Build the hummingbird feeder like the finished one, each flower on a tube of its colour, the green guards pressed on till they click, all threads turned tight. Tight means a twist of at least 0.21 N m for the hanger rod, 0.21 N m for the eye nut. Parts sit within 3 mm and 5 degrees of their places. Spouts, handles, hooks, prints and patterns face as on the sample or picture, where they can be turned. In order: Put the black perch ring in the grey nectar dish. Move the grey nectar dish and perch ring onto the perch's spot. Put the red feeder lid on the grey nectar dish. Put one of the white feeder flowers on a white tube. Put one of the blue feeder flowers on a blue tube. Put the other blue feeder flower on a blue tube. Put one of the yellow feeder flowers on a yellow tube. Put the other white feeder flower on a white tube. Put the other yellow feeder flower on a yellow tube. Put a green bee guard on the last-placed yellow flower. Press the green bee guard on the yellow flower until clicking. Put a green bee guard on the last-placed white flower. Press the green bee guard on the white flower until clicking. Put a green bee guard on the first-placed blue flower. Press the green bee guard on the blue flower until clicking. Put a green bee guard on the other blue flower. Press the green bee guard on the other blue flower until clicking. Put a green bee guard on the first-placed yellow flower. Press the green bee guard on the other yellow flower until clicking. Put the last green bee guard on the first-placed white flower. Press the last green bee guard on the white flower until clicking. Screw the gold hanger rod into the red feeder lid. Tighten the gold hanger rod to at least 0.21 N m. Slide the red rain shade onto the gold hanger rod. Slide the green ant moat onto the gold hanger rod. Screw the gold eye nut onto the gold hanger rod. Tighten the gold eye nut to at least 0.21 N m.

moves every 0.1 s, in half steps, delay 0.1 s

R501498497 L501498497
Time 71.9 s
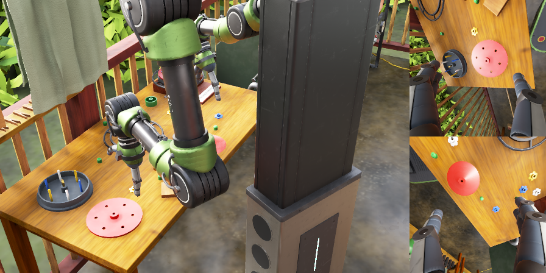C535 R492725649500600500442500582126t500425646i512574647m488574647e526639595 L433725529472588539551548428126t500575645i512426647m488426647e490669449

R489498498502490506500 L500492496509496507500
R468498499505474513500 L499482492521488518500
R448498498509458518500 L495472491536482527500
R432496495510444522500 L490464495547478534500
R426494491511438524500 L485456501554476536500
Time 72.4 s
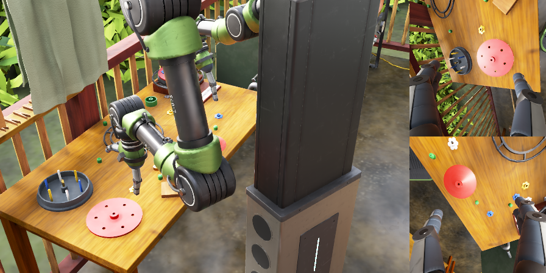C535 R487726649494600502432495573126t500425646i512574647m488574647e525640593 L432722529463580546550559437126t500575645i512426647m488426647e493667444

R426494489511434524500 L481452507557476534500
R427494487512432521500 L479450512559478533500
R428492484511430519500 L477448513561480533500
R430490483511430517500 L481448511562482530500
R435488479509430514500 L484446508562482530500
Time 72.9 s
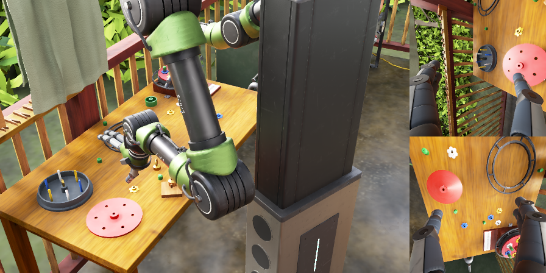C535 R474725647480598503411480541126t500425646i512574647m488574647e521642588 L428714531442553562542585467126t500575645i512426647m488426647e501660430

R440488475510428511500 L486446503564484529500
R441486473510428509500 L490446497566484529500
R445486472511428507500 L496446489567486526500
R446484471510428505500 L501446480567488524500
R453484471511428502500 L509448471567490524500
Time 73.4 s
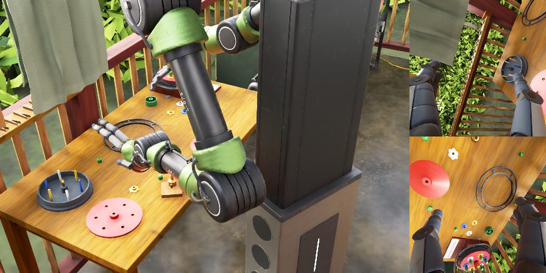C535 R460722643472596497404472491126t500425646i512574647m488574647e518644583 L425702531427509568525596514126t500575645i512426647m488426647e505654423

R457482469511428500500 L516450462566492522500
R461482470512428498500 L525454452568494522500
R463482469511430496500 L534458443567496520500e503488484
R467482469513430495500 L541462433568500517500e505490490
R470482471514430493500 L551468425569504515500e505492492
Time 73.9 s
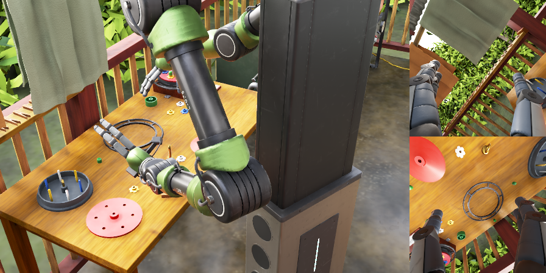C535 R452719637476597491419475446126t500425646i512574647m488574647e516647577 L428693524425471559510583554126t500575645i512426647m488426647e507650418

R473480474515430490500 L561474418570510510500e510494498
R476478475517430487500 L572480412569514507500e497496493
R476476477517430483500 L578488405567520503500
R479476478517432483500 L580494400566526499500
R480474482518434480500 L581502397564530493500
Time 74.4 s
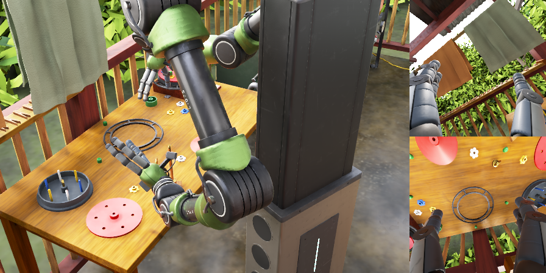C535 R447716632488599492451487414126t500425646i512574647m488574647e515649571 L440688508431444546512553584126t500575645i512426647m488426647e508649416

R483472483518438480500 L581508397560534488500
R487476488515450484500 L582514404554540484500
L580516411548544480500
L577520420542550476500
L571524427536552472500
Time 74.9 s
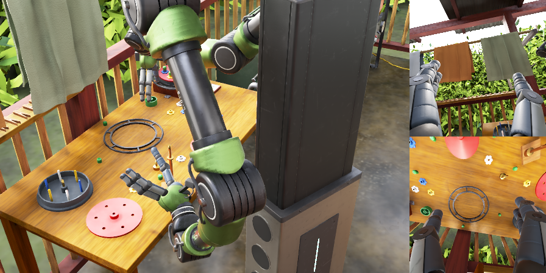C535 R444712630500600499482499402126t500425646i512574647m488574647e514651566 L455690489435435539537518591126t500575645i512426647m488426647e505648414

R502498499 L566526435529554468500
L562528443524554466500
L560530450518556463500
L558532455513556461500
L558534461507556461500
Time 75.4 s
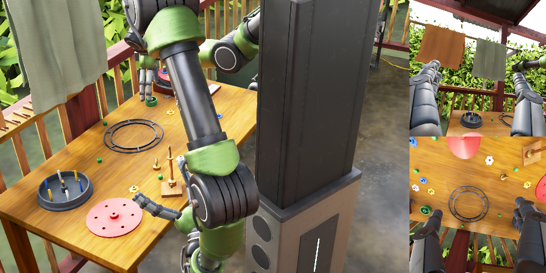C535 R444712630500600500483500401126t500425646i512574647m488574647e514651566 L467696478437442551567491573126t500575645i512426647m488426647e502648412

L558534466502556461500
L555534471499554462500
L551532477495552463500
L541526483494540472500
hold
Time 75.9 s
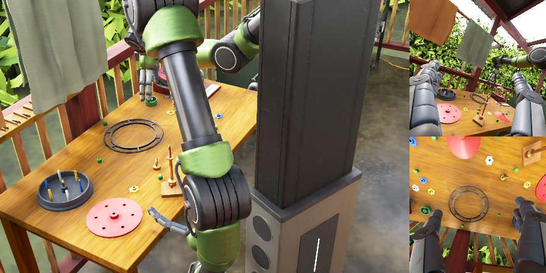C535 R444712630500600500483500401126t500425646i512574647m488574647e514651566 L477703473446457572584471546126t500575645i512426647m488426647e498647410

L515508494499512492500
hold
hold
hold
hold
hold
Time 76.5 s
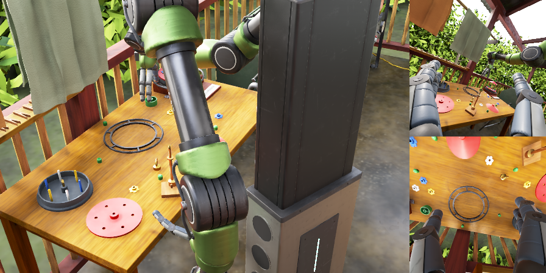C535 R444712630500600500483500401126t500425646i512574647m488574647e514651566 L479704472449460577586467539126t500575645i512426647m488426647e497647409

hold
R506498498 L504498499
hold
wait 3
R523498500t500501500
R549498499500504500500t500509503i500493502m500493502
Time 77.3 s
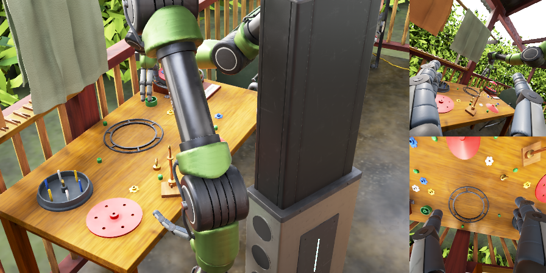C535 R444712630500600500483500401126t500425646i512574647m488574647e514651566 L479704472449460577586467539126t500575645i512426647m488426647e497647409

R585498498500508500500t500502500i500498500m500498500
R612498497500512500500t500512504i500491503m500491503
R633498495500514500500t500497499i500502499m500502499
R644500496500514500500t500496498
R647500494500514500500t500494497i500504498m500504498
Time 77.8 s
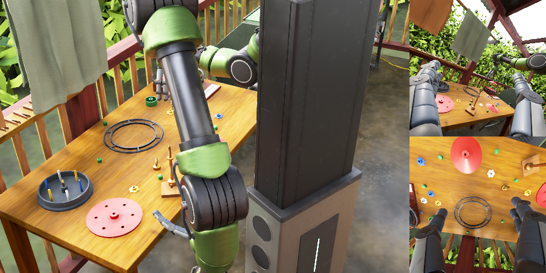C535 R459711630500600500478500402117t500433648i512568649m488568649e525659562 L479704472449460577586467539126t500575645i512426647m488426647e497647409

R648500496500516500500
R648500496500516500500
R648500496500516500500
R648500496499514498500
R648500496499514498500
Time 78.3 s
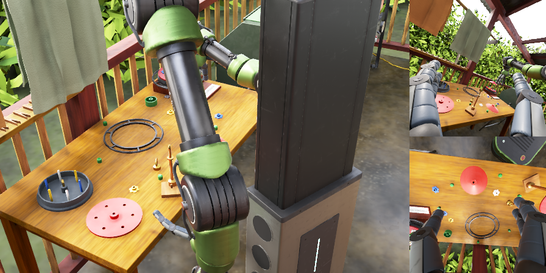C535 R489712629499600500467500405126t500428645i512571647m488571647e543668554 L479704472449460577586467539126t500575645i512426647m488426647e497647409

R646500497499516498500
R645500495501516497500
R644500496502516499500
R637500496500514500500
R618500497500512500500
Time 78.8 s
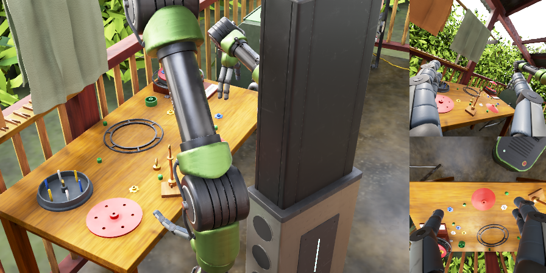C535 R517712629499600500458500409126t500428645i512572647m488572647e557672544 L480704472449460577586467539126t500575645i512426647m488426647e497647409

R595500497499510498500
R561500497
hold
hold
hold
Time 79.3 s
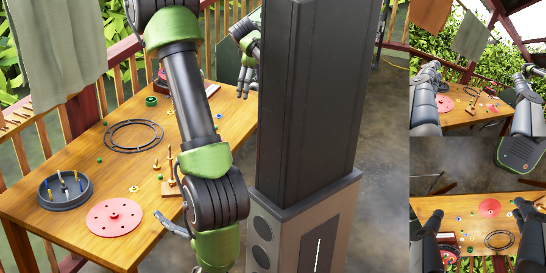C535 R531712628500600500454500411126t500428645i512572647m488572647e563673538 L480704472449460577586467539126t500575645i512426647m488426647e497647409

hold
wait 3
R499500503
hold
hold
hold
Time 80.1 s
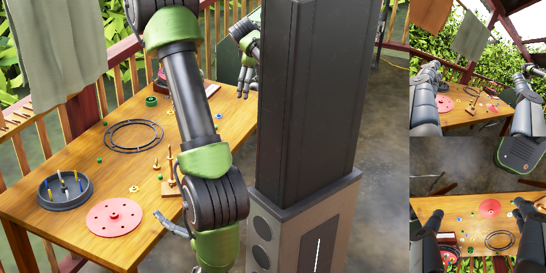C535 R531712628500600500454500411126t500428645i512572647m488572647e562673538 L480704472449460577586467539126t500575645i512426647m488426647e497647409

R500500500
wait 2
B500499503
B502495510
B504490522
B507484535
B509479547
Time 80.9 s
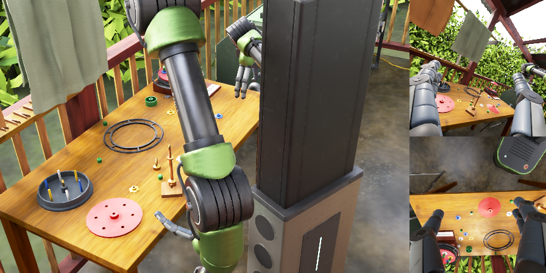C535 R528711629500600500456500410126t500428645i512572647m488572647e562673541 L481704471447460575585467542126t500575645i512426647m488426647e501647410

B512474557
B514471565
B515468572
B516465578
B517464582
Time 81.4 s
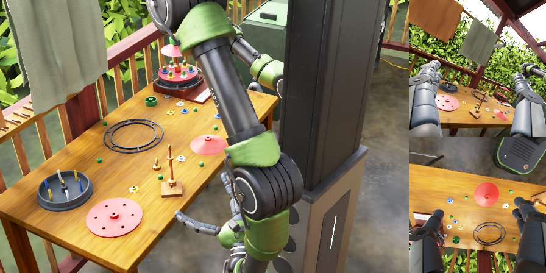C535 R506712639500600500475500403126t500428645i512572647m488572647e557673559 L492704475433460563574467558126t500575645i512426647m488426647e523647418

B518463583
B518464582
B517464581
B516466577
B515468571
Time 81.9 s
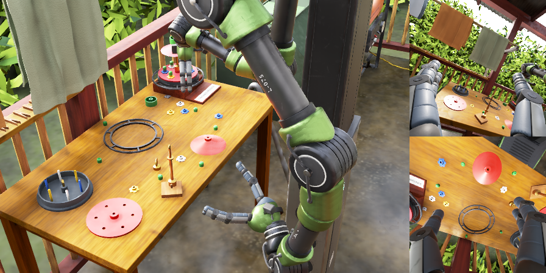C535 R471712644500600500504500400126t500428645i512572647m488572647e543673582 L505704482418460541554467577126t500575645i512426647m488426647e552647437

B514472563
B511476554
B508481544
B506486532
B504491520
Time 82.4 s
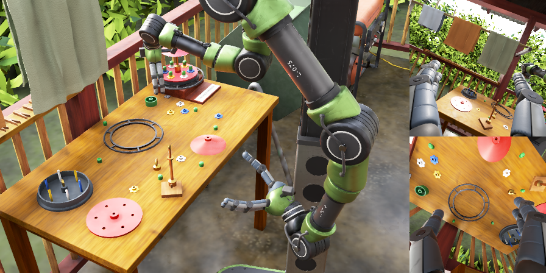C535 R445712641501600500526500403126t500428645i512572647m488572647e529673595 L513704491411460522537467587126t500575645i512426647m488426647e568647457

hold
hold
hold
hold
hold
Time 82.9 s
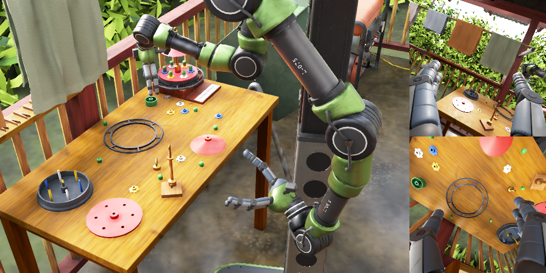C535 R441712640500600500529500404126t500428645i512572647m488572647e527673597 L514704492410460519534467588126t500575645i512426647m488426647e571647460

hold
hold
R500504500 L500502500
R500512500e500512500 L500512500e500512500
R500524500e500526500 L500526500e500526500
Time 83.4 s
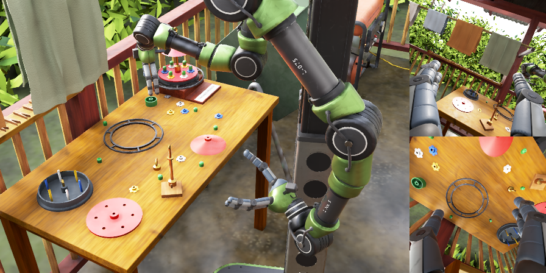C535 R441712640500600500529500404126t500428645i512572647m488572647e527673597 L514704492410460519534467588126t500575645i512426647m488426647e571647460

R500540500e500542500 L500540500e502542499
R500554500e500552500 L500554500e498554501
R500568500e502558499 L500568500e491566503
R500572500e502560499 L500572500e489570504
R500568500e502560499 L500568500e493568503
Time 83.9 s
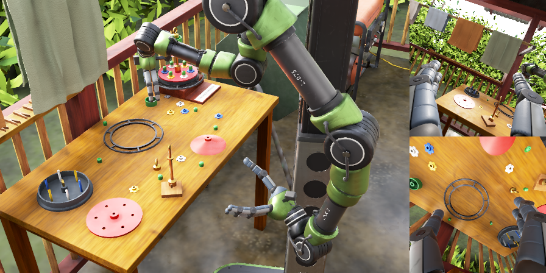C535 R441720640500600500529500404126t500428645i512572647m488572647e527680597 L514712492410460519534467588126t500575645i512426647m488426647e570655460

R500562500e502560499 L500564500e496562501
R502558499e500560500 L500558500e502558499
R502558499e500560500 L500558500e502558499
R500558500e500560500 L500558500e502558499
R500560500e500560500 L500560500e500560500
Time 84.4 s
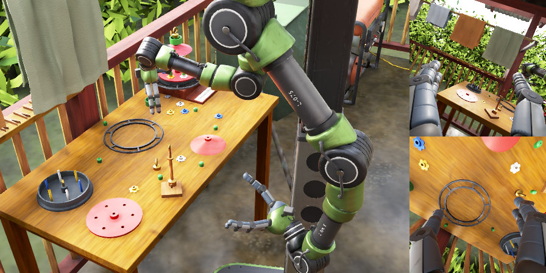C535 R441732640500600500529500404126t500428645i512572647m488572647e527691597 L514724492410460519534467588126t500575645i512426647m488426647e569667460

R500560500e500560500 L500560500e500560500
R500560500e500560500 L500558500e502560499
R500560500e500560500 L501560502e500560500
R500560500e500560500 L501560502e500560500
R500558500e500560500 L500558500e502558499
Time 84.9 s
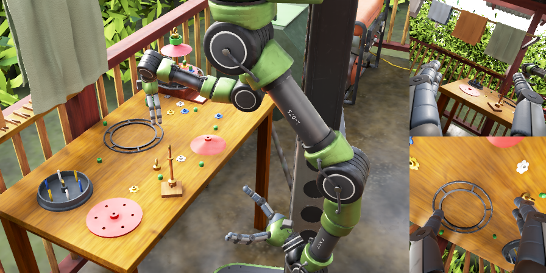C535 R441743640500600500529500404126t500428645i512572647m488572647e527702597 L514736492410460519534467588126t500575645i512426647m488426647e569678460

R501556502e500560500 L500556500e502558499
R501554502e500560500 L500554500e504556499
R500548500e498560501 L502548499e509550497
R500536500e498550501 L502538499e511538496
R500522500
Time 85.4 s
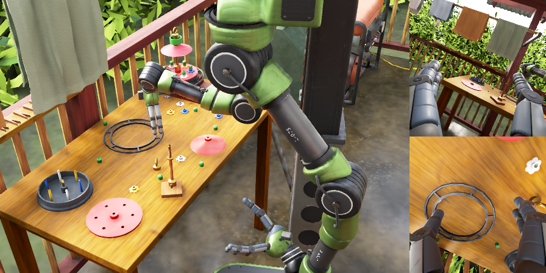C535 R442754640500600500529500404126t500428645i512572647m488572647e527714597 L514746492410460519534467588126t500575645i512426647m488426647e570689460

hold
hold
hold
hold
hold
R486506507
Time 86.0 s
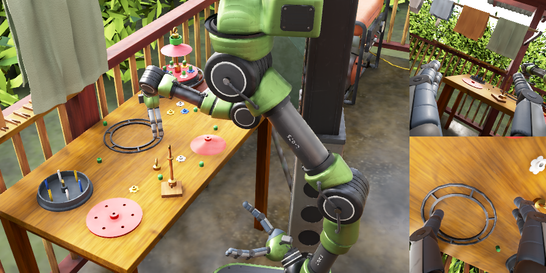C535 R441757640500600500529500404126t500428645i512572647m488572647e527718597 L514749492410460519534467588126t500575645i512426647m488426647e571692460

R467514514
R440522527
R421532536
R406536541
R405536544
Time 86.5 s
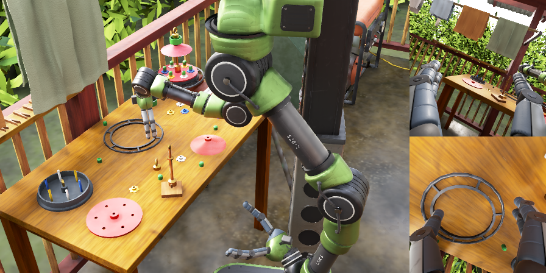C535 R433760644501600500529500404126t500428645i512572647m488572647e520717600 L514749492410460519534467588126t500575645i512426647m488426647e571692460

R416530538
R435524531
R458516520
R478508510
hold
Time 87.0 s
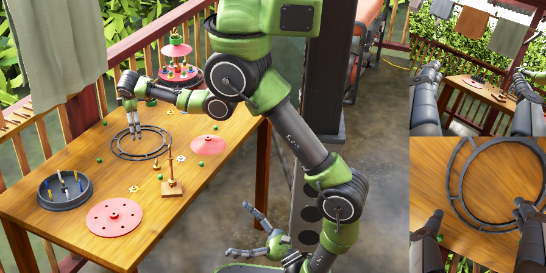C535 R419765650501600500529499404126t500428645i512572647m488572647e506714605 L514749492410460519534467588126t500575645i512426647m488426647e571692460

hold
hold
hold
R512500485
R524498468
R540498447
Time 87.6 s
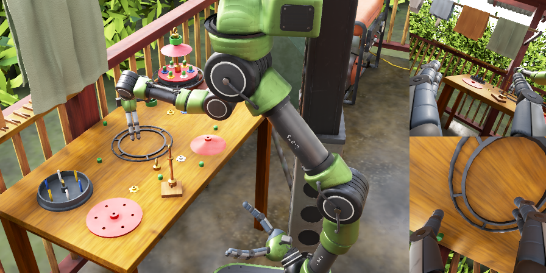C535 R419766649500600500529500404126t500428645i512572647m488572647e505713605 L514749492410460519534467588126t500575645i512426647m488426647e571692460

R550498434501498502500
R550498434
R543500443
R528500462
R516500479
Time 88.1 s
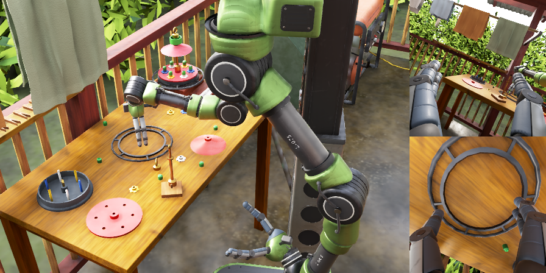C535 R427765638499600501530501405126t500428645i512572647m488572647e515716600 L514749492410460519534467588126t500575645i512426647m488426647e571692460

hold
hold
hold
R500512500
R500526500497500499500
R500536500
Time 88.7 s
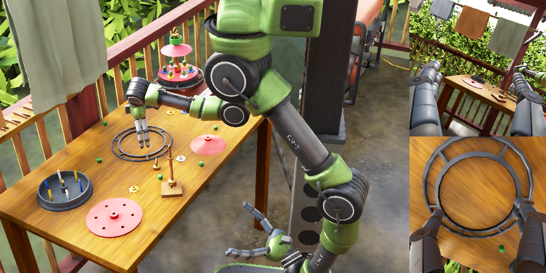C535 R428766636500600500530500405126t500428645i512572647m488572647e517717599 L514749492410460519534467588126t500575645i512426647m488426647e571692460

R502536499
R502532499
R502526499
hold
R500508500
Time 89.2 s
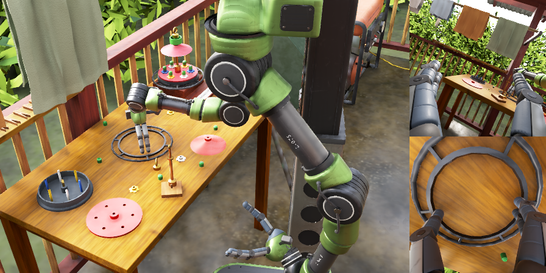C535 R428772636500600499530499405126t500428645i512572647m488572647e517717599 L514749492410460519534467588126t500575645i512426647m488426647e571692460

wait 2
R500500500
hold
Rt500492498i500508498m500508498
Rt500491497i500509497m500509497
hold
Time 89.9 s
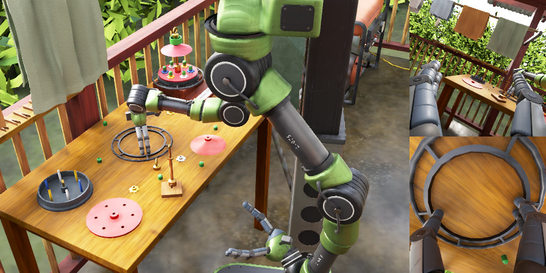C535 R428773636500600499530499405126t500426645i512573646m488573646e517717599 L514749492410460519534467588126t500575645i512426647m488426647e571692460

Rt500496498m500505498
Rt500492496i500506497m500508496
Rt500489495i500509496m500511495
Rt500486493i500512494m500513493
Rt500483490i500514493m500516491
Rt500480487i500517490m500519488
Ri500519488m500522486
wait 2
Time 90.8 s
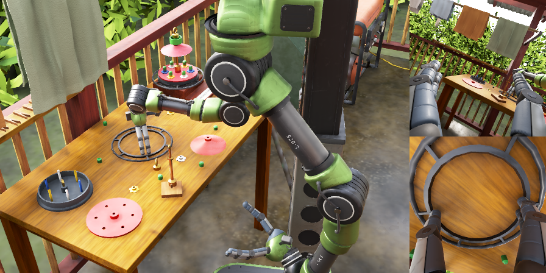C535 R428773636500600499530499405126t500422645i512577645m488577645e517717599 L514749492410460519534467588126t500575645i512426647m488426647e571692460

R502476499i500505498m500505498
R500450496500496500500i500506498m500507498
R501416478500490500500i500508497m500508497
R502396454500484500500i500513494m500515493
R505398421500480500500i500520489m500523487
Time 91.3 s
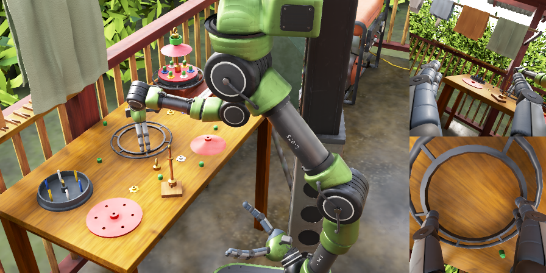C535 R428767636500600500531500405126t500418643i512573647m488573648e518717599 L514749492410460519534467588126t500575645i512426647m488426647e571692460

R507410393500476500500i500526485m500521488
R510436371500476500500 L500500500
R511456357499478498500
R509476352499478498500i500507495m500508495
R503488347497480499500i500510493m500510494
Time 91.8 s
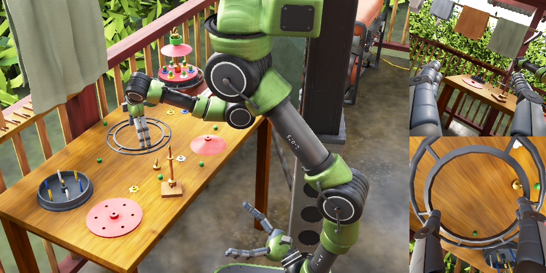C535 R430752617500600500544500410126t500422645i512577646m488577646e521717596 L514749492410460519534467588126t500575645i512426647m488426647e571692460

R490496348498478501500i500510493m500514492
R475498352498478501500i500514491m500522488
R448498361498476501500i500520488m500526484
R425498374497474499500i500524486
R399500395497474499500
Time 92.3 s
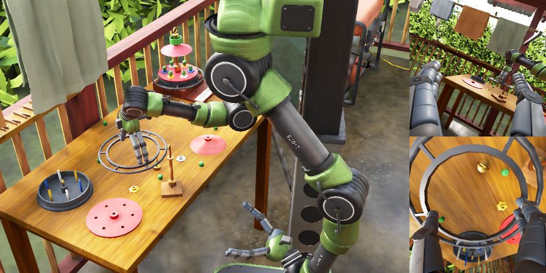C535 R427750588500600500557500418126t500419643i512575644m488574646e518717593 L514749492410460519534467588126t500575645i512426647m488426647e571692460

R379500415498472501500
R364498438498474501500i500498503m500502501
R356498457498474501500i500491506m500496504
R351500472498476501500i500490507m500492506
R347502480499476503500i500494504m500501501
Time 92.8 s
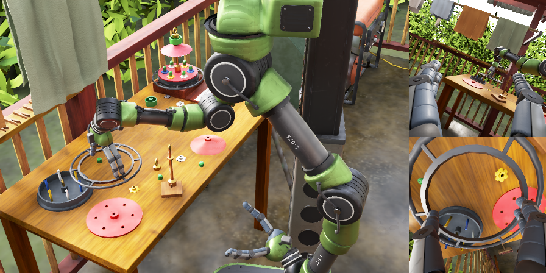C535 R405750572501600500570499429126t500416642i512572647m488571647e498711585 L514749492410460519534467588126t500575645i512426647m488426647e571692460

R349508484499476503500t500488491i500508498m500516494
R357516487501476502500t500488490i500525488m500527487
R383528490501480502500
R414540493499484503500i500518491m500518491
R450550497499488503500i500519490m500518490
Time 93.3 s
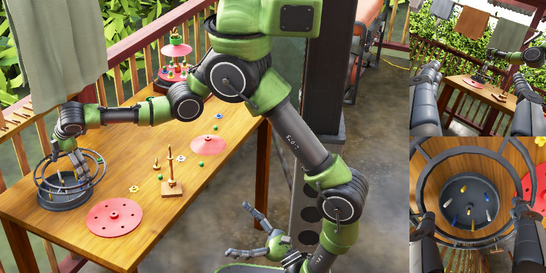C535 R380752568501600500580499439126t500414640i512568649m488568650e474697580 L514749492410460519534467588126t500575645i512426647m488426647e571692460

R477554500i500521488m500520489
R494542502i500526486m500526486
Ri500527485m500527485
R501510502i500527485m500527485
hold
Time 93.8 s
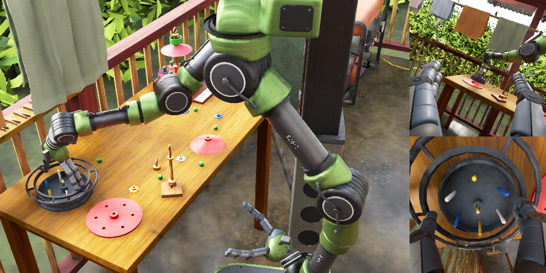C535 R371761567501600500583499445126t500418642i512574646m488573646e468691579 L514749492410460519534467588126t500575645i512426647m488426647e571692460

hold
hold
R502500499
R503504497
R502506493
R502506493
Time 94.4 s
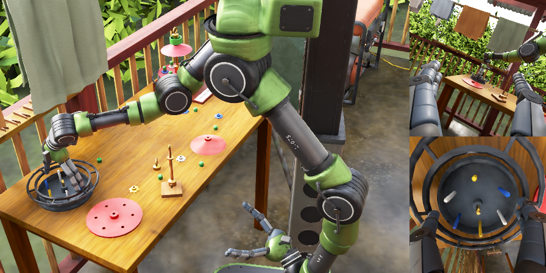C535 R371762567500600499583499445126t500420643i512576645m488576645e468691579 L514749492410460519534467588126t500575645i512426647m488426647e571692460

R500504496
R501504497
R502506499
R503508501
R503512501
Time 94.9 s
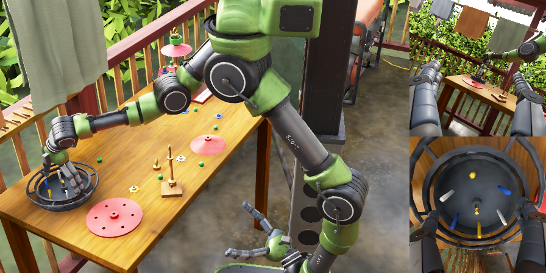C535 R371764566500600499583499445126t500420643i512576645m488576645e467690578 L514749492410460519534467588126t500575645i512426647m488426647e571692460

R503512501
R503510501
hold
hold
hold
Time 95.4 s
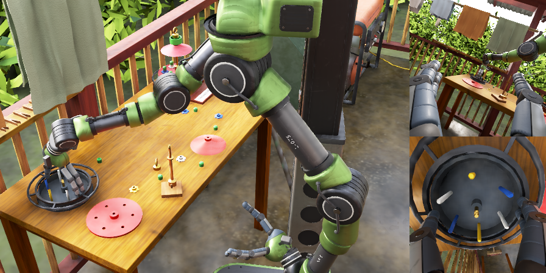C535 R371766566500600499583500445126t500420643i512576645m488576645e466689578 L514749492410460519534467588126t500575645i512426647m488426647e571692460

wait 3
R505496502
hold
hold
R503498501
hold
hold
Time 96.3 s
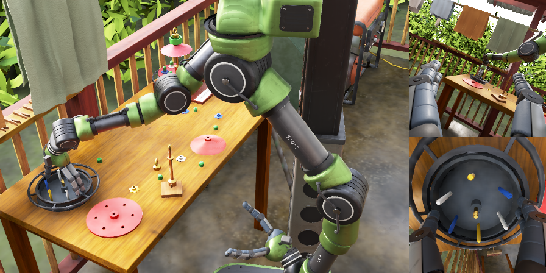C535 R371766566500600499583499445126t500420643i512576645m488576645e467690578 L514749492410460519534467588126t500575645i512426647m488426647e571692460

hold
Rt500506503i500496502m500496502
Rt500515506i500489504m500489504
Rt500524508i500481506m500481506
Rt500532507i500475506m500475506
Rt500524503
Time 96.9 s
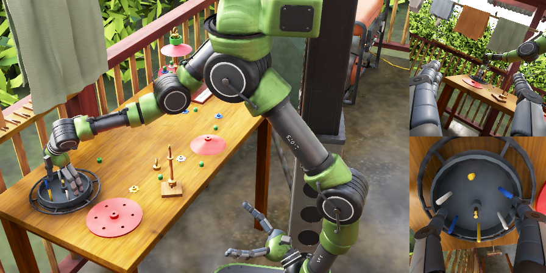C535 R371766566500600499583500445109t500438649i512564650m488563649e467690578 L514749492410460519534467588126t500575645i512426647m488426647e571692460

R503494501t500485495i500511496m500512496
R503474501m500518495
R503452501
R503434501
R503430501i500503499
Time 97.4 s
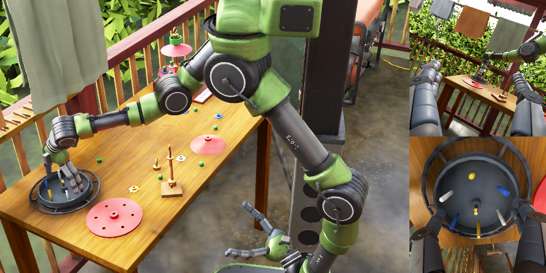C535 R371763566500600499583500445121t500431647i512568647m488569647e468691579 L514749492410460519534467588126t500575645i512426647m488426647e571692460

R503446501
hold
hold
hold
hold
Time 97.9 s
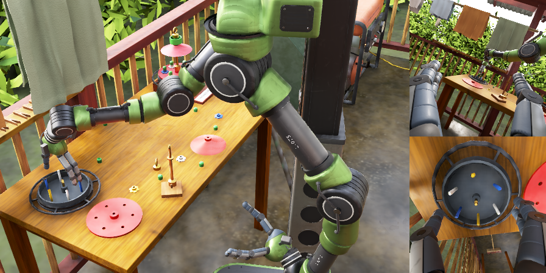C535 R371754566500600499583499445125t500428646i512571647m488571647e469692579 L514749492410460519534467588126t500575645i512426647m488426647e571692460

R501498502t500504500i500496500m500496500
R501500502t500512500i500488500m500488500
R501502502i500488500m500488500
R501504502t500511500i500489500m500489500
R499504503t500511500i500489500m500489500
Rt500511500i500488500m500489500
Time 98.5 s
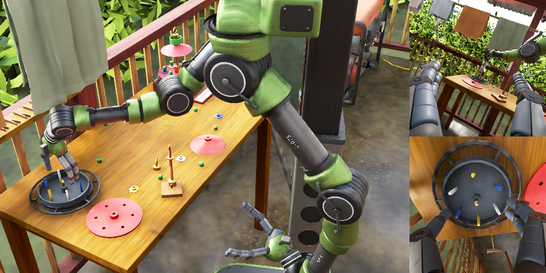C535 R371755566500600499583499445098t500442646i512557647m488557647e469692579 L514749492410460519534467588126t500575645i512426647m488426647e571692460

R499502503t500510500i500489500m500489500
R501504502t500510500i500489500m500489500
R501504502t500511500i500488500m500488500
R501504502t500511500i500488500m500488500
R501502502t500511500i500488500m500488500
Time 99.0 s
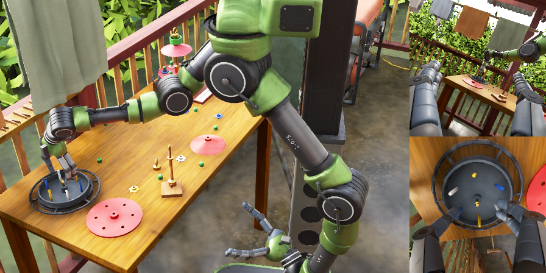C535 R371756566500600499583499445064t500458646i512539647m488539647e468691579 L514749492410460519534467588126t500575645i512426647m488426647e571692460

R501502502t500512500i500488500m500488500
R501502502t500504499i500497499m500497499
R501504502t500517495i500487497m500487497
R499504503t500503500i500499500m500499500
R499504503t500515496i500488498m500488498
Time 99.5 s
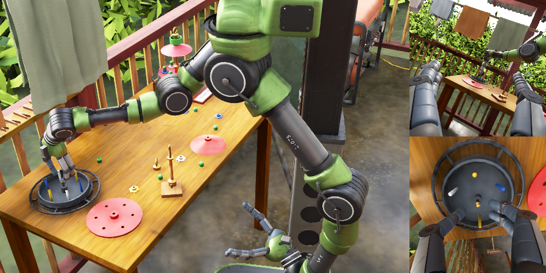C535 R370756566500600499583499445033t500475644i512525645m488525645e468691579 L514749492410460519534467588126t500575645i512426647m488426647e571692460

Rt500498502i500501501m500501501
R501502502t500497501
hold
hold
hold
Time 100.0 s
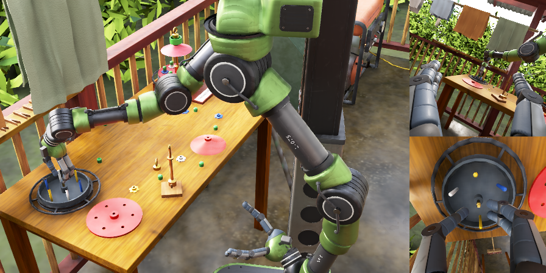C535 R370757566500600499583499445032t500475645i512524646m488524646e467691579 L514749492410460519534467588126t500575645i512426647m488426647e571692460

hold
R503506501
R503516501503500501500
R503532501
R502546499
R500552500
R501552502
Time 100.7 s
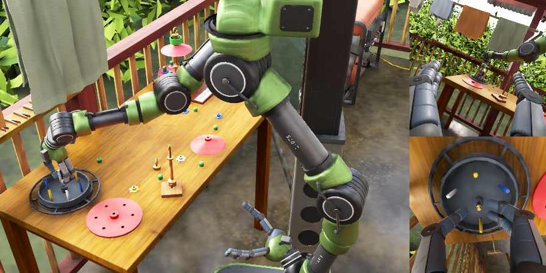C535 R370761566500600500583500445033t500474645i512524646m488525646e467690578 L514749492410460519534467588126t500575645i512426647m488426647e571692460

R503544501
R503534501
R503522501
hold
hold
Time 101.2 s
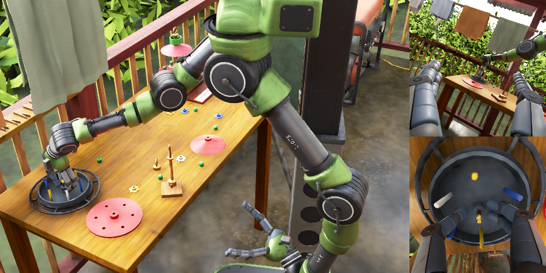C535 R370770566500600501583500445033t500474645i512524646m488525646e464687578 L514749492410460519534467588126t500575645i512426647m488426647e571692460

hold
hold
Rt500503500i500497500m500497500
Rt500504500i500496500m500496500
Ri500496500m500496500
Rt500504500i500496500m500496500
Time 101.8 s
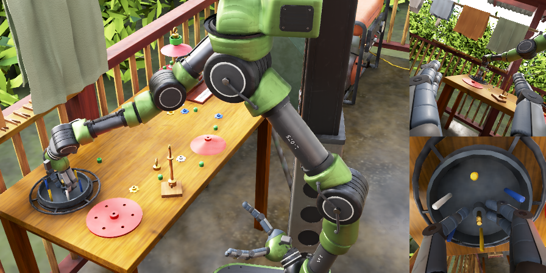C535 R370770566500600501583501445029t500476645i512522646m488523646e464686578 L514749492410460519534467588126t500575645i512426647m488426647e571692460

Rt500504500i500496500m500496500
Rt500504500i500496500m500496500
Rt500504500i500496500m500496500
Rt500504500i500496500m500496500
Rt500504500i500501500m500496500
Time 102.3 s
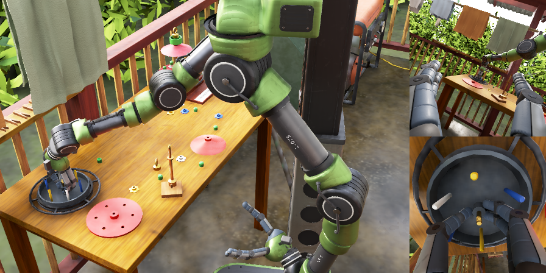C535 R370770566500600501583500445017t500483645i512517647m488516646e464686578 L514749492410460519534467588126t500575645i512426647m488426647e571692460

Rt500499500i500501500m500496500
Rt500499500i500499500m500501500
Rt500509496i500491497m500493497
Rt500518493i500485495m500487495
Rt500516493i500487495m500488495
R503496501t500517493i500486495m500488495
R503480501m500488495
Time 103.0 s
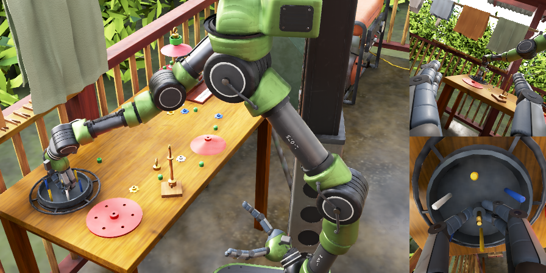C535 R370770566500600501583500445012t500485644i512515646m488513646e464686578 L514749492410460519534467588126t500575645i512426647m488426647e571692460

R503464503t500516493
R504450505t500517492i500485494m500487495
R510448511t500519491i500482493m500485494
R522456524500502500500t500521489i500481491m500483492
R533468537500504500500t500522489i500480491m500482492
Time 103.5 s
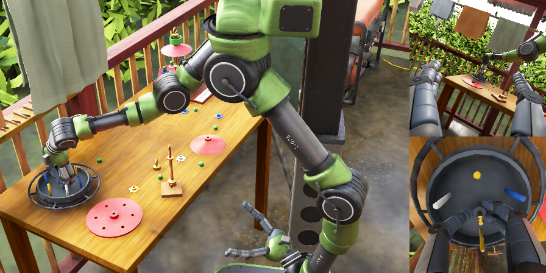C535 R370764567500600501583501445011t500486644i512516646m488513646e467690579 L514749492410460519534467588126t500575645i512426647m488426647e571692460

R548482555500506500500
R561490571500508500500
R573494586500508500500
R580496594500510500500
R584496599500510500500
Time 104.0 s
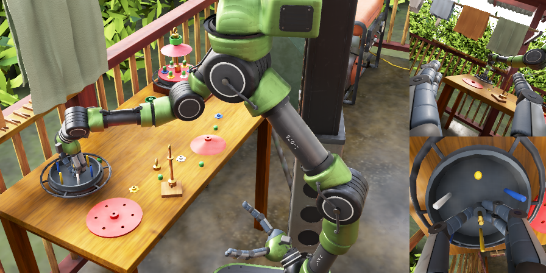C535 R380761579500600501581501441011t500487644i512516646m488513646e477700584 L514749492410460519534467588126t500575645i512426647m488426647e571692460

R586496600499512498500
R586496600499512498500
R586498600499512498500
R586498600500510500500
R586498600500510500500
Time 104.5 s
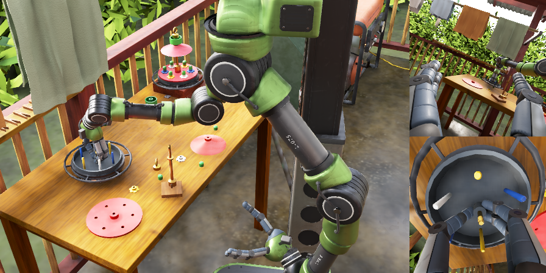C535 R396761598500600500576500435011t500487644i512516646m488513646e493710592 L514749492410460519534467588126t500575645i512426647m488426647e571692460

R587496602500512500500
R585496603500512500500
R584498601500512500500
R584498601502510499500
R586498600502510499500
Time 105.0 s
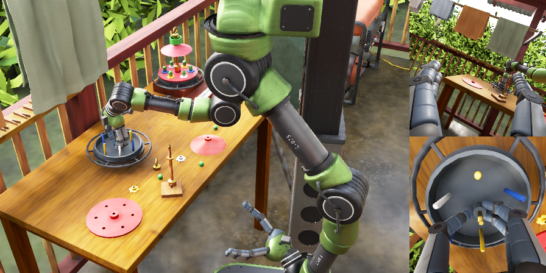C535 R411761617499600500571500430011t500487644i512516646m488513646e508715597 L514749492410460519534467588126t500575645i512426647m488426647e571692460

R586498600502512499500
R586496600500512500500
R584496599500512500500
R579498592500510500500i500479491
R571500582502510499500
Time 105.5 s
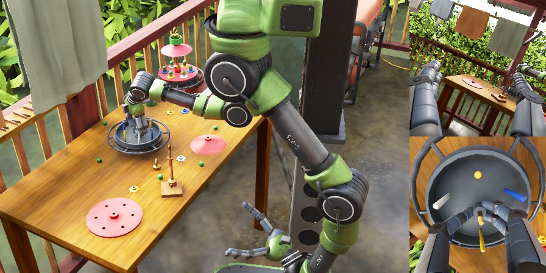C535 R427761636499600500566500425011t500487644i512516646m488513646e520717599 L514749492410460519534467588126t500575645i512426647m488426647e571692460

R557508568
R545518552502506499500
R530530534
R520536520
R510528511
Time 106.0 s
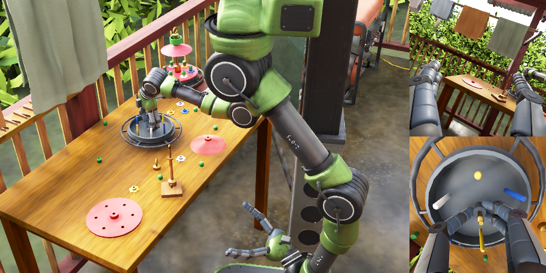C535 R437764647500600500563500422011t500486644i512516646m488513646e526718598 L514749492410460519534467588126t500575645i512426647m488426647e571692460

hold
hold
R500500500
hold
hold
hold
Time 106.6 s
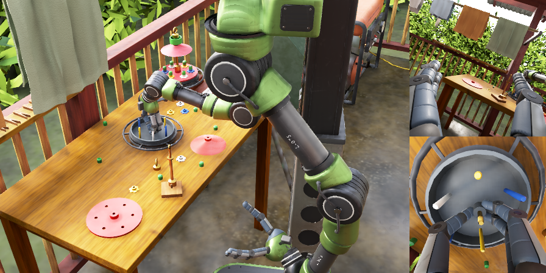C535 R438768648500600500563501422011t500487644i512516646m488513646e527718598 L514749492410460519534467588126t500575645i512426647m488426647e571692460

hold
R499496498
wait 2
R499504498
R500510500
R500514500
R500512500t500521490i500478490
R500508500
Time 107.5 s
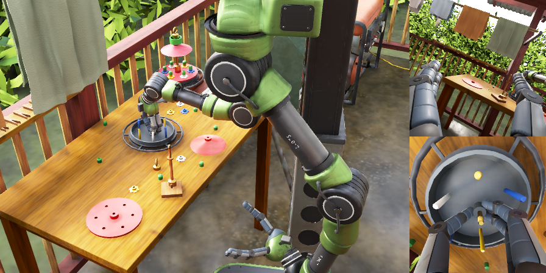C535 R437769648500600501563501422011t500486644i512515646m488513646e527718598 L514749492410460519534467588126t500575645i512426647m488426647e571692460

hold
hold
hold
R500500500t500516493i500484493m500486494
Rt500506498i500494498m500495498
Rt500499500i500501500m500501500
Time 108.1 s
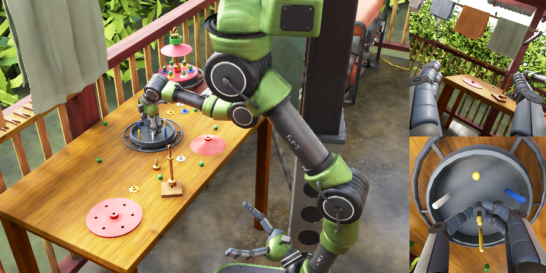C535 R437770648500600500563500422011t500486644i512515646m488513646e527718598 L514749492410460519534467588126t500575645i512426647m488426647e571692460

R500496500t500498500i500502500m500502500
R502482499t500497500i500503500m500503500
R502464499t500497500i500504500m500504500
R502442499t500489500i500510500m500512500
R500428500t500491500i500508500
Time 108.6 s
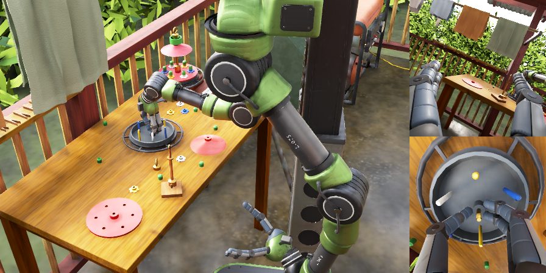C535 R437767648500600501563501422020t500481645i512520646m488517646e527718598 L514749492410460519534467588126t500575645i512426647m488426647e571692460

R500426500
R499436498t500497500
R499456498
hold
R500490500
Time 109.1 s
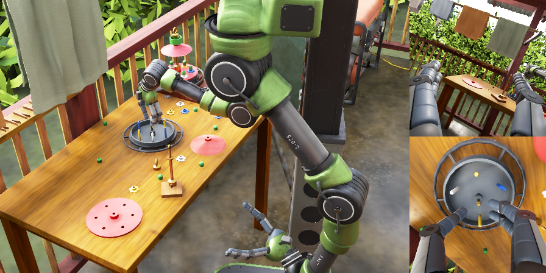C535 R437755648500600501563501422037t500472645i512527646m488527646e525718599 L514749492410460519534467588126t500575645i512426647m488426647e571692460

hold
hold
hold
R500484487500498500500
R495470470500494500500
R489468436500490500500
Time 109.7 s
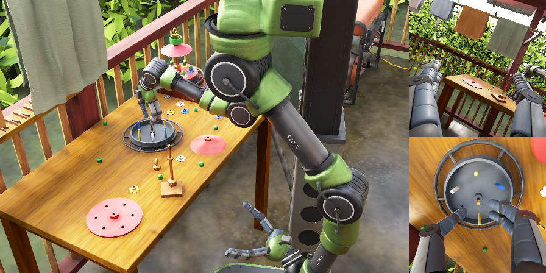C535 R437754647500600501563501422038t500472645i512527646m488527646e525717599 L514749492410460519534467588126t500575645i512426647m488426647e571692460

R483478402500488500500
R477496374500486500500
R475508358499486498500
R472516350497484499500
R473518348497484499500
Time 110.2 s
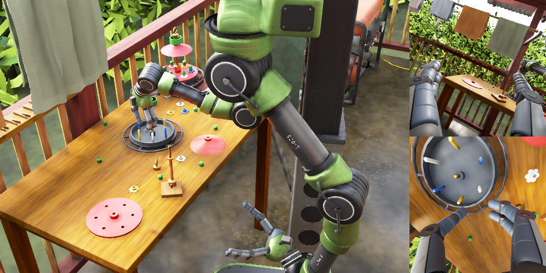C535 R434751628500600501569501428038t500472645i512527646m488527646e527718597 L514749492410460519534467588126t500575645i512426647m488426647e571692460

R473520348498484501500
R473520346498484501500
R473520346498482501500
R473520346498482501500
R471520348498482501500
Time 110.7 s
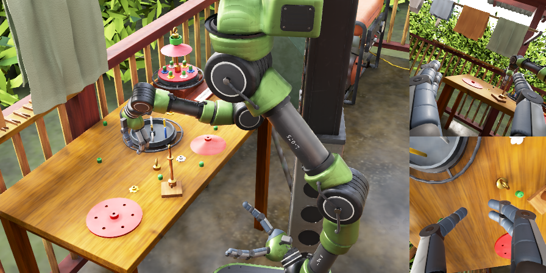C535 R428755599500600501576500436038t500472645i512527646m488527646e526718595 L514749492410460519534467588126t500575645i512426647m488426647e571692460

R473522348498482501500
R473520348498482501500
R473520346498482501500
R473520346498482501500
R473520348497482499500
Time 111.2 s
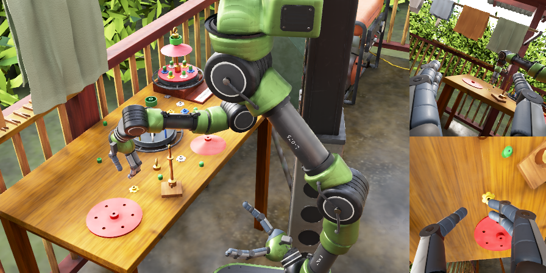C535 R424759572500600501583501444038t500472645i512527646m488527646e518717591 L514749492410460519534467588126t500575645i512426647m488426647e571692460

R474520350497482499500
R474518356498484501500
R477516374500486500500
R483512397498488501500
R490508433
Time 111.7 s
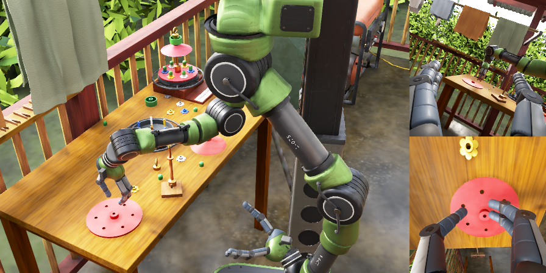C535 R418763542500600501589500454038t500472645i512527646m488527646e507713581 L514749492410460519534467588126t500575645i512426647m488426647e571692460

R496504465
hold
hold
R500500500500500500500
hold
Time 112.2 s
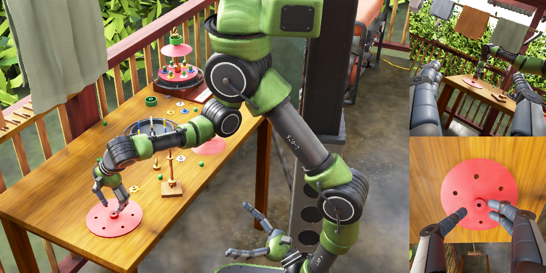C535 R417764536500600500590500457038t500472645i512527646m488527646e504712577 L514749492410460519534467588126t500575645i512426647m488426647e571692460

hold
R499512498
R499524496500498500500
R498534494
R499534496
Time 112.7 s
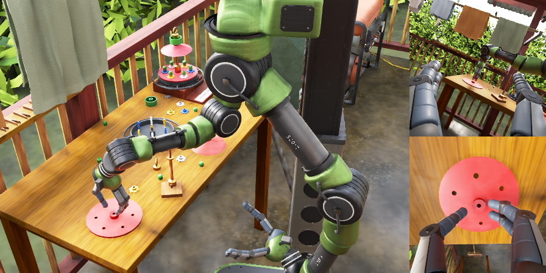C535 R417766535500600500590500457038t500472645i512527646m488527646e504712577 L514749492410460519534467588126t500575645i512426647m488426647e571692460

R500530500
R501524502
R501516502
hold
hold
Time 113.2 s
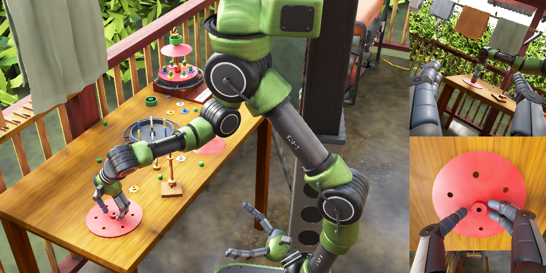C535 R417771535500600500590500457038t500472645i512527646m488527646e503711576 L514749492410460519534467588126t500575645i512426647m488426647e571692460

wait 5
R501500504
hold
hold
Rt500504500i500495500m500496500
hold
Ri500495500
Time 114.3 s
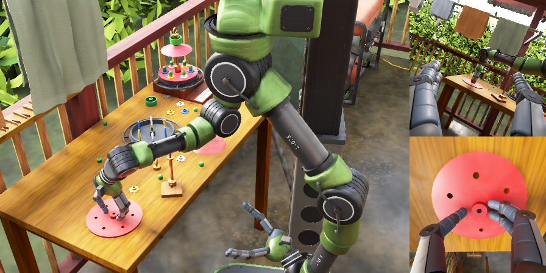C535 R417771535500600500590500457037t500472645i512527646m488527646e504711577 L514749492410460519534467588126t500575645i512426647m488426647e571692460

Rt500503500i500495500m500496500
Rt500503500i500495500m500496500
Rt500504500i500495500m500496500
Rt500503501i500499500m500496501
Rt500503501i500501500m500496501
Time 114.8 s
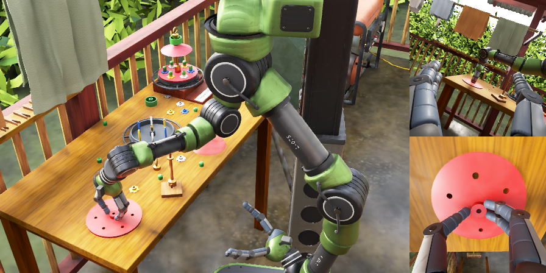C535 R417771535500600500590500457024t500479645i512519647m488520646e504711577 L514749492410460519534467588126t500575645i512426647m488426647e571692460

Rt500498500m500496500
Rt500501500i500499500m500499500
Rt500507498i500494499m500495498
Rt500512496i500491497m500491497
R501486502t500508497i500494498m500494497
R501462504500502500500t500508497i500494498m500493497
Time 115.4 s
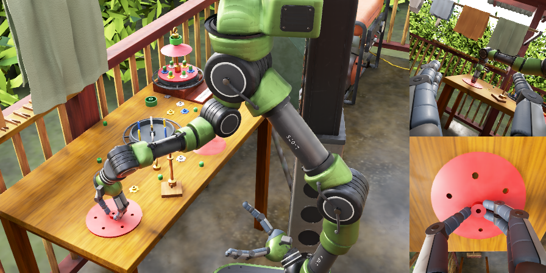C535 R417771535500600500590500457020t500480645i512518647m488518647e504711577 L514749492410460519534467588126t500575645i512426647m488426647e571692460

R504434516500504500500t500510497i500492498m500491497
R508414538500508500500t500511496i500492497
R515414569500512500500i500491497m500490497
R522432605500514500500t500513495i500489496m500489496
R525454631500514500500t500514495i500488496m500487496
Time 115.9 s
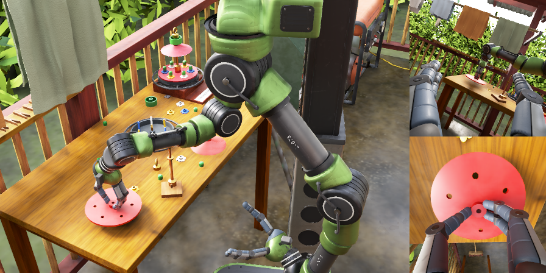C535 R417761539500600500589500455019t500481645i512517646m488517646e505712578 L514749491410460519534467588126t500575645i512426647m488426647e571692460

R529472647500514500500t500515494m500487495
R529480653500516500500
R530486655500516500500
R530486655500518500500
R530488655502518499500
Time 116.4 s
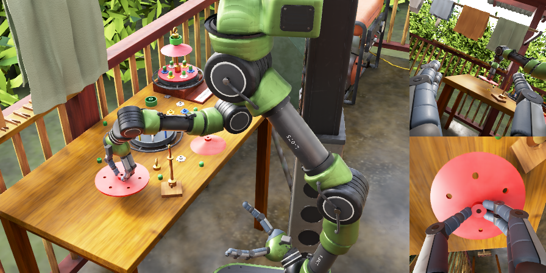C535 R422754565500600499584500446018t500482645i512517646m488517646e515716589 L514749492410460519534467588126t500575645i512426647m488426647e571692460

R530488655502518499500
R530488655502518499500
R530488655502518499500
R530488655502518499500
R530488655502518499500
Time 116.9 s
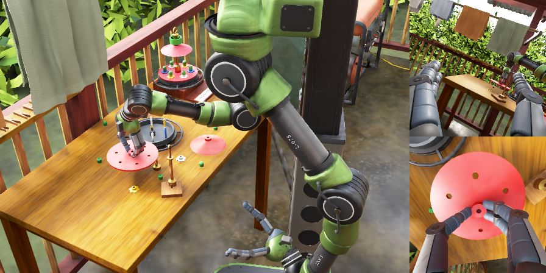C535 R427752595500600499577500437018t500482645i512517646m488517646e524717595 L514749492410460519534467588126t500575645i512426647m488426647e571692460

R530490655500518500500
R530488655500518500500
R530488655500518500500
R529492652503518501500
R530500649503516501500
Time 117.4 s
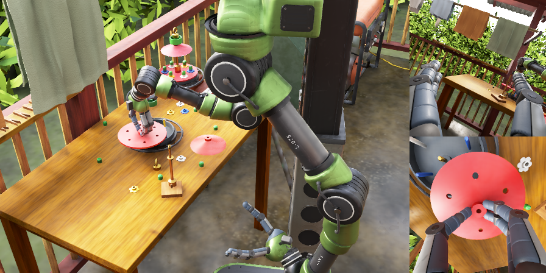C535 R433750624500600499569499428018t500482645i512517646m488517646e526718597 L514749492410460519534467588126t500575645i512426647m488426647e571692460

R527514629502516499500
R519530597502514499500
R512532562
R506524532
R503512514
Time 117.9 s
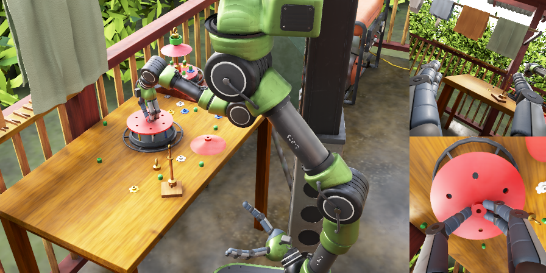C535 R437753647500600499562499421018t500482645i512517646m488517646e524717599 L514749492410460519534467588126t500575645i512426647m488426647e571692460

hold
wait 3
Rt500514495i500487495
hold
R499498498
hold
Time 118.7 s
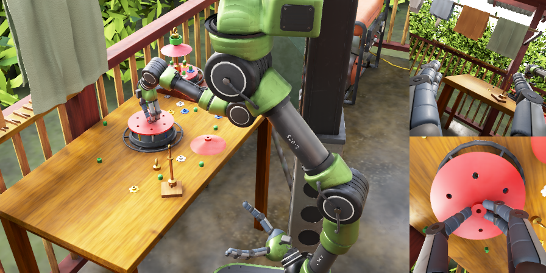C535 R437755649500600500561500421018t500482645i512517646m488517646e524717599 L514749492410460519534467588126t500575645i512426647m488426647e571692460

hold
R501502497
R503504497500502500500
hold
R503504497
R501508497
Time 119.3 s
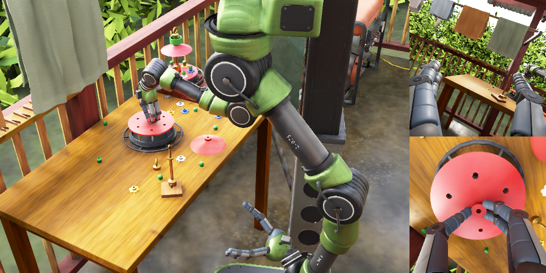C535 R438755648500600500561500420018t500482645i512517646m488517646e525717599 L514749492410460519534467588126t500575645i512426647m488426647e571692460

R502512499
R502518499
R500522500
R500524500
R500524500
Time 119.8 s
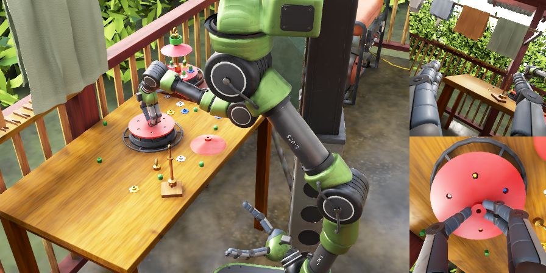C535 R438758648500600500561500420018t500482645i512517646m488517646e525718599 L514749492410460519534467588126t500575645i512426647m488426647e571692460

R502518499
hold
R502506499
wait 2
R500504500
R501502502
R498502501
hold
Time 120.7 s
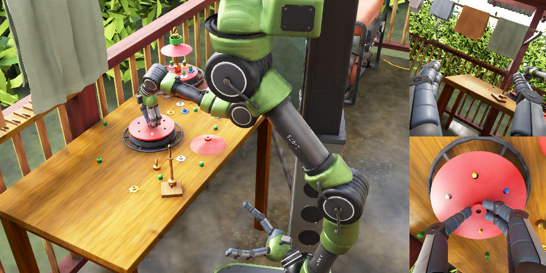C535 R438760648500600500560500420018t500482645i512517646m488517646e526718599 L514749492410460519534467588126t500575645i512426647m488426647e570692460

R499502498
hold
R501502497
hold
R503502497
R504502499
hold
R504502500
hold
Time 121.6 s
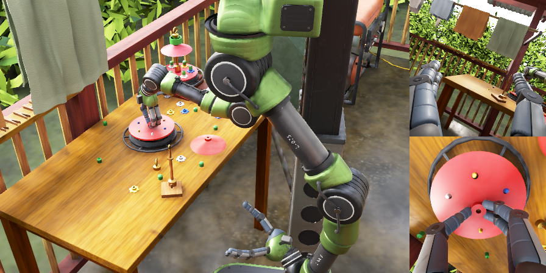C535 R438760648500600500560500420018t500481645i512517646m488517646e526718598 L514749492410460519534467588126t500575645i512426647m488426647e571692460

R503502501
R501500502
R499500503
R498498501
R496498501
R497498499
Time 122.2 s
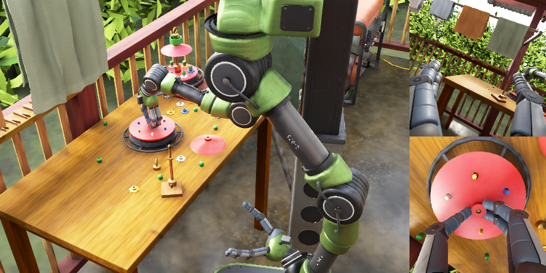C535 R438761648500600500560500420018t500481645i512517646m488517646e526718598 L514749492410460519534467588126t500575645i512426647m488426647e571692460

hold
R501502497
R501504497
R502506499
hold
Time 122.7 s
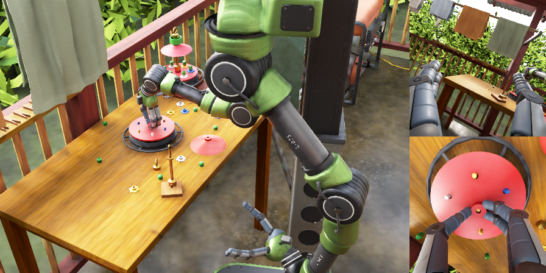C535 R438761648500600500560500420018t500481645i512517646m488517646e526718598 L514749492410460519534467588126t500575645i512426647m488426647e571692460

hold
Rm500488496
hold
hold
R500502500
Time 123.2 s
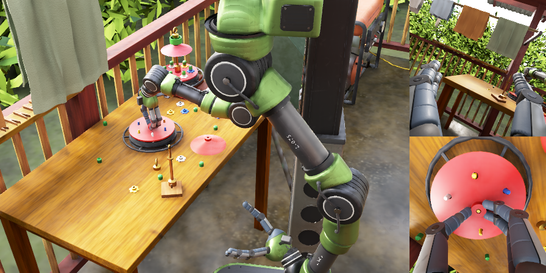C535 R438762648500600500560500420018t500481645i512517646m488517646e526718598 L514749492410460519534467588126t500575645i512426647m488426647e571692460

R500506500
R500510500
R500510500
R500508500
hold
hold
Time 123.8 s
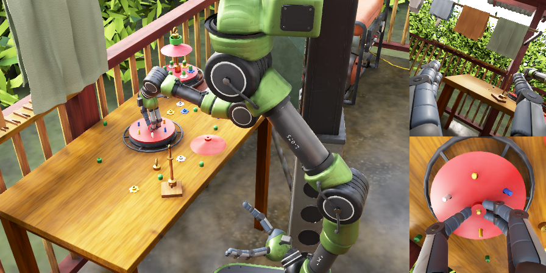C535 R438763648500600500561500420018t500481645i512517646m488517646e526718598 L514749492410460519534467588126t500575645i512426647m488426647e571692460

hold
hold
Rt500507498i500494498m500494498
Rt500501500i500499500m500499500
Rt500499500i500501500m500502500
R502496499t500498500i500503500m500503500
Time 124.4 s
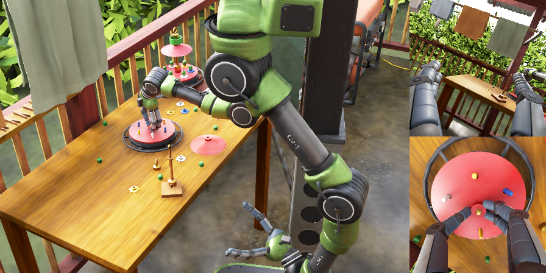C535 R438764648500600500560500420021t500480645i512518647m488518647e526718598 L514749492410460519534467588126t500575645i512426647m488426647e571692460

R502480499t500497500i500504500m500504500
R502462499t500492500i500509500m500508500
R500448500t500490500i500510500m500510500
R500444500t500493500
R500458500
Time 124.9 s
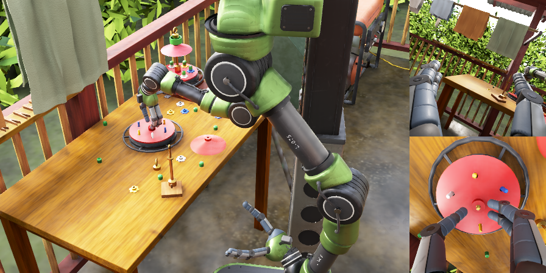C535 R438758648500600500560500420039t500471645i512527647m488527647e526718598 L514749492410460519534467588126t500575645i512426647m488426647e571692460

Rt500499500
hold
hold
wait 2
Rt500497501i500502501m500502501
Rt500487503i500513503m500513503
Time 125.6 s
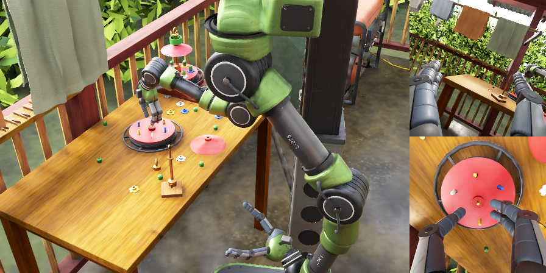C535 R438754648500600500560500420044t500469645i512530647m488530647e525717599 L514749492410460519534467588126t500575645i512426647m488426647e571692460

Rt500472503i500526503m500528503
Rt500463500i500538500m500536500
Ri500529498m500532497
Rt500481496i500520496m500519496
hold
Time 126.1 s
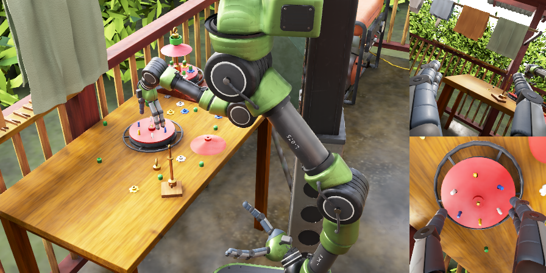C535 R438754648500600500560500420120t500431647i512568649m488569648e525717599 L514749492410460519534467588126t500575645i512426647m488426647e571692460

hold
hold
R503486509500518500500t500509500i500492500m500492500
R508474521500536500500t500512500i500488500m500488500
R514472537501554502500t500512500i500488500m500489500
R521480552500564500500t500511500i500489500m500489500
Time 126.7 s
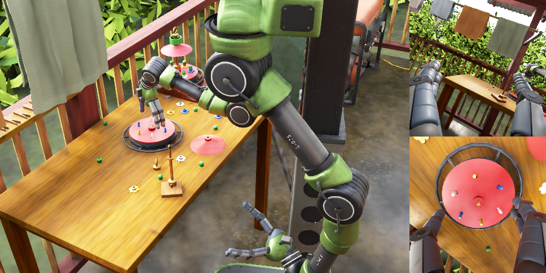C535 R438753649500600500555500417116t500433646i512566647m488566647e524717599 L514749492410460519534467588126t500575645i512426647m488426647e571692460

R526494565500568500500t500511500i500489500m500489500
R530504576500570500500t500511500i500489500m500489500
R533512584500570500500t500511500i500489500m500489500
R535518587500572500500t500511496i500489496m500489496
R535520589500572500500t500511492i500489492m500489493
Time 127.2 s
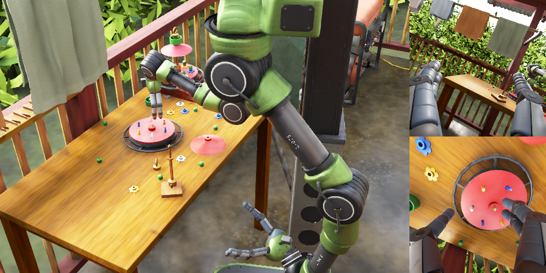C535 R443752661499600499515500401083t500449646i512549647m488550647e519717603 L514749492410460519534467588126t500575645i512426647m488426647e571692460

R536520591500572500500t500513486i500487486m500487487
R536520591500572500500t500511488i500490489m500489489
R536522591500572500500t500504499i500498500m500498499
R538522590500572500500t500501497i500499497m500500497
R538522590500570500500t500501499i500500499m500500499
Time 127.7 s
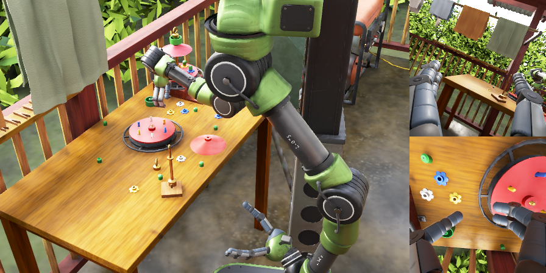C535 R449755676499600499473499404049t500466632i512532634m488532634e512715611 L514749492410460519534467588126t500575645i512426647m488426647e571692460

R538520590500570500500t500506496i500495497m500495497
R537522589500570500500t500501497i500499497m500498496
R536522587500572500500t500501499i500499499m500499499
R534526586500572500500t500499499i500499498m500499498
R532530580498572501500
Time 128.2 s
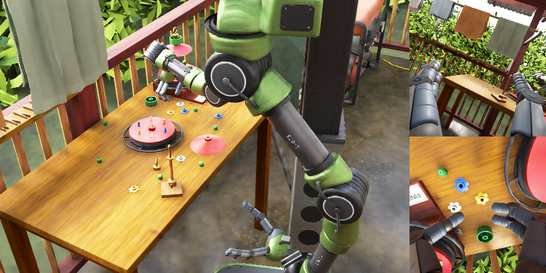C535 R455760693498600499433498426044t500469630i512530632m488530632e505710622 L514749492410460519534467588126t500575645i512426647m488426647e571692460

R529534572498570501500m500499499
R525540557498566501500
R520544542500560500500
R513534525500542500500
R507520512
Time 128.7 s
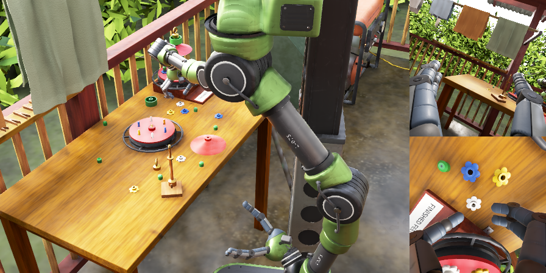C535 R461767708497600499405497467044t500468630i512530631m488530631e500703636 L514749492410460519534467588126t500575645i512426647m488426647e571692460

R501506504500510500500
hold
hold
hold
R502510495502502499500
R505522490
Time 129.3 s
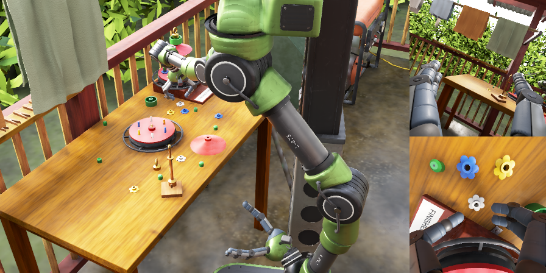C535 R462770710497600499403497478044t500468630i512530631m488530631e498700639 L514749492410460519534467588126t500575645i512426647m488426647e571692460

R504532488
R503534490500502500500
R502530495
R501524497
R502516499
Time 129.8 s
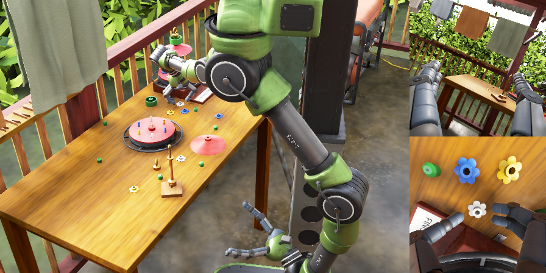C535 R462775709497600500402497479044t500468630i512530631m488530631e498701639 L514749492410460519534467588126t500575645i512426647m488426647e571692460

hold
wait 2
R499502498
Rt500500501
Rt500504501i500496500m500496500
Ri500495500m500495500
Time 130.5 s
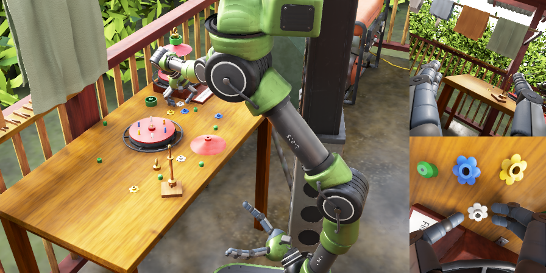C535 R463777709498600500402498480044t500469629i512530631m488530631e498700639 L514749492410460519534467588126t500575645i512426647m488426647e570692460

Rt500505500i500495500m500495500
Rt500505500i500495500m500495500
Rt500505500i500495500m500495500
Rt500505500i500495500m500495500
Rt500505500i500495500m500495500
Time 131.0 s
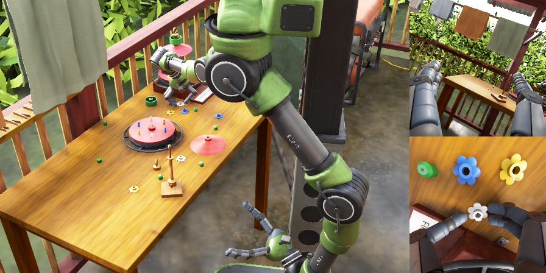C535 R463777709498600500402498480031t500475629i512523631m488523631e498700639 L514749492410460519534467588126t500575645i512426647m488426647e570692460

Rt500504500i500495500m500495500
Rt500499501i500499500m500495500
Rt500501500i500499499m500499499
Rt500503498i500497498m500498498
Rt500505498i500496498m500497498
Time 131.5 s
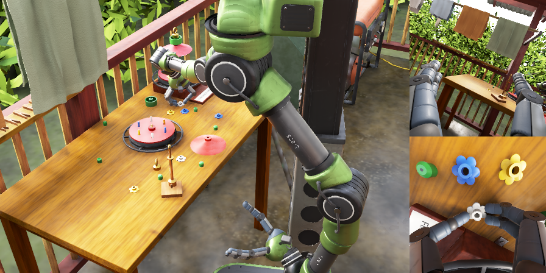C535 R462777709497600500402497479024t500478629i512519631m488518631e498700639 L514749492410460519534467588126t500575645i512426647m488426647e571692460

R501498497500498500500t500505498m500496498
R500480494500494500500t500505498i500495498
R496458489500486500500m500496498
R485442471500474500500t500506498i500494498m500495498
R474436452500462500500
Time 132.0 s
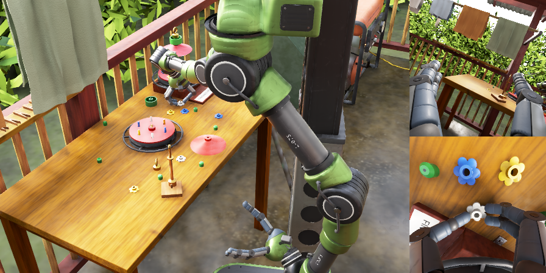C535 R462775708497600500403497477022t500480628i512519631m488518630e499701638 L514749492410460519534467588126t500575645i512426647m488426647e571692460

R460442427500454500500
R452450411500450500500
R446458401499450498500
R442462396499448498500
R441464394499448498500
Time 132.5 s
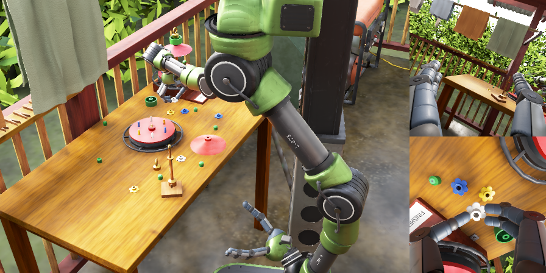C535 R455765696498600499413498451022t500479629i512519631m488518630e501707626 L514749492410460519534467588126t500575645i512426647m488426647e571692460

R439464394500448500500
R439466393500448500500
R441468394498448501500
R443476399498448501500
R449488410498450501500
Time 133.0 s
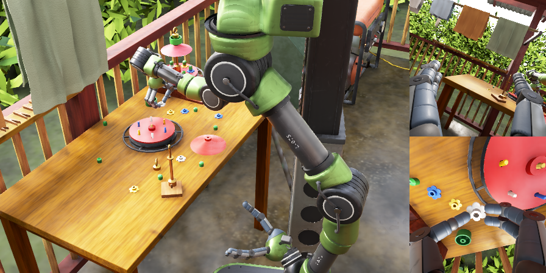C535 R444758676499600499434498425022t500479629i512519631m488518630e503711615 L514749492410460519534467588126t500575645i512426647m488426647e571692460

R460506427498454501500
R472522448498460501500
R484524470500472500500
Rt500507496i500495498m500496499
R498508494501492502500
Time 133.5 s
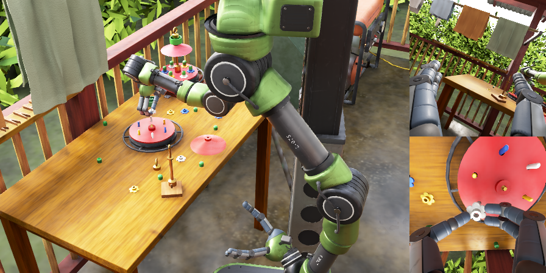C535 R436759663500600498459498409022t500479629i512519631m488518630e505713609 L514749492410460519534467588126t500575645i512426647m488426647e571692460

hold
hold
hold
R498502501500494500500
R498506501500490500500
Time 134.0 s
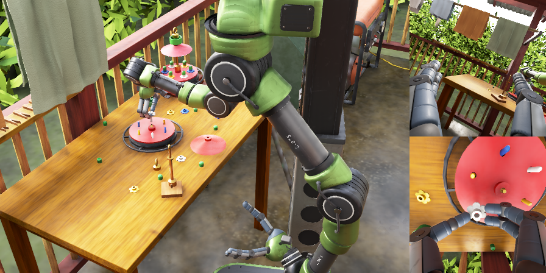C535 R436760662499600498462498408022t500480628i512519631m488518631e506713608 L514749492410460519534467588126t500575645i512426647m488426647e571692460

R498512501500488500500
R500516500
R500516500
R500514500
hold
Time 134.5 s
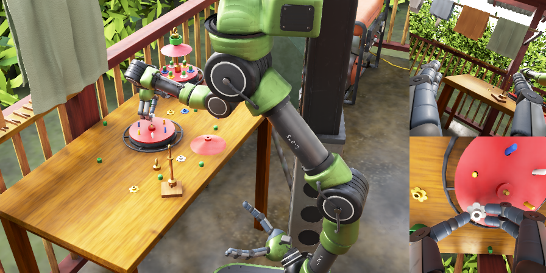C535 R435762662499600498467498406022t500480628i512519631m488518631e507714608 L514749492410460519534467588126t500575645i512426647m488426647e571692460

hold
hold
hold
R502510499
R502518499
R502524499
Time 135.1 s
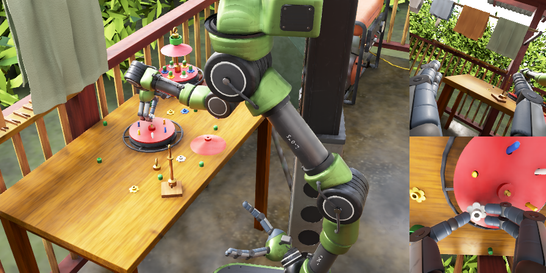C535 R435764662499600498467498406022t500480628i512519631m488518631e507714608 L514749492410460519534467588126t500575645i512426647m488426647e571692460

R500522500
R500516500
hold
hold
hold
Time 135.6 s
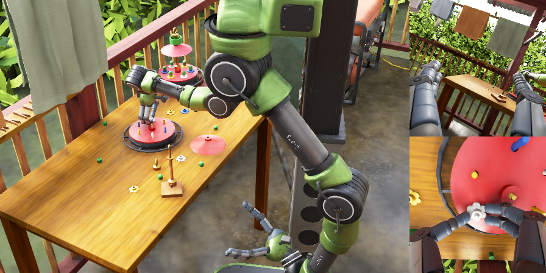C535 R435767662499600498467498406022t500480628i512519631m488518631e507714608 L514749492410460519534467588126t500575645i512426647m488426647e571692460

hold
Rt500503499i500497499m500498499
Rt500500501i500499500m500499500
Rt500498500i500502500m500502500
R500496500t500497500i500503500m500503500
R500478500t500495500i500506500m500507500
R502458499t500491501i500510500m500511500
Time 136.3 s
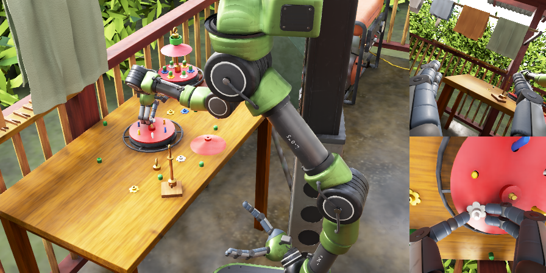C535 R435767662499600498467498406024t500478629i512520631m488519631e507714608 L514749492410460519534467588126t500575645i512426647m488426647e571692460

R512444504500504500500
R531442508500508500500
R562454518500512500500
R593470527500516500500t500499500
R620488535499518498500
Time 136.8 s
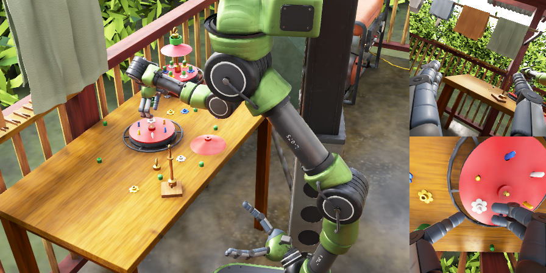C535 R439759663499600498464498407043t500470630i512530631m488530631e509714608 L514749492410460519534467588126t500575645i512426647m488426647e571692460

R632502539500518500500
R639510540499518498500i500500499
R641516541500518500500
R643516541500518500500
R642518539500518500500
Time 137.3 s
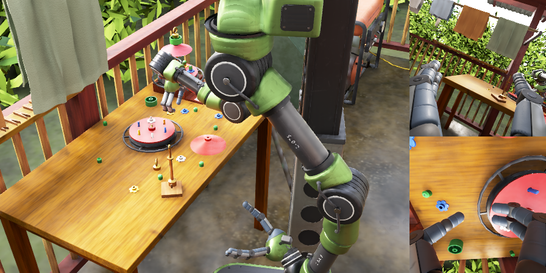C535 R462758670499600498454497411044t500469630i512530631m488530631e522717604 L514749492410460519534467588126t500575645i512426647m488426647e571692460

R641518540500516500500
R641520540499518498500
R636526539499518498500
R629534537501518497500
R603542530502516499500
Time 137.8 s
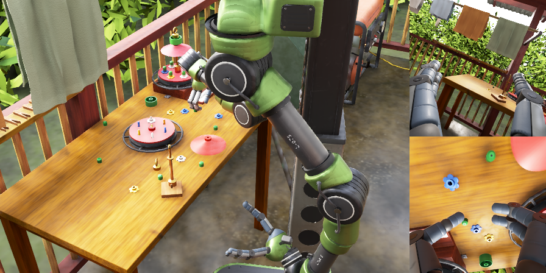C535 R489762678498600497444496417044t500469630i512530630m488530631e531718597 L514749492410460519534467588126t500575645i512426647m488426647e571692460

R573548520502514499500
R542538510
hold
R507510502
hold
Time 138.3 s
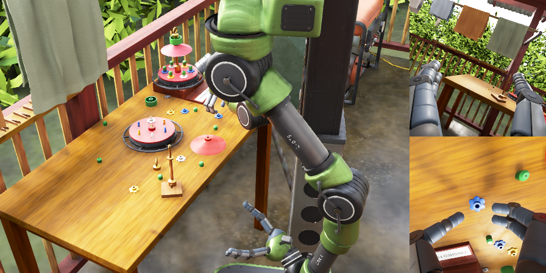C535 R503769682497600498437497422044t500469630i512530630m488530631e533718593 L514749492410460519534467588126t500575645i512426647m488426647e571692460

hold
hold
R497510499499498498500
R497522497
R497532497
R497536499
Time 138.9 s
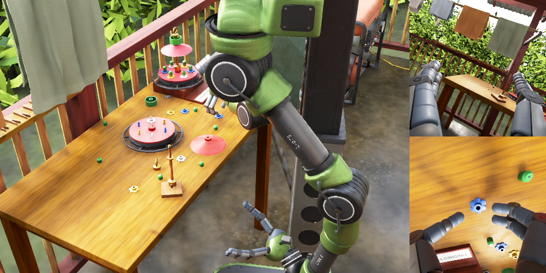C535 R503771682498600498437497422044t500469630i512530630m488530631e533718593 L514749492410460519534467588126t500575645i512426647m488426647e571692460

R499532498
R500526500
hold
hold
R500504500
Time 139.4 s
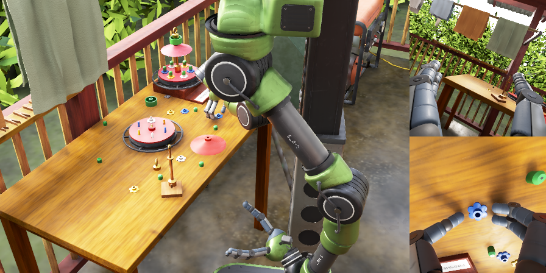C535 R503776682499600497438497422044t500469630i512530630m488530631e533718593 L514749492410460519534467588126t500575645i512426647m488426647e571692460

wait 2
Rt500504500i500496500m500495499
Rt500505500i500495500
Rm500495499
Rt500505500i500495500m500495500
Rt500504500i500495500m500495500
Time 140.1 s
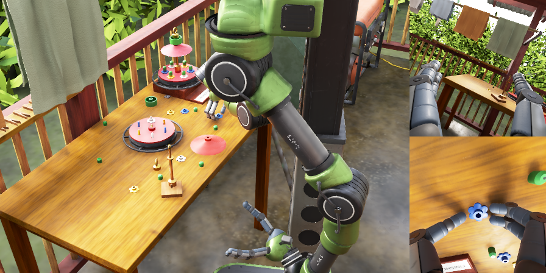C535 R503777682499600498438498422036t500473629i512526630m488526630e533718593 L514749492410460519534467588126t500575645i512426647m488426647e571692460

Rt500504500i500495500m500496500
Rt500504500i500495500m500495500
Rt500504500i500495500m500495500
Rt500502501i500498501
Rt500501500i500499500m500500499
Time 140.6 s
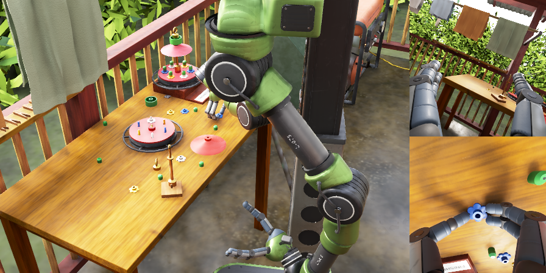C535 R503777682499600498438497422024t500479629i512520631m488520631e533718593 L514749492410460519534467588126t500575645i512426647m488426647e571692460

Rt500503498i500498498m500498498
Rt500504498i500497498
R497498499t500505498i500495498m500496499
R497482497500498500500m500496499
R489462493500496500500t500505498
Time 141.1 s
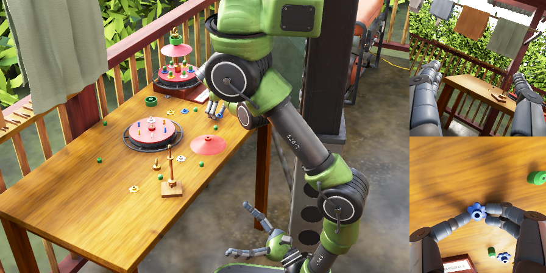C535 R503777682499600498438497422022t500480628i512520631m488519630e533718593 L514749492410460519534467588126t500575645i512426647m488426647e571692460

R468444478500492500500t500506498i500495498m500495499
R444436459500490500500t500507497
R419440438500486500500
R402448425500486500500
R390456417500484500500
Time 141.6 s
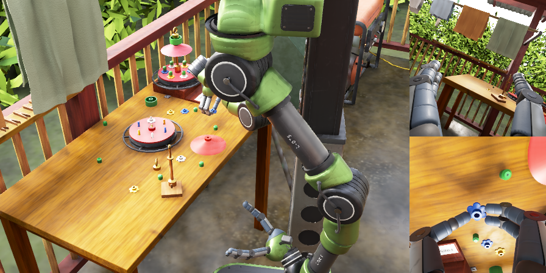C535 R495767676499600498442498418022t500480629i512520631m488518631e534718592 L514749492410460519534467588126t500575645i512426647m488426647e571692460

R387462414500484500500
R384466413498484501500
R384468411498486501500
R382468412498486501500
R384470411498486501500
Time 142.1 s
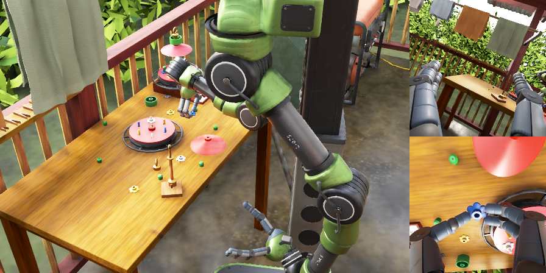C535 R474760660500600498451498413022t500480629i512520631m488518631e534718594 L514749492410460519534467588126t500575645i512426647m488426647e571692460

R387476414498484501500
R394488420498484501500
R414506436499486503500
R440522454499488503500
R467522474
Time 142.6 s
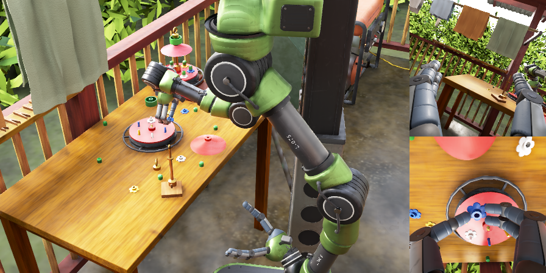C535 R454757645500600498459498409022t500480629i512520631m488518631e526718598 L514749492410460519534467588126t500575645i512426647m488426647e571692460

hold
R494506496
Rm500495497
hold
hold
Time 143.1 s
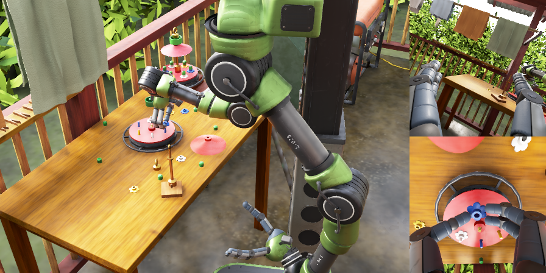C535 R451760642499600498462497408022t500480629i512520631m488518631e525717598 L514749492410460519534467588126t500575645i512426647m488426647e571692460

R500504500500492500500
R498510501500486500500
R500514500500486500500
R500516500
R500516500
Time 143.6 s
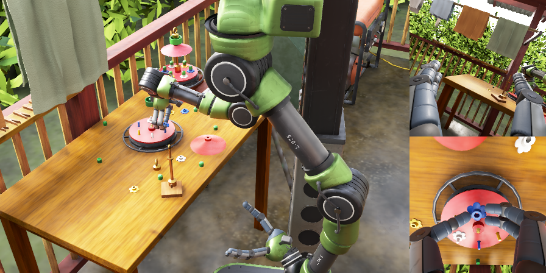C535 R451761642499600497467497406022t500480629i512520631m488518630e525718598 L514749492410460519534467588126t500575645i512426647m488426647e571692460

R500516500500498500500
hold
hold
hold
hold
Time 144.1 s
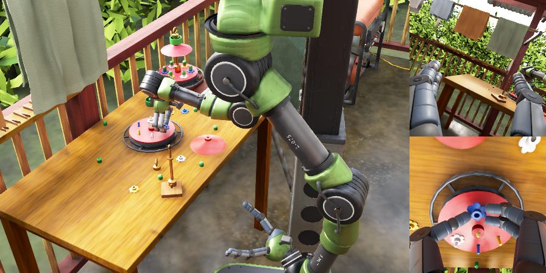C535 R451763642499600497468497405022t500480629i512520631m488518630e526718598 L514749492410460519534467588126t500575645i512426647m488426647e571692460

R500510500
R500518500
R500524500
R500522500
hold
R500508500
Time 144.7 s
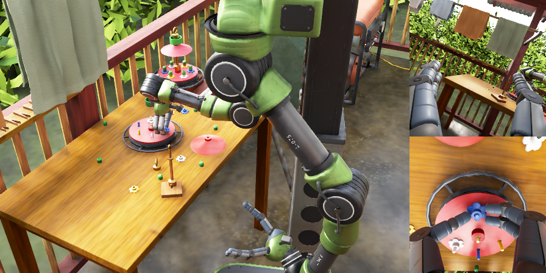C535 R451767642499600497468497405022t500480629i512520631m488518630e526718598 L514749492410460519534467588126t500575645i512426647m488426647e571692460

hold
hold
hold
Rt500505497i500496499m500496498
Rt500502499i500499500m500499499
Rt500499500i500501500m500501500
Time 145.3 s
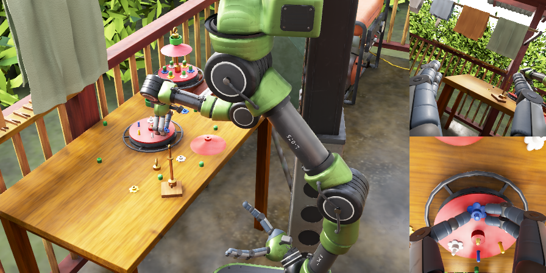C535 R451767642499600497468497405022t500480629i512520631m488518630e526718598 L514749492410460519534467588126t500575645i512426647m488426647e571692460

R500496500t500497500i500502500m500502500
R500480500t500496500i500504500m500504500
R501462502t500490500i500510499m500511500
R507448508500496500500t500491501i500509500
R517446517500492500500i500506500
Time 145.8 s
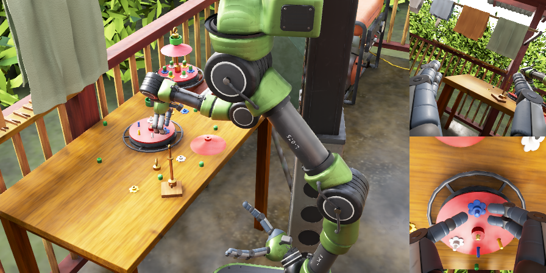C535 R451764642499600498468497405035t500473629i512526631m488525630e526718598 L514749492410460519534467588126t500575645i512426647m488426647e571692460

R535460538500488500500
R556478558500484500500
R570500581500482500500
R578516595499480498500
R570528608500480500500
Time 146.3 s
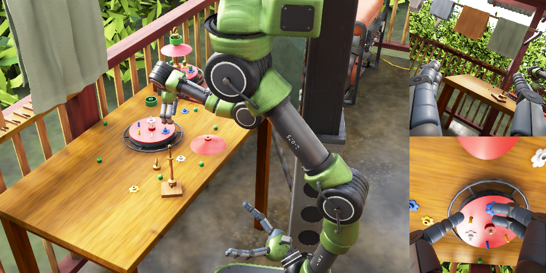C535 R459759651499600497477497403044t500469629i512530631m488530630e529718597 L514749492410460519534467588126t500575645i512426647m488426647e571692460

R557532620502478499500
R541536628502478499500
R528536633502476499500
R513536634502478499500
R505534628503478501500
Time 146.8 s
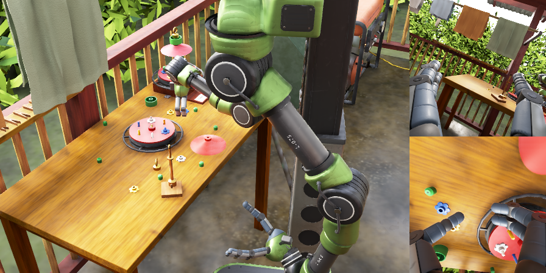C535 R468765674500600496491496400044t500469630i512530631m488530630e529718598 L514749492410460519534467588126t500575645i512426647m488426647e571692460

R499528611503482501500
R497522589503484501500
R496512557
hold
hold
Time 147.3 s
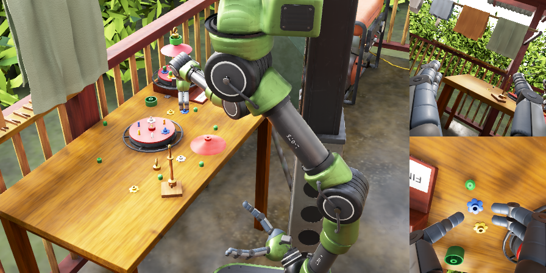C535 R468770693500600497502497400044t500469630i512530631m488530630e522716608 L514749492410460519534467588126t500575645i512426647m488426647e571692460

hold
R500498500500500500500
hold
R500502500
R499512498
R497522497500498500500
R497530497
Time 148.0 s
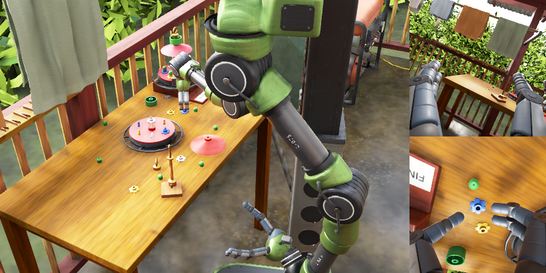C535 R468770693500600497502497400044t500469630i512530631m488530630e521716609 L514749492410460519534467588126t500575645i512426647m488426647e571692460

R499534498
R499530498
R500526500
hold
hold
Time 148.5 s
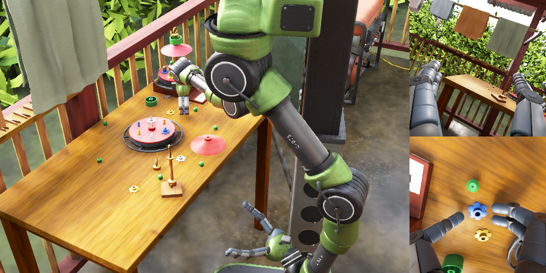C535 R468776693500600497503497400044t500469630i512530631m488530630e521716609 L514749492410460519534467588126t500575645i512426647m488426647e571692460

hold
hold
Rt500505500i500495500m500495500
hold
Ri500495500m500495500
Rt500505500i500495500m500495500
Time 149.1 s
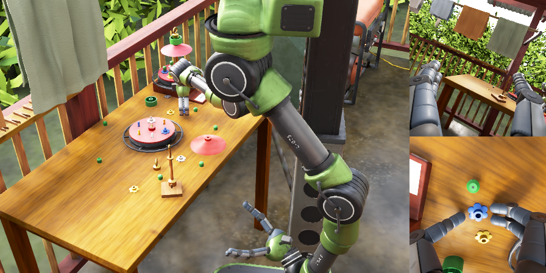C535 R468777693500600497503497400037t500472629i512527631m488527630e521716609 L514749492410460519534467588126t500575645i512426647m488426647e571692460

R501502497i500495500m500495500
Rt500504500i500495500m500495500
Rt500504501i500495500m500495500
Rt500504501i500495500m500495500
Rt500499500i500500499m500495500
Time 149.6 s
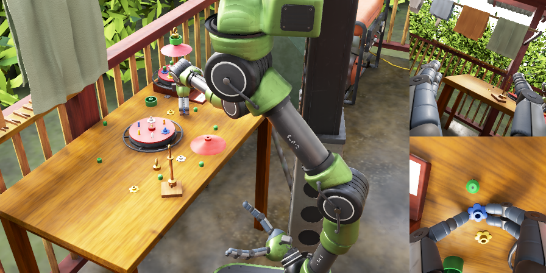C535 R468777693500600497503497400025t500478629i512520631m488520630e521716609 L514749492410460519534467588126t500575645i512426647m488426647e571692460

Rt500502499i500498499m500499499
Rt500504498i500497498m500498498
Rt500505498i500496499m500497498
R500490500t500505498i500495498
R497470499500502500500t500505498m500496498
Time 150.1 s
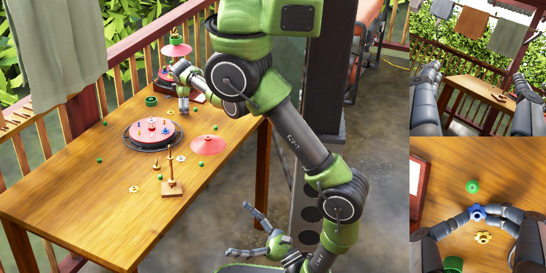C535 R468777693500600497503497400022t500480628i512519631m488519630e521716609 L514749492410460519534467588126t500575645i512426647m488426647e571692460

R491444493500508500500i500494498m500496498
R478420481500514500500t500506497m500495498
R458412462500518500500
R435422441500520500500
R416440424500522500500
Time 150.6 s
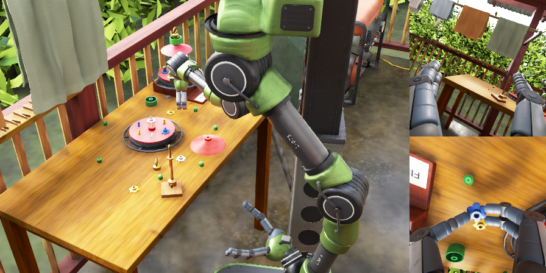C535 R465767691500600497498497400022t500480628i512519631m488518630e520716609 L514749492410460519534467588126t500575645i512426647m488426647e571692460

R403458412498522501500
R398468408498522501500
R396474404498522501500
R396476404500524500500
R396478404500524500500
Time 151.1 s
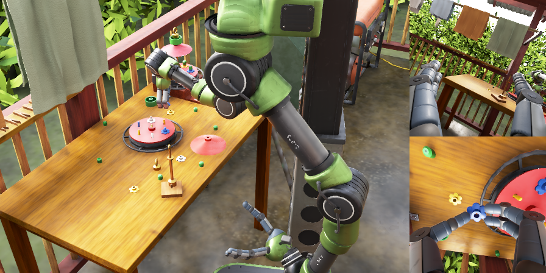C535 R448758676499600497484497401022t500480628i512519631m488518630e514715609 L514749492410460519534467588126t500575645i512426647m488426647e571692460

R397484406500524500500
R403492410498524501500
R416508422498524501500
R439522444498520501500
R461528465500516500500
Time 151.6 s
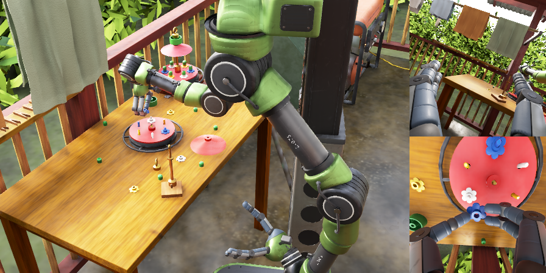C535 R429756658499600498468497405022t500480628i512519631m488518630e502712609 L514749492410460519534467588126t500575645i512426647m488426647e571692460

R482522481
hold
hold
hold
hold
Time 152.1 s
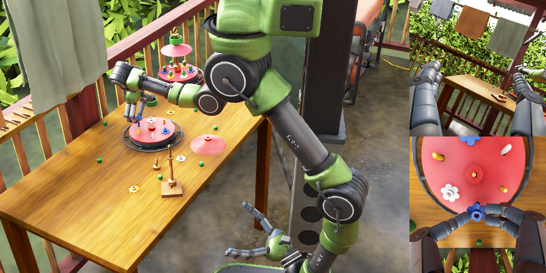C535 R424760654499600498462497408022t500480628i512519631m488518630e498711608 L514749492410460519534467588126t500575645i512426647m488426647e571692460

R501504497500496500500
R501510497500490500500
R501514497
R501516497
R499516498
R500514500
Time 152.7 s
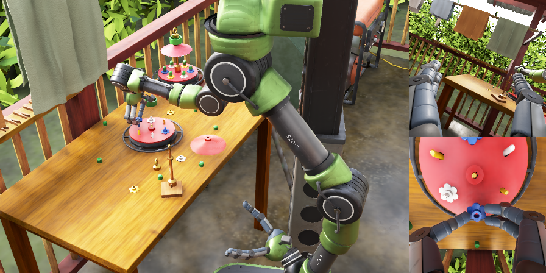C535 R424761653499600498466497406022t500480628i512519631m488518630e499711608 L514749492410460519534467588126t500575645i512426647m488426647e571692460

R500510500
hold
hold
hold
hold
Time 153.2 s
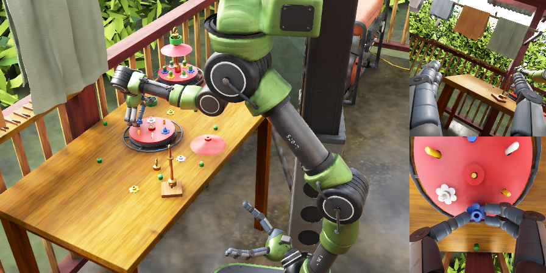C535 R424763653499600498466497406022t500480628i512519631m488518630e499711608 L514749492410460519534467588126t500575645i512426647m488426647e571692460

R502508499
R502518499
R502522499
R500522500
hold
R500508500
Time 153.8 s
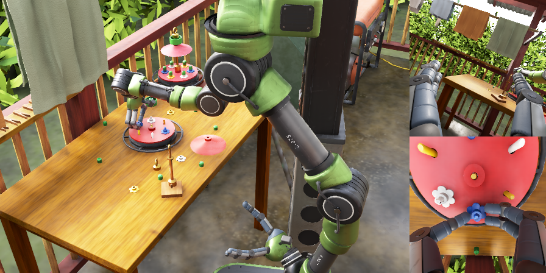C535 R424766653499600498466497406022t500480628i512519631m488518630e499711608 L514749492410460519534467588126t500575645i512426647m488426647e571692460

hold
hold
Rt500507497i500494497m500496499
hold
Rt500505498i500495498m500497499
Rt500502499i500498499m500499499
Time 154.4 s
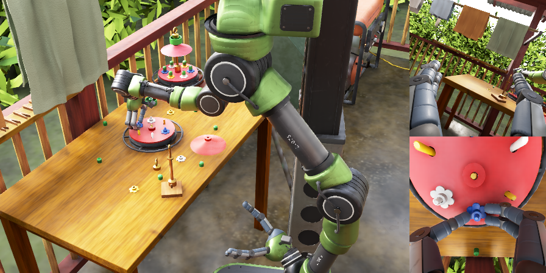C535 R424767653499600498466497406022t500480628i512519631m488518631e499711608 L514749492410460519534467588126t500575645i512426647m488426647e571692460

Rt500499500i500501500m500501500
Rt500498500i500502500m500502500
R500496500t500496500i500504500m500504500
R502480499t500490501i500510500m500510500
R503458501t500492501i500510500m500510500
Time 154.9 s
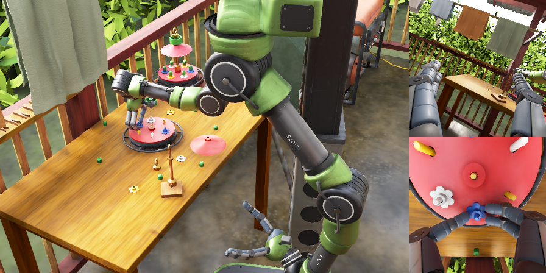C535 R424767653499600498466497406026t500478628i512521631m488520631e499711608 L514749492410460519534467588126t500575645i512426647m488426647e571692460

R504434505500502500500t500494501i500507500
R509420512
R521424527498506501500
R533440543498506501500
R552472564499508498500
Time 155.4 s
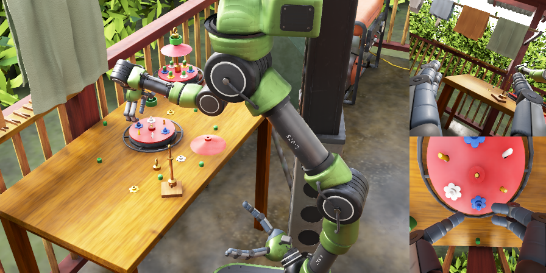C535 R425756655499600498465497406043t500469630i512530631m488530631e499711608 L514749492410460519534467588126t500575645i512426647m488426647e571692460

R566498584499508498500
R575520598500508500500
R579532605500508500500
R582538606500508500500
R583542603500510500500
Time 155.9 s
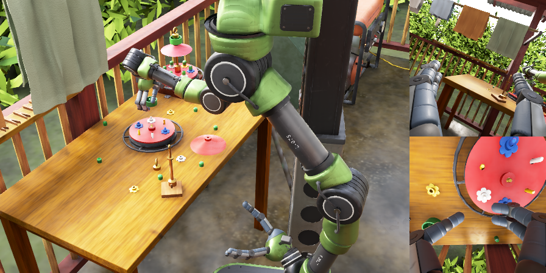C535 R436755670499600497460496408043t500469630i512530631m488530631e503712612 L514749492410460519534467588126t500575645i512426647m488426647e571692460

R580548600502510499500
R573554592502510499500
R556558571502508499500
R539556547
R522542524500504500500
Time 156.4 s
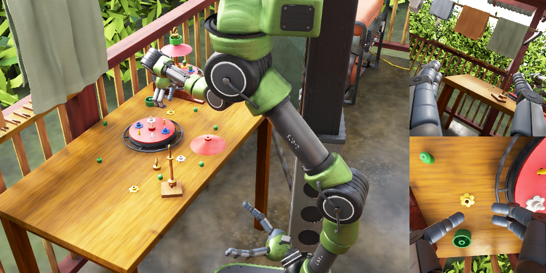C535 R450764688499600497455496411043t500469630i512530631m488530631e507712617 L514749492410460519534467588126t500575645i512426647m488426647e571692460

R510524511
hold
hold
hold
R499512498503502501500
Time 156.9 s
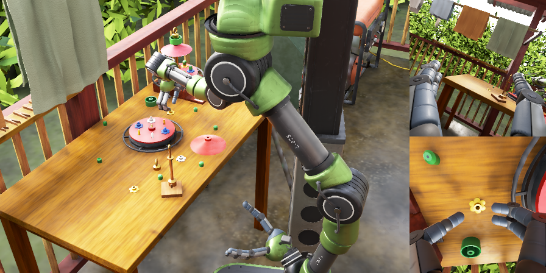C535 R453770692499600496453496412043t500469630i512530631m488530631e508712618 L514749492410460519534467588126t500575645i512426647m488426647e571692460

R499524498504502500500
R499532498
R499534498
R499530498
R499526498
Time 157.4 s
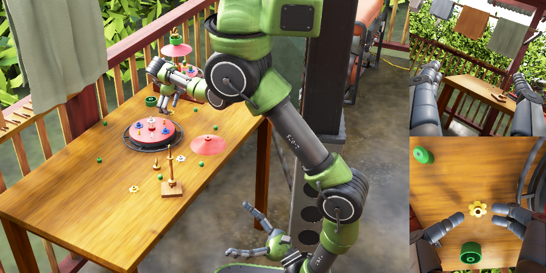C535 R453774691499600498452498412043t500469630i512530631m488530631e508712618 L514749492410460519534467588126t500575645i512426647m488426647e571692460

hold
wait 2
Rt500499500
hold
hold
Rt500504501i500495500m500495500
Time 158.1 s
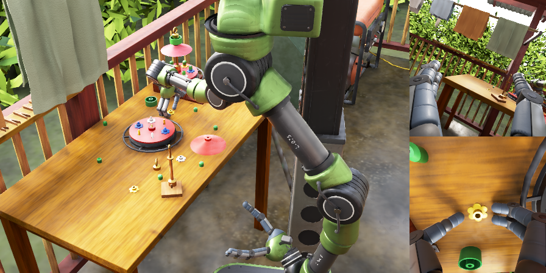C535 R453777691499600499452498412043t500469629i512530631m488530631e508712618 L514749492410460519534467588126t500575645i512426647m488426647e571692460

hold
Rt500504501i500495500m500495500
Rt500505500i500495500m500495500
Rt500505500i500495500m500495500
Rt500505500i500495500m500495500
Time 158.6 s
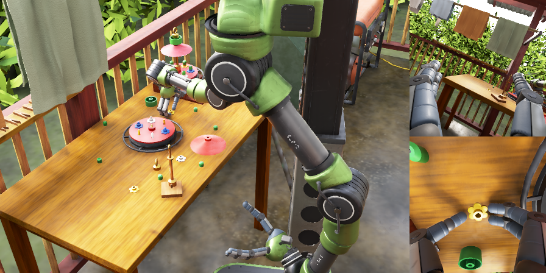C535 R453777692499600499452498412032t500474629i512524631m488524631e508712618 L514749492410460519534467588126t500575645i512426647m488426647e571692460

Rt500505500i500495500m500495500
Rt500505500i500495500m500495500
Rt500499500i500499499m500495500
Rt500501499i500498498m500499499
Rt500504498i500496498m500498498
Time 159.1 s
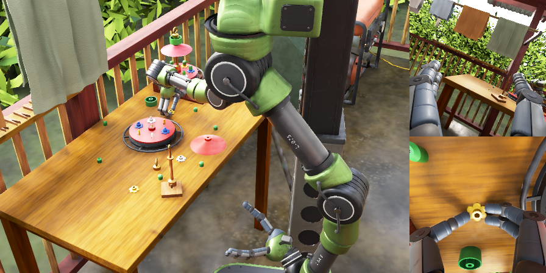C535 R453777691499600499452498412023t500479629i512520631m488518631e508712618 L514749492410460519534467588126t500575645i512426647m488426647e571692460

Rm500498498
R501490497t500505498i500495498m500497498
R500472496t500505498m500496498
R500450483500498500500i500494498
R495430459500494500500t500506497
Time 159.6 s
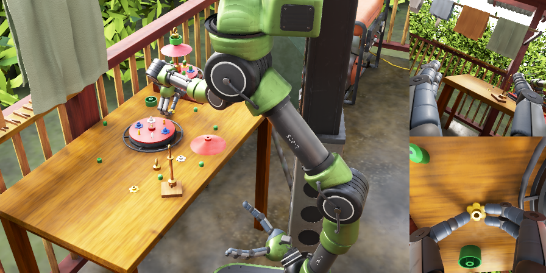C535 R453775691499600499452498412022t500480628i512519631m488518630e508712618 L514749492410460519534467588126t500575645i512426647m488426647e571692460

R493426430500492500500
R490428404500492500500
R489436385500492500500
R488442374498492501500
R489452378497492499500
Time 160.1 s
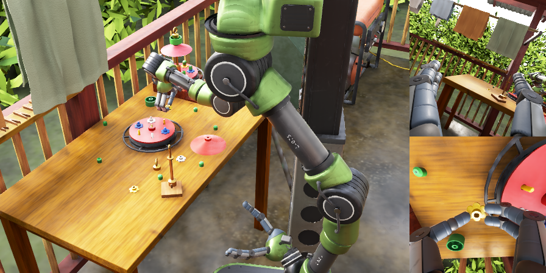C535 R451762676498600499456499410022t500480628i512519631m488518630e512715611 L514749492410460519534467588126t500575645i512426647m488426647e571692460

R489464389497492499500
R491486412497492499500
R493510436
R496522461500494500500
hold
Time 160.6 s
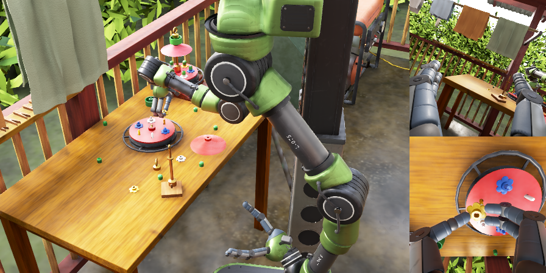C535 R449758658499600498461498408022t500480628i512519631m488518630e518716603 L514749492410460519534467588126t500575645i512426647m488426647e571692460

R499512492500498500500
hold
hold
hold
R500502500500490500500
R498506501500484500500
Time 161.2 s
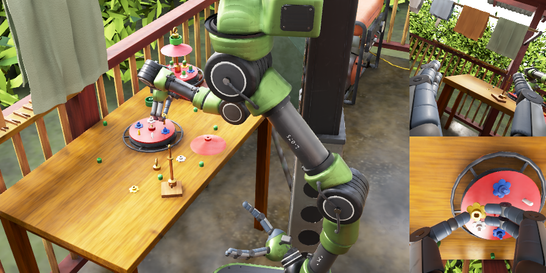C535 R449760657499600498462498408022t500480628i512519631m488518630e519717602 L514749492410460519534467588126t500575645i512426647m488426647e571692460

R498512501500482500500
R498514501
R500516500
R500514500
hold
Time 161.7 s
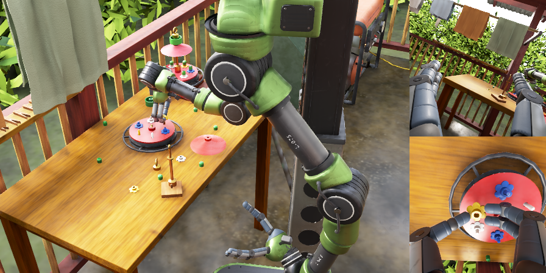C535 R449762657499600498470498405022t500480628i512519631m488518630e520717602 L514749492410460519534467588126t500575645i512426647m488426647e571692460

hold
hold
hold
R502510499
R502518499
R502524499
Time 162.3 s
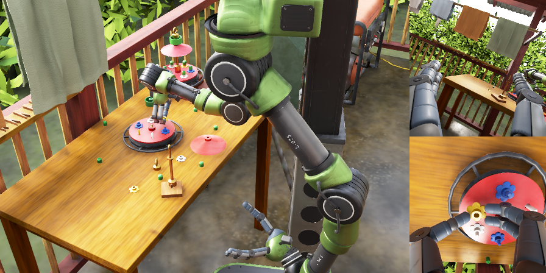C535 R449763657499600498470498405022t500480628i512519631m488518630e520717602 L514749492410460519534467588126t500575645i512426647m488426647e571692460

R500524500
Ri500494497m500496499
hold
hold
hold
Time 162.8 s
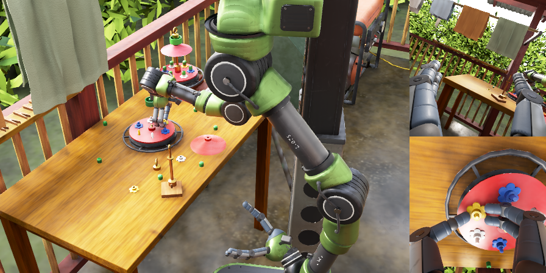C535 R449767657499600498470498405022t500480628i512519631m488518631e520717602 L514749492410460519534467588126t500575645i512426647m488426647e571692460

hold
Rt500503498i500497498m500498499
Rt500501500i500499500m500499500
Rt500498500i500502500m500502500
R500496500t500497500i500503500m500503500
R500478500t500495500i500506500m500506500
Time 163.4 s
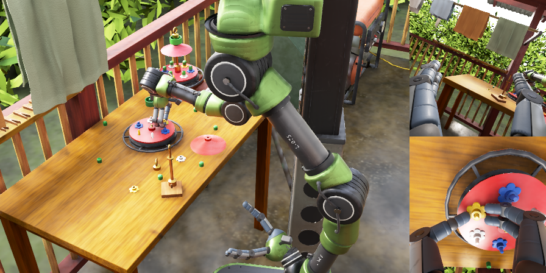C535 R449767657499600498470498405022t500479628i512519631m488518631e520717601 L514749492410460519534467588126t500575645i512426647m488426647e571692460

R501458497t500491501i500510500m500511500
R506442487500492500500
R512440470500484500500
R524456438500474500500
R536476408500468500500
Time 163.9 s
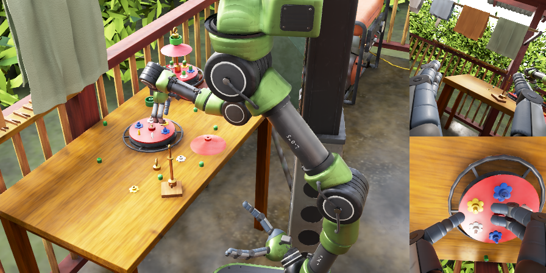C535 R449760655499600498473498404042t500470629i512529631m488529631e521717601 L514749492410460519534467588126t500575645i512426647m488426647e571692460

R546498383498464501500
R551512368498462501500
R554520363497462499500
R555524360497462499500
R552530363497460499500
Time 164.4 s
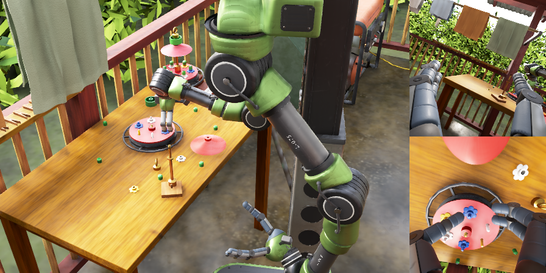C535 R457759634499600498495498400044t500469629i512530631m488530631e538718594 L514749492410460519534467588126t500575645i512426647m488426647e571692460

R551538372498460501500
R539548398498464501500
R529554429498470501500
R515544460
hold
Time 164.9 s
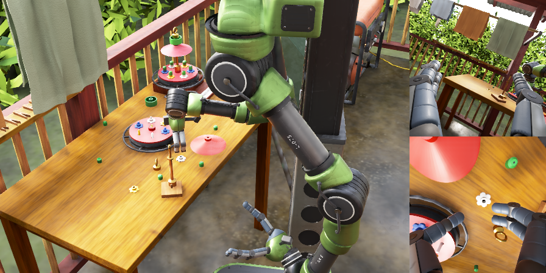C535 R466765613500600498517498402044t500469629i512530631m488530631e555715596 L514749492410460519534467588126t500575645i512426647m488426647e571692460

hold
hold
hold
hold
R500514500
R500528500
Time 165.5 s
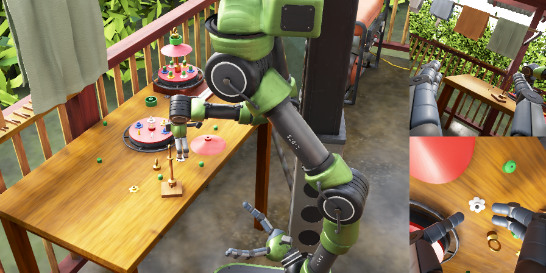C535 R467769610500600497523497403044t500469629i512530631m488530631e557714597 L514749492410460519534467588126t500575645i512426647m488426647e571692460

R500538500
R500538500
R500532500
R500526500
hold
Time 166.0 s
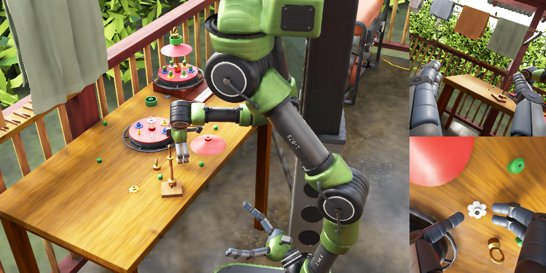C535 R467775610500600497523497403044t500469629i512530631m488530631e557714597 L514749492410460519534467588126t500575645i512426647m488426647e571692460

hold
hold
Rt500499501
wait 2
Rt500504501i500495500m500495500
hold
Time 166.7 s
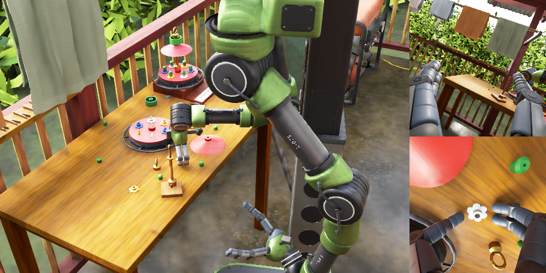C535 R467777610500600498523498403043t500470629i512530631m488530631e557714597 L515749492410460519534467588126t500575645i512426647m488426647e570692460

R500504500t500505501i500495500m500495500
Rt500505500i500495500m500495500
Rt500505500i500495500m500495500
Rt500505500i500495500m500495500
Rt500505500i500495500m500495500
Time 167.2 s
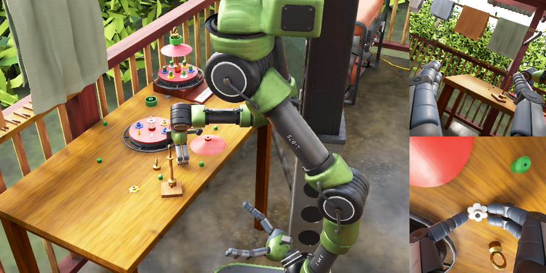C535 R467777610500600498523498403029t500476629i512522631m488522631e557714597 L514749492410460519534467588126t500575645i512426647m488426647e571692460

Rt500504501i500495500m500495500
Rt500499501i500499500m500498500
Rt500502499i500498499m500498499
Rt500504498i500497498m500497498
Ri500496498
R501492502t500505498i500495498m500496498
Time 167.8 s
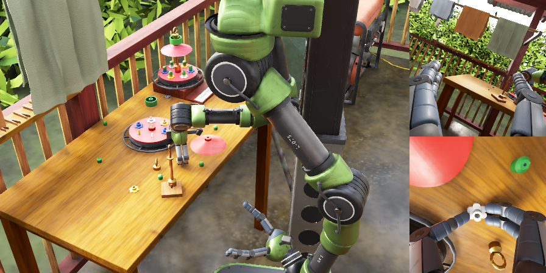C535 R467777610500600498523498403023t500479629i512520631m488519631e557714597 L514749492410460519534467588126t500575645i512426647m488426647e571692460

R499472503499496498500t500505498m500496498
R486450514499490498500i500494498m500495498
R466430530499480498500t500506497i500494497
R443426549500472500500
R424430566500468500500
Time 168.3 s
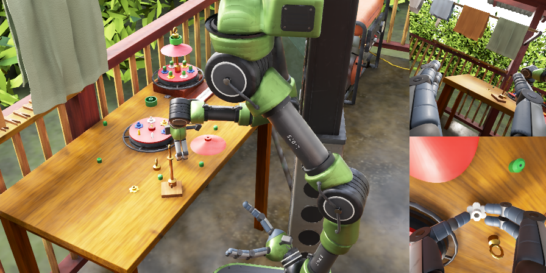C535 R466771611501600497527497404022t500480628i512519631m488518630e556715596 L514749492410460519534467588126t500575645i512426647m488426647e571692460

R412438578500466500500
R404442585500466500500
R405452584500466500500
R412464580501466502500
R428484565501470502500
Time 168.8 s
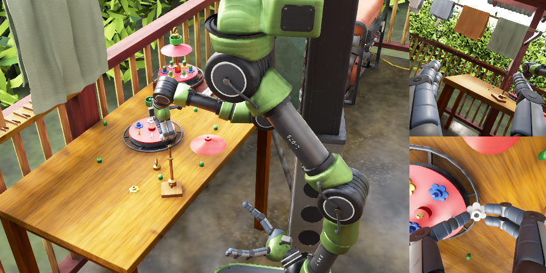C535 R450759624502600497547496412022t500480628i512519631m488518630e540717594 L514749492410460519534467588126t500575645i512426647m488426647e571692460

R449508547501474502500
R470520528501480502500
hold
hold
hold
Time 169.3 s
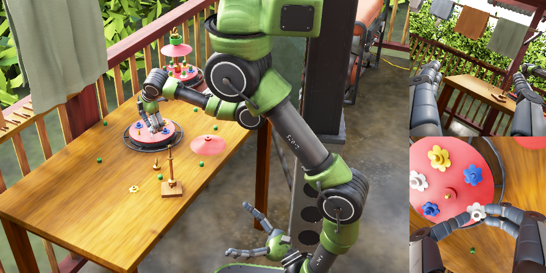C535 R440759634502600497561497421022t500480628i512519631m488518630e531718596 L514749492410460519534467588126t500575645i512426647m488426647e571692460

R500502500
hold
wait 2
R501502497500492500500
R502504493500486500500
hold
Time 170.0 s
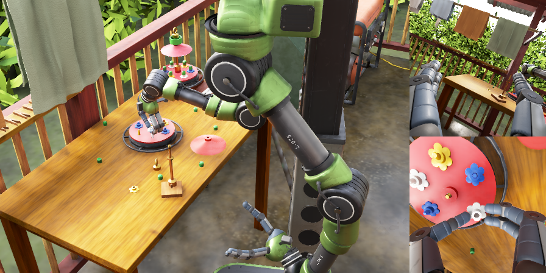C535 R440760634501600497562497422022t500480628i512519631m488518630e531718596 L514749492410460519534467588126t500575645i512426647m488426647e571692460

R500506496
R499508498500496500500
R500512500
R500514500
R500514500
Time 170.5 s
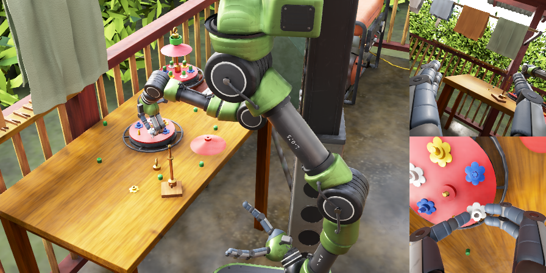C535 R440761633502600497567497426022t500480628i512519631m488518630e532718596 L514749492410460519534467588126t500575645i512426647m488426647e571692460

R500510500
R500506500
hold
hold
hold
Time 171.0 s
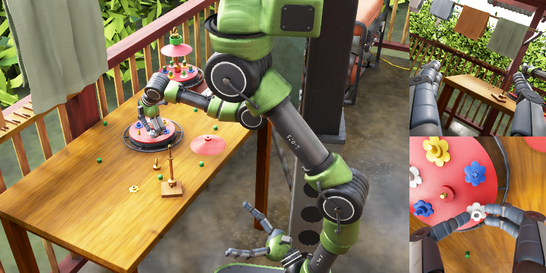C535 R440763633502600497567497426022t500480628i512519631m488518630e532718596 L514749492410460519534467588126t500575645i512426647m488426647e571692460

R500510500
R500518500
R500524500
R500522500
R500516500
hold
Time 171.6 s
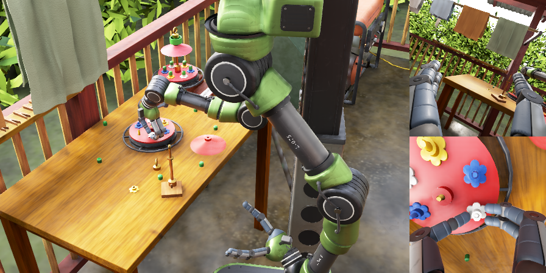C535 R440766633502600497567497426022t500480628i512519631m488518630e532718596 L514749492410460519534467588126t500575645i512426647m488426647e571692460

hold
hold
hold
Rt500505497i500496498m500497499
Rt500502499i500499499m500499499
Rt500499500i500501500m500501500
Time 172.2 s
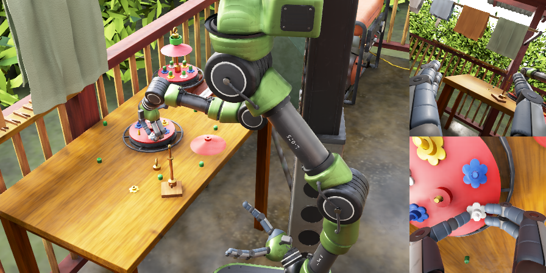C535 R440767633502600497567497426022t500480628i512519631m488518630e533718595 L514749492410460519534467588126t500575645i512426647m488426647e571692460

R500496500t500498500i500502500m500502500
R500480500t500496500i500504500m500504500
R500462500t500490501i500510500m500511500
R499446492500498500500
R496442478500496500500
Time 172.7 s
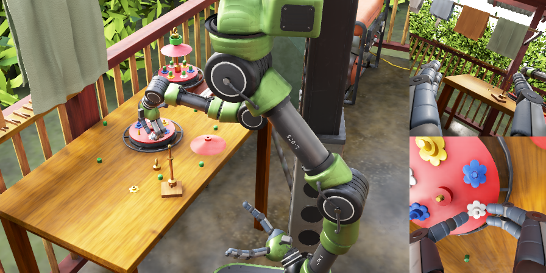C535 R440765633502600497567497426031t500475629i512524631m488522630e532718596 L514749492410460519534467588126t500575645i512426647m488426647e571692460

R491454448500494500500
R486468418500492500500
R480488390500490500500
R477500374500490500500
R476510366500490500500
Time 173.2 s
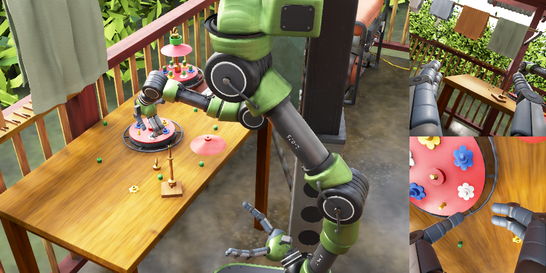C535 R438757623502600498570497428043t500469629i512530631m488530630e532718596 L514749492410460519534467588126t500575645i512426647m488426647e571692460

R477514363500490500500
R476518362500490500500
R476518362499490498500
R476520362499490498500
R477520363498490501500
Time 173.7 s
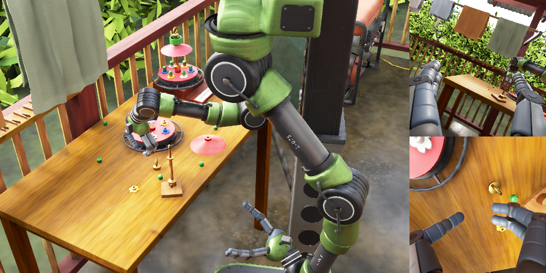C535 R434760597502600499574498433043t500469629i512530631m488530630e530718596 L514749492410460519534467588126t500575645i512426647m488426647e571692460

R478526367498490501500
R480534377498490501500
R483542404
R488546434500494500500
R495536463
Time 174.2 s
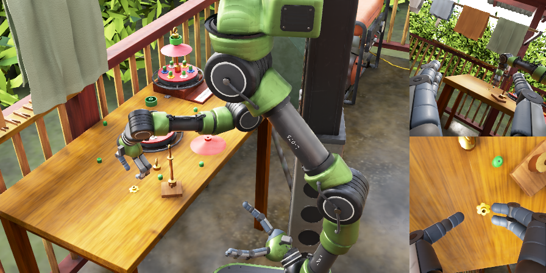C535 R429765573502600499578498438043t500469629i512530631m488530630e522717592 L514749492410460519534467588126t500575645i512426647m488426647e571692460

R498522484498496501500
hold
hold
hold
hold
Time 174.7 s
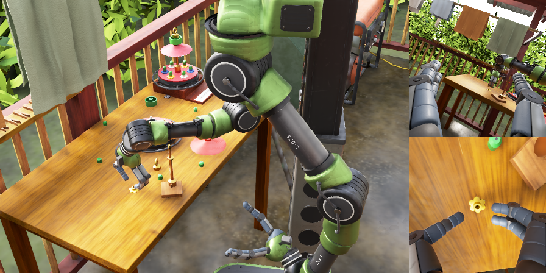C535 R429770568502600499580497439043t500469629i512530631m488530630e521717591 L514749492410460519534467588126t500575645i512426647m488426647e571692460

hold
hold
hold
hold
R499500503
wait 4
R503512501500502500500
R504522500500504500500
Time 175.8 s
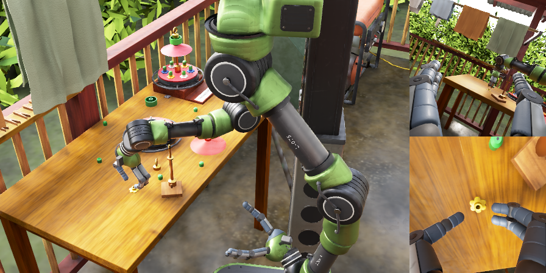C535 R429770568502600498580497440043t500469629i512530631m488530630e521717591 L514749492410460519534467588126t500575645i512426647m488426647e571692460

R504532500
R504534500500504500500
R502532499
R500526500
hold
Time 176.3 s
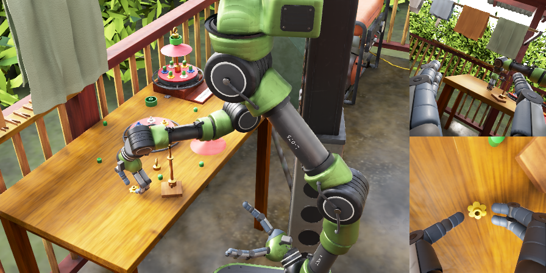C535 R429775568502600498578497438043t500469629i512530631m488530630e521717591 L514749492410460519534467588126t500575645i512426647m488426647e571692460

hold
R501504502
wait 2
Rt500503501i500496500m500496500
Rt500504501i500495500m500495500
Rt500504500i500495500
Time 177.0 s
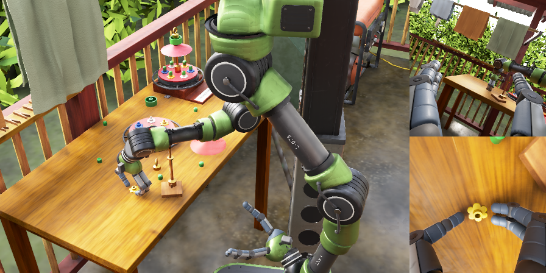C535 R429777568502600498578498438042t500470629i512529631m488529630e521717591 L514749492410460519534467588126t500575645i512426647m488426647e571692460

Rt500505500i500495500m500495500
Rt500505500i500495500m500495500
Rt500505500i500495500m500495500
Rt500505500i500495500m500495500
Rt500504500i500495500m500495500
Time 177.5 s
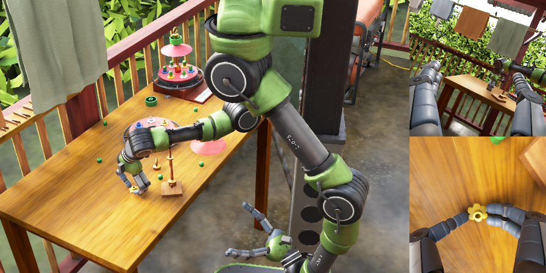C535 R429777568502600498578498438026t500477629i512521631m488521630e521717591 L514749492410460519534467588126t500575645i512426647m488426647e570692460

Rt500499501i500495500m500500501
Rt500501499i500498499m500499499
R501498502t500504498i500497498m500497498
R500482504
R499460513500502500500t500506498i500496497m500496498
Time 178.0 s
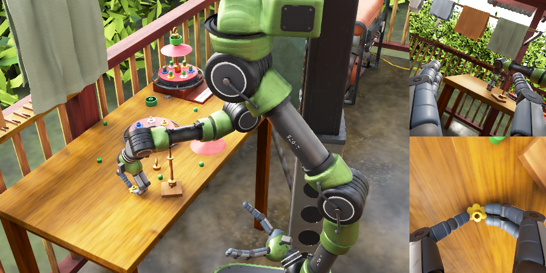C535 R429777568502600498578497438022t500480628i512519631m488519630e521717591 L514749492410460519534467588126t500575645i512426647m488426647e571692460

R497442544500506500500i500495498
R497434578500510500500t500506498m500496499
R497440612500512500500t500506497m500495498
R497450636500514500500
R497460648500514500500t500507497i500494498
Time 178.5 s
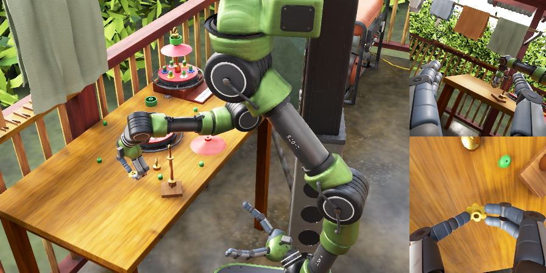C535 R428768577502600498576497435022t500480629i512519631m488519630e523717593 L514749492410460519534467588126t500575645i512426647m488426647e571692460

R497464653500514500500
R497466653502514499500
R496466655502514499500
R496468655502514499500
R496468655502512499500
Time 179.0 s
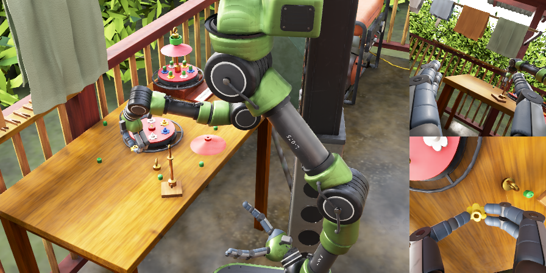C535 R428761605502600497569497428022t500480629i512519631m488519630e524717596 L514749492410460519534467588126t500575645i512426647m488426647e571692460

R496476651503514501500
R497486642503514501500
R498506616503512501500
R499522584500510500500
R501524549
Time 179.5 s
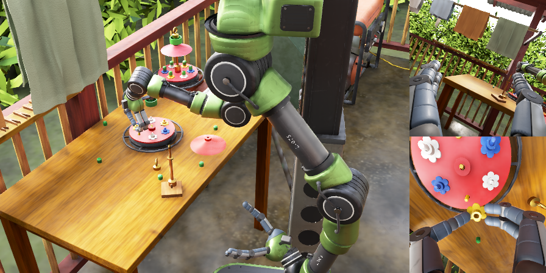C535 R427757634502600498562497422022t500480629i512519631m488519630e519717599 L514749492410460519534467588126t500575645i512426647m488426647e571692460

R500516523
hold
hold
hold
hold
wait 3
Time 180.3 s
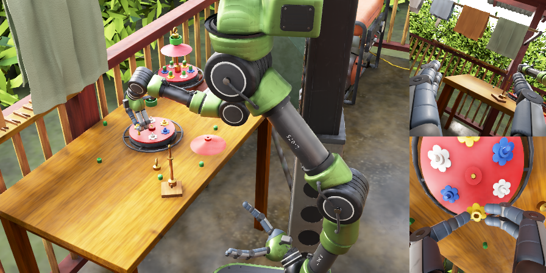C535 R427760639502600498561497421022t500480629i512519631m488519630e517717600 L514749492410460519534467588126t500575645i512426647m488426647e571692460

hold
R501504497503496501500
R500508496505490502500
R500514496
R501516497
R502516499
R502514499
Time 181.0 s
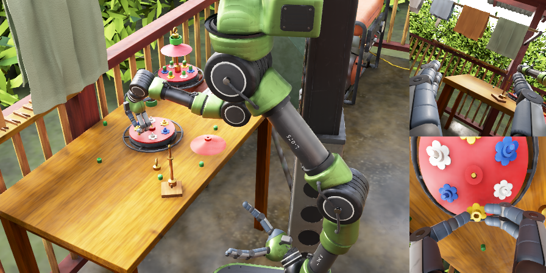C535 R427762638501600500564499423022t500480629i512519631m488519630e519717600 L514749492410460519534467588126t500575645i512426647m488426647e571692460

R500510500
hold
hold
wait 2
R502508499
R502518499
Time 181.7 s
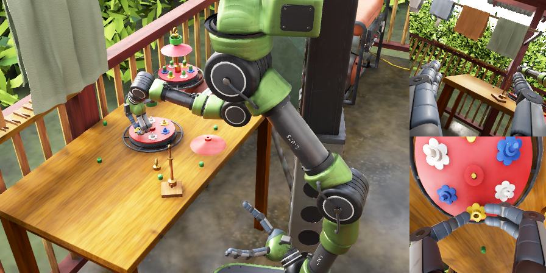C535 R427763638501600500564499423022t500480629i512519631m488518630e519717600 L514749492410460519534467588126t500575645i512426647m488426647e571692460

R500524500
R500524500t500508496i500495498m500496499
hold
hold
hold
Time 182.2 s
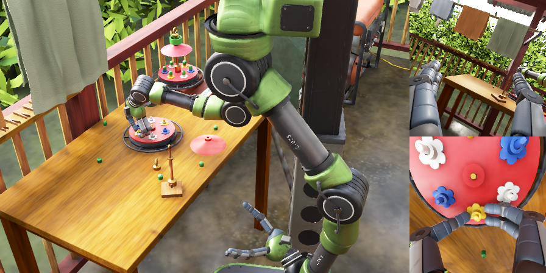C535 R427767638501600500564499423022t500480629i512519631m488519631e520717600 L514749492410460519534467588126t500575645i512426647m488426647e571692460

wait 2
Rt500504498i500497499m500498499
Rt500499500i500499500m500499500
Rt500498500i500502500m500502500
R500496500t500497500i500503500m500503500
R500480500t500494500i500508500m500508500
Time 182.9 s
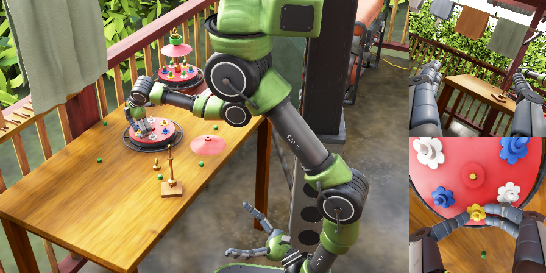C535 R427767638501600500564499423022t500479629i512519631m488518631e520717599 L514749492410460519534467588126t500575645i512426647m488426647e571692460

R500462500
R500446500
R502442499
R502456499
Rt500500501
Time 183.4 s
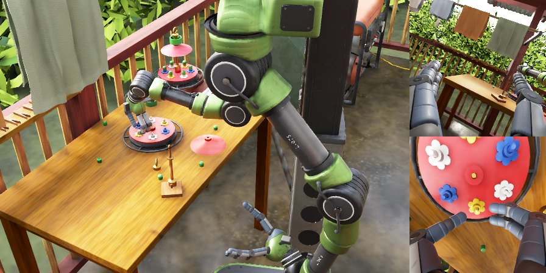C535 R427761638501600500564500423036t500473629i512526631m488526631e519717600 L514749492410460519534467588126t500575645i512426647m488426647e571692460

R500488500
hold
Ri500499499
hold
Rt500499500
Rt500494506i500506506m500505506
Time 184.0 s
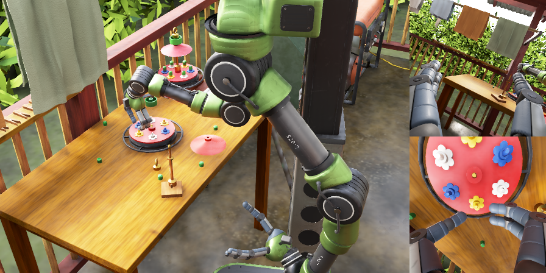C535 R427758638501600500564499423036t500473630i512526631m488526631e519717600 L514749492410460519534467588126t500575645i512426647m488426647e571692460

Rt500479514i500520514m500520514
Rt500463516i500537516m500536516
Rt500463510i500540509m500540509
hold
Rt500486499i500513499m500513499
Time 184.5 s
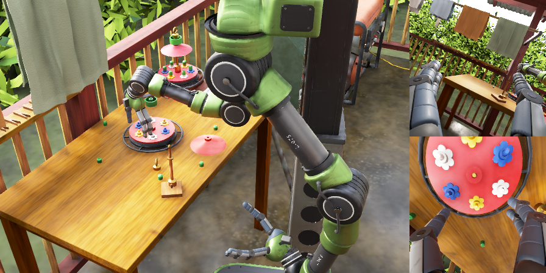C535 R427758638501600500564499423115t500434647i512567647m488567648e519717600 L514749492410460519534467588126t500575645i512426647m488426647e571692460

hold
hold
R499502485t500503499i500495500m500496500
R497504474499498498500t500512500i500487500m500488500
R495504457i500488500
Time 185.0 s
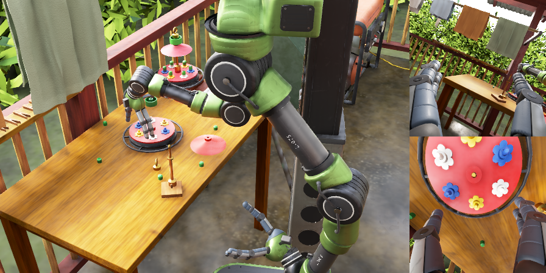C535 R427758638501600500564499423126t500427646i512571647m488571647e519717600 L514749492410460519534467588126t500575645i512426647m488426647e571692460

R492506450497498497500t500511500i500489500m500489500
R488508438497496497500t500510500i500488500m500489500
R481510432t500510500i500488500m500489500
R474510429497496497500t500510500i500488500m500489500
R467512427495496498500t500510500i500488500m500489500
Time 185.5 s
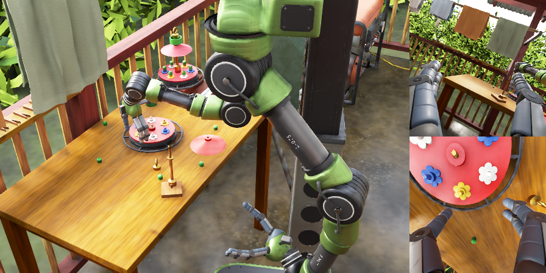C535 R425759627503600499566497425090t500445646i512551647m488553647e518717599 L514749492410460519534467588126t500575645i512426647m488426647e571692460

R458512428494496496500t500510500i500488500m500489500
R451514431494494496500t500510500i500488500m500489500
R439512439494494496500t500511500i500488500m500488500
R431512451494494496500t500511500i500488500m500488500
R424512462t500512500i500488500m500488500
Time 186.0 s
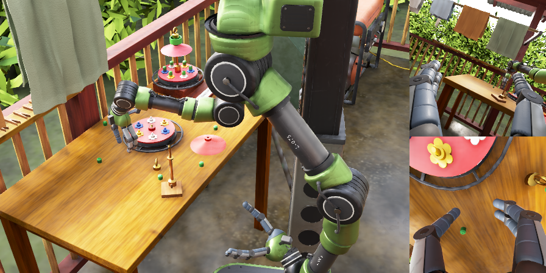C535 R416762614505600496568493427057t500461646i512534647m488536647e511716597 L514749492410460519534467588126t500575645i512426647m488426647e571692460

R422512469495496498500t500512500i500488500m500487500
R421512478495496498500t500513500i500494500m500489500
R422510486495496498500t500507500i500495500m500494500
R430508494t500502499i500498499m500498499
R437508498497496499500t500505498i500495499m500496499
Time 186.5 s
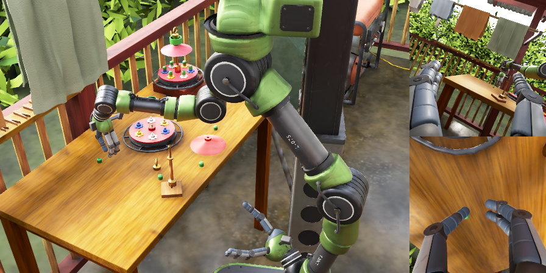C535 R401764609508599493570489429028t500476646i512521647m488522647e496711597 L514749492410460519534467588126t500575645i512426647m488426647e571692460

R445506501t500502500i500499500m500499500
R455504504497498499500t500502500m500499500
R469502503
hold
R494500502
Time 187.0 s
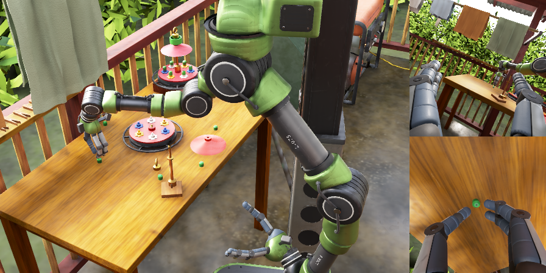C535 R392765609509599491570487430024t500479645i512520647m488520647e485706598 L514749492410460519534467588126t500575645i512426647m488426647e571692460

hold
hold
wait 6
R504510500501498502500
R505522502
R507532502
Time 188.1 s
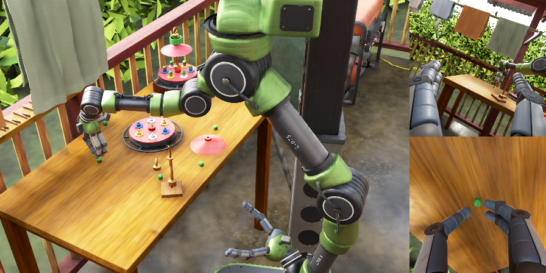C535 R391766609509599491571488430024t500479645i512520647m488520646e485705598 L514749492410460519534467588126t500575645i512426647m488426647e571692460

R505534502
R503530501
R502524499
R502516499
hold
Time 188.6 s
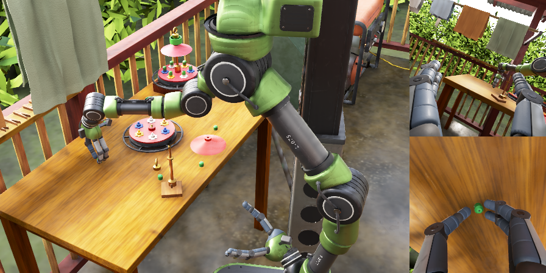C535 R392772609509599492571488431024t500479645i512520647m488520646e485706598 L514749492410460519534467588126t500575645i512426647m488426647e571692460

hold
hold
Rt500504500i500496500m500496500
Ri500495500m500495500
Rt500504500i500495500
Rt500504500i500495500m500495500
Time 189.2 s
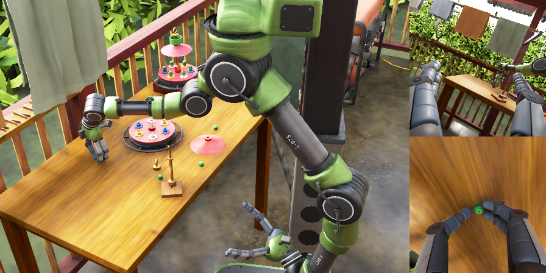C535 R392772609508599492571488431019t500482645i512517647m488517647e485706598 L514749492410460519534467588126t500575645i512426647m488426647e571692460

Rt500504500i500495500m500495500
Rt500504500i500495500m500495500
Rt500504500i500495500m500495500
Rt500499500i500500499m500498500
Rt500507497i500494497m500494497
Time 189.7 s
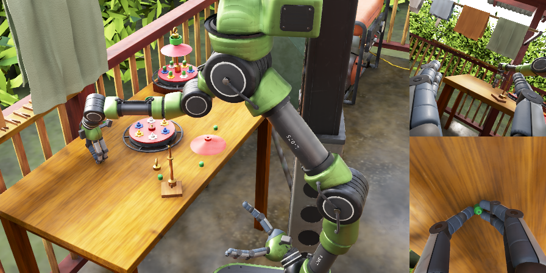C535 R392772609508599492571488431009t500486646i512512647m488511647e485706598 L514749492410460519534467588126t500575645i512426647m488426647e571692460

Rt500515493i500488495m500489495
R503498501t500521490i500483493m500485493
R508486499
R519476493t500518491m500485493
R543468484i500484493
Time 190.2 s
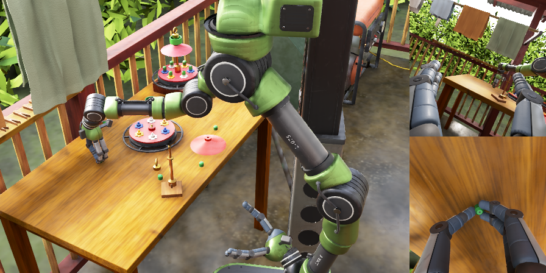C535 R392772609509599492571488431005t500488644i512510646m488510646e485706598 L514749492410460519534467588126t500575645i512426647m488426647e571692460

R571466474
R600464465
R621462457
R631460456
R635456461
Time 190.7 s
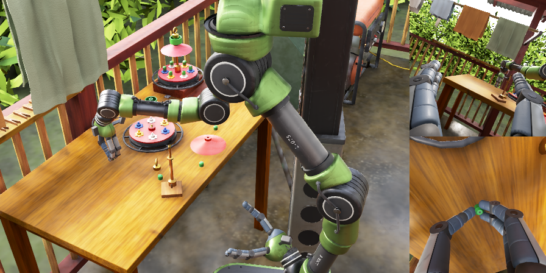C535 R407766604508599492571489431005t500488644i512510646m488510646e499712596 L514749492410460519534467588126t500575645i512426647m488426647e571692460

R628452478
R618448501
R592446536
R563446571
R529450602
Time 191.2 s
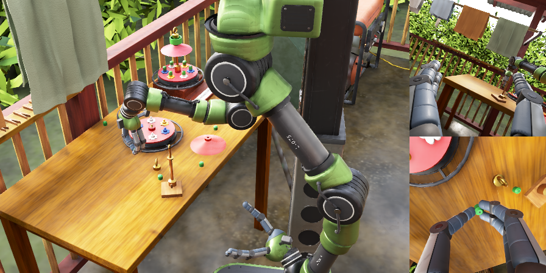C535 R428757601508599492571489431005t500488644i512510646m488510646e521717596 L514749492410460519534467588126t500575645i512426647m488426647e571692460

R504454625
R484462636
R475474639500500500500
R472494632
R475516616
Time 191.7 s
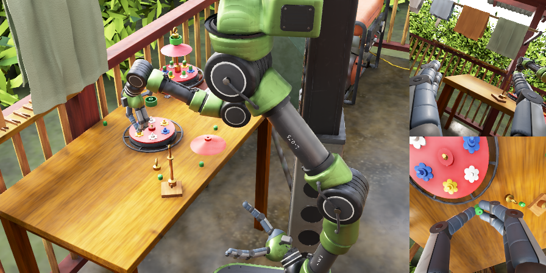C535 R429749625508599491571488431005t500488644i512510646m488510646e518717599 L514749492410460519534467588126t500575645i512426647m488426647e571692460

R481536586
R489548555
R494540530
R498526511
hold
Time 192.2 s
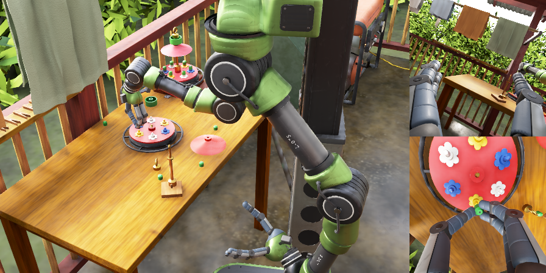C535 R426755639509599491571488431005t500488644i512510646m488510646e513716603 L514749492410460519534467588126t500575645i512426647m488426647e571692460

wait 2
Rt500516492
hold
R500502500
R501506497
R501512497
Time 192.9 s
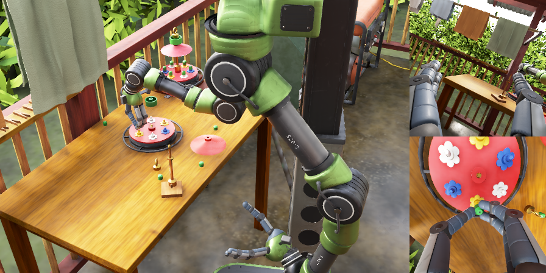C535 R426756640508599491571488431005t500488644i512510646m488510646e513716603 L514749492410460519534467588126t500575645i512426647m488426647e571692460

R501514497
R500518500
R500518500
R500514500
hold
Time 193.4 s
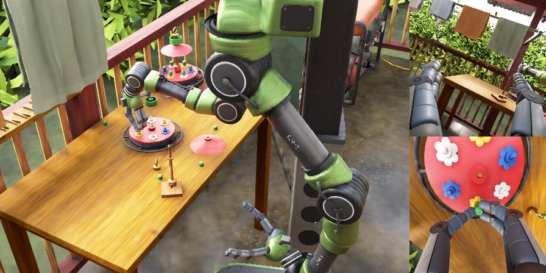C535 R426759639508599491571488431005t500488644i512510646m488510646e513716602 L514749492410460519534467588126t500575645i512426647m488426647e571692460

hold
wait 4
R499500498
hold
hold
Rt500508497i500491497m500492497
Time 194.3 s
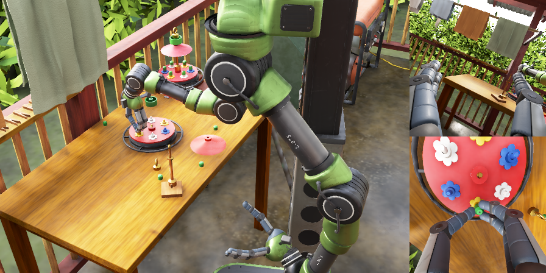C535 R426760639508599491571488431005t500488644i512510646m488510646e514716602 L514749492410460519534467588126t500575645i512426647m488426647e571692460

Rt500501500i500499500m500500501
Rt500499500i500501500m500502500
Rt500498500i500503500m500503500
R500492500t500497499i500504499m500503499
R502484499t500494500i500508500m500508500
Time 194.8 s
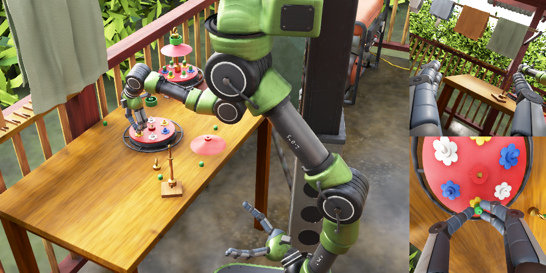C535 R426760639508599491571488431009t500486645i512512647m488512647e514716602 L514749492410460519534467588126t500575645i512426647m488426647e571692460

R503472497t500493501i500508500
R508468493t500496501i500505500
R514470486
R519478482
R520488480
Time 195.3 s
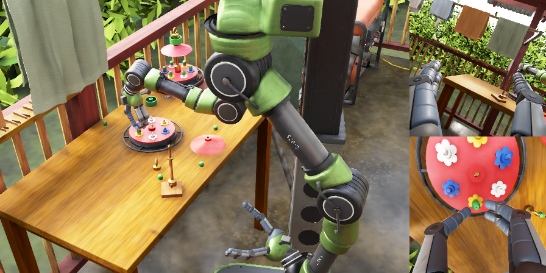C535 R426756638508599491571488431024t500479645i512520646m488519647e514716602 L514749492410460519534467588126t500575645i512426647m488426647e571692460

R519498482
R514506486
R508514493
R503522497
R502530499
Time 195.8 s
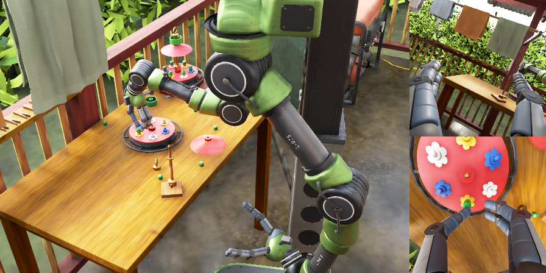C535 R430755635508599491571488431024t500479645i512520646m488520647e517717601 L514749492410460519534467588126t500575645i512426647m488426647e571692460

R502532499
R504536499499500498500t500498501
R504534499t500495502
Rt500494503
Rt500492504
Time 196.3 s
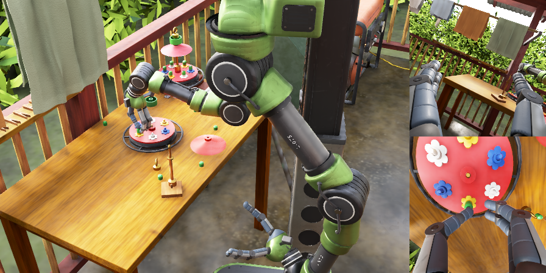C535 R429757636506600493571491430019t500484642i512520646m488520647e518716601 L515749491410460519534467588126t500575645i512426647m488426647e570692460

Rt500490505
Rt500489506
Rt500488506
R507528495t500486507
R507512495t500485506
R507492495t500484506
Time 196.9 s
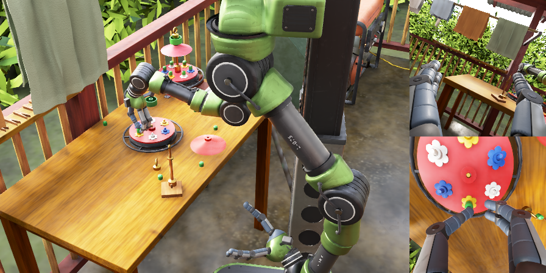C535 R429757636506600494571491430019t500484644i512520646m488520647e518717600 L515749491410460519534467588126t500575645i512426647m488426647e570692460

R507474491494496496500t500484505
R508460480496490495500t500486504
R515460454497484499500
R527470424499478498500t500505498
R539492394500474500500t500510497
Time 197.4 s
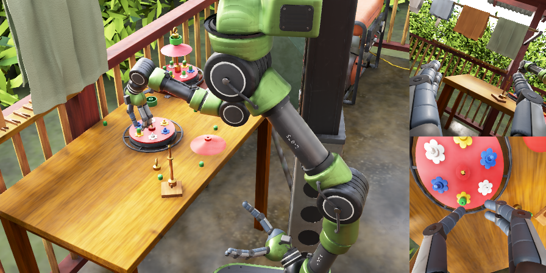C535 R431752632509599492574488434035t500468649i512520646m488520647e518717600 L514749492410460519534467588126t500575645i512426647m488426647e571692460

R546508376500472500500t500510497
R549520369500470500500
R551526366500470500500
R551528366499468498500t500501499
R551530366499466498500
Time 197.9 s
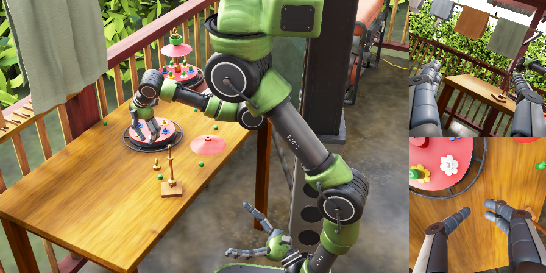C535 R439753608510599495585489449025t500478646i512520646m488520647e531718596 L514749492410460519534467588126t500575645i512426647m488426647e571692460

R547536369497466499500
R545544379497464499500
R535552404497468499500
R524554433497474499500
R514542463496482501500
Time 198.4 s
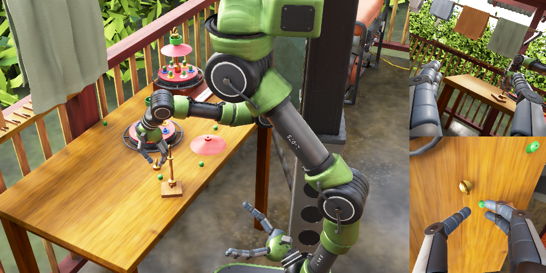C535 R448761586512599497594488469024t500479645i512520646m488520647e541717597 L514749492410460519534467588126t500575645i512426647m488426647e571692460

hold
R504510494498496501500
R502504499
hold
hold
hold
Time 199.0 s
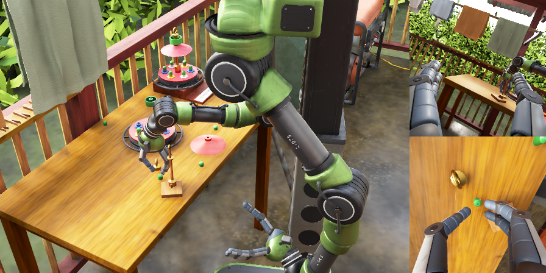C535 R449765582512599497596488475024t500479645i512520646m488520647e543717598 L514749492410460519534467588126t500575645i512426647m488426647e571692460

hold
R499500503
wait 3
R501512502
R501526502
R503536501
R503538501
R501532502
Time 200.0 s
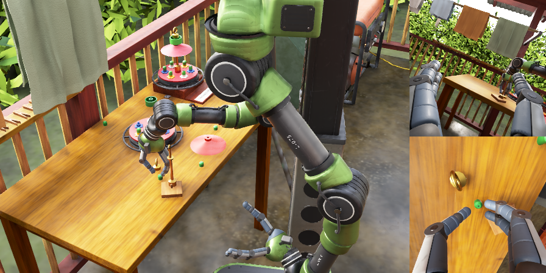C535 R449768583512599497596488475024t500479645i512520646m488520647e543717598 L514749492410460519534467588126t500575645i512426647m488426647e571692460

R500526500
hold
hold
R500504500
hold
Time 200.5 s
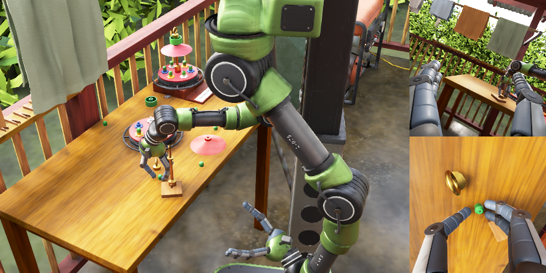C535 R449772583512599497596488475024t500479645i512520646m488520647e544717599 L514749492410460519534467588126t500575645i512426647m488426647e571692460

hold
Rt500504500i500496500m500495500
hold
Ri500496500m500495500
Rt500504501i500496500m500495500
Ri500496500m500495500
Rt500504500i500496500m500495500
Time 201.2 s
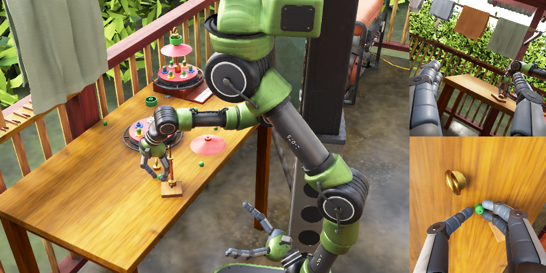C535 R449772583511599497596488475015t500484645i512516646m488514647e544717599 L514749492410460519534467588126t500575645i512426647m488426647e571692460

Rt500505500i500495500m500495500
Rt500501500i500495500m500494500
Rt500504498i500497499m500496498
Rt500512494i500491496m500491495
Rt500520490i500486493m500486492
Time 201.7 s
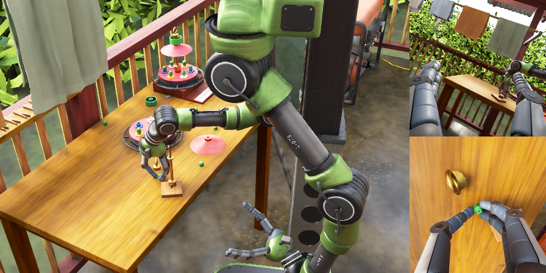C535 R449772582511599497596488475008t500486646i512512647m488510647e544717599 L514749492410460519534467588126t500575645i512426647m488426647e571692460

R501502502t500520490i500485493m500486493
R501488502
R500464504500504500500
R497438514500512500500i500485493m500486494
R493414533500520500500
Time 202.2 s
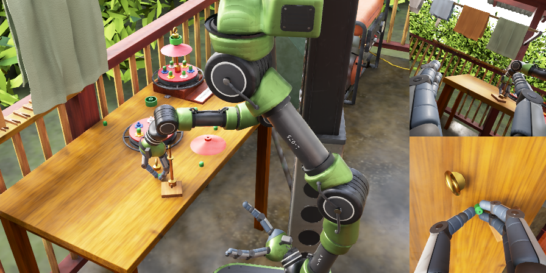C535 R449771583512599497596488475005t500488644i512512646m488508646e544717599 L514749492410460519534467588126t500575645i512426647m488426647e571692460

R487412562502528499500
R482424594500532500500
R477444622500532500500
R473460640500532500500
R471470647500532500500
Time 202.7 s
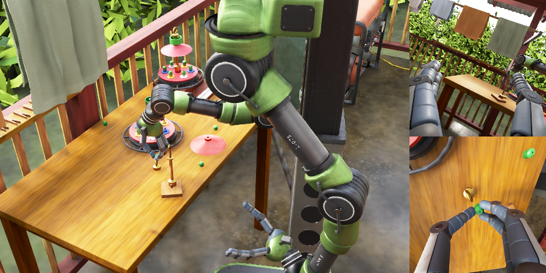C535 R447757594511599495591488459004t500488644i512512646m488508646e541717597 L514749492410460519534467588126t500575645i512426647m488426647e571692460

R472476649500534500500
R471482647500534500500
R474490642500534500500
R477504622502532499500
R483522592502528499500
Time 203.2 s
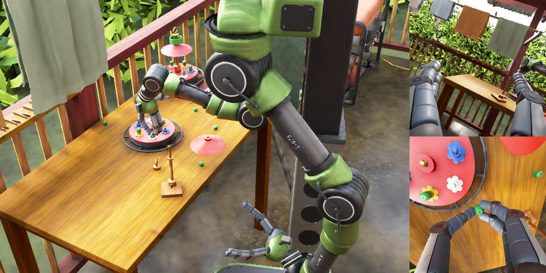C535 R441752622509599491580487441004t500488644i512512646m488508646e531718596 L514749492410460519534467588126t500575645i512426647m488426647e571692460

R489530557502520499500
R497524531502512499500
hold
R500504504
hold
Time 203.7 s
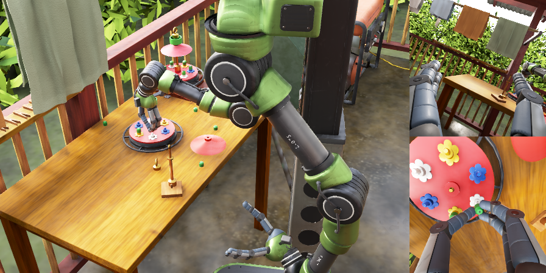C535 R439756634509599491571487431004t500488644i512512646m488508646e526718598 L514749492410460519534467588126t500575645i512426647m488426647e571692460

hold
hold
R501502497t500517492i500484492
R501506497
R501510497
R502514499
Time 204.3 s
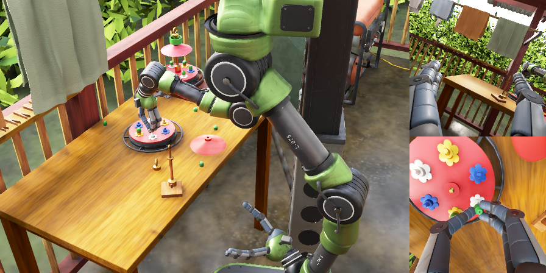C535 R439757634508599491571488431004t500488644i512511646m488508646e526718598 L514749492410460519534467588126t500575645i512426647m488426647e571692460

R500518500
R500520500
hold
hold
hold
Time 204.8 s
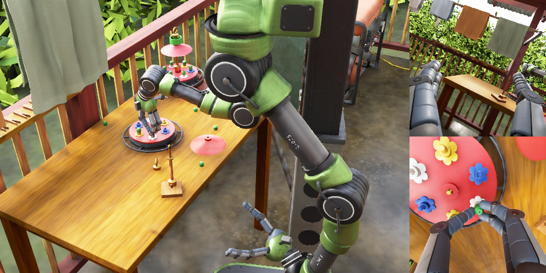C535 R439760634509599491571488431004t500488644i512511646m488508646e526718598 L514749492410460519534467588126t500575645i512426647m488426647e571692460

hold
hold
Rt500509497i500492497m500493497
Rt500499500i500499500m500499500
Rt500499500i500501500m500501500
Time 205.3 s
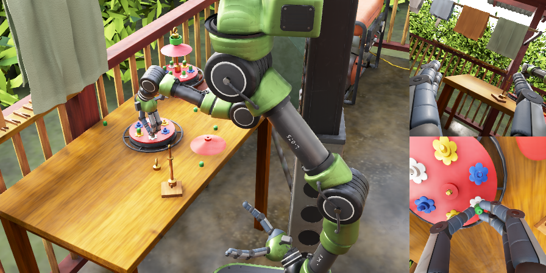C535 R439760634509599491571488431005t500488644i512512646m488508646e527718598 L514749492410460519534467588126t500575645i512426647m488426647e571692460

Rt500498500i500503500m500503500
R500492500t500498500i500504500m500504500
R502484499t500494500i500506500m500509500
R503474497t500494500i500506500m500510500
R508468493i500504500m500507500
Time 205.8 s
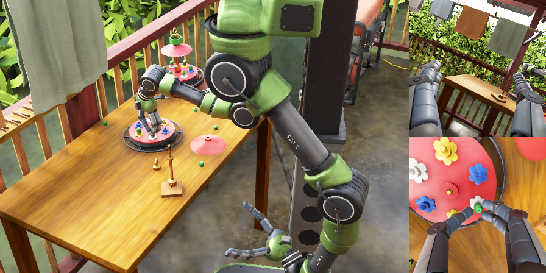C535 R439759634508599491571488431017t500482645i512517646m488515646e526718598 L514749492410460519534467588126t500575645i512426647m488426647e571692460

R513470489
R519478482
R521488482
R519498482
R514506486
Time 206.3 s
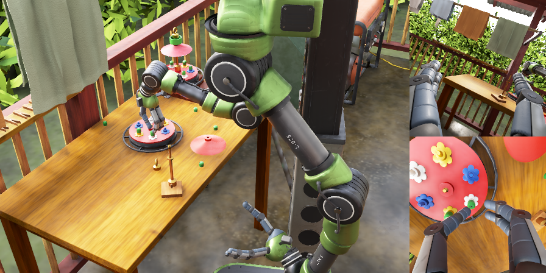C535 R442754631508599491571488431024t500479645i512520646m488520646e528718597 L514749492410460519534467588126t500575645i512426647m488426647e571692460

R508514493
R503522497
R500530500
R500532500t500500501
R502536499499500498500t500498502
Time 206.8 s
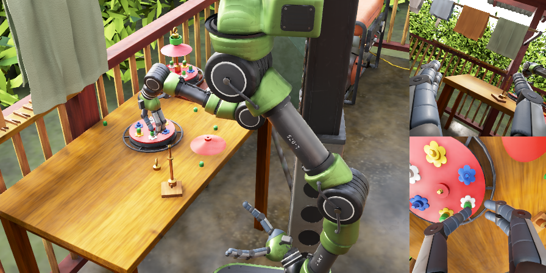C535 R443756630508599492571489430022t500481643i512520646m488520646e531718596 L514749492410460519534467588126t500575645i512426647m488426647e571692460

R505536496t500496503
Rt500494503
Rt500492504
Rt500491505
Rt500490505
Rt500488505
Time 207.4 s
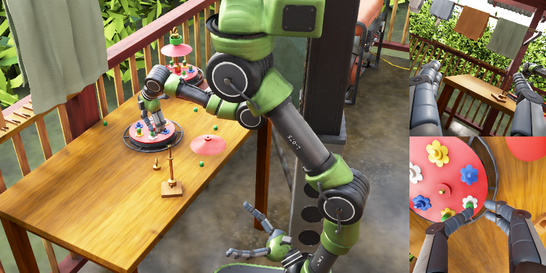C535 R442757631506600494571491430019t500484643i512520646m488520646e531718596 L515749491410460519534467588126t500575645i512426647m488426647e570692460

R507528495t500487506
R507512495t500486506
R509494495t500486506
R517486487495502493500t500486505
R529484481496504495500t500488504
R554484463497506497500
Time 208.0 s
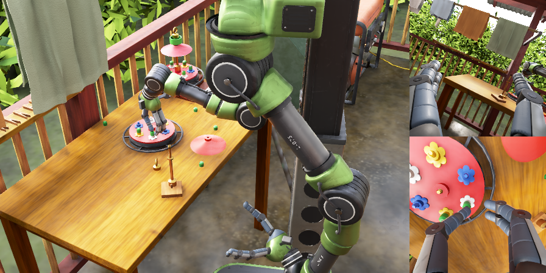C535 R444756629508599493571489430026t500477647i512520646m488520646e531718596 L515749491410460519534467588126t500575645i512426647m488426647e571692460

R580486445497510499500t500496501
R603494428500512500500t500506497
R615506419500514500500t500509496
R621522417500514500500t500508497
R619536418499514498500
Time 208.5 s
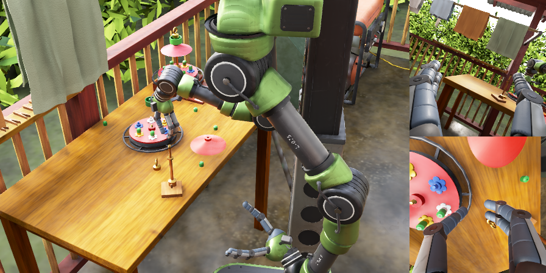C535 R455754621508599491567488427031t500472648i512520646m488520646e547717592 L514749492410460519534467588126t500575645i512426647m488426647e571692460

R616546421499514498500t500502499
R609552425499512498500
R596548437498510501500t500501500
R575542449498508501500
R548528467498506501500
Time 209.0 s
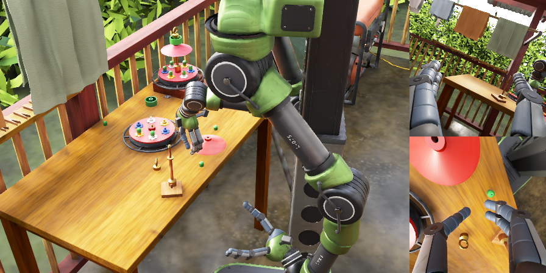C535 R479762604507599491560488421024t500479645i512520646m488520646e571709596 L515749492410460519534467588126t500575645i512426647m488426647e571692460

R525516482
hold
hold
hold
hold
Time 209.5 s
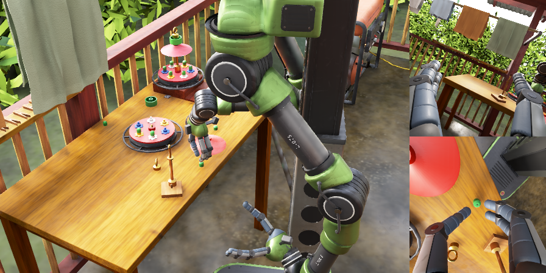C535 R486765600507599490557488419024t500479646i512520646m488520646e577706601 L514749492410460519534467588126t500575645i512426647m488426647e571692460

R498514501
R498526501
R498536501
R498538501
R498532501
R498526501
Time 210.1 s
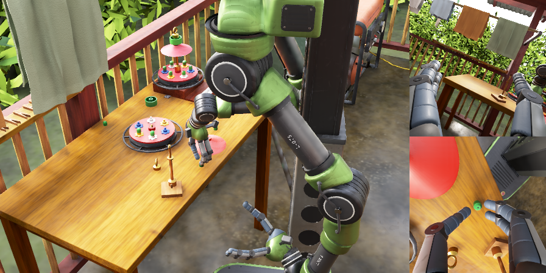C535 R485769600507599490557488419024t500479646i512520646m488520646e577706601 L515749492410460519534467588126t500575645i512426647m488426647e571692460

R498518501
hold
hold
hold
Rt500504500i500497500m500496500
Ri500496500
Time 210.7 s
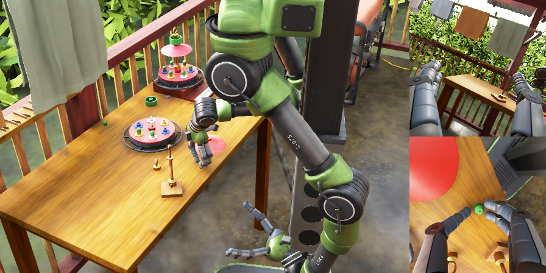C535 R485772600506599490557488419023t500480645i512520646m488520646e577706601 L515749492410460519534467588126t500575645i512426647m488426647e571692460

Rt500504500i500496500m500496500
Rt500504500i500496500m500496500
Rt500504500i500496500m500496500
Rt500504500i500496500m500496500
Rt500504500i500496500m500496500
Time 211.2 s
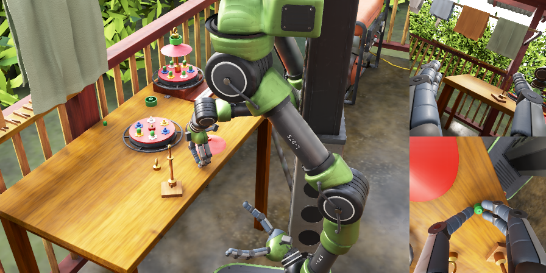C535 R485773600506599490557488419013t500485645i512515646m488515646e577706601 L515749492410460519534467588126t500575645i512426647m488426647e571692460

Rt500499500i500501500m500496500
Ri500501500m500495500
Rm500495500
Rt500507498i500493498m500496498
Rt500515494i500487495m500491495
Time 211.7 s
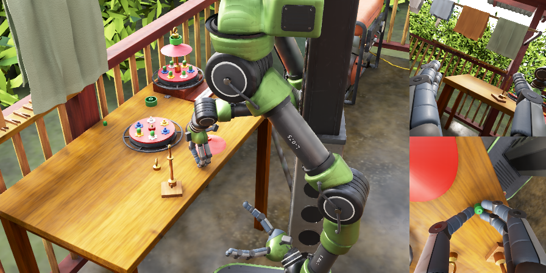C535 R485773600507599490557488419010t500486645i512515647m488510647e577706601 L515749492410460519534467588126t500575645i512426647m488426647e571692460

R501498502t500521490i500483493m500487493
R499480503m500487493
R493458509t500517491i500483493m500487494
R475440531t500516492i500481492m500491496
R454434553t500514493i500478490m500499500
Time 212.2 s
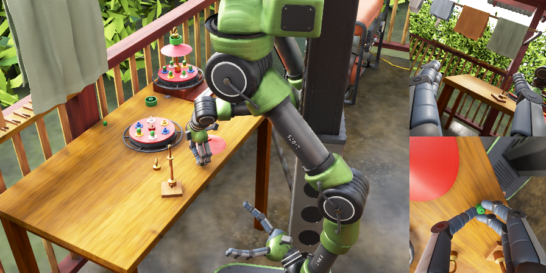C535 R485771601507599490557488419000t500492643i512515647m488501642e577706600 L515749492410460519534467588126t500575645i512426647m488426647e571692460

R432438581t500508497i500481492m500507504
R419446598t500507497
R411454610m500508504
R408460615t500508497
R407462618
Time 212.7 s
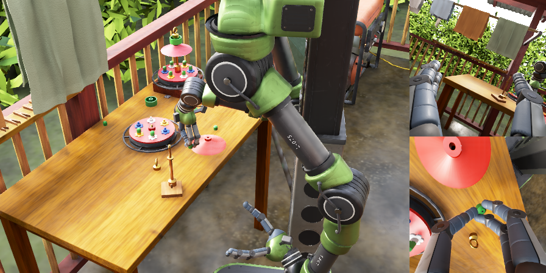C535 R474759614507599489557487419000t500492643i512515647m488500642e564712590 L515749492410460519534467588126t500575645i512426647m488426647e571692460

R407464618502500499500
R410470614
R417482603
R434502582i500480491m500509505
R455520557
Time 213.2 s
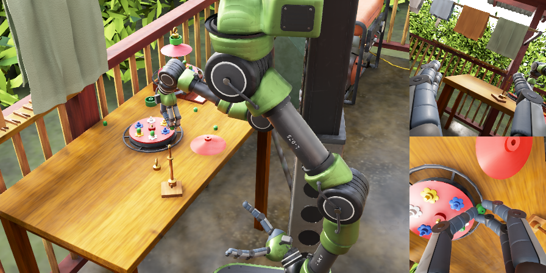C535 R458754633507599489557487419000t500492643i512516647m488500642e538717593 L514749492410460519534467588126t500575645i512426647m488426647e571692460

R476522532
hold
hold
Ri500479490m500510504
hold
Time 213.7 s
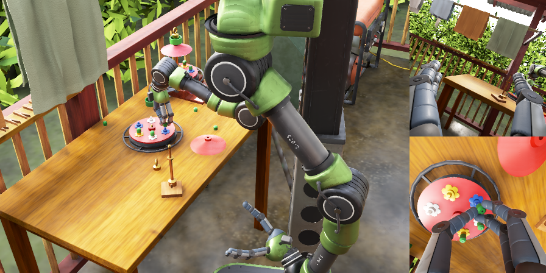C535 R451756643507599490557487419000t500492643i512516647m488500643e531718596 L514749492410460519534467588126t500575645i512426647m488426647e571692460

hold
R497502503m500511505
R496504506
R496504506
R497506503
R499508503
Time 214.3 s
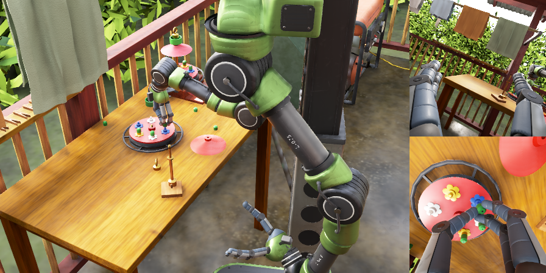C535 R450757643507599490557488419000t500492643i512516647m488500643e531718596 L514749492410460519534467588126t500575645i512426647m488426647e571692460

R500512500
R500516500
R500518500
R500516500
R500510500
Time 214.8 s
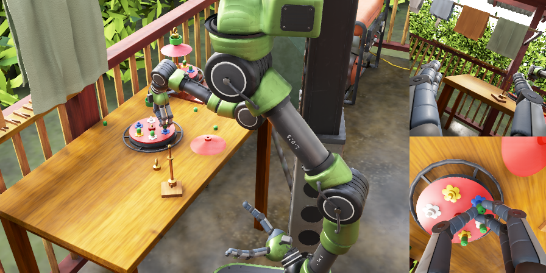C535 R450759644507599490557488419000t500492643i512516647m488500643e531718596 L514749492410460519534467588126t500575645i512426647m488426647e571692460

hold
hold
hold
Rt500504498i500489495m500505502
Rt500501500i500499500m500501500
Rt500498500i500501500m500502500
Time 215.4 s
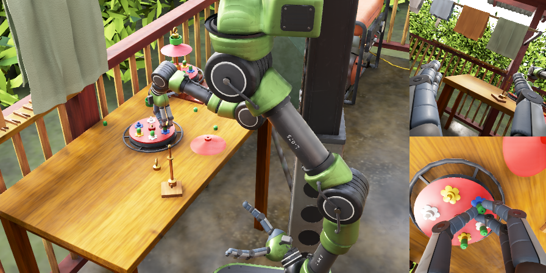C535 R450760644507599490557488419000t500492643i512516647m488500643e531718596 L514749492410460519534467588126t500575645i512426647m488426647e571692460

R500498500t500497500i500502500m500504501
R500492500t500496500i500503500m500505501
R502484499t500492501i500506499m500515503
R503474497t500492502m500520504
R507468491t500493501i500502499m500521503
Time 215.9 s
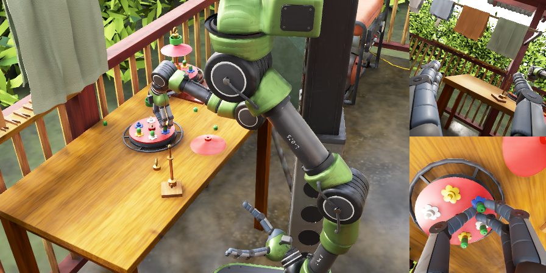C535 R450759644507599490557488419009t500487644i512521648m488504643e531718596 L514749492410460519534467588126t500575645i512426647m488426647e571692460

R513470482t500495501i500498500m500511502
R519478476i500497500m500503501
R520488473i500497500m500498501
R519498476m500498500
R513506482
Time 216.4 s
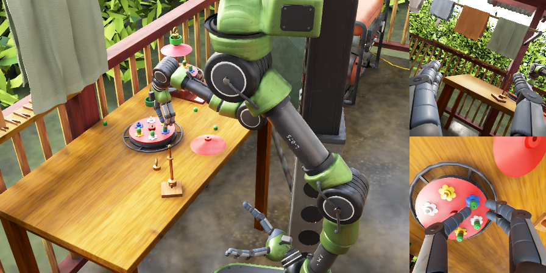C535 R452755641507599490557488419025t500479645i512521647m488522647e533718595 L514749492410460519534467588126t500575645i512426647m488426647e571692460

R507514491
R503522497
R502530499
R502534499498500501500
R501538497
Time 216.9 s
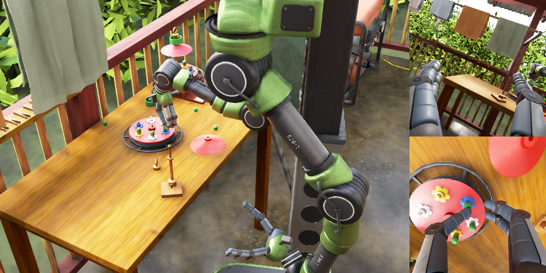C535 R454756639507599491557488419022t500481644i512520647m488520647e536718594 L514749492410460519534467588126t500575645i512426647m488426647e570692460

Rt500496503
R504534494t500494504
Rt500492505
R506532493t500490505
Rt500489506
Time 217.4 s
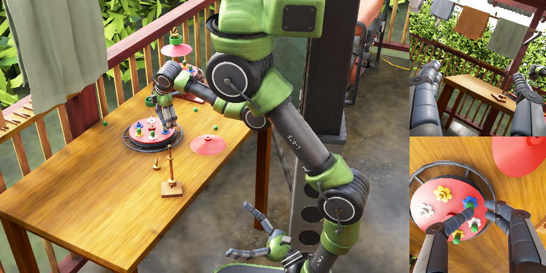C535 R453757639505600492558491419018t500485642i512520647m488520647e536717594 L515749491410460519534467588126t500575645i512426647m488426647e570692460

Rt500488506
Rt500486506
R506522493t500485506
R504502494t500484506
R501478497t500484506
R494454502t500485505
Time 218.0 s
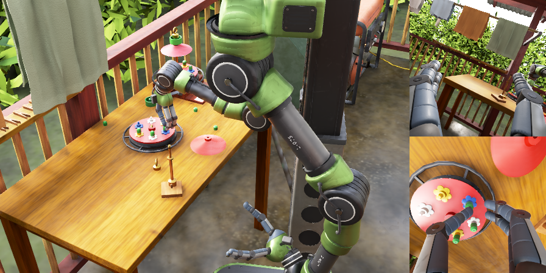C535 R454756639505600492558491419021t500482645i512520647m488520647e537718593 L515749491410460519534467588126t500575645i512426647m488426647e570692460

R475438513497500499500t500487503
R452434526t500502499
R425452539501500502500t500509497
R401480550t500510496
R385504558501500502500
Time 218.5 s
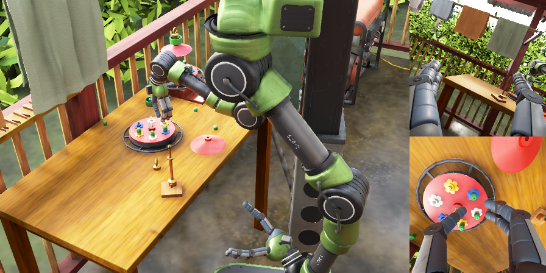C535 R448747641506599490558488419031t500472648i512520647m488520647e529718597 L514749492410460519534467588126t500575645i512426647m488426647e571692460

R376522561501500504500
R372532564
R374536564504500505500
R374536564
R374536562504500505500
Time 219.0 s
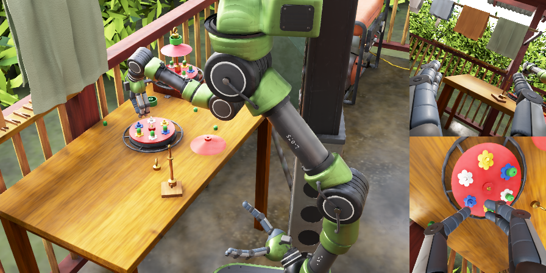C535 R426750652505599491558489419025t500479645i512520647m488520647e508714607 L514749492410460519534467588126t500575645i512426647m488426647e571692460

R374536562
R374538562502500506500
R377542560502500506500
R381550559
R399554550504500505500
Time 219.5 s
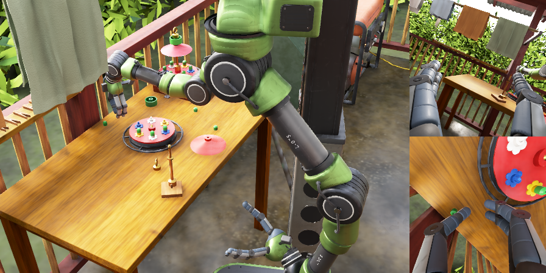C535 R404757663503600492558491419025t500479645i512520647m488520647e488704617 L514749492410460519534467588126t500575645i512426647m488426647e571692460

R425556539
R455548521
R478532510
hold
R493508503
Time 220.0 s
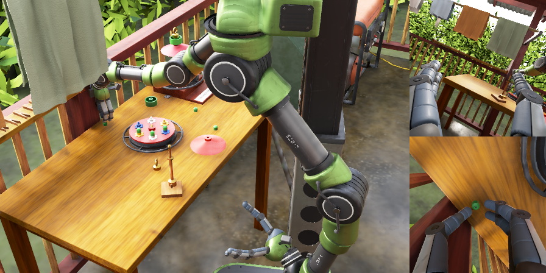C535 R388767671502600493558493419022t500481645i512520647m488520647e473692624 L514749492410460519534467588126t500575645i512426647m488426647e570692460

Rt500497501
Rt500496501
hold
R493504503497496497500
R489508504t500495500
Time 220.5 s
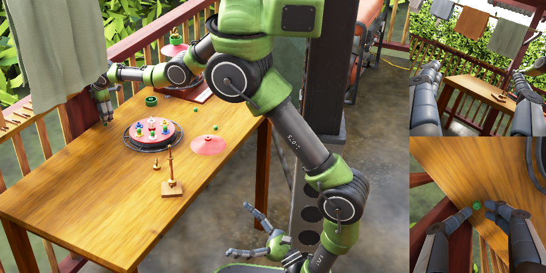C535 R388768671500600495557496418022t500481646i512520647m488520647e473692624 L515749492410460519534467588126t500575645i512426647m488426647e571692460

R487516505496494495500
R487524505t500494500
R487530505
R488530507t500493501
R488524507t500492501
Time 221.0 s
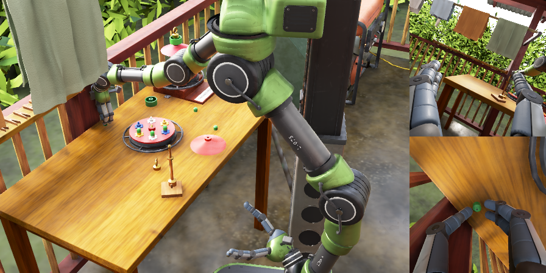C535 R387770671499600495558496419021t500482645i512520647m488520647e472690625 L515749491410460519534467588126t500575645i512426647m488426647e571692460

Rt500491501
R488510507493496494500
Rt500491501
Rt500491501
Rt500490500
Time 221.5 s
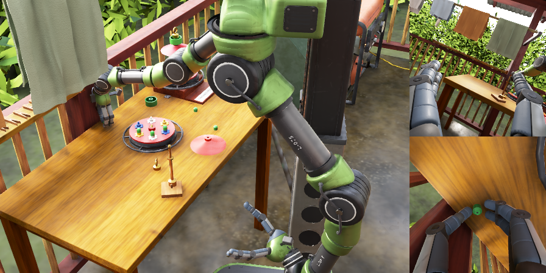C535 R387772671498600495558497418022t500481646i512520647m488520647e471690625 L515749491410460519534467588126t500575645i512426647m488426647e571692460

Rt500490500
Rt500503500i500495500m500495500
hold
Rt500504500i500495500m500495500
Rt500504501i500495500m500495500
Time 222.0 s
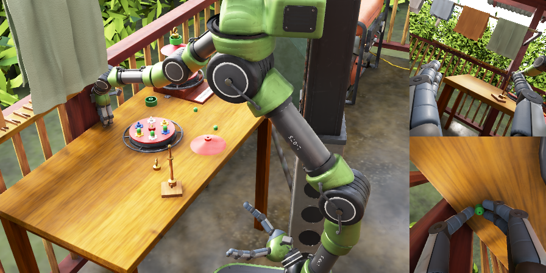C535 R387773672498600495558497418012t500487645i512516647m488517647e471689625 L515749491410460519534467588126t500575645i512426647m488426647e571692460

Rt500498501i500495500m500495500
Rt500501499i500497499m500497499
Rt500508495i500491496m500491496
Rt500516491i500485493m500486493
R497496499496498495500t500517491i500483493m500484493
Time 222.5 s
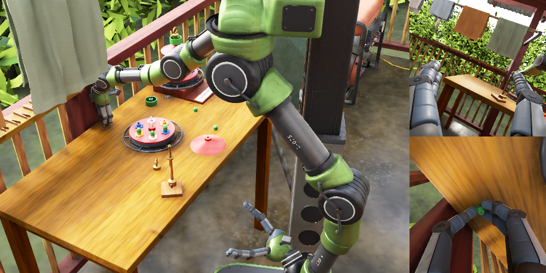C535 R386773672500600494558495419006t500491644i512515647m488514647e470688626 L515749492410460519534467588126t500575645i512426647m488426647e570692460

R503482497497502497500t500515492i500483493
R517470489499510496500
R541458478501522497500
R567452469501532497500t500512494i500485494m500487495
R585450460502540499500t500510495i500487495m500489496
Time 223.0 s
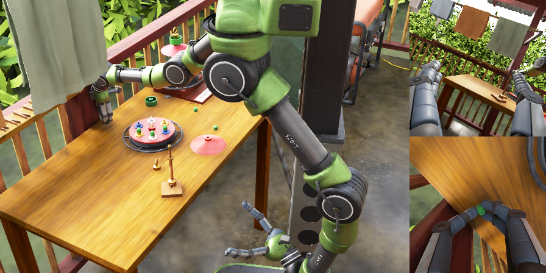C535 R388770671501600493555494416005t500492644i512514647m488514646e473692624 L514749492410461519533467588126t500575645i512426647m488426647e571692460

R595446456502544499500t500512494i500486494m500487495
R598446453502546499500t500515492i500485493m500486494
R602446452502548499500i500484493m500485494
R606444452503548501500
R604448453501548502500
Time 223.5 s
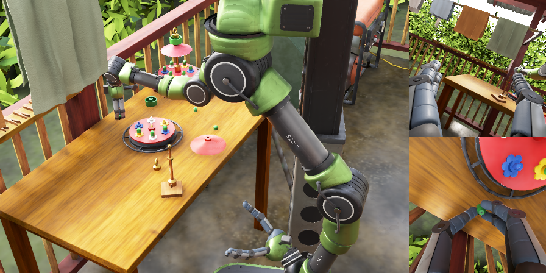C535 R406759663498600495527495404005t500492644i512514646m488513646e489706615 L514749492410460519534467588126t500575645i512426647m488426647e571692460

R600458454501546502500
R583480460500542500500
R562504471499538498500
R538518482499528498500
R520518490499518498500t500513493i500486494m500488495
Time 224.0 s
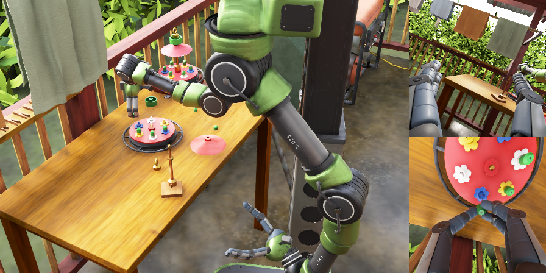C535 R421754656496600496501496400005t500492644i512514646m488513646e502712608 L514749492410460519534467588126t500575645i512426647m488426647e571692460

Rt500509496i500489496m500491497
R504504499
hold
Rm500490496
hold
hold
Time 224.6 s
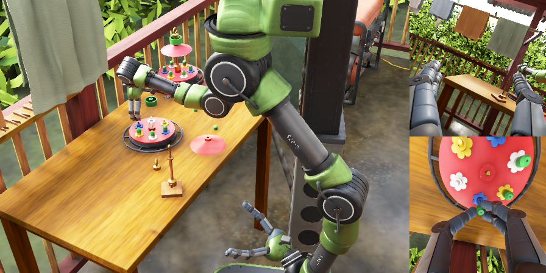C535 R424756655496600496493496400006t500491644i512514646m488513646e504713607 L514749492410460519534467588126t500575645i512426647m488426647e571692460

hold
hold
R502498499
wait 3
R504504499
R507506497
R507508497
R506508498
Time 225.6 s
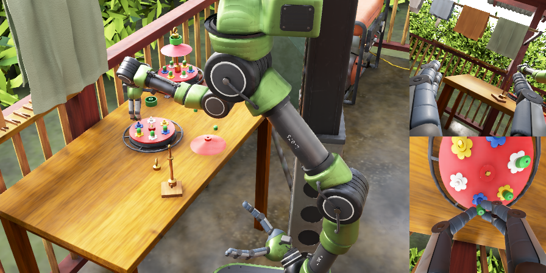C535 R424756655496600496493496400006t500491644i512514646m488513646e504713607 L514749492410460519534467588126t500575645i512426647m488426647e571692460

R502510499
R502512499
R500516500
R502518499
hold
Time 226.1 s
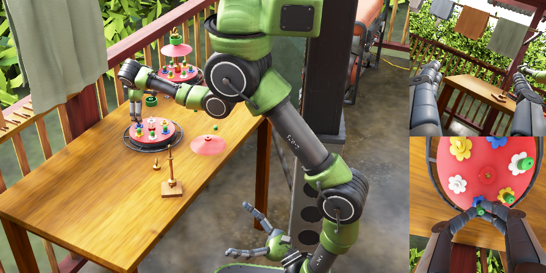C535 R425758654496600496493496400006t500491644i512514646m488513646e505713607 L514749492410460519534467588126t500575645i512426647m488426647e571692460

hold
hold
hold
R500500500
hold
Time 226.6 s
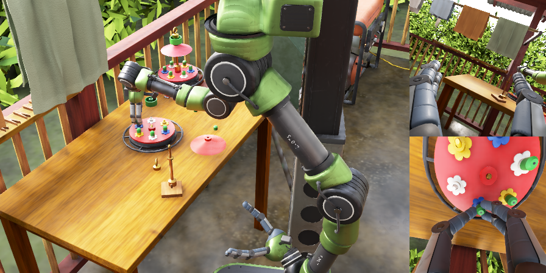C535 R425760654496600496493496400006t500491644i512514646m488513646e505713607 L514749492410460519534467588126t500575645i512426647m488426647e571692460

Rt500508497i500492497m500493498
Rt500503499i500497499m500498499
Rt500499500i500501500m500501500
Rt500498500i500502500m500502500
Rt500497500i500503500m500503500
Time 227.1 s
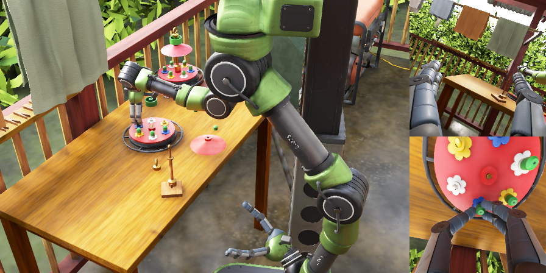C535 R425760654496600496493496400008t500489644i512515647m488514646e505713607 L514749492410460519534467588126t500575645i512426647m488426647e571692460

R500492500t500496500i500504500m500504500
R500482500t500492500i500506500m500506500
R500472496497500499500t500493501i500504500m500504500
R501466491493500498500i500501500m500502500
R499470481490500497500t500497501
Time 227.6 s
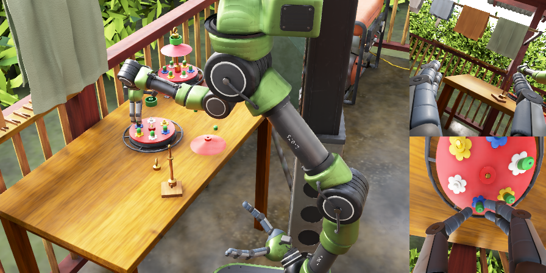C535 R425758654497600496493496400022t500481645i512521647m488520646e505713607 L514749492410460519534467588126t500575645i512426647m488426647e571692460

R497476474488500496500
R497488469488500496500
R496496472490500497500
R499506479
R500514487
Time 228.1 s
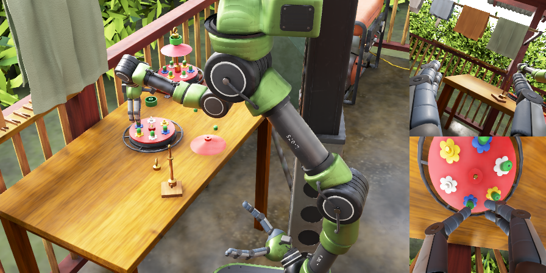C535 R424754649499599489493489401024t500479646i512520647m488520646e503713607 L514749492410460519534467588126t500575645i512426647m488426647e571692460

R500522496
R501528497
R502532499
R501538497t500498501
R501536497t500496502
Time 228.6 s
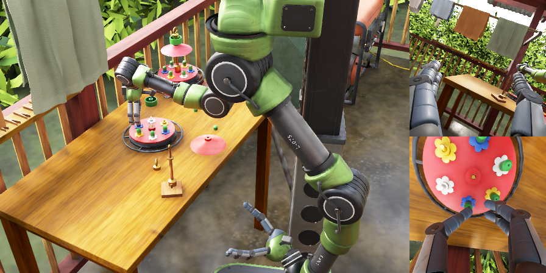C535 R424756649498599489493489401021t500482644i512520647m488520646e503713607 L515749492410460519534467588126t500575645i512426647m488426647e570692460

Rt500494503
hold
Rt500492504
Rt500490505
Rt500489505
R500530494493498498500
R500512496t500488506
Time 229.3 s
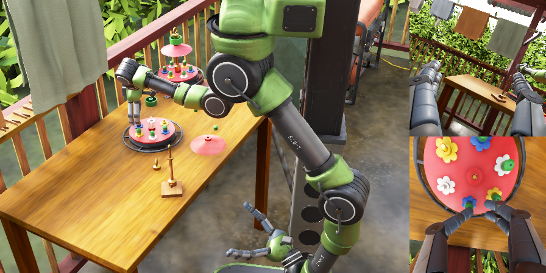C535 R424757649498600491493491401020t500483643i512520647m488520646e503713607 L515749491410460519534467588126t500575645i512426647m488426647e570692460

R502492495t500487506
R509476501t500487505
R521464509
R548460525
R578466537t500504498
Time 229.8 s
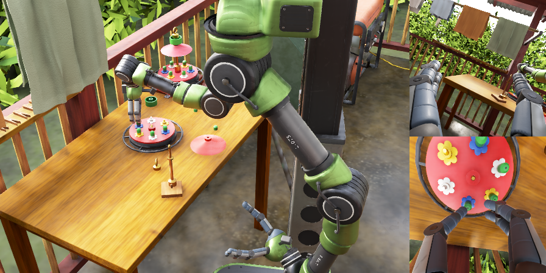C535 R425753649499599488493488401032t500471649i512520647m488520646e503713607 L514749492410460519533467588126t500575645i512426647m488426647e571692460

R606484550t500508497
R621498555t500508497
R630510556
R635516552
R638520543
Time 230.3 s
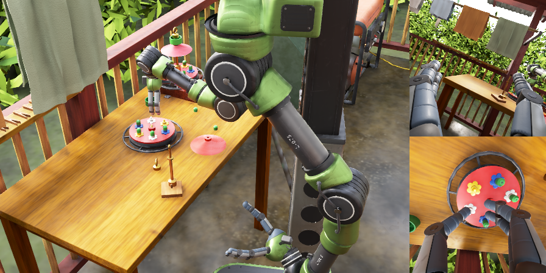C535 R443751657498599488493487401025t500478646i512520647m488520646e515716606 L514749492410460519534467588126t500575645i512426647m488426647e571692460

R640520531502502499500
R643520517
R644522504
R645522493
R641524484
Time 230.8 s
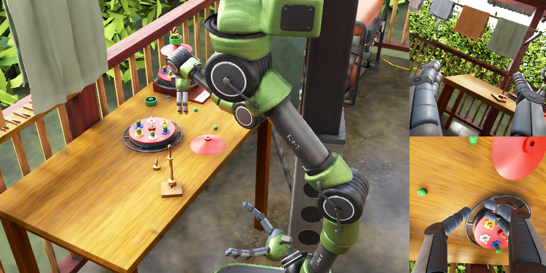C535 R472755664498599488493488401024t500479645i512520647m488520646e531718597 L514749492410460519534467588126t500575645i512426647m488426647e571692460

R637530479
R628538476
R604546481
R574548485
R542538493
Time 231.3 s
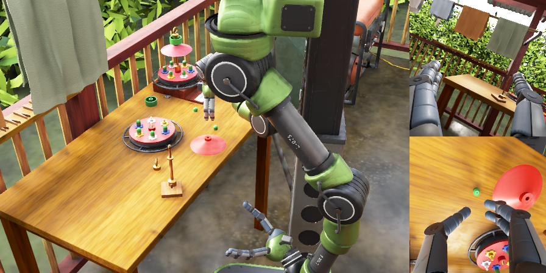C535 R496762660498599488492488401024t500479645i512520647m488520646e543716580 L515749492410460519534467588126t500575645i512426647m488426647e571692460

hold
hold
hold
hold
hold
R497512499499502498500
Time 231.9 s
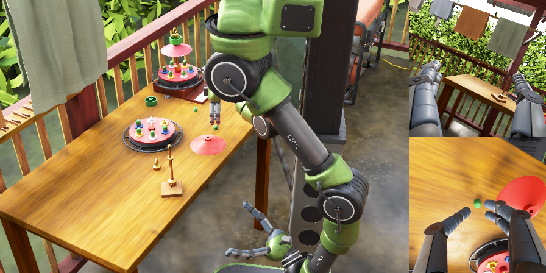C535 R500765659499599488492488401024t500479645i512520647m488520646e544715575 L514749492410460519534467588126t500575645i512426647m488426647e571692460

R497524499
R497532499
R497534499
R497532499498500501500
R500526500
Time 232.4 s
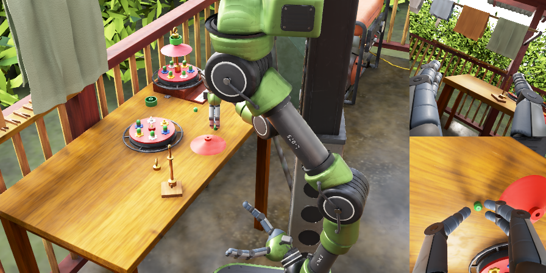C535 R500770659499599488492488401024t500479645i512520647m488520646e544715575 L514749492410460519534467588126t500575645i512426647m488426647e571692460

R500518500
R500510500500500500500
hold
hold
hold
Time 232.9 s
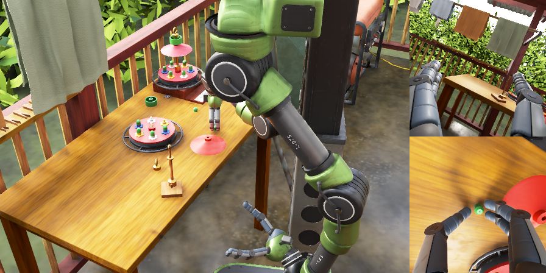C535 R500772659499599488492488401024t500479645i512520647m488520646e544715576 L515749492410460519534467588126t500575645i512426647m488426647e571692460

Rt500504500i500495500m500495500
hold
Ri500495500
Rt500504501i500495500m500495500
R499502498i500495500m500495500
Rt500504500i500495500m500495500
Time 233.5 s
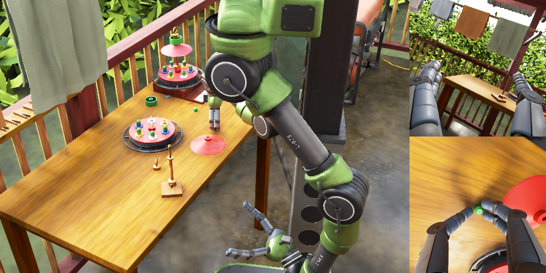C535 R500772659499599488492488401014t500484645i512514647m488515646e544715576 L514749492410460519534467588126t500575645i512426647m488426647e571692460

Rt500505500i500495500m500495500
Rt500500499i500500499m500495500
Rt500504499i500496499m500497499
Rt500512495i500490496m500492496
Rt500519491i500484493m500487493
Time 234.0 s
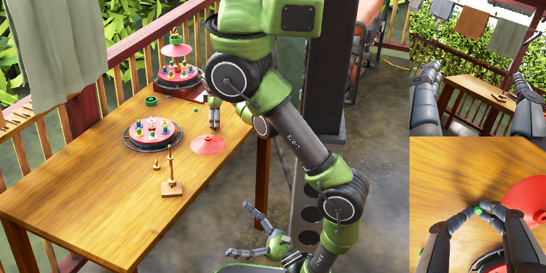C535 R500772659499599488492488401009t500485645i512512647m488510647e544715576 L514749492410460519534467588126t500575645i512426647m488426647e571692460

Rt500521489i500483492m500485492
R498490501t500520490m500485493
R494468500t500519491
R473448502t500518491i500483492
R442438498
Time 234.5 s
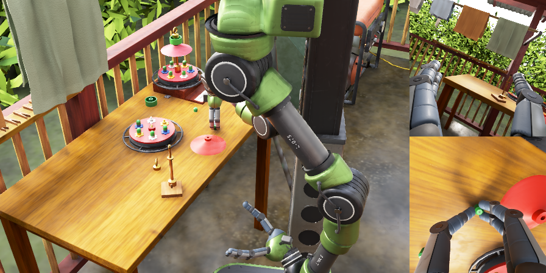C535 R500772659499599487492487401005t500488644i512510646m488509646e544715576 L514749492410460519534467588126t500575645i512426647m488426647e571692460

R406444499
R377454497
R357464495
R349472494
R344474494
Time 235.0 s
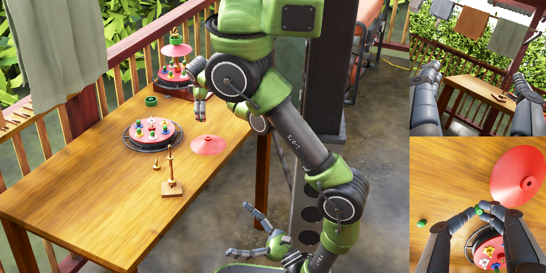C535 R486762659499599488492488401005t500488644i512510646m488509646e541717586 L515749492410460519534467588126t500575645i512426647m488426647e571692460

R346476493
R359476495
R381480495
R413484496
hold
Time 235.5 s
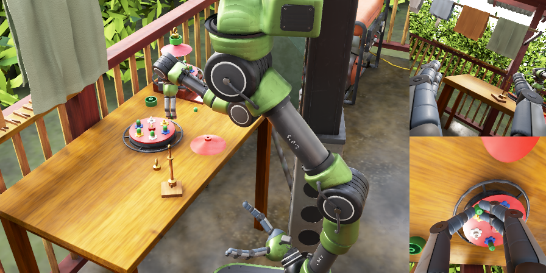C535 R456757658500599488492488401005t500488644i512510646m488509646e525717600 L514749492410460519534467588126t500575645i512426647m488426647e571692460

R476494498
hold
hold
hold
R502504499
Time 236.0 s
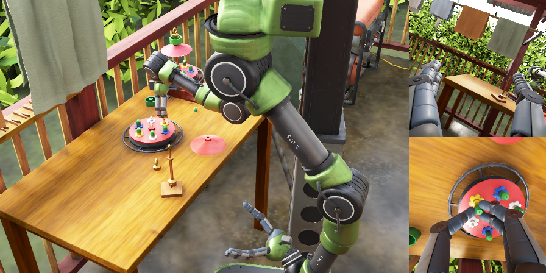C535 R449756657499599487492487401005t500488644i512510646m488509646e520717603 L514749492410460519534467588126t500575645i512426647m488426647e571692460

R502508499
R502512499
R502514499
R502518499
R502520499
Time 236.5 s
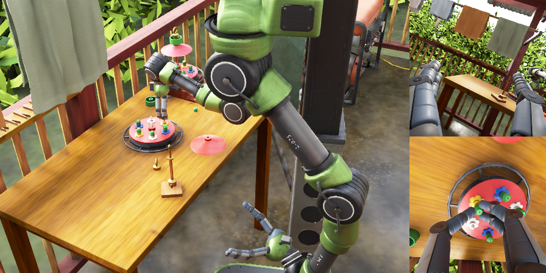C535 R449757657499599487492487401005t500488644i512510646m488509646e520717603 L514749492410460519534467588126t500575645i512426647m488426647e571692460

hold
hold
hold
hold
hold
Rt500509496i500491496m500492497
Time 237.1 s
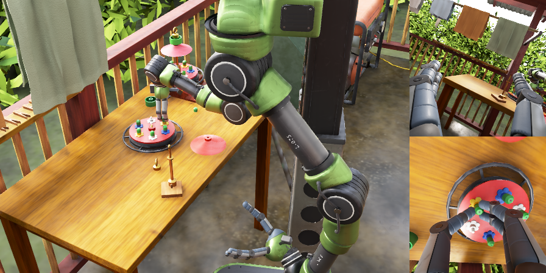C535 R450760657499599487492487401005t500488644i512510646m488509646e521717602 L514749492410460519534467588126t500575645i512426647m488426647e571692460

Rt500501500i500499500m500499500
Rt500499500i500501500m500501500
Rt500498500i500503500m500503500
R500492500t500497499i500503499m500504499
R499484498t500494500i500508500m500508500
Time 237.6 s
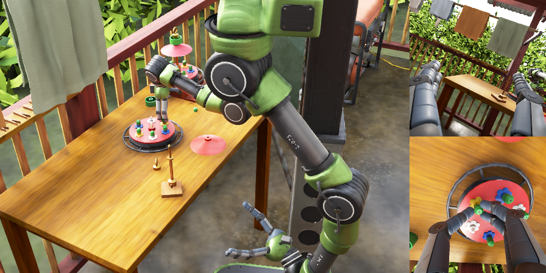C535 R450760657499599487492487401010t500485645i512513647m488512646e521717602 L514749492410460519534467588126t500575645i512426647m488426647e571692460

R498472494t500493501i500508500m500509500
R498466490t500496501i500505500m500506501
R499470481
R499478475
R498490473
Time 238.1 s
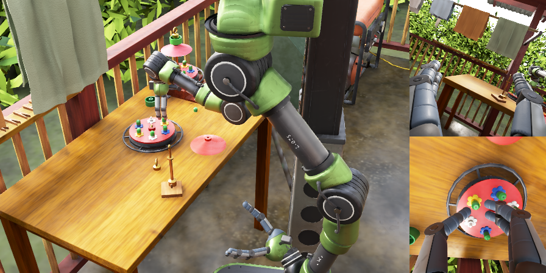C535 R449755656499599487492487401024t500479645i512520646m488520647e520717602 L514749492410460519534467588126t500575645i512426647m488426647e571692460

R497498475501500502500
R497506482
R500514489
R500522496500500500500
R500528500
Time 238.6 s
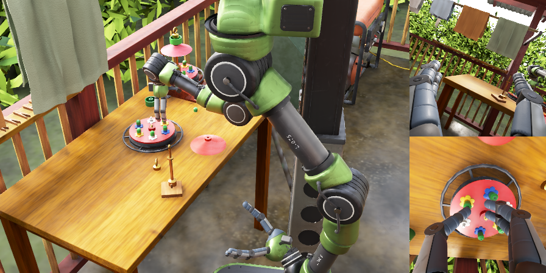C535 R449756652498599488492488401024t500479645i512520646m488520647e522717601 L514749492410460519534467588126t500575645i512426647m488426647e571692460

R500532500
R499538498t500498501
Rt500496502
R500534494t500494504
Rt500493505
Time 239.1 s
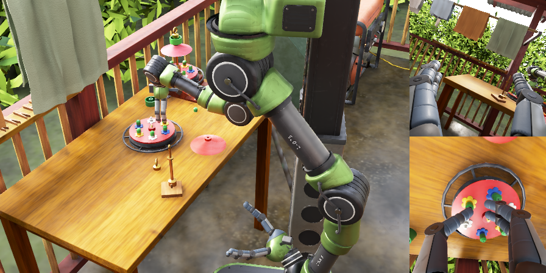C535 R449757653498599490491490401019t500484642i512520646m488520647e522717601 L515749491410460519534467588126t500575645i512426647m488426647e570692460

Rt500491505
Rt500490505
Rt500489505
R500530494t500488506
R500514494t500488506
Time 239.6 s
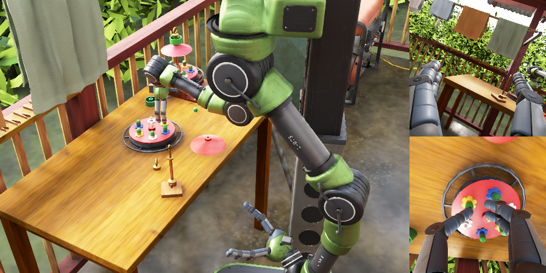C535 R449757652498600491491491401020t500483643i512520646m488520647e522717601 L515749491410460519534467588126t500575645i512426647m488426647e570692460

R500492494t500487506
R499468485493496498500t500487505
R498446477496494500500
R496430472496492501500
R499430468498492501500t500505498
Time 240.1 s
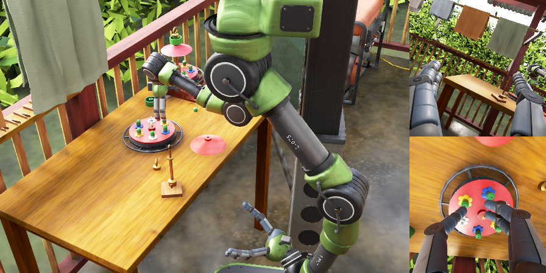C535 R449752650499599489493488401033t500470649i512520646m488520647e522717601 L514749492410460519534467588126t500575645i512426647m488426647e571692460

R499450475t500508497
Rt500508497
R500488494
Rt500502499
hold
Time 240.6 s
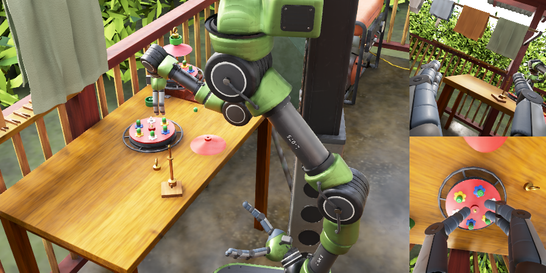C535 R449744646499599488496488401025t500478646i512520646m488520647e521717601 L514749492410460519534467588126t500575645i512426647m488426647e571692460

R500500500
hold
B497496502
B493488505
B487478510
B482469514
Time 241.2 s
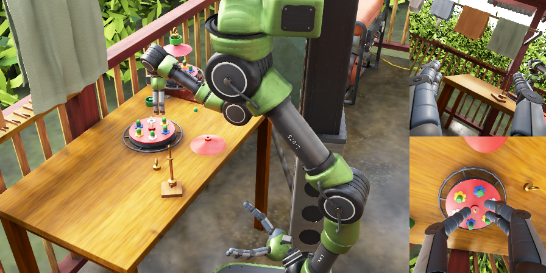C535 R449744647499599488497488401024t500479646i512520646m488520647e522717602 L515749492410461519533466588126t500575645i512426647m488426647e572692462

B477461517
B473454520
B470448523
B467443526
B465439527
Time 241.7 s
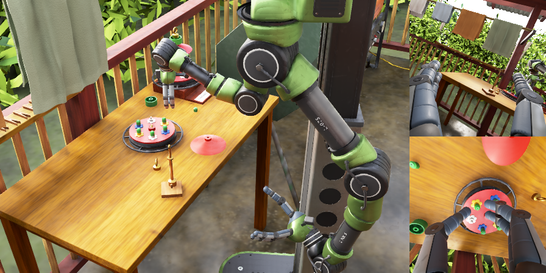C535 R458744659500599488503488401024t500479646i512520646m488520647e533717619 L534749510409460513527467590126t500575645i512426647m488426647e592692482

B464437528
B464437528
B465438527
B466441526
B468444525
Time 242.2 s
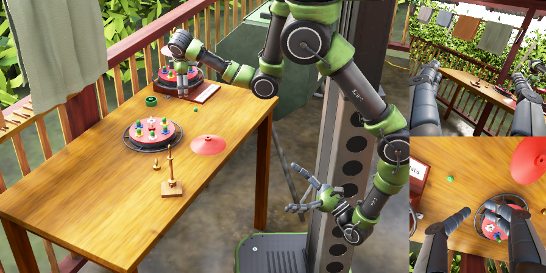C535 R469744679501599488513488402024t500479646i512520646m488520647e548717646 L560749538408460504519467593126t500575645i512426647m488426647e620692516

B470449523
B474455520
B478463517
B483471513
B488480509
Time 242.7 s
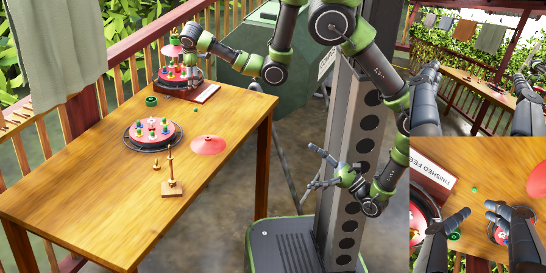C535 R477744696502599488520488403024t500479646i512520646m488520647e558717669 L578749562408460497511467594126t500575645i512426647m488426647e640692544

B494489505
hold
hold
hold
hold
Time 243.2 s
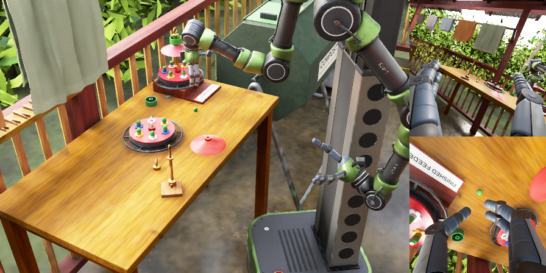C535 R478744699502599488522488403024t500479646i512520646m488520647e560717674 L581749567408460495510467594126t500575645i512426647m488426647e644692551

hold
hold
R503522497500498500500
R504548492
R507582485500496500500
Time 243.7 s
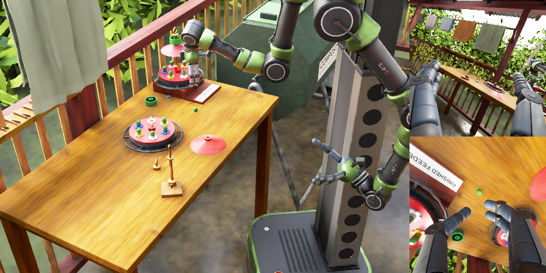C535 R478745699502599488522488403024t500479646i512520646m488520647e560717674 L581749567408460495510467594126t500575645i512426647m488426647e644692551

R508602482500494500500
R510602481500494500500
R507588485500494500500
R507560489
hold
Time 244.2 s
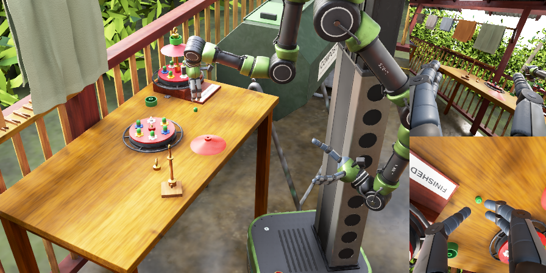C535 R479761696503599488525488404024t500479646i512520646m488520647e566718673 L581749567408460495510467594126t500575645i512426647m488426647e644692551

hold
hold
hold
hold
R497512499
R495524498500498500500
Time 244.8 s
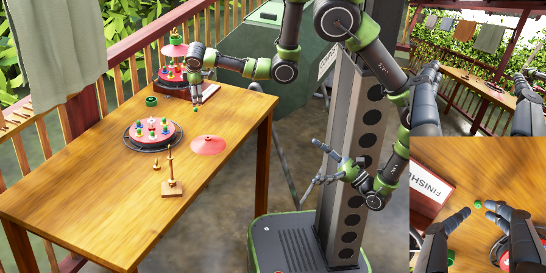C535 R480765696503599488526488404024t500479646i512520646m488520647e567718673 L581749567408460495510467594126t500575645i512426647m488426647e644692551

R494534496
R497536497
R499530498
R500526500
hold
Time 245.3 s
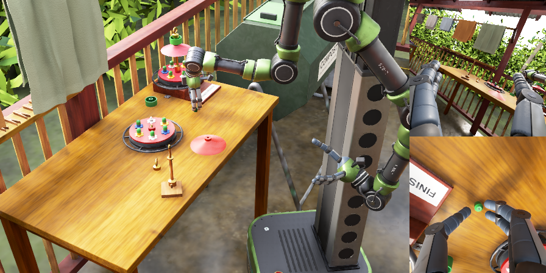C535 R479771695503599488527488404024t500479646i512520646m488520647e567718673 L581749567408460495510467594126t500575645i512426647m488426647e644692551

hold
hold
hold
Rt500504500i500496500m500495500
Ri500495500
Rt500504500m500494500
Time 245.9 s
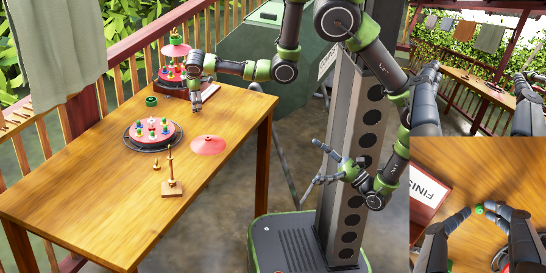C535 R479772695503599488527488404023t500480645i512519646m488520647e567718673 L582749567408460495510467594126t500575645i512426647m488426647e644692551

Rt500504500i500495500m500494500
Rt500504500i500495500m500494500
Rt500504500i500495500m500494499
Rt500499500i500495500m500494499
Rt500503499i500497499m500497499
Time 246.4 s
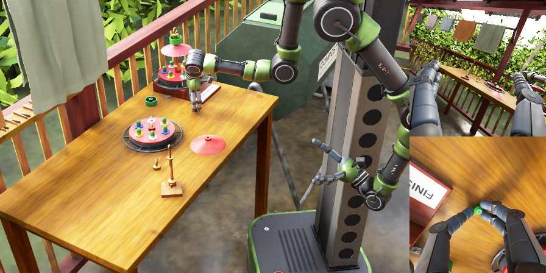C535 R479772695503599488527488404010t500486645i512513647m488512647e567718673 L581749567408460495510467594126t500575645i512426647m488426647e644692551

Rt500511495i500492496m500492496
Rt500519491i500487494m500487494
R500498500t500520490i500486493m500485493
R497480499500498500500i500485493
R493462494500492500500t500517492m500487494
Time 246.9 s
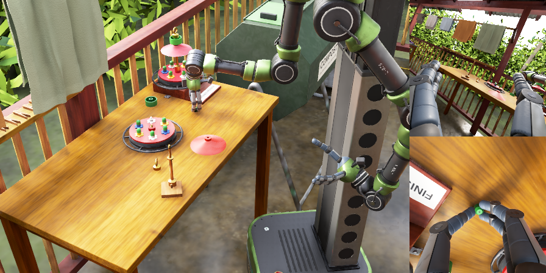C535 R479773695503599488527488404005t500488644i512511646m488509646e567718673 L581749567408460495510467594126t500575645i512426647m488426647e644692551

R473448480501482502500i500484492
R452442462501470502500
R424448445501462502500
R406458430500458500500
R394470422500456500500
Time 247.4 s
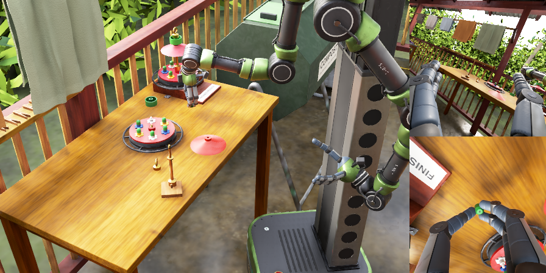C535 R473764691504599489538488408004t500489643i512512646m488508646e563717673 L582749567408460495510467594126t500575645i512426647m488426647e644692551

R388476418500454500500
R388478416500454500500
R388478416500452500500
R392478416500452500500
R396478421500454500500
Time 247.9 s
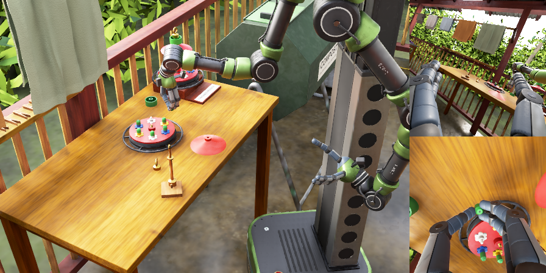C535 R453759676508599491564488424004t500489643i512512646m488508646e545714671 L581749567408460495510467594126t500575645i512426647m488426647e644692551

R411480433498460501500
R429484445498468501500
R455490465498478501500
hold
hold
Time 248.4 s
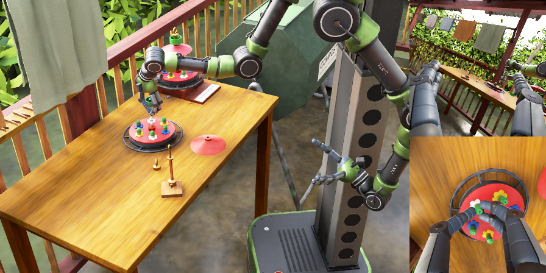C535 R436756663510599493581488442004t500489643i512512646m488508646e530708667 L581749567408460495510467594126t500575645i512426647m488426647e644692551

hold
R500498500
hold
Rt500516493i500483492
R500502500
R500506500
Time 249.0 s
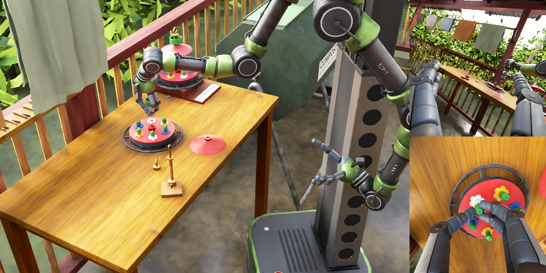C535 R435756662510599493582488444004t500489643i512512646m488508646e529708667 L581749567408460495510467594126t500575645i512426647m488426647e644692551

R500510500
R502514499
R502516499
R502518499
R502514499
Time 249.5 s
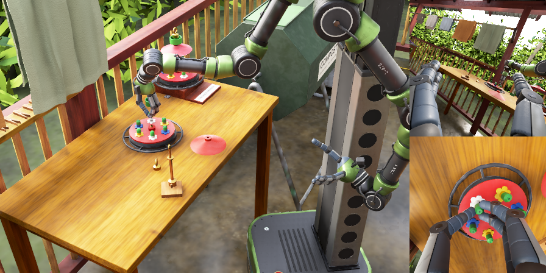C535 R435758662510599493582488444004t500489644i512512646m488508646e529708667 L581749567408460495510467594126t500575645i512426647m488426647e644692551

hold
hold
R501500502
hold
hold
Rt500508497i500491497m500494498
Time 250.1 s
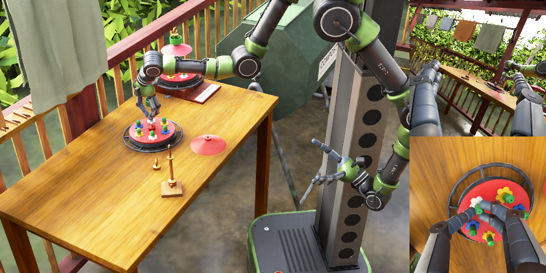C535 R435760662510599493582488444004t500489644i512512646m488508646e529708667 L581749567408460495510467594126t500575645i512426647m488426647e644692551

Rt500499500i500499500m500499500
Rt500499500i500501500m500501500
Rt500498500i500503500m500502500
R500492500t500497499i500503499m500504499
R502484499t500494500i500505499m500509499
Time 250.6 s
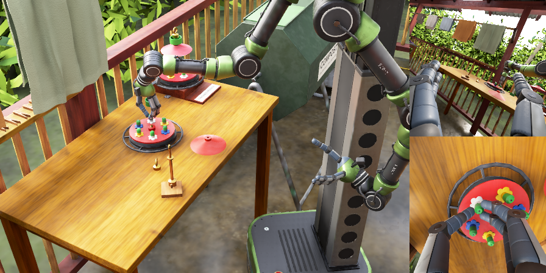C535 R435760662510599493582488444010t500486644i512515647m488510646e529708667 L581749567408460495510467594126t500575645i512426647m488426647e644692551

R506472498t500494501i500506500m500511500
R511466494i500504501m500508501
R518470491t500498501m500503501
R525478487t500499501
R527488486
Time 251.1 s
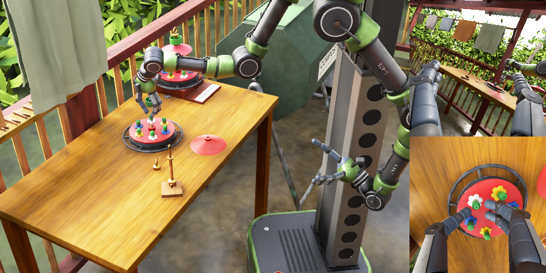C535 R436755661510599493582488444023t500480645i512520647m488520646e530708667 L581749567408460495510467594126t500575645i512426647m488426647e644692551

R524498485
R515506490
R509514495
R504522499
R502528499
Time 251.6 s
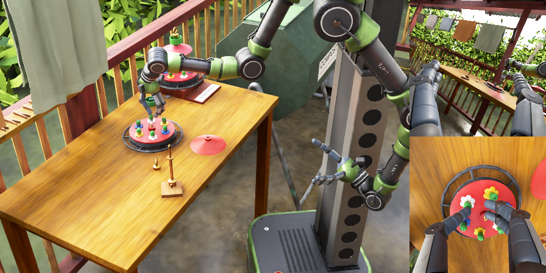C535 R440755659510599493582488444024t500479646i512520647m488520646e533710666 L581749567408460495510467594126t500575645i512426647m488426647e644692551

R502532499t500499500
R504538499
Rt500496502
Rt500494503
R507532497t500493504
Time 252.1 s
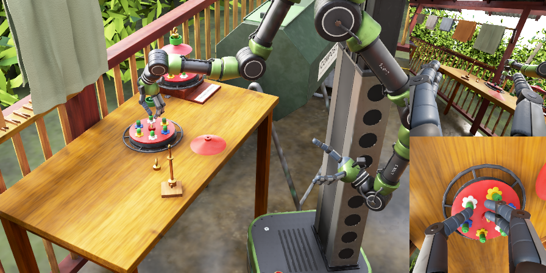C535 R439757660508600494582490444020t500483643i512520647m488520646e533709666 L582749567408460495510467594126t500575645i512426647m488426647e644692551

Rt500492504
Rt500491505
Rt500490505
R509528497t500486505i500503500m500503500
R507512497t500484505
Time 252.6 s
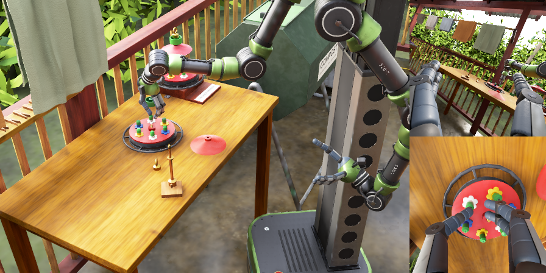C535 R439757660507600494582491444020t500483643i512520647m488520646e533710666 L582749567408460495510467594126t500575645i512426647m488426647e644692551

R507490495t500483505
R508468486496498495500t500483505
R507448474497496497500t500485504
R511434445497492499500t500495500
R522428415500488500500t500507498
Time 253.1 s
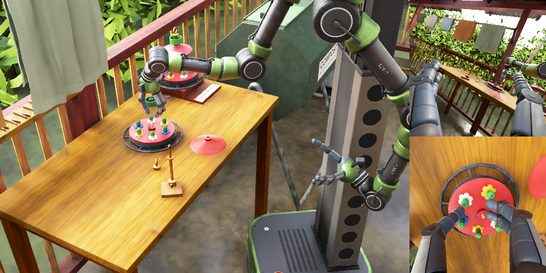C535 R440752657509599493583489445040t500466649i512523647m488523646e534710666 L581749567408460495510467594126t500575645i512426647m488426647e644692551

R528434387500486500500t500510497
R534440372500486500500
R533448364500486500500
R534452362500486500500
R534454362501486502500
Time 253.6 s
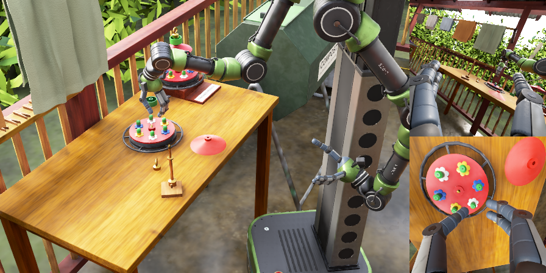C535 R445741635509599494587489452031t500475646i512523647m488523646e533709659 L581749567408460495510467594126t500575645i512426647m488426647e644692551

R534456362501486502500
R534454362499486503500
R534456362500486500500
R534456362498486501500
R534456362500486500500
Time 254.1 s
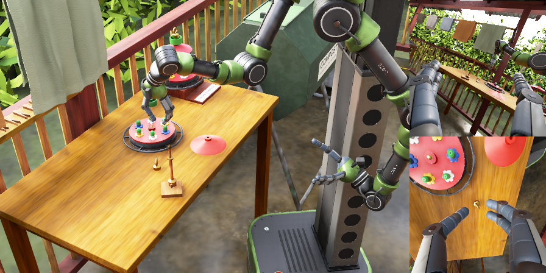C535 R451733612509600496591490459031t500475646i512523647m488523646e531706648 L581749567408460495510467594126t500575645i512426647m488426647e644692551

R534456362501486502500
R534458362501486502500
R535466363500486500500
R534478372500486500500
R527496396498486501500
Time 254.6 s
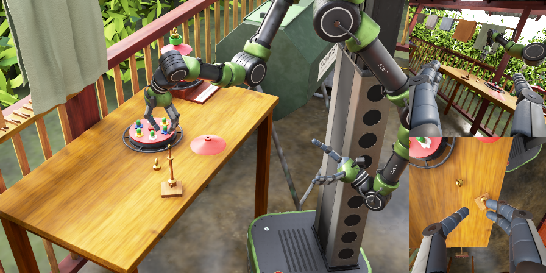C535 R457725585508600497594491468031t500475646i512523647m488523646e529699635 L581749567408460495510467594126t500575645i512426647m488426647e644692551

R520512427498488501500
R512516457
hold
hold
hold
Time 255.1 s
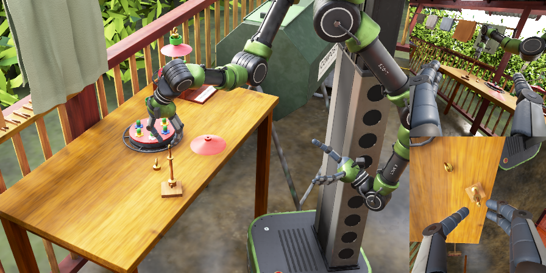C535 R461726570508600498596491475031t500475646i512523647m488523646e529695627 L581749567408460495510467594126t500575645i512426647m488426647e644692551

hold
R503524501
R505550502
R505572502
R503576503
R501568502
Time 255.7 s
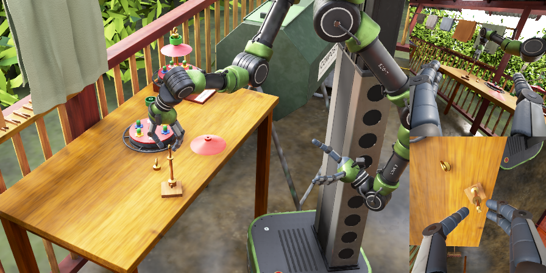C535 R461733570509600498596491475031t500475646i512523647m488523646e530696628 L581749567408460495510467594126t500575645i512426647m488426647e644692551

R501556502
R501542502
R501528502
hold
hold
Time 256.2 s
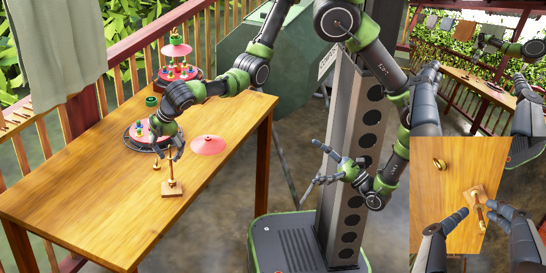C535 R461743570509600498596491475031t500475646i512523647m488523646e531698630 L581749567408460495510467594126t500575645i512426647m488426647e644692551

R501502502
hold
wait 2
Rt500505500i500495500m500496500
Ri500494500m500495500
Rt500505500i500494500
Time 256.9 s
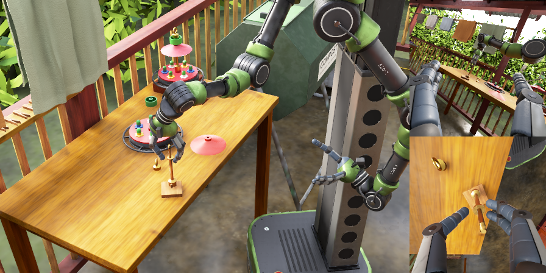C535 R461744570508600497596491475029t500476646i512522647m488522646e532698630 L581749567408460495510467594126t500575645i512426647m488426647e644692551

Rt500505500i500494500m500495500
Rt500505500i500494500m500495500
Rt500505500i500494500m500495500
Rt500500499i500499499m500495500
Rt500500499m500495500
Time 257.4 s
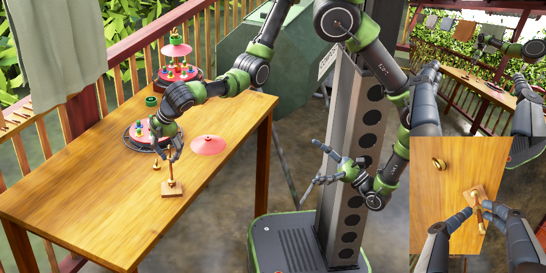C535 R461744570508600497596491475015t500483646i512515648m488515647e532698630 L581749567408460495510467594126t500575645i512426647m488426647e644692551

Rt500505498i500495498m500498499
Rt500511497i500491498m500497498
R503494501t500513496i500490497m500496497
R503476501t500511496m500494497
R501454504
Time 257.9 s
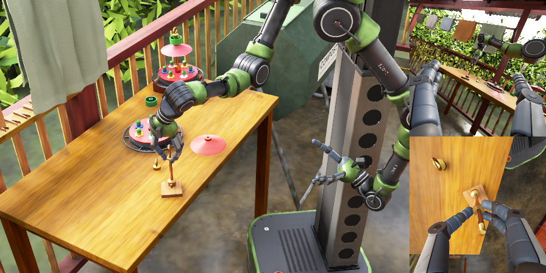C535 R461744570508600497596491475013t500484645i512515647m488514646e532698630 L581749567408460495510467594126t500575645i512426647m488426647e644692551

R496434517t500509497
R490428536m500494498
R479442570500498500500t500511496i500489496m500493498
R468460604t500512495i500488495m500492497
R459480630t500513495i500487495m500491497
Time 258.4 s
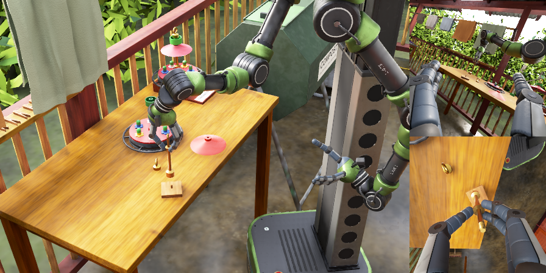C535 R460734574508600497596491475013t500484645i512515647m488513646e531698631 L581749567408460495510467594126t500575645i512426647m488426647e644692551

R453490643
R453502643
R458512635
R467526606
R478538574
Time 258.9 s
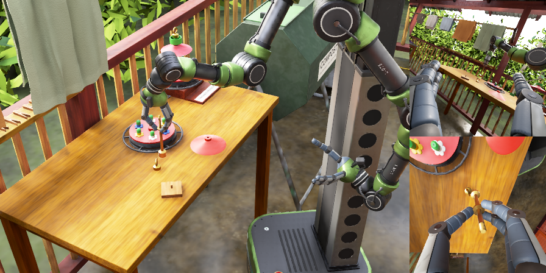C535 R451732599508600497597491475012t500485645i512515647m488513646e530703643 L581749567408460495510467594126t500575645i512426647m488426647e644692551

R487534541501498502500
hold
hold
hold
hold
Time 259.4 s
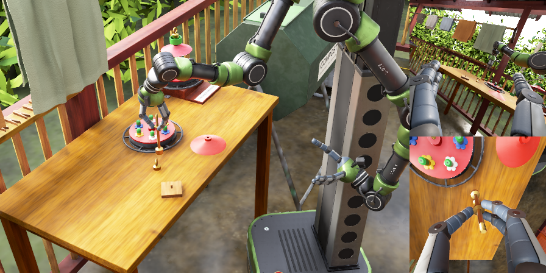C535 R448737608508600498597492476012t500485645i512515647m488513646e531706648 L581749567408460495510467594126t500575645i512426647m488426647e644692551

hold
L501498502
L501494502
Re503492501 L501490502e500490500
Re503486503 L503484501e498484501
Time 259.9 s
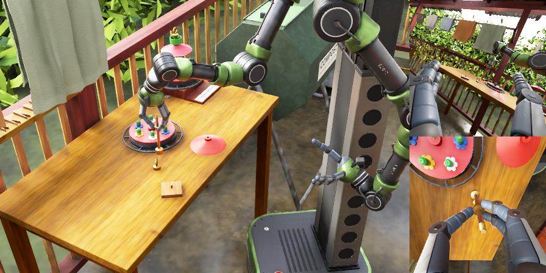C535 R448738608508600498597492476012t500485645i512515647m488513646e531706648 L581749567408460495510467594126t500575645i512426647m488426647e644692551

R503500501e505478502 L503478501e496478501
Re506474504 L501472502e498472501
Re506468504 L501464502e498466501
Re506464504 L501458502e500460500
Re508458505 L503454501e500454500
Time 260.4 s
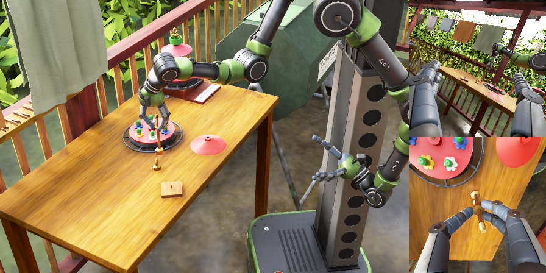C535 R448738608508600498597492476012t500485645i512515647m488513646e532702649 L581745567408460495510467594126t500575645i512426647m488426647e644688551

Re508454505 L503450501e500450500
R501498502e507450506 L501446502e498446501
Re506446504 L501442502e500442500
Re506444504 L501440502e500440500
Re506444504 L501438502e502438499
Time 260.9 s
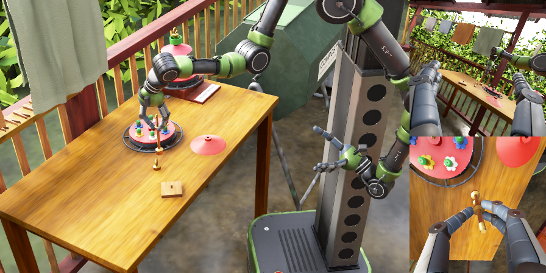C535 R448738608508600498597492476012t500485645i512515647m488513646e534693649 L581735567408460495510467594126t500575645i512426647m488426647e644678551

Re503444503 L503436501e504438499
Re503444503 L503434501e504436499
Re503442501 L503436501e504436499
Re500440500 L501436502e502438499
Re500440500 L501438502e500440500
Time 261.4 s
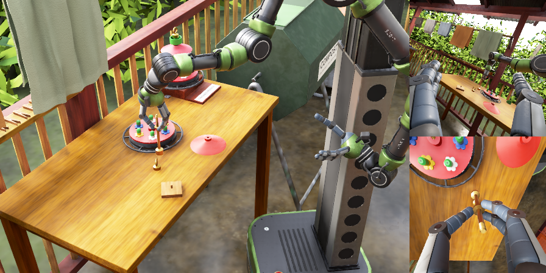C535 R448738608508600498597492476012t500485645i512515647m488513646e535683650 L581723567408460495510467594126t500575645i512426647m488426647e645666551

Re497438499 L501440502e498442501
R501496502e497438497 L501444502e496444501
Re495438498 L501448502e492448501
Re495444498 L501454502e494452500
Re495450498 L503458501e496458501
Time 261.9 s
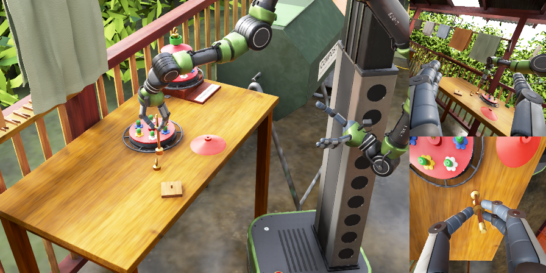C535 R448738608508600498597492476012t500485645i512515647m488513646e534671650 L581712567408460495510467594126t500575645i512426647m488426647e644655551

Re495460498 L503464501e498464501
R503496501e495466498 L503468501e500470500
Re495474498 L501474502e500476500
L501482502e500482500
L501488502
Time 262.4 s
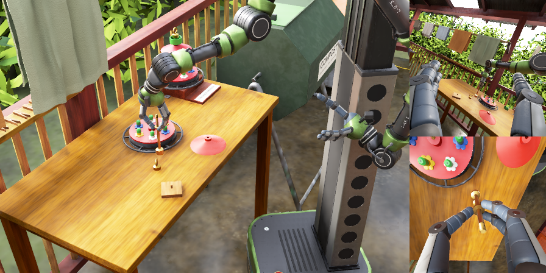C535 R448738608508600498597492476012t500485645i512515647m488513646e533663649 L581706567408460495510467594126t500575645i512426647m488426647e644648551

hold
hold
R501496502
hold
hold
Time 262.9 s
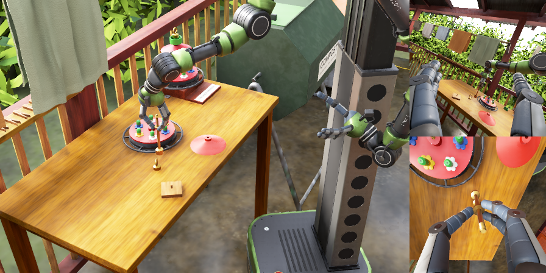C535 R448738608508600498597492476012t500485645i512515647m488513646e533662649 L581704567408460495510467594126t500575645i512426647m488426647e644647551

R500474504
R500450511
R493428528
R489424551
R480438584499502498500
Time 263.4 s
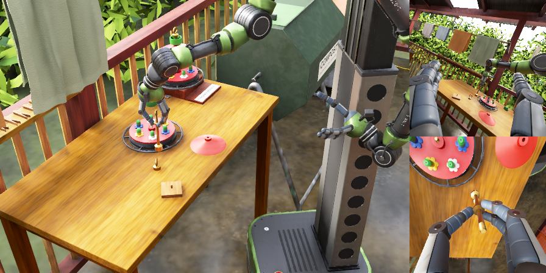C535 R448734609508600498597492476012t500485645i512515647m488513646e534662650 L581704567408460495510467594126t500575645i512426647m488426647e644647551

R471458611
R466476632
R463488642
R464498639
R467508630
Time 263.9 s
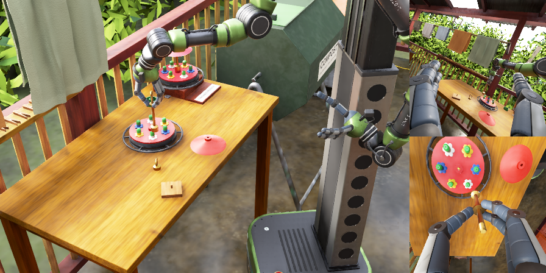C535 R442725629509600497597491475012t500485645i512515647m488513646e535664658 L581704567408460495510467594126t500575645i512426647m488426647e644647551

R476524601500502500500 L503500501
R483536570
R492532537
hold
hold
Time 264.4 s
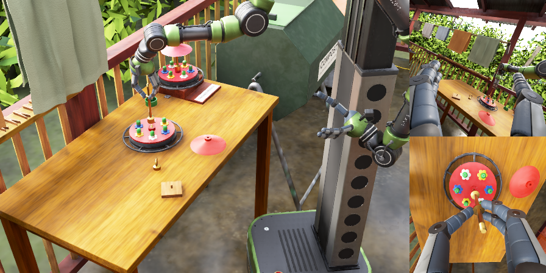C535 R438729647509600497596490475012t500485645i512515647m488513646e533665663 L581704567408460495510467594126t500575645i512426647m488426647e644647551

hold
R501498502
hold
hold
R503502501
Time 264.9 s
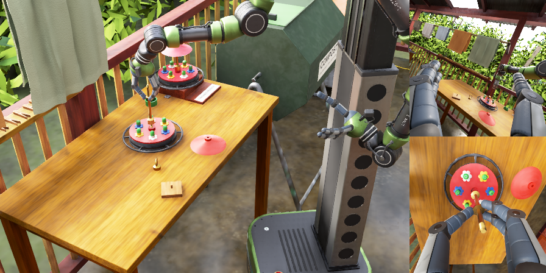C535 R437730648509600497596491475012t500485645i512515647m488513646e533665664 L581704567408460495510467594126t500575645i512426647m488426647e644647551

R503508503
R503514503
R503516501
R503518501
R503518501
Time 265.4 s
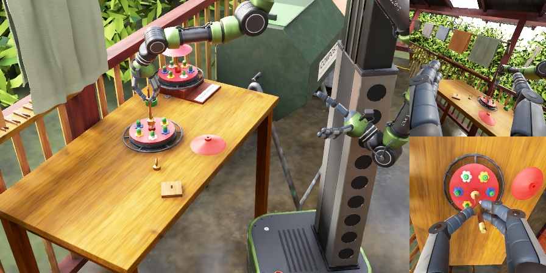C535 R437732648509600497596491475012t500485645i512515647m488513646e533665664 L581704567408460495510467594126t500575645i512426647m488426647e644647551

hold
hold
Rm500490496
hold
hold
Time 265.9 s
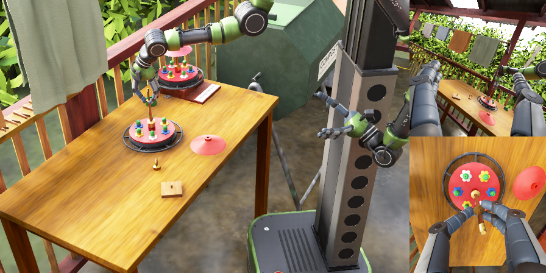C535 R437734647508600497596491475012t500485645i512514647m488513646e533664663 L581704567408460495510467594126t500575645i512426647m488426647e644647551

R504506505500524500500
R504506505499552498500
R506506504499590498500
R507506506499620498500
R508506504500640500500
R508506504502650499500
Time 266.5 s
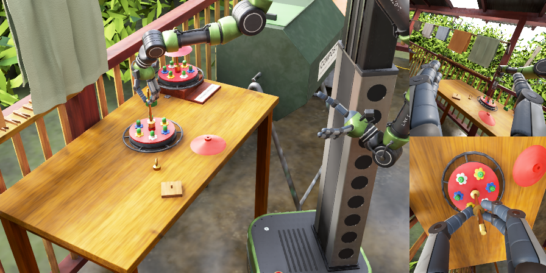C535 R437734648507599493582490443012t500485645i512514647m488513646e530663662 L581704567408460495510467594126t500575645i512426647m488426647e644647551

R510506503502654499500
R509506501502656499500
R510506498501656497500
R509506497501656497500
R507506497501654497500
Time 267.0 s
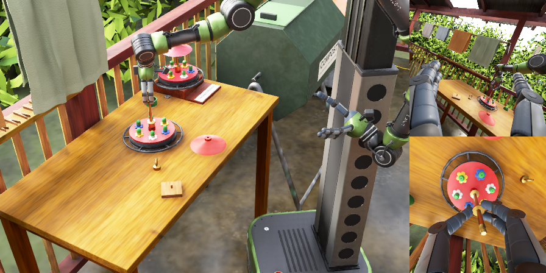C535 R438734648498599489498489401012t500484645i512514647m488512646e519656658 L581704567408460495510467594126t500575645i512426647m488426647e644647551

R507506495501654497500
R507506495500654496500
R506506493499656496500
R504506494499656496500
R504504492497656497500i500490497m500492497
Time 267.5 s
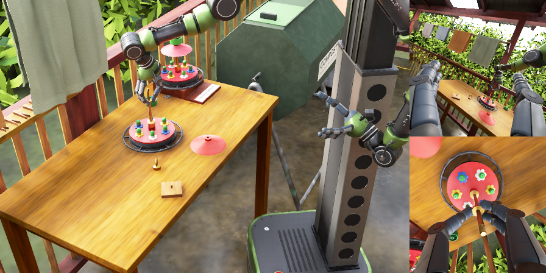C535 R438734648490599495421489440012t500484645i512513646m488512645e507647658 L581704567408460495510467594126t500575645i512426647m488426647e644647551

R502504493497656499500
R500504494497656499500
R497504493497654499500
R496506495497654499500
R496506495496654500500
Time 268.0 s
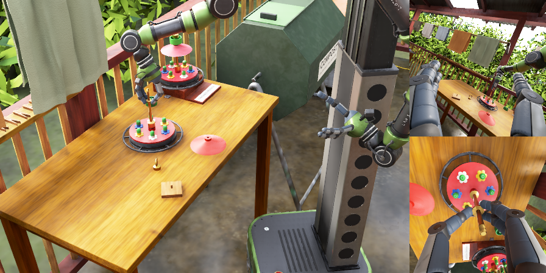C535 R438734647490599506411489544012t500484645i512513647m488512645e508648663 L582704567408460495510467594126t500575645i512426647m488426647e644647551

R495506498496656500500
R495506498496656500500
R493506498496656501500
R494506500496656501500
R494506502497656503500
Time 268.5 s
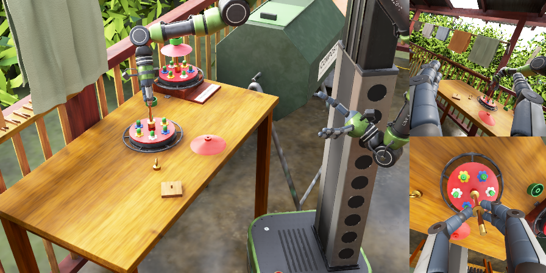C535 R438735647499599511488489599012t500484645i512513647m488512646e519657667 L582704567408460495510467594126t500575645i512426647m488426647e644647551

R495506504499656503500
R495504504499652503500
R495502504497634503500
R496498506497612503500
R498498505497574503500
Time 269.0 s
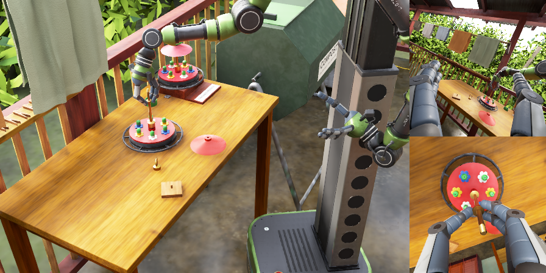C535 R438734647509599507576489564012t500484645i512513647m488512646e530663666 L581704567408460495510467594126t500575645i512426647m488426647e644647551

R497498503499542503500
hold
hold
hold
hold
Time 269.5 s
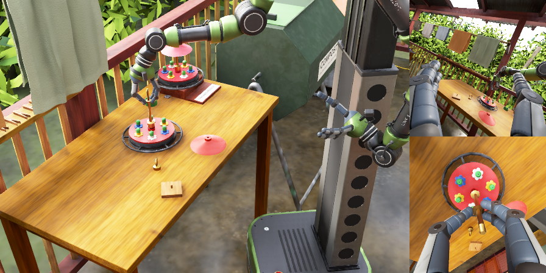C535 R437734647509600503593491537012t500484645i512514647m488512646e533664666 L581704567408460495510467594126t500575645i512426647m488426647e644647551

R503500503t500510497i500491497m500493498
Rt500503499i500497499m500498499
Rt500499500i500501500m500501500
R501500504500496500500t500498500i500502500m500502500
R503500501500474500500t500497500i500504500m500503500
R503498501500444500500t500497500i500505500m500504500
R504498499500404500500t500495499i500507499m500507500
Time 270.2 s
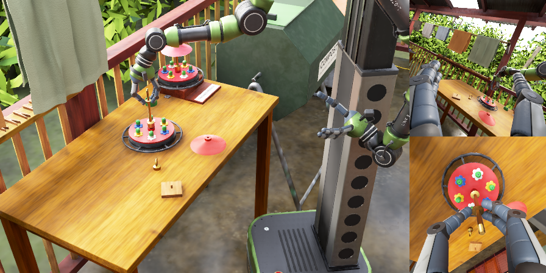C535 R437734647509600503592491539017t500481646i512516647m488515646e533665666 L581704567408460495510467594126t500575645i512426647m488426647e644647551

R505498496500370500500i500505499
R504498494501348502500t500498500
R502498495499338503500i500501500
R500496496496334501500t500501500
R503496497496332500500
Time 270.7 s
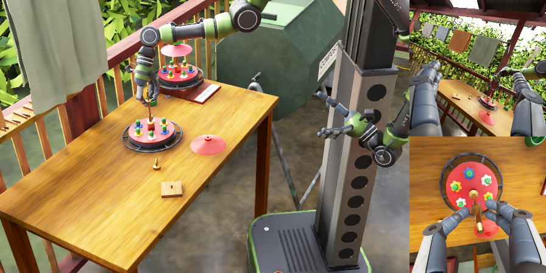C535 R438734647504599510538489592028t500476646i512522646m488521646e527662667 L581704567408460495510467594126t500575645i512426647m488426647e644647551

R504496499496332500500
R504498500497332499500
R504498500497332499500
R504496500499332498500
R506496500499332496500
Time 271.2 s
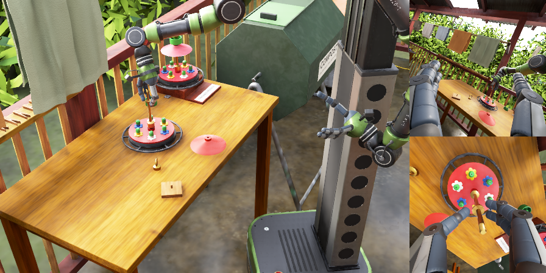C535 R438734647493599508436489576028t500477645i512522646m488522646e513652666 L581704567408460495510467594126t500575645i512426647m488426647e644647551

R507496502501332497500
R505496502501332497500
R505496502501332497500
R501496504501332497500
R501498504503332497500
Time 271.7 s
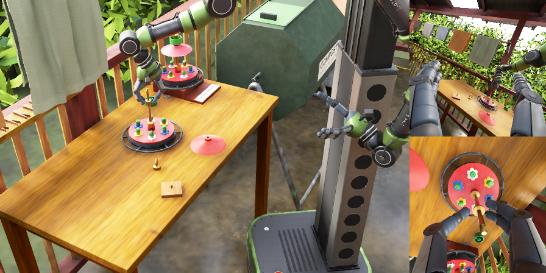C535 R438734647490599498403489478028t500477645i512522646m488522646e506645660 L581704567408460495510467594126t500575645i512426647m488426647e644647551

R501498504504332499500
R501498504504332499500
R501498504502332499500
R501498504502332499500
R501498504503332501500
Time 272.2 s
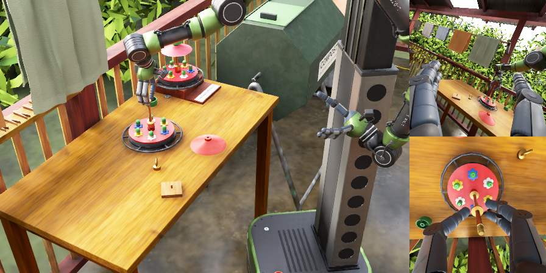C535 R438734647497599490476490404028t500477645i512522646m488522646e515653657 L581704567408460495510467594126t500575645i512426647m488426647e644647551

R501498502503336501500
R501498502503354503500
R499498503503380503500
R499498503503420503500
hold
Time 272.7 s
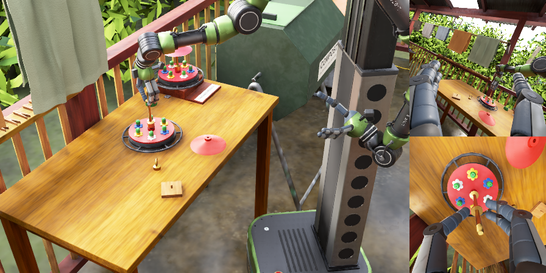C535 R438734647506600492563490423028t500477645i512522646m488522646e528662660 L581704567408460495510467594126t500575645i512426647m488426647e644647551

hold
hold
hold
hold
R499498503498500501500t500504500i500496500m500497500
Ri500495500m500496500
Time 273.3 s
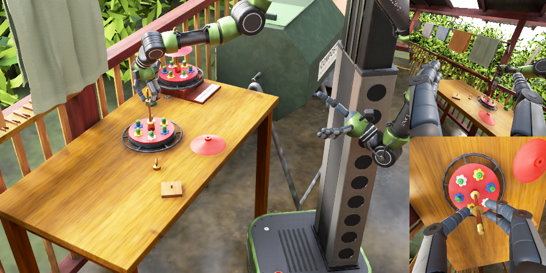C535 R437734648507600496581492443028t500477645i512522646m488522646e530663661 L581704567408460495510467594126t500575645i512426647m488426647e644647551

R496498501497500499500t500504500
Rt500504500i500495500m500496500
Rt500504500i500495500m500496500
Rt500504500i500495500m500496500
Rt500499500i500501500m500496500
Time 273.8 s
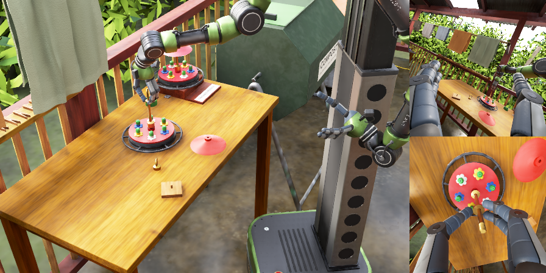C535 R437734648507600494581491443016t500483645i512516647m488516646e530663661 L581704567408460495510467594126t500575645i512426647m488426647e644647551

R503500501500504500500t500499500m500496500
R503502501500526500500t500504499i500496499m500499500
R503502503500552500500t500509497i500492497m500496498
R503504503500590500500i500492498
R503504503500618500500t500509497i500493498m500494498
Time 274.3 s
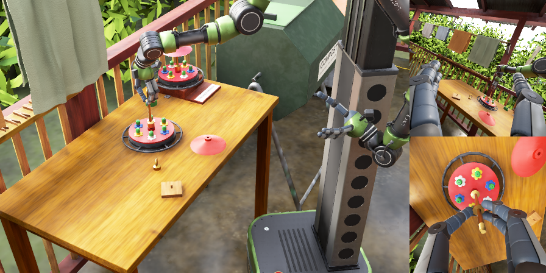C535 R437734648507600493572491432014t500484645i512515647m488514646e529662661 L581704567408460495510467594126t500575645i512426647m488426647e644647551

R505502502500640500500t500509497i500493498m500494498
R505502502502648499500t500510496i500491497
R506502500501654497500t500511496m500493498
R506502500501654497500t500513495i500490496m500492497
R506502498501654497500
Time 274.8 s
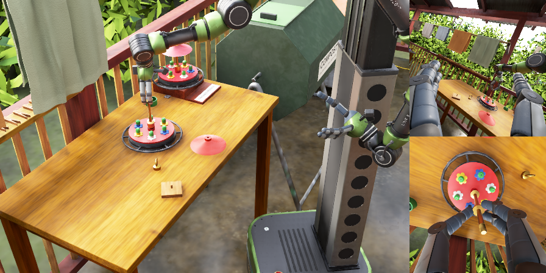C535 R437734648498599490491490401012t500484645i512515646m488513646e518655658 L581704567408460495510467594126t500575645i512426647m488426647e644647551

R506502498501654497500
R506502498499654496500
R505502496499654496500
R502502495499654496500
R502500495499656496500
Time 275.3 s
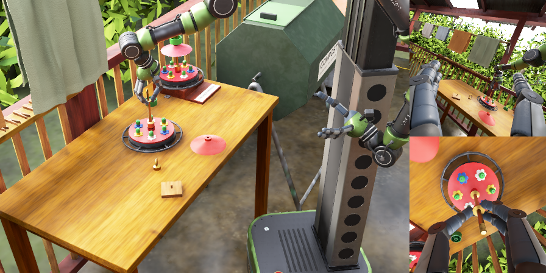C535 R438734648491599496412490454012t500484645i512514646m488513646e506645658 L581704567408460495510467594126t500575645i512426647m488426647e644647551

R502502495497656497500
R500502494497656499500
R498502494497656499500
R498502494497656499500
R496502495496656500500
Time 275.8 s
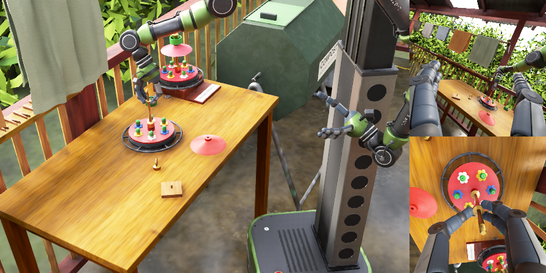C535 R438734647492600504409491541012t500484645i512514646m488513646e506647663 L581704567408460495510467594126t500575645i512426647m488426647e644647551

R497502497496656501500
R495502498496656501500
R495502498496656501500
R496502500496656501500
R494502500496656501500
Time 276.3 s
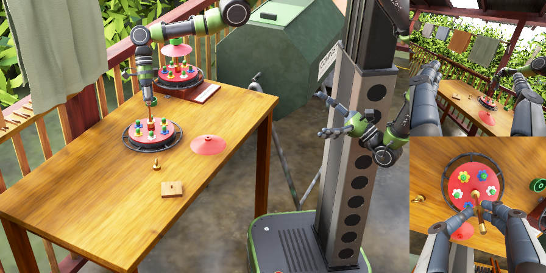C535 R438735647500600509496491599012t500485645i512514646m488513646e519657667 L581704567408460495510467594126t500575645i512426647m488426647e644647551

R494502502499656503500
R494500502499652503500
R497498503499634503500
R497496503498610505500
R497496503500574504500
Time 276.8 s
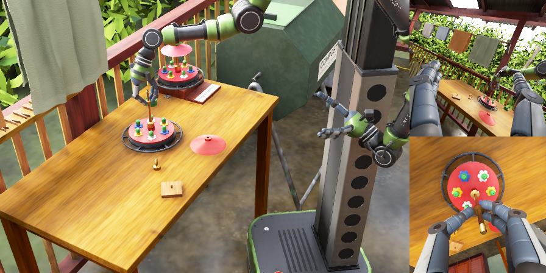C535 R437735647508599506575490565012t500485645i512514646m488513646e530663667 L581704567408460495510467594126t500575645i512426647m488426647e644647551

hold
hold
Rt500509497i500493498m500496498
hold
Ri500492498m500495498
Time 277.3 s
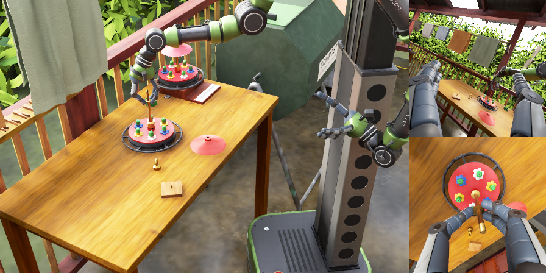C535 R437734647508600503592491538012t500485645i512515646m488513646e533664666 L581704567408460495510467594126t500575645i512426647m488426647e644647551

Rt500507497i500493498m500495498
R501498502t500502499i500498499m500498499
Rt500499500i500501500m500501500
Rt500498500i500502500m500502500
R501498502498496501500t500497500i500503500m500503500
R502498499500474500500t500496500i500504500m500504500
R502500499500444500500t500496500i500504500m500505500
R504500499500404500500t500497500
R504500499500372500500t500498500
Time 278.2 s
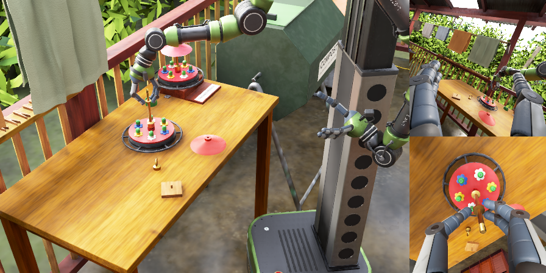C535 R437734647508600504588491547023t500480645i512520647m488519646e532664666 L581704567408460495510467594126t500575645i512426647m488426647e644647551

R503498497498350501500
R503498497498338501500
R501498497496334501500
R501498497496332501500
R504498499496332501500
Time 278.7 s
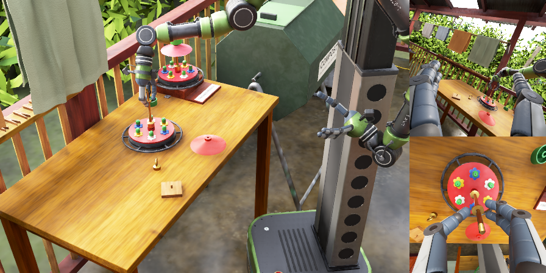C535 R437734647502600510516490598026t500478645i512521647m488521646e523660667 L581704567408460495510467594126t500575645i512426647m488426647e644647551

R504496500496332501500
R506496500497332499500
R507496502497334499500
R506496500499334498500
R505496502499334498500
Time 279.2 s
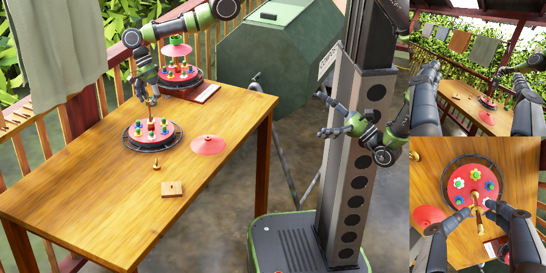C535 R437735647492600505420490559026t500478645i512521647m488521646e509649665 L581704567408460495510467594126t500575645i512426647m488426647e644647551

R503496503500332500500
R503496503502332499500
R503498503502332499500
R503498503502334499500
R501498504502334499500
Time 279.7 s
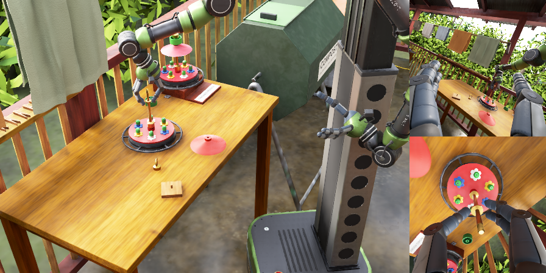C535 R437734647491599495411489457026t500478645i512521647m488521646e505645659 L581704567408460495510467594126t500575645i512426647m488426647e644647551

R501498504503334501500
R501498504503332501500
R501498504503332503500
R501498504503332503500
R501496504503336503500
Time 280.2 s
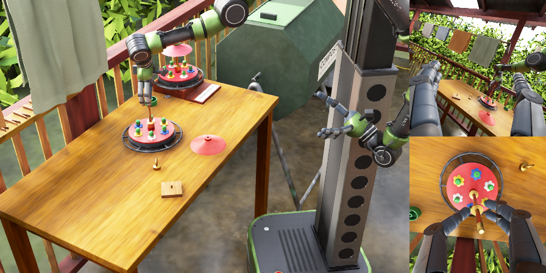C535 R437734647499599489486489402026t500478645i512521647m488521646e517655658 L581704567408460495510467594126t500575645i512426647m488426647e644647551

R501496502503354503500
R499498503503380503500
R499498503501422504500
R499500503501456502500
hold
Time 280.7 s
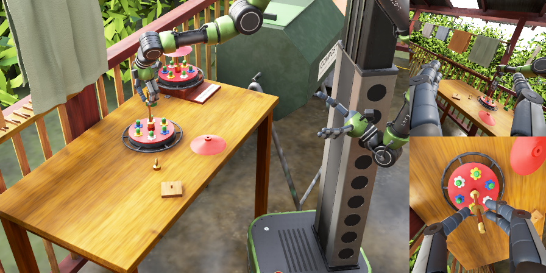C535 R437734647507600493573490433026t500478645i512521647m488521646e529662661 L581704567408460495510467594126t500575645i512426647m488426647e644647551

hold
hold
hold
R503498501t500503500i500495499m500496500
R503498501503500501500t500504500i500494499
Rt500504500m500496500
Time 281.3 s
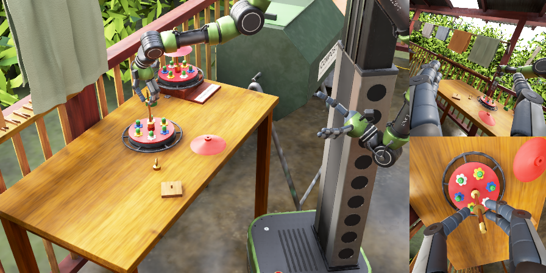C535 R437734648507600494581491443025t500478645i512521647m488521646e530663662 L581704567408460495510467594126t500575645i512426647m488426647e644647551

Rt500504500i500495500m500496500
R502500499500502500500t500504500i500496500m500496500
Rt500504500i500501500m500496500
Rt500499500m500496500
R503500501500504500500t500501500i500498500m500499500
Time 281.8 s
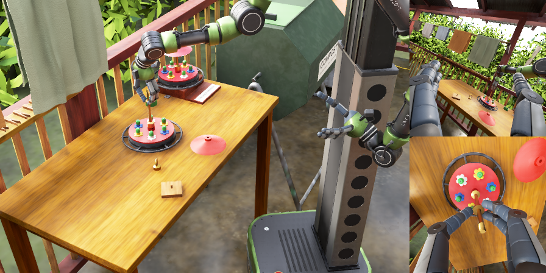C535 R437734648507600495581492442015t500483646i512516647m488515647e530663661 L581704567408460495510467594126t500575645i512426647m488426647e644647551

R503500501500524500500t500506498i500494499m500497499
R503502503500552500500t500510496i500491497m500494497
R503504503500588500500
R503504503500618500500t500510497i500493498m500494498
R505502502500640500500t500510497m500494498
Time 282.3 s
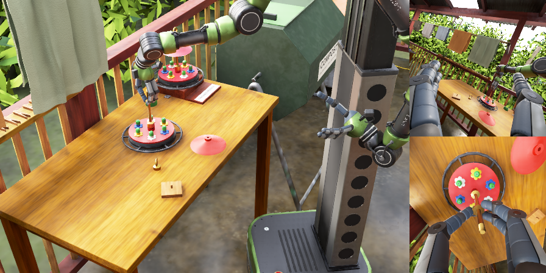C535 R437734648506600493568491427013t500484645i512514646m488514646e528661660 L581704567408460495510467594126t500575645i512426647m488426647e644647551

R505502502500650500500t500511496i500492498m500493498
R506502500500654500500t500512495i500491497m500492497
R506502500501654497500t500513495
R506502498501654497500t500512495m500492497
R506502498501654497500
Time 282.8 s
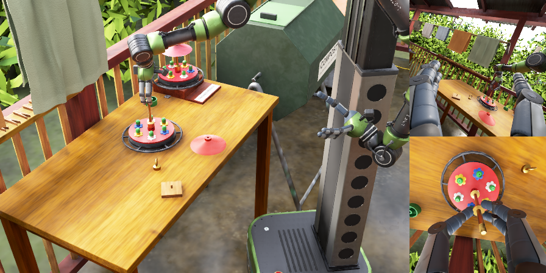C535 R437735648497599490481490402012t500485645i512514646m488513646e516653657 L581704567408460495510467594126t500575645i512426647m488426647e644647551

R506502498499654498500
R505502496499654498500
R505502496497654499500
R502502495497654497500
R502502495497656497500
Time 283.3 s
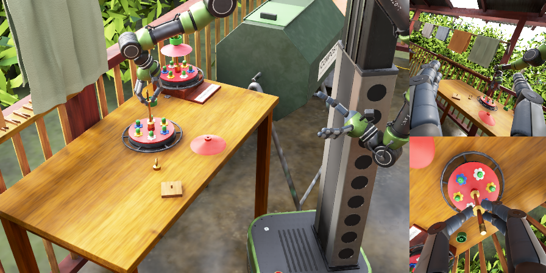C535 R438735648490599497407490464012t500485645i512514646m488513646e505644659 L581704567408460495510467594126t500575645i512426647m488426647e644647551

R500502496497656497500
R500502494497656499500
R498502494497656499500
R498502494496656501500
R497502497496656501500
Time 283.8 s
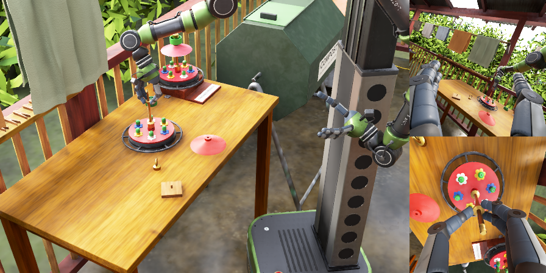C535 R438735647493600507420490559012t500485644i512514646m488513646e508648664 L581704567408460495510467594126t500575645i512426647m488426647e644647551

R497502497496656501500
R495502498496656501500
R496502500496656501500
R496502501497656503500
R496502501497656503500
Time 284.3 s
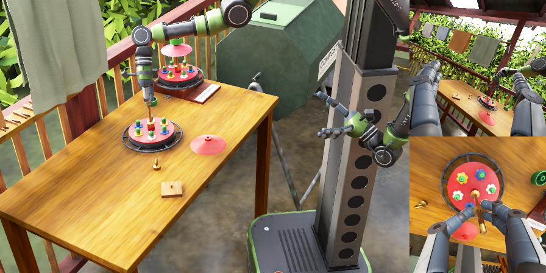C535 R437735647502599510507490599012t500485644i512514646m488513646e521659667 L581704567408460495510467594126t500575645i512426647m488426647e644647551

R497502503500652504500
R497500503500634504500
R497496503500610504500
R499496503498574505500
Rt500512496i500490496
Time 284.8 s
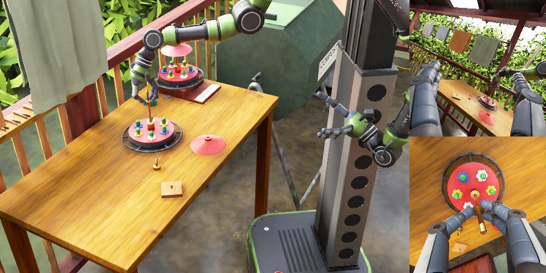C535 R437735647509599505584490554012t500485644i512514646m488513646e531664666 L581704567408460495510467594126t500575645i512426647m488426647e644647551

hold
hold
hold
hold
Rt500509497i500493497m500494498
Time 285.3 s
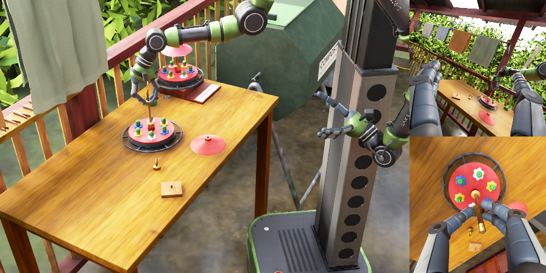C535 R437735647508600503592492538012t500485645i512514646m488513646e533665666 L581704567408460495510467594126t500575645i512426647m488426647e644647551

Rt500503499i500497499m500498499
Rt500499500i500501500m500501500
R501498502500496500500t500498500i500502500m500502500
R500498500500474500500t500497500i500503500m500503500
R502500499502444499500t500496500i500504500m500504500
R504500499502404499500t500495500i500505500m500505500
R504500499500372500500t500497500
R503498497498350501500t500498500
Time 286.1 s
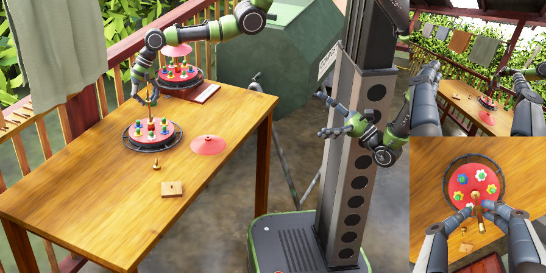C535 R437735647507600506582491557023t500479645i512519647m488519646e532664666 L581704567408460495510467594126t500575645i512426647m488426647e644647551

R503498497498338501500
R501496497498334501500
R501498497498332501500
R502498499497332499500
R504496499497332499500
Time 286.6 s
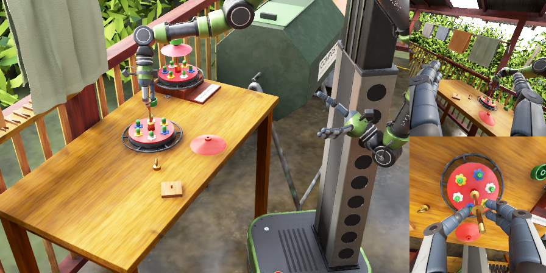C535 R438735647499599510494490599027t500477645i512522647m488521646e521658667 L581704567408460495510467594126t500575645i512426647m488426647e644647551

R504496500497332499500
R507496502499334498500
R507496502499334498500
R507496502501334497500
R505496502501334497500
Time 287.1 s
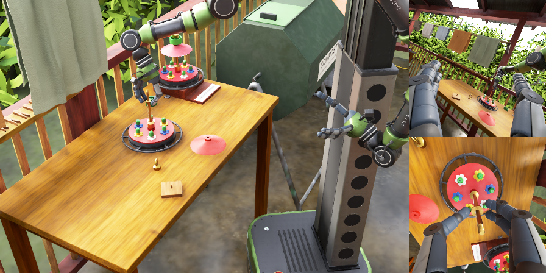C535 R437735647490599504409489541027t500477645i512522647m488521646e507647663 L581704567408460495510467594126t500575645i512426647m488426647e644647551

R505498502501332497500
R503498503501332497500
R501498504501332497500
R501498504504334499500
R501496504504334500500
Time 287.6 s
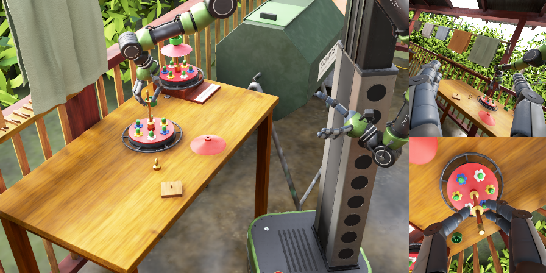C535 R437735647492599493422489438027t500477645i512522647m488521646e507646658 L581704567408460495510467594126t500575645i512426647m488426647e644647551

R501498504504332500500
R501498504503332501500
R500498504503332501500
R501498502503336501500
R499498503503354503500
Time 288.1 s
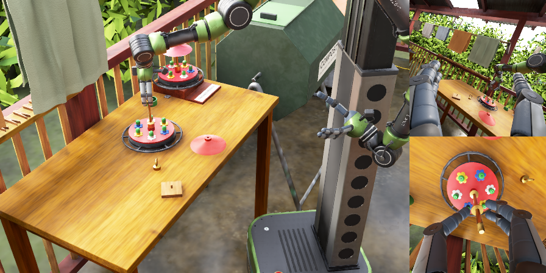C535 R437735647502599490518489402027t500477645i512522647m488521646e520657658 L581704567408460495510467594126t500575645i512426647m488426647e644647551

R499498503503380503500
R499498503503422503500
hold
R501498502501482502500
hold
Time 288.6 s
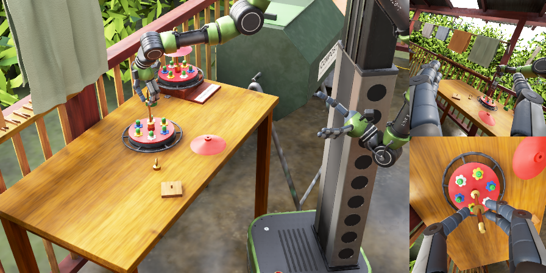C535 R437734648507600494578491438027t500477645i512522647m488521646e529662661 L581704567408460495510467594126t500575645i512426647m488426647e644647551

hold
hold
R502500499499500498500t500504500i500496500m500496500
Ri500495500
Rt500504500i500495500m500496500
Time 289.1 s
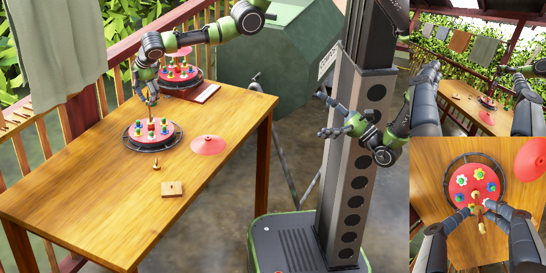C535 R437734648507600495581491442024t500479645i512520647m488519646e530663661 L581704567408460495510467594126t500575645i512426647m488426647e644647551

Rt500504500i500495500m500495500
Rt500504500i500495500
Rt500504500i500495500m500495500
Rt500499500i500500499m500495500
R501500502498504501500t500502499i500497499m500499499
R501502502500524500500t500508497i500493498m500496498
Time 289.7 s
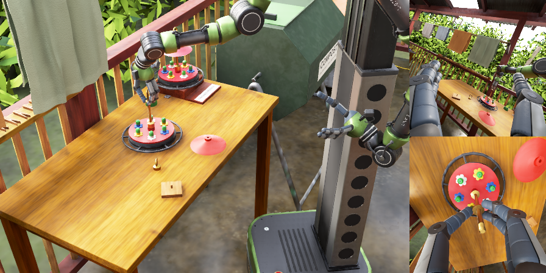C535 R437734647507600495581491442015t500483646i512515647m488514647e529662661 L581704567408460495510467594126t500575645i512426647m488426647e644647551

R501502504500552500500t500511496i500491497m500495497
R503504503500588500500m500494498
R505504502500618500500t500509497
R505504502500640500500m500494498
R505502502501650497500t500511496i500491497m500493498
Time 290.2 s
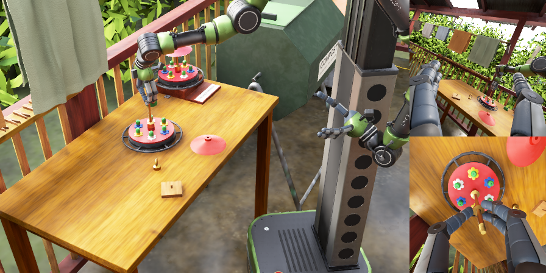C535 R437735648505600492556490417013t500484645i512514646m488513646e526660660 L581704567408460495510467594126t500575645i512426647m488426647e644647551

R506502500501654497500t500512495m500492497
R506502500501654497500i500490496
R506502498501654497500
R506502498501654497500
R506502498500654496500
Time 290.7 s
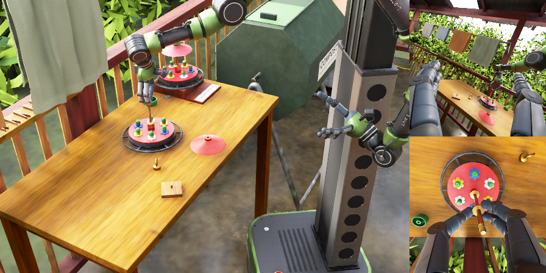C535 R437735648496599491462490408012t500484645i512514646m488512646e512651657 L581704567408460495510467594126t500575645i512426647m488426647e644647551

R505502496500654496500
R505502496499654496500
R504502494499656496500
R502502495499656498500
R502502495497656499500
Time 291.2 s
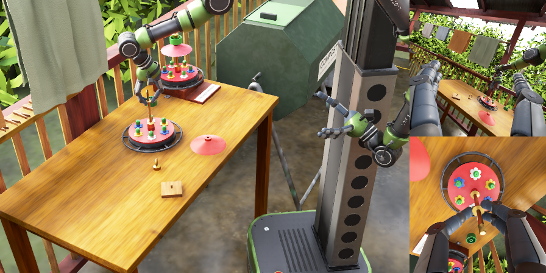C535 R438735648491600499402491482012t500484645i512514646m488512646e503643659 L581704567408460495510467594126t500575645i512426647m488426647e644647551

R500502494497656499500
R500502494497656499500
R498502494497654499500
R496502495496654500500
R496502495496656501500
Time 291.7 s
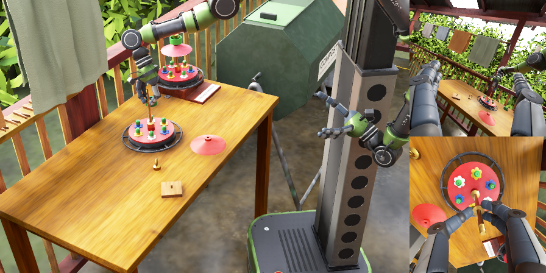C535 R438735647494600508433491574012t500484644i512514646m488512646e510650665 L581704567408460495510467594126t500575645i512426647m488426647e644647551

R497502497496656501500
R496502500499656503500
R496502500499656503500
R496502501499656503500
R496502501499652503500
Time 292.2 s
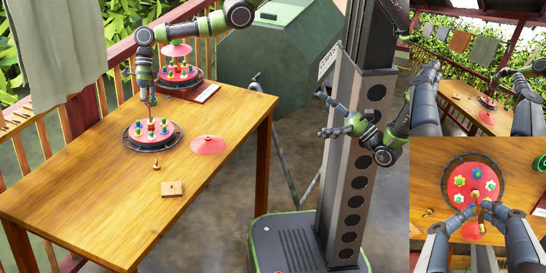C535 R437735647503600510516490598012t500484644i512514646m488512646e524660667 L581704567408460495510467594126t500575645i512426647m488426647e644647551

R496498501498634505500
R496496501500610504500
R496496501500574504500
hold
R498496501499518503500t500508497i500493498m500495498
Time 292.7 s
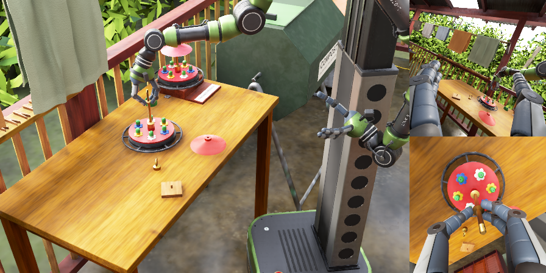C535 R437735647509600504589490545012t500484644i512514646m488513646e532664666 L581704567408460495510467594126t500575645i512426647m488426647e644647551

hold
Rt500508498
hold
Rt500506498i500494498m500496498
Rt500502499i500498499m500498499
Rt500499500i500501500m500501500
Rt500498500i500502500m500502500
R501498502500496500500t500496500i500503500m500503500
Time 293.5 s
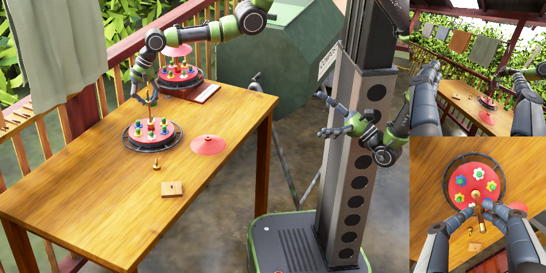C535 R437735647508600503592491538015t500483645i512516647m488515646e533664666 L581704567408460495510467594126t500575645i512426647m488426647e644647551

R503500501500474500500t500496500i500503500m500503500
R504500499500444500500t500498500i500503500m500503500
R504500499500404500500
R504500499500372500500t500499500i500502500m500503500
R504500499498350501500t500498500
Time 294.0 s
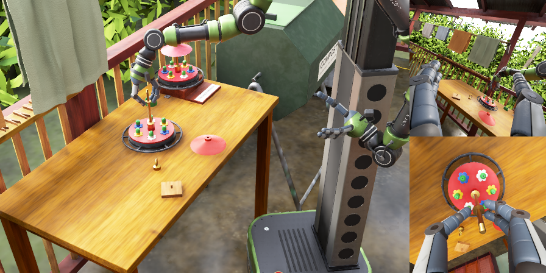C535 R437735647507600506577491564023t500480645i512520647m488519646e531664666 L581704567408460495510467594126t500575645i512426647m488426647e644647551

R503500497498338501500
R501498497496334501500
R503496497496332501500
R504496499496332501500
R504496500496332500500
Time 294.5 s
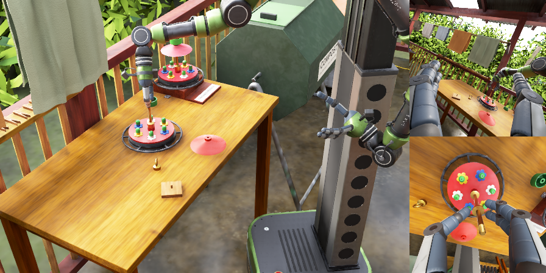C535 R437735647499600510483490598026t500478645i512521647m488521646e520658667 L581704567408460495510467594126t500575645i512426647m488426647e644647551

R504496500497332499500
R504496500497334499500
R506496500499334498500
R507496502499334498500
R505496502499332498500
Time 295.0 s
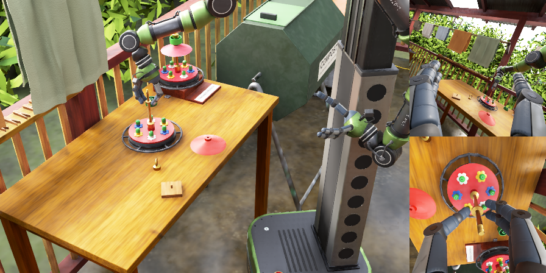C535 R437735647491600503409490541026t500478645i512521647m488521646e506646663 L581704567408460495510467594126t500575645i512426647m488426647e644647551

R505496502499332498500
R503498503502332499500
R503498503502334499500
R501498504502334499500
R501498504502334499500
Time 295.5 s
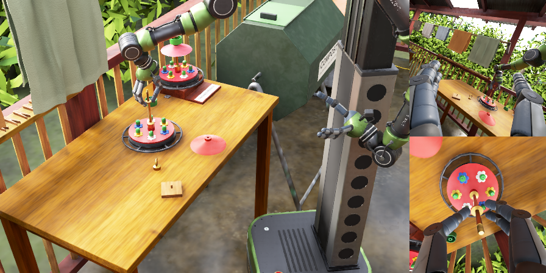C535 R437735647493599492429490430026t500478645i512521647m488521646e506645658 L581704567408460495510467594126t500575645i512426647m488426647e644647551

R501498504503332501500
R501498504503332501500
R501498504503332501500
R500498504503336503500
R499498503501354504500
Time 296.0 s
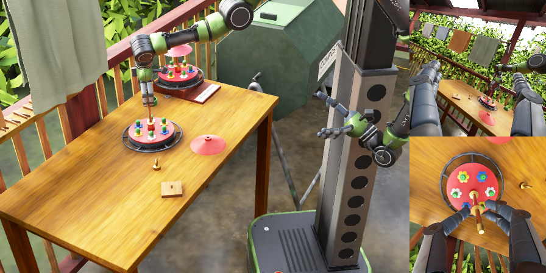C535 R437735647504599490529489405026t500478645i512521647m488521646e520656658 L581704567408460495510467594126t500575645i512426647m488426647e644647551

R499498503501380504500
R499498503501422504500
R501498502501456502500
R501498502501482502500
hold
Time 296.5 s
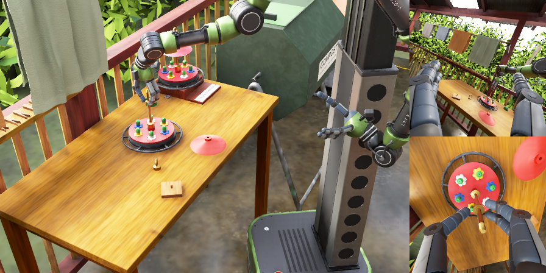C535 R437735647507600494580491441026t500478645i512521647m488521646e529662661 L581704567408460495510467594126t500575645i512426647m488426647e644647551

hold
hold
Rt500503500i500495499m500496500
Rt500504500i500494499
Rm500496500
Rt500504500i500495500m500496500
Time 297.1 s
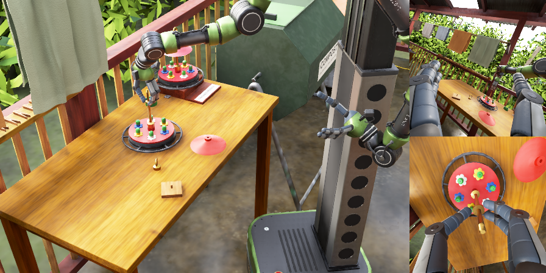C535 R437735648507600495581491442020t500481645i512517646m488518646e530663661 L581704567408460495510467594126t500575645i512426647m488426647e644647551

Rt500504500i500496500m500496500
Rt500504500i500501500m500496500
Rt500499500m500495500
Rt500506498i500494498m500496499
Rt500520491i500483494m500485494
R501500502500504500500t500528485i500477490m500479490
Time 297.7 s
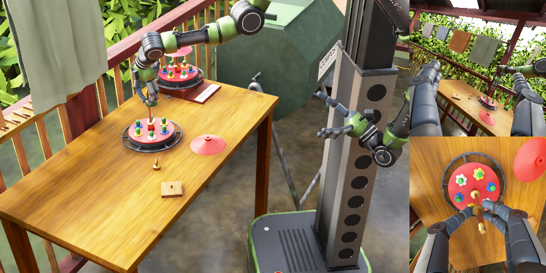C535 R437735648507600495581491442014t500483645i512515646m488514647e530663661 L581704567408460495510467594126t500575645i512426647m488426647e644647551

R501502502500524500500t500526486i500479491
R503502501500552500500
R503502501500588500500i500479491m500480490
R505502502500618500500t500526486i500478490m500479489
R505502502500640500500t500529483i500475488m500476488
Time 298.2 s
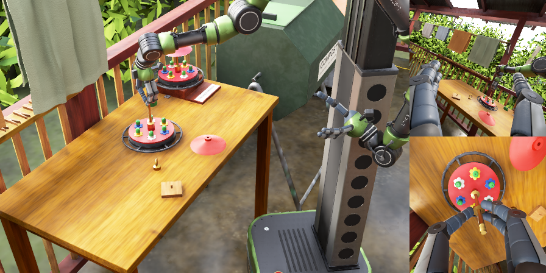C535 R437735648506600492562490422011t500486644i512514646m488513646e527661660 L581704567408460495510467594126t500575645i512426647m488426647e644647551

R504502500502650499500t500532480i500473486m500474486
R506502500501654497500t500534479i500471485m500473485
R506502498501654497500
R506502498501654497500t500533479
R505502496501654497500
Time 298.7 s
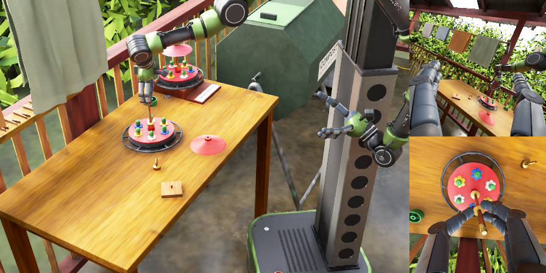C535 R437735648498599490481490402010t500486644i512513646m488512646e515653657 L581704567408460495510467594126t500575645i512426647m488426647e644647551

R505502496501654497500
R503502497500654496500
R502502495499654496500
R500502496499654496500
R500502496499654498500
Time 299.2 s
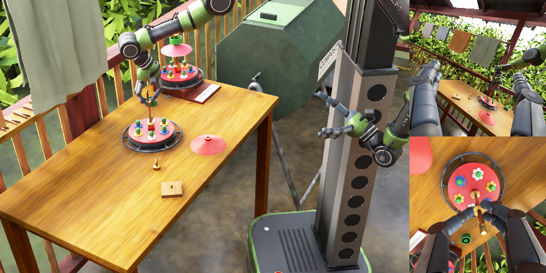C535 R438735648491600497405490472010t500486644i512513646m488512646e504643658 L581704567408460495510467594126t500575645i512426647m488426647e644647551

R500504496499654498500
R498506494497656499500
R496506495497656499500
R497506497497656499500
R495506498497656499500
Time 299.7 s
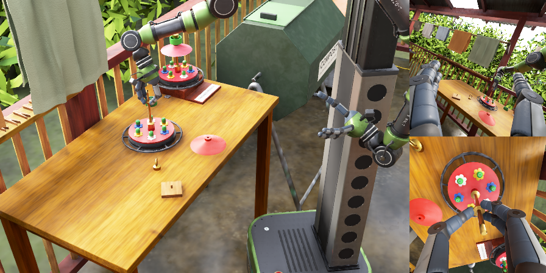C535 R438735647493600507425490565010t500486644i512513646m488512646e507648664 L582704567408460495510467594126t500575645i512426647m488426647e644647551

R495506498496654501500
R496506500496652501500
R496506500496634501500
R496506501496614501500
R496506501496596501500
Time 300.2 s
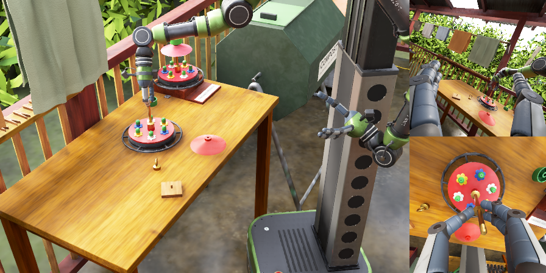C535 R437735647501600509510491599010t500486644i512513646m488512646e521658667 L581704567408460495510467594126t500575645i512426647m488426647e644647551

R498506501498584501500
R498506501498572501500
R498506501498558501500
R499506503499538503500
Rt500532481m500472485
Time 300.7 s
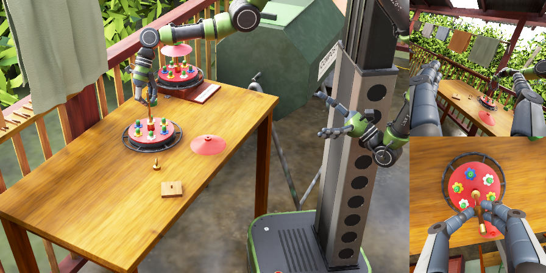C535 R437735647505600507553491584009t500486643i512513646m488512646e527662667 L581704567408460495510467594126t500575645i512426647m488426647e644647551

hold
hold
R501506502500502500500
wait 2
R501506502500508500500
R501506502500516500500
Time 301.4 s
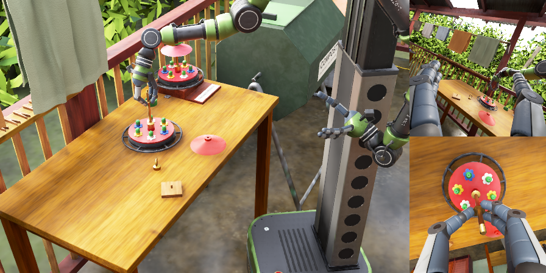C535 R437735647505600506561492579009t500486644i512513646m488512646e529663667 L581704567408460495510467594126t500575645i512426647m488426647e644647551

R501506502500528500500
R499506503500538500500
R499506503500546500500
R499506503500548500500
R499506503500550500500
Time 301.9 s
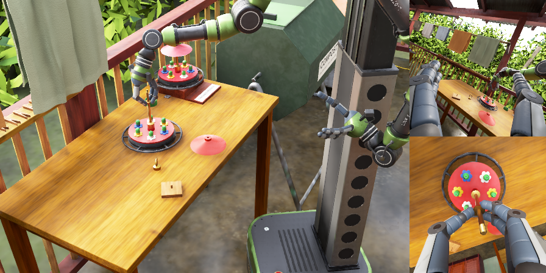C535 R437735647507600506573491568009t500486644i512513646m488512646e530663667 L581704567408460495510467594126t500575645i512426647m488426647e644647551

R499506503501550502500
R501506502501544502500
R501506502501536502500
R501506502498526501500
hold
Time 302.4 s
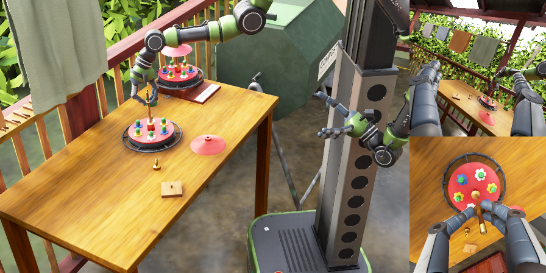C535 R437735647508600504589491544009t500486643i512513646m488512646e532664666 L581704567408460495510467594126t500575645i512426647m488426647e644647551

hold
R503506501500504500500
Rm500470483
hold
hold
R503502501
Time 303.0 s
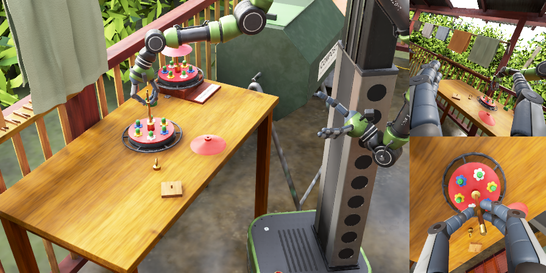C535 R437735647508600503592491538009t500486644i512512646m488513646e532664666 L581704567408460495510467594126t500575645i512426647m488426647e644647551

R503500501
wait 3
Rt500525487i500478489m500477488
Rt500509497i500492497m500492497
Rt500499500i500501500m500501500
R502500499500498500500t500498500i500502500m500502500
R502498499500478500500t500497500i500503500m500503500
R502496499500450500500t500497500i500504500m500504500
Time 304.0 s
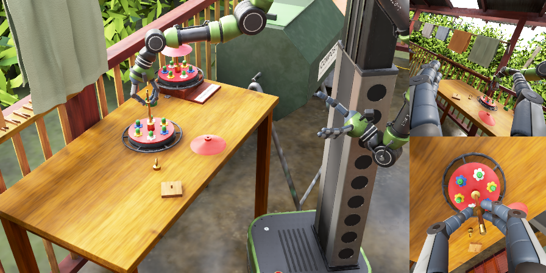C535 R437735647508600503592491538014t500483644i512514646m488515646e532664666 L581704567408460495510467594126t500575645i512426647m488426647e644647551

R502496499500414500500
R501496497500384500500t500498499
R503496497498364501500t500499500i500503500m500503500
R503496497496356501500
R501496497496370501500t500499501i500503500
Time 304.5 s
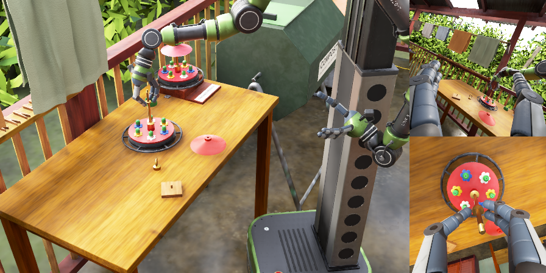C535 R437735647507599507567490573021t500480644i512518646m488519646e529663667 L581704567408460495510467594126t500575645i512426647m488426647e644647551

R501498497496392501500t500498501
R500498500496428501500i500501501
R500498500498460501500
hold
hold
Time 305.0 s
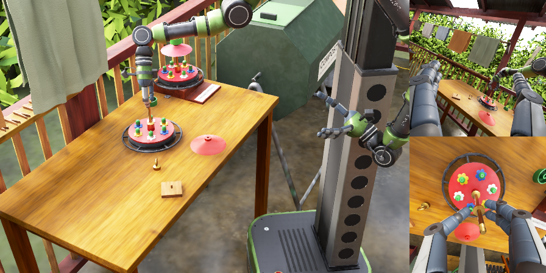C535 R437735647500600508499492600026t500478645i512521647m488521646e521658667 L581704567408460495510467594126t500575645i512426647m488426647e644647551

R503498501500498500500
hold
hold
R504500500t500503500i500495499m500496500
Rt500504500
Ri500495500m500495500
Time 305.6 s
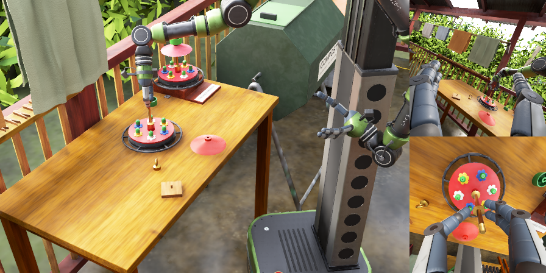C535 R437735647500600508496492600023t500479645i512519647m488519646e520658667 L581704567408460495510467594126t500575645i512426647m488426647e644647551

R504500500t500504500i500496500m500495500
Rt500504500i500496500m500495500
Ri500501500m500495500
Rt500499500i500499500m500499500
Rt500513495i500488496m500490496
Rt500524487i500479491m500481491
R500500500500502500500t500526486i500478490m500480490
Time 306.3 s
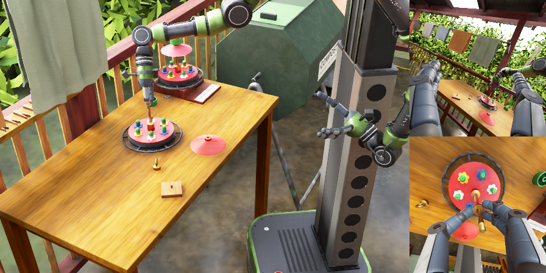C535 R438735647500600508496492600012t500485645i512515647m488513646e521658667 L581704567408460495510467594126t500575645i512426647m488426647e644647551

R500500500500514500500i500477490m500481491
R500502500501528502500
R501506502501550502500t500524488
R499508503500566500500t500525487i500476489m500480491
R499508503500578500500t500528484i500474487m500477489
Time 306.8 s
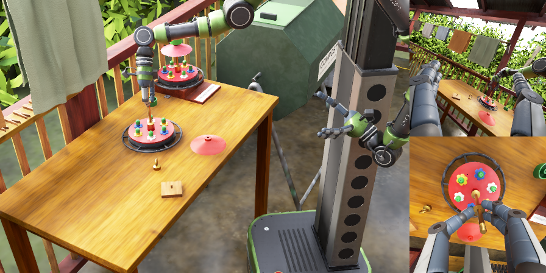C535 R437735647501600509511491599010t500486644i512514646m488512646e522659667 L581704567408460495510467594126t500575645i512426647m488426647e644647551

R499508503500582500500t500532481i500472486m500475487
R501508502500576500500t500533479i500472485m500473485
R503506501498564501500m500471484
R504506500498544501500i500475487m500470484
hold
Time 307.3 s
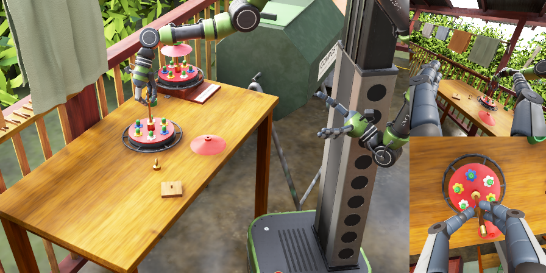C535 R437736647504600508552491585009t500487643i512510645m488515646e527662667 L581704567408460495510467594126t500575645i512426647m488426647e644647551

Rt500532480i500478488m500468482
hold
hold
hold
R506506500500508500500
R506506500500516500500
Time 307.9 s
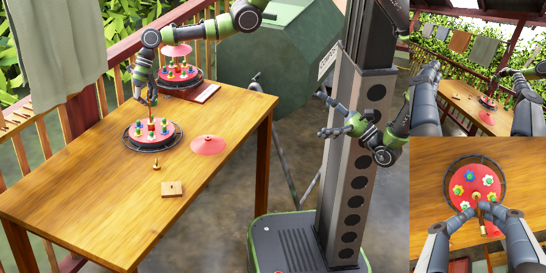C535 R437736647505600507560492579009t500487643i512510645m488515646e529663667 L581704567408460495510467594126t500575645i512426647m488426647e644647551

R504506500500526500500
R504506500499534498500
R504506500499538498500t500531481i500480490m500466482
R504506500500540500500
R504504499500542500500
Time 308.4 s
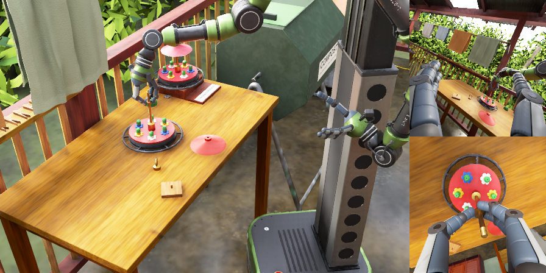C535 R437736647506600506573491568007t500487643i512507644m488516646e530663667 L581704567408460495510467594126t500575645i512426647m488426647e644647551

R504504499500542500500i500483492m500465481
R506504498500538500500i500486493m500464480
R506504498500530500500i500498500m500461478
R504504499500520500500t500530481i500503502m500460477
hold
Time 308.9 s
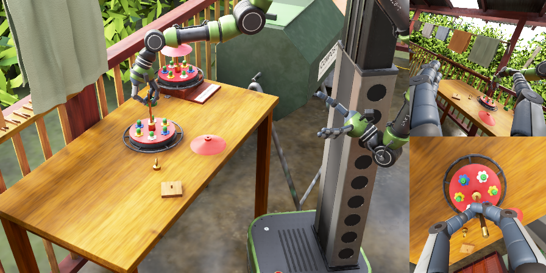C535 R437736647508600504587491549001t500489642i512496639m488518647e532664666 L581704567408460495510467594126t500575645i512426647m488426647e644647551

hold
Ri500504503m500459476
hold
Ri500505504
R504504500500502500500m500458475
R504504500500506500500
R504506500500512500500i500507504m500458474
R504506500500516500500
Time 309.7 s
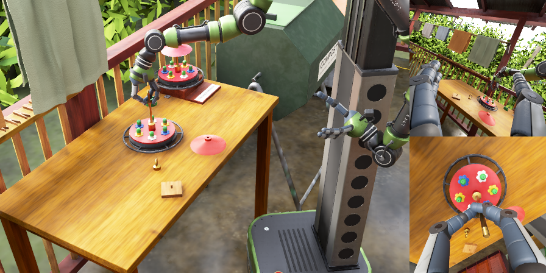C535 R436736647508600504588491546001t500490642i512496639m488519647e532664666 L581704567408460495510467594126t500575645i512426647m488426647e644647551

R504504500500516500500i500508505m500457474
R504504500500512500500
Ri500509506m500457473
hold
Ri500511507
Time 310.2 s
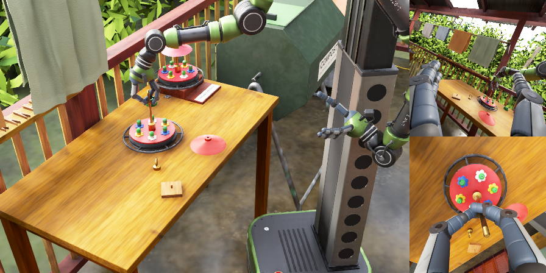C535 R436736647508600504592491539000t500490642i512496639m488519647e532664666 L581704567408460495510467594126t500575645i512426647m488426647e644647551

hold
Ri500512507m500456472
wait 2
R506502500i500513508m500456471
hold
Ri500515508
R504502500
hold
Ri500514508m500455470
hold
Rt500523487i500510506m500465482
Rt500508496i500503502m500486495
Rt500499500i500501500m500501500
Rt500498500i500503500m500502500
R504502500500498500500t500497500i500504501m500502500
R504498500500478500500t500497500i500506502m500503500
R504496499500450500500t500495501i500522505m500504499
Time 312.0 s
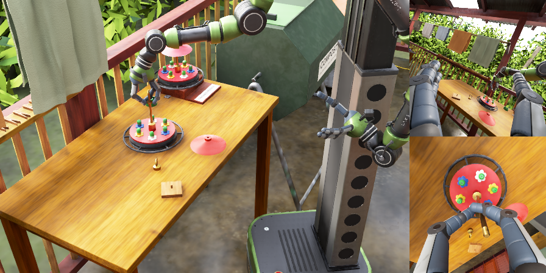C535 R437736647508600504592491539006t500486643i512496639m488522647e533664666 L581704567408460495510467594126t500575645i512426647m488426647e644647551

R506494500500414500500t500494502i500529507m500503499
R506496498499384498500t500494502i500533507m500499499
R507498497499364498500i500528506m500497500
R501496497498356501500t500497501i500507502
R501498497496370501500i500495500
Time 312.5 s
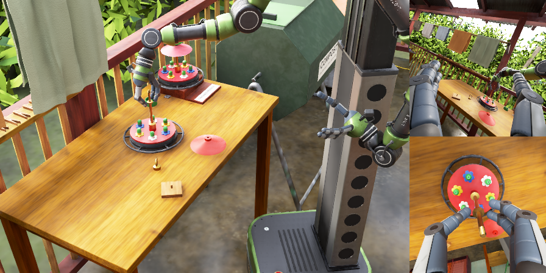C535 R438735647506599508560490579029t500479645i512528646m488524646e529663667 L581704567408460495510467594126t500575645i512426647m488426647e644647551

R501498497496392501500i500491500
R501498497496428501500
R502496499498460501500i500496500
R503498501
hold
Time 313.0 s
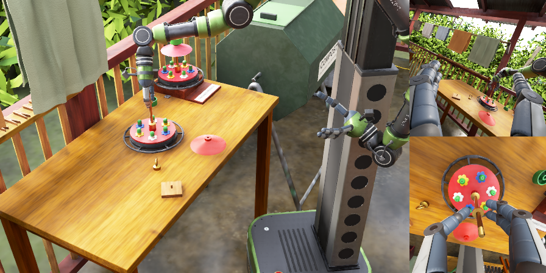C535 R438735647499600509497491600027t500478645i512522647m488522647e522659667 L581704567408460495510467594126t500575645i512426647m488426647e644647551

hold
hold
R506500498t500504500i500495500m500496500
R511500496499498498500i500494500m500495500
Rt500505500i500494500m500495500
R508498499500500500500t500505500i500494500m500495500
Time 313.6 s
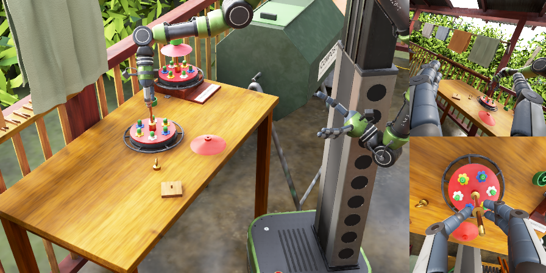C535 R438735647500600509496491600021t500480645i512518647m488519647e521659667 L581704567408460495510467594126t500575645i512426647m488426647e644647551

Rt500505500i500494500m500495500
Rt500499500i500499499m500495500
Rt500501500i500497499m500499500
Rt500516493i500487494m500489495
Rt500529485i500477490m500480490
R502500499500502500500i500477489m500480490
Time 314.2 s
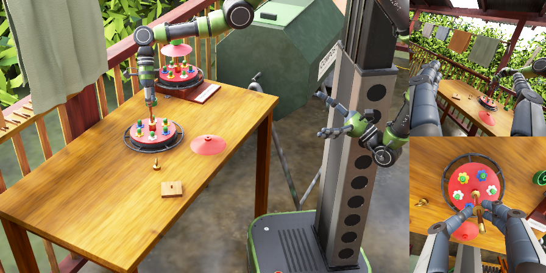C535 R439735646500600509496491600013t500484646i512514647m488514647e522659667 L581704567408460495510467594126t500575645i512426647m488426647e644647551

R502500499500514500500t500530483i500475488m500478489
R503502501500528500500t500528484
R503504501500550500500t500525487i500478490m500480491
R501506502500566500500t500527485i500477489m500479490
R501506502500578500500t500530482i500475487m500476488
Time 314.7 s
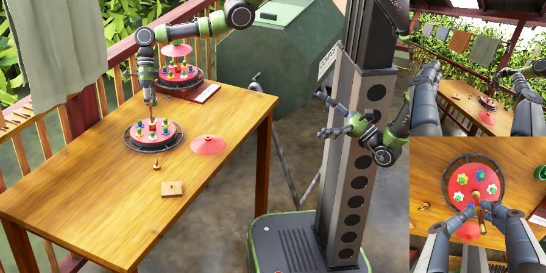C535 R439735646501600509507491599010t500486644i512513646m488513646e523660667 L581704567408460495510467594126t500575645i512426647m488426647e644647551

R501506502500582500500t500533479i500472485m500473486
R503506501500576500500t500534478i500472485m500471484
R504506500498564501500t500533479i500474486m500470484
R506506500498542501500i500476487m500468483
R506504498498524501500
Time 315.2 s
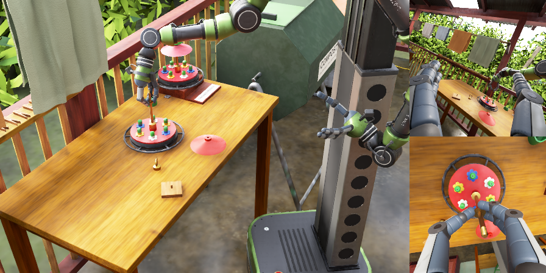C535 R438736647505600508552491585008t500487643i512508645m488516646e529663667 L581704567408460495510467594126t500575645i512426647m488426647e644647551

R506504498i500484491m500464481
Rt500530481i500500501m500461479
R504504500500502500500i500502503
hold
R504504500500502500500i500503503m500460477
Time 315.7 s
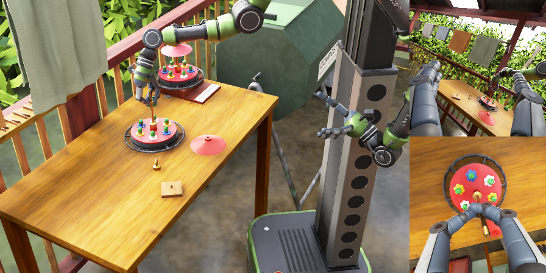C535 R438736646505600507560491579000t500490642i512495639m488519647e530663667 L581704567408460495510467594126t500575645i512426647m488426647e644647551

R504504500500508500500
R504504500500516500500i500504504
R504504500500528500500
R505504502500538500500i500506504m500459476
R503504503500546500500
R503504503498548501500i500508505m500459475
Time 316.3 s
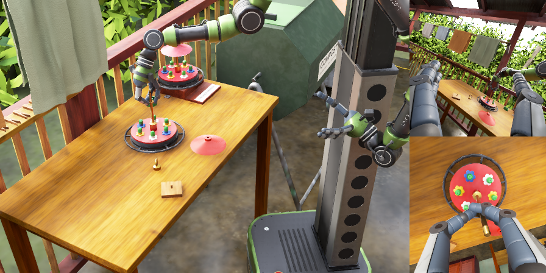C535 R438736646506600507569491572000t500490642i512494639m488519647e531664667 L581704567408460495510467594126t500575645i512426647m488426647e644647551

R504504500498550501500
R505504502498548501500i500510507
R505504502499544498500m500458474
R505504502499536498500
R505506502500524500500t500528481i500512508
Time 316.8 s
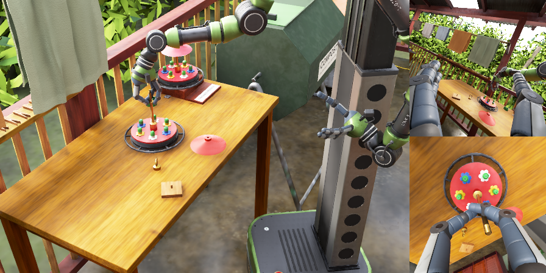C535 R438736646507600504587492548000t500491642i512494638m488518647e533665666 L581704567408460495510467594126t500575645i512426647m488426647e644647551

R505506502500514500500
Ri500513508m500458473
hold
Ri500514509m500458472
hold
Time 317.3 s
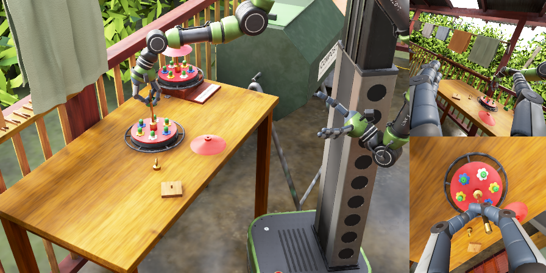C535 R438736646508600503592492539000t500492642i512493639m488517646e534665666 L581704567408460495510467594126t500575645i512426647m488426647e644647551

hold
R505504502
R505502502
Rt500528481i500515509m500457471
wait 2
Rt500515492i500507505m500475488
Rt500499500i500499500m500499500
Rt500499500i500502500m500501500
R505502502500496500500t500498500i500504501m500502500
R505498502500476500500t500498500i500505501m500503500
R507496502500450500500t500493501i500517505m500506500
R506496500501414497500t500492502i500527507m500506499
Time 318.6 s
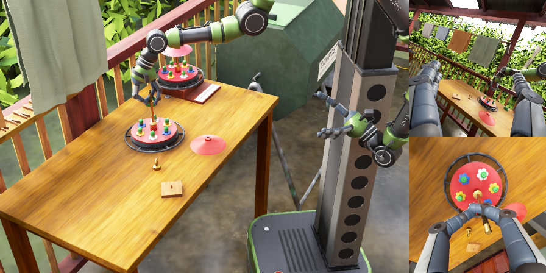C535 R438735647508600503590492543003t500488642i512494638m488521647e534665666 L581704567408460495510467594126t500575645i512426647m488426647e644647551

R506496500500384500500t500492502i500532508
R508500499499362498500t500494502i500535509
R508502499498356501500i500535509m500498500
R508504499497368499500i500536508
R508504499496390500500i500532506m500494499
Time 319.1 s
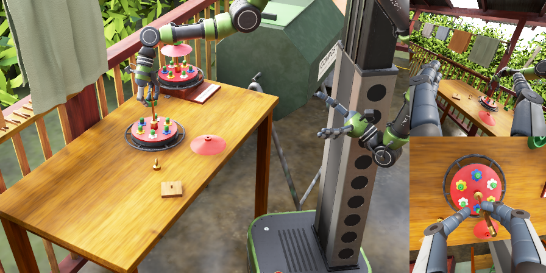C535 R439735647504599510535490593031t500478645i512524646m488529647e528662667 L581704567408460495510467594126t500575645i512426647m488426647e644647551

R501496497496428500500i500497500m500495499
R501496497497460499500t500499500i500484499m500495500
Ri500482498
hold
hold
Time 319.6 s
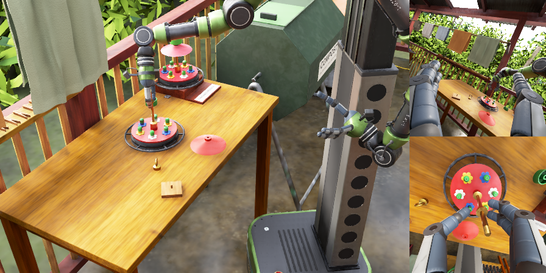C535 R439735646500600509496491600030t500477645i512525647m488523647e522659667 L581704567408460495510467594126t500575645i512426647m488426647e644647551

Ri500498500m500497500
R501498502t500504500i500496500m500498499
R505498507499500503500i500496500m500499499
R508498510t500504500i500495500
R508498510t500504500i500495500
Rt500504500i500496500
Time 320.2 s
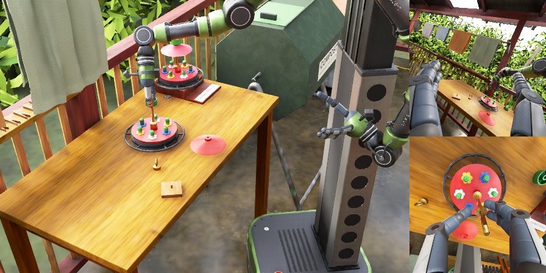C535 R439735647500600508496492600023t500481645i512519646m488523646e523659668 L581704567408460495510467594126t500575645i512426647m488426647e644647551

Rt500504500i500495500m500501500
Rt500504500i500500501
Rt500505498i500496498m500496499
R503500501t500517492i500486494m500486496
Rt500528484i500477489m500477492
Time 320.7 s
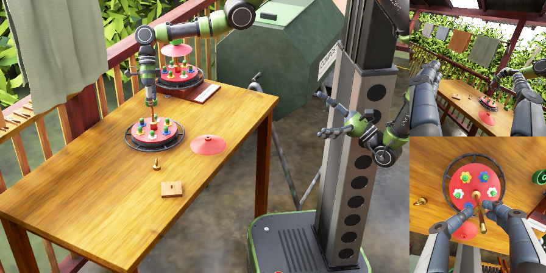C535 R440735647499600508496492600016t500485645i512515647m488521646e524660668 L581704567408460495510467594126t500575645i512426647m488426647e644647551

R503500501500502500500t500531481i500474487m500477491
R501500504500514500500t500532478i500472485m500477489
R501502502500530500500t500531479
R501504502500550500500t500531480i500474486m500476489
R501506502500566500500t500530481
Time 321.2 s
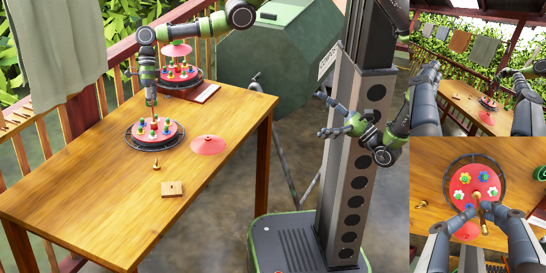C535 R440735647500600509504491600009t500488643i512512645m488517645e524660668 L581704567408460495510467594126t500575645i512426647m488426647e644647551

R501506504500578500500
R503506503498582501500
R504506500498576501500i500481490m500472488
R504506500498564501500i500493498m500467485
R504504500498542501500t500525485i500491496m500467484
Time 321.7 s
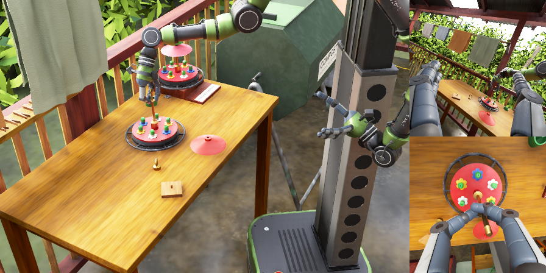C535 R439736648504600508545491589000t500492641i512497638m488521646e529663668 L581704567408460495510467594126t500575645i512426647m488426647e644647551

R504504500498524501500
hold
hold
Rt500525485i500492496m500466484
hold
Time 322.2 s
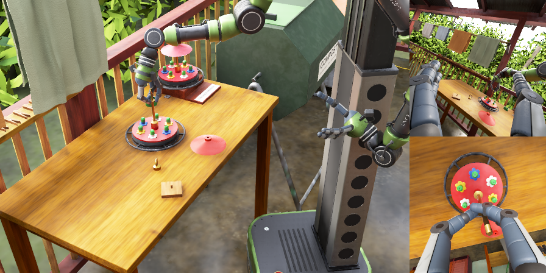C535 R439736648505600506561492579000t500493641i512495638m488520646e532664668 L581704567408460495510467594126t500575645i512426647m488426647e644647551

R504504500500502500500
R504504500500508500500
R503504501500518500500i500491495m500466483
R503504501499528498500
R503504501499538498500
R503504503499544498500
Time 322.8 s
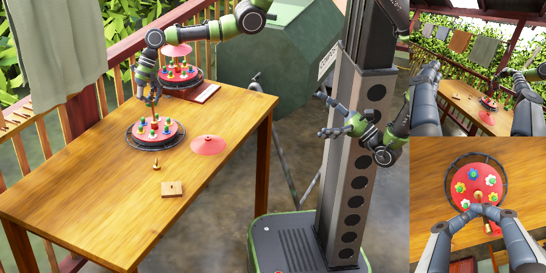C535 R439736648505600506567492574000t500493642i512495638m488520646e532664667 L581704567408460495510467594126t500575645i512426647m488426647e644647551

R503504503500548500500
R503504503500550500500
R503504503500550500500
R503504503500544500500t500528481m500473487
R503504503500536500500
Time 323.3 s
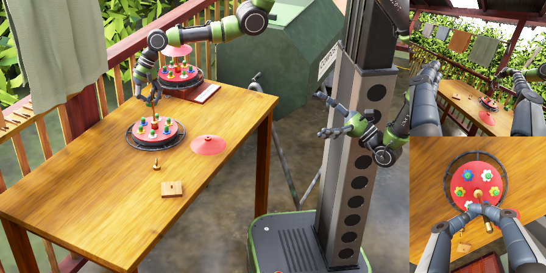C535 R439736648508600504586492550000t500493641i512494637m488516645e534665667 L581704567408460495510467594126t500575645i512426647m488426647e644647551

R503504501501524502500
hold
R504504500503508501500
hold
hold
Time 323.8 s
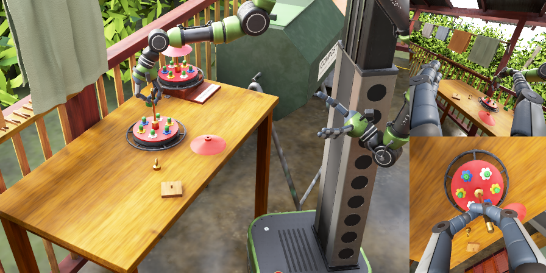C535 R439736648508600502592492539000t500495641i512495637m488516645e535666667 L581704567408460495510467594126t500575645i512426647m488426647e644647551

hold
R502502499
R502500499
hold
hold
hold
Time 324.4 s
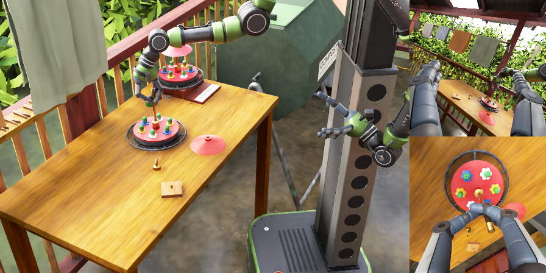C535 R439736648508600502592492539000t500495641i512496638m488516645e535666667 L581704567408460495510467594126t500575645i512426647m488426647e644647551

Rt500522486i500493498m500476489
Rt500508496i500506504m500487495
Rt500489503i500520508m500499500
R501500502503496501500t500482505i500526509m500504501
R502498499503476501500i500530509m500503500
R504496500502450499500i500532509m500501500
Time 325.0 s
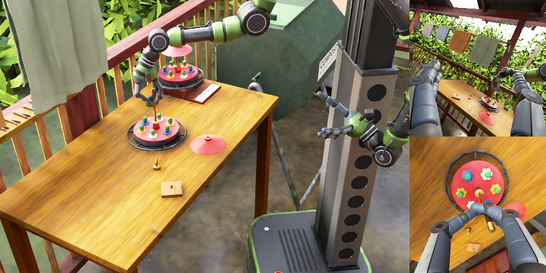C535 R439735648507600502592492539006t500488643i512499639m488522647e535666667 L581704567408460495510467594126t500575645i512426647m488426647e644647551

R508498499502414499500i500533508m500497499
R507498502502384499500t500499500i500534508m500493499
R505500502503362501500i500534507m500489498
R503500501501354502500i500534507m500485497
R500500500499366503500i500535507m500481496
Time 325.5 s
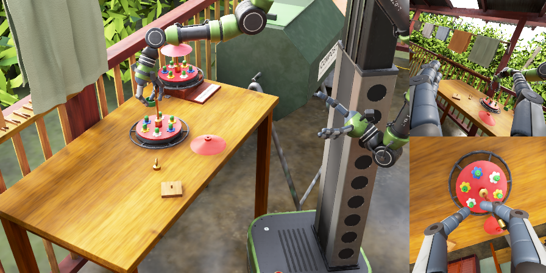C535 R440735648506600506568491573028t500478646i512512642m488533649e532664668 L581704567408460495510467594126t500575645i512426647m488426647e644647551

R497500499499388503500i500535507m500477495
R497500499499424503500i500536506m500474493
Ri500538506m500472492
R497500499i500539506m500469491
Ri500541506m500467490
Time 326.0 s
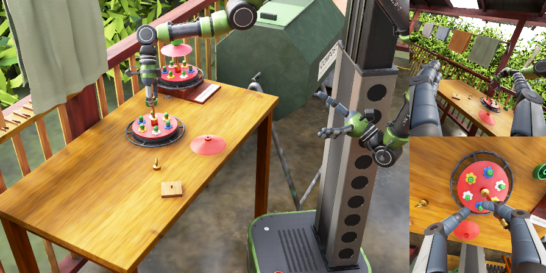C535 R441735648500600508499492600031t500478646i512515643m488536649e524660668 L581704567408460495510467594126t500575645i512426647m488426647e644647551

Rm500464488
Ri500542506m500462487
Rm500460486
Ri500538506m500463487
Ri500490502m500520500
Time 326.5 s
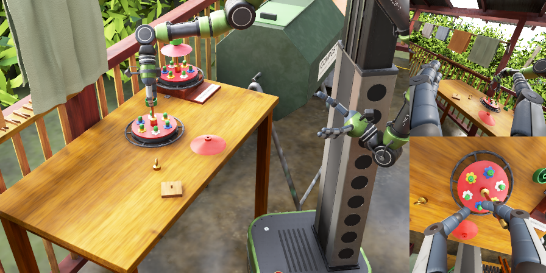C535 R440735648500600507496493600030t500478646i512514643m488535649e524660668 L581704567408460495510467594126t500575645i512426647m488426647e644647551

Ri500488502m500529498
Ri500488502
Ri500488501m500523496
Ri500496502m500501500
Ri500504502m500492502
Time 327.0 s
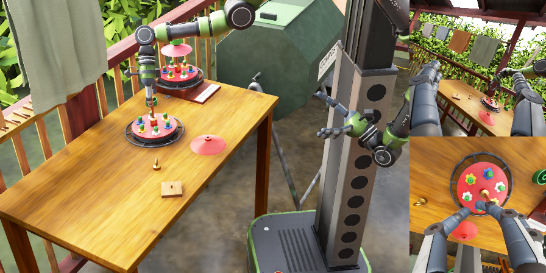C535 R440735648499600508496492600039t500478646i512504647m488563647e524660668 L581704567408460495510467594126t500575645i512426647m488426647e644647551

Ri500513500m500488502
Ri500512499m500491501
Ri500512499
R503498501500500500500i500512498
Ri500510498
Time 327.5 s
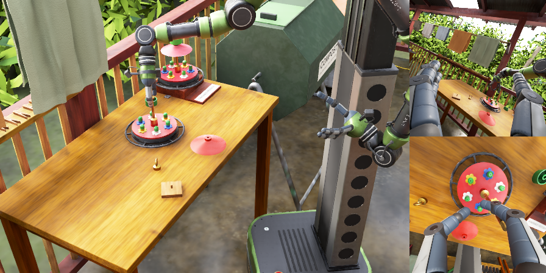C535 R440735647499600508496492600038t500478646i512513646m488553649e524660668 L581704567408460495510467594126t500575645i512426647m488426647e644647551

Ri500506499
Ri500501502
Ri500492503
Ri500488502
R499496503i500488501
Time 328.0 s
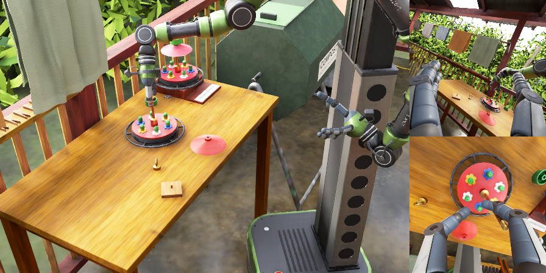C535 R440735647499600508496492600039t500478646i512515646m488552649e524660668 L581704567408460495510467594126t500575645i512426647m488426647e644647551

R495486504i500488500
R492482514502500499500i500493500
R496484525i500501500
R501492536i500507500m500501499
R508498540i500508500
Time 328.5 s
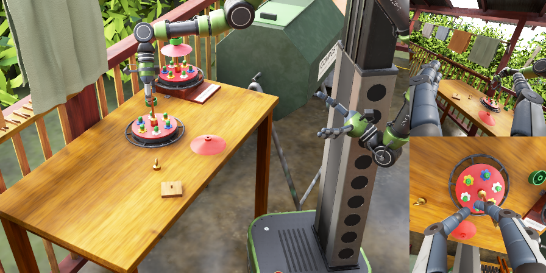C535 R439733649500600509496491600033t500478646i512502647m488552649e523660668 L581704567408460495510467594126t500575645i512426647m488426647e644647551

R509500535i500506500m500502499
R509500524i500507501m500501499
Ri500512502
Ri500515502
Ri500515502
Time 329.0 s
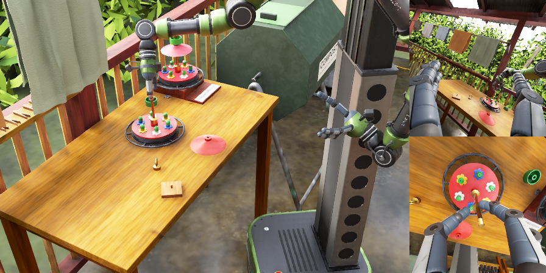C535 R440733655499600509496491599038t500478646i512512646m488554647e524660670 L581704567408460495510467594126t500575645i512426647m488426647e644647551

Ri500503501
Ri500497500m500501500
Ri500500499m500493499
Rm500490499
Rm500490499
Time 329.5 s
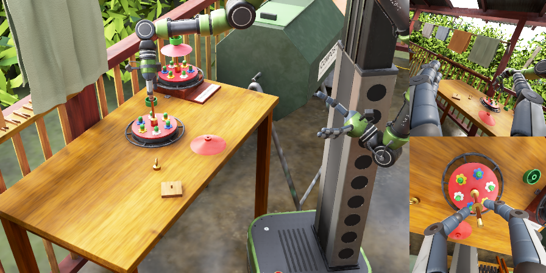C535 R440733655500600509496491599040t500478646i512519647m488550647e524660670 L581704567408460495510467594126t500575645i512426647m488426647e644647551

Rm500488500
R500502500m500488500
R500508500m500488500
R500512500m500488500
R502512499m500488500
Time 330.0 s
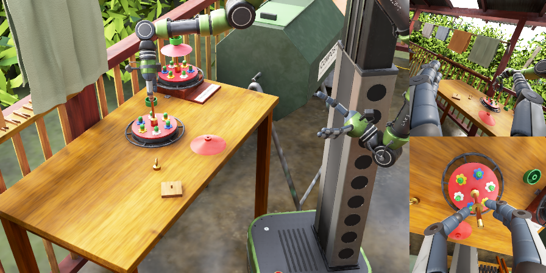C535 R440733655500600509496491599033t500478646i512522647m488533646e524660670 L581704567408460495510467594126t500575645i512426647m488426647e644647551

R502510499t500501499i500499499m500501500
R503506501t500507497i500494498m500498499
Rt500499500i500501500m500495500
Rt500498501i500502501
Ri500503501
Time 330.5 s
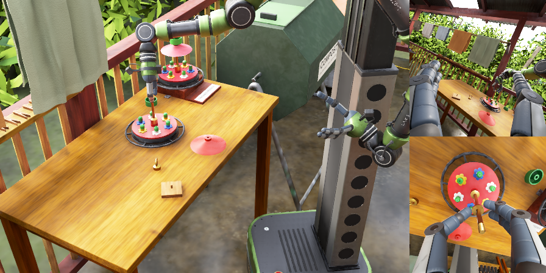C535 R440735655500600509496491599025t500480645i512520646m488525646e524660670 L581704567408460495510467594126t500575645i512426647m488426647e644647551

hold
Rt500501500i500499500
R502498499t500505500i500495500m500495500
R501496497
R500496496497500499500t500505500i500495500m500495500
Rt500501500i500495500m500495500
Ri500495500m500495500
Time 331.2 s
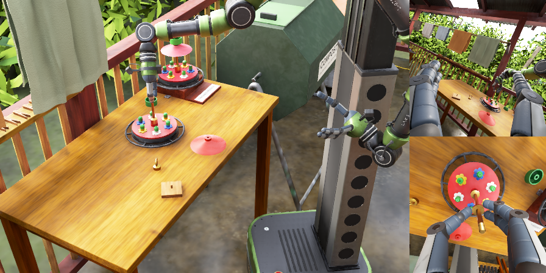C535 R440735655500600509496491599019t500482646i512517647m488518647e524660670 L581704567408460495510467594126t500575645i512426647m488426647e644647551

Rt500499500i500499500m500495500
Rt500501500i500498499m500499500
Rt500516493i500487494m500489495
R502500499t500527486i500478490m500481490
Rt500523489i500480492m500482492
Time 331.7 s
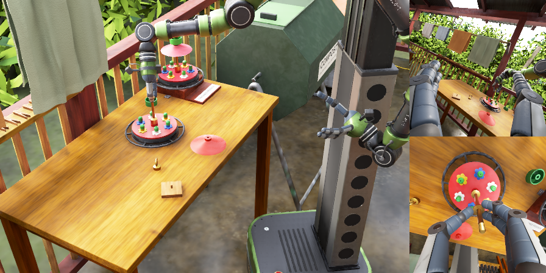C535 R440735654500600508496492600014t500484645i512515647m488514647e523660670 L581704567408460495510467594126t500575645i512426647m488426647e644647551

R500498500501506502500t500524487i500478490m500481491
R500500500501512502500
R500504500500524500500i500478490
R501506502500534500500
R501506502500540500500
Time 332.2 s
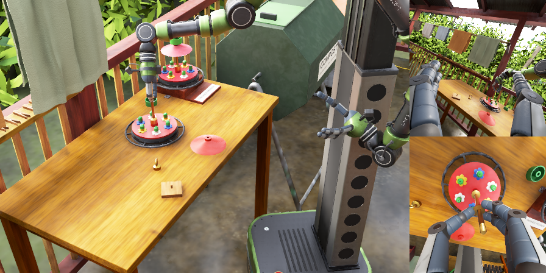C535 R440735654500600508502492600010t500486644i512514646m488513646e524660670 L581704567408460495510467594126t500575645i512426647m488426647e644647551

R501506502500544500500t500526485i500475488m500478489
R501506502500542500500t500530483i500472486m500475488
R501506502500538500500t500532480i500470484m500473486
R501504502500528500500
hold
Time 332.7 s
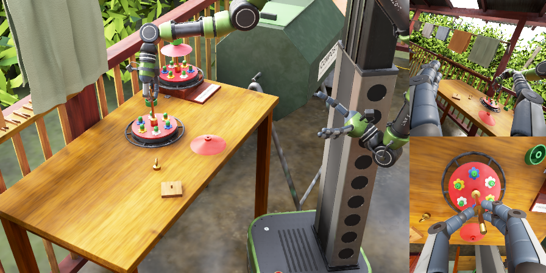C535 R440735654502600508526492596010t500486644i512514646m488512645e527662670 L581704567408460495510467594126t500575645i512426647m488426647e644647551

hold
hold
hold
R503504501500504500500
R503504501500508500500
R503504501500516500500
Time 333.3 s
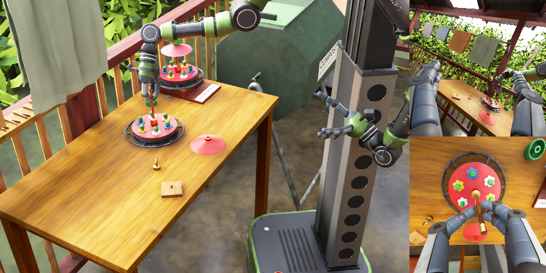C535 R440735654503600508533492594010t500486643i512514646m488512645e528663670 L581704567408460495510467594126t500575645i512426647m488426647e644647551

R501504502500526500500
R501504502500534500500
R501504502500536500500
R501504502499532498500
R501504504500522500500
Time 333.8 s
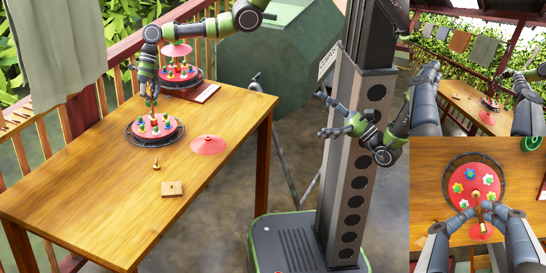C535 R439735654504600508547491588010t500486643i512514646m488512645e530663670 L581704567408460495510467594126t500575645i512426647m488426647e644647551

hold
hold
R503504501
hold
hold
R503504503499508498500
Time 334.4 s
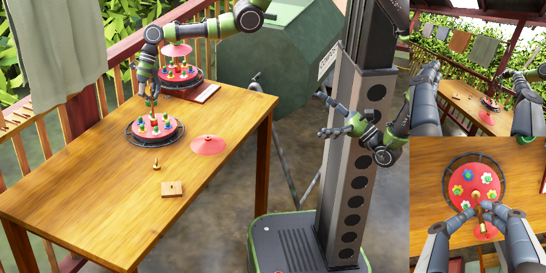C535 R439735654505600507555491583010t500486643i512514646m488512645e531664670 L581704567408460495510467594126t500575645i512426647m488426647e644647551

R503504503499516498500
R503504503499528498500
R503504503500536500500
R503504503500536500500
R503504503500532500500
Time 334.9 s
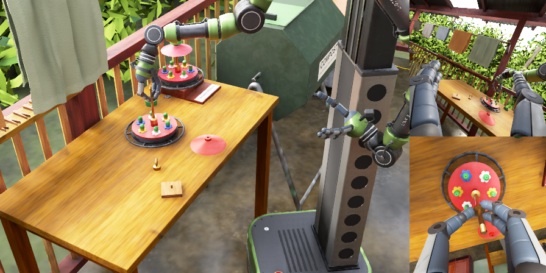C535 R439735654506600506565491576010t500487643i512514646m488512645e532664670 L581704567408460495510467594126t500575645i512426647m488426647e644647551

R503504501500522500500
hold
R503504501
hold
hold
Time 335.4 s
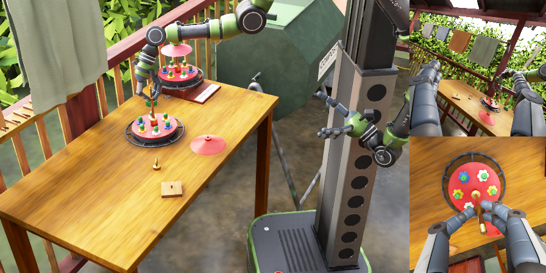C535 R439735654507600506573491568009t500487643i512514646m488513645e533665669 L581704567408460495510467594126t500575645i512426647m488426647e644647551

R503502503
R503500503t500531481i500470483m500472485
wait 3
Rt500517492i500484493m500485494
Rt500501500i500499500m500499500
Rt500499500i500501500m500501500
R503500501500498500500t500498500i500503500m500503500
R502498499500476500500t500498500i500504500m500503500
R502496499500446500500t500492500i500509500m500510500
R504496499500408500500t500489501i500510500m500511500
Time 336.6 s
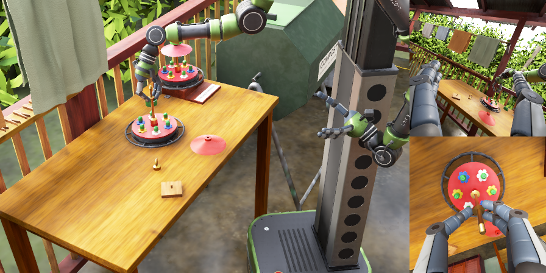C535 R440735655507600506571491569017t500482644i512517646m488515646e533665669 L581704567408460495510467594126t500575645i512426647m488426647e644647551

R504496500498376501500t500491501i500507500m500508500
R504496499498354501500t500496501
R504498499496342501500
R502498499496338501500
R504498499497338499500
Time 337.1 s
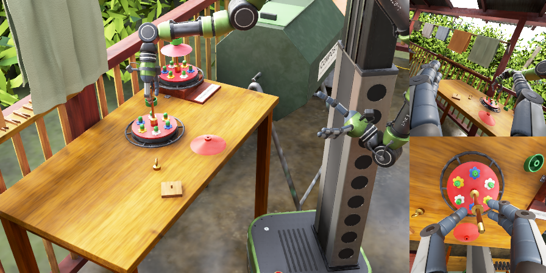C535 R440735655501600510505490599036t500473645i512525646m488525646e525661670 L581704567408460495510467594126t500575645i512426647m488426647e644647551

R504496499497338499500
R504496500497338499500
R504496500497338499500
R505496502499338498500
R505496502499338498500
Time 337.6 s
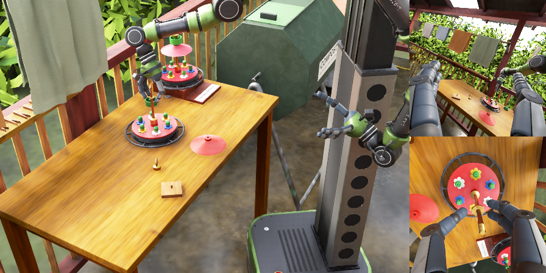C535 R440735655492600506422490561036t500473645i512526646m488525646e512652668 L581704567408460495510467594126t500575645i512426647m488426647e644647551

R505496502501338497500
R503486503501338497500
R503476503501338497500
R503464503502338499500
R501454504502338499500
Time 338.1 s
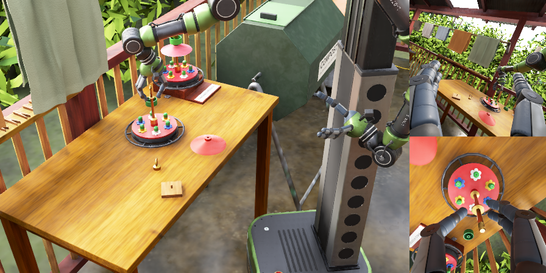C535 R440735655491600496408490462036t500473645i512526646m488525646e510650663 L581704567408460495510467594126t500575645i512426647m488426647e644647551

R501448504502336499500
R501440504502336499500
R501436504503338501500
R501434504503342501500
R501440504503358501500
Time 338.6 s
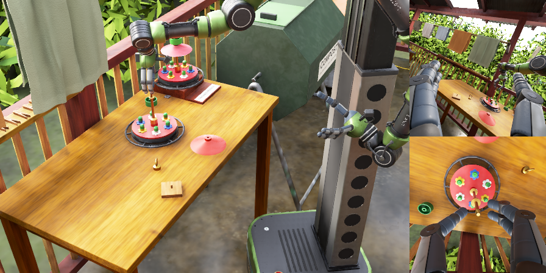C535 R439725655500599489499489401036t500473645i512526646m488525646e523659662 L581704567408460495510467594126t500575645i512426647m488426647e644647551

R500448504503384501500
R500466504503422501500
hold
R501492502
hold
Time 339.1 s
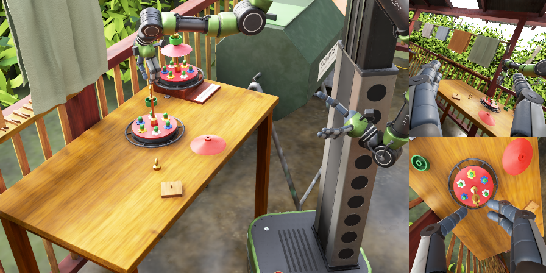C535 R439716656506600493565491424036t500473645i512526646m488525646e532664664 L581704567408460495510467594126t500575645i512426647m488426647e644647551

hold
hold
R511490496
R524486491498498501500
R550500479
R572524469
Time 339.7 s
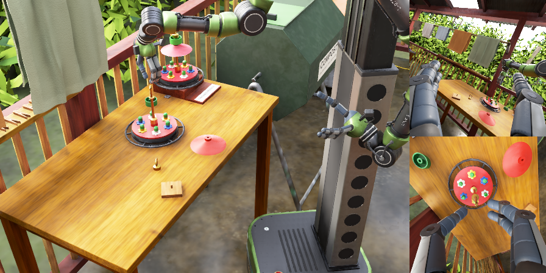C535 R440715655506600493567491426036t500473645i512526646m488525646e533664664 L581704567408460495510467594126t500575645i512426647m488426647e644647551

R594552461501498502500
R605572455501496502500
R612584452
R614590451500496500500
R614592451
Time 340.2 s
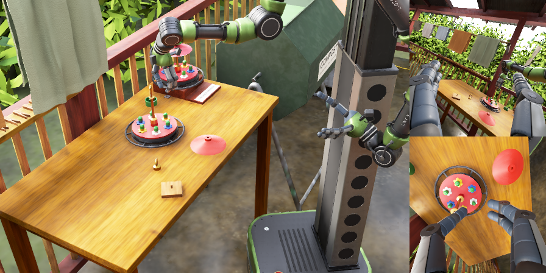C535 R454722649505600493568492427036t500473645i512526646m488525646e548670665 L581704567408460495510467594126t500575645i512426647m488426647e644647551

R614592451500498500500
R612594452501496502500
R613594454
R607598456
R600600459500498500500
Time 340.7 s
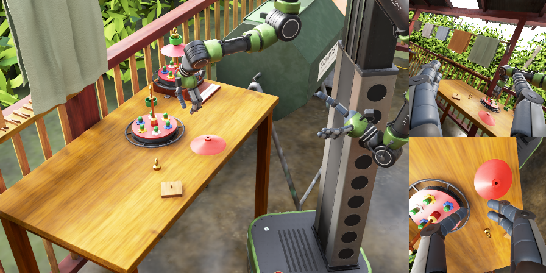C535 R478741639505600494570493429036t500473645i512526646m488525646e563672668 L581704567408460495510467594126t500575645i512426647m488426647e644647551

R575594468500498500500
R554582478
R530556489500498500500
hold
hold
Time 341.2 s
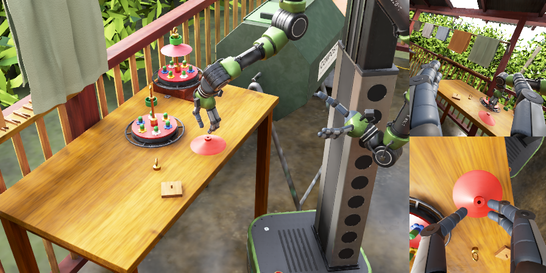C535 R492758633505600495571493430036t500473645i512526646m488525646e568673670 L581704567408460495510467594126t500575645i512426647m488426647e644647551

hold
hold
hold
R497514497499500498500
R494526496
R492534496
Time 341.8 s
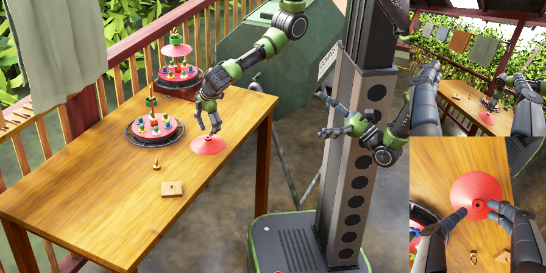C535 R493759632505600495571493430036t500473645i512526646m488525646e568673670 L581704567408460495510467594126t500575645i512426647m488426647e644647551

R495536498
R497532499
R500526500
R500516500
hold
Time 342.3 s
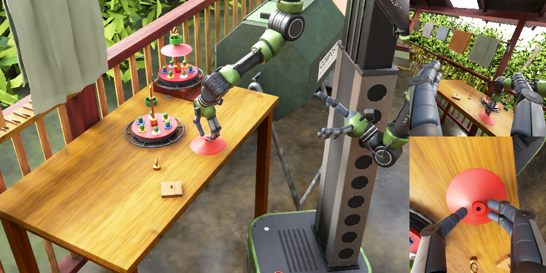C535 R492766632505600495571493430036t500473645i512526646m488525646e565673668 L581704567408460495510467594126t500575645i512426647m488426647e644647551

hold
hold
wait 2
Rt500504500i500497500m500497500
Rt500505500i500496500m500496500
Rt500505500
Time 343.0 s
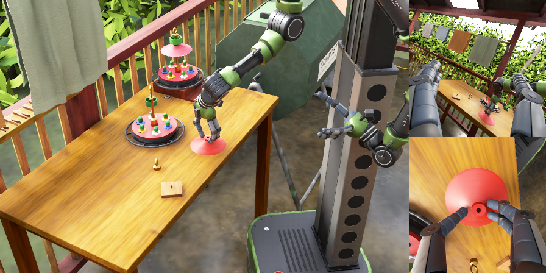C535 R492767632505600495571493430035t500473645i512525646m488525646e564672667 L581704567408460495510467594126t500575645i512426647m488426647e644647551

Rt500505500i500496500m500496500
Rt500505500i500496500m500496500
Rt500505500i500496500
Rt500505500i500496500m500496500
Rt500505500i500496500m500496500
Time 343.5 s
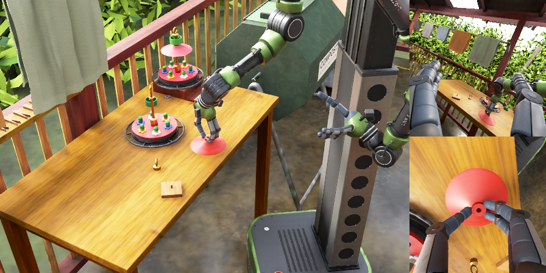C535 R492767632505600495571493430020t500482645i512519646m488519646e564672667 L581704567408460495510467594126t500575645i512426647m488426647e644647551

Rt500505500i500501500
Rt500502499i500498499m500499500
Rt500507497i500494498m500496499
Rt500511495i500489497m500492497
R501498502t500508497i500491498m500493498
R501478502t500508497
R501454502
R498424501i500492497m500494498
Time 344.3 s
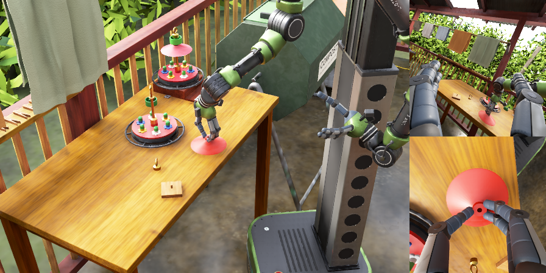C535 R492766632505600495571493430016t500485645i512518647m488517646e565673668 L581704567408460495510467594126t500575645i512426647m488426647e644647551

R501408502
R501406502t500509497i500491497m500493498
R501416502t500510496m500492497
R501442502t500511496i500490497m500491497
R500466500
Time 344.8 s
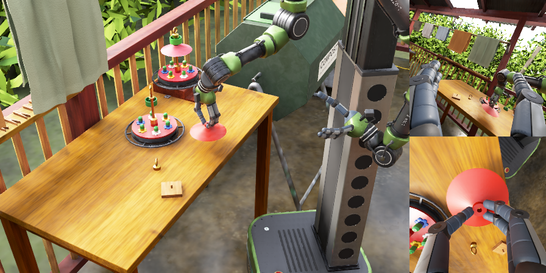C535 R492750632505600495571493430015t500485645i512518646m488516646e569673671 L581704567408460495510467594126t500575645i512426647m488426647e644647551

Ri500489497
Rt500512495
hold
hold
B504502500
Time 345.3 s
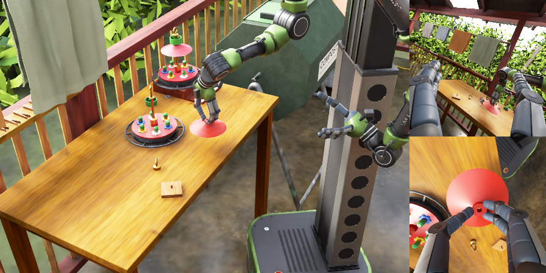C535 R492747632505600495571493430015t500485645i512518647m488516646e570673671 L581704567408460495510467594126t500575645i512426647m488426647e644647551

B516506500
B531512500
B544517500
B549519500
B547518500
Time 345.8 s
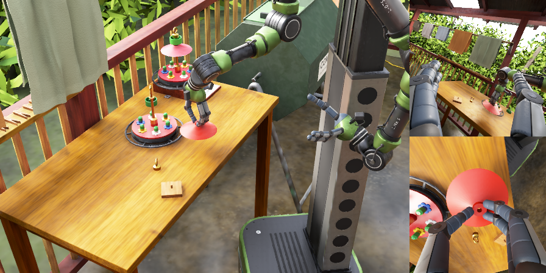C535 R483746628505600494571493430015t500485645i512518647m488516646e560673666 L573704563409460495510467594126t500575645i512426647m488426647e634647546

B537514501
B521508501
hold
hold
hold
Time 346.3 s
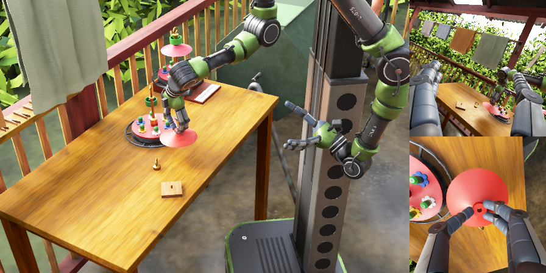C535 R466747619506600495571492430015t500485645i512518647m488516646e545673659 L555704554408461495509467594126t500575645i512426647m488426647e619647539

R498500501
hold
hold
hold
hold
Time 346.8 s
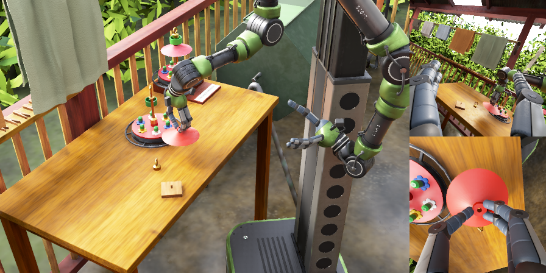C535 R466747619505600495571493430015t500485645i512518647m488516646e545673659 L556704555408460495509467594126t500575645i512426647m488426647e619647539

hold
hold
hold
hold
hold
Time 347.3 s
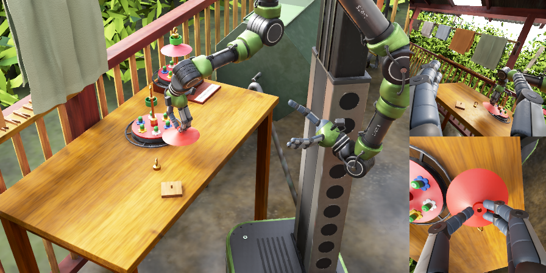C535 R467747620505600495571493430015t500485645i512518647m488516646e545673659 L557704555408460495509467594126t500575645i512426647m488426647e619647539

R498476501t500511496i500489496
R498450501
R495412504
R489386506
R476370511
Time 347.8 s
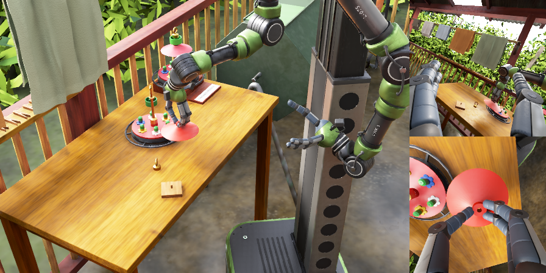C535 R466739620505600495571493430015t500485645i512518647m488516646e546673660 L557704555408460495509467594126t500575645i512426647m488426647e619647539

R463366516
R441380526
R422402537
R404426553
R397446572
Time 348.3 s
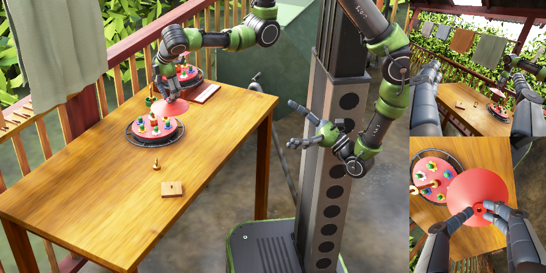C535 R459718623505600494571493430015t500485645i512518647m488516646e542673657 L557704555408460495509467594126t500575645i512426647m488426647e619647539

R405458595
R421464615
R443472628
R461482630
R476504609
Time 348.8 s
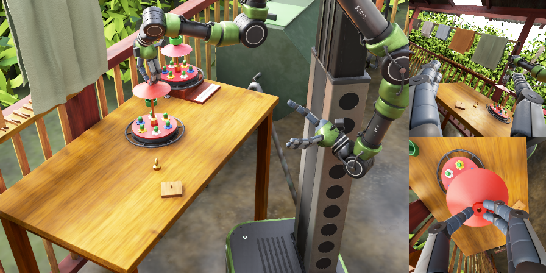C535 R441709642506600494571492430015t500485645i512518647m488516646e532672655 L556704555408460495509467594126t500575645i512426647m488426647e619647539

R488526581
R494546547
R498554524
R499542509
hold
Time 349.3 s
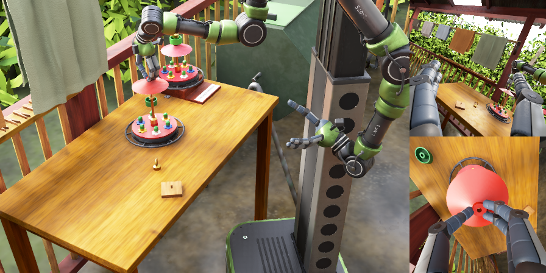C535 R439715655506600494571492430015t500485645i512518647m488516646e532672658 L557704555408460495509467594126t500575645i512426647m488426647e619647539

hold
hold
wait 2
R501502502503500501500
R501506502
R501512502
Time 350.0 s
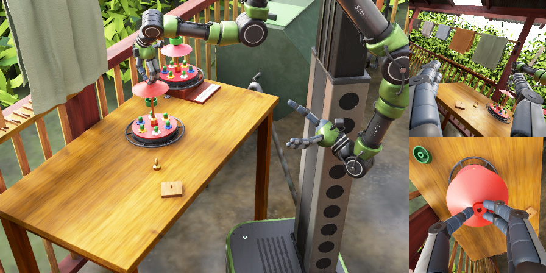C535 R439717655505600495571493430015t500485645i512518647m488516646e533672658 L557704555408460495509467594126t500575645i512426647m488426647e619647539

R500516500
R502520499
R502522499
R503524501
R500524500
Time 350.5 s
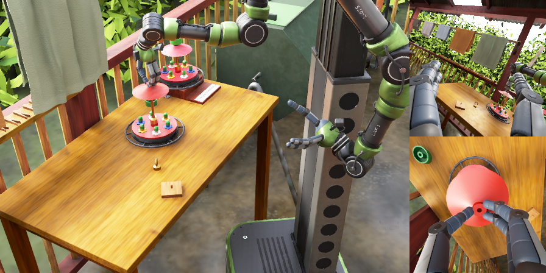C535 R439720655505600496571494430015t500485645i512518647m488516646e533672658 L557704555408460495509467594126t500575645i512426647m488426647e619647539

R500518500
hold
hold
hold
hold
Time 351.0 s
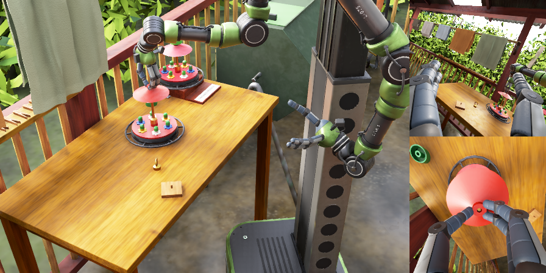C535 R439722655504600496571494430015t500485645i512518646m488516646e533672658 L557704555408460495509467594126t500575645i512426647m488426647e619647539

R501504502
R499502503
hold
R498502501
Rt500510496m500491496
R499502498
hold
R501502497
hold
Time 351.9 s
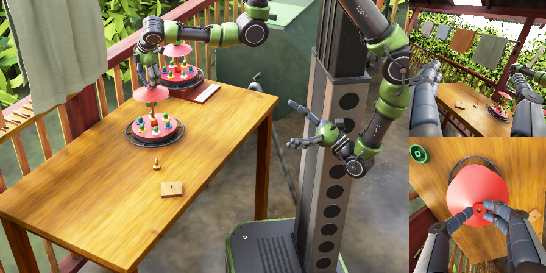C535 R439722655505600496571494430015t500484645i512517646m488515646e533672658 L557704555408460495509467594126t500575645i512426647m488426647e619647539

R502502499
hold
R503502501
hold
R503502503
R501502504
hold
R499502503
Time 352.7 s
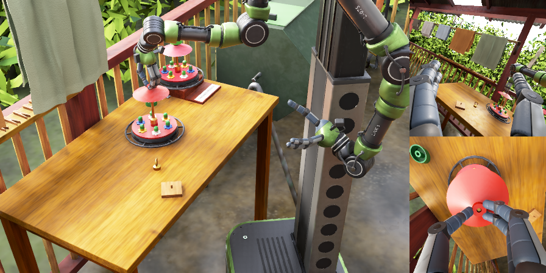C535 R439722655505600496571494430015t500484645i512517646m488515645e534672658 L557704555408460495509467594126t500575645i512426647m488426647e619647539

hold
hold
R499500498
R499502498
R501506497
hold
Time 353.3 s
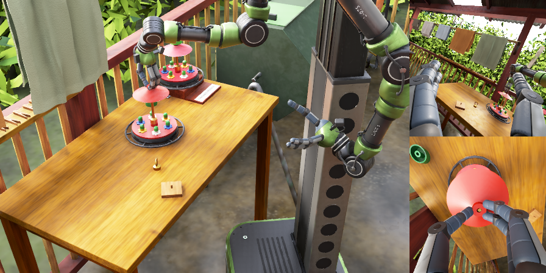C535 R439723655505600496571494430015t500484645i512517646m488515645e533672658 L557704555408460495509467594126t500575645i512426647m488426647e619647539

hold
R500502500
hold
hold
R500514500
R500526500
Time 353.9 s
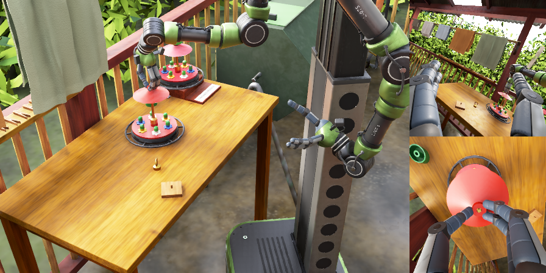C535 R439724655505600496571494430015t500484645i512517646m488515645e534672658 L557704555408460495509467594126t500575645i512426647m488426647e619647539

R500538500
R501540502
R501534502
R500526500
hold
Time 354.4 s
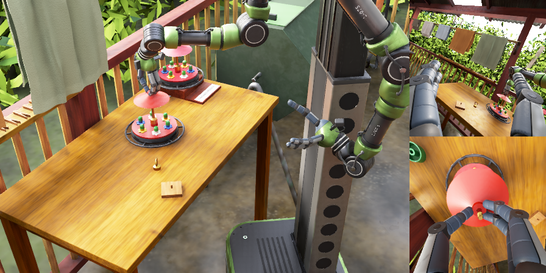C535 R439729655505600496571494430015t500484645i512517646m488515645e534672658 L557704555408460495509467594126t500575645i512426647m488426647e619647539

hold
hold
hold
Rt500508497i500491497m500494498
Rt500503499i500497499m500498499
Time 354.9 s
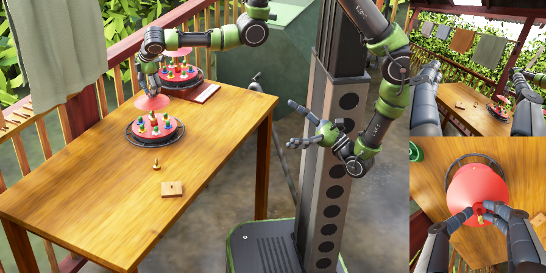C535 R439731655505600496571494430015t500484645i512517646m488515645e534672658 L557704555408460495509467594126t500575645i512426647m488426647e619647539

Rt500499500i500501500m500501500
R501496502t500498500i500502500m500502500
R501480502t500497500i500503500m500503500
R501458502t500496500i500504500m500504500
R500436500t500487500i500512500m500513500
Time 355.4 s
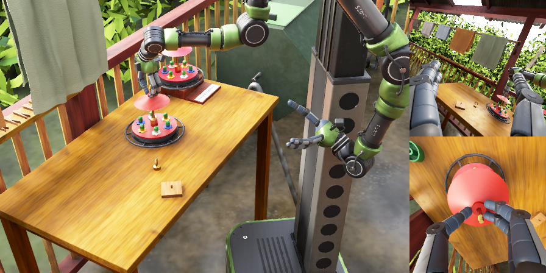C535 R439731655505600496571494430020t500481645i512520646m488518646e534672658 L557704555408460495509467594126t500575645i512426647m488426647e619647539

R501424502t500480500i500519500m500521501
R503420507t500482500
R506424517
R511446536
R518476560
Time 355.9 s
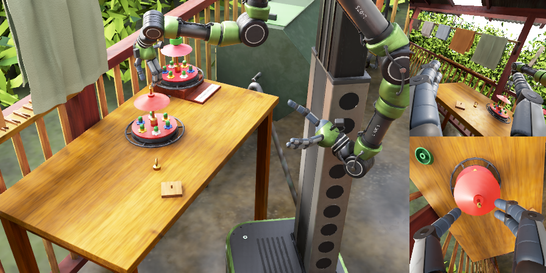C535 R439716657504600496571494430061t500460645i512539646m488539647e534672658 L557704555408460495509467594126t500575645i512426647m488426647e619647539

R524516583
R527548601
R523572609
R518586613
R508592612
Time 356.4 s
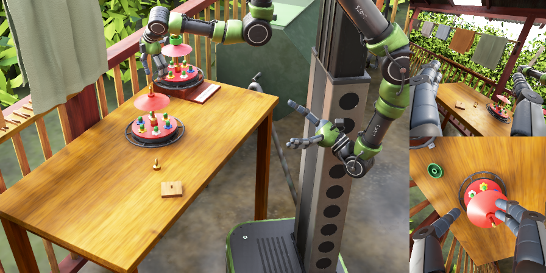C535 R443721673505600495571493430063t500459645i512539646m488539647e538672660 L557704555408460495509467594126t500575645i512426647m488426647e619647539

R496594610
R483596609
R469594607
R457594603
R450594600
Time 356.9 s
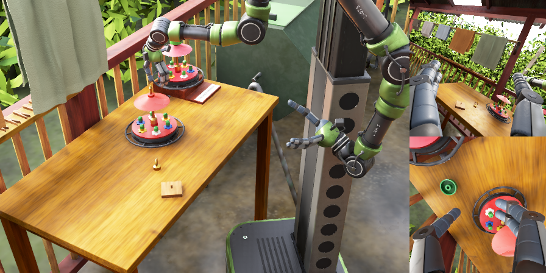C535 R442738691505600495571493430063t500459645i512539646m488539647e535672662 L557704555408460495509467594126t500575645i512426647m488426647e619647539

R447596592
R450596585
R462588565501500502500
R474576544
R487550522
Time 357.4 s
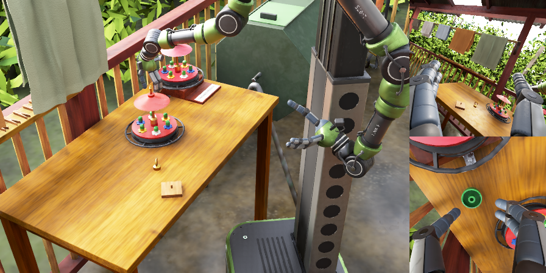C535 R432757710505600495571493430063t500459645i512539646m488539647e517668671 L556704555408460495509467594126t500575645i512426647m488426647e619647539

R495528510
hold
hold
hold
hold
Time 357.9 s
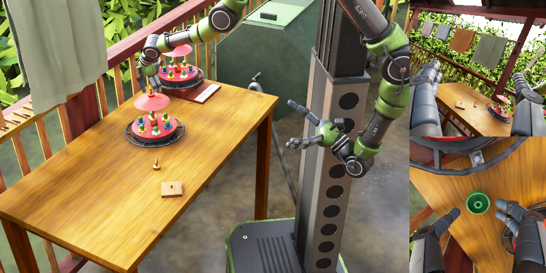C535 R430763712505600496571494430063t500459645i512539646m488539647e511665674 L557704555408460495509467594126t500575645i512426647m488426647e619647539

R501514497
R500526496497500499500
R500536496
R499536496
R499532498
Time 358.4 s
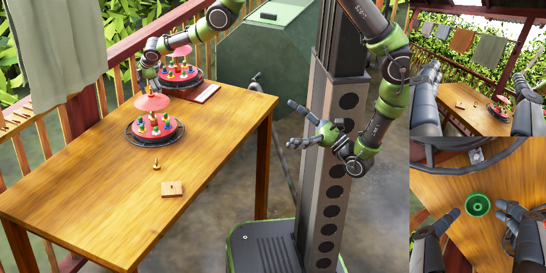C535 R430766711505600495571493430063t500459645i512539646m488539647e509664675 L556704555408460495509467594126t500575645i512426647m488426647e619647539

R501526497
hold
hold
hold
hold
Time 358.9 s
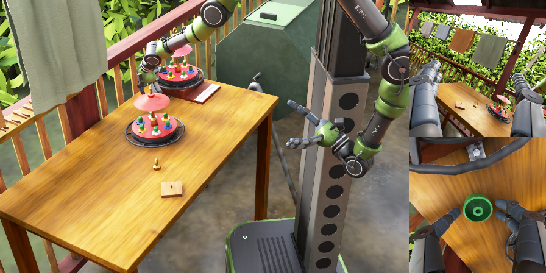C535 R430770711505600494571492430063t500459645i512539646m488539647e504661676 L556704555408460495509467594126t500575645i512426647m488426647e619647539

hold
Rt500505500i500495500m500495500
hold
Rt500505500i500495500m500495500
Rt500505500i500495500m500495500
Rt500505500i500495500m500495500
Rt500505500i500495500m500495500
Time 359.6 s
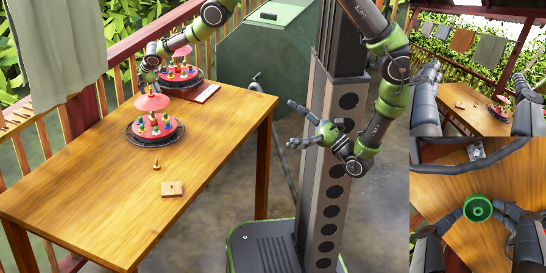C535 R430770711505600494571492430053t500464645i512535646m488535647e504661676 L556704555408460495509467594126t500575645i512426647m488426647e619647539

Rt500505500i500495500m500495500
Rt500499500i500501500m500495500
Rt500503499i500498499m500498499
Rt500510497i500493498m500494498
Rt500518495i500488497m500489497
Rt500519495i500486497m500487497
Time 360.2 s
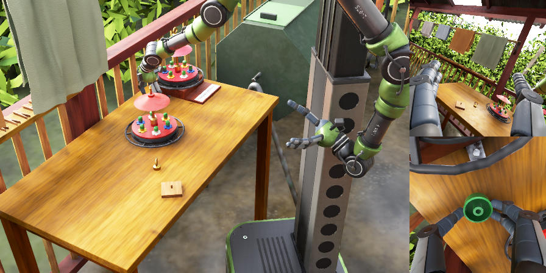C535 R430770711505600494571492430045t500468645i512531646m488529646e504661677 L556704555408460495509467594126t500575645i512426647m488426647e619647539

R501486502
R500464500t500516496
R500432496
R503398486
R508376469
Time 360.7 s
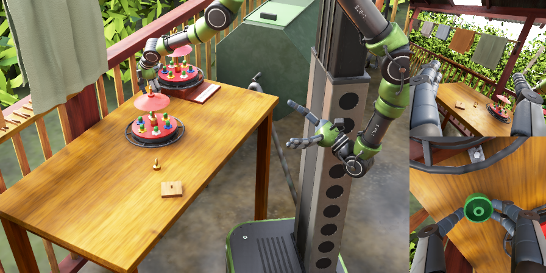C535 R430765711505600495571493430043t500470645i512531646m488529646e508663675 L556704555408460495509467594126t500575645i512426647m488426647e619647539

R512364451500500500500
R514368429
R515380407
R517392391
R518402382
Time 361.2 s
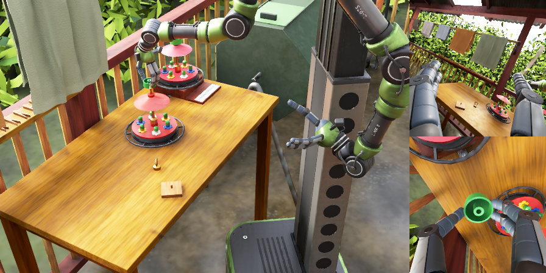C535 R432741700505600495571493430043t500470645i512531646m488529646e522669667 L557704555408460495509467594126t500575645i512426647m488426647e619647539

R520408375
R520412375
R519412373
R519412373
R520420375
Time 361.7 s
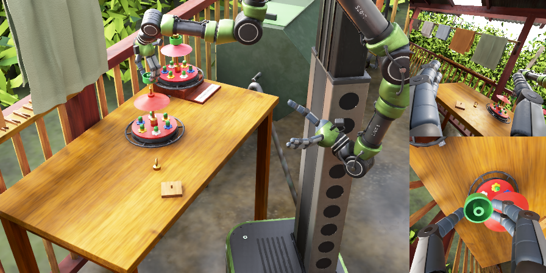C535 R436724677504600495571493430043t500470645i512531646m488529646e531672661 L557704555408460495509467594126t500575645i512426647m488426647e619647539

R520430382
R516454398
R512482423
R507502450
R504508475
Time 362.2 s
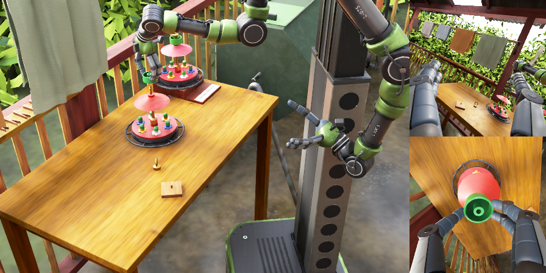C535 R439714657505600495571493430043t500470645i512531646m488529646e533672658 L557704555408460495509467594126t500575645i512426647m488426647e619647539

hold
hold
hold
hold
R499506498
R499510496
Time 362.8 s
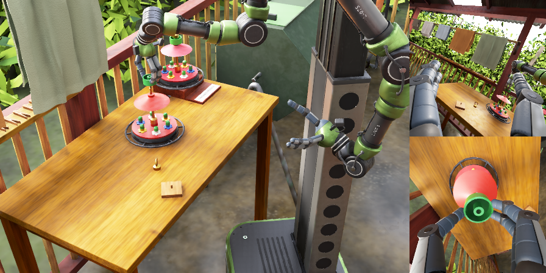C535 R439715655505600495571493430043t500470645i512531646m488529646e533672658 L557704555408460495509467594126t500575645i512426647m488426647e619647539

R499512496
R499510498
R500510500
R500514500
R500518500
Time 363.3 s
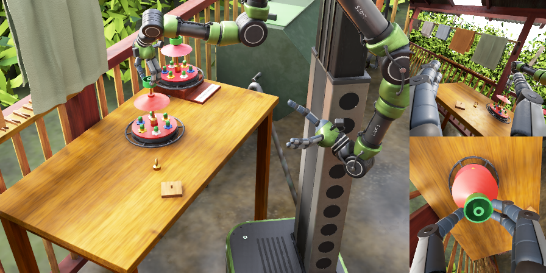C535 R439717655505600495571493430043t500470645i512531646m488529646e533672658 L557704555408460495509467594126t500575645i512426647m488426647e619647539

R500522500
R500524500
R500526500
hold
R500512500
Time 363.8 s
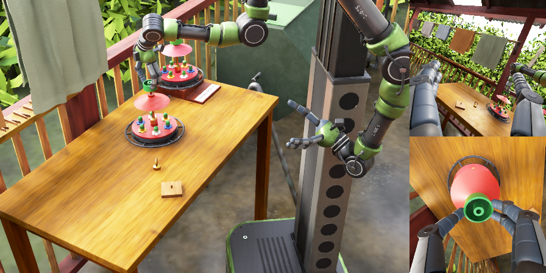C535 R439721655505600495571493430043t500470645i512531646m488529646e533672658 L557704555408460495509467594126t500575645i512426647m488426647e619647539

hold
hold
hold
R500510500
R500520500
R500528500
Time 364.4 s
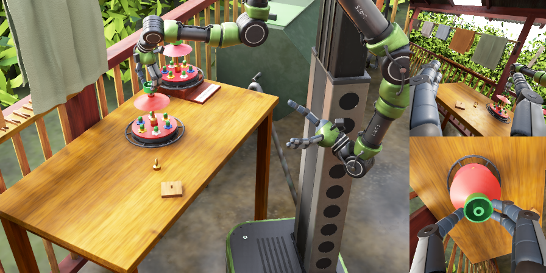C535 R439722655505600495571493430043t500470645i512531646m488529646e533672658 L557704555408460495509467594126t500575645i512426647m488426647e619647539

R500526500
R499518498
hold
hold
hold
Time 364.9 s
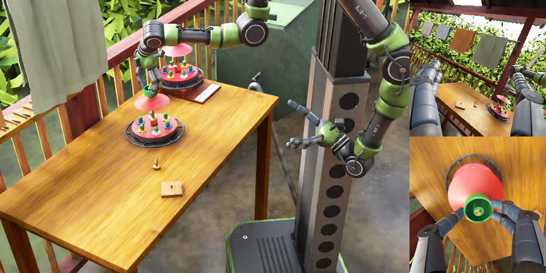C535 R439726655505600495571493430043t500470645i512531646m488529646e534672658 L557704555408460495509467594126t500575645i512426647m488426647e619647539

hold
Rt500508499i500493499m500493499
Rt500499500i500499500m500499500
Rt500499500i500501500m500502500
R500498500t500498500i500503500m500503500
R500478500t500497500i500504500m500504500
R500458500t500494500i500506500m500507500
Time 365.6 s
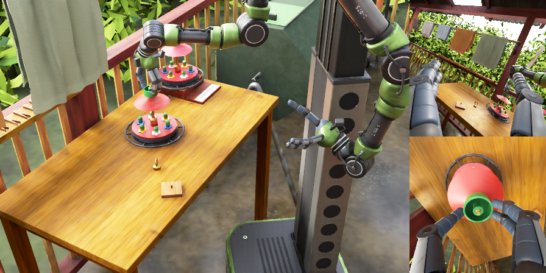C535 R439726654505600495571493430047t500468645i512533646m488531646e534672658 L557704555408460495509467594126t500575645i512426647m488426647e619647539

R499444492t500494500
R494446479500496500500i500503500
R486468450500494500500
R478496423500492500500
R472528395501492502500
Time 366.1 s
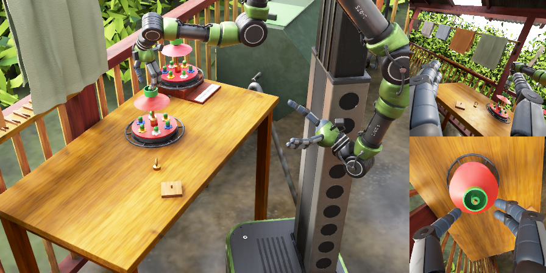C535 R438718652505600495572493431059t500461645i512538646m488537646e532672657 L557704555408460495509467594126t500575645i512426647m488426647e619647539

R473552380501490502500
R481572375501490502500
R496584375500490500500
R511594381500490500500
R523598385501490502500
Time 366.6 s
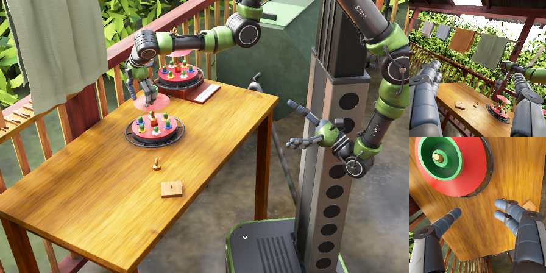C535 R434727631505600496576494435059t500461645i512538646m488537646e525670652 L556704555408460495509467594126t500575645i512426647m488426647e619647539

R534602389499490503500
R541604391499490503500
R545604396498492501500
R547602403500492500500
R542588418500492500500
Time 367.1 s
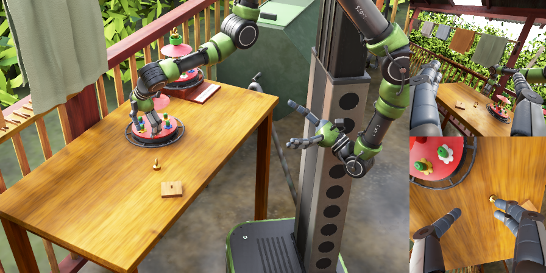C535 R439747609504600497580495440059t500461645i512538646m488537646e522668645 L557704555408460495509467594126t500575645i512426647m488426647e619647539

R536572437
R525546459498496501500
hold
hold
hold
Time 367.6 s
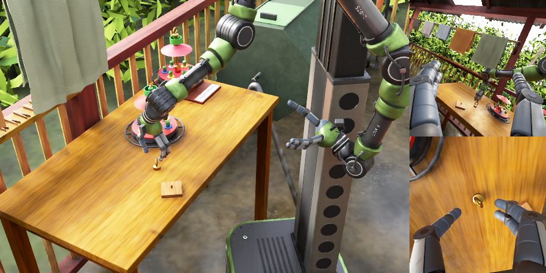C535 R445760597504600497582495443059t500461645i512538646m488537646e518666637 L556704555408460495509467594126t500575645i512426647m488426647e619647539

hold
hold
R501508502500510500500t500508500i500492500m500492500
R501516504500518500500t500502500i500498500m500498500
R500524504500528500500t500508499i500494499m500494499
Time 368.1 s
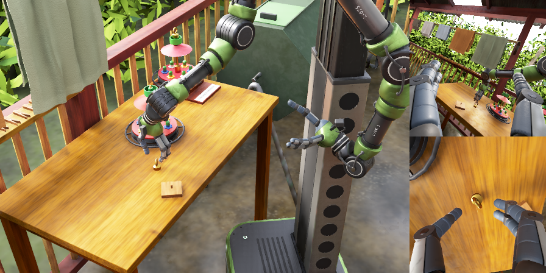C535 R446761597504600496581495442053t500464645i512535646m488534646e518666637 L557704555408460495509467594126t500575645i512426647m488426647e619647539

R500528504500530500500t500505500i500495500m500495500
R500538504
R499544503t500504501i500496501m500496501
R501546502500506500500t500502500i500499500m500499500
R500542500t500509498i500494499m500493499
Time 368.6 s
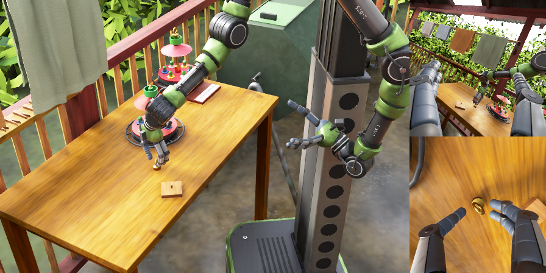C535 R445767597504600496572495431041t500471645i512529646m488529647e512662633 L556704555408460495509467594126t500575645i512426647m488426647e619647539

R501532502t500502500i500498500m500498500
R503524501t500508498i500494499m500493499
Rt500496501i500501500m500502500
hold
R501502502i500502501m500503501
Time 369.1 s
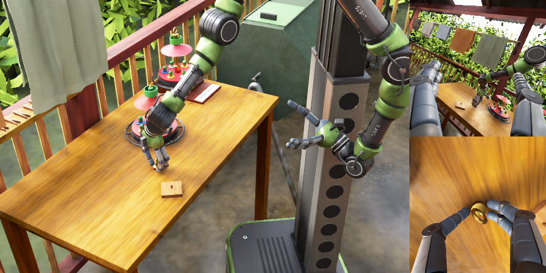C535 R446773597504600496571495430032t500476644i512525646m488525646e505656626 L556704555408460495509467594126t500575645i512426647m488426647e619647539

Rt500496501
hold
Rt500496501
Rt500501501i500496500m500495500
Rt500503501i500495500
Ri500495500m500494500
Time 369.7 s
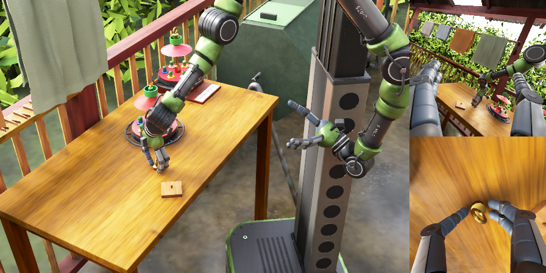C535 R446773597503600496571495430034t500475645i512526647m488526647e504655626 L557704555408460495509467594126t500575645i512426647m488426647e619647539

Rt500504501i500495500m500494500
Rt500504500i500495500m500494500
Rt500505500i500495500m500494500
Rt500505500i500495500m500494500
Rt500501500i500499500m500494500
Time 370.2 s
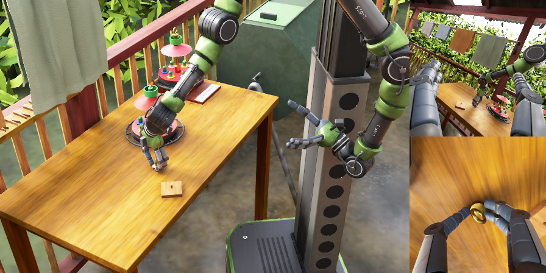C535 R445773597503600496571495430023t500478645i512519647m488517647e504655626 L557704555408460495509467594126t500575645i512426647m488426647e619647539

Rt500503499i500497499m500497499
Rt500508497i500494498m500495497
Rt500514495i500491496m500492496
Rm500491496
R503498501i500491497
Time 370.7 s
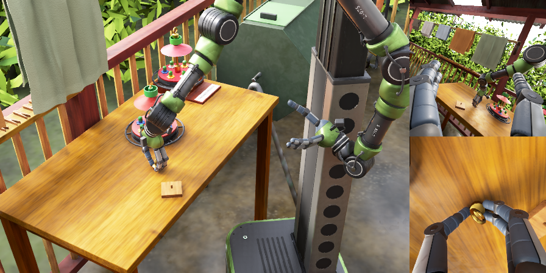C535 R445773597503600496571495430019t500480645i512517646m488515646e504655626 L557704555408460495509467594126t500575645i512426647m488426647e619647539

R503480501500500500500
R503456501
R501428502t500507498i500494498m500494498
R503406503
R503402503t500509498i500492498m500493498
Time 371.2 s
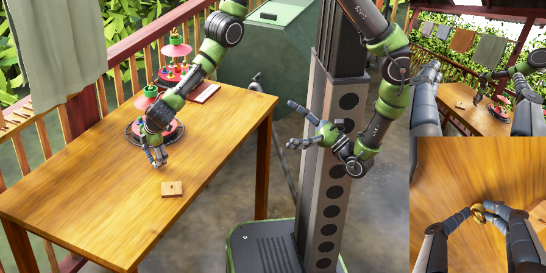C535 R445770597503600497571495430019t500481644i512517646m488515646e510661631 L556704555408460495509467594126t500575645i512426647m488426647e619647539

R505412502t500510497i500491497m500492497
R503438501t500512496m500491497
R503464501
hold
Ri500490497
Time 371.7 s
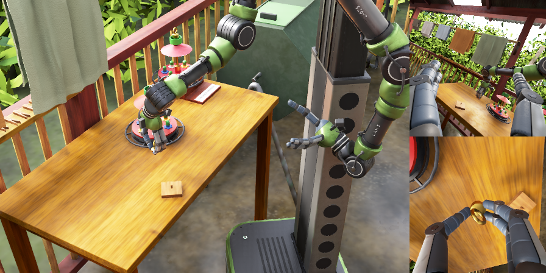C535 R446754597503600496571495430019t500481645i512517646m488515646e519666638 L557704555408460495509467594126t500575645i512426647m488426647e619647539

hold
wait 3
R499500503
hold
hold
hold
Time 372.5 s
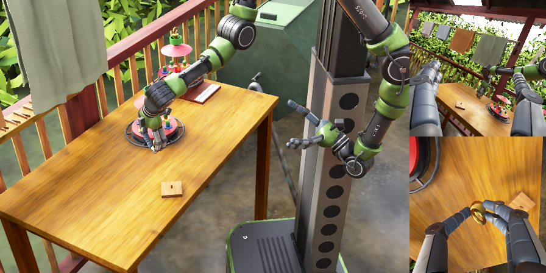C535 R446753597503600496571495430019t500481645i512517646m488515646e519666638 L557704555408460495509467594126t500575645i512426647m488426647e619647539

hold
B497500500
B487502500
B471504499
B456506499
B446507499
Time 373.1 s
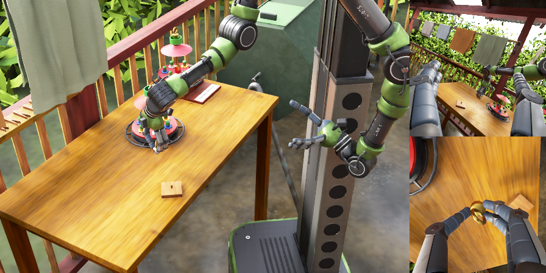C535 R447754597504600496571495430019t500481645i512517646m488515646e524666638 L558704555408461495509467594126t500575645i512426647m488426647e624647538

B442507499
B444507498
B452506499
B466505499
B482503500
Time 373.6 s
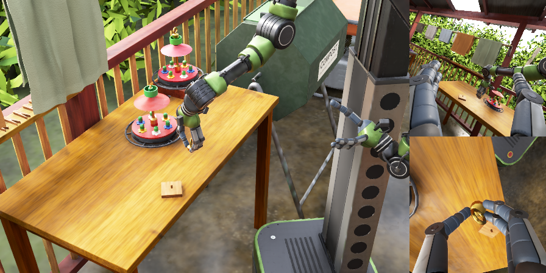C535 R480752597503600496571496429019t500481645i512517646m488515646e552666637 L591704553409460496510467594126t500575645i512426647m488426647e652647537

hold
hold
hold
hold
hold
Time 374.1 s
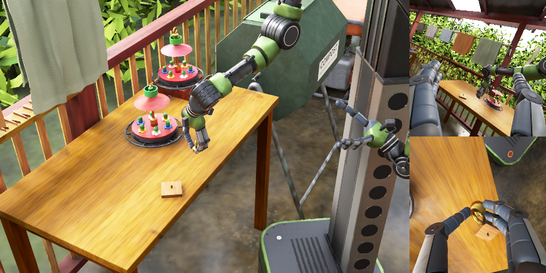C535 R482753596504600496571495429019t500481645i512517646m488515646e556666636 L592704553408461496510467594126t500575645i512426647m488426647e656647537

hold
hold
hold
hold
hold
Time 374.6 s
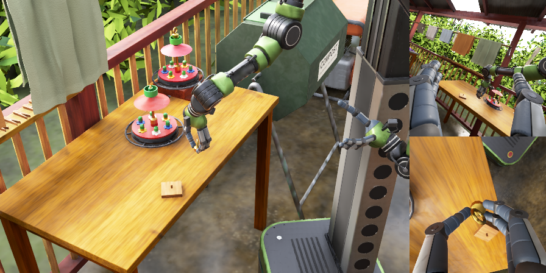C535 R483753596503600496571495429019t500481645i512517646m488515646e557666637 L594704553408460496510467594126t500575645i512426647m488426647e656647537

hold
hold
hold
R486488514500496500500
R465476526500492500500
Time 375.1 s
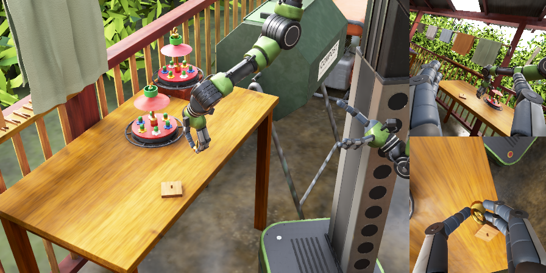C535 R483753596503600496571495429019t500481645i512517646m488515646e556666637 L593704553408460496510467594126t500575645i512426647m488426647e656647537

R440458546500488500500
R420444562500484500500
R409434572500482500500
R404430580500480500500
R404428587501478502500
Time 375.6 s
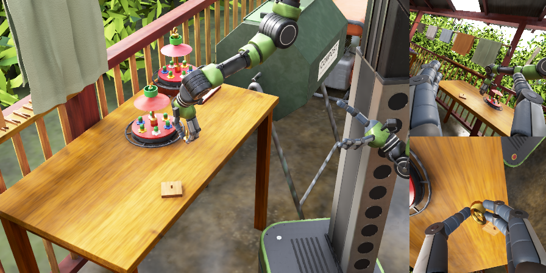C535 R472746604504600496576495435019t500481645i512517646m488515646e554666639 L593704553408460496510467594126t500575645i512426647m488426647e656647537

R406426591501478502500
R411424595501478502500
R417424599500478500500
R424424605500478500500
R432424611500478500500
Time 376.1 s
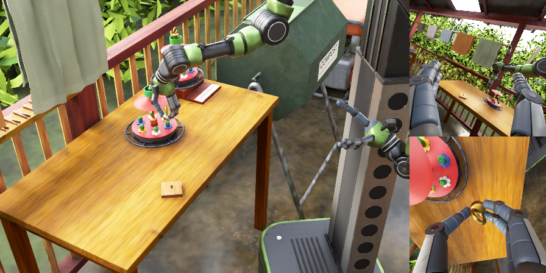C535 R456734619504600497583495445019t500481645i512517646m488515646e547664644 L593704553408460496510467594126t500575645i512426647m488426647e656647537

R443426617501480502500
R452430623501480502500
R460440622501480502500
R463452614501480502500
R472476591500482500500
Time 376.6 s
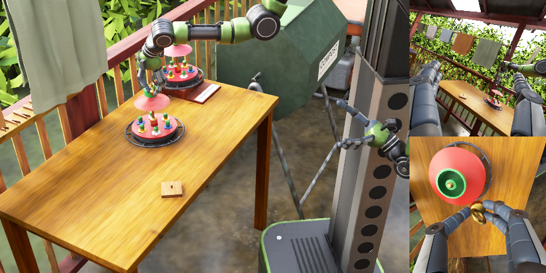C535 R443719642505600497591495458019t500481645i512517646m488515646e542663651 L593704553408460496510467594126t500575645i512426647m488426647e656647537

R482498566500484500500
R491508538
R496508518
hold
hold
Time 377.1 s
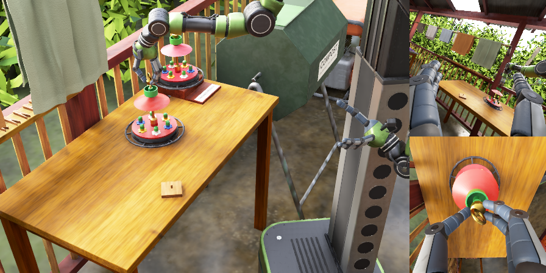C535 R439717655505600498594495467019t500481645i512517646m488515646e539662655 L593704553408460496510467594126t500575645i512426647m488426647e656647537

hold
hold
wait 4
R504500499500496500500
R505502496500494500500
R505504496
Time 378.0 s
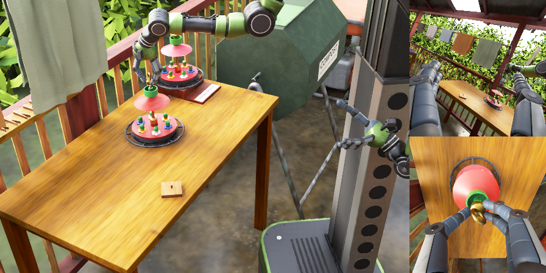C535 R439717655505600498594495468019t500481645i512517646m488515646e539662656 L593704553408460496510467594126t500575645i512426647m488426647e656647537

R503504497500496500500
R502508499
R502512499
R503516501
R503516501
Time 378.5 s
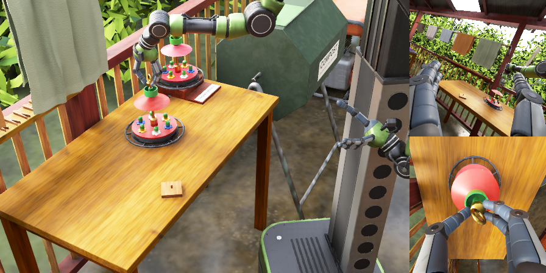C535 R440719654505600498595495470019t500481645i512517646m488515646e540662655 L593704553408460496510467594126t500575645i512426647m488426647e656647537

R503514501
hold
R503508501
hold
Rt500510497i500489496m500490496
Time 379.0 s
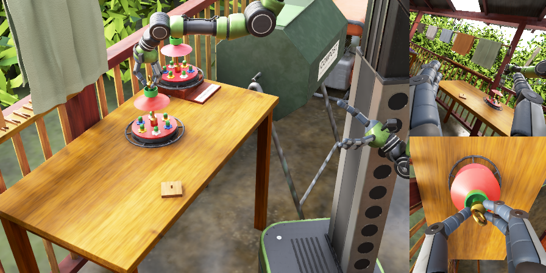C535 R439720654504600498595495470018t500481644i512517646m488515646e540662655 L594704553408460496510467594126t500575645i512426647m488426647e656647537

hold
R503506501500504500500
R503502501500522500500i500490496m500493497
R503502501500548500500
R503502501500582500500
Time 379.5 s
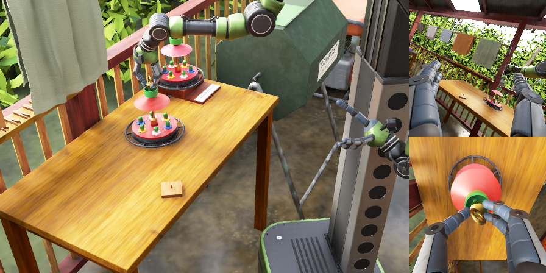C535 R439721654504600498594495466018t500480645i512516646m488514645e540662655 L593704553408460496510467594126t500575645i512426647m488426647e656647537

R503502501500608500500
R503502501500628500500
R503502501502638499500
R503502501502642499500
R503502501502642499500
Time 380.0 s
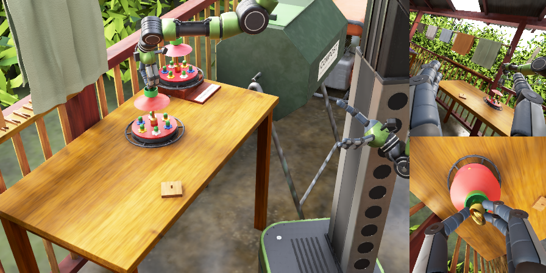C535 R439721655502600494548494412018t500480645i512516646m488513645e533658653 L593704553408460496510467594126t500575645i512426647m488426647e656647537

R504502500502642499500
R504500500502642499500
R504500500501642497500m500494499
R504500500499640498500
R506496500499624498500
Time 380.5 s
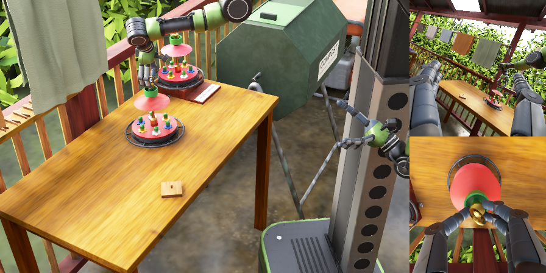C535 R439722655496600495459494409018t500480645i512516646m488513645e519647651 L593704553408460496510467594126t500575645i512426647m488426647e656647537

R506494500499602498500
R506492498499568498500
R504492499499540498500
R503494497499518498500
hold
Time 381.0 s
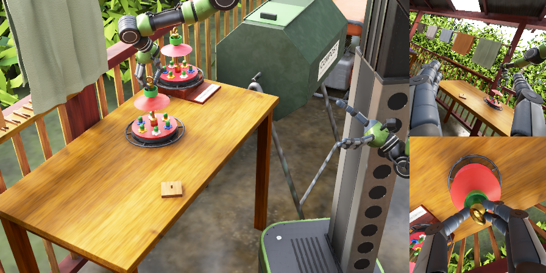C535 R439721655495600498418495443018t500480645i512516646m488514646e509636653 L593704553408460496510467594126t500575645i512426647m488426647e656647537

hold
R502494499
Rt500509497i500493497m500495498
Rt500503499i500498499m500498499
Rt500499500i500501500m500501500
Rt500498500i500502500m500502500
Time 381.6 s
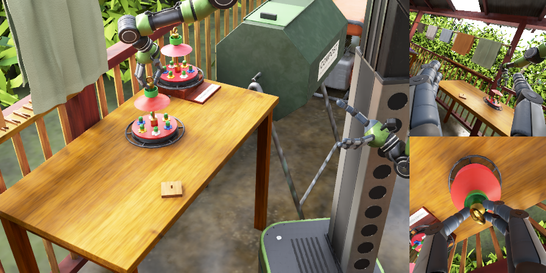C535 R439721655496600498417495445019t500479645i512517646m488514646e508635653 L593704553408460496510467594126t500575645i512426647m488426647e656647537

R502496499500496500500t500497500i500503500m500503500
R503492501498474501500t500496500i500504500m500504500
R503488501498444501500t500494500i500506500m500510500
R503490503497404503500i500506500
R503492503497372503500t500499500
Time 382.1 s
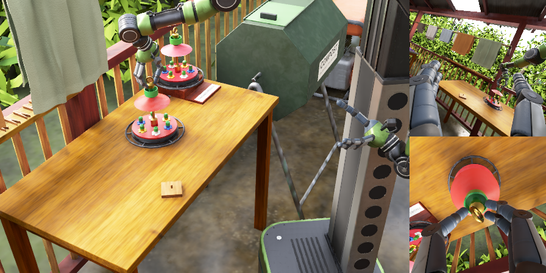C535 R439720655496600496423494437029t500474645i512522646m488519646e510637652 L593704553408460496510467594126t500575645i512426647m488426647e656647537

R503496503498352501500
R503496503498342501500
R503498503500338500500
R503498503500336500500
R503498501500334500500
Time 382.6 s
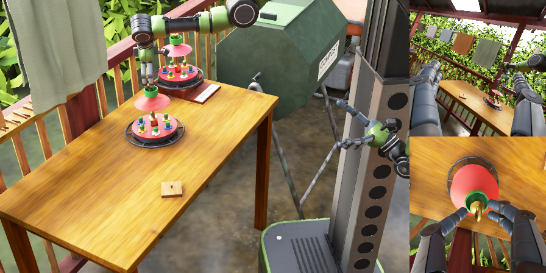C535 R439719655501600491513491401036t500473645i512526646m488525646e524652652 L593704553408460496510467594126t500575645i512426647m488426647e656647537

R501498502501338502500
R501504502501356504500
R499508503501382504500
R499508503501422504500
hold
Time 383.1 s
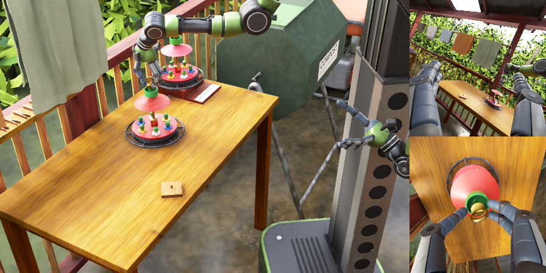C535 R439720655508600496588491454036t500473645i512526646m488526646e536660655 L593704553408460496510467594126t500575645i512426647m488426647e656647537

R501502502501482502500
hold
hold
hold
R504500499t500504500i500497500m500497500
Rt500505500i500496500m500496500
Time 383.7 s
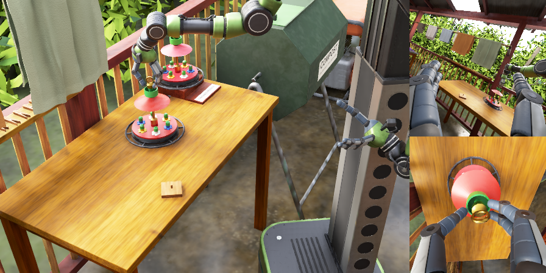C535 R439721655508600497593492465036t500473645i512526646m488526646e537661655 L593704553408460496510467594126t500575645i512426647m488426647e656647537

R504500499499500498500t500505500i500496500
Rt500505500i500496500m500496500
R502500499t500505500i500496500m500496500
Rt500505500i500496500m500496500
Rt500499500i500496500m500496500
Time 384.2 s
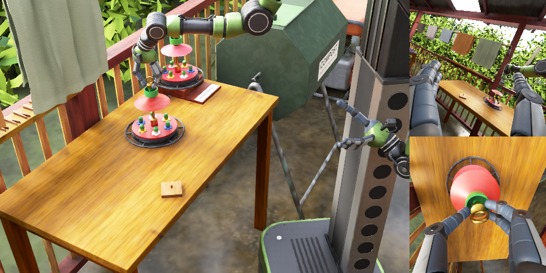C535 R439721655509600497593491465025t500479645i512521646m488521646e537660655 L593704553408460496510467594126t500575645i512426647m488426647e656647537

R502498499500504500500t500499500i500501500m500496500
R503500501500526500500t500505498i500497499m500498499
R503502501500554500500t500512496i500494498m500495498
R503504501500592500500
R505504502500622500500
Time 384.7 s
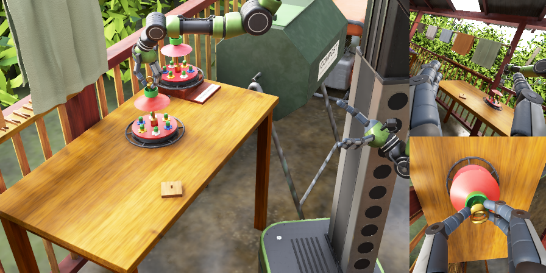C535 R439721655508600496589491456020t500481645i512518646m488518646e536660655 L593704553408460496510467594126t500575645i512426647m488426647e656647537

R505502502500644500500t500510497i500494498m500494498
R507502502503654501500t500511497i500492498m500493498
R506500500502658499500t500512496m500492498
R508500499504660499500
R507500497501660497500i500492497
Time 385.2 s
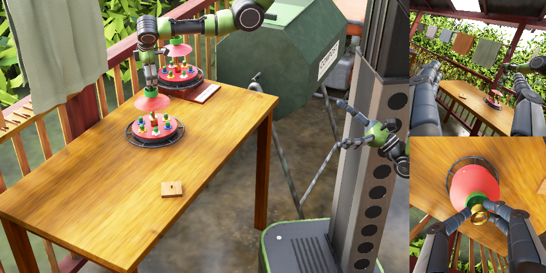C535 R440721655502599490524490403018t500482645i512518646m488517646e528654652 L593704553408460496510467594126t500575645i512426647m488426647e656647537

R507500497501660497500
R507500497501658497500
R507500495501658497500
R505500496500658496500
R504500494499660496500
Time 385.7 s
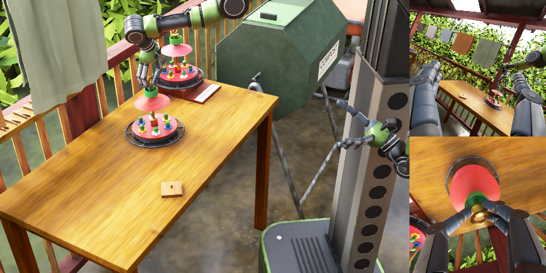C535 R440722655492599493429490430018t500482645i512517646m488517646e515643653 L593704553408460496510467594126t500575645i512426647m488426647e656647537

R504500494499660496500
R502500495497660499500
R502500493497660499500
R500500494497660499500
R500500494497660499500
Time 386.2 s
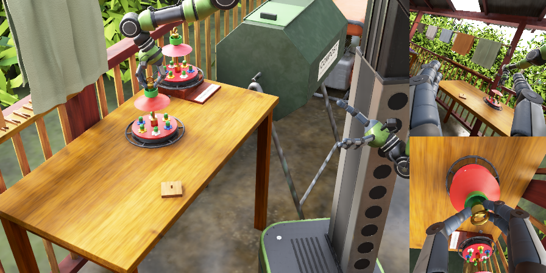C535 R440722655491600502402490515018t500482645i512517646m488517646e511638658 L593704553408460496510467594126t500575645i512426647m488426647e656647537

R498500494496660500500
R499500496496660501500
R497500497496660501500
R497500497496660501500
R497498499496658501500
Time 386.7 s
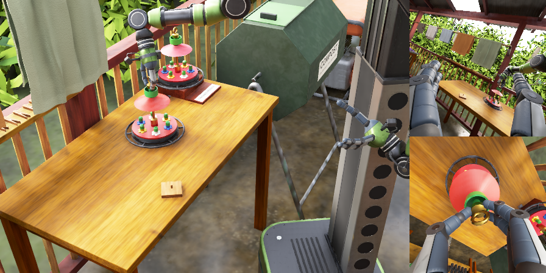C535 R440722654498600510472490595018t500482645i512517646m488517646e521649661 L593704553408460496510467594126t500575645i512426647m488426647e656647537

R497496499497640503500
R497494499497616503500
R499494498499576503500
R499494498499542503500
hold
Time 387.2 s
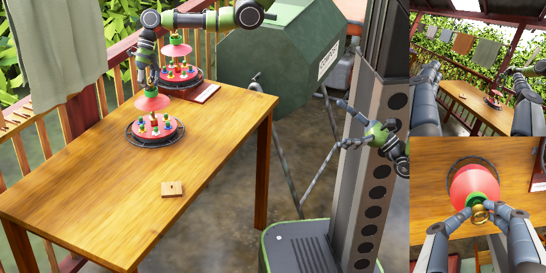C535 R440722654506600507554491584018t500482645i512518646m488517646e532658661 L593704553408460496510467594126t500575645i512426647m488426647e656647537

hold
Rm500491496
hold
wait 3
R502492499
hold
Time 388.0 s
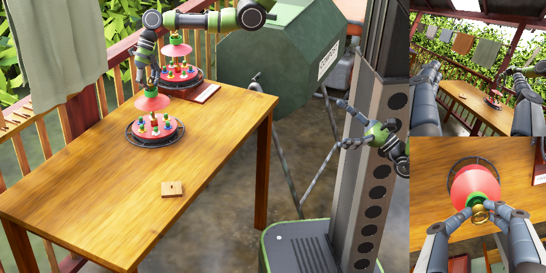C535 R439722654505600506560492579018t500483645i512518646m488518646e533658660 L593704553408460496510467594126t500575645i512426647m488426647e656647537

hold
R502492499
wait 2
Rt500506498i500495498m500495498
Rt500501500i500499500m500499500
Rt500499500i500501500m500501500
R502492499500496500500t500498500i500502500m500502500
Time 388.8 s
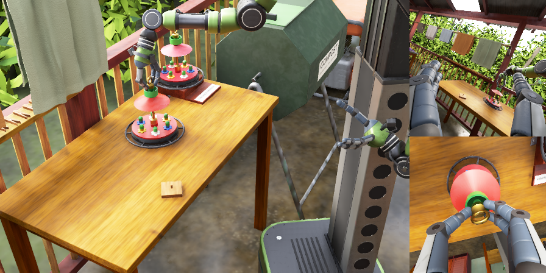C535 R439721654505600506560492579020t500482645i512519646m488518646e533658660 L593704553408460496510467594126t500575645i512426647m488426647e656647537

R502490499500476500500t500497499i500503499m500503499
R504488500500448500500t500494500i500506500m500506500
R504490500500408500500t500494500i500505500
R506494500500378500500
R504496499500356500500t500497500
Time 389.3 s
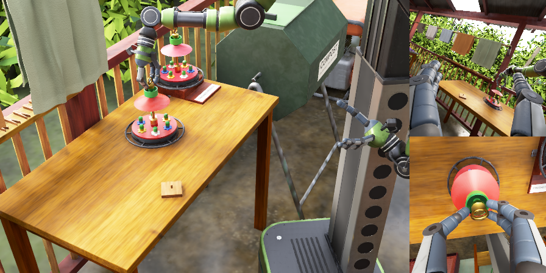C535 R440720654504600508543491590031t500476645i512525646m488524646e531657661 L593704553408460496510467594126t500575645i512426647m488426647e656647537

R506498500500346500500
R506498500497342499500m500501500
R506496500497340499500
R506496498497340499500
R506496500499342498500
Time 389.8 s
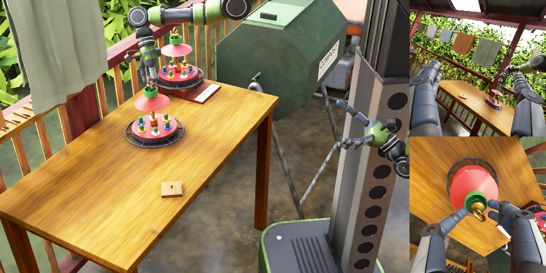C535 R440720654495600508450490586036t500473645i512526646m488526646e519647661 L593704553408460496510467594126t500575645i512426647m488426647e656647537

R504496500499342498500
R504496500499342498500
R504496500499340498500
R505496502501340497500
R503496503501340497500
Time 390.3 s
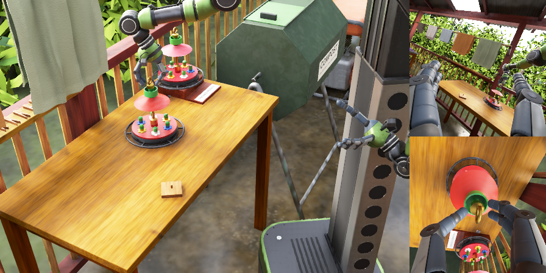C535 R440719654490600499400490500036t500473645i512526646m488526646e511639657 L593704553408460496510467594126t500575645i512426647m488426647e656647537

R503498503502340499500
R501498504502340499500
R503498503502340499500
R501498504502340499500
R501498504503340501500
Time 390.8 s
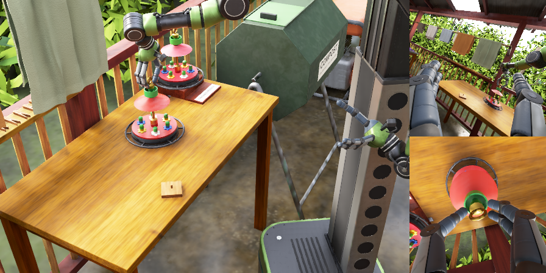C535 R440719654495599491449490414036t500473645i512526646m488526646e518646652 L593704553408460496510467594126t500575645i512426647m488426647e656647537

R501498504503340501500
R501498502503340501500
R501498502503340501500
R500498500501344504500
R500504500501362504500
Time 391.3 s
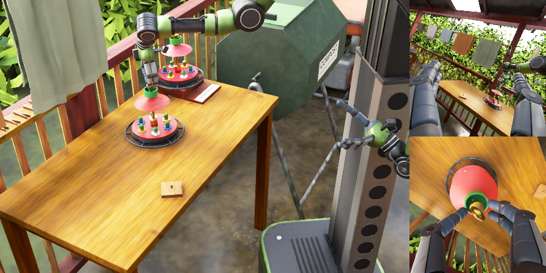C535 R439719654506599491549489413036t500473645i512526646m488526646e531656653 L593704553408460496510467594126t500575645i512426647m488426647e656647537

R499508503501388504500
R499508503501426504500
hold
R501500502501482502500
R501500502
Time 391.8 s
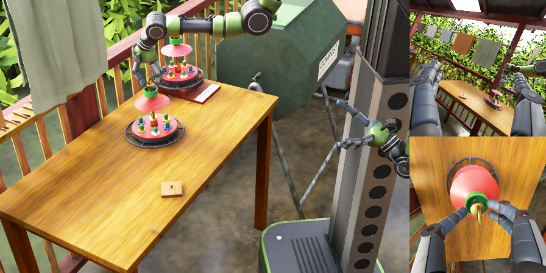C535 R439720654509600497593491465036t500473645i512526646m488526646e537660655 L593704553408460496510467594126t500575645i512426647m488426647e656647537

hold
hold
R503502501t500504500i500497500m500496500
R503504501498500501500i500496500m500495500
Rt500504500i500496500
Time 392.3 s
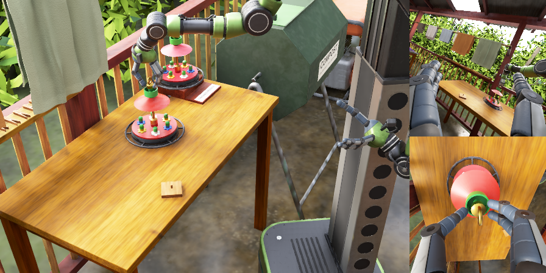C535 R439721654508600497594491468033t500475645i512525646m488524646e537661655 L593704553408460496510467594126t500575645i512426647m488426647e656647537

Rt500504500i500496500m500495500
Rt500504500i500496500m500495500
Rt500504500i500496500m500495500
Rt500504500i500496500m500495500
R502498499500504500500t500499500i500496500m500501500
R503500501500526500500t500503499i500499500m500498499
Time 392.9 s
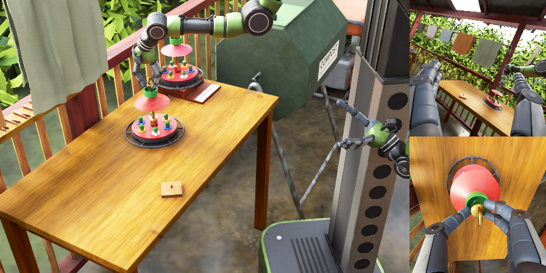C535 R439721654508600496594491468022t500480645i512519646m488518647e537661656 L593704553408460496510467594126t500575645i512426647m488426647e656647537

R503502501500554500500t500508497i500496498m500494497
R503502501499592498500t500512496i500493497m500491497
R505504502499622498500t500509497i500495498m500493498
R505502502501644497500t500509497
R507502502502654499500t500510497i500494498m500493498
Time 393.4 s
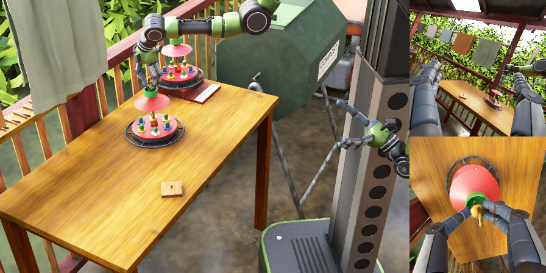C535 R439722655507599493576490436020t500481645i512517646m488517646e535659654 L593704553408460496510467594126t500575645i512426647m488426647e656647537

R507502502502658499500t500512496i500493498m500492497
R507500502504660499500m500491497
R506500500501660497500
R508500499500660496500
R507500497500660496500
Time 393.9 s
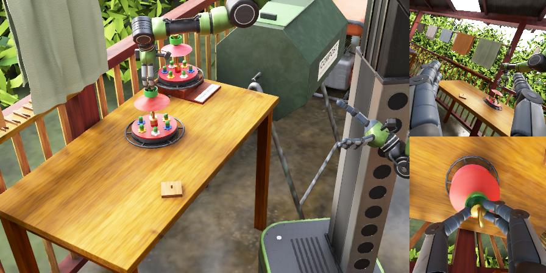C535 R440722655498599490485490402019t500481645i512517646m488517646e523651652 L593704553408460496510467594126t500575645i512426647m488426647e656647537

R507500497500660496500
R507500495500660496500
R505500496499660496500
R505500496499660496500
R504500494497660497500
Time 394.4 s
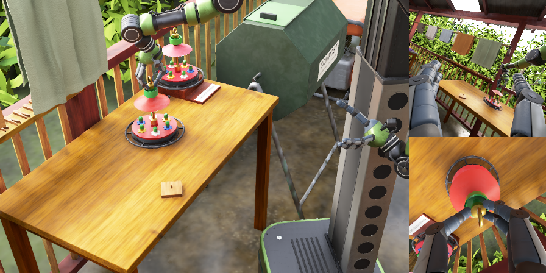C535 R440722655491600496412490453019t500481645i512517646m488517646e511639654 L593704553408460496510467594126t500575645i512426647m488426647e656647537

R502500495497660499500
R502500495497662499500
R500500496497662499500
R500500496496662500500
R499500496496660500500
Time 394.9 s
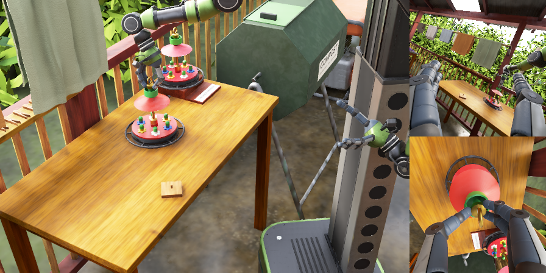C535 R440722654493600507421490561019t500481644i512517646m488517646e514642660 L593704553408460496510467594126t500575645i512426647m488426647e656647537

R499500496496660501500
R497500499496660501500
R497500499496658501500
R497498499496640501500
R500496500497616503500
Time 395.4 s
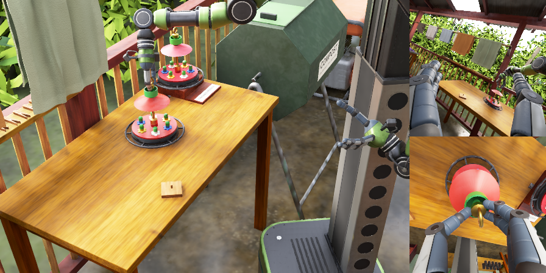C535 R440722654502600510512490599019t500481644i512517646m488517646e526653661 L593704553408460496510467594126t500575645i512426647m488426647e656647537

R500496500497578503500
Ri500492497
hold
R502496499
hold
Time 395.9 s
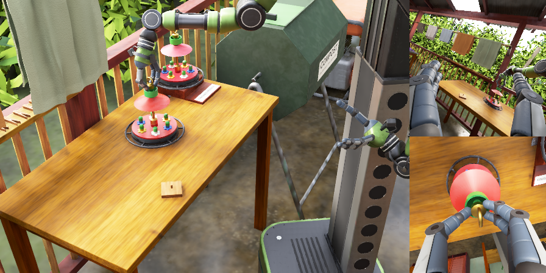C535 R440722654506600506560492580019t500481644i512517646m488517646e533658661 L593704553408460496510467594126t500575645i512426647m488426647e656647537

hold
Rt500508497i500494498m500493498
Rt500503499i500498499m500498499
Rt500499500i500501500m500501500
R502496499500496500500t500498500i500502500m500502500
R502490499500476500500t500497500i500503500m500503500
R504486499502446499500t500496500i500504500m500504500
R504488500502408499500t500495500i500506500m500506500
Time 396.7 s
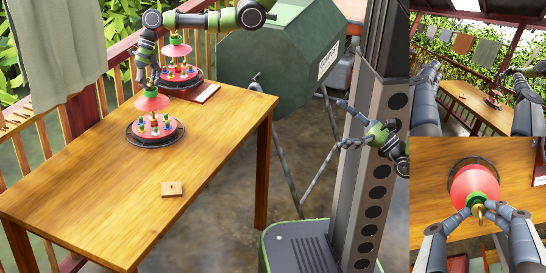C535 R440721654505600506556492582025t500478645i512521646m488520646e533658661 L593704553408460496510467594126t500575645i512426647m488426647e656647537

R504492500500376500500i500504500
R504496500498356501500t500497501i500503500
R504496500498346501500m500502500
R504498500498342501500
R506496498498340501500
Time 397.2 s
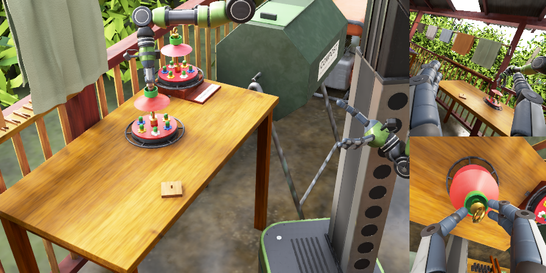C535 R440720654498600509478491597036t500473646i512526646m488526647e524651662 L593704553408460496510467594126t500575645i512426647m488426647e656647537

R506496498497340499500
R506496500497340499500
R504496500499340498500
R505496502499340498500
R504496500499338498500
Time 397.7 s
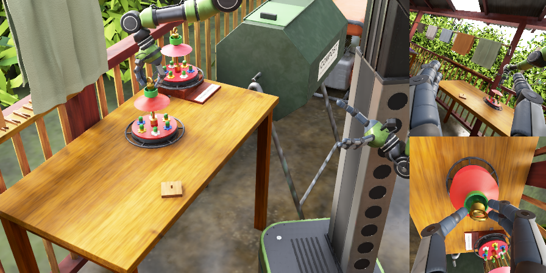C535 R440720654490600502405490530036t500473646i512526646m488526647e512640659 L593704553408460496510467594126t500575645i512426647m488426647e656647537

R505496502500338500500
R505498502502338499500
R503498503502340499500
R501496504502340499500
R501498504502340499500
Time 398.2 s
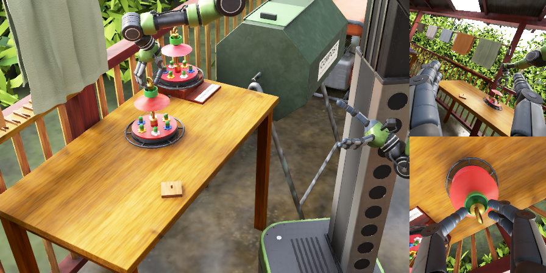C535 R440720654493599492427489433036t500473646i512526646m488526647e514642653 L593704553408460496510467594126t500575645i512426647m488426647e656647537

R501498504503338501500
R501498504503338501500
R501498502503340503500
R501498502503340503500
R500498500503340503500
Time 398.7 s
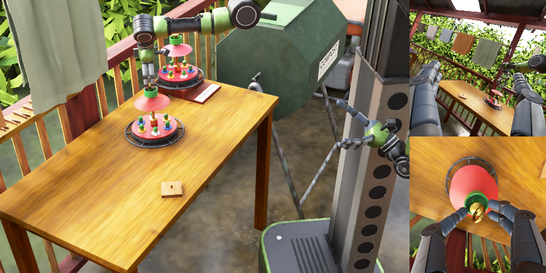C535 R439720654502599489522489403036t500473646i512526646m488526647e526653652 L593704553408460496510467594126t500575645i512426647m488426647e656647537

R501498502503344503500
R501504502501360504500
R499508503501386504500
R499508503501424504500
hold
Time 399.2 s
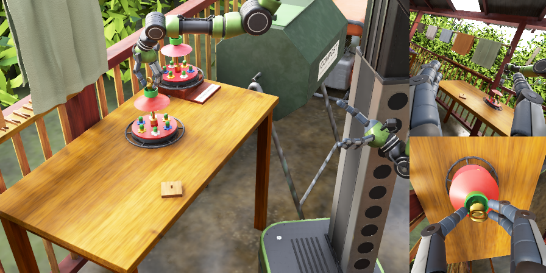C535 R440721654509600496591490459036t500473646i512526646m488526647e536660655 L593704553408460496510467594126t500575645i512426647m488426647e656647537

hold
hold
hold
hold
R502500499500498500500t500505500i500496500m500496500
Rm500495500
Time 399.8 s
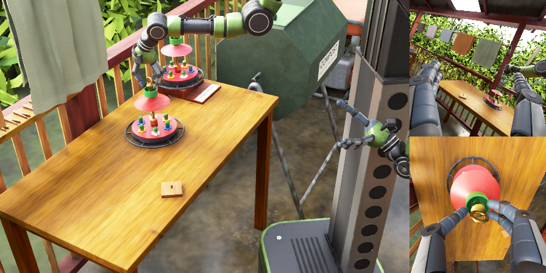C535 R439721654508600497595491470036t500473646i512526646m488526647e538661656 L593704553408460496510467594126t500575645i512426647m488426647e656647537

Rt500506500i500496500m500495500
Rt500506500i500496500m500495500
Rt500505500i500496500m500495500
Rt500506500i500496500m500495500
Rt500500499i500496500m500495500
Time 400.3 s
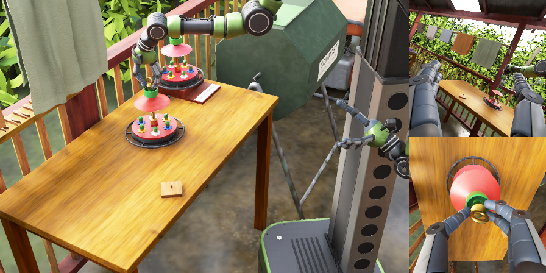C535 R439721654508600497595491471022t500480646i512520646m488519647e538661656 L593704553408460496510467594126t500575645i512426647m488426647e656647537

R503500501500504500500t500503499i500499500m500498500
R503500501500526500500t500508497i500496499m500495498
R503502501499554498500t500514495i500493497m500492496
R503502503499592498500t500515494i500491497m500491496
R505502502499624498500m500491497
R505502502500646500500
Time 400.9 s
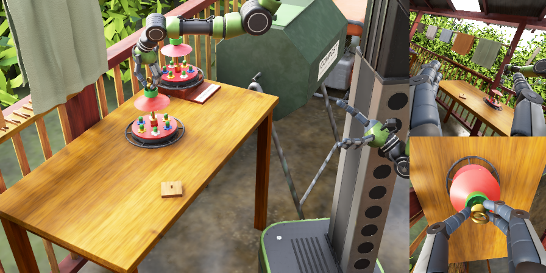C535 R439722654508600495587490452018t500482645i512518646m488517646e536660655 L593704553408460496510467594126t500575645i512426647m488426647e656647537

R507502502502656499500
R507502502502660499500
R509500501504662499500
R508500499503662497500
R507500497503662497500
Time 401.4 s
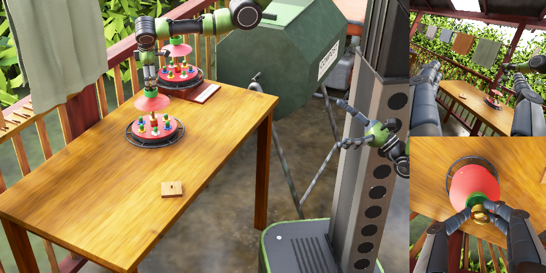C535 R440722655500599489509489401017t500483645i512518646m488517646e526653652 L593704553408460496510467594126t500575645i512426647m488426647e656647537

R507500497501662497500
R507500495501662497500
R507500495500662496500
R504500494499662496500
R504500494499662496500
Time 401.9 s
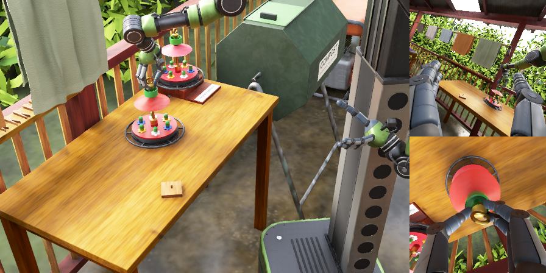C535 R440722655491599495419490443017t500483645i512518646m488517646e513641653 L594704553408460496510467594126t500575645i512426647m488426647e656647537

R502500495499662496500
R502500495497662497500
R500500494497662499500t500512496i500491497m500491497
R498500494497662499500
R499500496497662499500
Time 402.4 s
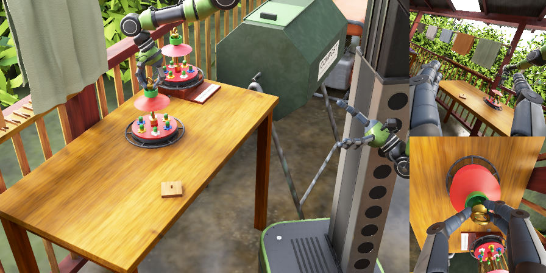C535 R440722654492600504410491542017t500483645i512518646m488517646e511639659 L594704553408460496510467594126t500575645i512426647m488426647e656647537

R497500497497662499500
R497500497496662501500
R497500499496662501500
R497500499496658501500
R498498501496642501500
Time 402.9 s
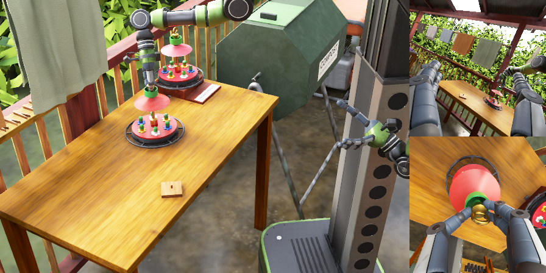C535 R440722654500600510491490599017t500483645i512518646m488517646e523651661 L593704553408460496510467594126t500575645i512426647m488426647e656647537

R498496501498616501500
R500494500499578503500
R500494500499544503500
hold
hold
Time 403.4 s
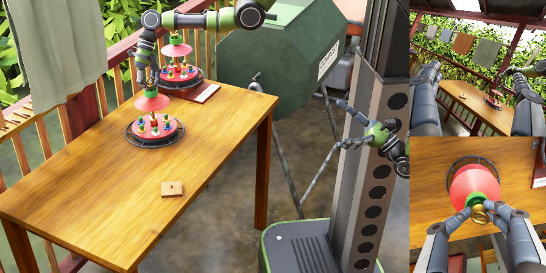C535 R439722654506600507558491581017t500483645i512518646m488517646e533658661 L593704553408460496510467594126t500575645i512426647m488426647e656647537

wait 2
Rt500509497i500493497m500493497
Rt500503499i500498499m500497499
R503496501t500499500i500501500m500501500
R503496501500496500500t500498500i500502500m500502500
R503490501500474500500t500497500i500503500m500503500
R504486499500446500500t500496500i500504500m500504500
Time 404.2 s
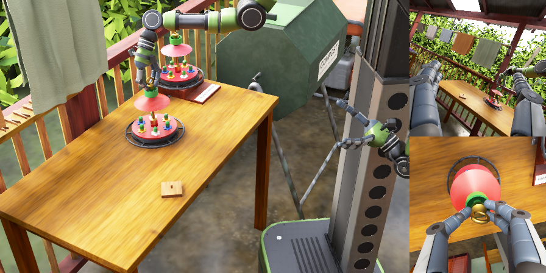C535 R439722654505600506560492579020t500481645i512519646m488518647e533658661 L593704553408460496510467594126t500575645i512426647m488426647e656647537

R504488500500406500500t500493500i500506500m500507500
R506494500500376500500i500504500
R504496500500354500500m500504500
R504498499498344501500
R504496499498340501500
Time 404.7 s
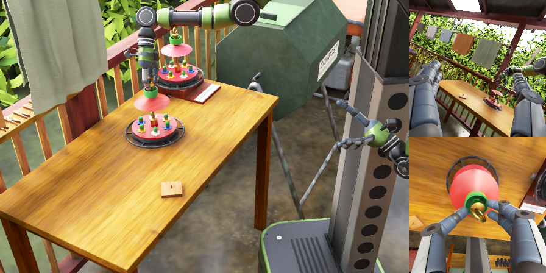C535 R440721654501600509507491599035t500473645i512525646m488526647e526653662 L593704553408460496510467594126t500575645i512426647m488426647e656647537

R506496498497340499500
R506496500497340499500
R506496500499340498500
R507496502499338498500
R504496500499338498500
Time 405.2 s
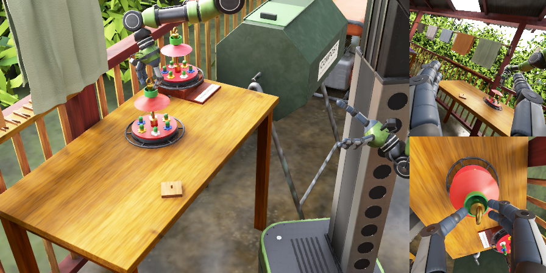C535 R440721654492600505418491556036t500473645i512526646m488526647e513641660 L593704553408460496510467594126t500575645i512426647m488426647e656647537

R504496500499338498500
R505496502499338498500
R503498503500338500500
R503498503502338499500
R503498503502338499500
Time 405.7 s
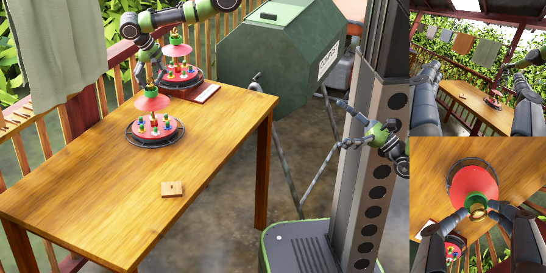C535 R440720654491599495410490457036t500473645i512526646m488526647e512640654 L593704553408460496510467594126t500575645i512426647m488426647e656647537

R503498503502338499500
R501498504503338501500
R501498504503338501500
R501498502503338501500
R501498502503338501500
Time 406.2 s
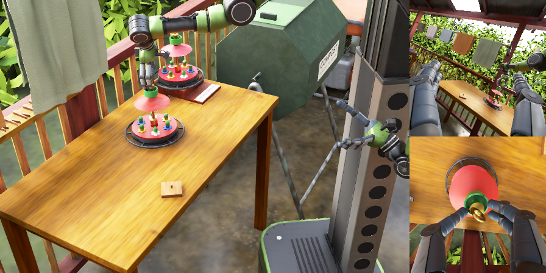C535 R439720654499599489483489402036t500473645i512526646m488526647e524651652 L593704553408460496510467594126t500575645i512426647m488426647e656647537

R501498502501340504500
R501498502501342504500
R499502503501360504500
R499508503501384504500
R498508501501424504500
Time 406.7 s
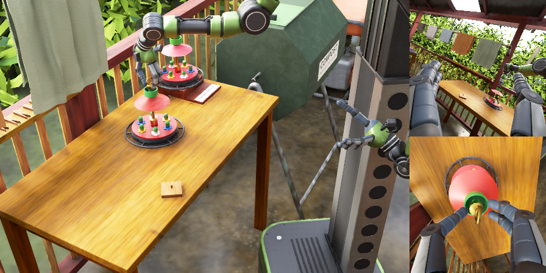C535 R440721654509599494582489444036t500473645i512526646m488526647e535659654 L593704553408460496510467594126t500575645i512426647m488426647e656647537

hold
hold
hold
hold
hold
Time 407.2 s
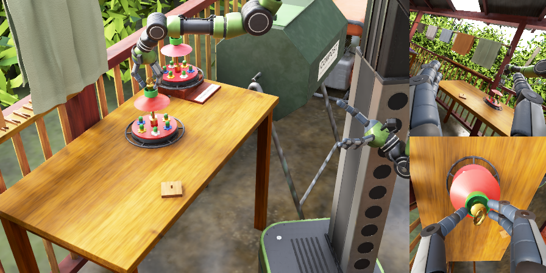C535 R439722654509600497596491474036t500473645i512526646m488526647e537661656 L593704553408460496510467594126t500575645i512426647m488426647e656647537

Rt500504500i500496500m500495500
R503500503500498500500t500505500
Ri500496500m500495500
R503500503500500500500t500505500i500496500m500495500
R501498502t500505500i500496500m500495500
Ri500496500m500495500
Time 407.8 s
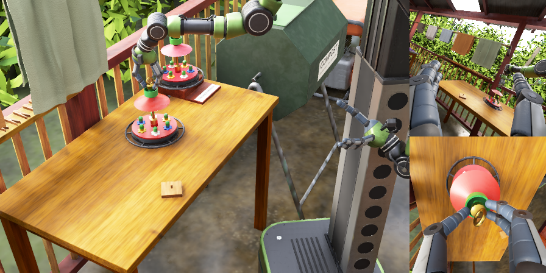C535 R439722655509600497596491475026t500478645i512521646m488521647e538661656 L593704553408460496510467594126t500575645i512426647m488426647e656647537

Rt500499500i500496500m500498500
R502498499500504500500i500496500m500499499
R503500501501524502500t500505498i500498499m500495498
R503502501500550500500t500511497i500494498m500491497
R503502501500586500500t500511497
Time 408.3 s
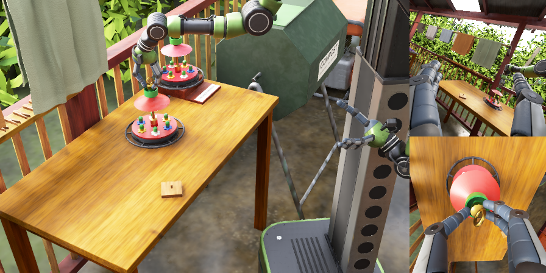C535 R439722655508600497595491469021t500480645i512517646m488518647e537661656 L593704553408460496510467594126t500575645i512426647m488426647e656647537

R503502501500614500500
R503502503500634500500t500510497i500494498m500491497
R503502503500644500500t500511496i500493498m500490497
R505502502502648499500t500512495i500492497m500489496
R504502500502650499500
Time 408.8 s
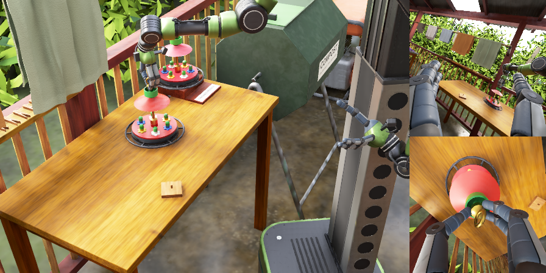C535 R440722655504599490548490413018t500482645i512516646m488518646e532657653 L593704553408460496510467594126t500575645i512426647m488426647e656647537

R504502500502650499500m500488496
R504500500501650497500t500511496
R504500500501650497500
R504500500500650496500
R504500499500650496500
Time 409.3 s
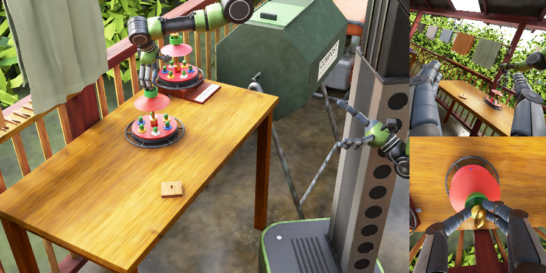C535 R440722655495599491455490412018t500482644i512516646m488518646e520648652 L594704553408460496510467594126t500575645i512426647m488426647e656647537

R504500499499650496500
R504500499499650496500
R504500499499652496500
R502500499499652496500
R502500499499652496500
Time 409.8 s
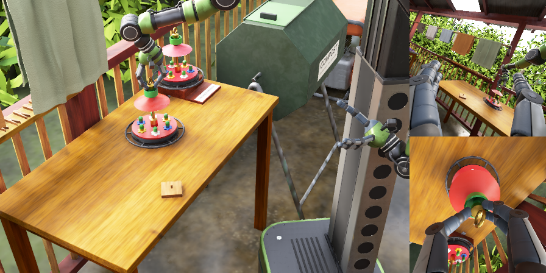C535 R440722654490600499401490488018t500482644i512516646m488517646e510637655 L593704553408460496510467594126t500575645i512426647m488426647e656647537

R502500499497650499500
R502500499497650499500
R502500499496650500500
R500500500496650500500
R500500500496652501500
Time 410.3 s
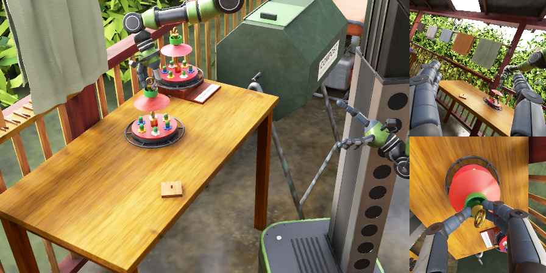C535 R440722654494600508434490575018t500482644i512516646m488517646e514642660 L593704553408460496510467594126t500575645i512426647m488426647e656647537

R500500500496652501500
R500500500496652501500
R500500500496648501500
R500498500496630501500
R500496500496608501500
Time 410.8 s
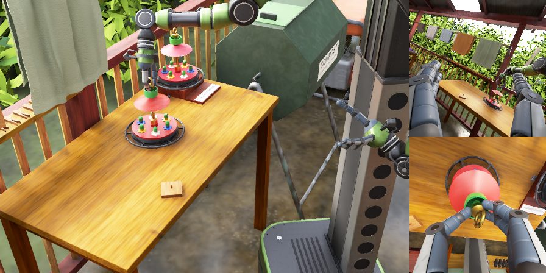C535 R439722654503600509525491596018t500481644i512516646m488517646e527654661 L593704553408460496510467594126t500575645i512426647m488426647e656647537

R502496499499572503500
R502496499i500494498
hold
hold
Rt500508498i500497499m500492497
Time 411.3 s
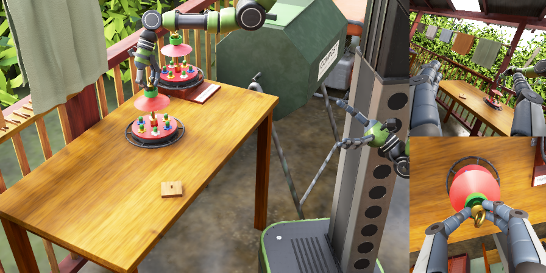C535 R439722654505600507560491580018t500481644i512516646m488517646e533658661 L593704553408460496510467594126t500575645i512426647m488426647e656647537

hold
Rt500506498i500497499m500494498
Rt500502499i500499499m500498499
Rt500499500i500501500m500501500
Rt500498500i500502500m500502500
R502496499500496500500t500497500i500503500m500503500
R502492499500474500500t500496500i500504500m500504500
R504488499500446500500t500494500i500507500m500506500
R504488500500406500500t500496500
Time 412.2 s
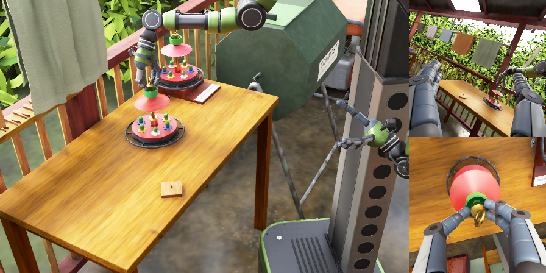C535 R439722654505600507559492580025t500478645i512520646m488521647e533658660 L593704553408460496510467594126t500575645i512426647m488426647e656647537

R504492500500374500500
R504494500498352501500
R504496500498342501500
R504496500497338499500
R506496498497336499500
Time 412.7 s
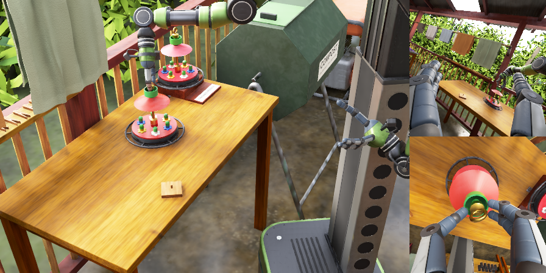C535 R440721654498600509486490599035t500474645i512526646m488526647e524651662 L593704553408460496510467594126t500575645i512426647m488426647e656647537

R506496498499336498500
R506496500499336498500
R506496500499336498500
R505496502499336498500
R505496502499336498500
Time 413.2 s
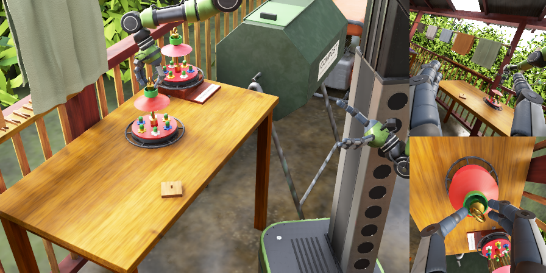C535 R440721655491599503407490535035t500474645i512526646m488526647e512640659 L593704553408460496510467594126t500575645i512426647m488426647e656647537

R505498502502336499500
R503498503502336499500
R503498503502336499500
R501496504502336499500
R501498504502336499500
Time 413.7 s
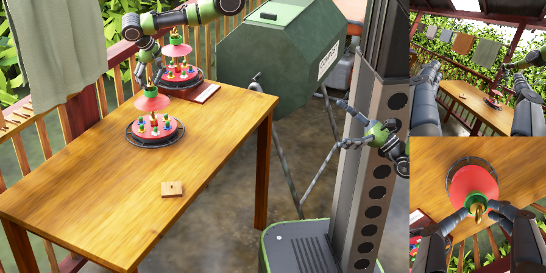C535 R440721655492599493424489435035t500474645i512526646m488526647e514642653 L593704553408460496510467594126t500575645i512426647m488426647e656647537

R501498502504336500500
R501498502504336500500
R501498502503336503500
R501498502503336501500
R503498501501336504500
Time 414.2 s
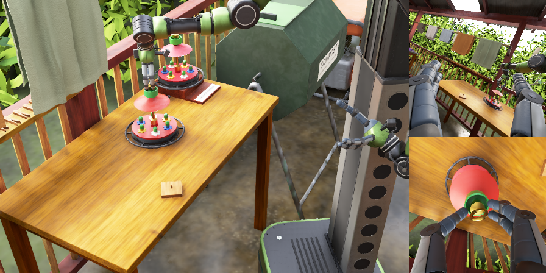C535 R439721655502599490520490403035t500474645i512526646m488526647e527654652 L593704553408460496510467594126t500575645i512426647m488426647e656647537

R501498502501340504500
R499502503501358504500
R497508503502382506500
R498508501501422504500
hold
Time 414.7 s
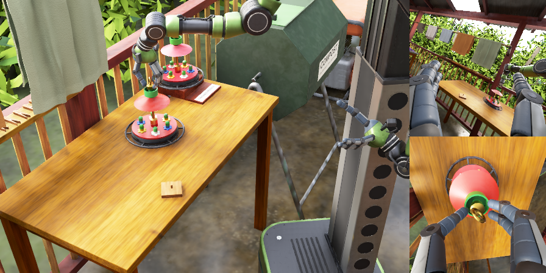C535 R439721654509599496593490464035t500474645i512526646m488526647e537660655 L593704553408460496510467594126t500575645i512426647m488426647e656647537

R500502500501482502500
hold
hold
hold
R503498501t500503500i500497500m500496500
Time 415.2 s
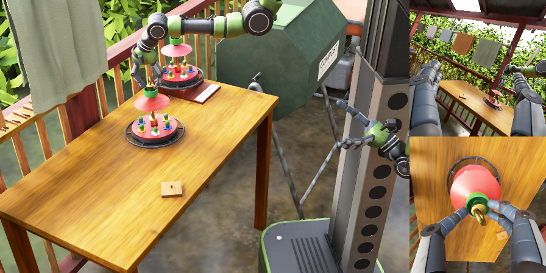C535 R439722654508600498598491482035t500474645i512526646m488526647e538661656 L593704553408460496510467594126t500575645i512426647m488426647e656647537

Rt500504500i500496500m500495500
Ri500496500m500495500
Rt500504500i500496500m500495500
Rt500504500i500496500m500495500
Ri500496500m500495500
Rt500504501i500496501m500499500
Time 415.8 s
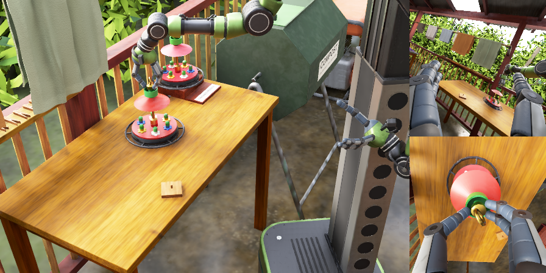C535 R439722655508600498598491482024t500479645i512521646m488520647e538661656 L593704553408460496510467594126t500575645i512426647m488426647e656647537

Rt500499501i500496501
Rt500499500i500499500m500498499
R502500499500504500500t500514494i500490496m500487496
R503502501500522500500t500526487i500481491m500478491
R503502501500548500500t500523489i500482492m500480492
R503500501500582500500t500525488i500481492m500479491
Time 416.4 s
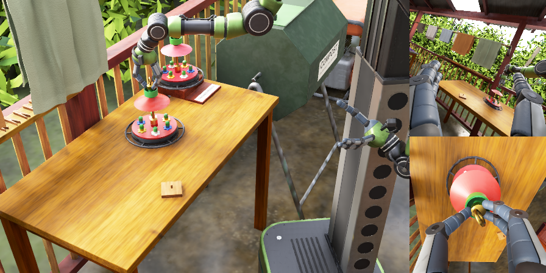C535 R439722655508600498597491477017t500483644i512516646m488516646e538661656 L593704553408460496510467594126t500575645i512426647m488426647e656647537

R505500502500610500500t500525488i500480492m500479491
R505500502500628500500t500527486i500479490m500477489
R505498502500638500500t500530484i500476489m500474488
R505498502502642499500t500533481i500474487m500472486
R505498502502644499500i500473487
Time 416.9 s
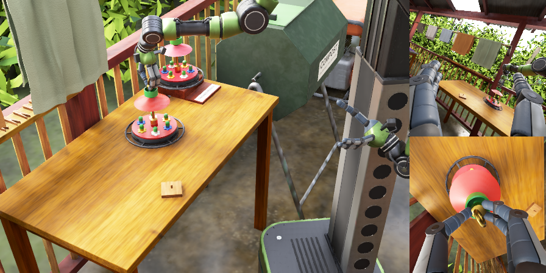C535 R440723655505600491557490419015t500483644i512516646m488516646e534658654 L593704553408460496510467594126t500575645i512426647m488426647e656647537

R504498500501644497500t500533481
R506500500501644497500m500471485
R506502500501642497500
R506502498501642497500
R506504498501642497500
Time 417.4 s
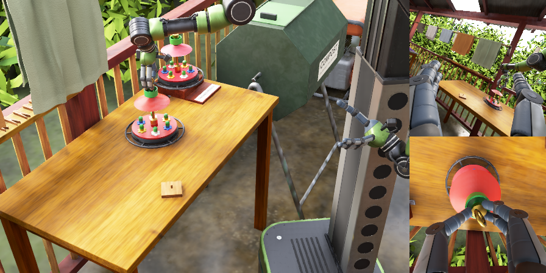C535 R440723655497599490478490403015t500484643i512516646m488516646e522649652 L593704553408460496510467594126t500575645i512426647m488426647e656647537

R504506499499644498500
R504506499499644498500
R504506499499644496500
R503506497499644496500
R503506497499642496500
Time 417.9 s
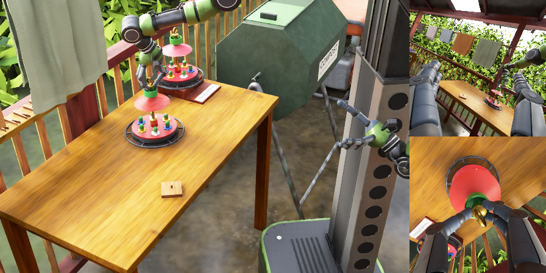C535 R440723654490600497406490468015t500484643i512516646m488516646e511638654 L594704553408460496510467594126t500575645i512426647m488426647e656647537

R501506497497634499500
R501506497497622499500
R501506497497614499500
R502506499497610499500
R500506500497610499500
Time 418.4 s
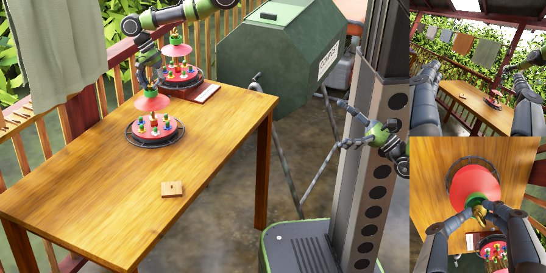C535 R440723654492600505413491548015t500484643i512515646m488516646e510638659 L594704553408460496510467594126t500575645i512426647m488426647e656647537

R500506500497608499500
R500506500498608501500
R500506500498606501500
R500506500498590501500
R502504499496570501500
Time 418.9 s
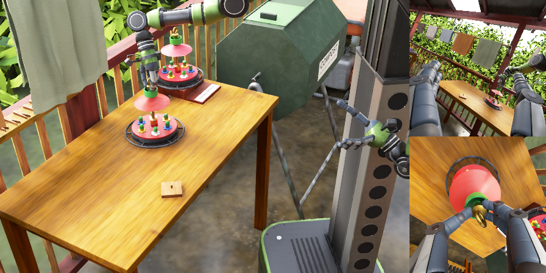C535 R440723654497600509463491592015t500484643i512515646m488516646e518646661 L594704553408460496510467594126t500575645i512426647m488426647e656647537

R503504501498544501500
R503506501498524501500
hold
Rt500532482m500470484
hold
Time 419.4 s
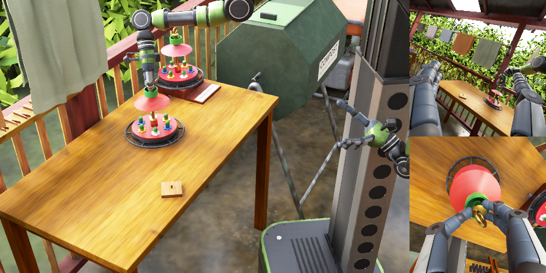C535 R440723654499600509486491599015t500484643i512515645m488516646e523650662 L593704553408460496510467594126t500575645i512426647m488426647e656647537

hold
R503504501498508501500
R503504501500516500500
R503506501500528500500
R503506501500536500500
R503506501498538501500
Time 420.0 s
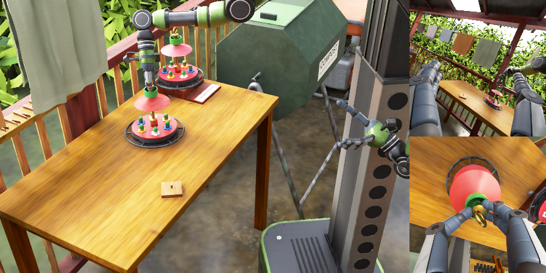C535 R440723654499600509493491599015t500484643i512515645m488516646e523651662 L593704553408460496510467594126t500575645i512426647m488426647e656647537

R503504501498534501500
hold
hold
hold
hold
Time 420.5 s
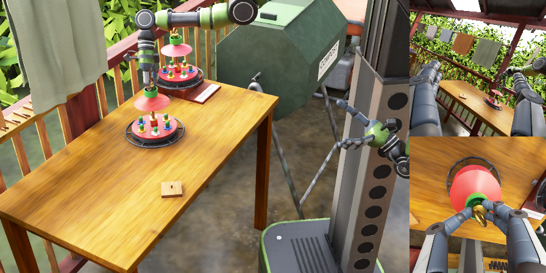C535 R440723654501600508509492599015t500484643i512515645m488516646e526653662 L593704553408460496510467594126t500575645i512426647m488426647e656647537

hold
R504502500500504500500
R504500500
hold
hold
R503500501
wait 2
Rt500524488i500480491m500476488
R503498501t500509497i500493498m500491497
R503496501t500499500i500501500m500501500
R503490501t500498500i500502500m500502500
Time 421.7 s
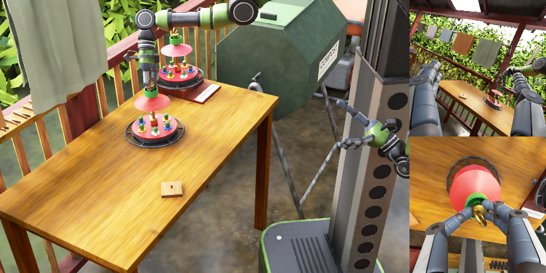C535 R440723654501600508510492599016t500483644i512516646m488517646e526653662 L593704553408460496510467594126t500575645i512426647m488426647e656647537

R502476499t500497500i500503500m500502500
R504456500t500497500i500504500m500503500
R508438499t500487501i500514500m500514500
R517430500t500486501i500514500m500514500
R539436502t500490501m500510500
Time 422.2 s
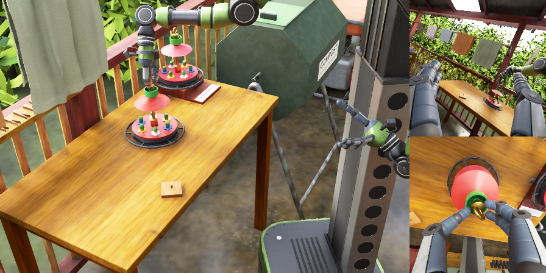C535 R440718654501600508511492599029t500476644i512522646m488523647e527654662 L593704553408460496510467594126t500575645i512426647m488426647e656647537

R563446502
R587458504i500501500
R604464504
R610468504
R610470504
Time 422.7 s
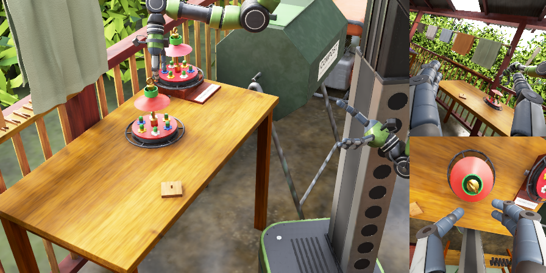C535 R451708654500600508511492599049t500466645i512533646m488532647e538661661 L593704553408460496510467594126t500575645i512426647m488426647e656647537

R599474502
R582480502
R554486501
hold
hold
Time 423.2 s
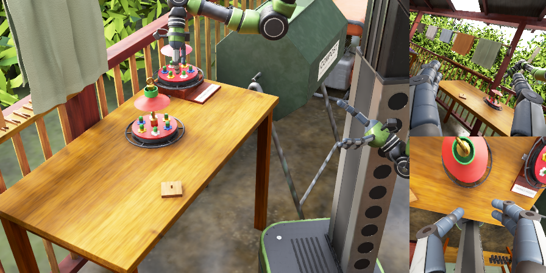C535 R469703655500600508511492599049t500466645i512533646m488532647e553668661 L594704553408460496510467594126t500575645i512426647m488426647e656647537

R504500500
hold
hold
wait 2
R500502500
R501504502
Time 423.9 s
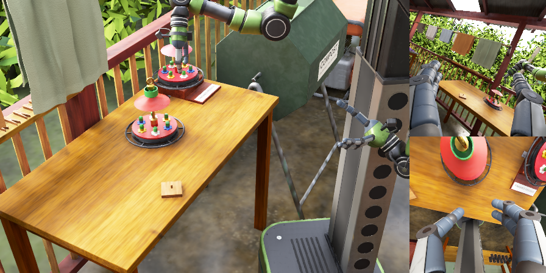C535 R470703655501600508511492599049t500466645i512533646m488532647e554668661 L593704553408460496510467594126t500575645i512426647m488426647e656647537

hold
hold
hold
hold
hold
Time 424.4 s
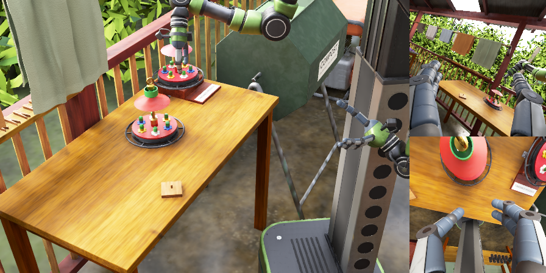C535 R470704655501600508511492599049t500466645i512533646m488532647e554668661 L593704553408460496510467594126t500575645i512426647m488426647e656647537

hold
hold
hold
hold
hold
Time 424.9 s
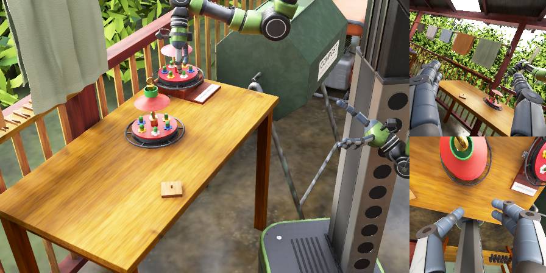C535 R470704655501600508511492599049t500466645i512533646m488532647e555668661 L593704553408460496510467594126t500575645i512426647m488426647e656647537

done
